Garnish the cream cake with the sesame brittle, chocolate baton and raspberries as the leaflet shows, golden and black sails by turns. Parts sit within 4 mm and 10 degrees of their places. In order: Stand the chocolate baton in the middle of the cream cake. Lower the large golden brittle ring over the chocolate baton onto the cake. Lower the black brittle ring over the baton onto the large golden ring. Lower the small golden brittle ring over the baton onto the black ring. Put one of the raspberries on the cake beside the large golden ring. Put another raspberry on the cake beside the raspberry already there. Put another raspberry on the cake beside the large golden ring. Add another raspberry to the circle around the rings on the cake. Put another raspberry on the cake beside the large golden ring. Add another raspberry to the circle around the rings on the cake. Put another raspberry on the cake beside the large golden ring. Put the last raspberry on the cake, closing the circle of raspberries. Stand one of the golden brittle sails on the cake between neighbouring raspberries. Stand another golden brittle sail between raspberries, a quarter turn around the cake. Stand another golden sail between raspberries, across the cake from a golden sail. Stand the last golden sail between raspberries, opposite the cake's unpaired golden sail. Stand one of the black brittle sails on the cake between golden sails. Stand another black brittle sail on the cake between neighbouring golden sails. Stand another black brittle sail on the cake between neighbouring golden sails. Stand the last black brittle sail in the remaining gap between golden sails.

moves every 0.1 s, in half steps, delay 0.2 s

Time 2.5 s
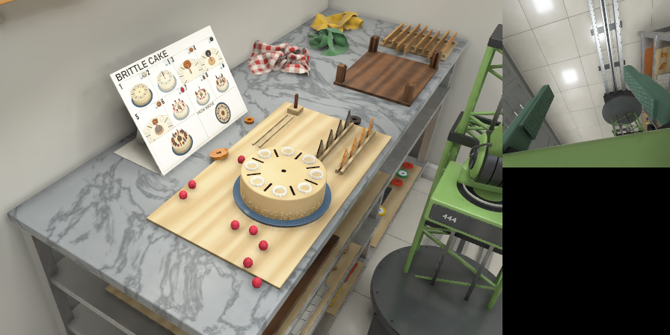C538 R592633281500600500416500554104e631555389

hold
R500494500
R500480500e500482500
R500464500e500464500
R500454500e500454500
R500456500e500456500
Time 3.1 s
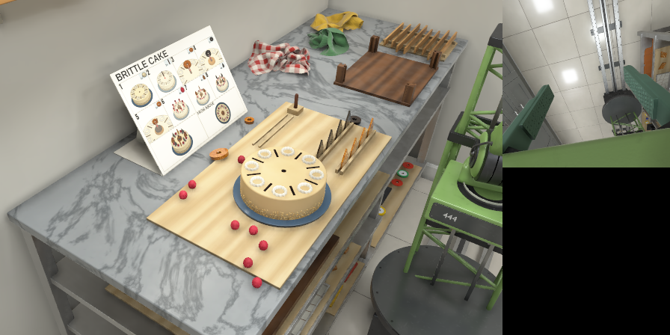C538 R592628281500600500416500554104e631551389

R500462500e500458500
R500474500e500468500
hold
hold
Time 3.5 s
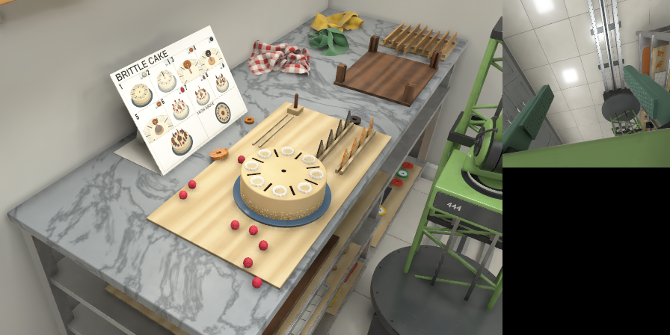C538 R592621281500600500416500554104e631542389

hold
hold
hold
B498500498
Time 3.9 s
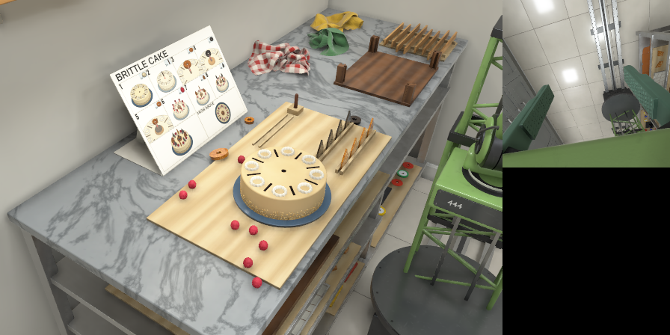C538 R592621281500600500416500554104e631542389

B492500490
B482500479
B472500467
B462499456
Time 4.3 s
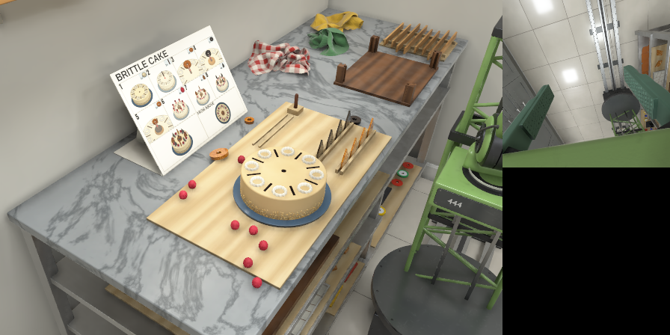C538 R587621286500600500418500557104e629542393

B453497446
B445495438
B440492432
B436488427
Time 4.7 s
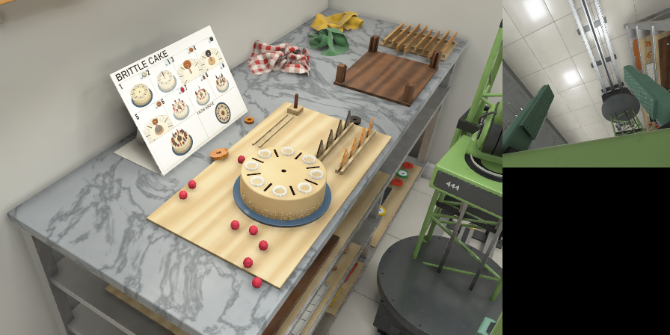C538 R564621319500600500427500569104e621542418

B434484424
B434481423
B437477424
B441474427
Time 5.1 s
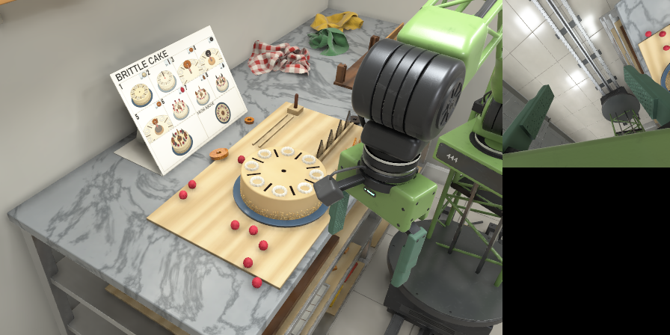C538 R533621385500600500447500585104e614542461

B447474433
B454474440
B462476448
B470479457
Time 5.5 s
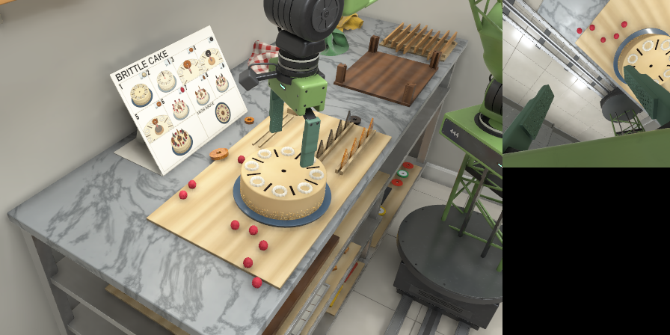C538 R517621436500600500462500593104e611542503

B479484468
B487490480
hold
hold
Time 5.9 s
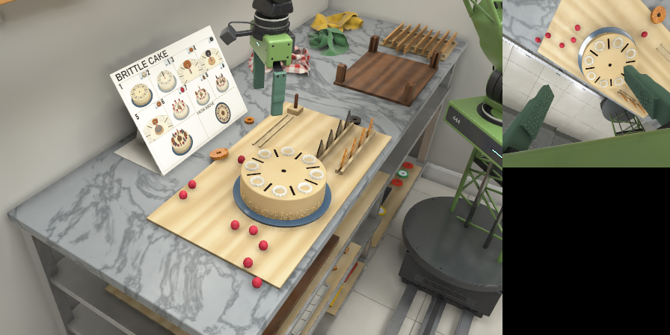C538 R511621468500600500472500596104e610542525

hold
R505510521500504500460 B499499499
R510520543500506500460
R516532569500510500460
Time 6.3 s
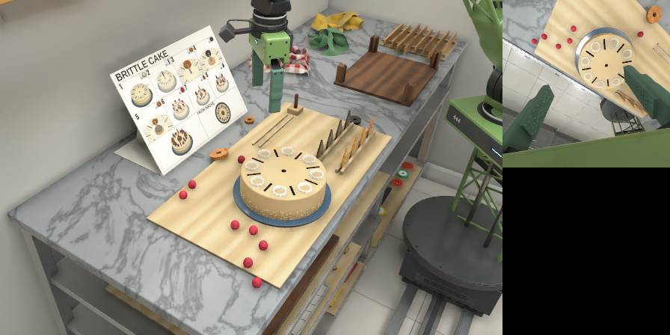C538 R511622470500600500473500596103e611542526

R523544583500512500460
R525548596500512500460
R524548598500512500461
R525550596500512500500
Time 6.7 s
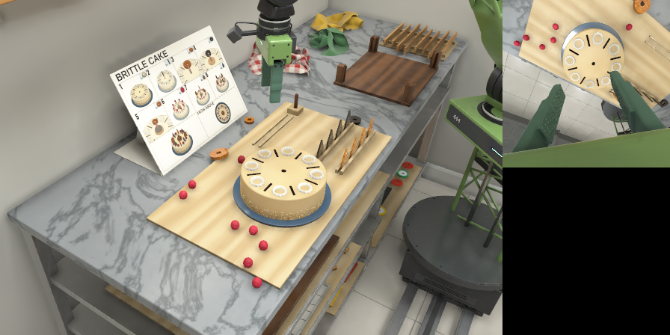C538 R516632490500600500482500598044e615534536

R524550598500512500500
R524550598500510500500
R524550598501510498500
R526548599501510498500
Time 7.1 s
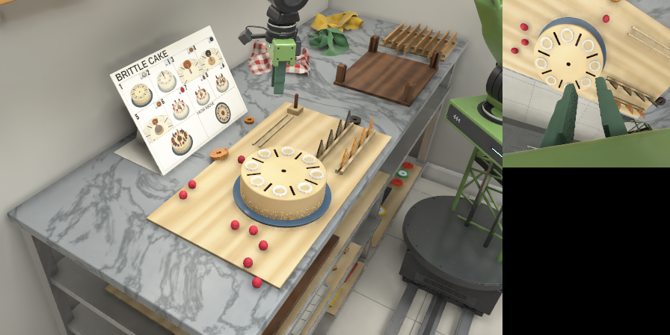C538 R520641508500600499489501599027e618529547

R524550598502512501500
R525550596502512501500
R525548596500510500500
R524548598501510498500
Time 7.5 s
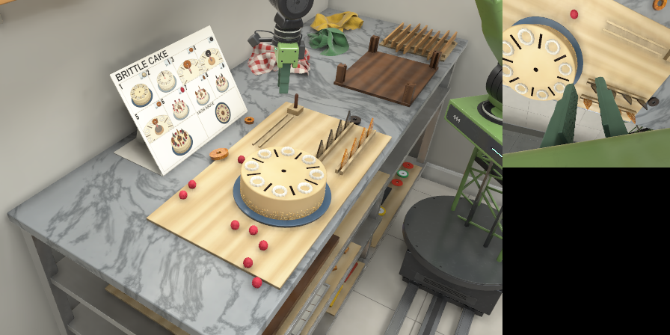C538 R526652529500600500498500600027e619526556

R524550598501510498500
R524552598500510500500
R526550599502512501500
R524550598502512501500
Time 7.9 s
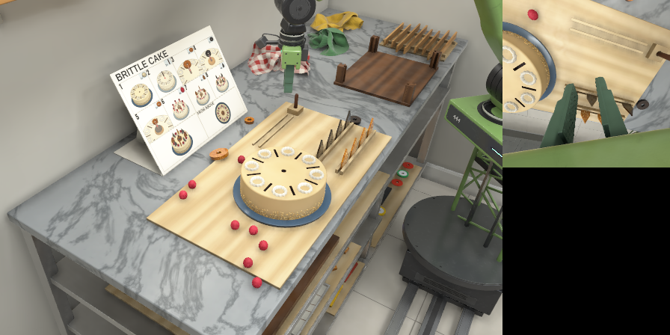C538 R531663550500600499505501600027e618525566

R525550596500510500500
R524550598501510498500
R524550598501512498500
R523550595500512500500
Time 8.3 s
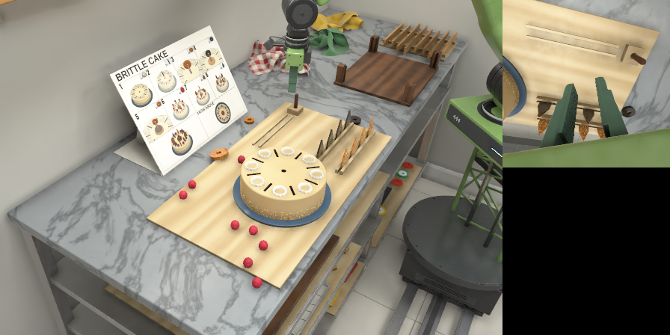C538 R537675574500600500514500599027e616526577

R523546592502512501500
R519536573502512501500
R513526549500508500500
R506512523500504500500
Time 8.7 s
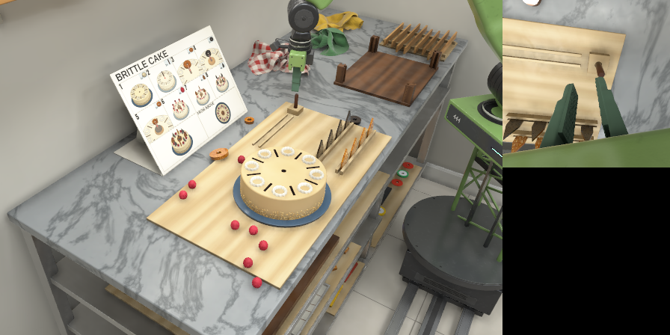C538 R541684590500600500522500598027e612529587

hold
hold
hold
hold
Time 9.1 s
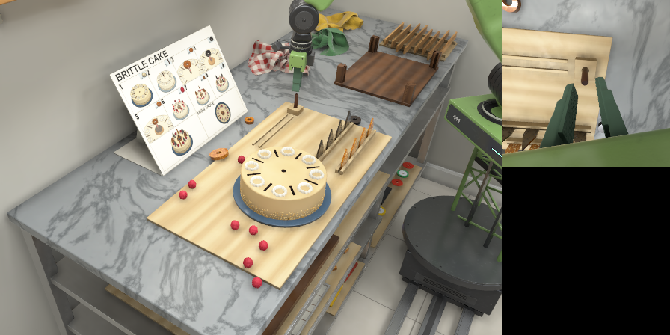C538 R542685593500600499524501597027e611529589

hold
hold
R501500498
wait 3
R499514497
R500530496
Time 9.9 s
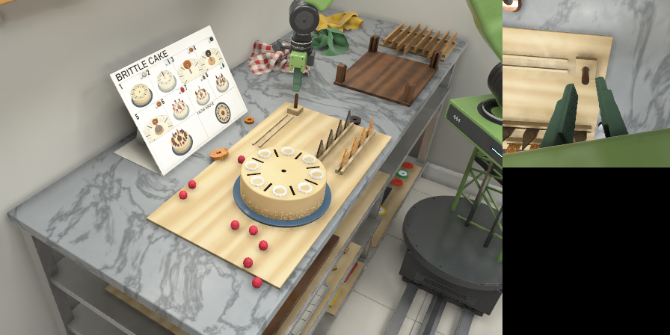C538 R542685592500600500524500597027e611529589

R502544496501500498500
R503548499
R500542500
R500526500
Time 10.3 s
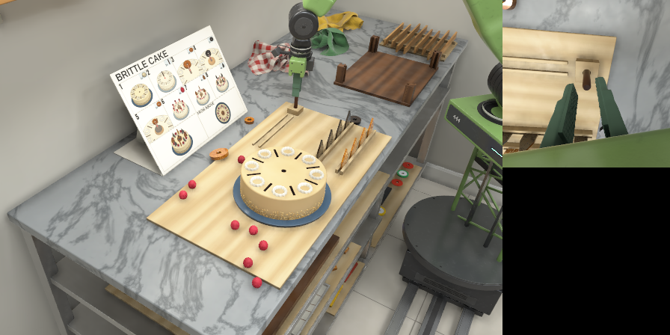C538 R542692592500600500524500597027e606534589

R500512500
hold
hold
R500498500500500500482
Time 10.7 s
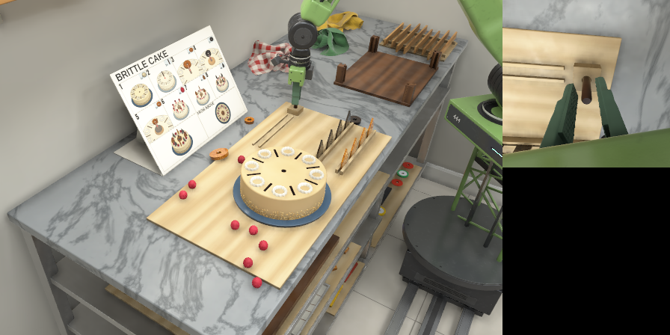C538 R542697592500600500524500597027e603536589

hold
hold
hold
hold
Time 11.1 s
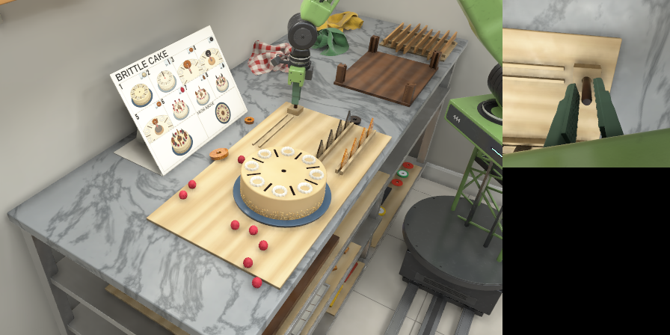C538 R542697592500600500524500597011e603536589

hold
R500500500500500500497
hold
hold
hold
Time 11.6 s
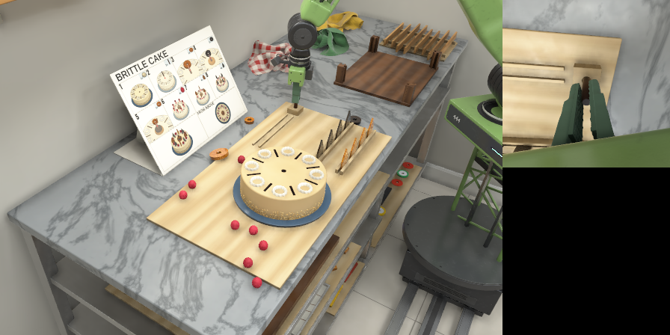C538 R542697592500600500524500597011e603536589

hold
R500482500
R501462498
R500442496
R497434487
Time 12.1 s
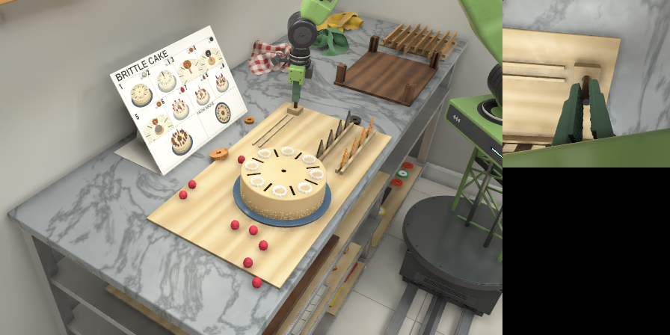C538 R542693592500600500524500597011e606533589

R492436458
R489450425
R485468402
R484478395
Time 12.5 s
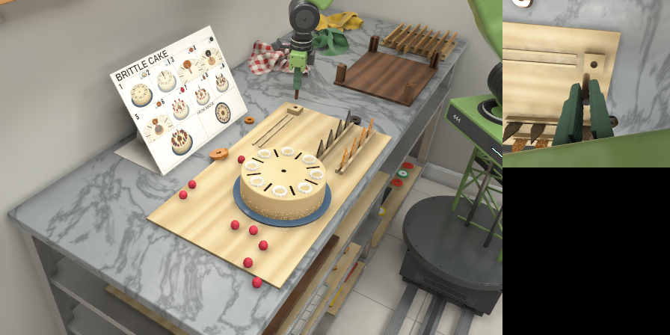C538 R541680583500600500524500597011e614527583

R481484392
R484486391
R484488391
R484488391
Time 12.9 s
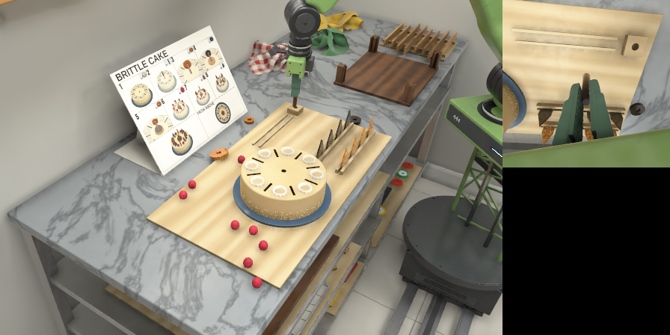C538 R537676557500600500524500597011e614528570

R481490392
R481488392
R481488392
R484488391
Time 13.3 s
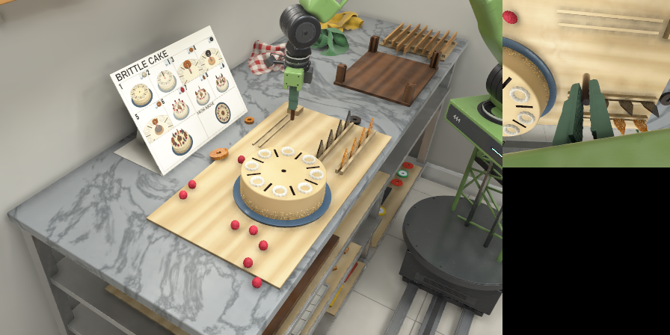C538 R533673534501600500524499597011e613530558

R484490391
R483490393
R483490393
R483494393
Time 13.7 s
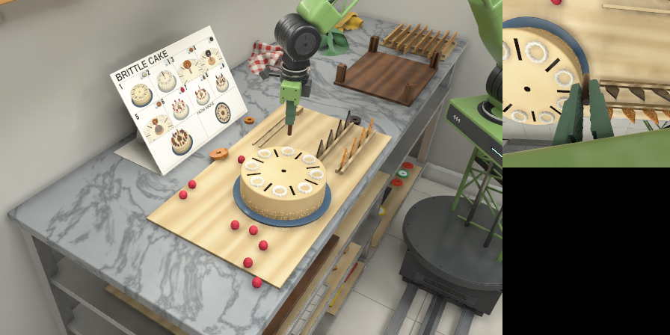C538 R530671514501600500524499597011e612534545

R484506395
R485518407
R492528437
R495532470
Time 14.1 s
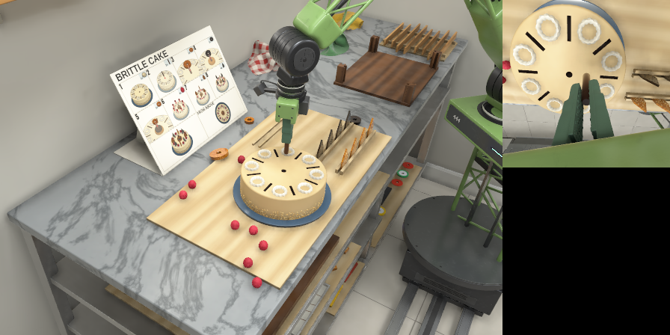C538 R526672492501600500524499597011e609540533

R497520492
R499508497
hold
hold
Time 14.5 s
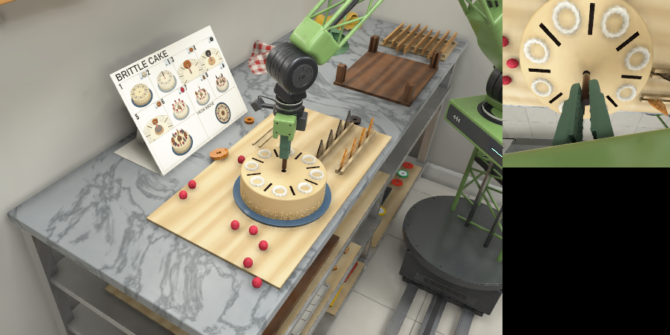C538 R526676488501600500524500597011e607543529

hold
R500504500
R500510500
R500512500
R500512500
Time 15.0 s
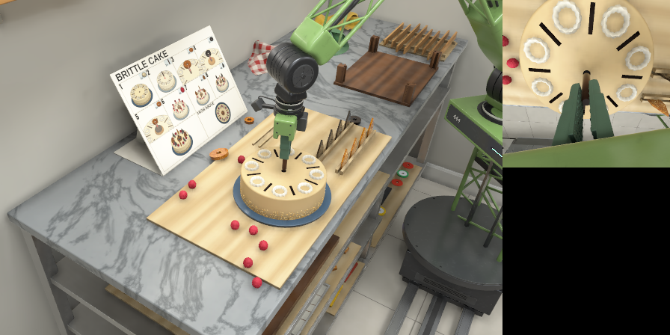C538 R526677488500600500524500597011e607544529

R500512500
R500512500
R500512500
R500512500
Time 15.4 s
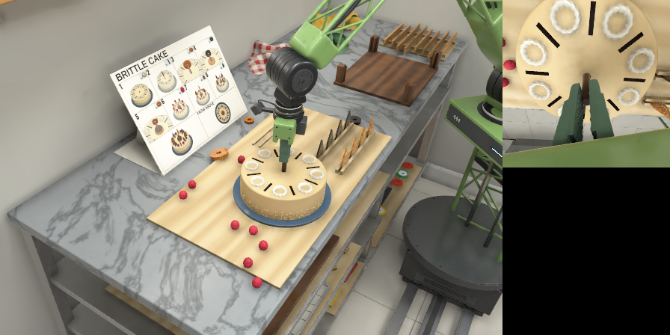C538 R525680488500600500524500597011e606545529

R500512500
R500508500
R500504500
hold
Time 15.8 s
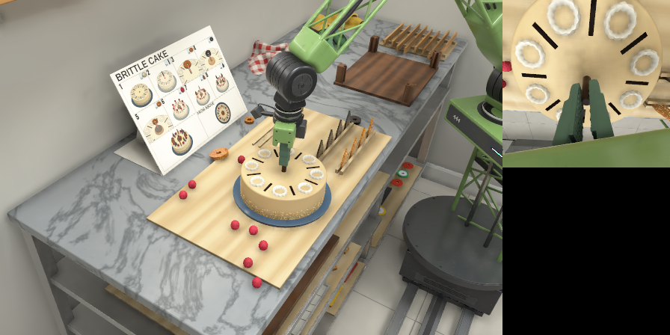C538 R526682488500600500524500597011e605546528

hold
R500500500500500500511
hold
hold
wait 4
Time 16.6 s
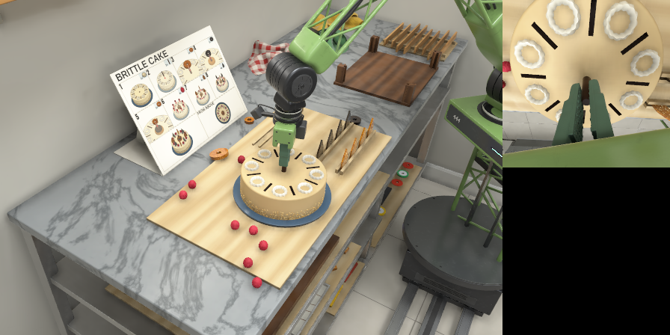C538 R526682488500600500524500597021e605546528

R500484500
R500464500
R499442502
R495432506500502500540
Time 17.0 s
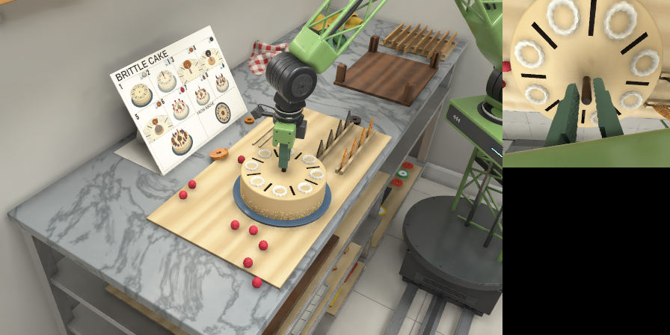C538 R525679488500600500524500597022e606544529

R476446521497506496540
R454478542496512491540
R436512559493514487538
R430528567493514487500
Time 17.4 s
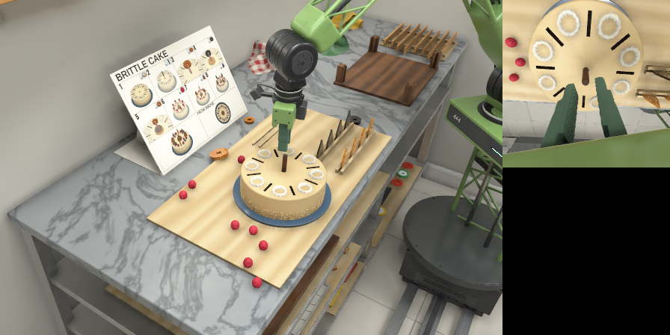C538 R522668491502600499527501596038e606542534

R429536569495514488500
R427544568496512489500
R429542569496512491500
R427542568494512490500
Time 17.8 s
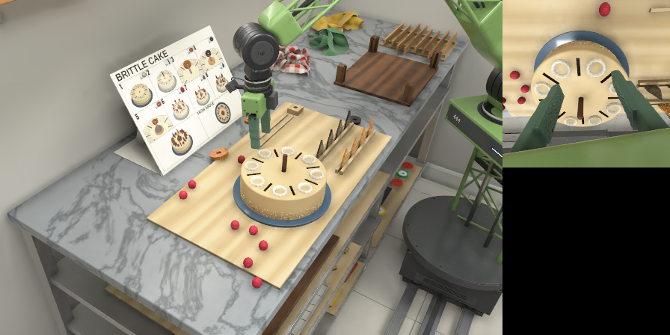C538 R506675507512599493538502593069e592553542

R431544566494514490500
R432550564496514489500
R438558560496512489500
R444568552496512489500
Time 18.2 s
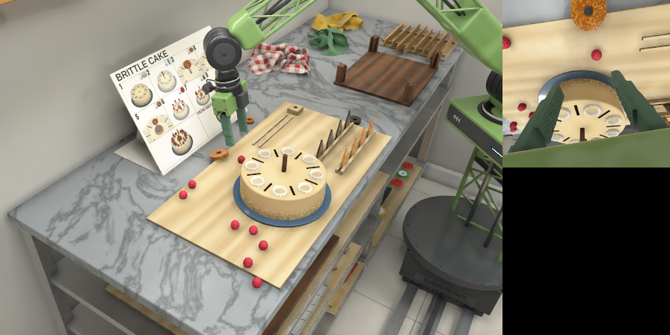C538 R490685521519598488547502588069e577567552

R461564536497510492500
R479552519
R494530508500502500500
hold
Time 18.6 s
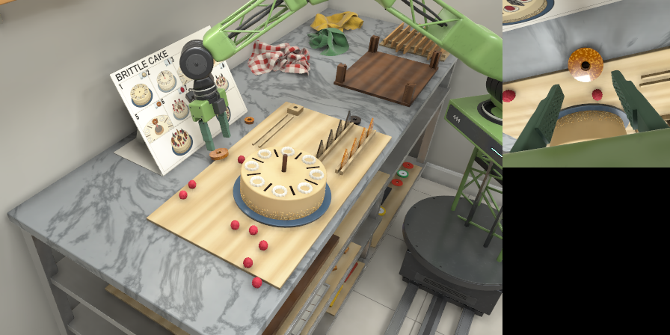C538 R482698529524596485553500585069e566581557

R500500500500500500500
hold
R500502500
R503510499
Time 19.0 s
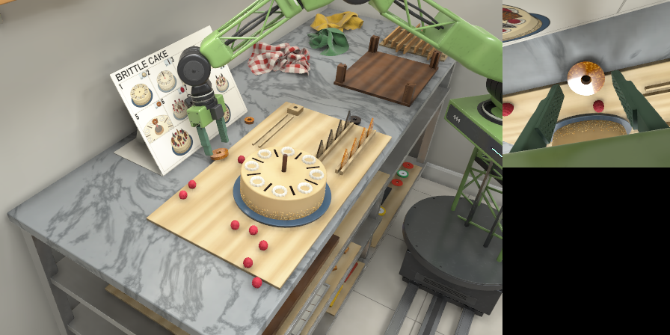C538 R482699529524596485553500585069e566582557

R505520496
R505524496
R506522496
R505514498
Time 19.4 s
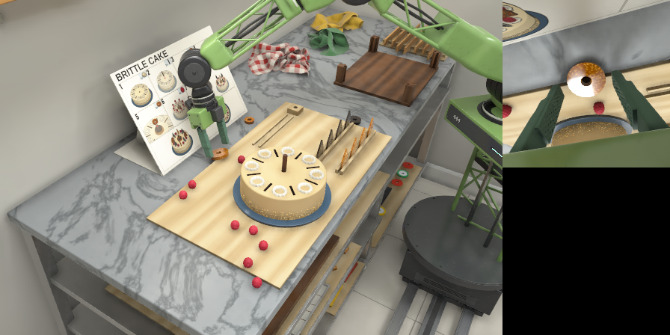C538 R482702529524596485553500585069e565583556

hold
hold
R500500500500500500482
hold
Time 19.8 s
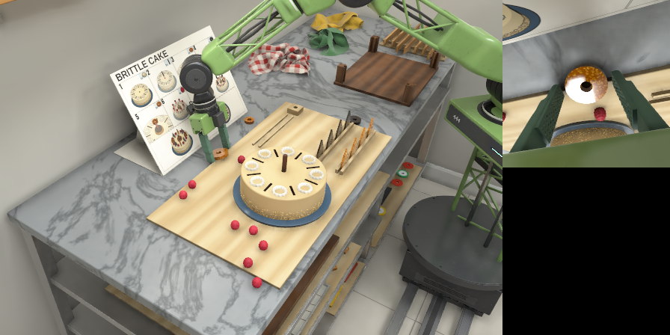C538 R483704529524596485553500585069e565584556

hold
hold
hold
hold
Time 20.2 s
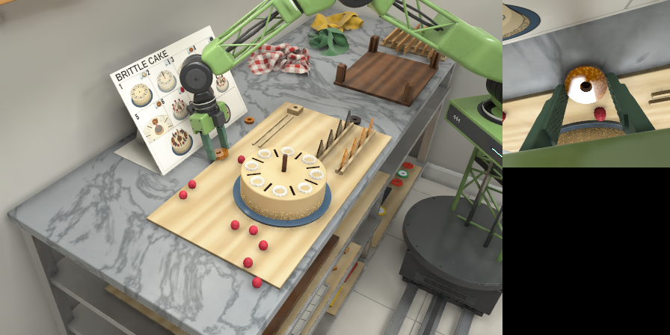C538 R483704529524596485553500585055e565584556

R500500500500500500496
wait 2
R502480496
R509458491501500503500
R525436477504500506500
R542426461505500507500
R554428447507500508500
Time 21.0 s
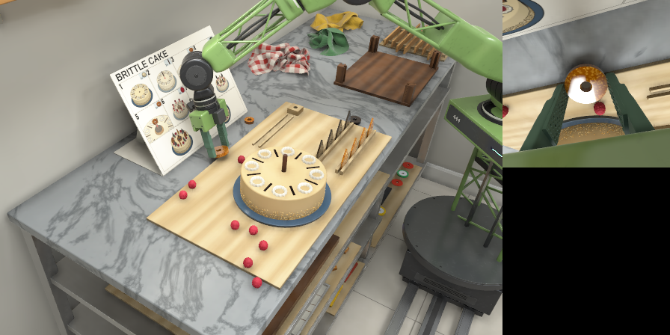C538 R485697526522597486553501585055e569577555

R561436441506500510500
R566444437506500510500
R568446436507500508500
R568450436507500508500
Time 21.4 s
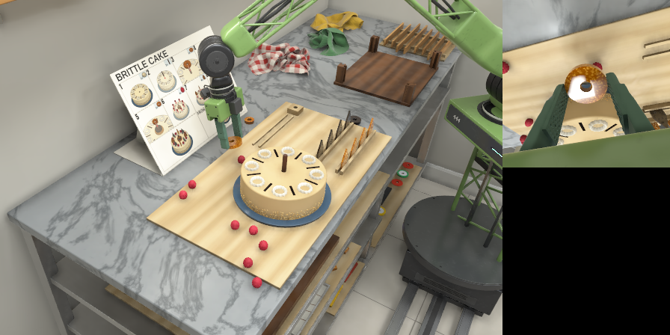C538 R498683514514598490553501585055e584560547

R568452436507500508500
R569452434506500510500
R568456433506500510500
R568466436506500510500
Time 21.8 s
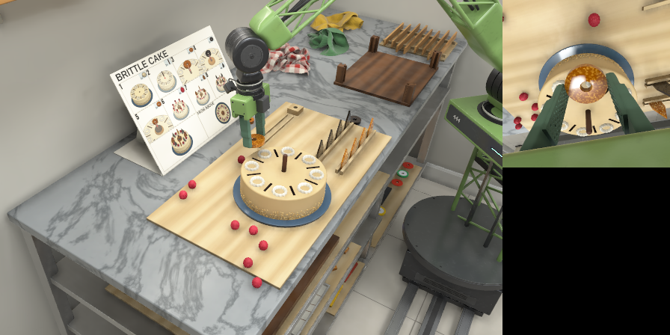C538 R513672500508600495553500585055e599547539

R560480443506500510500
R541502460505500507500
R522520480
R505520494
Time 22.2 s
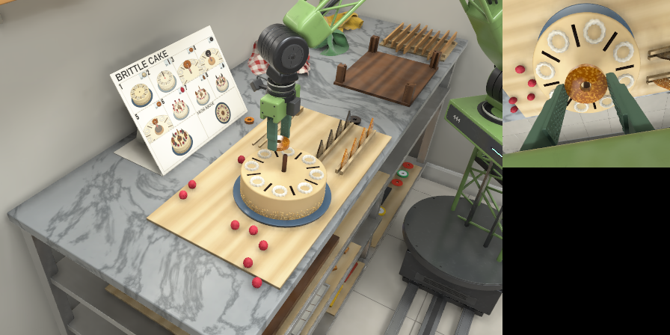C538 R525668489500600500553500585055e610540532

R503506499
R500500500
hold
R500502500
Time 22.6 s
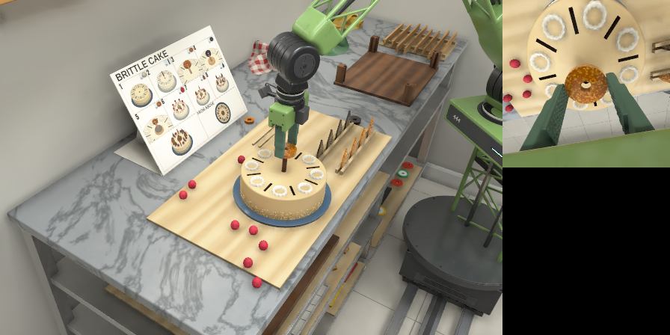C538 R526671488501600500553500585055e610541531

R500514500
R500530500
R498550499
R500560500
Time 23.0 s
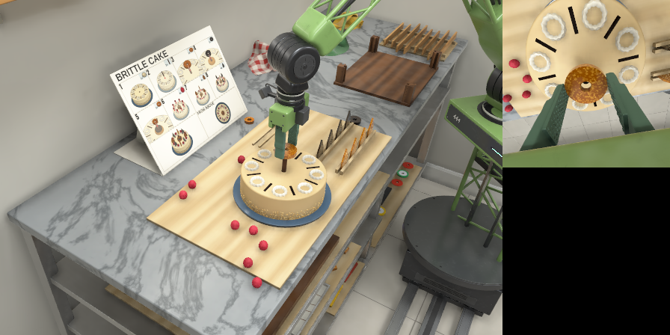C538 R526674488501600500553500585055e608542530

R500554500
R502538501
R500518500
R500506500
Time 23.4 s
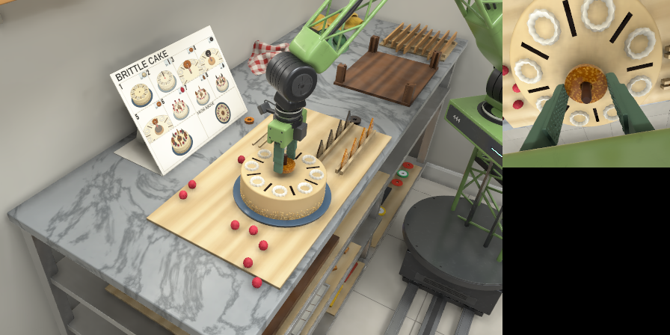C538 R526684488501600500553500585055e604547528

hold
hold
R500500500500500500510
R500500500500500500509
hold
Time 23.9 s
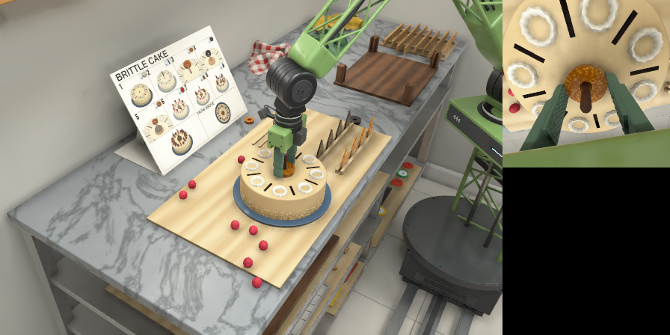C538 R526685488501600500553500585056e604547528

hold
R500496500
R500478500
R502456501
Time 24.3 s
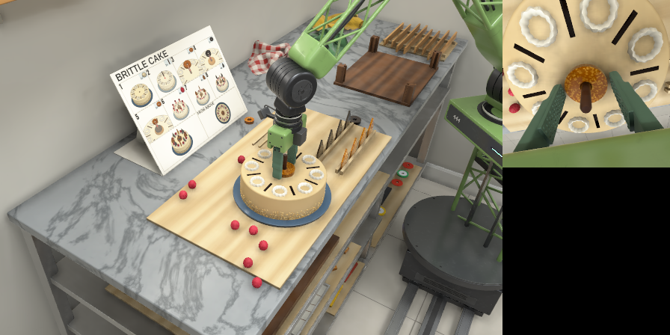C538 R526685488501600500553500585064e604547528

R508432511500506500500
R515424523500514500494
R532438548500524500500
R548466569500534500500
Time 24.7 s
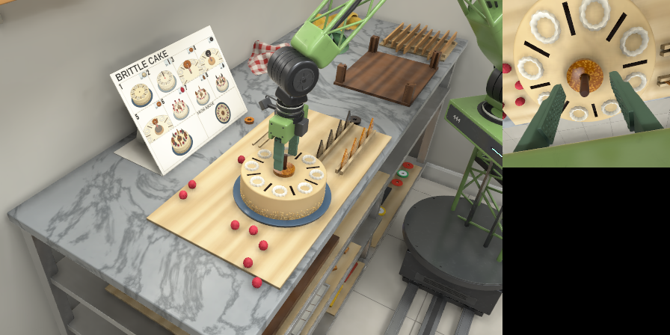C538 R527675489501600500556500583064e610540532

R557492583500538500500
R559508586502536501500
R560518589503534499500
R561522592501534498500
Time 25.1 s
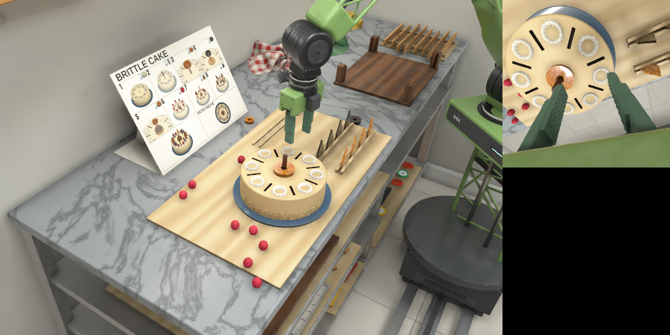C538 R539669506500600500576500565058e619530542

R561522592500534500500
R562522590500534500500
R562520590501534498500
R562522590501532498500
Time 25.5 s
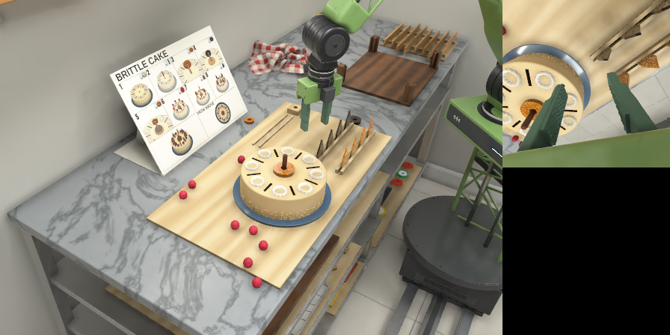C538 R550673524500600500589500546058e624524552

R562522590500532500500
R562520590500534500500
R562520590501534498500
R562522590501532498500
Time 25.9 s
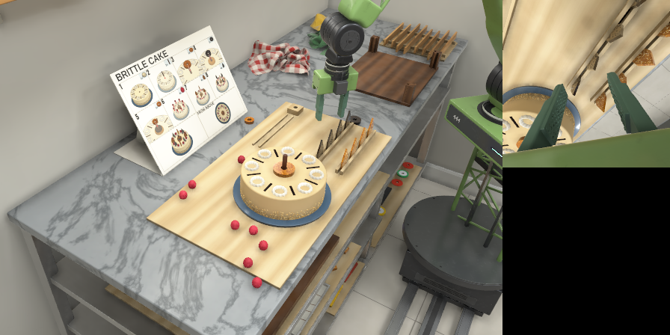C538 R565679545500600499598501520058e628520562

R561524592503534499500
R559524591503534499500
R559528586500536500500
R558538584500536500500
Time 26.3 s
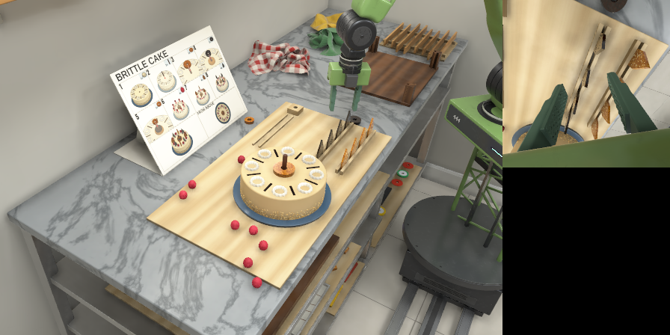C538 R577683562500600500600500498058e631517572

R550556573501534498500
R540568558501530498500
R524564537503520499500
R512548517502510501500
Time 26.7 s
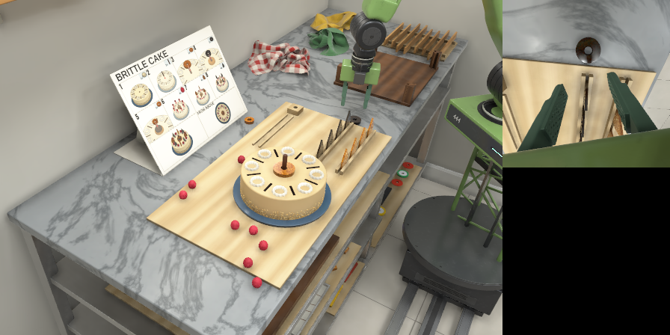C538 R589695580500600500595500470058e623521581

R503526504
hold
hold
R500500500
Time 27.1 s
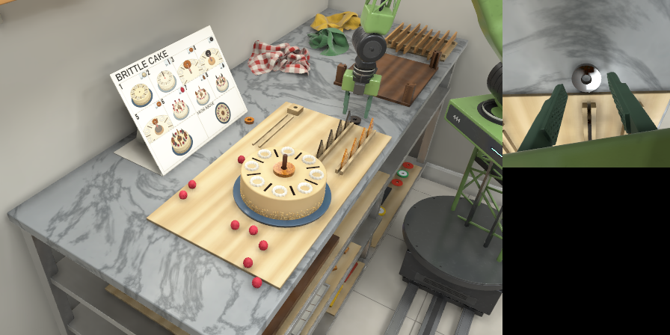C538 R591701582500600500594500466058e617525583

hold
hold
R500514500
R500528500
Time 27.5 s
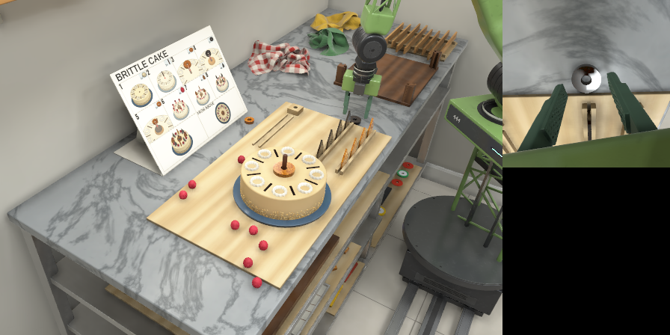C538 R591701582500600500594500466058e617525582

R498530499
R500520500
R500512500
hold
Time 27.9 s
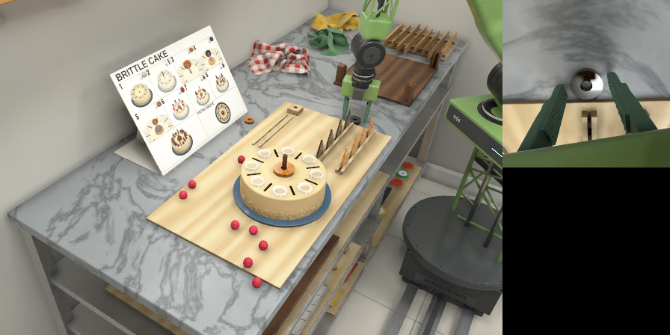C538 R591707582500600500594500466058e611529582

hold
R500498500500500500482
hold
hold
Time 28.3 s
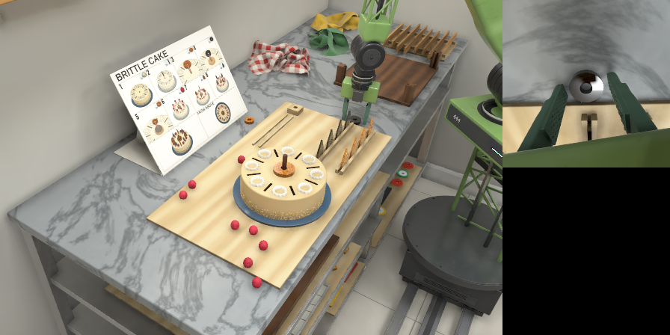C538 R590707582500600500594500466058e610530582

hold
hold
hold
R500500500500500500495
hold
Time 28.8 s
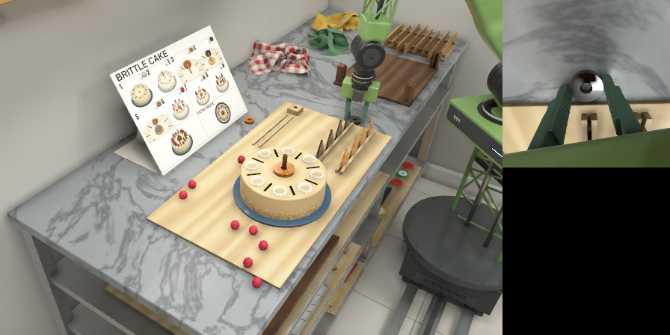C538 R590707582500600500594500466043e610530582

hold
R500480500
R498454499
R496424494
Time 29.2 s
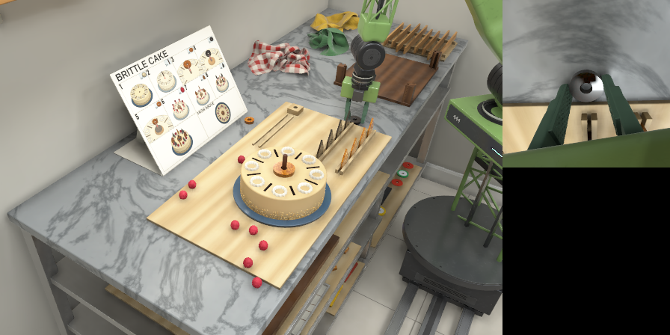C538 R591707582500600500594500466043e612529582

R488410483
R478408464
R463420445
R450440430
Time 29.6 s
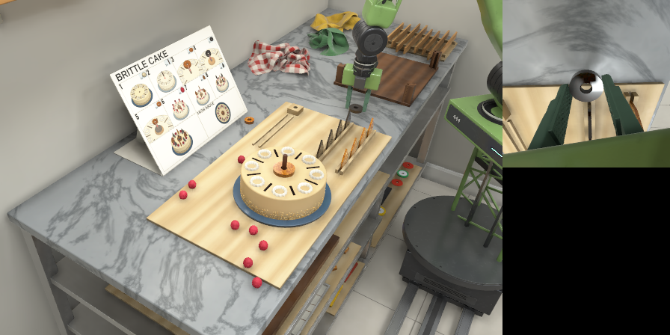C538 R588688579500600500594500466043e630517580

R444456420
R439472413
R438480410
R438484410
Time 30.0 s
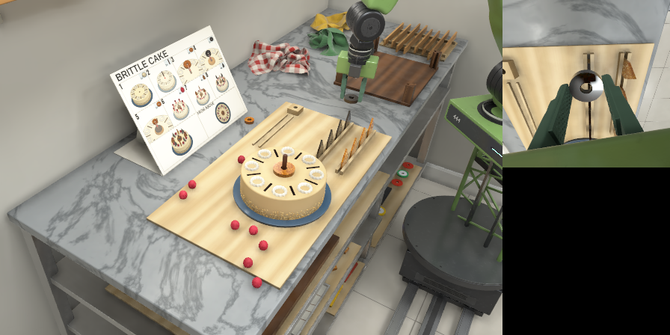C538 R578678564500600501594500466043e635515571

R441484409
R441484409
R438484410
R437482412
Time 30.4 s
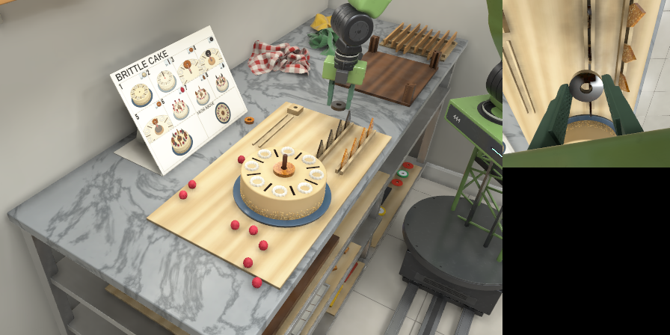C538 R563674543500600501594500466043e631519561

R438484410
R440482411
R440484411
R438484410
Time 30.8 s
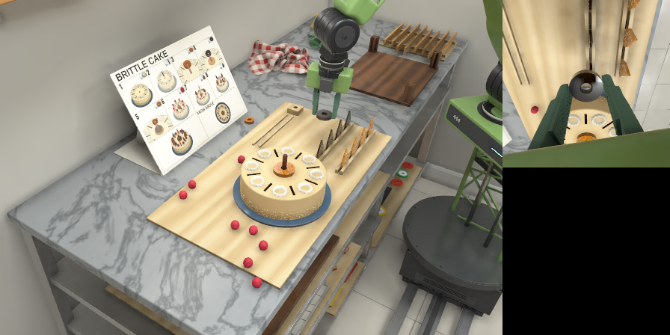C538 R552670526500600501594500466043e625523551

R438484410
R440484411
R440488411
R441502414
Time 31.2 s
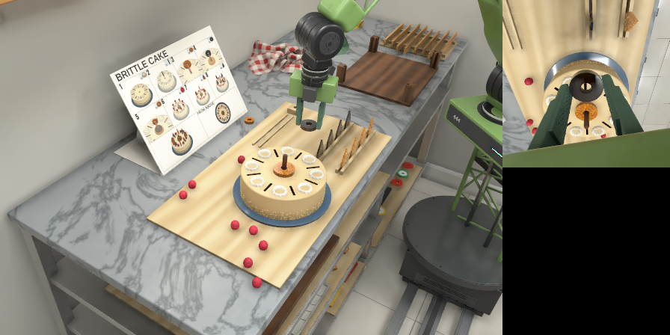C538 R537666504500600501594500466043e619530541

R447516424
R465526449
R483528476
R495520493
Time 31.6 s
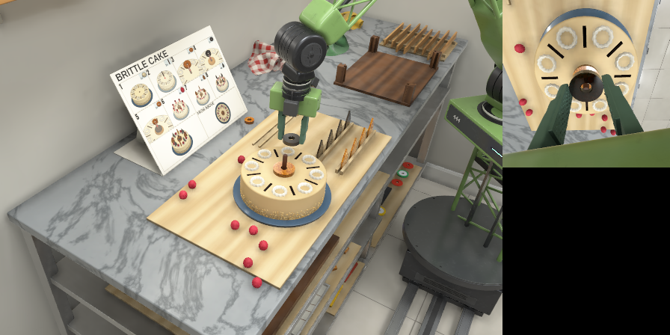C538 R527668490500600501594500466043e611539531

hold
hold
R500500500
R500502500
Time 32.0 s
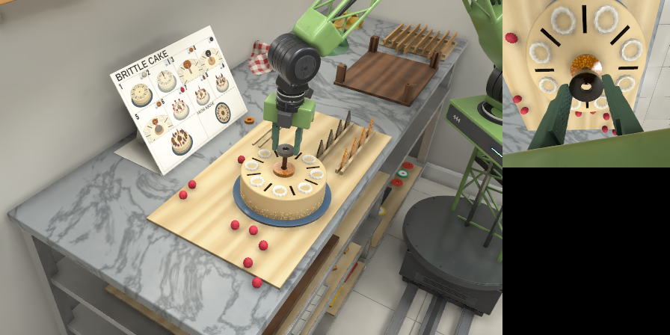C538 R526671488500600500594500466043e610541531

R500512500
R500526500
R500544500
R500552500
R500544500
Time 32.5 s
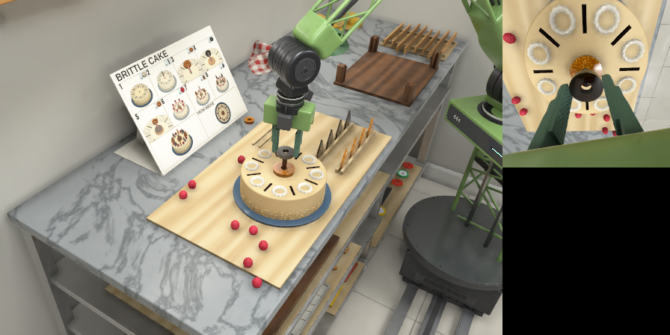C538 R526675488500600500594500466043e608543529

R500528500
R500514500
hold
hold
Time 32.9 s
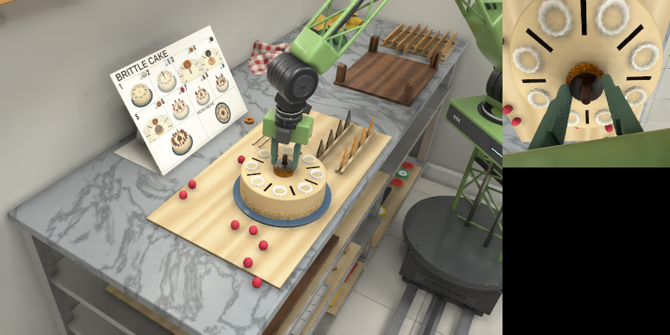C538 R526683488500600500594500466043e605546528

hold
R500500500500500500510
R500500500500500500508
hold
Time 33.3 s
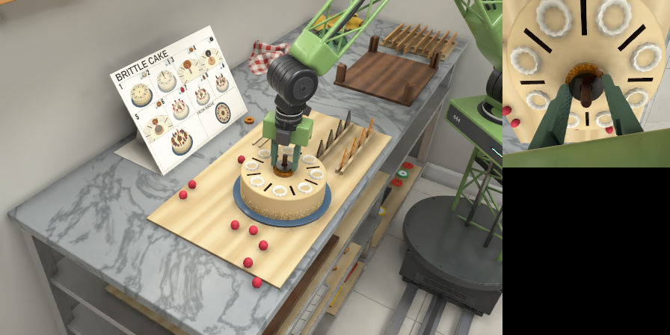C538 R526684488500600500594500466049e605546528

hold
R500490500
R500470500
R498448508500496500500
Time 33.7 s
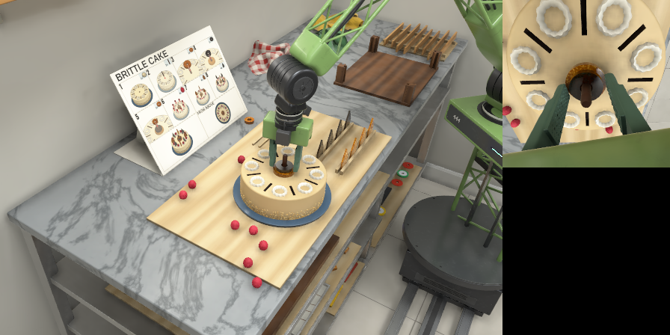C538 R526683488500600500594500466051e605546528

R495434522500488500500
R490444546500480500494
R483472570500470500500
R478504587501466498500
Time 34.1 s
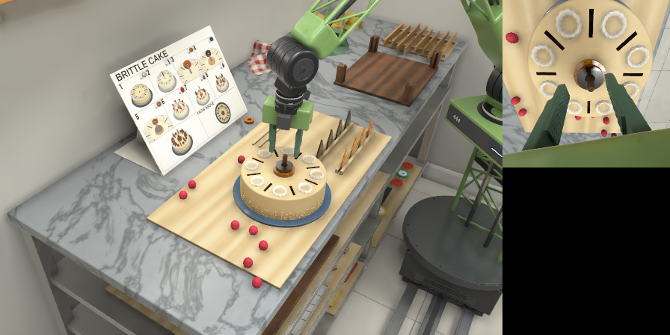C538 R525671493499600500597501474050e609540533

R478522596501464498500
R477532598500464500500
R475540597500468500500
R477542598500470500500
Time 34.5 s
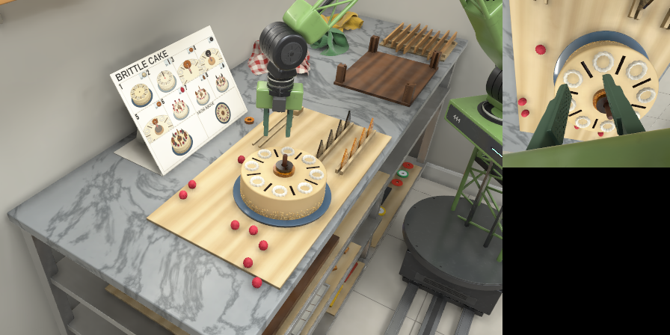C538 R519675515500600500600500503045e605540544

R477542598500468500500
R477540598500468500500
R475542597500470500500
R477540598500470500500
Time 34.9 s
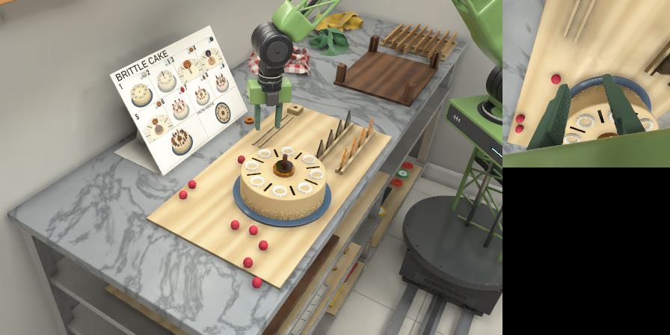C538 R515683533500600500597500523045e598543555

R477540598502468501500
R477540598502468501500
R475542597500466500500
R476540596500466500500
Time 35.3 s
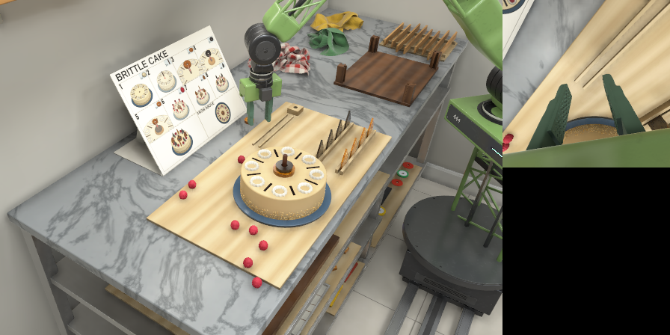C538 R510692554500600500589500545045e591548566

R480540593500464500500
R482534580502468501500
R485524560502474501500
R492514534500482500500
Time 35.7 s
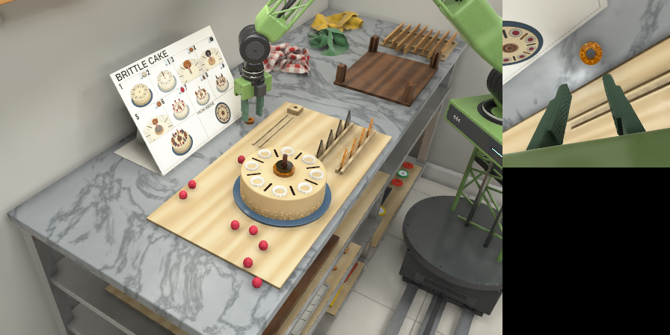C538 R505701575500600500573500568045e585553578

hold
hold
hold
R499500502
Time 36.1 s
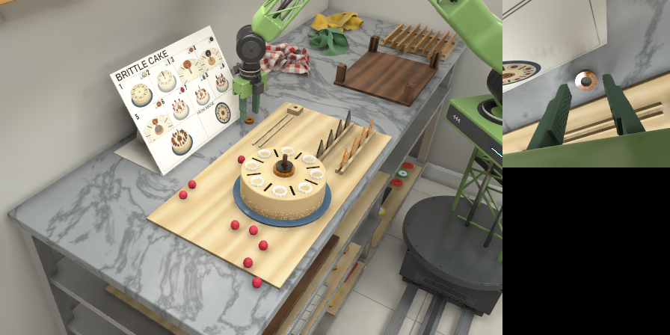C538 R504702578500600500569500572045e583555580

hold
R500502500
R500514500
R500526500
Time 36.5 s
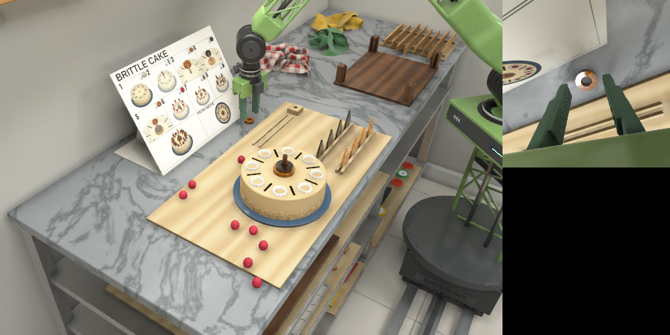C538 R504702578500600500569500572045e583555580

R500528500
R500520500
R500512500
hold
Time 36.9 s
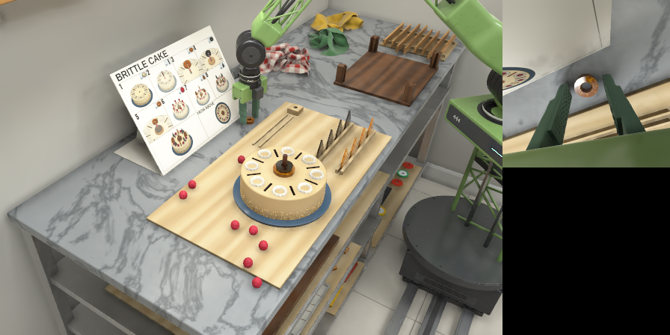C538 R504707578501600500569500572045e581558580

hold
R500498500500500500482
R500500500
hold
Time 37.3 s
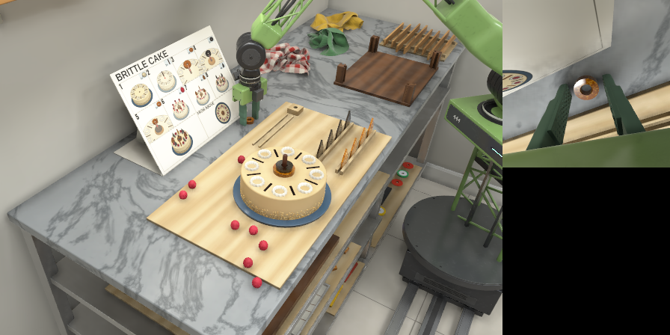C538 R504708578501600500569500572038e581558580

hold
hold
R500500500500500500496
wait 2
R502480492
R506458480
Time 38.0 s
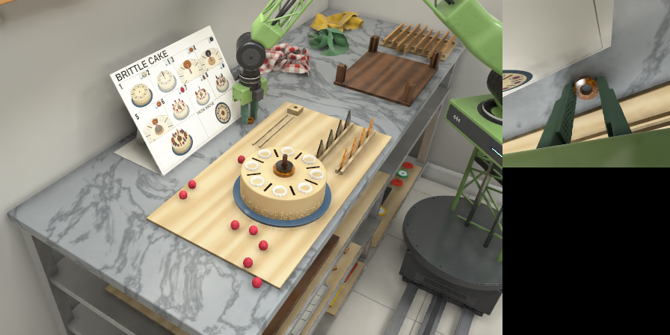C538 R504708578500600500569500572031e581558580

R511440452
R518440424
R523444406
R524450400
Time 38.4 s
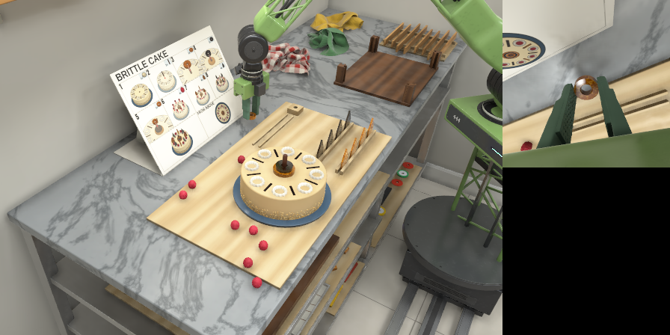C538 R507697569500600500569500572031e587551575

R523456397500500500500
R524458396
R526460396
R526460396
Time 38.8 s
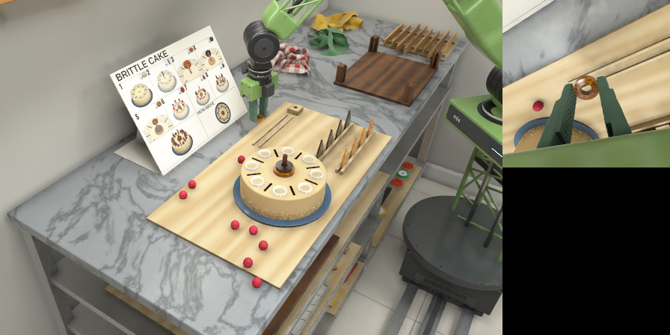C538 R512687547500600500569500572031e595545562

R524458396
R524458396
R525460398
R526460396
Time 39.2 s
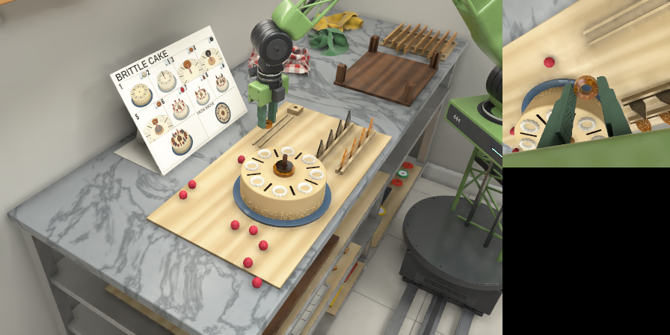C538 R518677522500600500569500572031e602541550

R524460396
R524464396
R525476398
R523490406
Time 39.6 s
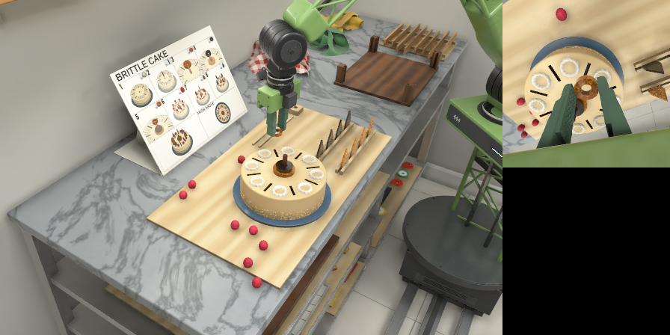C538 R522670503500600501569500572031e608539539

R515512436
R507524468
R503520490
hold
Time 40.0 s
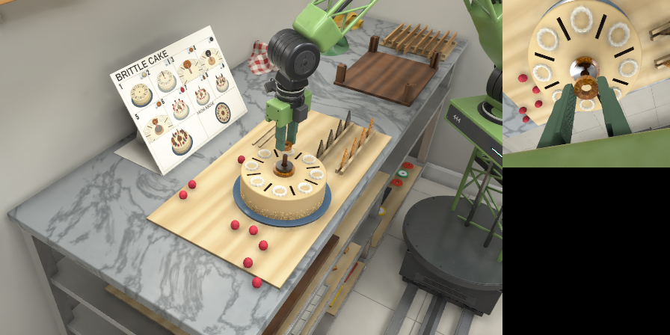C538 R526671488500600501569500572031e610541531

R500500500
hold
R500502500
R499510502
R497522501
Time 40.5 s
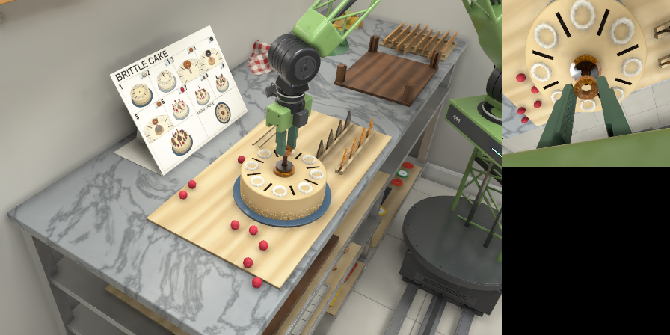C538 R526672488500600500569500572031e609541530

R498536499
R500542500
R500536500
R500524500
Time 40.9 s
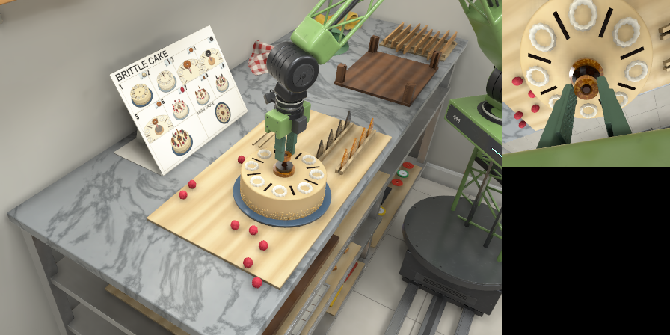C538 R526680488500600500569500572031e607544529

hold
R500504500
hold
hold
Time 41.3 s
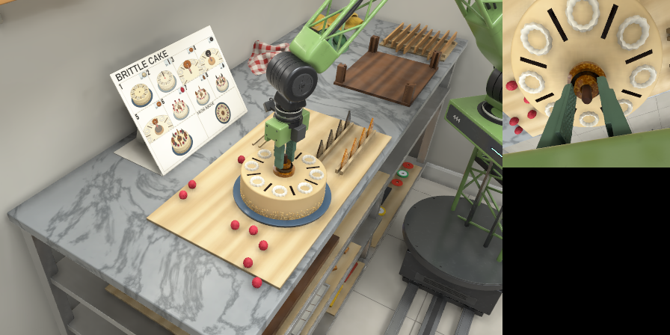C538 R526682488500600500569500572031e605545529

R500500500500500500510
R500500500500500500508
hold
hold
R500496500
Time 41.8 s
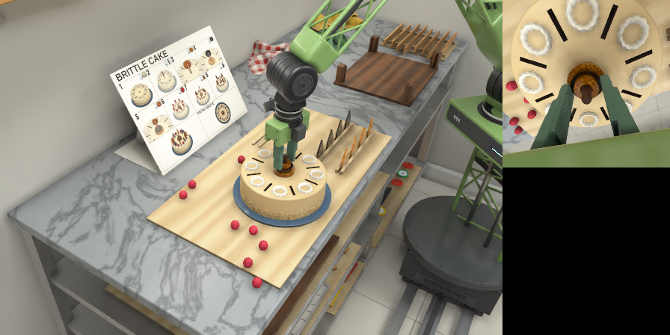C538 R526682488500600500569500572039e605545529

R500482500
R500462500
R498442495
R493434487500498500494
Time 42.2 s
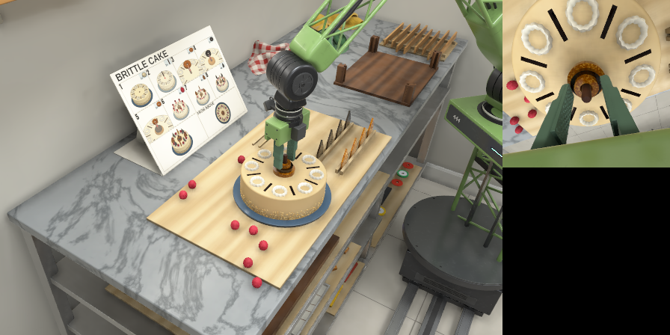C538 R526678488500600500569500572039e607544529

R481452463500496500500
R470482440500496500500
R461512422500494500500
R457526417500494500500
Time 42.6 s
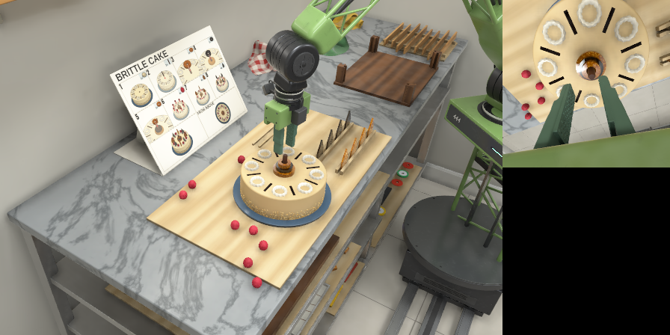C538 R523668483500600500568500573033e608544527

R456540415500494500500
R459548418500494500500
R462556425500494500500
R465566433499494502500
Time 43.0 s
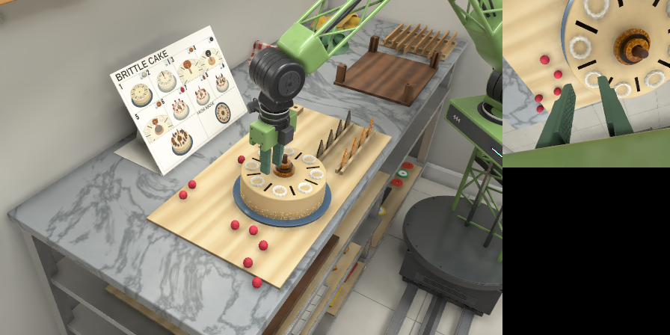C538 R513675463501600501564499577033e600557515

R474578451
R484582465499496502500
R491568482
R496548494
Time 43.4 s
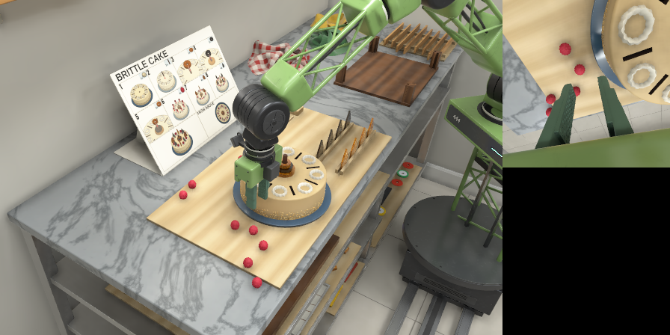C538 R507691452500600501562499579033e592572506

R499522502
hold
hold
hold
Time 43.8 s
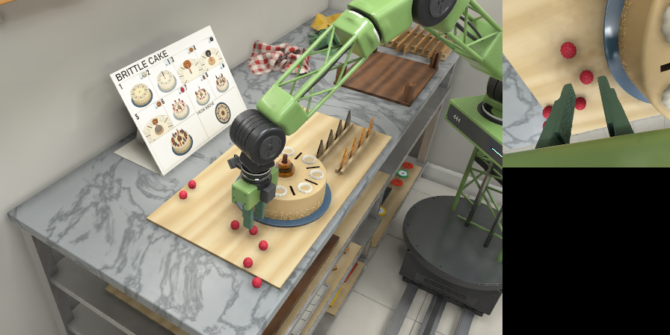C538 R507698451500600500561500579033e591576505

R500518500
R501534503
R499538502
R500526500
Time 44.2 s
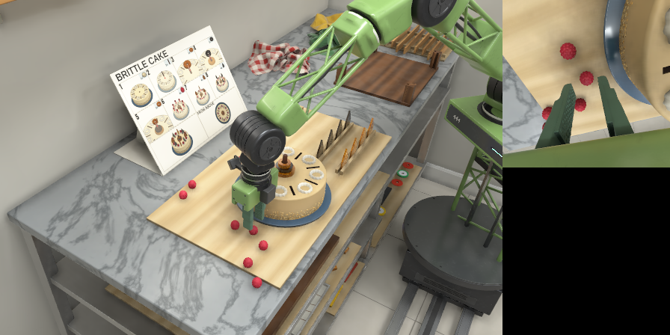C538 R507700451500600500561500579033e590577504

R500514500
R500506500
hold
R500500500500500500485
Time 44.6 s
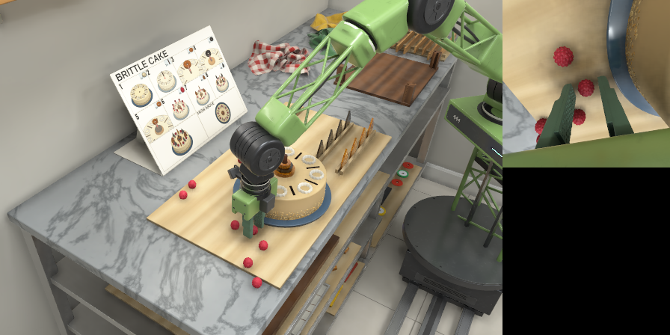C538 R507705451500600500561500579033e589579504

hold
hold
hold
hold
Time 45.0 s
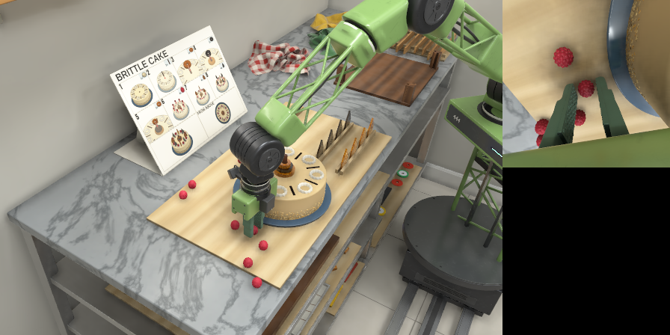C538 R507705451500600500561500579021e589579504

hold
R502478501
R503452504
R510422512
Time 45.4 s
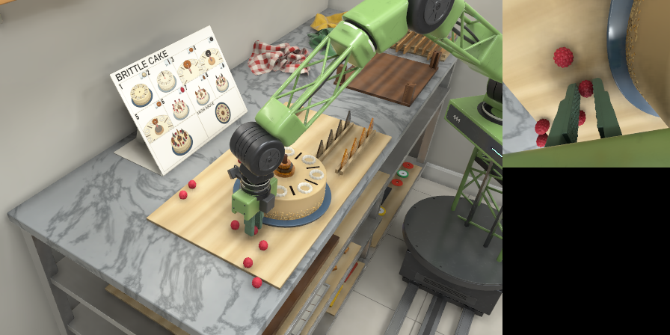C538 R507704451500600500561500579020e589578504

R517408524
R532406543
R544418558
R553438572
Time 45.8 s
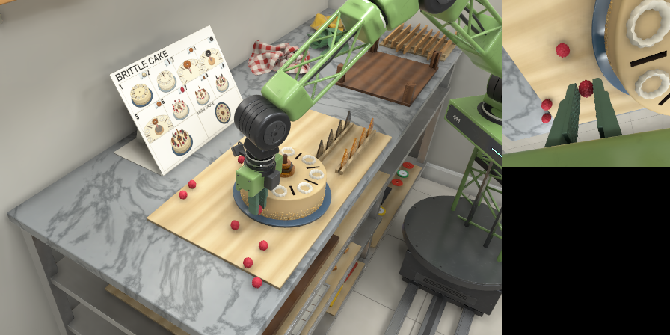C538 R511685457499600500561500579020e596565510

R560452580
R562460585
R566464587
R566472587
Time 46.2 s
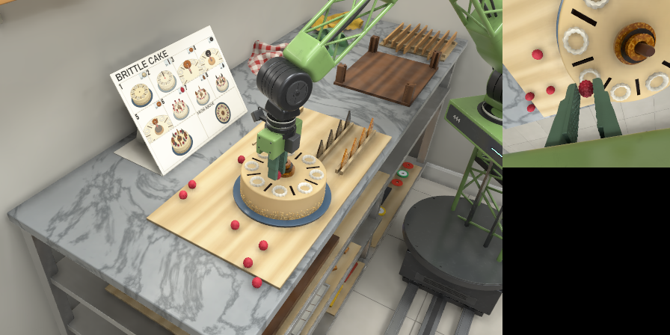C538 R523674473499600500561501579020e607547522

R566480587
R562502585
R558528576
R540560554
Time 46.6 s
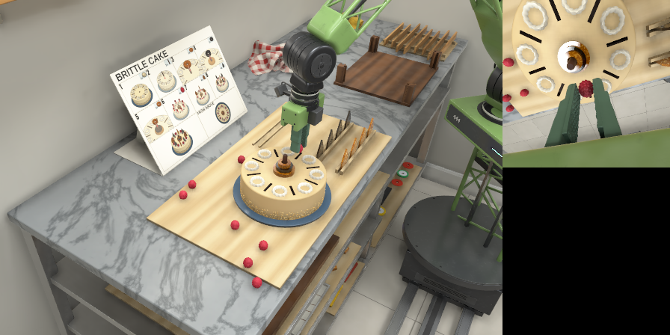C538 R537670492499600500561501579020e617534533

R524576532
R509566513
R503540504
R502518501
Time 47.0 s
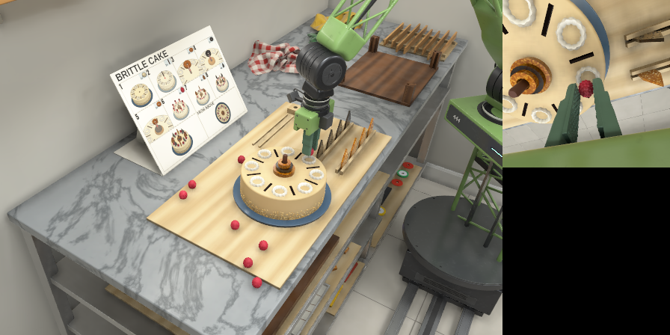C538 R543684500500600500561500579020e614536535

R500506500
hold
hold
R500500500500500500509
hold
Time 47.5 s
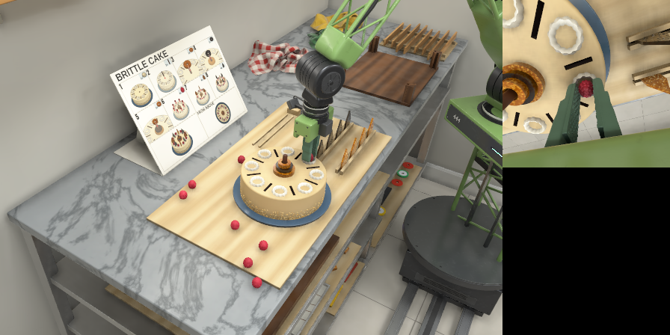C538 R543686500500600500561500579020e613537534

hold
hold
R500496500
R500478500
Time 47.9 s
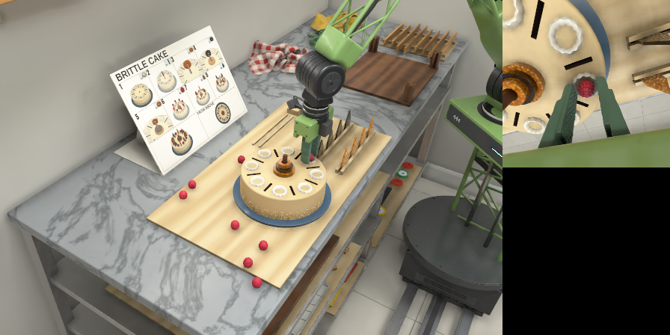C538 R543686500500600500561500579029e613537534

R496458500500500500504
R480442508500502500500
R460444520500504500500
R434470534498506499500
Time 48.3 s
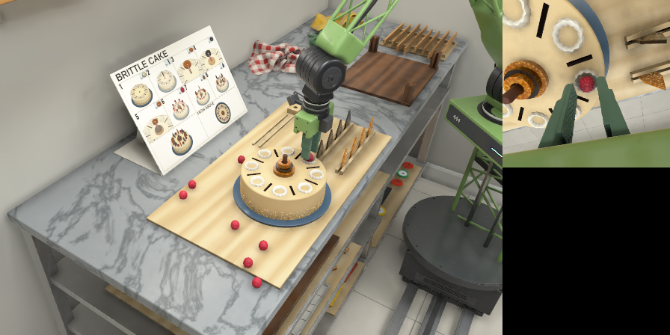C538 R541678500500600500562500579033e616534536

R411500542498506499500
R402526547501506498500
R405536546502506501500
R408544545502506501500
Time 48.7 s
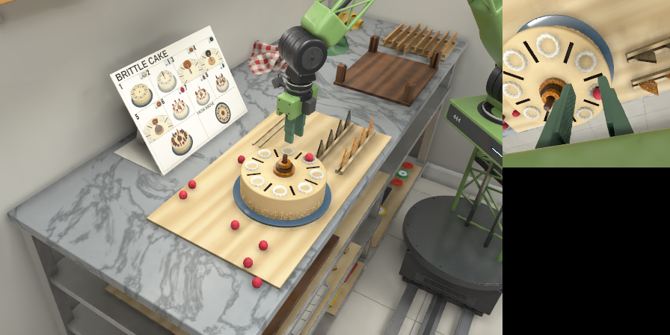C538 R527675507500600500565500576033e607539541

R408552543499506502500
R416562538499504502500
R429568533499504502500
R453562521
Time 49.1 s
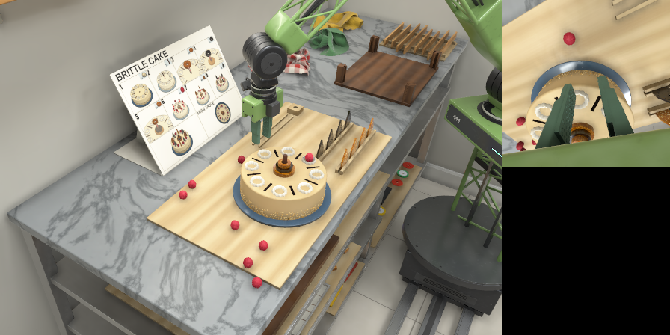C538 R505687518500600500568500573033e591552545

R478548511502502501500
R494526504
hold
hold
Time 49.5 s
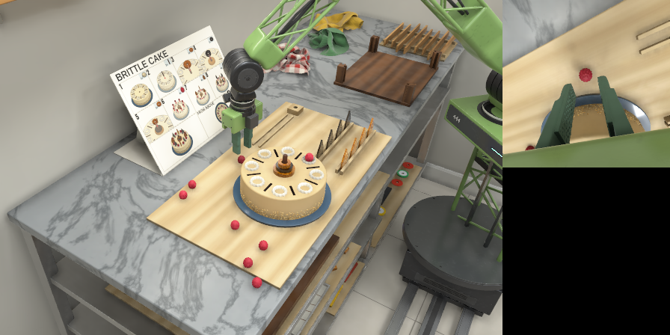C538 R499697521501600500569499572033e584560546

hold
R500518500
R502534501
R502540501
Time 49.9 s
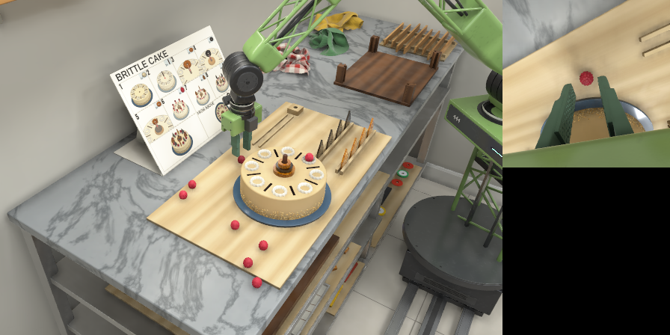C538 R498698521500600500569500572033e583561546

R500530500
R500514500
R500504500
hold
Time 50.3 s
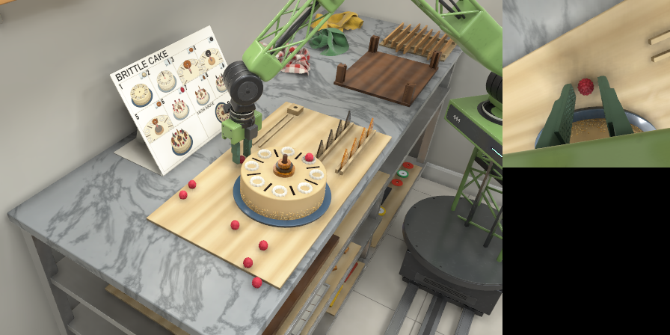C538 R499705521500600501569499572033e581564545

R500500500500500500485
hold
hold
hold
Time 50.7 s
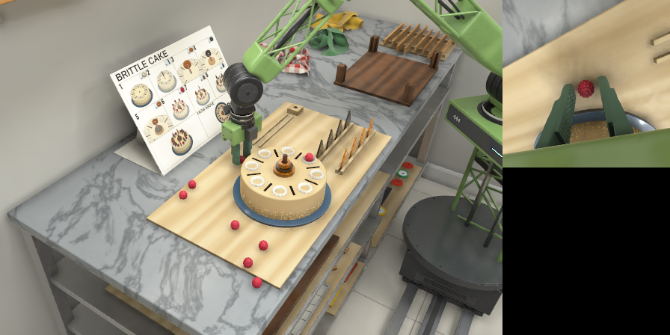C538 R499705521500600501569499572029e581564545

hold
hold
R501476498
R506450496
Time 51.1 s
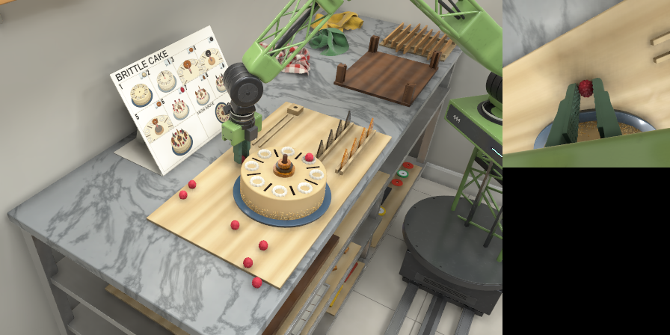C538 R499705521500600501569499572020e581564545

R525424490
R543414482
R565414473
R582428467
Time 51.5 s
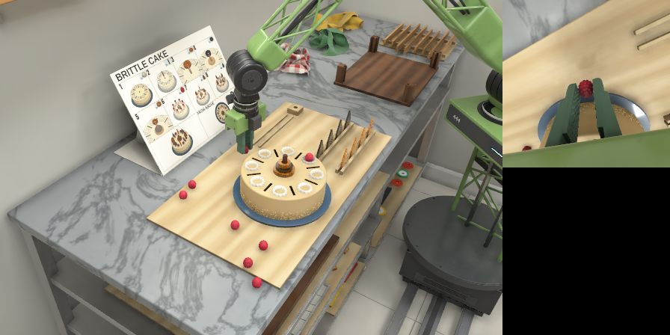C538 R505688518500600500569500572020e589554545

R592448461
R594466460
R577500467498500499500
R554530478
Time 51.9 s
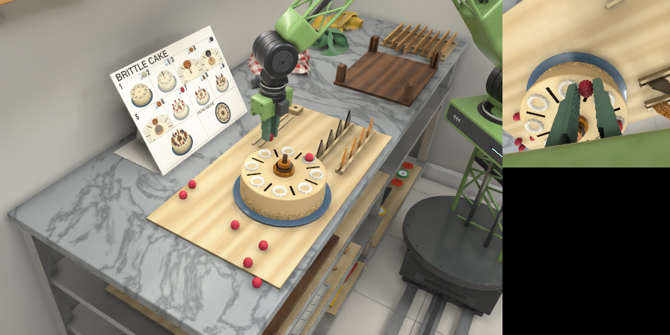C538 R522679511500600501569500572020e605541542

R526542489
R511534496
R499520502
hold
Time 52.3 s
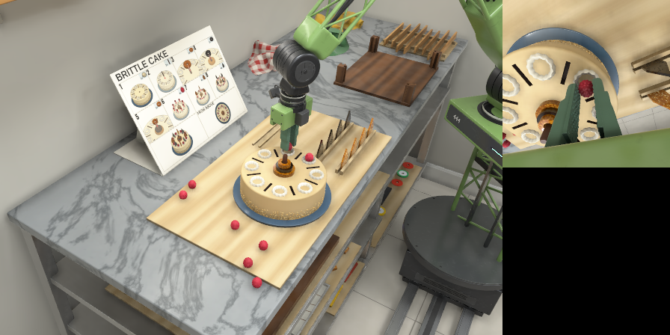C538 R530686508500600500569500572020e606541539

R500500500
hold
R500500500500500500510
hold
hold
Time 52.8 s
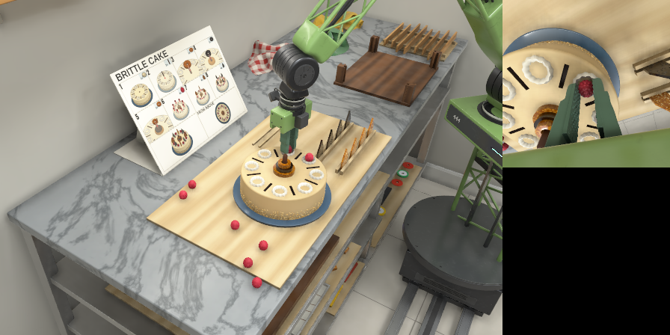C538 R530686508500600500569500572022e605541539

hold
R500498500
R500480500
R499458497
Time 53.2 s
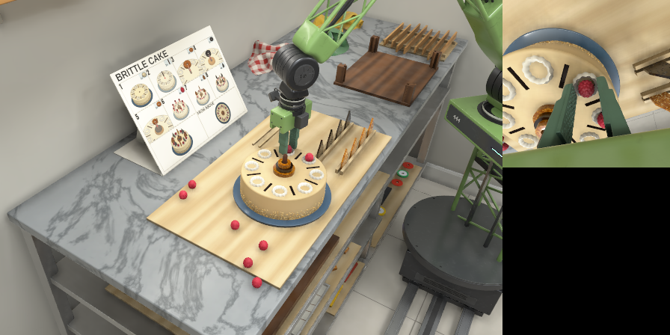C538 R529686508500600500569500572030e605541539

R491434487
R481424470500498500503
R468440448500496500500
R456466428500496500500
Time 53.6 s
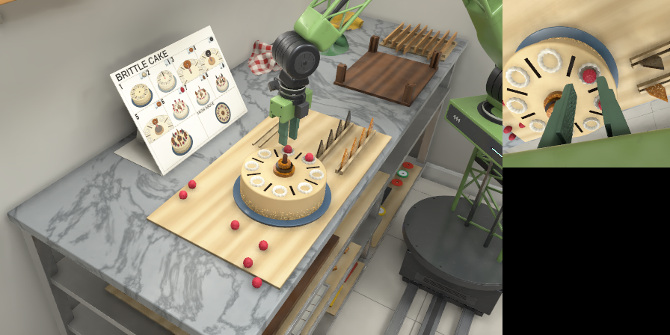C538 R528674505500600500569500572030e610537540

R446498416501496498500
R443516413500494500500
R444528411
R446532412500496500500
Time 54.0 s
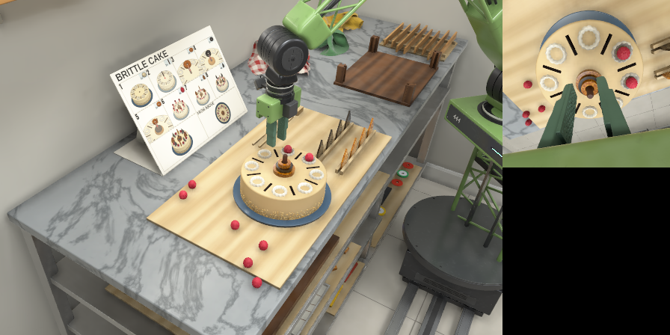C538 R517671489500600500566500575033e604545531

R445534414500496500500
R447538415499496502500
R449542420499496502500
R451552424499494502500
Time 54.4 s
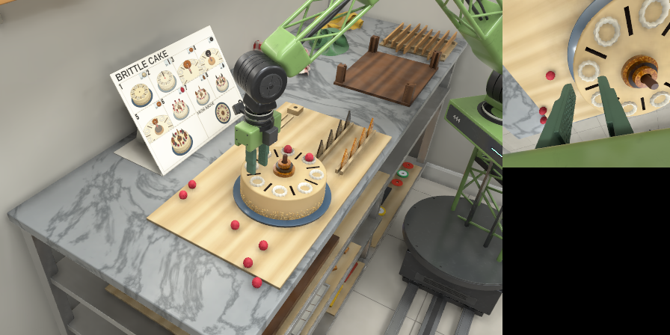C538 R506678470501600500564499577033e595560519

R458568436
R469574451499496502500
R481566472
R493548487
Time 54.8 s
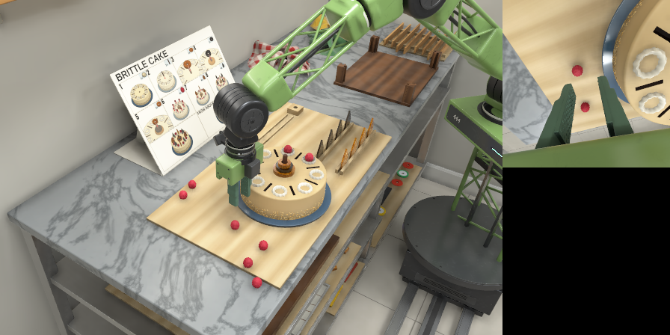C538 R496693456500600500561499579033e586578509

R498524499
hold
hold
hold
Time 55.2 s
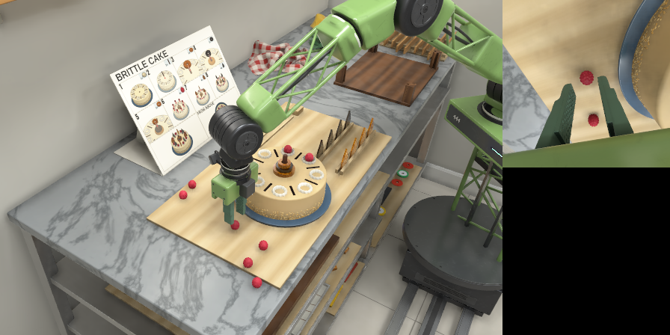C538 R496698455500600500561500579033e584582507

R502518501
R502534501
R500540500
R500528500
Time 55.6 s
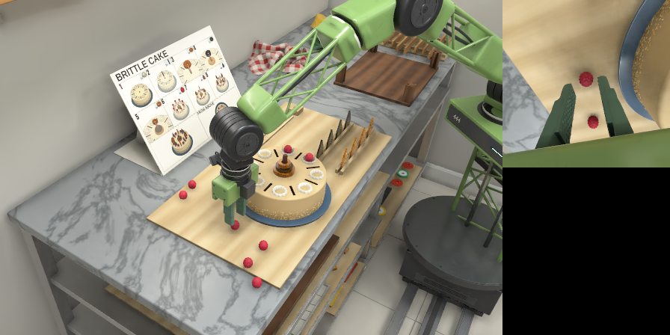C538 R496701455500600500561500579033e584583507

R500516500
hold
hold
R500498500500500500485
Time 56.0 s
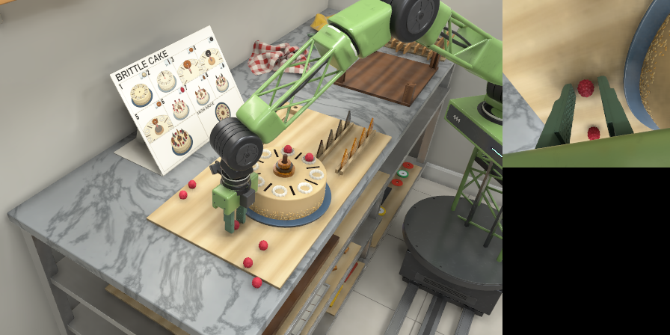C538 R496705455500600500561500579033e583585506

hold
hold
hold
hold
hold
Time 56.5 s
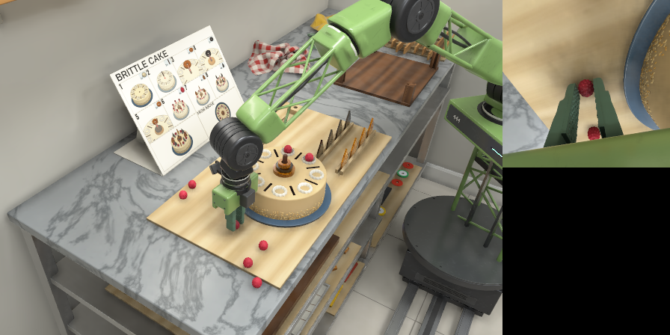C538 R496705455500600500561500579020e583585506

R502478501
R504452505
R519422512
R537412521
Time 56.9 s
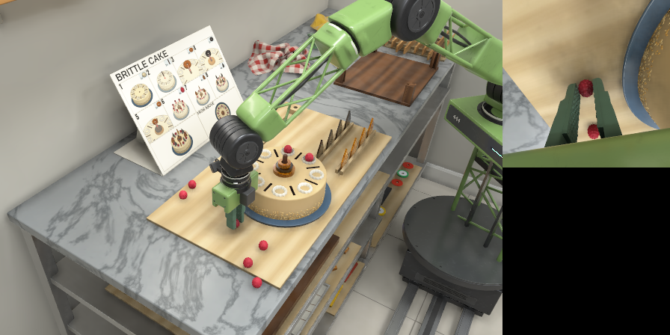C538 R496700456500600500561500579020e584582507

R560416533
R577436543
R591456551
R596468553
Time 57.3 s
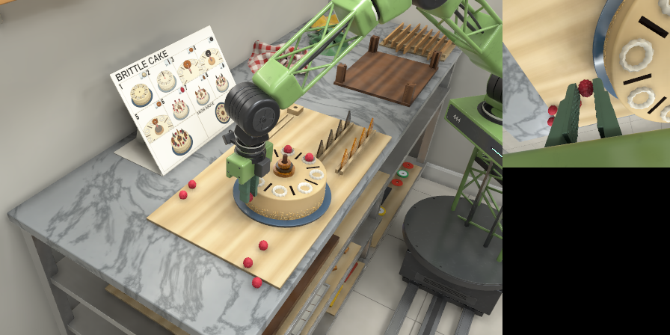C538 R508684462499600500561500579020e595564514

R599478557
R599484557
R599488557
R596498553
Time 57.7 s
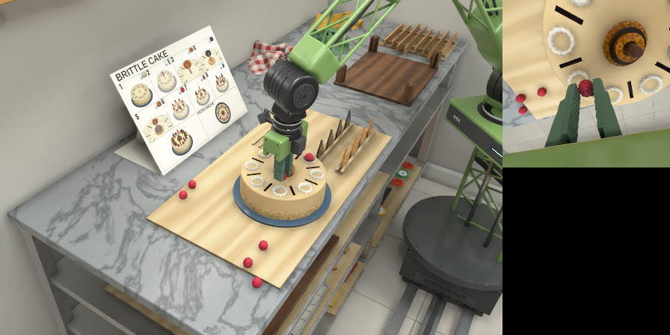C538 R531678475499600500561501579020e609546521

R578520544
R553538532
R528544516
R511534505
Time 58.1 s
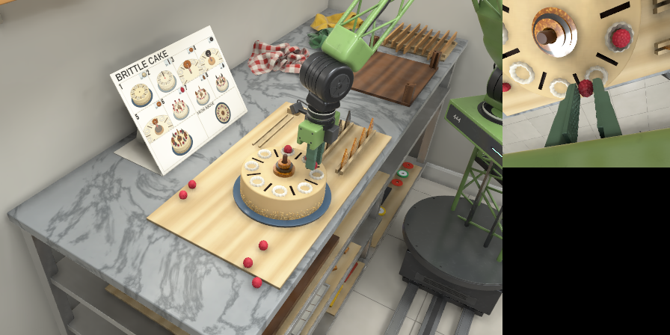C538 R545682483499600500561501579020e617538526

R500520500
hold
hold
R500500500
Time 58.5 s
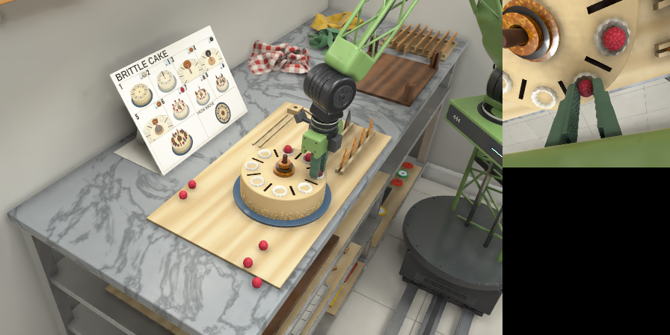C538 R546686484500600500561500579020e615539525

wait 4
R500500500500500500509
hold
hold
hold
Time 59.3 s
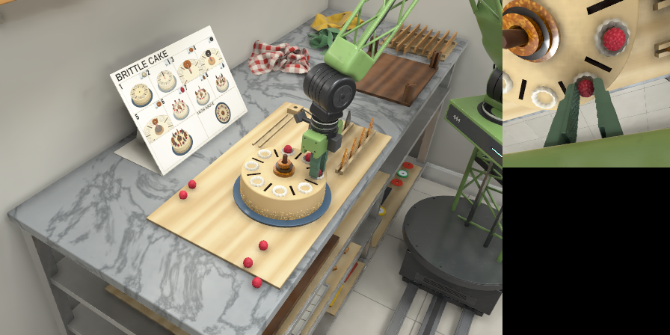C538 R546686484500600500561500579029e615539525

hold
R500484500
R499464497
R493450487
R481448475500498500504
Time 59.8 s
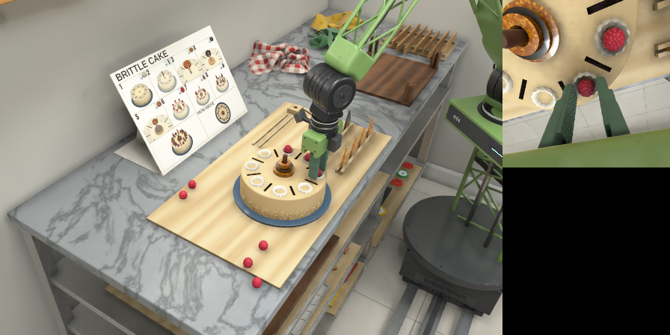C538 R546683484500600500561500579029e617538526

R464464452500496500500
R448486431500496500500
R438514419500496500500
R439526417500494500500
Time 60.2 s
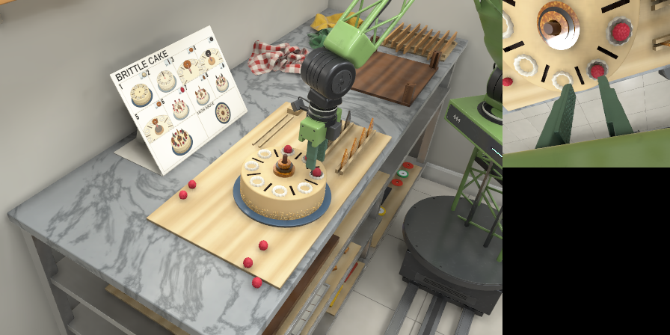C538 R541675477500600500560500580033e616540522

R441528418500494500500
R439532417500496500500
R440536420497496501500
R442542421497494501500
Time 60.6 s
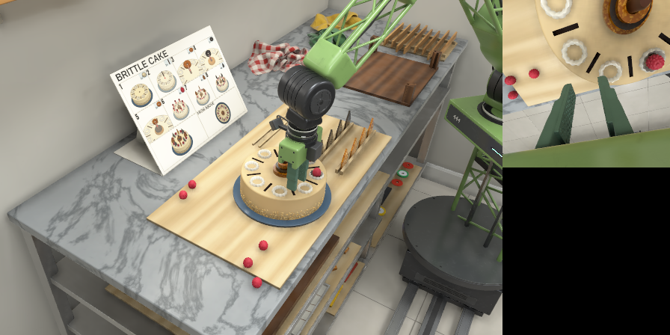C538 R526680457501600501557499582033e606554511

R446550430499494502500
R453562438
R468558457499498502500
R484548478
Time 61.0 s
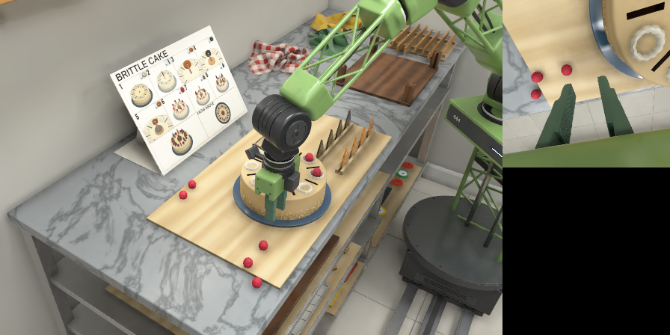C538 R515691442500600500554500584033e597572500

R495526493
hold
hold
hold
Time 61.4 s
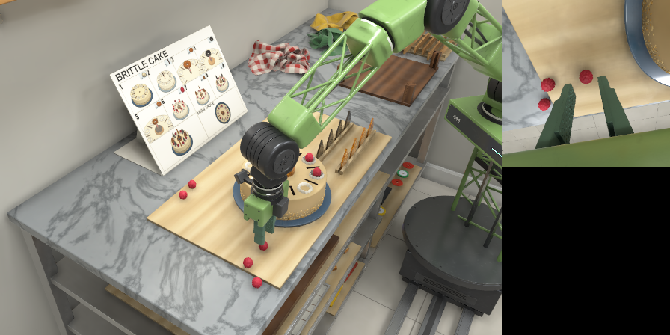C538 R512698439500600500553500585033e594577498

hold
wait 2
R501500503
hold
hold
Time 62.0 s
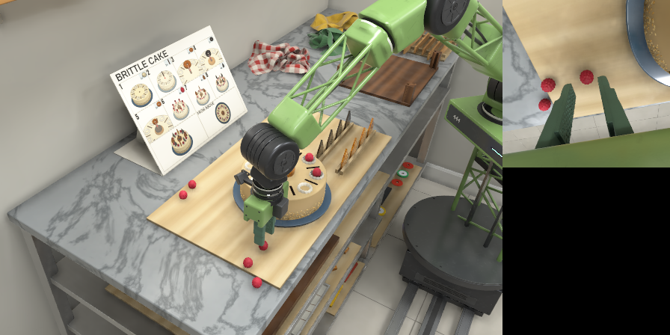C538 R513697439500600500553500585033e594577498

hold
R500518500
R499536502
R499540502
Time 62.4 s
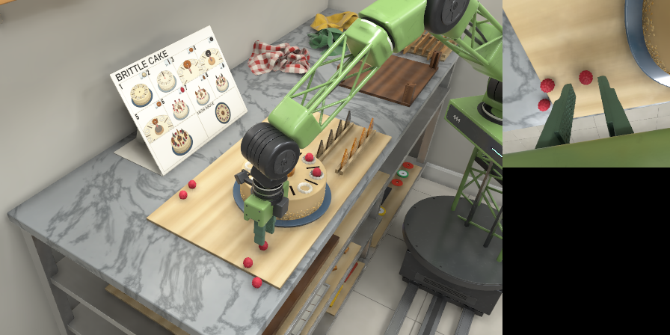C538 R513700439500600500553500585033e594577498

R499528502
R500516500
hold
hold
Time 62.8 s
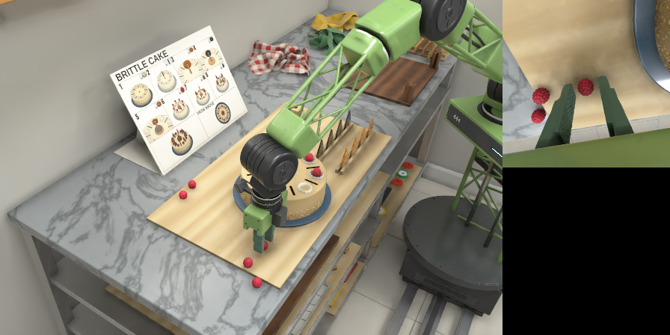C538 R512705439500600500553500585033e592581497

R500498500500498500485
R500500500
hold
hold
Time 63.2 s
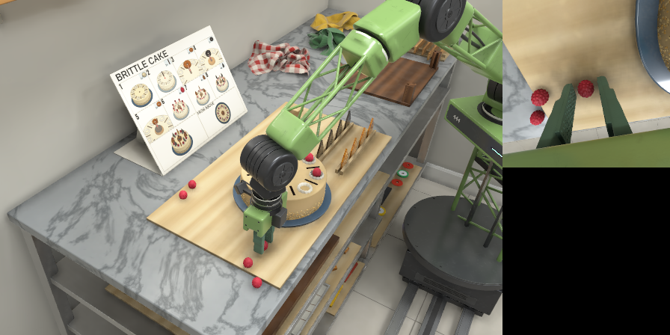C538 R512705439500600500552500585021e592581497

hold
hold
R500480500
R500454504
R501426521
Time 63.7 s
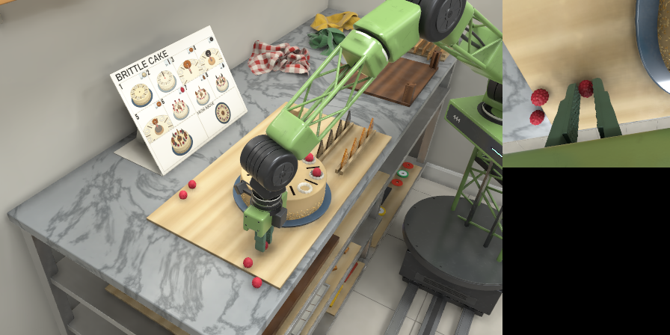C538 R512704439500600500552500585020e593580497

R501416538
R501420564
R500436583
R502456598501502498500
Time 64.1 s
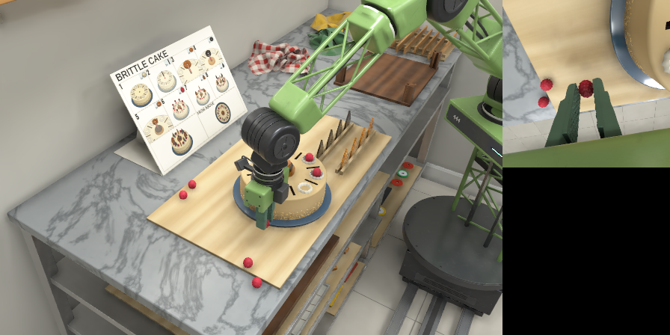C538 R513686450499600500552501585020e597568504

R504470603
R502480606
R502482611
R503484609
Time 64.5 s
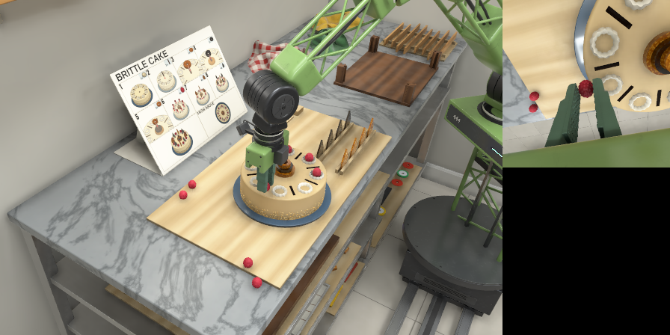C538 R513680472500600500553500585020e599557518

R503486609
R503494609
R503502605
R502524580
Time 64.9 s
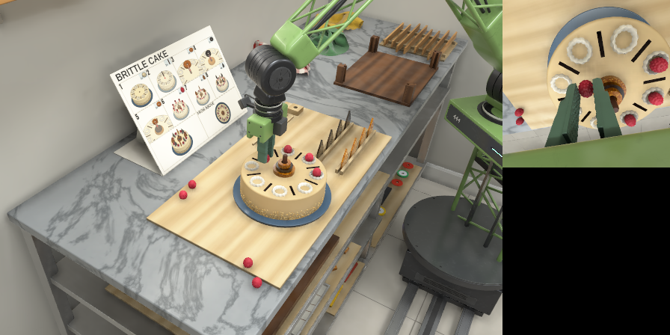C538 R514677492500600500553500585020e600548532

R500540554
R500542527
R502530510
R501516498
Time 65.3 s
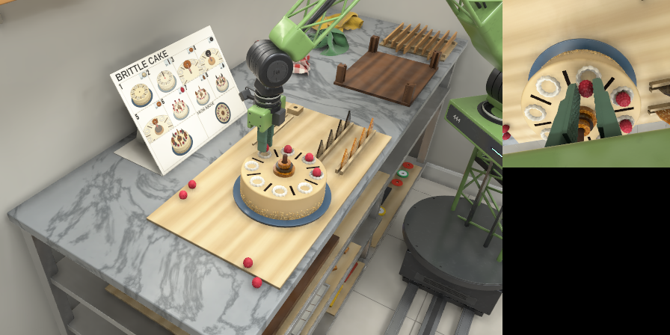C538 R514685505500600500553500585020e598548538

hold
hold
hold
R500502500500500500509
hold
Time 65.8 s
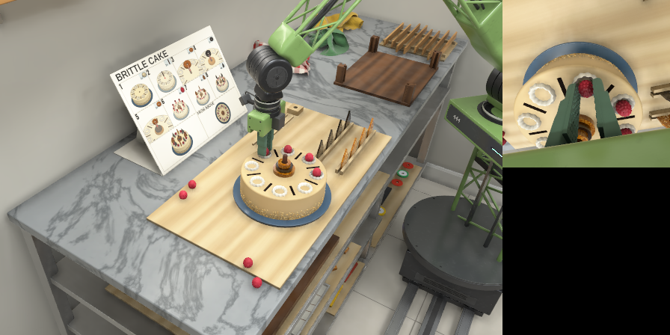C538 R514686505500600500553500585020e597549538

hold
hold
R500496500
R500478500
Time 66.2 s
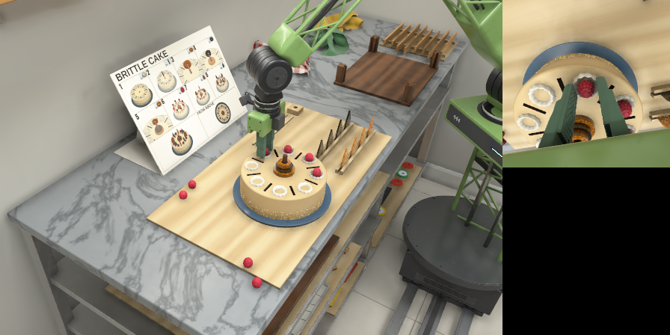C538 R514686505500600500553500585029e597549538

R498460499
R484452496
R464460491500500500504
R437486483
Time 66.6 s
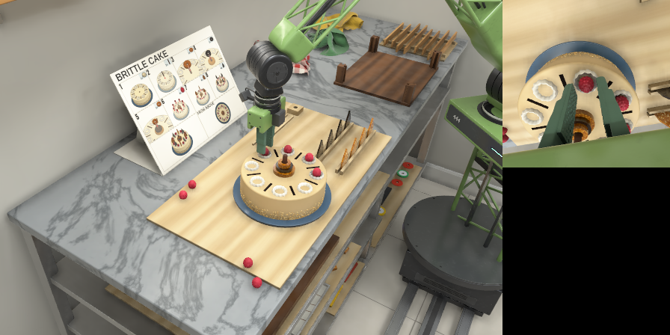C538 R513679505500600500553500585029e599547539

R415514477
R405540474
R405548474
R407552475
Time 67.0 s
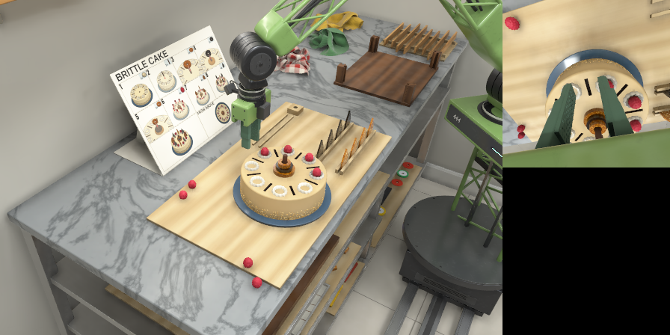C538 R499679501500600500553500585033e589558536

R407556475
R409554476
R413550476
R432540483
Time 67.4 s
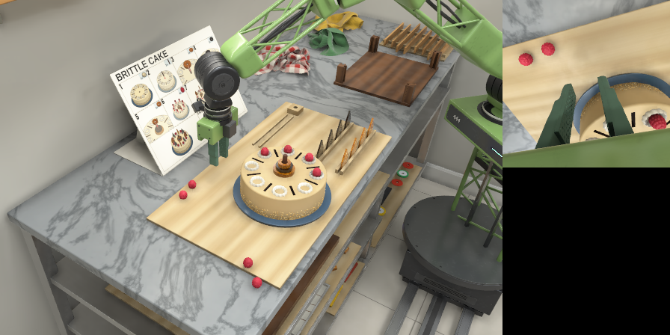C538 R477691495501600500553499585033e575579532

R454528488
R478512495
R492506498
hold
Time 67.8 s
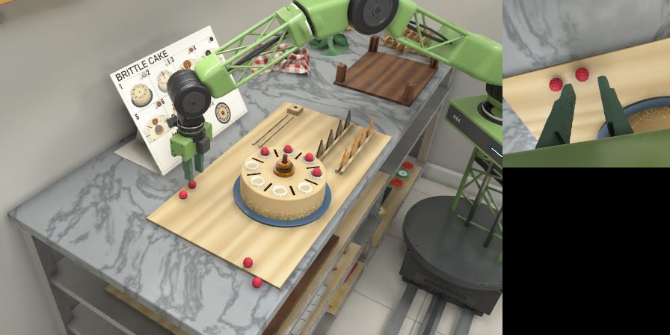C538 R467697492501600500553499585033e567593530

hold
hold
hold
R500518500
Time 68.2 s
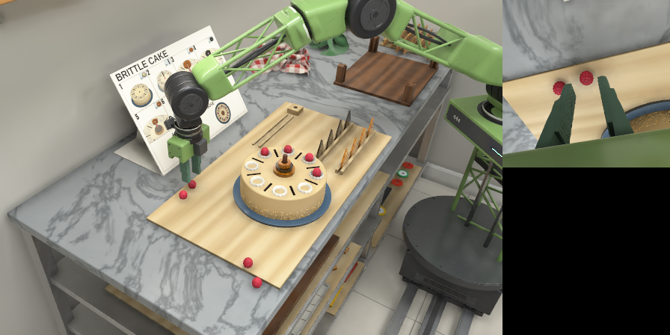C538 R466698492500600500553500585033e567593530

R500534500
R500538500
R500528500
R500516500
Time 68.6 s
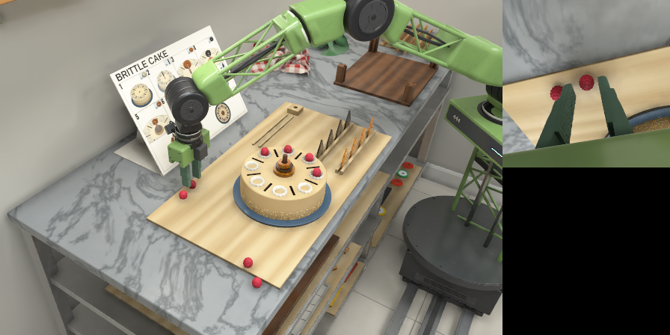C538 R466703492500600500553500585033e566595529

hold
hold
R500498500500500500485
hold
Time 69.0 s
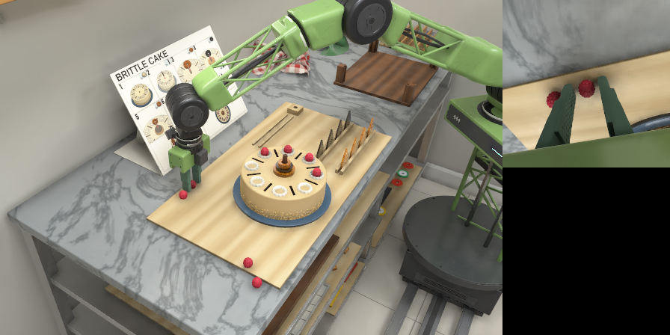C538 R466705492500600500553500585033e566596529

hold
hold
hold
hold
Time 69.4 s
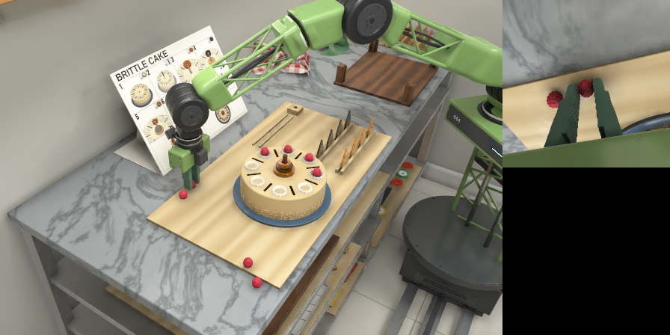C538 R466705492500600500553500585020e566596529

R503478499
R510452498
R531428491
R556424482
R581432474
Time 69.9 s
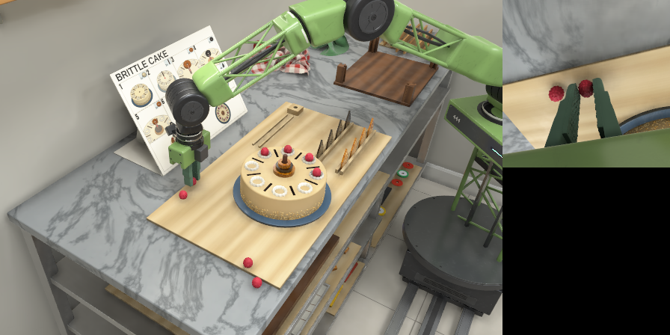C538 R468698492500600500553500585020e569589529

R596448470
R606464469
R608470468
R608474468
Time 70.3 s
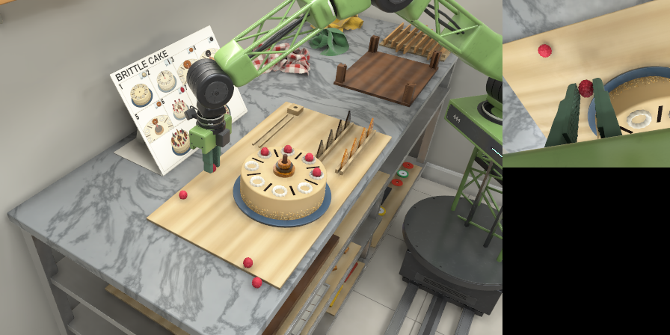C538 R486685486500600500553500585020e584569527

R608476468
R608474468
R607476467
R608484468
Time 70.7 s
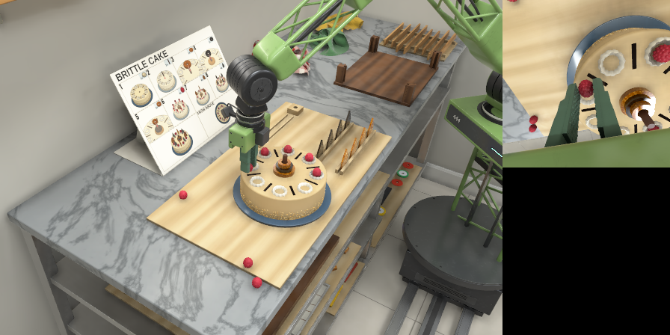C538 R509680479499600500553500585020e599554524

R607496467
R587520475
R561540482
R530546490
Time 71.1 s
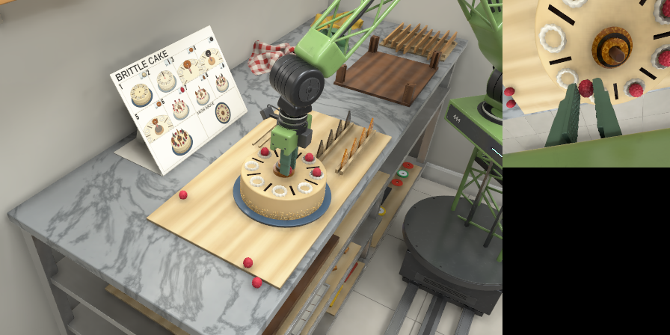C538 R534679472499600500553500585020e611544520

R512534495
R500520500
hold
hold
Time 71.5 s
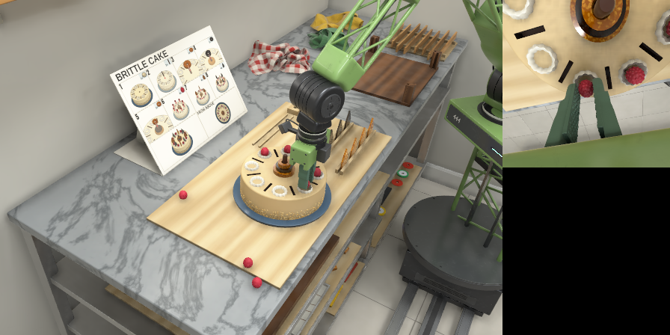C538 R538686471500600500553500585020e610546518

R500500500
R500500500500500500509
hold
R500500500
hold
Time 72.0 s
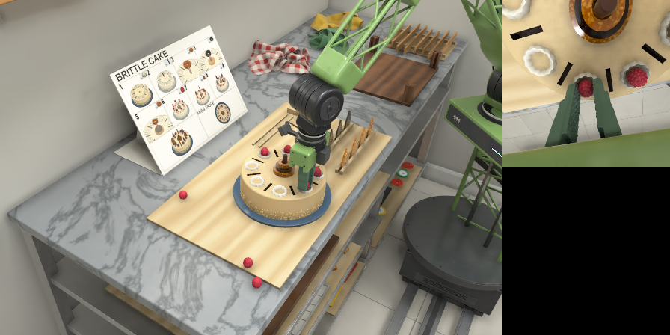C538 R538686471500600500553500585024e610546518

R500496500
R500478500
R496454500500500500504
R480434503500502500500
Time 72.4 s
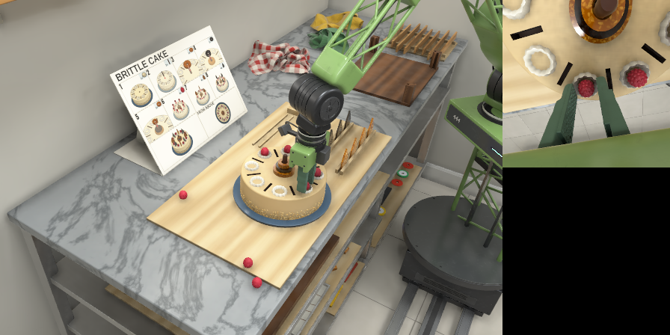C538 R537685471500600500553500585029e611545518

R459428506500504500500
R427452510500506500500
R406486513500508500500
R393522515500508500500
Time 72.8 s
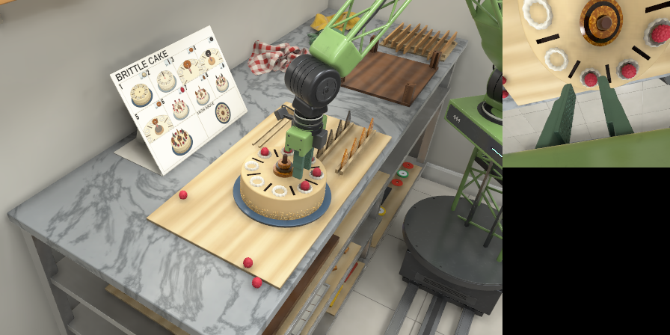C538 R529671472500600500555500583033e611544522

R396536514500508500500
R396546514500508500500
R396550514500508500500
R395548516499506502500
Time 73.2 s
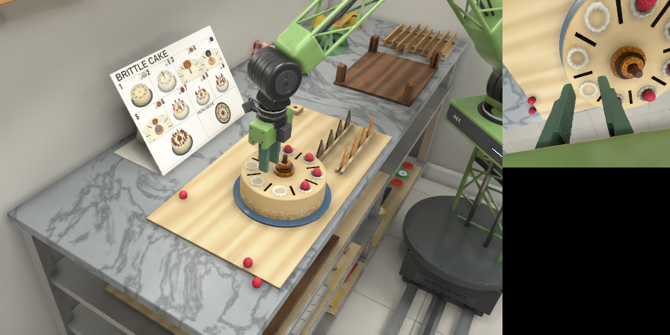C538 R509676475501600500560500580033e596558522

R396548514499506502500
R396548514499508502500
R396548514501508503500
R398546515501508503500
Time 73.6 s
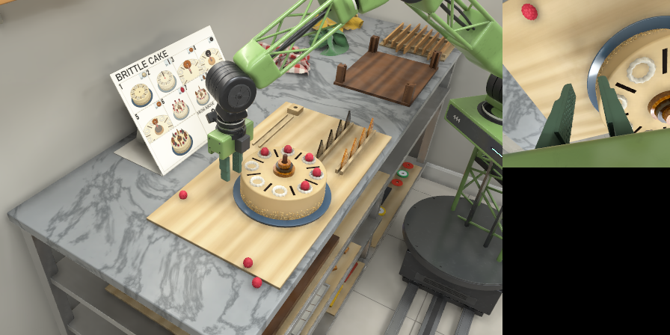C538 R485687478501600500564500577033e580577522

R403544514499508502500
R423536510499506502500
R448526505500504500500
R474510502
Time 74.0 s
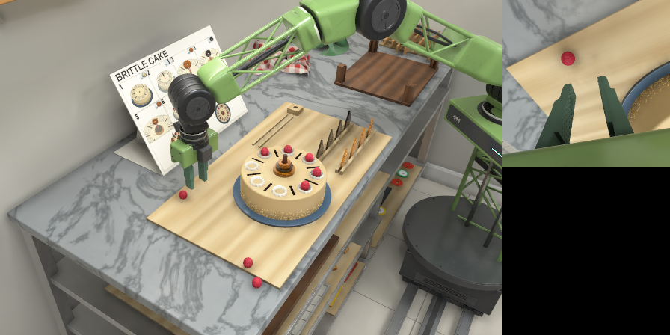C538 R466695481500600500568500573033e567599523

hold
hold
hold
R500502500
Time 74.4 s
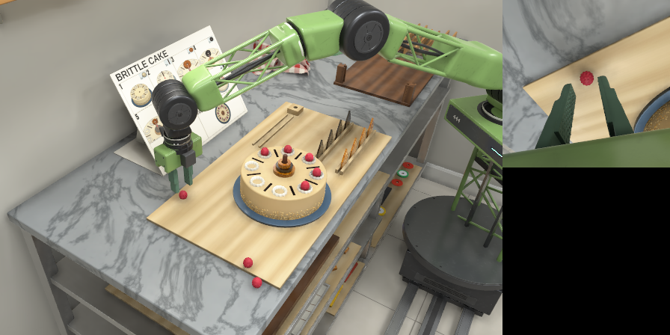C538 R462697482501600500569500572033e565603523

hold
R500510500
R500528500
R500538500
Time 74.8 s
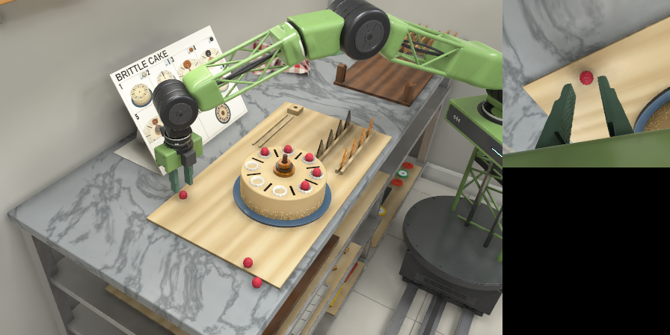C538 R462699482500600500569500572033e565604523

R500534500
R500520500
hold
hold
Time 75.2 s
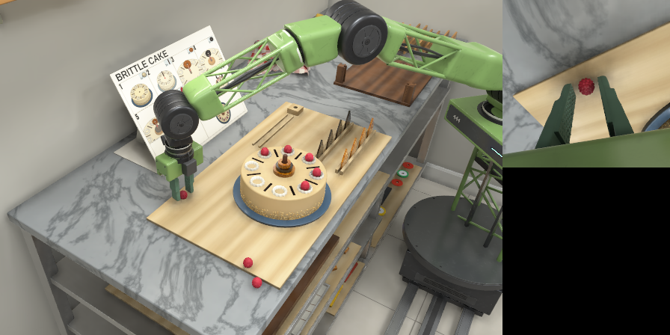C538 R462705482501600500569500572033e563607523

R500498500499500502485
R500500500
hold
hold
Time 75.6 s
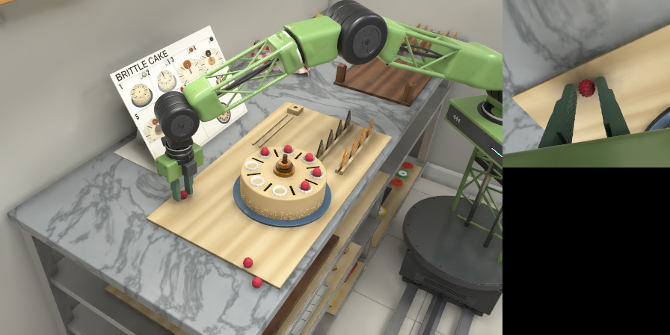C538 R462705482500600500569500572021e564606523

hold
hold
R505480503
R513458505
R537436507
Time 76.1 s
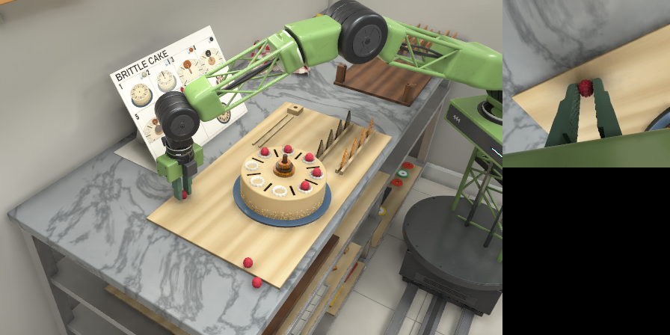C538 R462702482500600500569500572020e564605523

R559432512
R579432518
R588442520
R595452521
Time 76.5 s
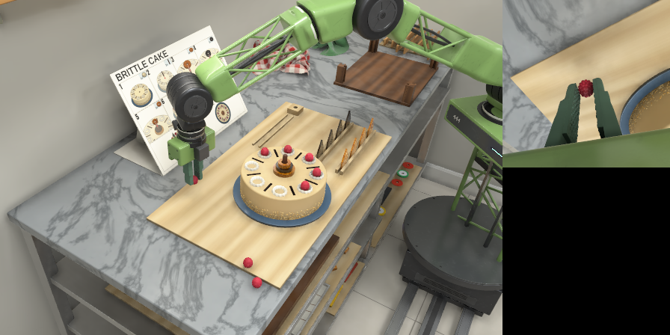C538 R473690484499600500569501572020e573585526

R598454523
R599464521
R596476519
R575502516
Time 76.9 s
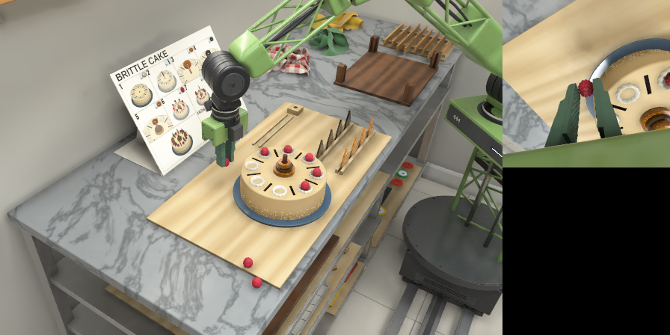C538 R496680490499600499569501572020e588562530

R550526512
R522538505
R506528501
R500516500
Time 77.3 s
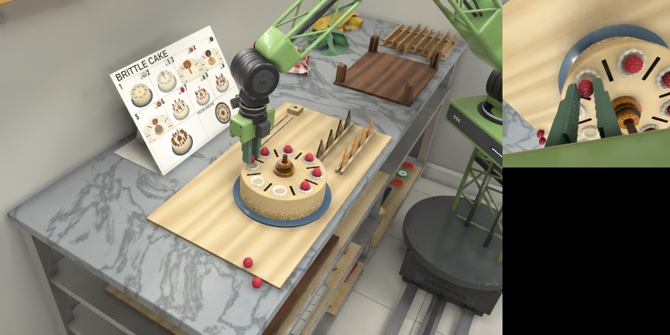C538 R505684492499600500569501572020e593556531

hold
hold
R500500500501500498509
hold
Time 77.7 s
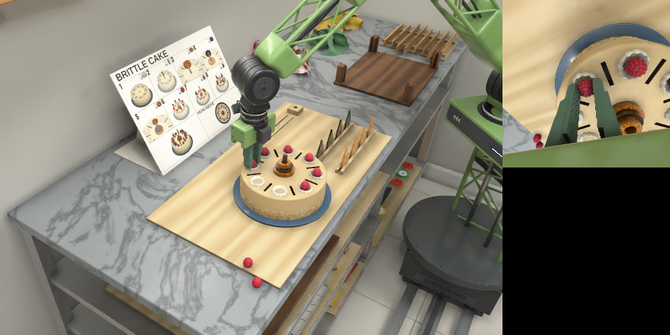C538 R506686492500600500569500572020e593557530

hold
hold
hold
hold
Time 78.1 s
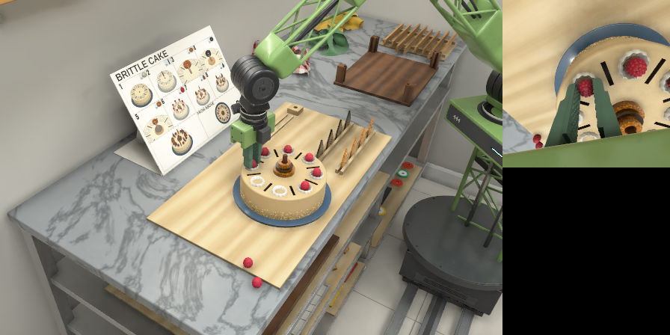C538 R506686492500600500569500572020e592557530

hold
R500486500
R500462500
R500446500
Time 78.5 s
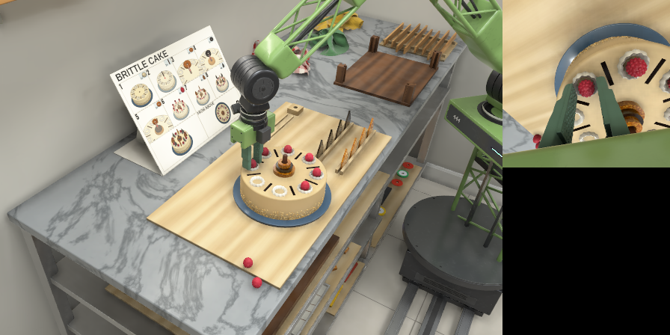C538 R506685492501600500569500572029e593557530

R500444500
R500460500
R500482500
hold
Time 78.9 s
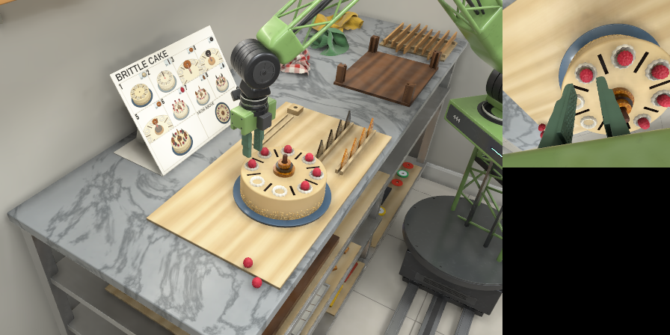C538 R506674492500600500569500572029e596552532

hold
hold
B500500506
B500500521
B500500537
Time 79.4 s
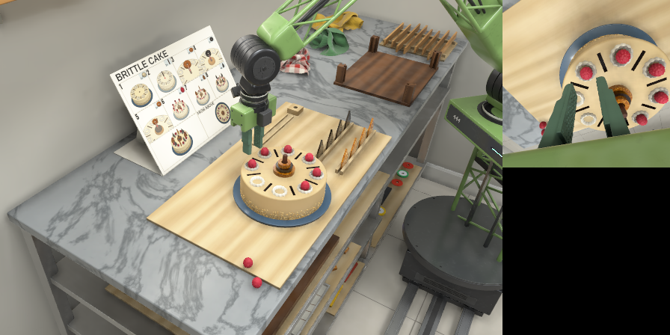C538 R506674491500600500569500572029e597552531

B500500545
B500500539
B500500522
hold
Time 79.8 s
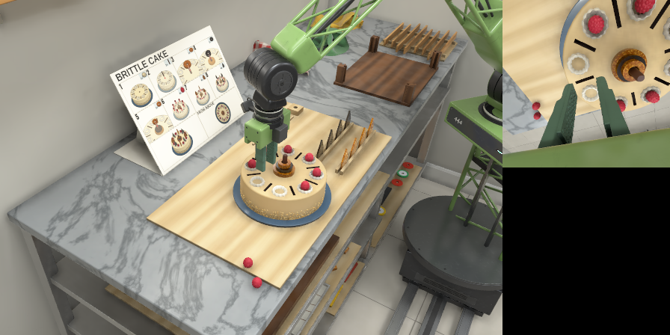C538 R517674468500600500561500579029e604552516

hold
hold
hold
R491512482500498500504
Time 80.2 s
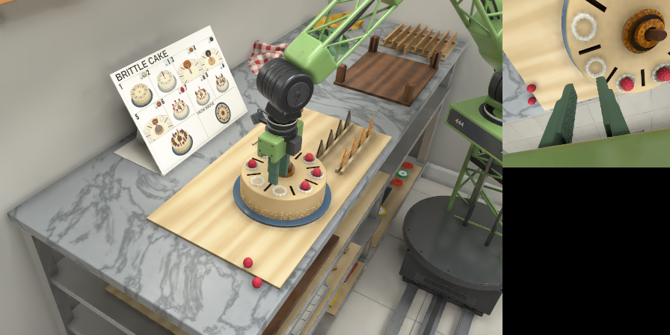C538 R520674464500600500559500581029e605552515

R484524461500496500500
R473542435500494500500
R465548419500494500500
R461556408500494500500
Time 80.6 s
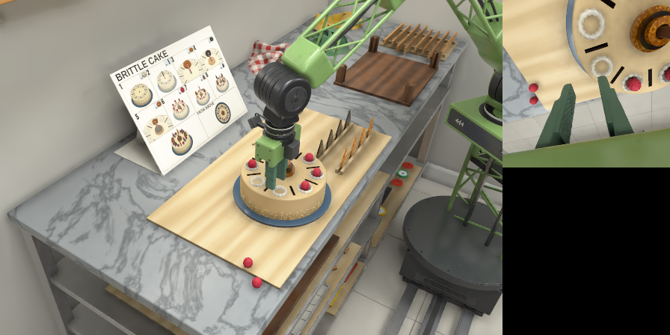C538 R517679456500600500557500582033e601559510

R461558408499494502500
R463554409499494502500
R464554412499494502500
R470544431499494502500
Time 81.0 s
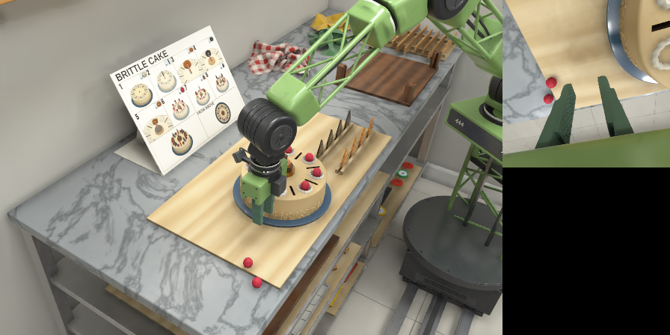C538 R509689439501600500554499584033e594578497

R479528453
R489512477497498501500
hold
hold
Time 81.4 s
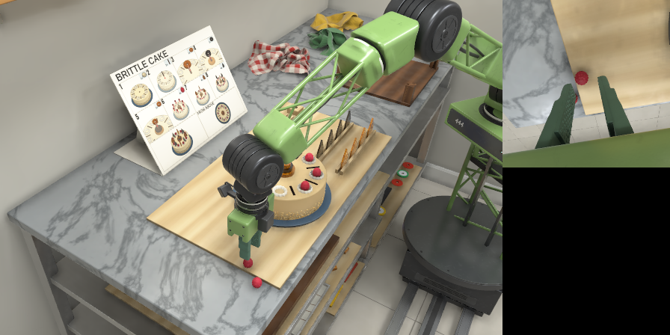C538 R504698426500600500551500586033e590591490

hold
R499518502
R498534504
R499538502
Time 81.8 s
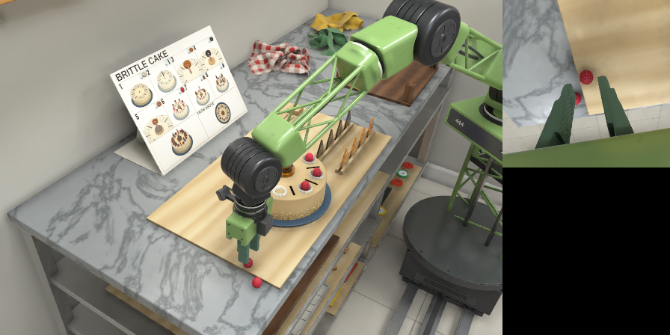C538 R504698426500600500551500586033e590591490

R500528500
R500516500
hold
hold
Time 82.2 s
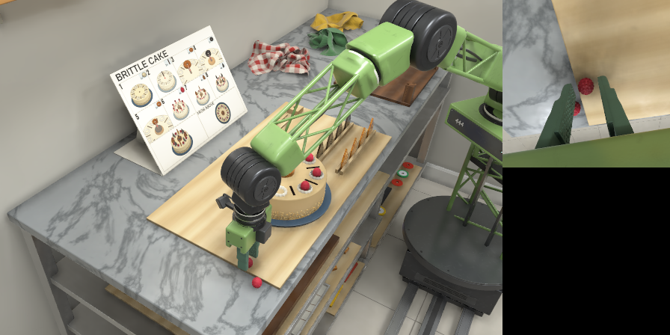C538 R504705426500600500551500586033e588594489

R500500500502500501485
hold
hold
hold
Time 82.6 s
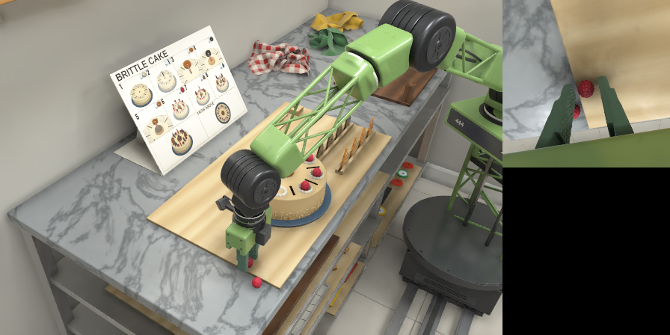C538 R504705426500600500551500586023e588594489

hold
hold
R503480504
R505458512
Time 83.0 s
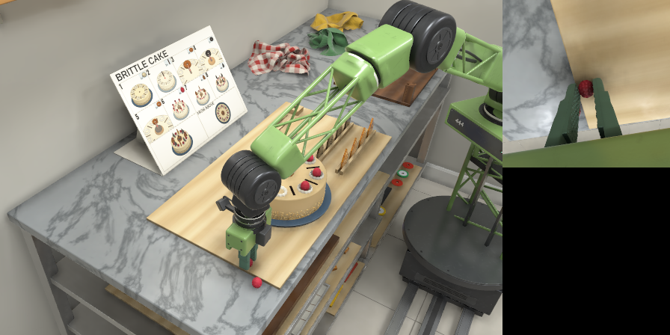C538 R503705426500600500551500586020e588594489

R516436535
R525432557
R533432575
R537442582
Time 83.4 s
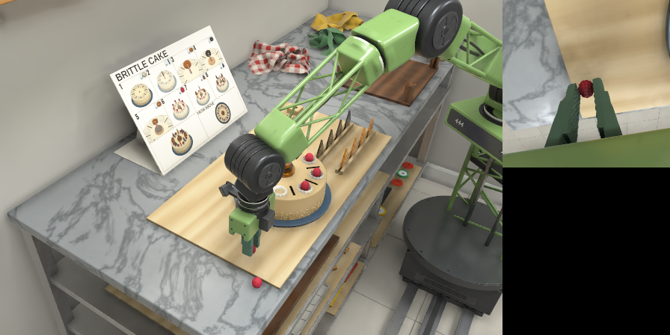C538 R506694433499600500551500586020e592582494

R541450588
R540456592
R540464592
R540476590
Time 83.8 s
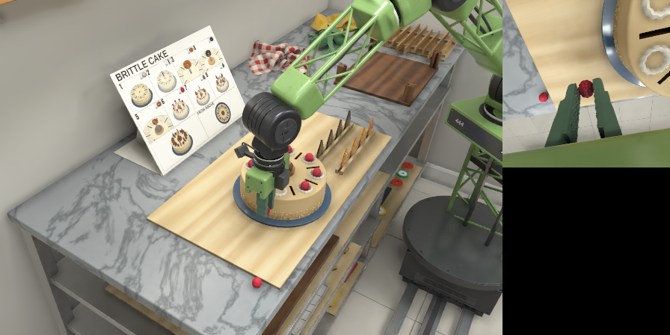C538 R515683452499600500551500586020e600563507

R532502570
R519526546
R509538522
R504528506
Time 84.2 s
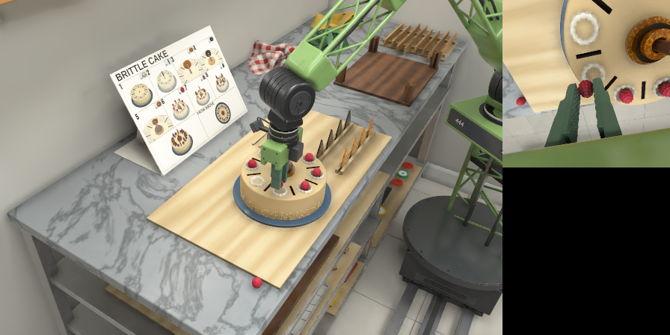C538 R521682467499600500551500586020e603553516

R501516498
hold
R500500500
hold
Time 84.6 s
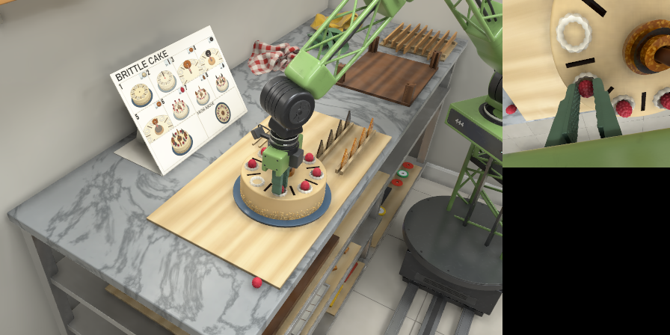C538 R522686467500600500551500586020e602555515

hold
hold
R500500500500500500509
hold
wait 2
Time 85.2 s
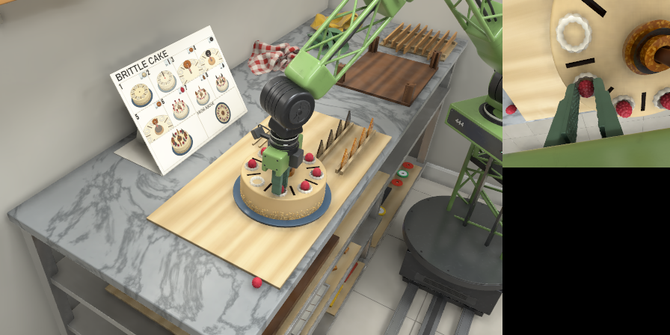C538 R522686467500600500551500586029e602555515

R500488500
R500466500500498500500
R497452492500490500500
R496452478500476500500
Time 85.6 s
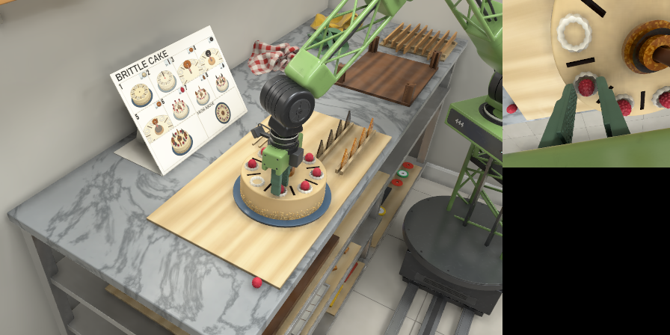C538 R522683467500600500550500587029e603553516

R492468467500466500504
R490484461500462500500
R487500455500462500500
R488510453500462500500
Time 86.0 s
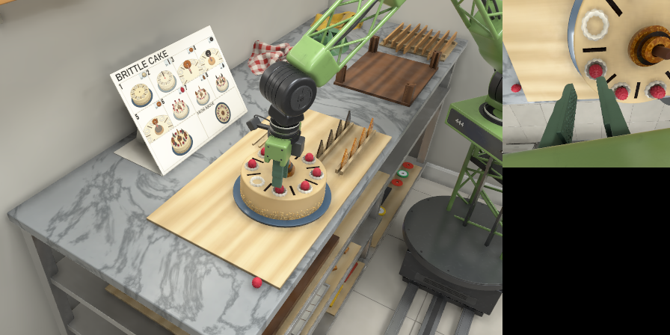C538 R520676460500600500526500596033e605553514

R489516452500462500500
R489520452500462500500
R487524451500460500500
R487526451500460500500
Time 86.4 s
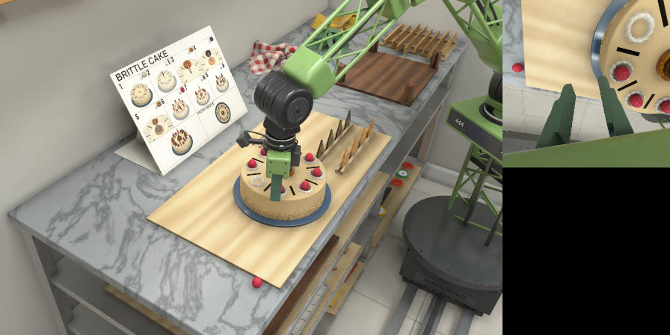C538 R518679450500600500498500600033e602560507

R487530446500462500500
R486534444500462500500
R485532445498462499500
R485530445498462499500
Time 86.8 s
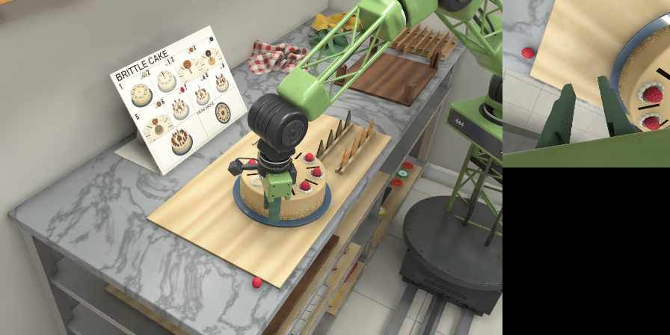C538 R515686438500600501469499595033e599569499

R486530448499462502500
R490528450499462502500
R488526453500460500500
R488528453500460500500
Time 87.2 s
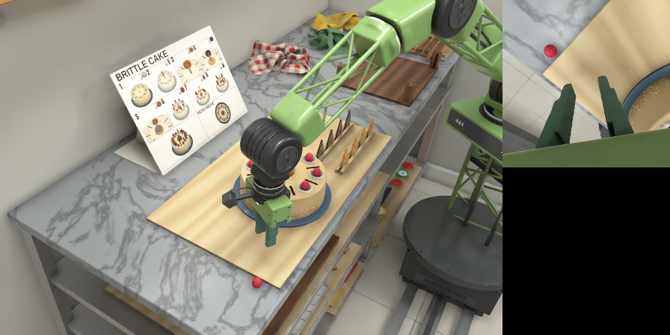C538 R512691428500600500447500585033e596579492

R488528453500462500500
R490524454499462502500
R490522459499462502500
R490522466500466500500
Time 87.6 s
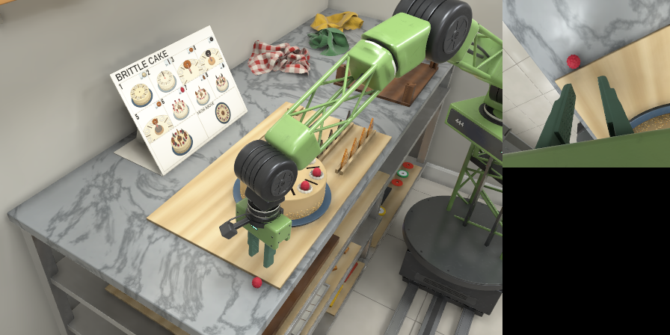C538 R510696419500600500424500565033e593590485

R494514477500476500500
R496508489500488500500
hold
R500500500
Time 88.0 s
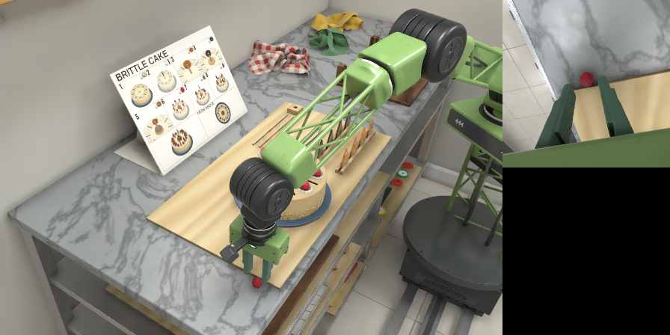C538 R508699413500600501413500550033e592597482

hold
hold
R500518500
R500534500
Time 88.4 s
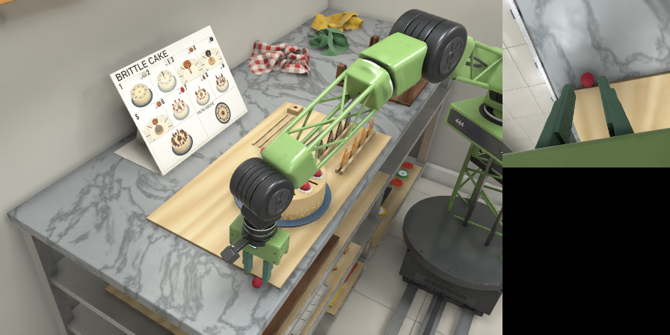C538 R508700413500600500414500550033e592597482

R500540500
R500528500
R500516500
hold
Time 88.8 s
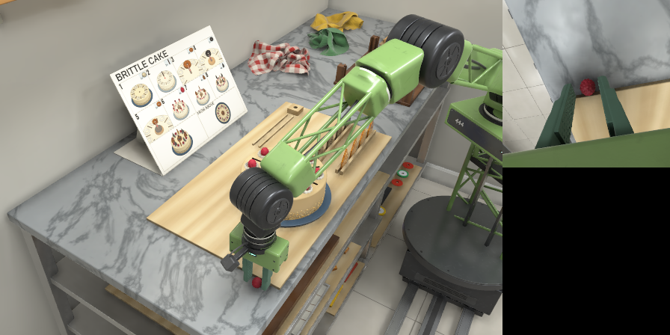C538 R508707413500600501414500550033e591600481

hold
R500498500498500499485
hold
hold
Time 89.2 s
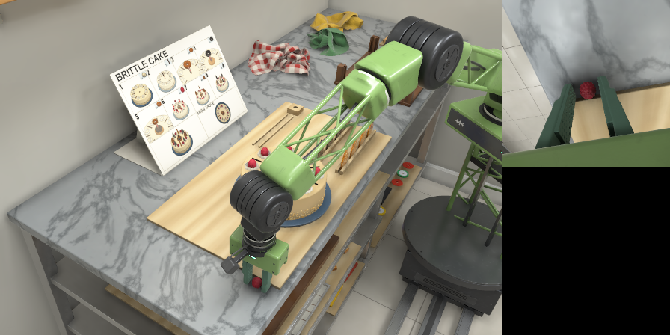C538 R508707413500600500414500550033e591600481

hold
hold
hold
R499478506
R499456515
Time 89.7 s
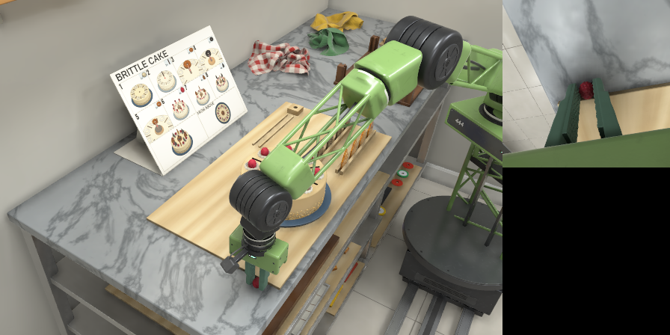C538 R508707413500600500414500550020e591600481

R501436543
R499434572500502500500
R499436594
R500448601500502500500
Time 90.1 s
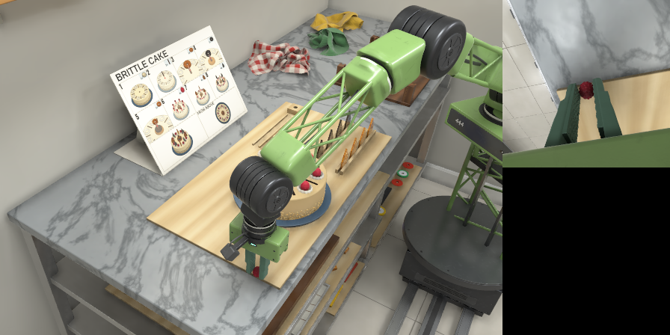C538 R508698419500600500414500551020e593588488

R500458606
R499460607502502501500
R501462608
R501464608501502498500
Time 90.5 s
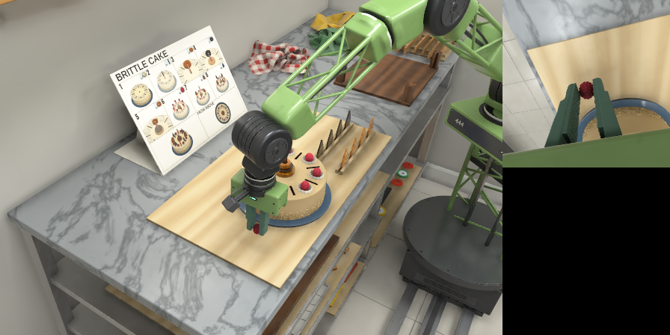C538 R508686444499600500415500552020e595571502

R500468610
R500480606501502498500
R499504585
R499528560502502501500
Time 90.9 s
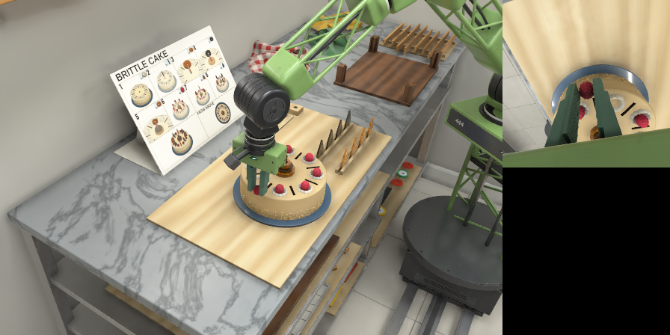C538 R508680465500600499415500553020e597560517

R499536529
R500530509
R500518500
R500506500
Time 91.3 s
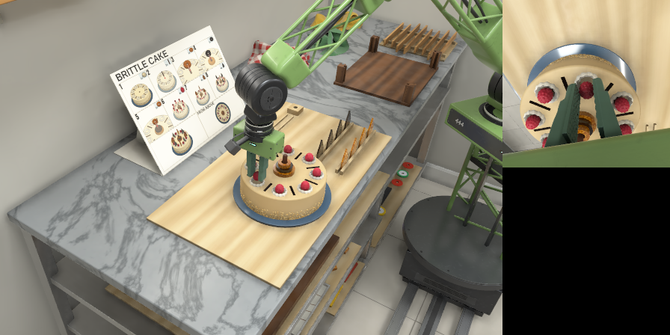C538 R508685475500600500416500554020e595559520

R500500500
hold
R500500500500500500509
hold
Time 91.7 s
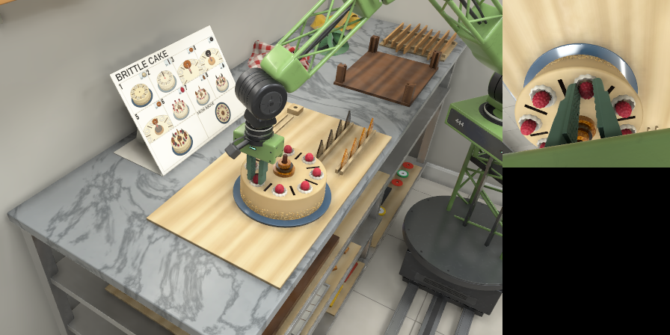C538 R508686476500600500416500554020e595560520

hold
hold
R500496500
R500480500
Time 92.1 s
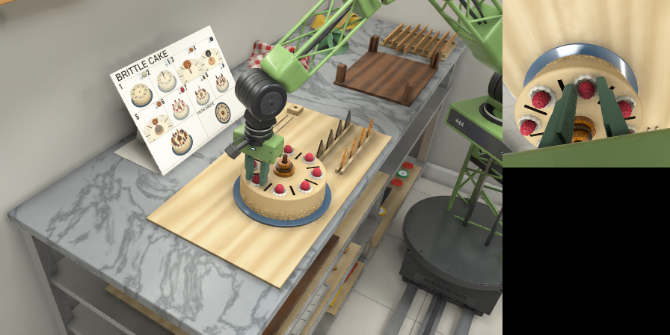C538 R508686476500600500416500554029e595560520

R502458501
R514432507
R529420517500500500488
R553434533
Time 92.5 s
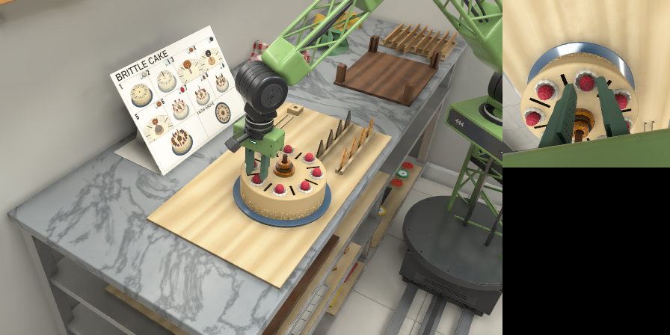C538 R509678476500600500416499554029e598555522

R570464547
R583494553
R588514556
R588528556
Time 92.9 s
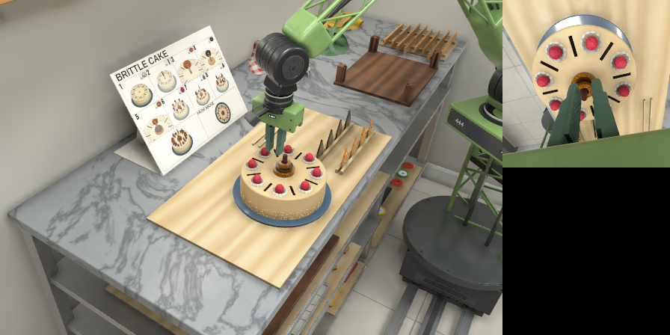C538 R525670487499600500416499554017e609542529

R587532558
R587532558
R588532556
R586532555
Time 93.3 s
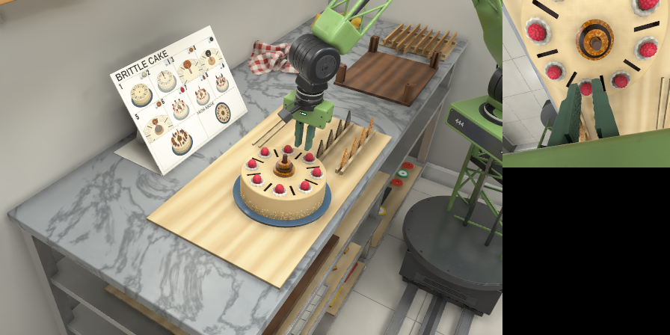C538 R542676497499600500416499554017e618533534

R585532557
R585530557
R582530551
R563524539
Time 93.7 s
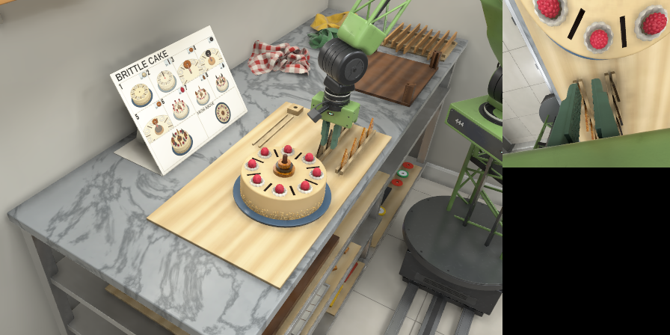C538 R560682509499600500416499554017e624527539

R542516528
R521508515
hold
hold
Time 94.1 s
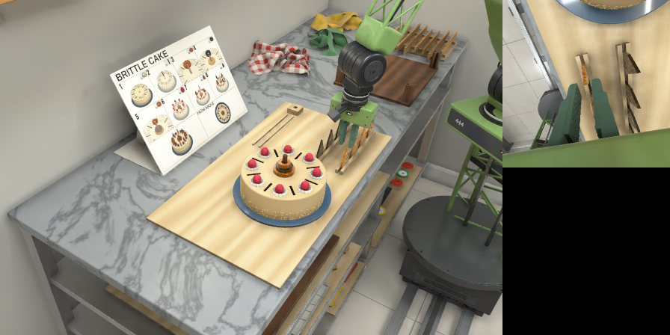C538 R571686516499600500416499554017e627525541

hold
R499524497
R499548497
R498552499
R500538500
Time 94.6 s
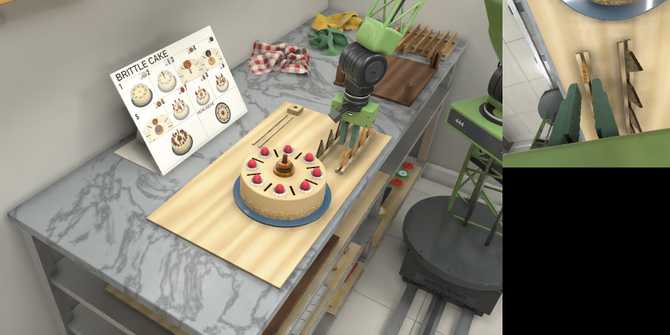C538 R570692515500600500416500554017e623528540

R500522500
hold
hold
R500498500498500499483
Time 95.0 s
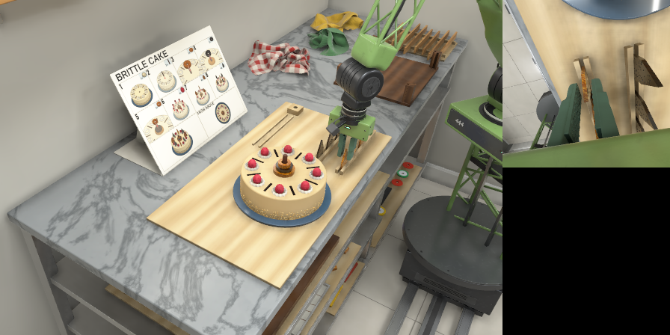C538 R570697515500600500416500554017e619531538

R500500500
hold
hold
hold
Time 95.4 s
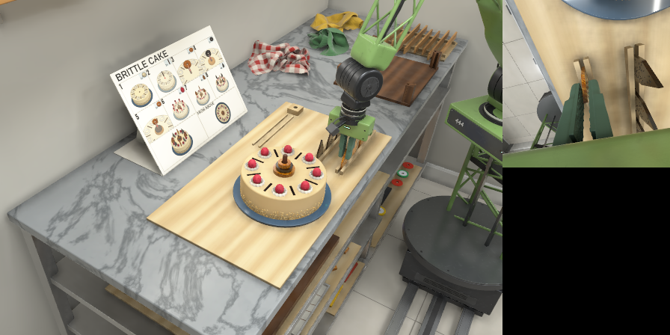C538 R570697515500600499416500554004e619531538

hold
hold
hold
R500482500
R498460499
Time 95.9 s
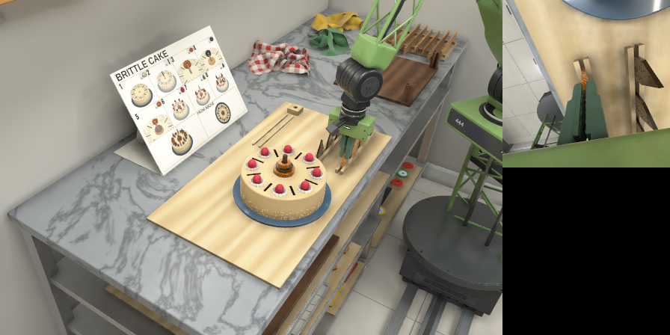C538 R570697515500600499416500554004e619531538

R496434495
R486418488
R470412476
R452418462
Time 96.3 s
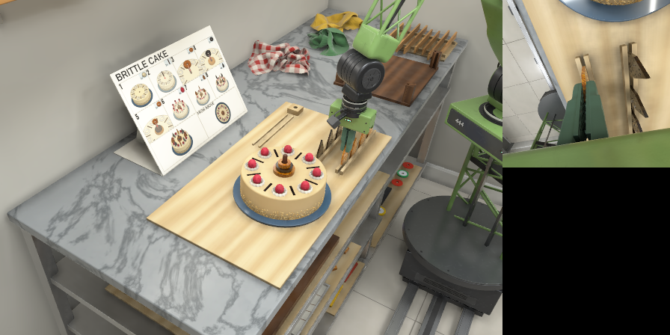C538 R570687515500600499416500554004e627525542

R436436449
R427452440
R419468434
R416476432
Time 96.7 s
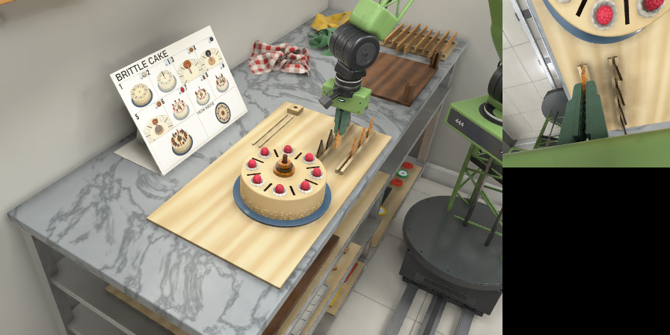C538 R556669504500600500416500554004e629524540

R416480432500502500500
R416480432
R416482432
R415486434
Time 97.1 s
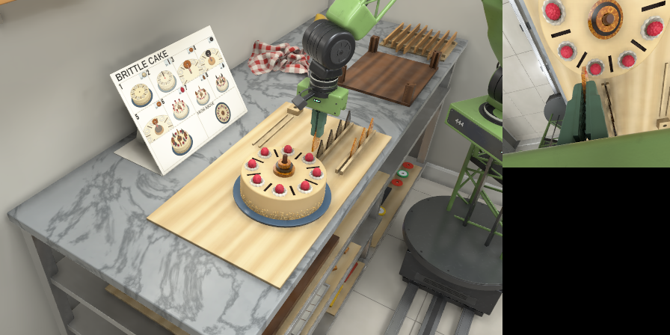C538 R541665492501600500416501555004e620532533

R415496434
R420514437
R439542449
R459564466
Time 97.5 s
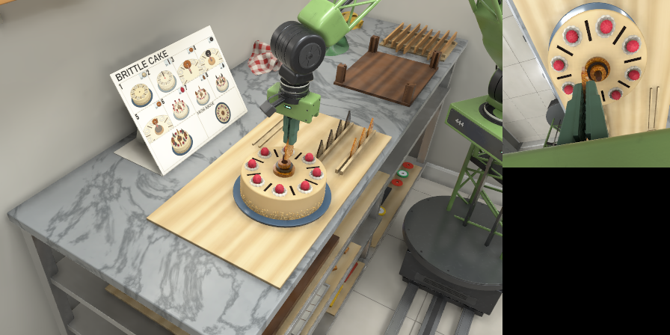C538 R523662478501600500416501555004e609544524

R480562483
R494548495
R502522501
hold
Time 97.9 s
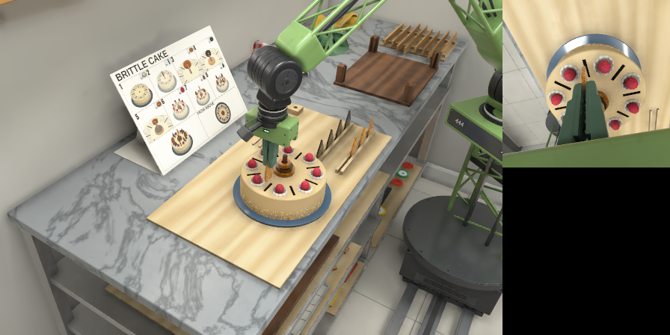C538 R515675471500600500416500555004e602553520

hold
R500502500
hold
R500500500
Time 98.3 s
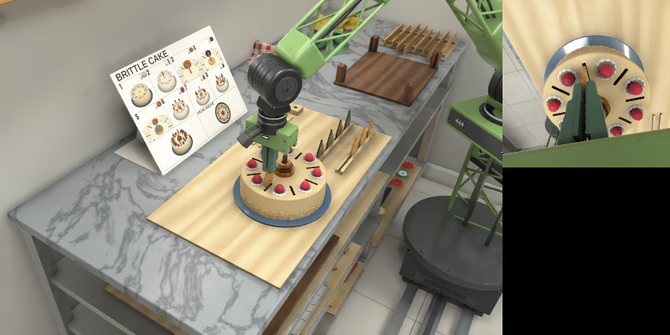C538 R515676472500600500416500555004e602553520

R500502500
R498506499
R498512499
R498512499
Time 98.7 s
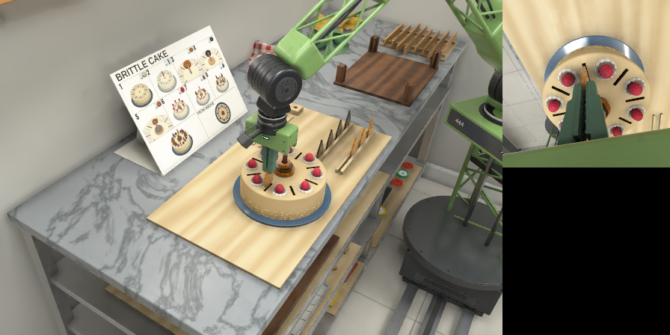C538 R515677471500600500416500555004e601553519

R500512500
R500510500
R500510500
R500512500
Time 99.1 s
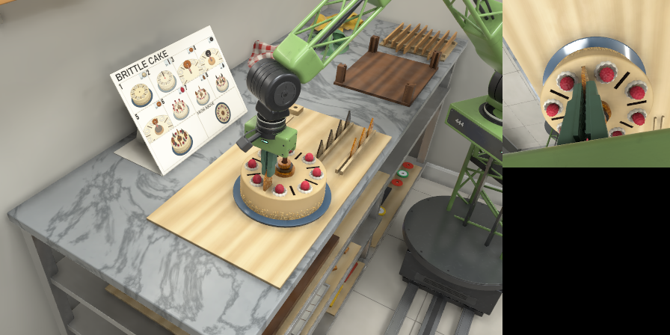C538 R515679471500600500416500555004e600554519

R500512500
R500510500
hold
hold
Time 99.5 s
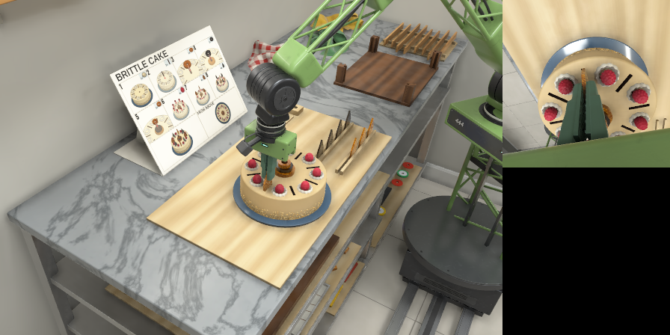C538 R515682471500600500416500555004e599555518

R500500500500500500511
hold
hold
hold
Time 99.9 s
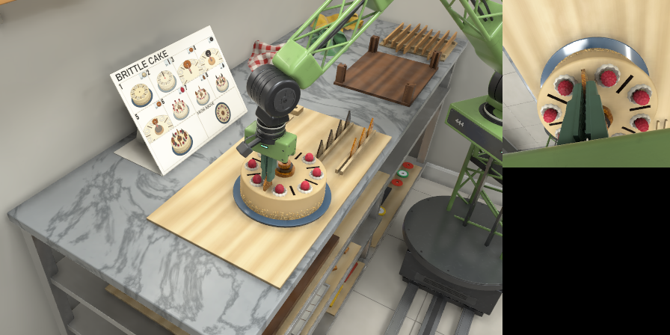C538 R515682471500600500416500555012e599556518

hold
R500486500
R500466500
R504444505
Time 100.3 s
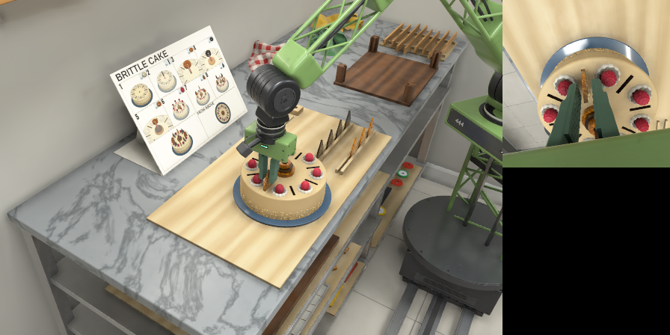C538 R515681471500600500416500555017e600555519

R512432511
R533442528
R557466551
R572494566
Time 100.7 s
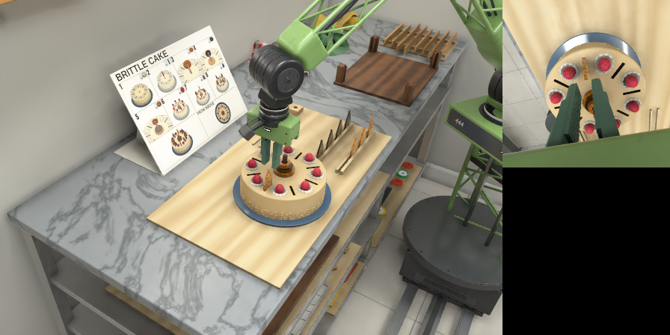C538 R518669474500600500416500555017e606547522

R578512571
R580524572
R580526572
R580528572
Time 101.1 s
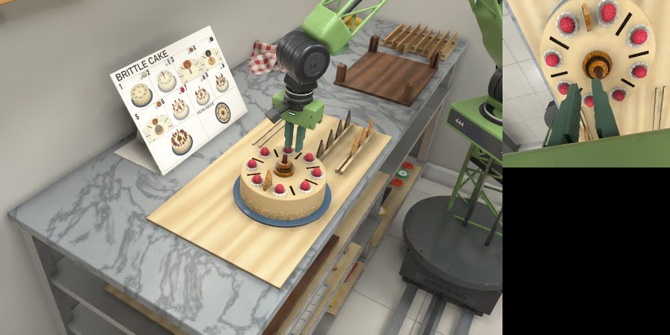C538 R537671491500600499416500555017e616536531

R580528572
R578528571
R578528571
R580528572
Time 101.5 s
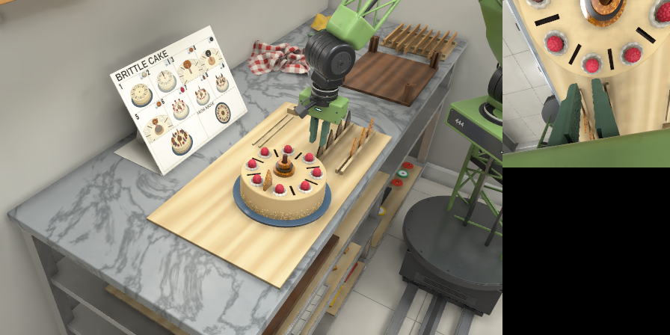C538 R551676504500600499416500555017e623528538

R580528572
R579526569
R577528569
R567522559
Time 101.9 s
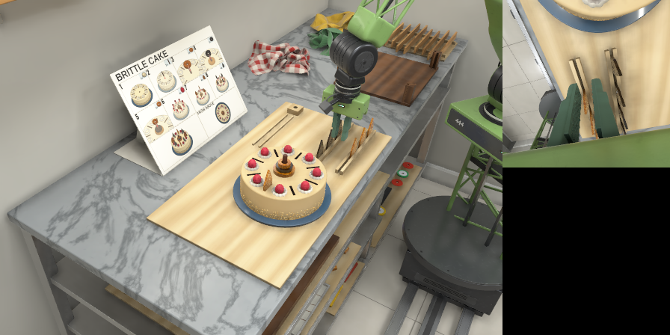C538 R568682520500600499416500555017e628523545

R547516544
R527510523
R511504510
hold
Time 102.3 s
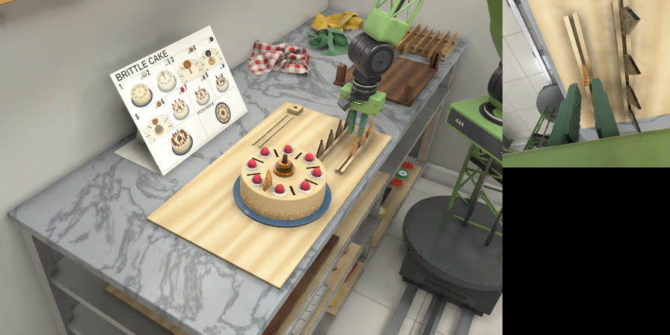C538 R579686529500600500416500555017e630521549

hold
R499504497
R498524499
R498546499
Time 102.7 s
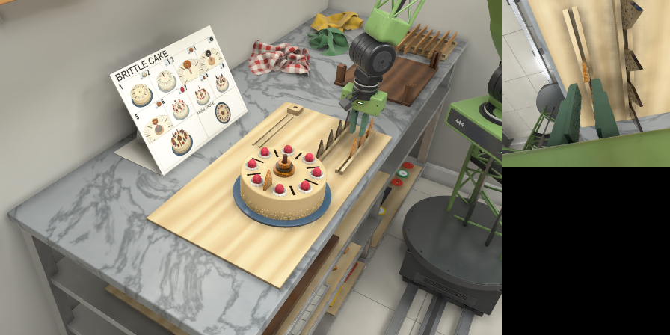C538 R579687529500600500416500555017e630521549

R498552499
R500540500
R502522501
hold
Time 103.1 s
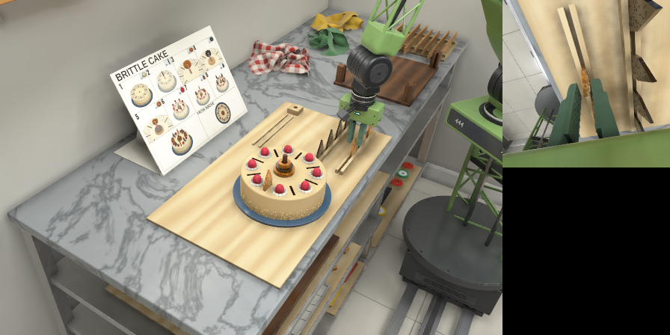C538 R579696529500600500416500555017e622527546

hold
R500500500500498500483
hold
hold
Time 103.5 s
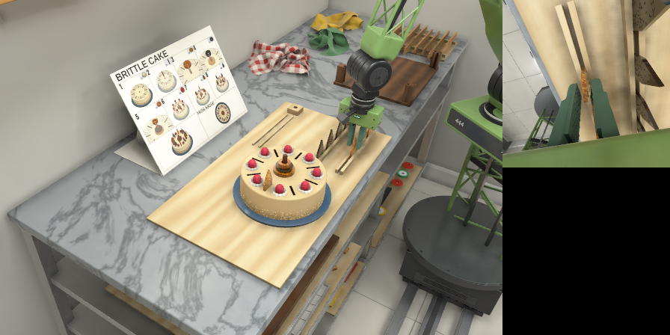C538 R579697529500600500416500554017e622527546

hold
hold
hold
hold
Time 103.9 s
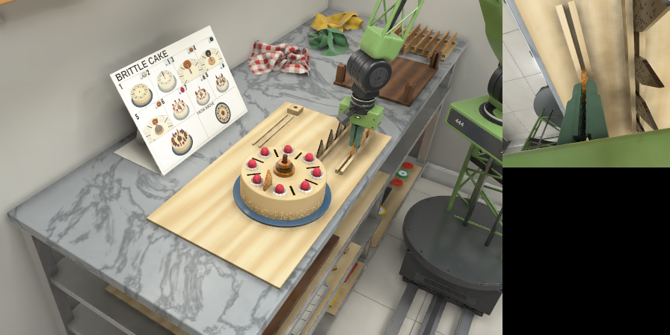C538 R579697529500600500416500554004e622527546

hold
R500480500
R498460499500502500500
R487440495500514500500
R471436487500524500500
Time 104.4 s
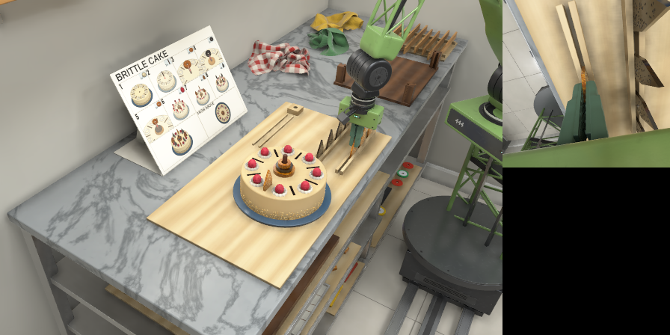C538 R579693529500600500416500554004e625525547

R456442480500532500500
R449456476500538500500
R443468475500540500500
R441472475500540500500
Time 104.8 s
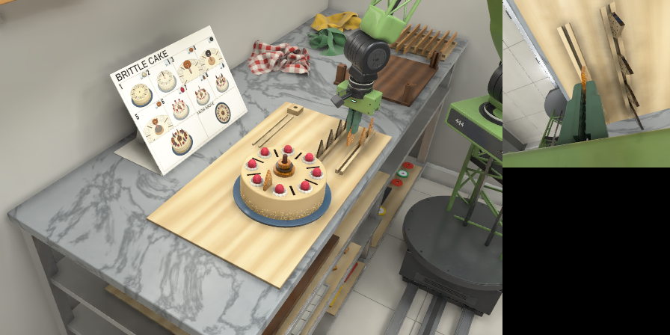C538 R571681526500600500430500572004e630521549

R438476473500538500500
R436480472500538500500
R434480471499538502500
R430480469499540502500
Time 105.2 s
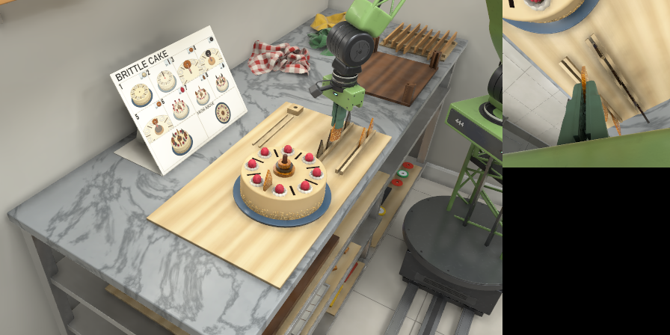C538 R560676521501600500451500587004e627524547

R429480468500540500500
R429480468500538500500
R429478468501538503500
R430478469501540503500
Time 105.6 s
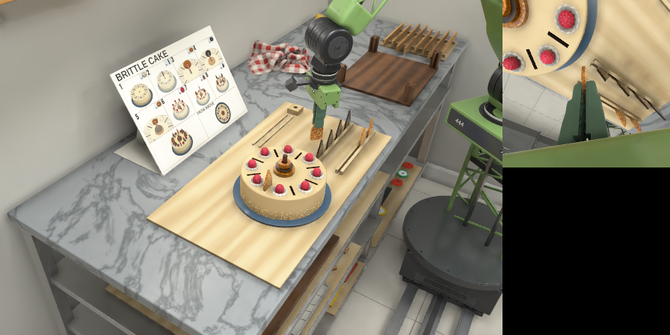C538 R545671514501600500478500598004e621528544

R430480469500540500500
R434482471500538500500
R436488472500538500500
R439490474499538502500
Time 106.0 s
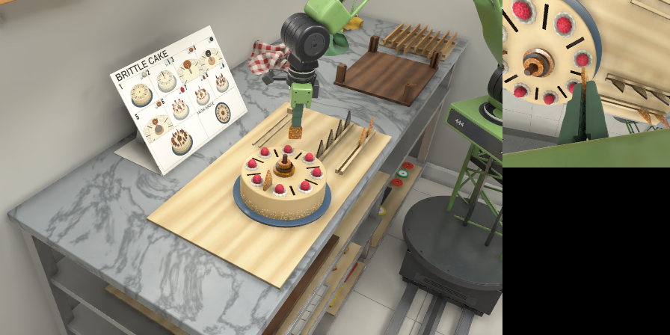C538 R528666507501600500511500599004e614534541

R441498475499540502500
R445506476499540502500
R449528476500538500500
R458546481500534500500
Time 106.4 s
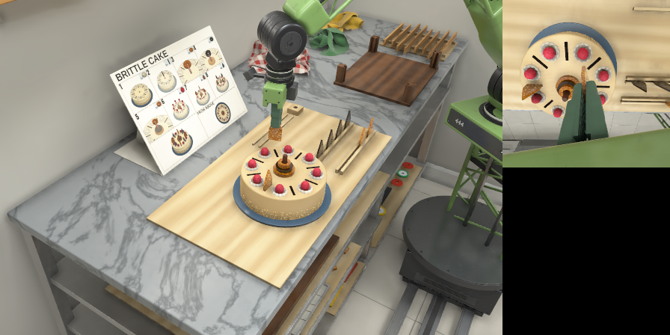C538 R517665502500600500536500593004e606541538

R472552488500522500500
R488544496
R498524499499502502500
hold
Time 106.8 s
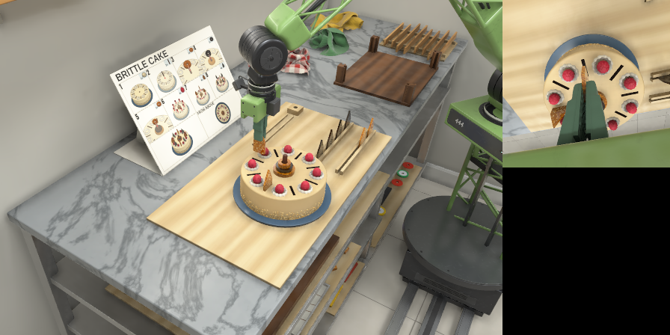C538 R509675498501600500554499584004e599549535

R502500501
hold
hold
hold
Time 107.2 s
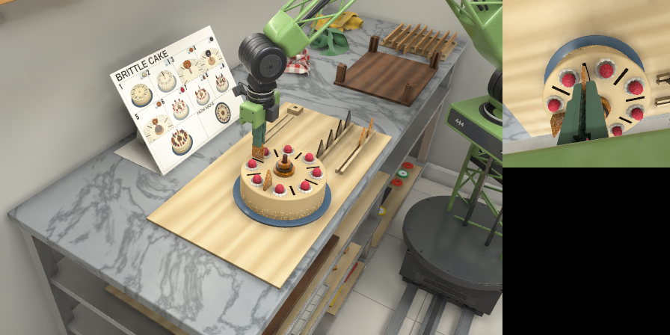C538 R509676498500600500555500584004e599549535

R500502500
R500508500
R500512500
R500512500
R500510500
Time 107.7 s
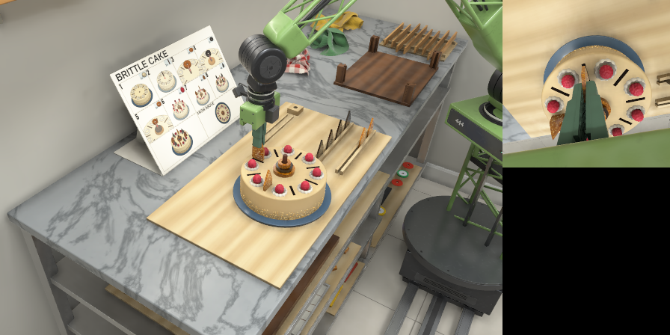C538 R509678498500600500555500584004e598549535

R500512500
R500512500
R500512500
R500510500
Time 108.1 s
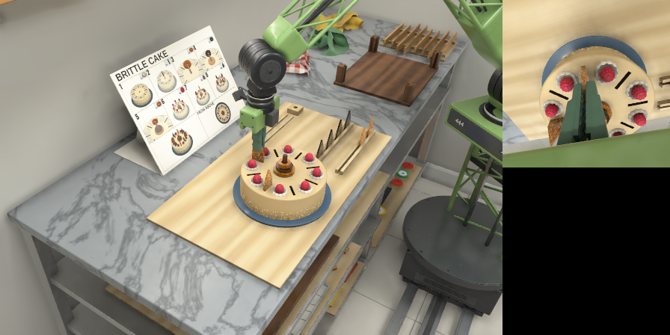C538 R509680498500600500555500584004e597550534

R500510500
hold
hold
hold
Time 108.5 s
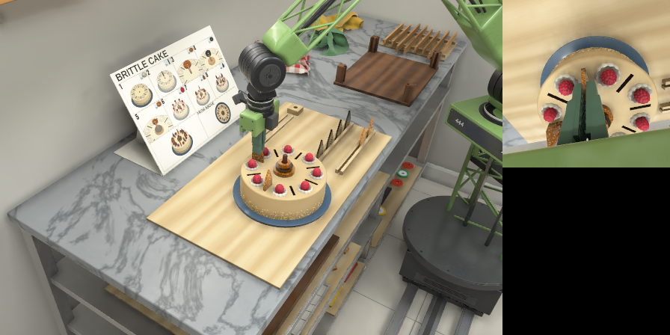C538 R509682498500600500555500584004e596551534

R500500500500500500511
hold
hold
hold
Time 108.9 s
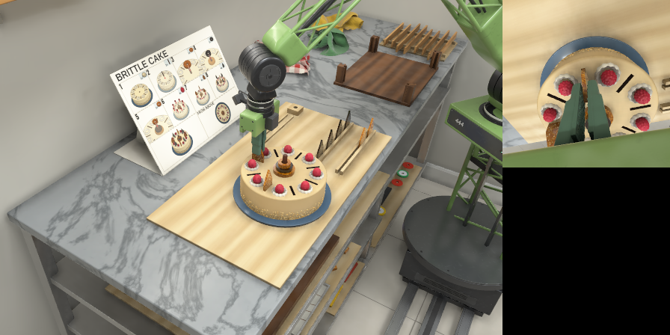C538 R509682498500600500555500584017e596551534

R500492500
R500472500
R502450501500498500500
R505432503500494500500
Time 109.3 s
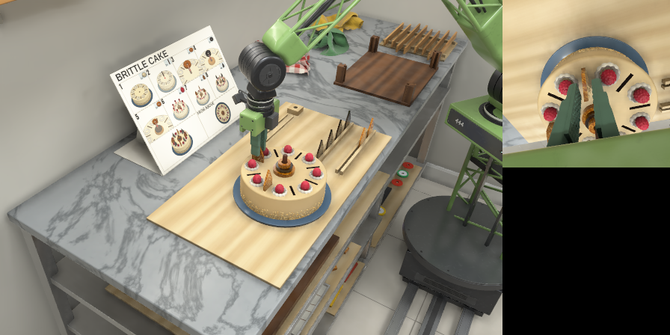C538 R509678498500600500555500584017e597550534

R516434508500486500500
R535456520500474500500
R552482531500466500500
R559500534500462500500
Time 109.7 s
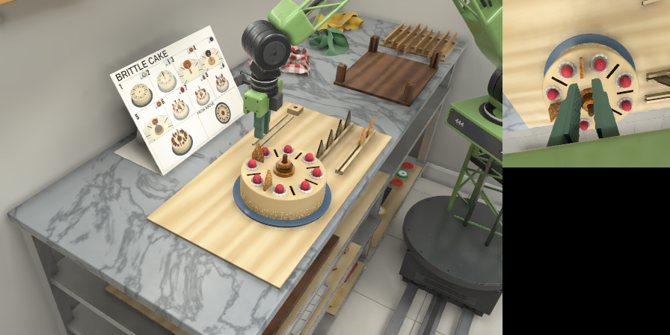C538 R513667501500600500545500589017e604543537

R563506534500462500500
R565514535501462498500
R569516537501462498500
R571520541500462500500
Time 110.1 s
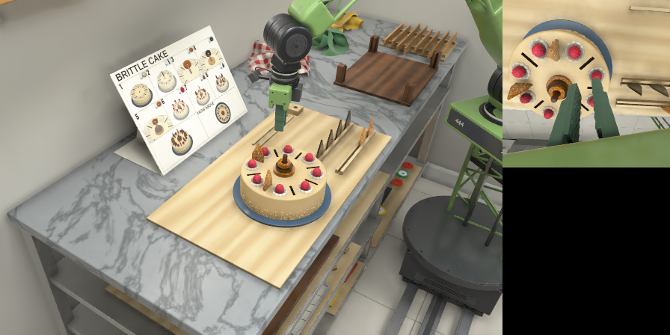C538 R528669509500600500515500599017e612535542

R575520543500462500500
R577522543501462498500
R577522543501462498500
R577522543500462500500
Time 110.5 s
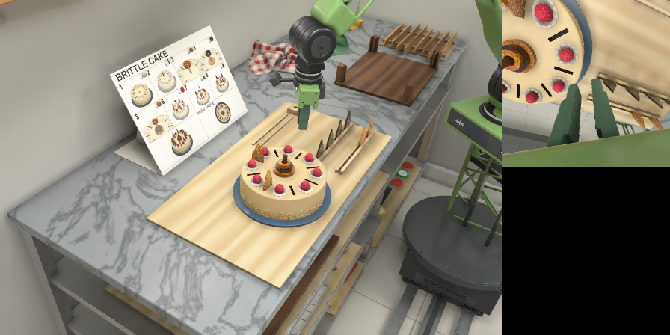C538 R542673517500600500490500599017e620528546

R577522543500462500500
R577522543501462498500
R577522543501462498500
R575520543501462498500
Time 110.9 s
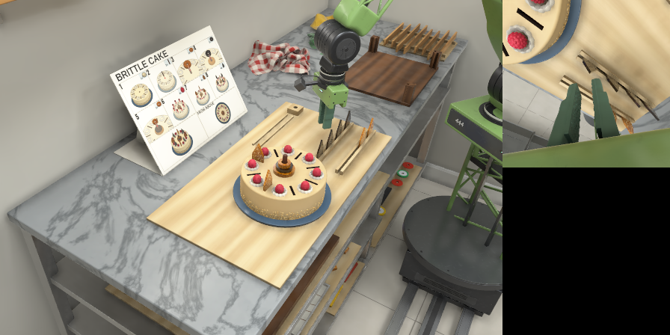C538 R559678526500600500462500593017e626523550

R571518541500462500500
R566520538500462500500
R565518535501462498500
R561518534501462498500
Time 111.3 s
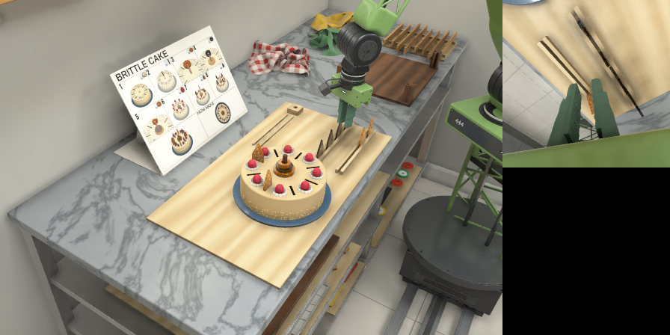C538 R576683536500600499435500576017e631520554

R556516531500464500500
R547514526500468500500
R535510520501476498500
R517504511501488498500
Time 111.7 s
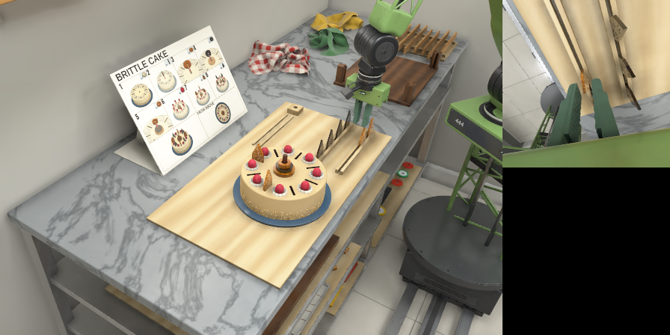C538 R586686542500600499419500559017e633518557

R505500503500496500500
hold
hold
R498524499
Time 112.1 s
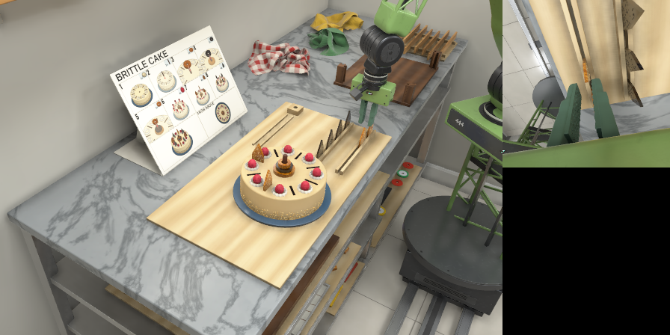C538 R588686543500600500416500554017e634518557

R498548499
R498554499
R500540500
R500522500
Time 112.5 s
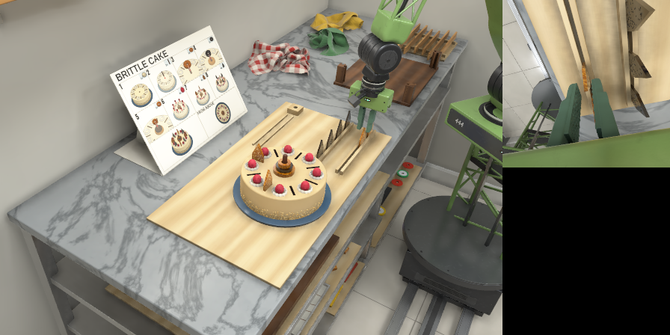C538 R588695543500600500416500554017e627522555

hold
hold
R500500500502500501483
hold
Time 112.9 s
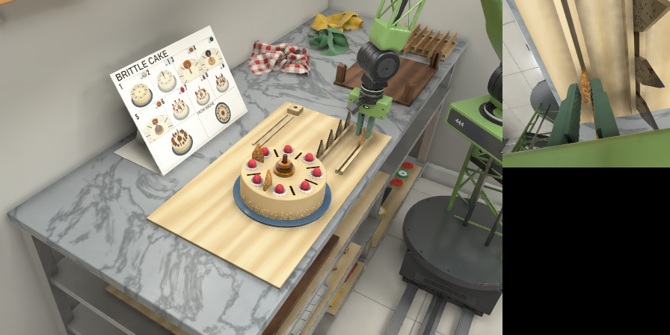C538 R588697543500600500416500554017e624524554

R500500500500500500500
hold
hold
hold
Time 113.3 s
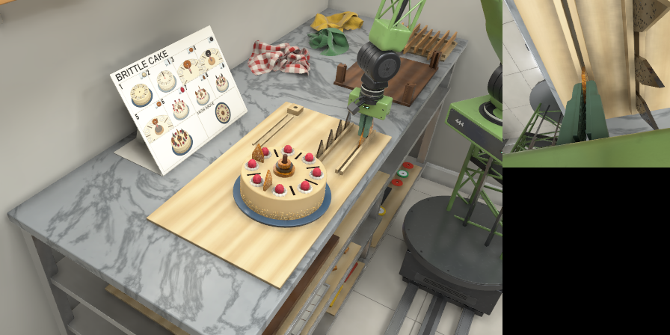C538 R588697543500600500416500554004e624524554

hold
hold
R500480500
R497462496500498500500
R490448484500484500500
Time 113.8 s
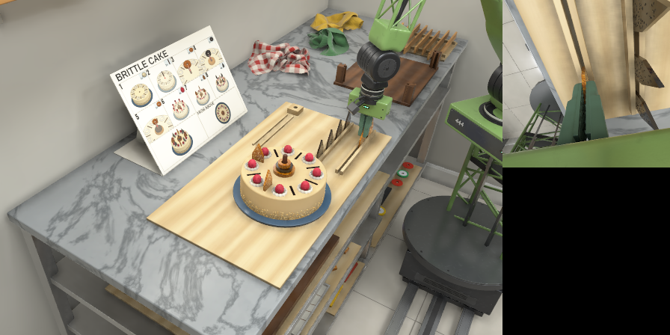C538 R588696543500600500416500554004e625523554

R478450469500472500500
R470454458500464500500
R466464451500462500500
R462472447500462500500
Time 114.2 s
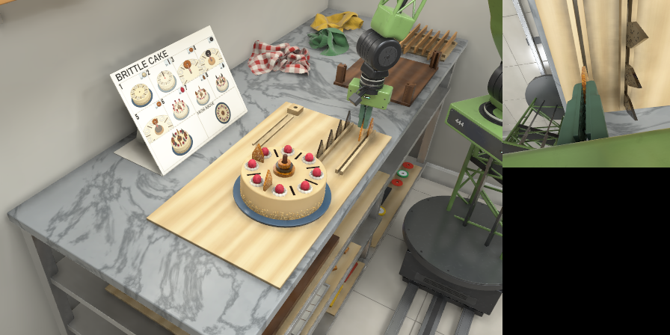C538 R584685537500600500408500538004e633518554

R461476444500462500500
R460478442500462500500
R458480441500462500500
R456480437499462502500
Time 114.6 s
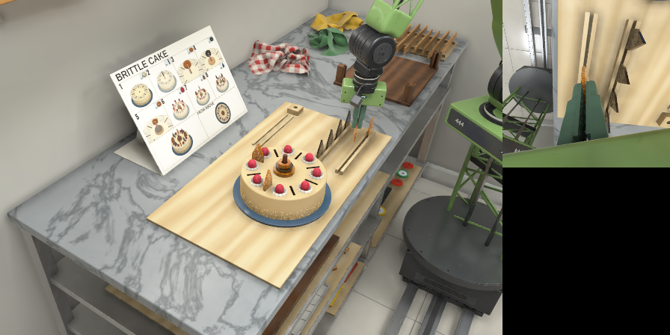C538 R575679524500600501400500507004e634519549

R454480436497462501500
R453478433498462499500
R453478433500462500500
R453480433500460500500
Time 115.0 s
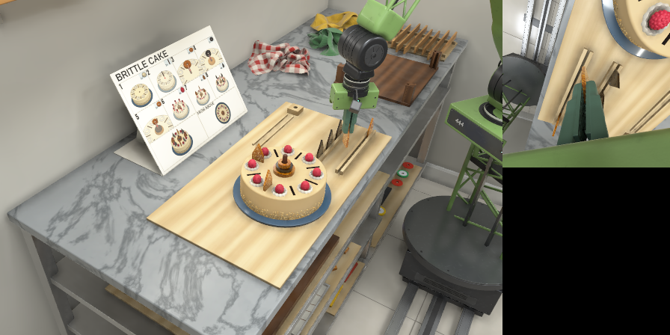C538 R566675512500600500402500482004e632522543

R455478434499462502500
R456478437499462502500
R458480438499462502500
R457486442498462499500
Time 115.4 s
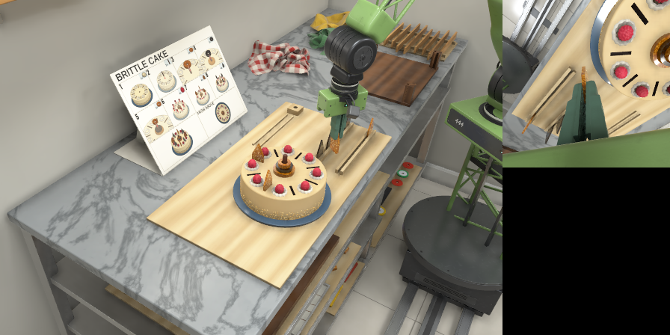C538 R555669496500600501412500452004e629525536

R461488444498462499500
R463492445500462500500
R464502448499462502500
R467518454499462502500
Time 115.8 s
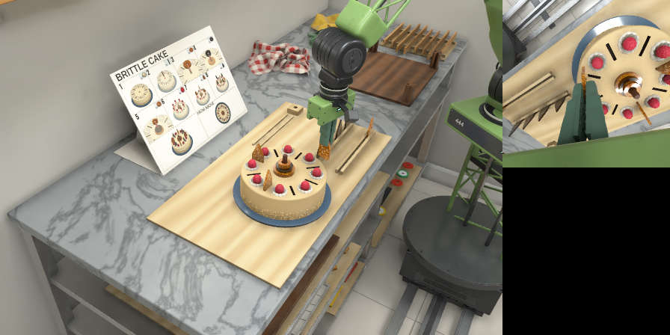C538 R547667484501600500430501429004e625530530

R473532461500466500500
R481542475500478500500
R493540492
R500522500
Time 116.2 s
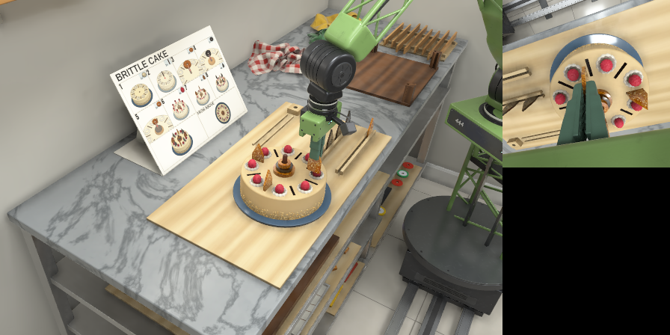C538 R542673477501600501445501416004e618537524

R502508501
R500502500
hold
hold
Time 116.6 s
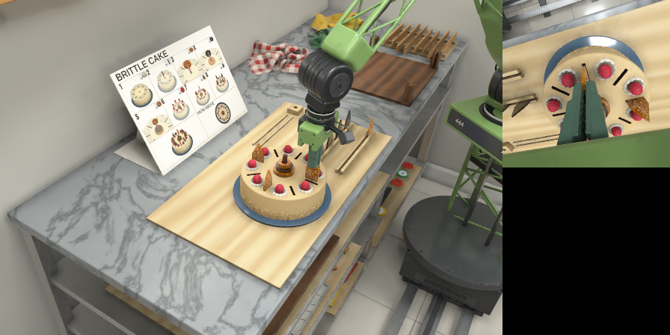C538 R542676477500600500445500416004e617538523

R502504501
R503510499
R503512499
R500512500
R500510500
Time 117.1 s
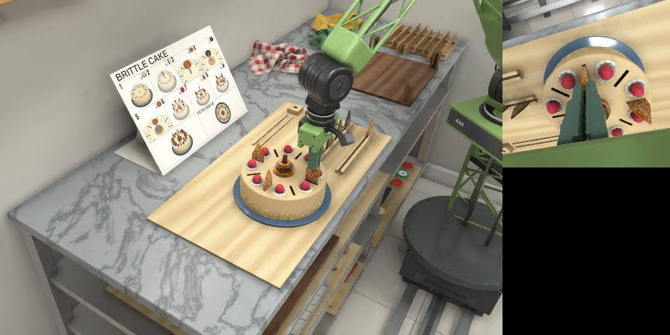C538 R542678477500600500445500416004e617539522

R500512500
R500512500
R500512500
R500510500
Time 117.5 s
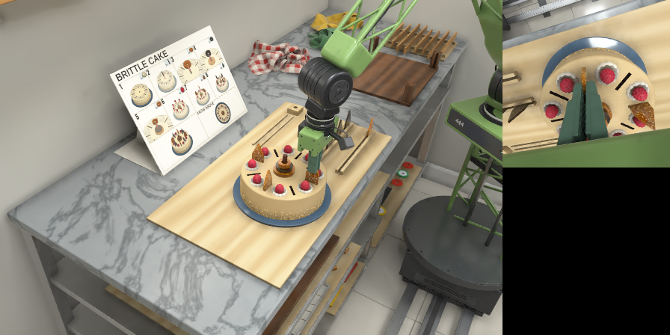C538 R542680477500600500445500416004e616540522

R500506500
hold
hold
R500500500500500500511
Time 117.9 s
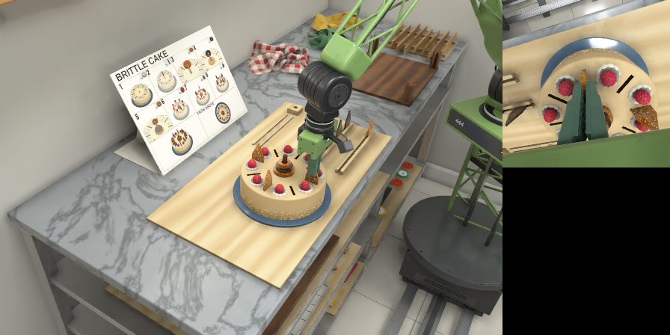C538 R542682477500600500445500416004e615540521

hold
hold
hold
hold
R500484500
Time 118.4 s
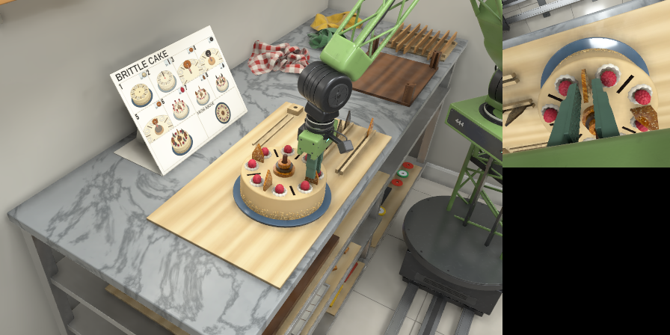C538 R542682477500600500445500416017e615540521

R500464500
R503440504500502500500
R505430507500506500500
R517442524500518500500
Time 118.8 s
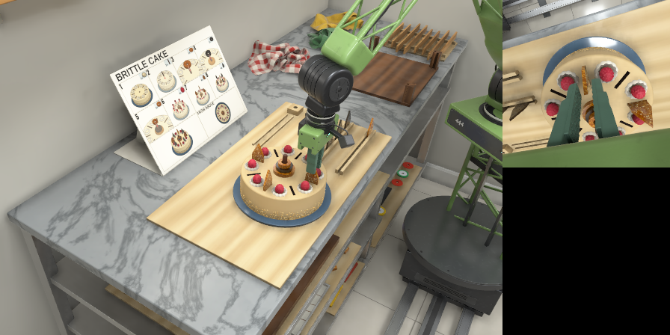C538 R543673477500600500444500417017e618537523

R530466542500530500500
R539490556500536500500
R541502561500538500500
R543512565500538500500
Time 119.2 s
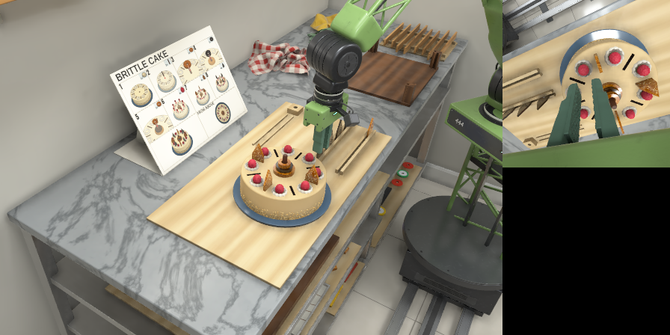C538 R549667487500600500428500431017e625530530

R546516568501538498500
R550518570501538498500
R550520573500538500500
R553522576500538500500
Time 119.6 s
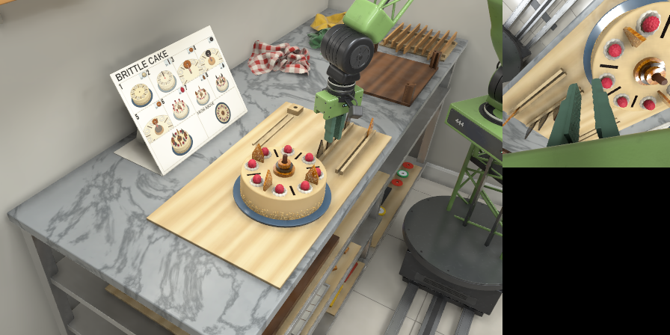C538 R558670500500600500413500451017e630524538

R554522579501538498500
R552522578501538498500
R553522576500538500500
R553522576500538500500
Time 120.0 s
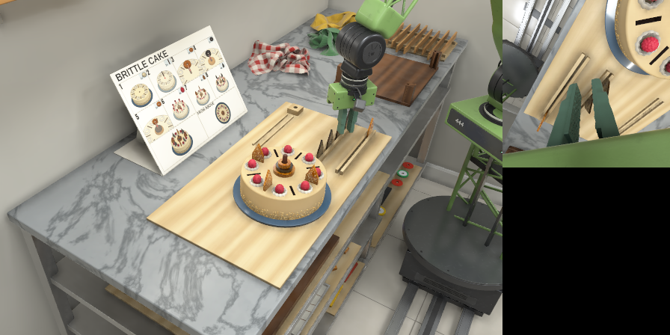C538 R569675516500600500402500478017e634520546

R553522576501538498500
R550522577501538498500
R551520576503538499500
R550520573503538499500
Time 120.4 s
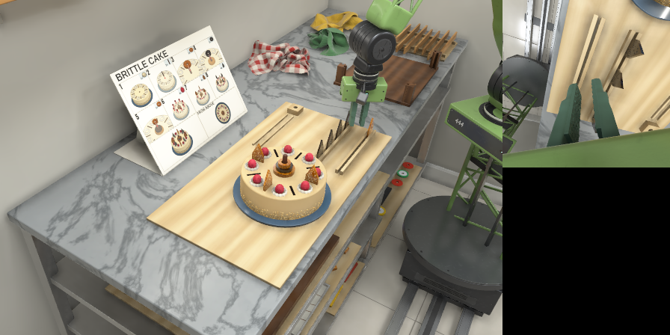C538 R582680535500600499400500510017e636517553

R547520567500538500500
R544518563500538500500
R541516561501538498500
R536514552501534498500
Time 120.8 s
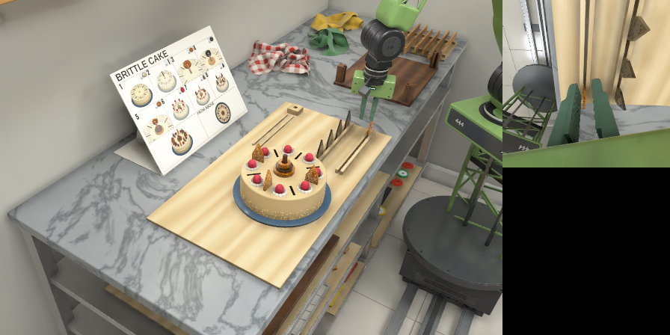C538 R591684547500600499406500534017e637515560

R530512542500530500500
R519508525502520501500
hold
hold
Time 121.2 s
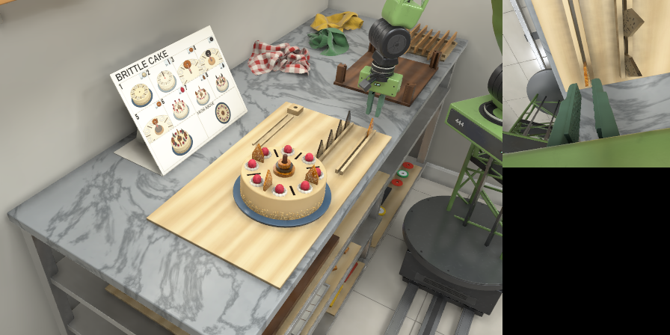C538 R597686556500600500416500554017e637515565

R499500502
hold
R500518500
R498542499
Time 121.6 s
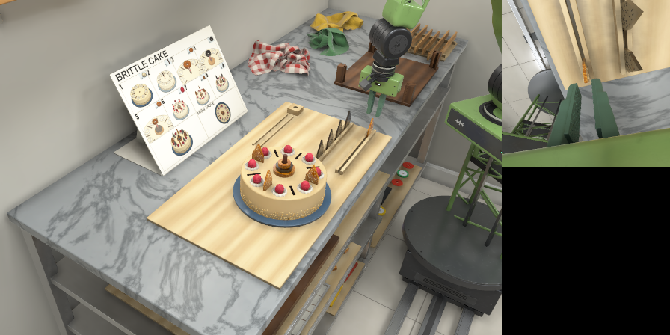C538 R597686557500600500416500554017e637515565

R498552499
R500544500
R500526500
hold
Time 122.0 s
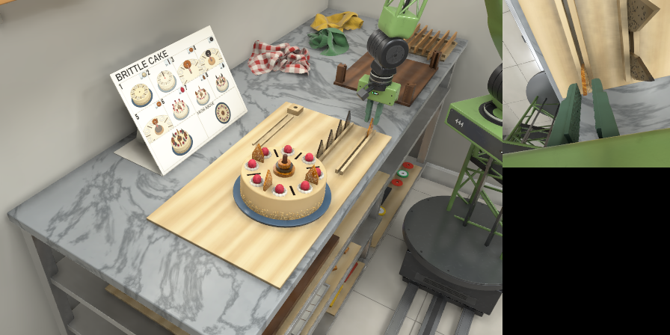C538 R597696557500600500416500554017e627521563

hold
R501500498500500500483
hold
R500500500
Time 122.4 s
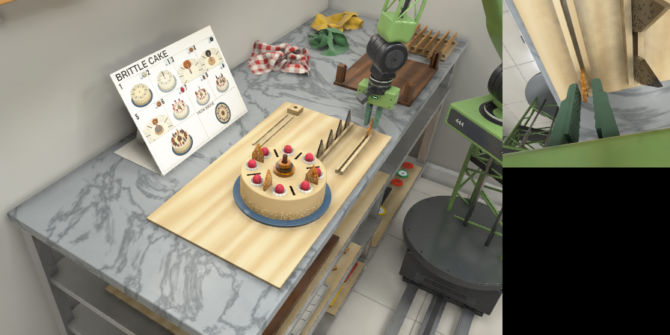C538 R597697556500600500416500554016e625521562

hold
hold
hold
hold
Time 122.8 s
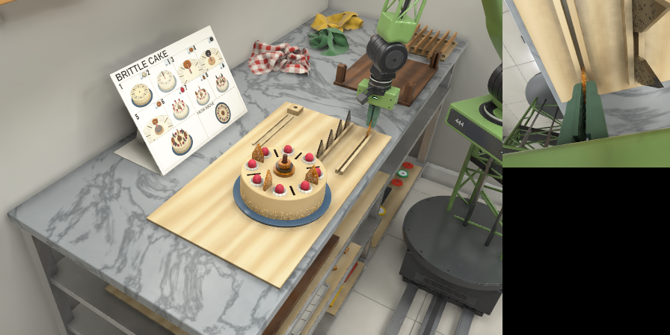C538 R597697556500600500416500554004e625522562

hold
R500482500
R498464499
R486446488
R468442475
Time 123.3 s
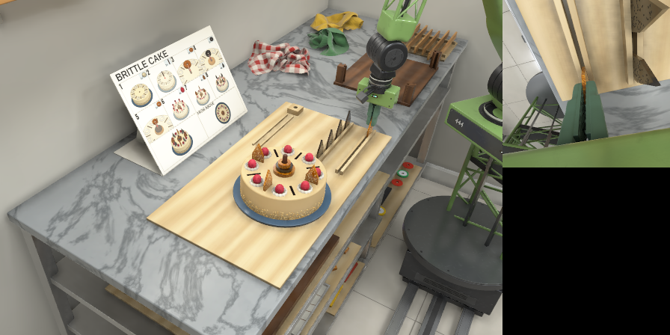C538 R597693556500600500416500554004e630519563

R450446457
R435458442
R424468434
R423472431
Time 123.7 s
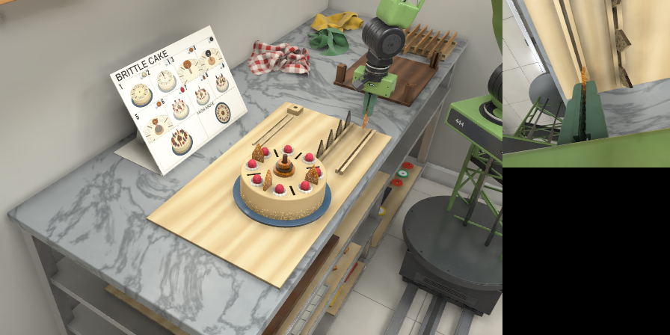C538 R587682548500600501416500554004e637515561

R422476433
R422480433
R422480433
R423478431
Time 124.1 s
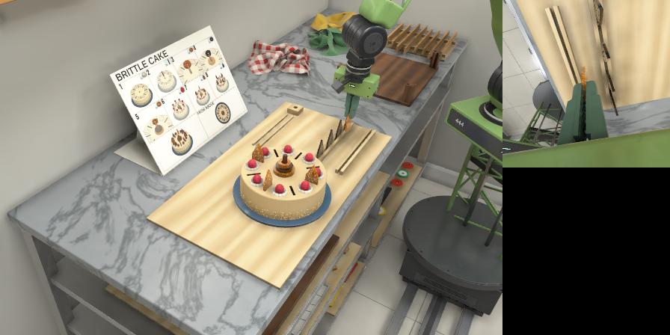C538 R568676532500600501416500554004e633519554

R423478431
R420478432
R420482432
R422488433
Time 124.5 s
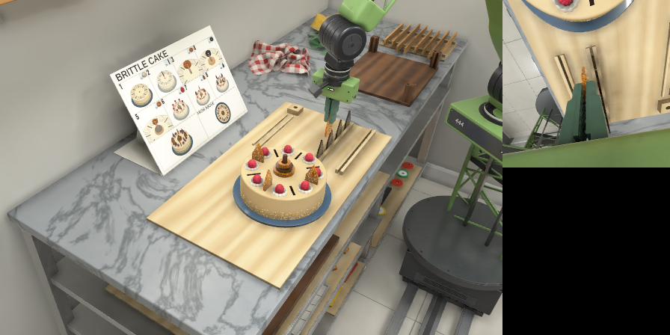C538 R551671517500600501416500554004e627524547

R431504438
R440518449
R463530468
R487532486
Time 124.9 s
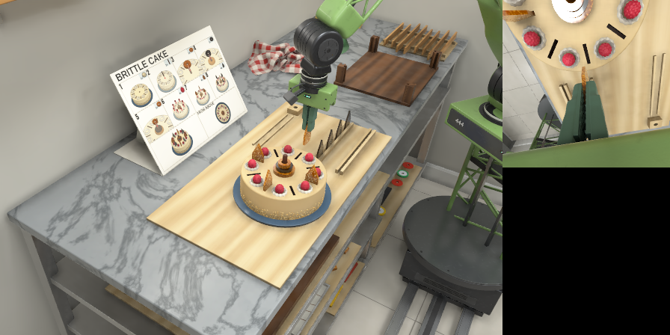C538 R537673505500600501416500554004e617532540

R498520499
R500508500
hold
R500500500500502500500
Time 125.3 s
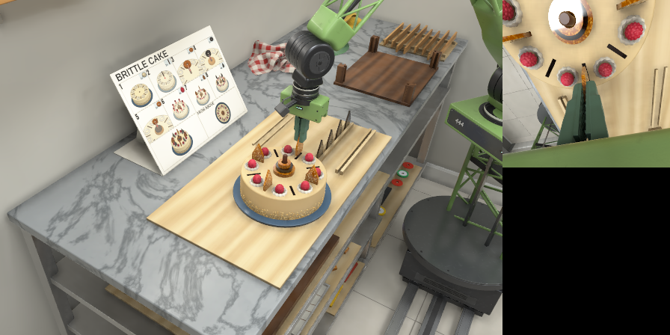C538 R536676504500600500416500554004e614534538

hold
hold
hold
R500504500
R498510499
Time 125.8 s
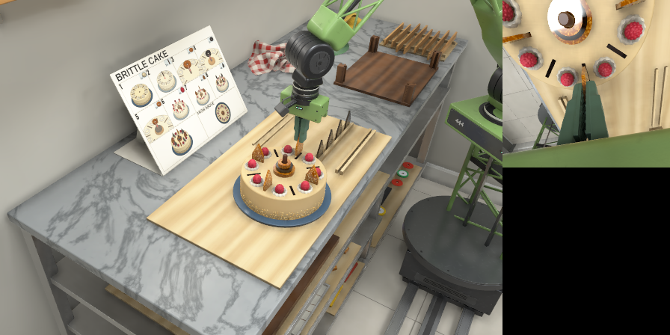C538 R536676504500600500416500555004e614534538

R498512499
R500512500
R500510500
R500498500
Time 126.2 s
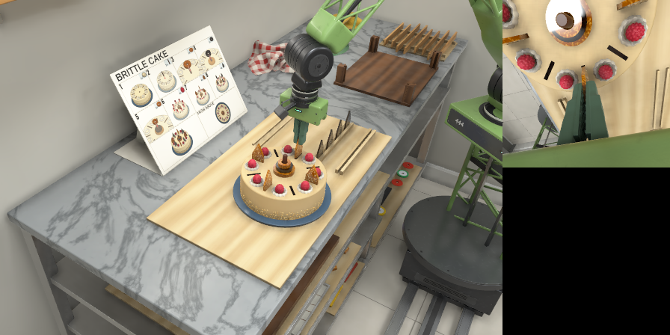C538 R536678504500600500416500555004e613535538

hold
hold
hold
hold
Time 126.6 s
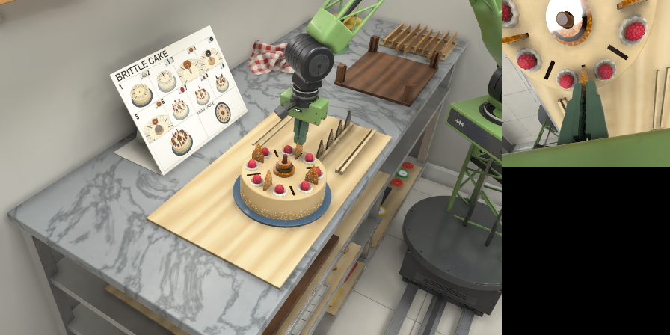C538 R536678504500600500416500555004e613535538

R500500500
hold
R500498500
R500496500
hold
R501500498
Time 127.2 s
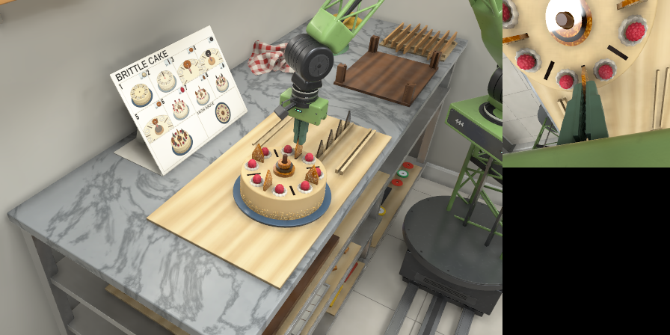C538 R536677504500600500416500555004e613535538

R501504498
R501510498
R500512500
R500512500
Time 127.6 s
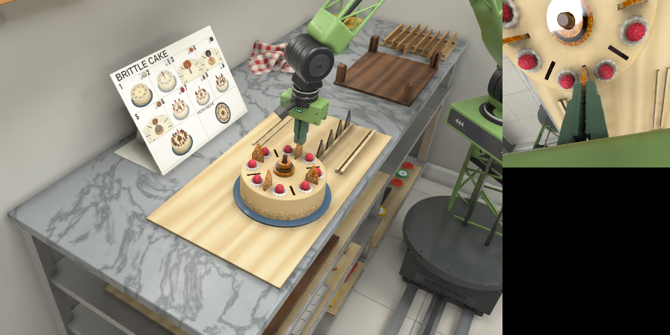C538 R536678504500600500416500555004e613535537

R500510500
R500512500
R500510500
R500506500
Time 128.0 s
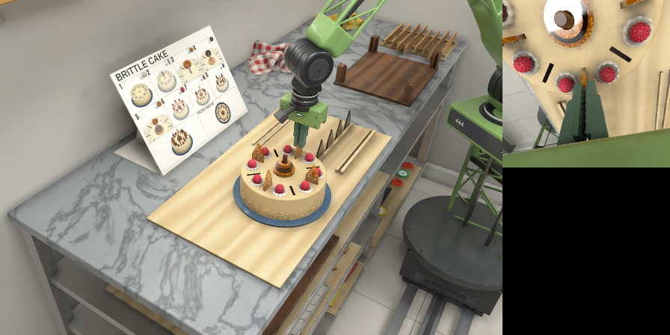C538 R536681504500600500416500555004e612537537

hold
hold
R500502500500500500511
hold
R500500500
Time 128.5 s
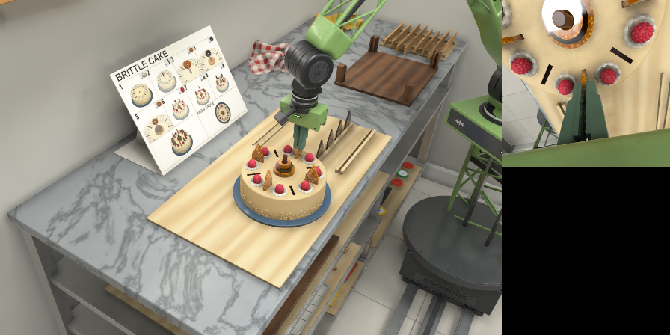C538 R536682504500600500416500555004e611537537

hold
R500498500
R500484500
R500464500
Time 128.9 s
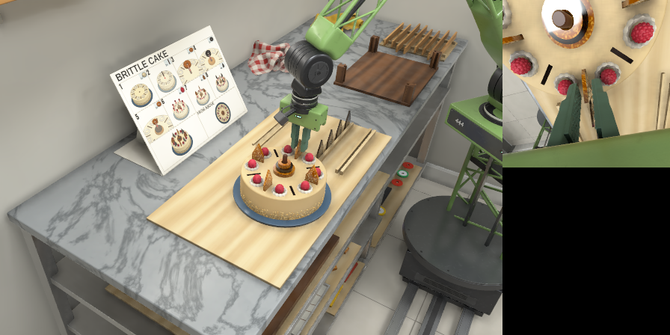C538 R536682504500600500416500555017e611537537

R503442504
R507436508
R521458524
R535494542
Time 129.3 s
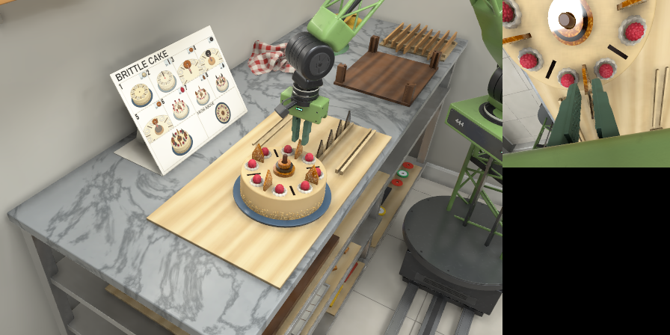C538 R537673504500600500416500555017e617532539

R546530555
R551550559
R551560562
R549560558
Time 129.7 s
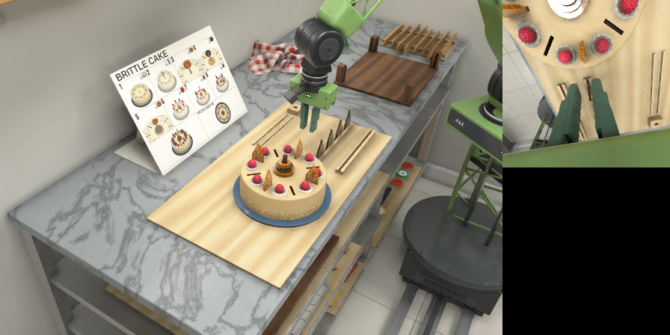C538 R546675515500600500416500555017e620528545

R540548545
R525532531
R512516515500498500500
hold
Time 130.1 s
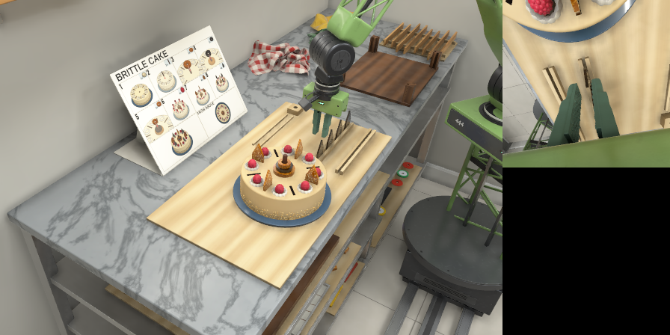C538 R554685525500600500416500555017e618529548

hold
hold
R498526499
R498548499
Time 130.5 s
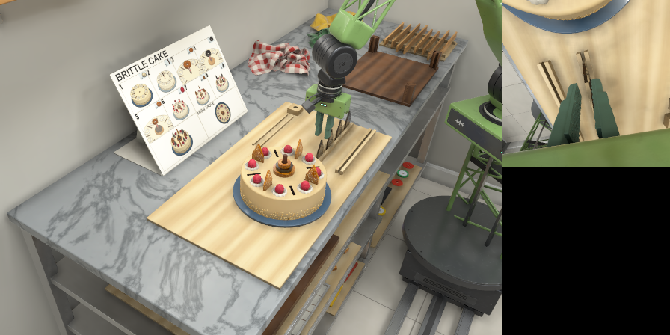C538 R555687526499600500416500554017e618529548

R498554499
R502538501
R500522500
R500508500
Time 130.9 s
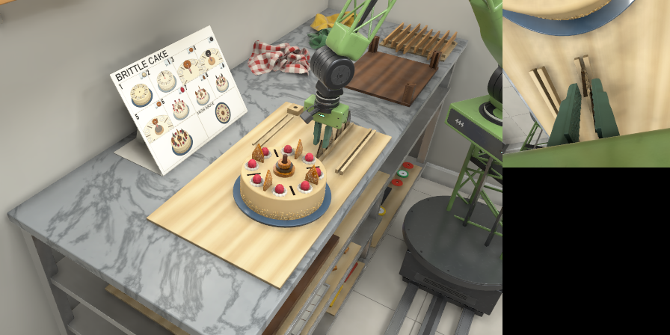C538 R555696526500600500416500554017e612534546

hold
R500500500500500500483
hold
hold
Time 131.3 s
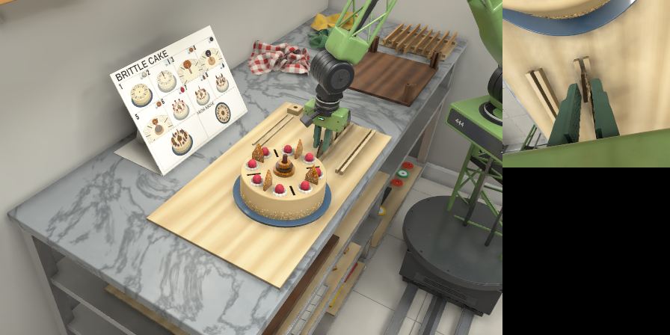C538 R555697526500600500416500554016e611534546

hold
hold
hold
hold
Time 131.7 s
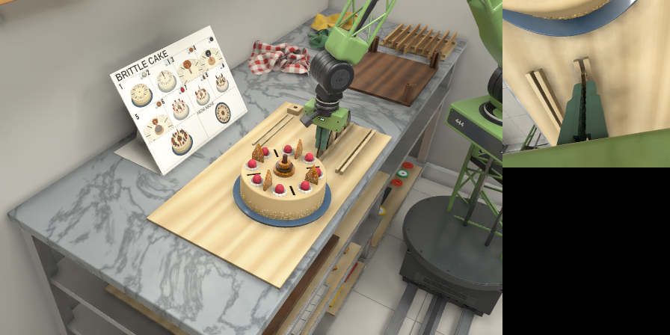C538 R555697526500600500416500554004e611535546

hold
R500482500
R500462500
R500434500500502500500
R497416496
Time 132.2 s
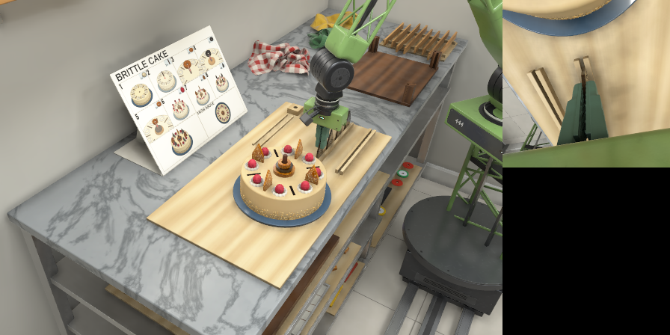C538 R555693526500600500416500554004e614532546

R491402491500506500500
R481400484500512500500
R467408472501518498500
R452420458501524498500
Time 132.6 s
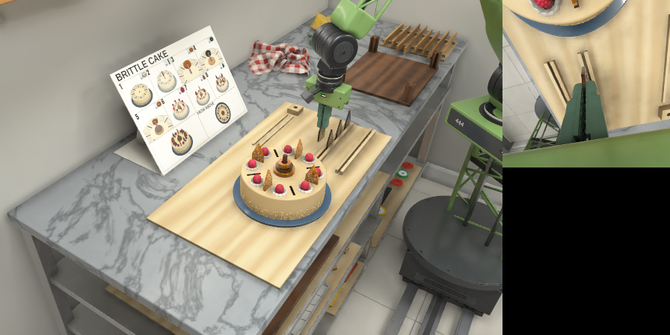C538 R552673524500600500419500558004e625524550

R436446445500530500500
R427470436500534500500
R419494430500534500500
R417508429499534502500
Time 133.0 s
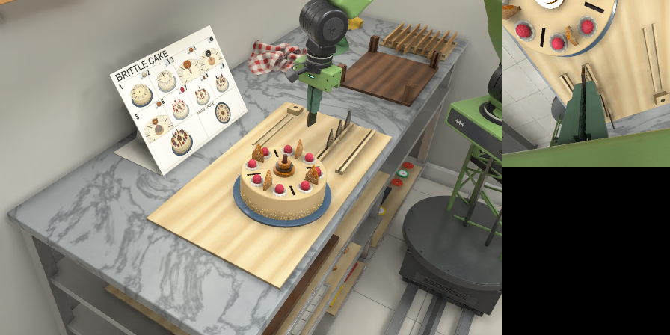C538 R538660511501600501435500576004e624525546

R417514429499534502500
R417514429499534502500
R419518430499534502500
R424526432499536502500
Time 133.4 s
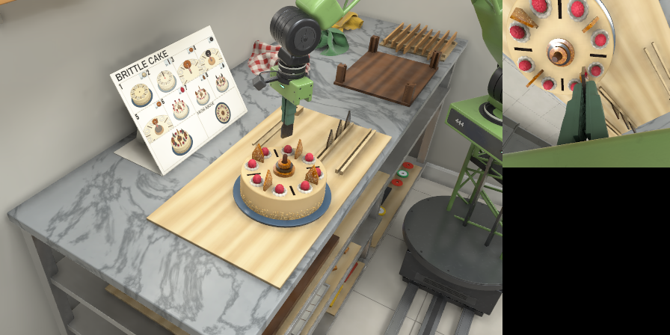C538 R523662498501600501453500588004e612537537

R432544440499534502500
R444556451499530502500
R467554472500518500500
R488544489
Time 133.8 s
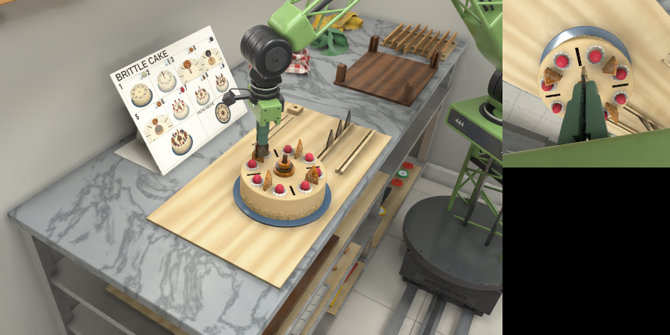C538 R507672484500600501478500598004e600551528

R498524499
R500510500499500502500
R502500501
hold
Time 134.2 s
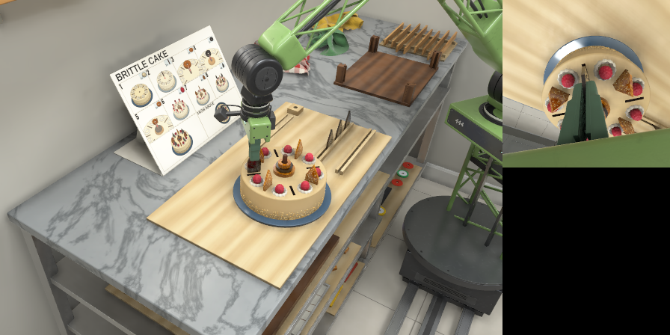C538 R507676484500600500479500598004e597554526

hold
R500504500
R503510499
R503512499
R501510498
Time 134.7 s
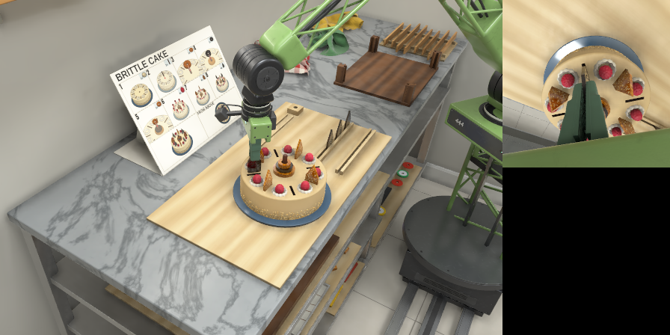C538 R507677484500600500479500598004e597554526

R500510500
R500512500
R500512500
R500514500
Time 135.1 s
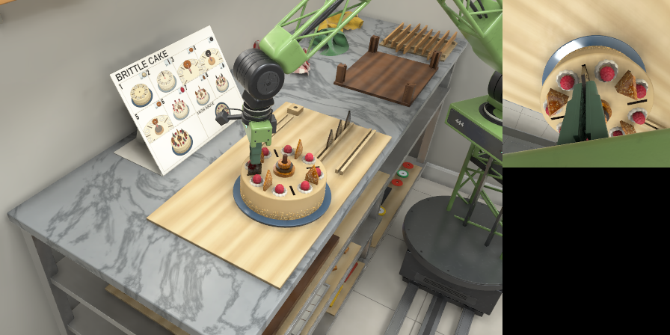C538 R507679484499600500479500598004e596555526

R500512500
hold
R502502501
hold
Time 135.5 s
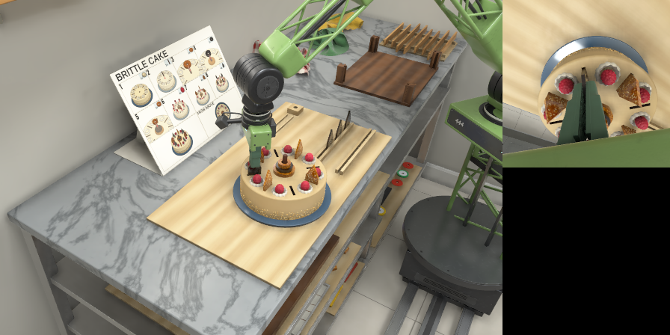C538 R507682484500600500479500598004e595556525

hold
R500502500501500498511
hold
hold
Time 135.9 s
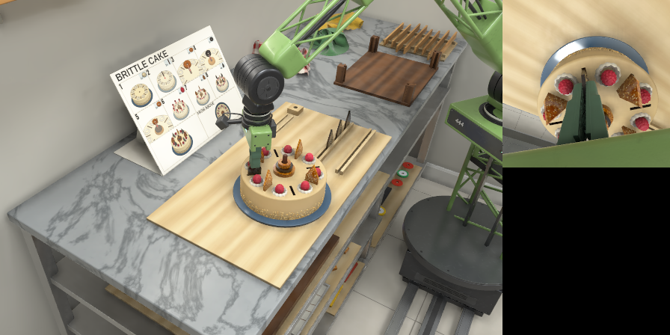C538 R507682484500600500479500598005e595556525

hold
R500492500
R500474500
R503448504
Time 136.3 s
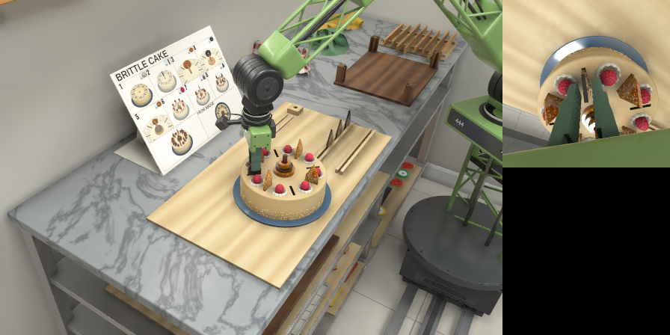C538 R507682484500600500479500598017e595556525

R505420507499496502500
R518412518500490500500
R536428534500482500500
R554458552500476500500
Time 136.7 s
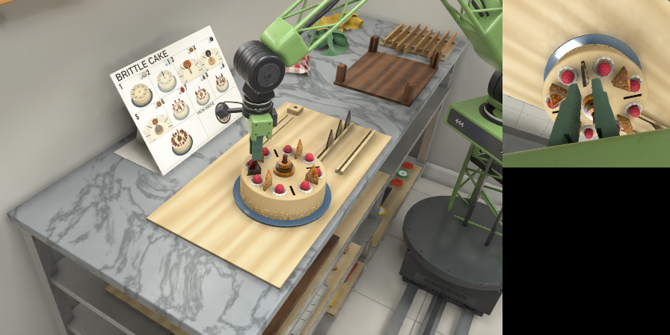C538 R508669485499600500477500597017e601549529

R568490566500472500500
R573516573501472498500
R573532573501472498500
R572536570501474498500
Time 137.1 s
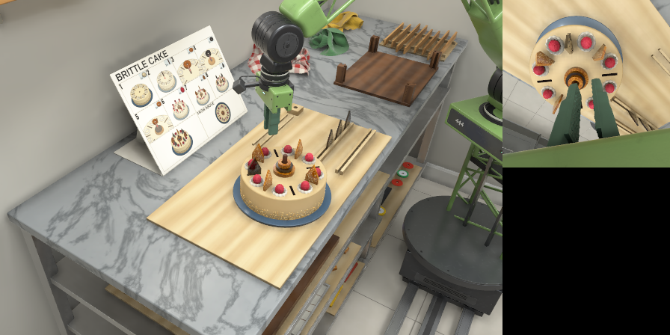C538 R522663499500600500458500591017e611537537

R572540570500476500500
R571542572500476500500
R572538570501476498500
R572538570501476498500
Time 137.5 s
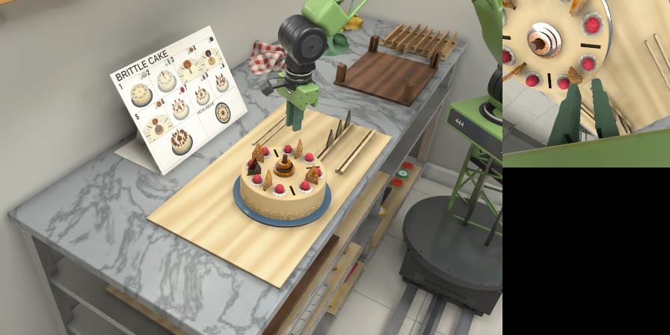C538 R535671512499600500443500582017e617530545

R572538570501474498500
R572538570500472500500
R568540568500470500500
R563534561501472498500
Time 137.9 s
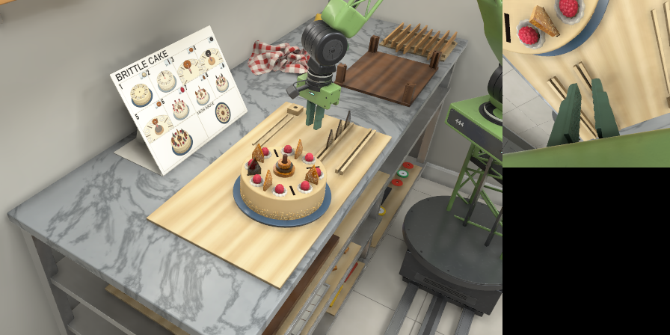C538 R551679527500600500428500570017e621526551

R549524545501478498500
R528516528501486498500
R513508514
hold
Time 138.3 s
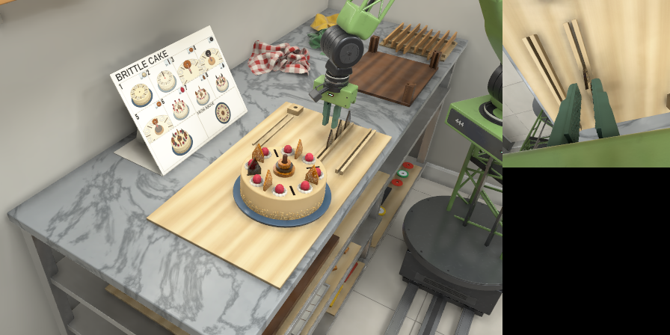C538 R563686539500600500416500555017e622525556

R500500500500500500500
hold
hold
R500524500
R498548499
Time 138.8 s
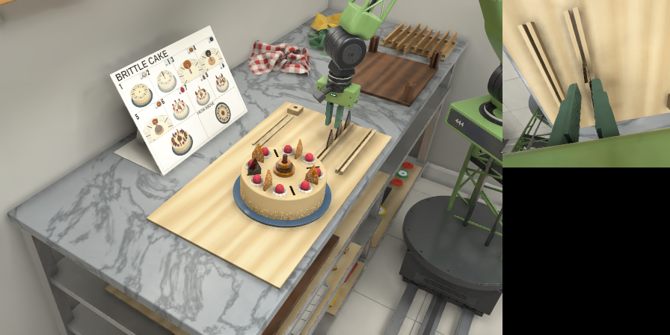C538 R564686539500600500416500554017e622525556

R498554499
R500538500
R500520500
R498508499
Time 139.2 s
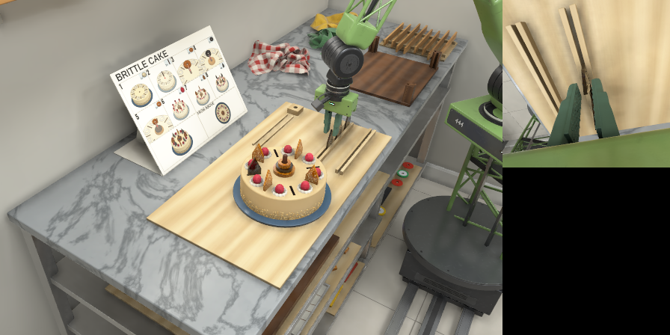C538 R564695539500600500416500554017e615530554

hold
R500500500500498500483
hold
hold
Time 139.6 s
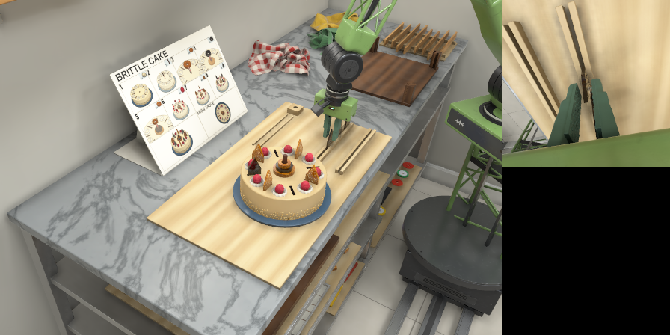C538 R563697539500600500416500554017e614530554

hold
hold
hold
hold
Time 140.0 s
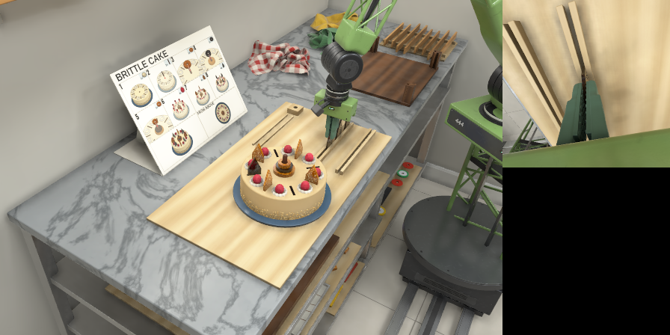C538 R563697539500600500416500554004e614530554

hold
R500482500
R499460497
R495434488500496500500
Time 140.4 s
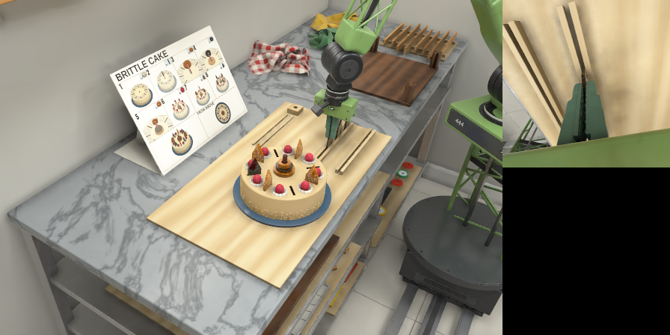C538 R563694539500600500416500554004e615530554

R487420473500488500500
R477422448500480500500
R466434426500474500500
R456452410500472500500
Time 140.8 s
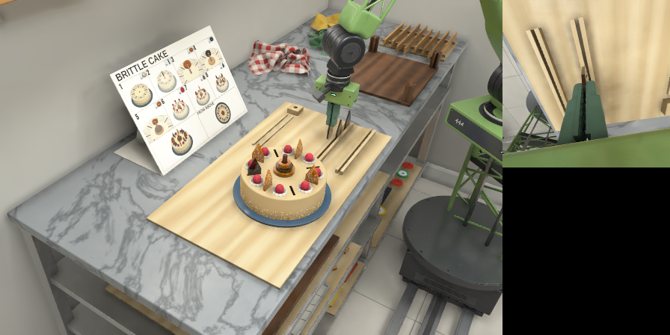C538 R560678531500600500410500544004e625523554

R454462405500470500500
R453472402500472500500
R452474401500472500500
R452476399499474502500
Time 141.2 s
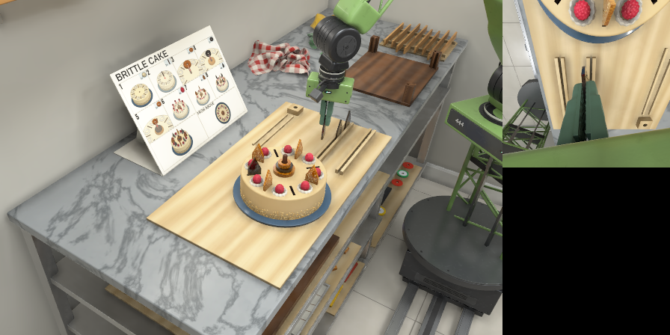C538 R551671514500600501404500527004e625525545

R452476399497474501500
R453476402497472501500
R453480402500472500500
R452488399500470500500
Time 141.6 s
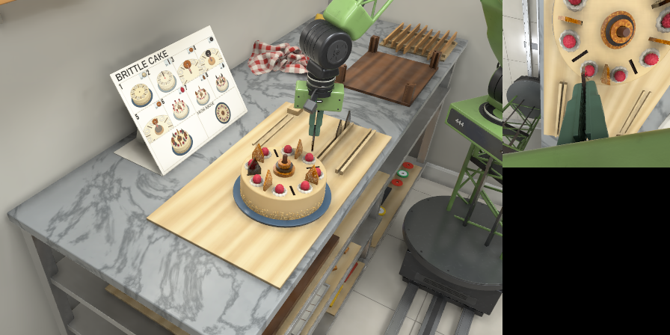C538 R541666492500600500400500507004e621531534

R452502404499468502500
R461530422499472502500
R473554443499478502500
R484560469
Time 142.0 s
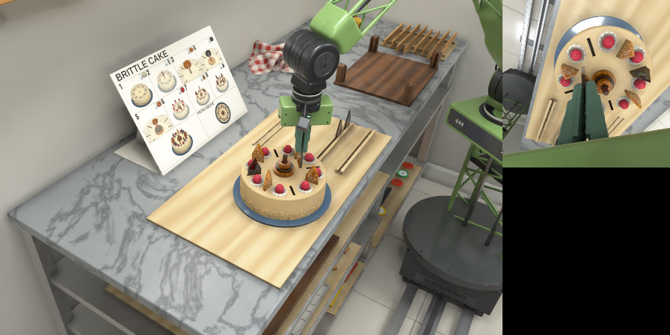C538 R531668471500600501401500483004e615540522

R496548491498496499500
R502524501
hold
hold
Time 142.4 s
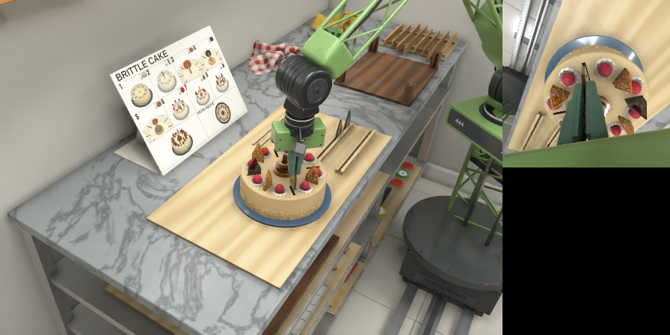C538 R530676469501600500402501479004e610546518

hold
hold
R500504500
R500510500
R500512500
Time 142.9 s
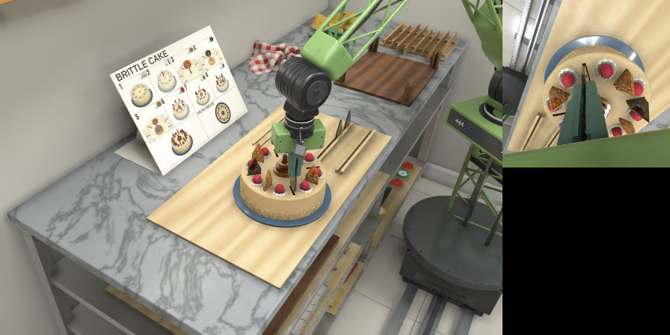C538 R530677469500600500402500479004e610546518

R500512500
R500510500
R500512500
R500510500
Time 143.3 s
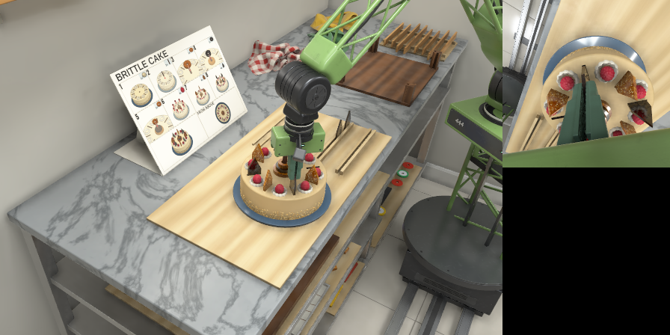C538 R530679469501600500402501479004e609547517

R500512500
R500510500
R500508500
hold
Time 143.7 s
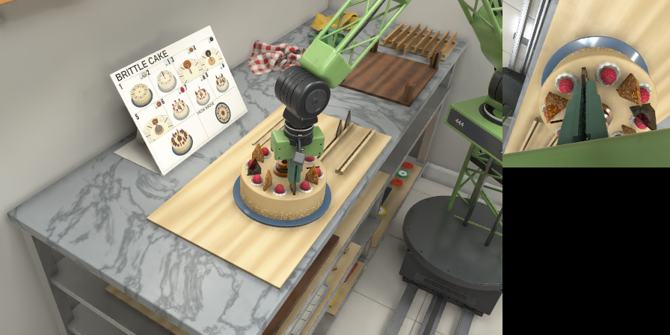C538 R530682469501600500402500479004e608548517

hold
hold
R500500500500500500511
hold
hold
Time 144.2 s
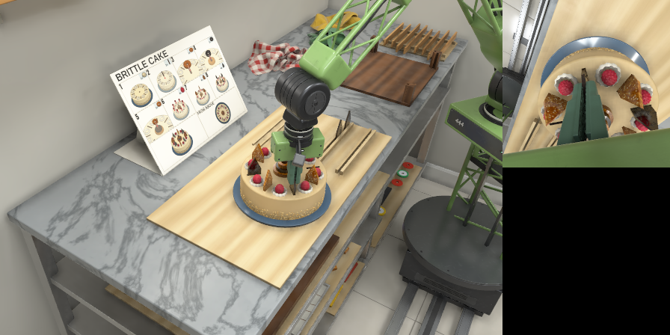C538 R530682469500600500402500479008e608548517

hold
R500492500
R498472499
R499450502
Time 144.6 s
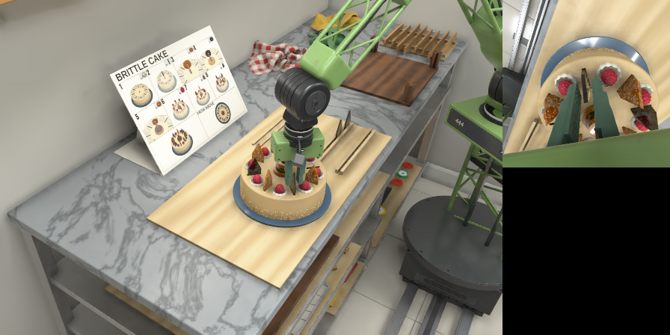C538 R530682469501600500402500479017e608548517

R504434506500502500500
R511434519500508500500
R525456548500516500500
R536482574500522500500
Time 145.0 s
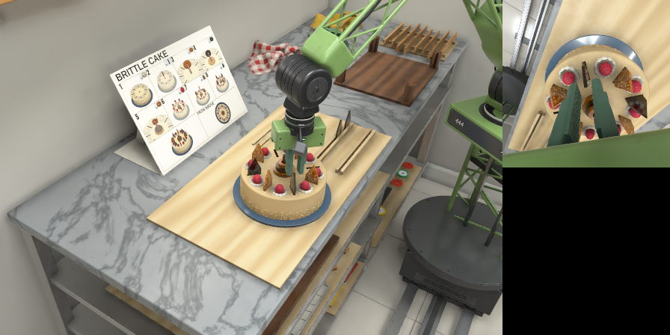C538 R530671470500600500402500480017e613542521

R545504588500526500500
R548518592500526500500
R548522596500524500500
R548524596501522498500
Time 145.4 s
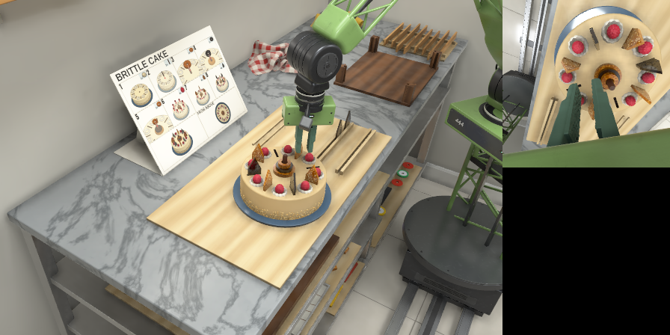C538 R540669488500600499400500500017e619533531

R549524594501522498500
R547526593503522499500
R549524594502522501500
R549526594500522500500
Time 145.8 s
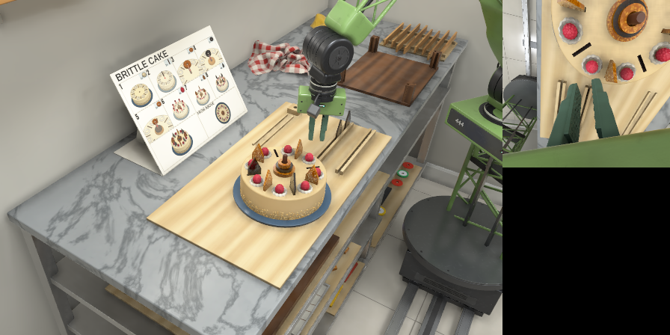C538 R549673506500600499401500514017e623527541

R549524594500522500500
R547526593501522498500
R547526593501522498500
R546524595501524498500
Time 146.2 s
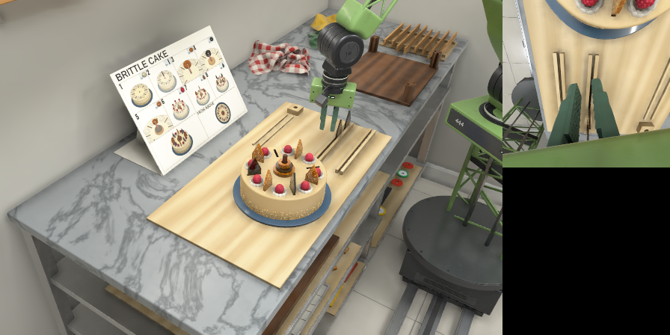C538 R560680529500600499405500532017e625523551

R547522593502526501500
R541522582502524501500
R532518561501520498500
R520512540501514498500
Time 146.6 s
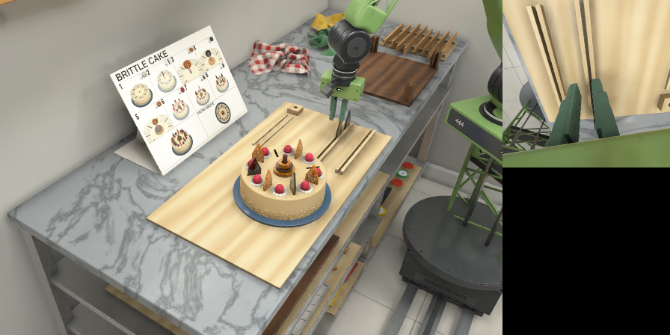C538 R570685548499600500413500549017e626521561

R509504518
hold
hold
hold
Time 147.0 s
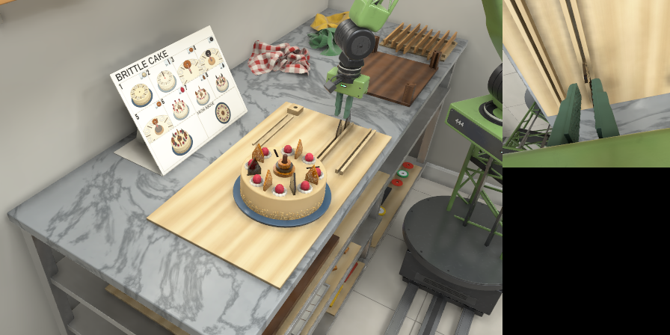C538 R572686553500600500416500554017e626521564

R498526499
R498550499
R498554499
R500538500
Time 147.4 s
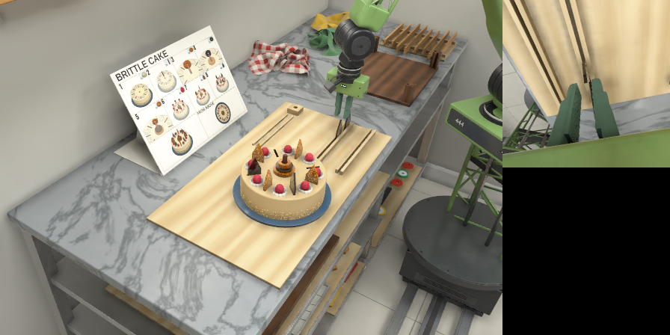C538 R572692553500600500416500554017e621524563

R500522500
hold
hold
R500500500500500500483
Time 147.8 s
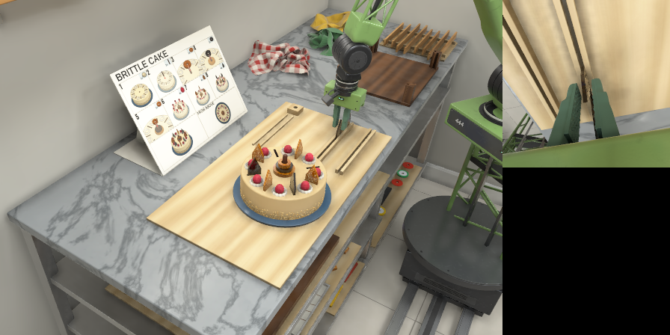C538 R572697553500600500416500554017e617527562

hold
hold
hold
hold
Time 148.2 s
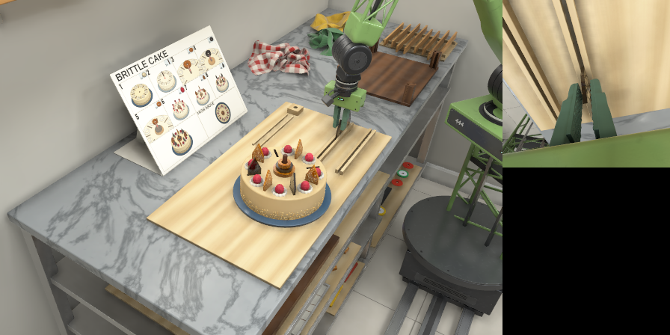C538 R572697553500600500416500554005e617527562

hold
hold
hold
R500482500
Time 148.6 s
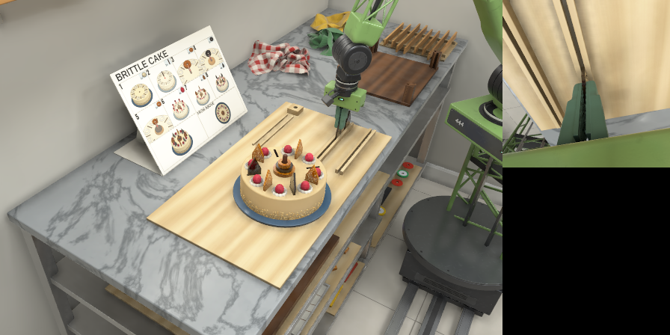C538 R572697553500600500416500554004e617527562

R499462497500498500500
R485442486499490502500
R466436469500482500500
R448440453500474500500
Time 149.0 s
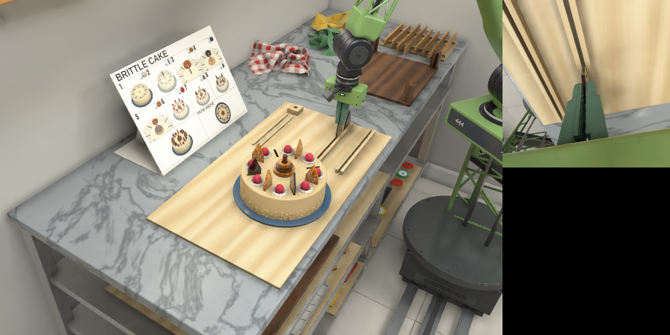C538 R570688551500600500413500550004e622523563

R434450440500470500500
R424460432500468500500
R424464430500468500500
R422468429500470500500
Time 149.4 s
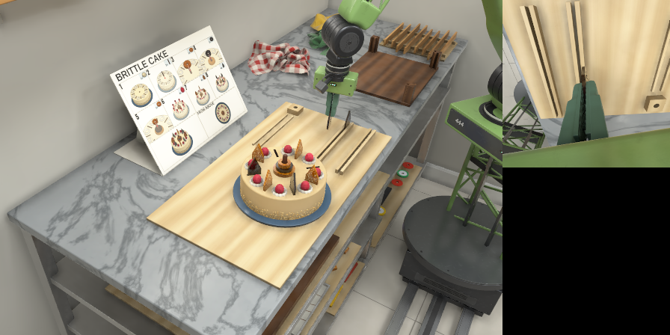C538 R558678540500600500405500532004e625523558

R422468429499472502500
R424470430499470502500
R424470430499470502500
R420476428500468500500
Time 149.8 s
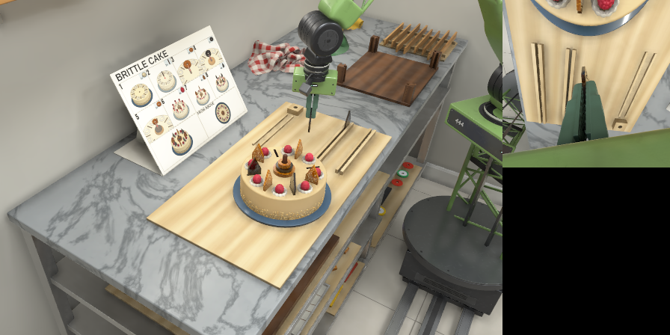C538 R539670523500600500400500508004e620527551

R422486429500466500500
R434510440499468502500
R451532455499474502500
R470542476497484501500
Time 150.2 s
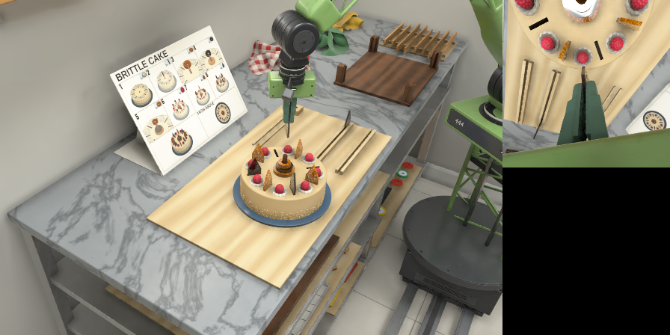C538 R526669510500600501401501486004e611535542

R489540490
R500524500
hold
hold
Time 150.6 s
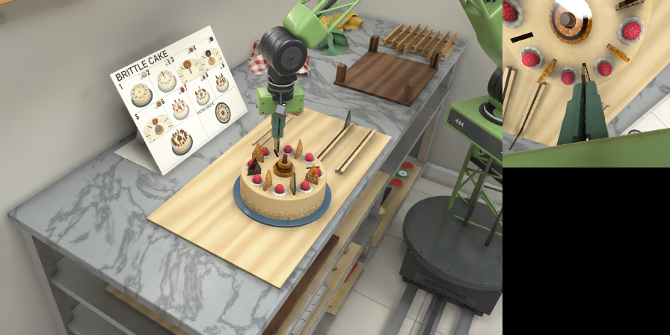C538 R522676507500600500402500479004e606540540

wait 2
R500504500
R499508502
R499512502
R500512500
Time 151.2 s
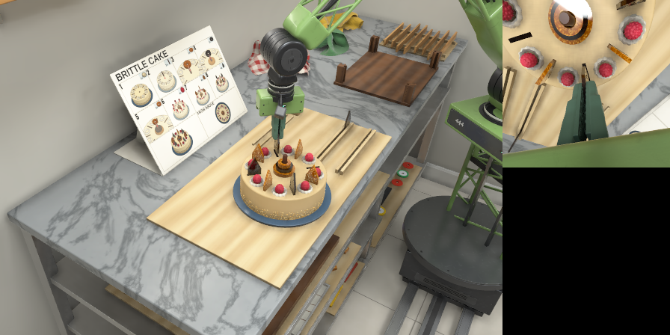C538 R522677507500600500402500479004e605541540

R500512500
R500512500
R500512500
R500512500
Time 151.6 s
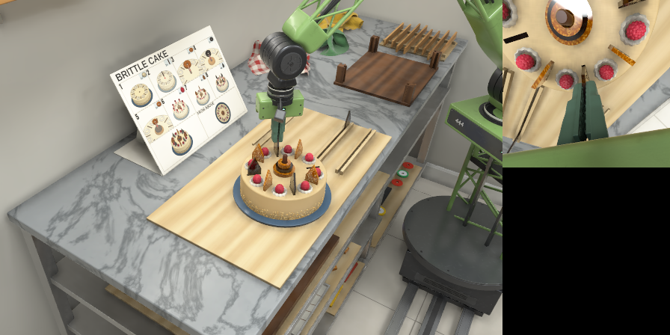C538 R522680507500600499402500479004e604542539

R500510500
R500506500
hold
hold
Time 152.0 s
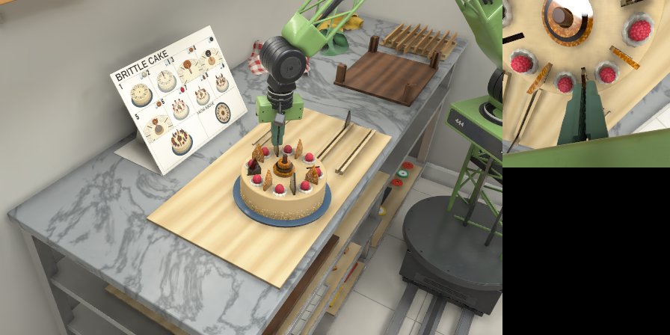C538 R522682507500600500402500479004e603543539

R500500500502500501511
hold
R500500500500500500500
hold
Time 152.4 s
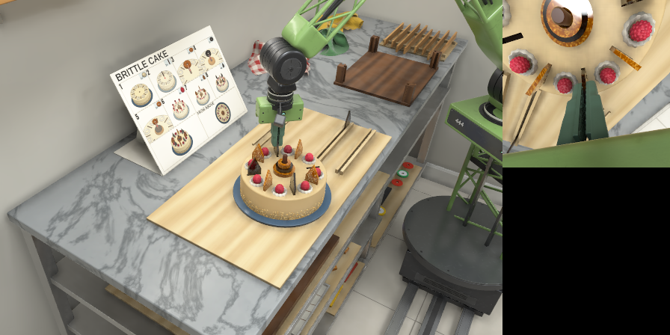C538 R522682507500600500402500479014e603543539

hold
R500484500
R502462501
R504438505500502500500
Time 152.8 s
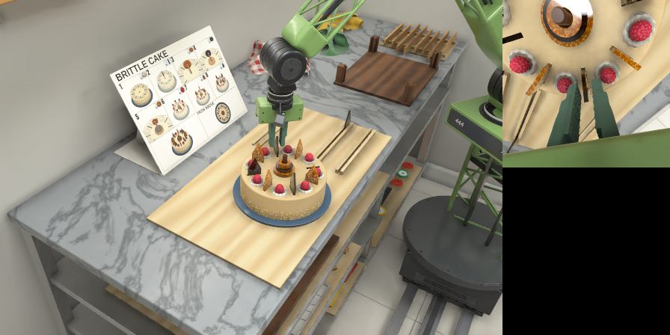C538 R522680507500600500402500479017e604542539

R507430508500504500500
R527444527500512500500
R551472550500522500500
R567500568500528500500
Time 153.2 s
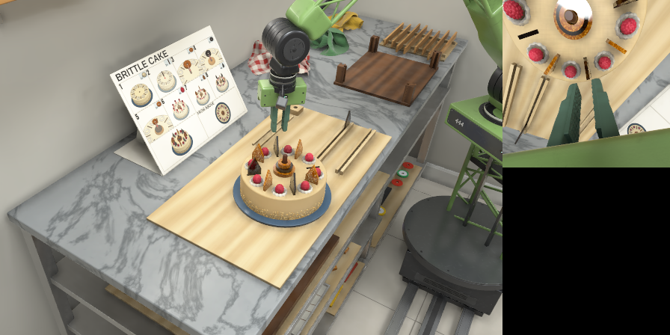C538 R524668510500600500401500484017e611535543

R575516574501530498500
R576524575501528498500
R575526577500526500500
R575528577500524500500
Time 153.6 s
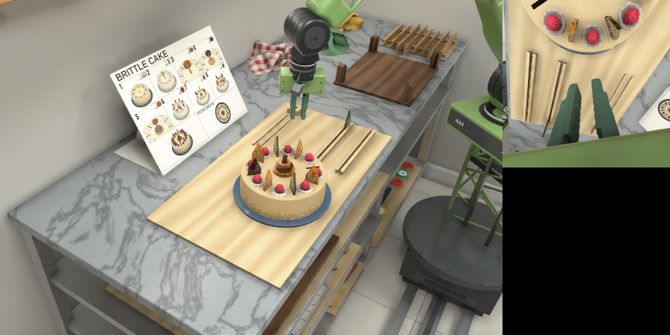C538 R539670525500600500400500505017e620527551

R575528577501524498500
R576530575501524498500
R575528574501524498500
R575528574500526500500
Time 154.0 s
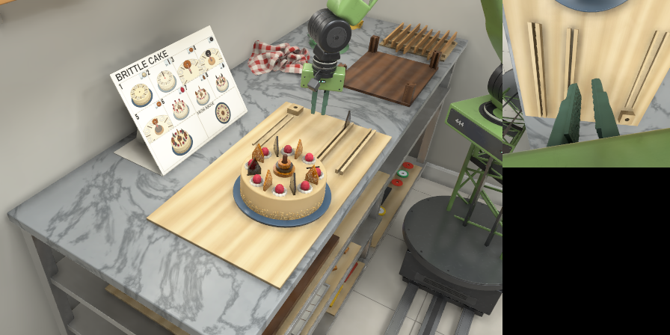C538 R556676541500600500403500523017e625522559

R574530576500526500500
R576528575501528498500
R573526573501528498500
R558522559501524498500
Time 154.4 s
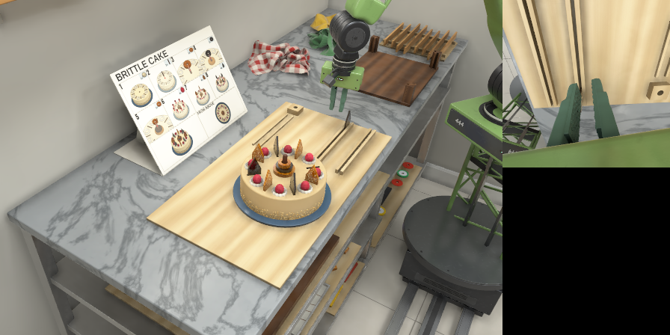C538 R574683559500600500410500544017e629519567

R540516541501518498500
R520508522501512498500
R509502509
hold
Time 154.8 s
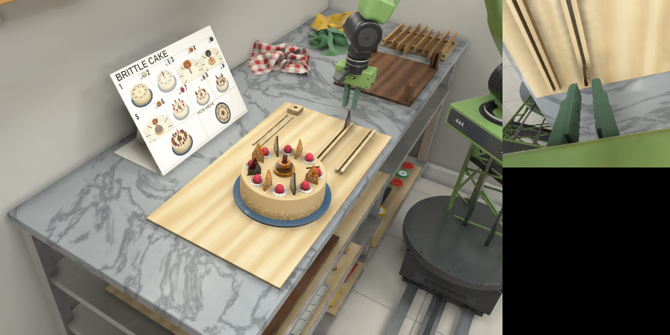C538 R581686567500600500416500555017e630518572

hold
R498524499
R498548499
R498554499
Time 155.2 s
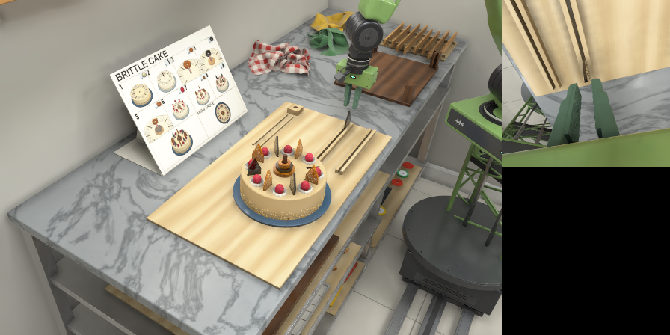C538 R581688567500600500416500554017e628519572

R500540500
R500522500
hold
hold
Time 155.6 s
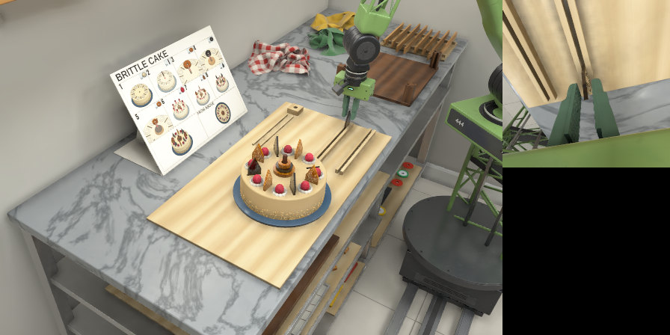C538 R581697567501600500416501554017e619524571

R500500500500498500483
hold
hold
hold
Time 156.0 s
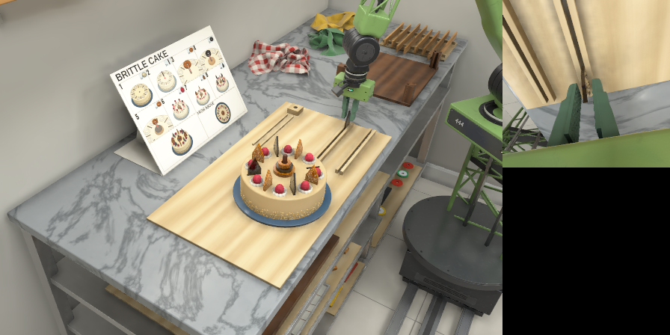C538 R581697567500600500416500554017e619524571

hold
hold
hold
hold
hold
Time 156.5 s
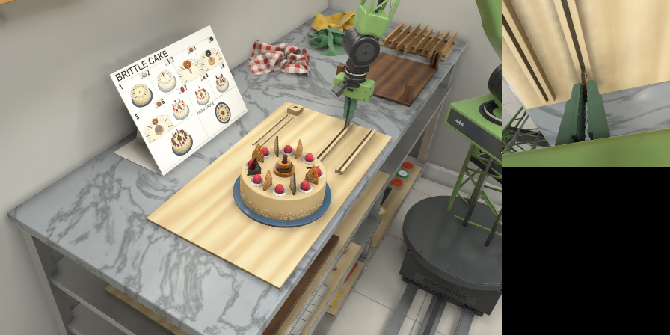C538 R581697567500600500416500554004e619524571

hold
hold
hold
R500482500
R499462497500502500500
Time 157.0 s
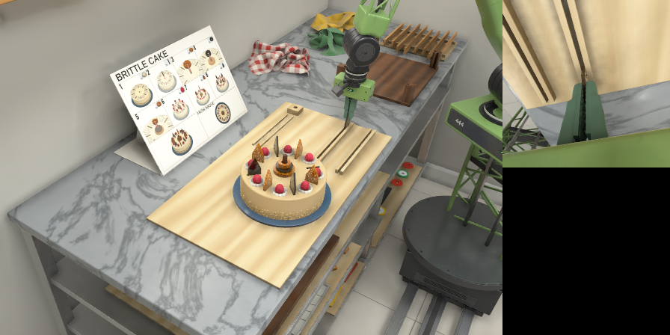C538 R581697567500600500416500554004e619524571

R493438483499508502500
R482430464500514500500
R471436438500522500500
R459450417500528500500
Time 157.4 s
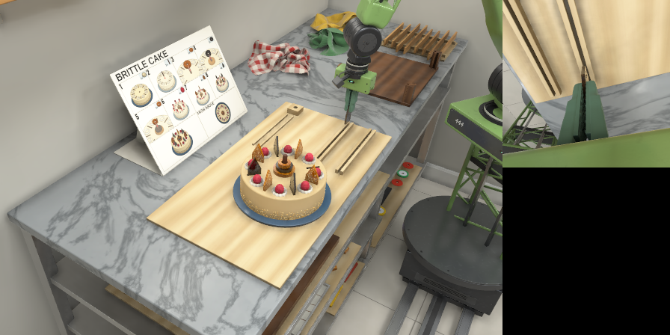C538 R579685563500600500419500558004e630518570

R454464405500528500500
R453472402500528500500
R451478403500528500500
R452478401499526502500
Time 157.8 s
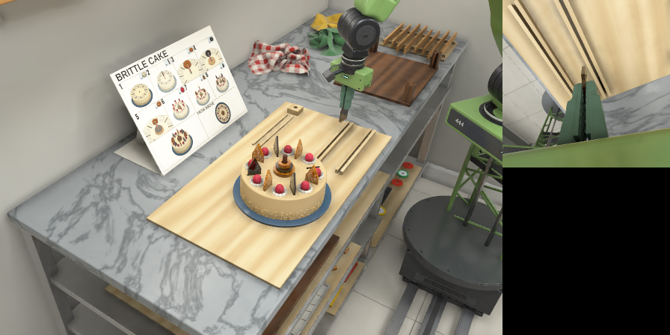C538 R570676544500600501433500574004e633518560

R453476402497524501500
R453478402498524499500
R452478404500526500500
R452480401499526502500
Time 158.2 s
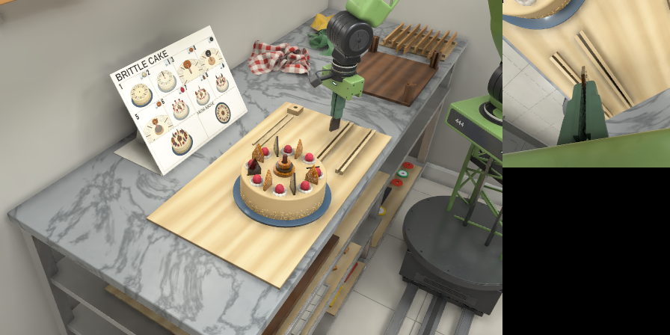C538 R560671523501600500448500585004e631521550

R452482401499528502500
R452492404497530501500
R457510413497530501500
R465530428500526500500
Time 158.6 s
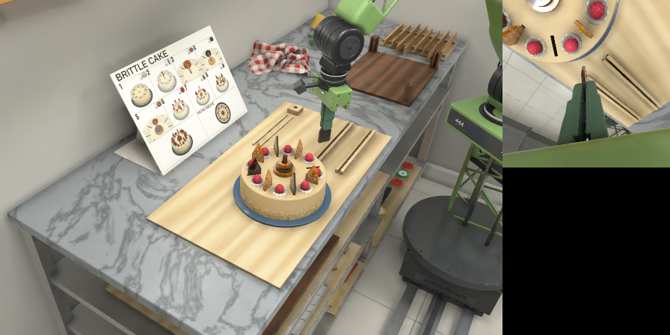C538 R550668502500600500467500594004e626526539

R480542456500516500500
R493540483
R498524499
hold
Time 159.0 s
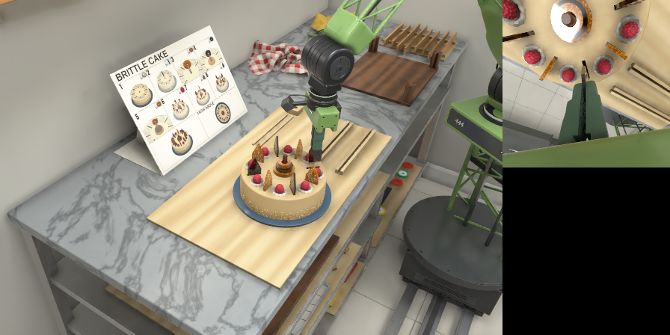C538 R545675492500600500479500598004e619533531

hold
hold
hold
R500504500
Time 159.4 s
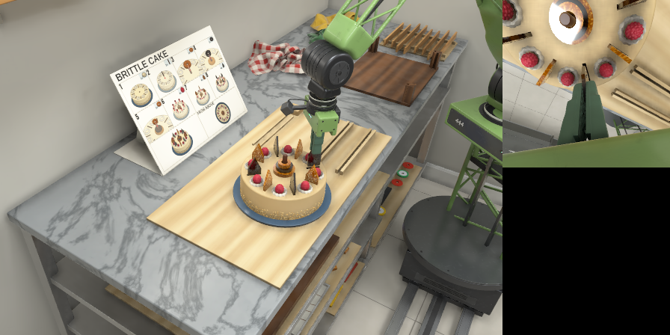C538 R545676492500600500479500598004e619533531

R499508502
R499512502
R500512500
R500512500
R500512500
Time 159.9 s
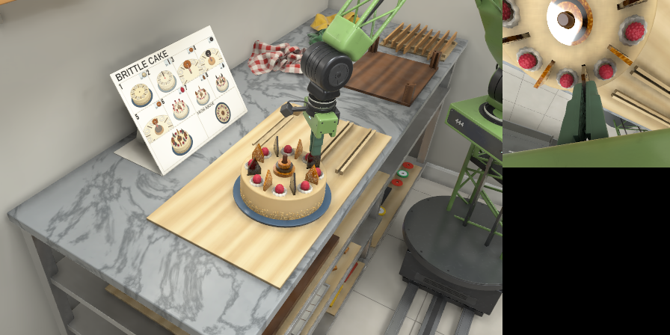C538 R545678492500600500479500598004e618534531

R500512500
R500512500
R500510500
R500506500
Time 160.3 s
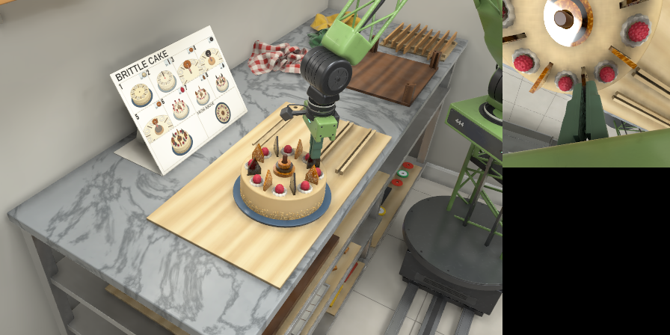C538 R545681492500600500479500598004e617535530

hold
R500500500
hold
R500500500500500500511
hold
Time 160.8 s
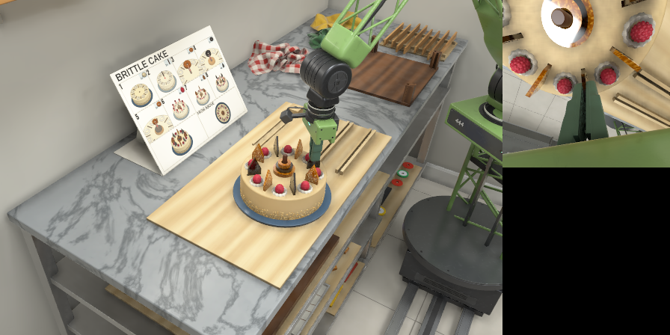C538 R545682492500600500479500598004e616536530

hold
hold
hold
R500482500
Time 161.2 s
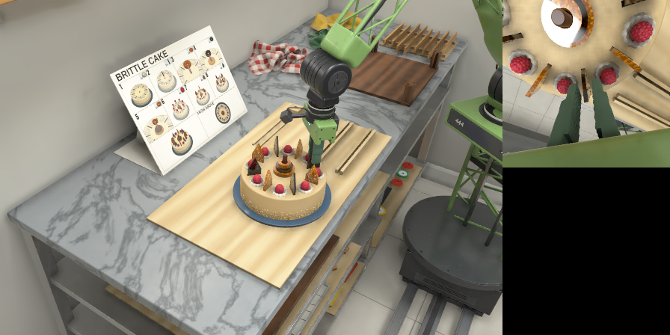C538 R545682492500600500479500598017e616536530

R500460500
R506430505
R513410514500500500540
R529400526500500500540
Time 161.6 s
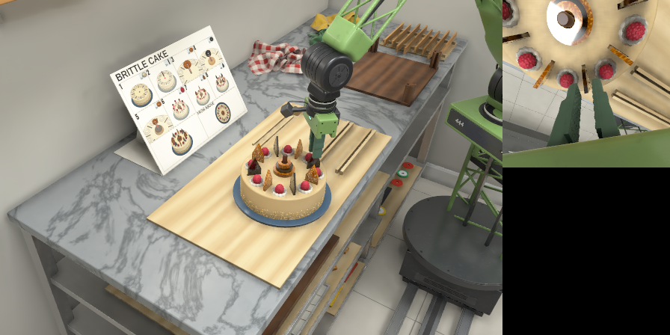C538 R545674492500600500479500598017e620532532

R544406538500500500540
R552418547500500500540
R556424549500500500540
R549440541501500498532
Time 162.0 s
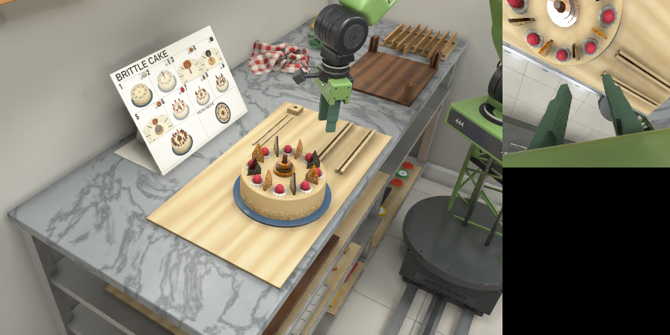C538 R555652501499600500479500598066e635520542

R535458529
R516480517
hold
R500500500
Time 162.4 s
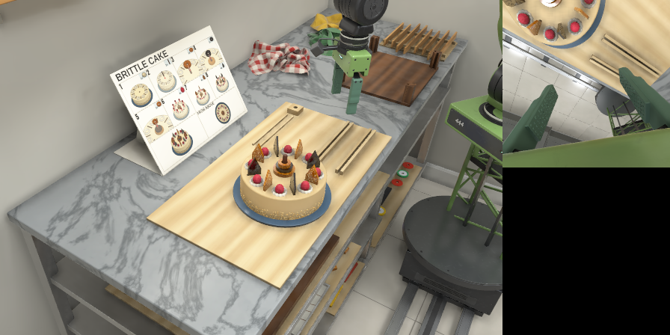C538 R561644507500600500479500598091e646514548

hold
hold
hold
hold
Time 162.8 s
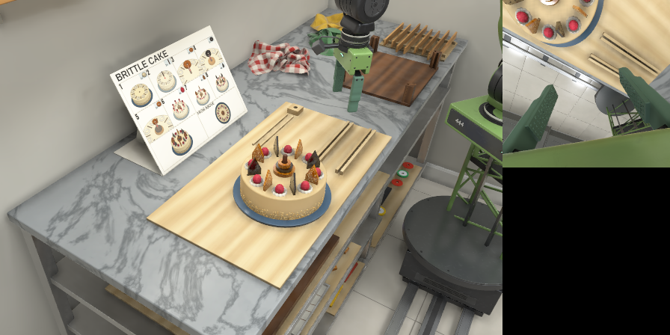C538 R561644507500600500479500598091e646514548

hold
hold
hold
hold
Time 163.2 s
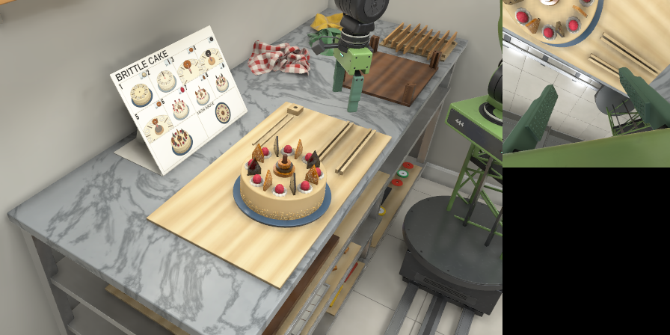C538 R561644507500600500479500598091e646514548

hold
hold
hold
hold
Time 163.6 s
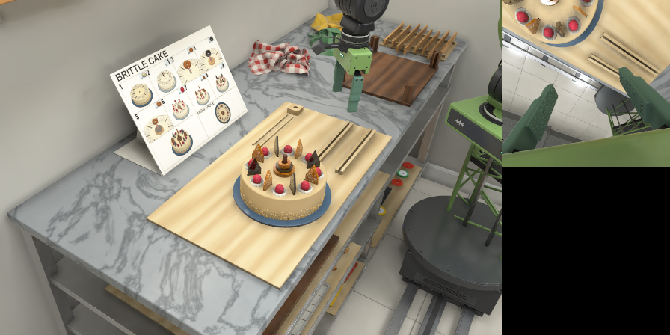C538 R561644507500600500479500598091e646514548

done
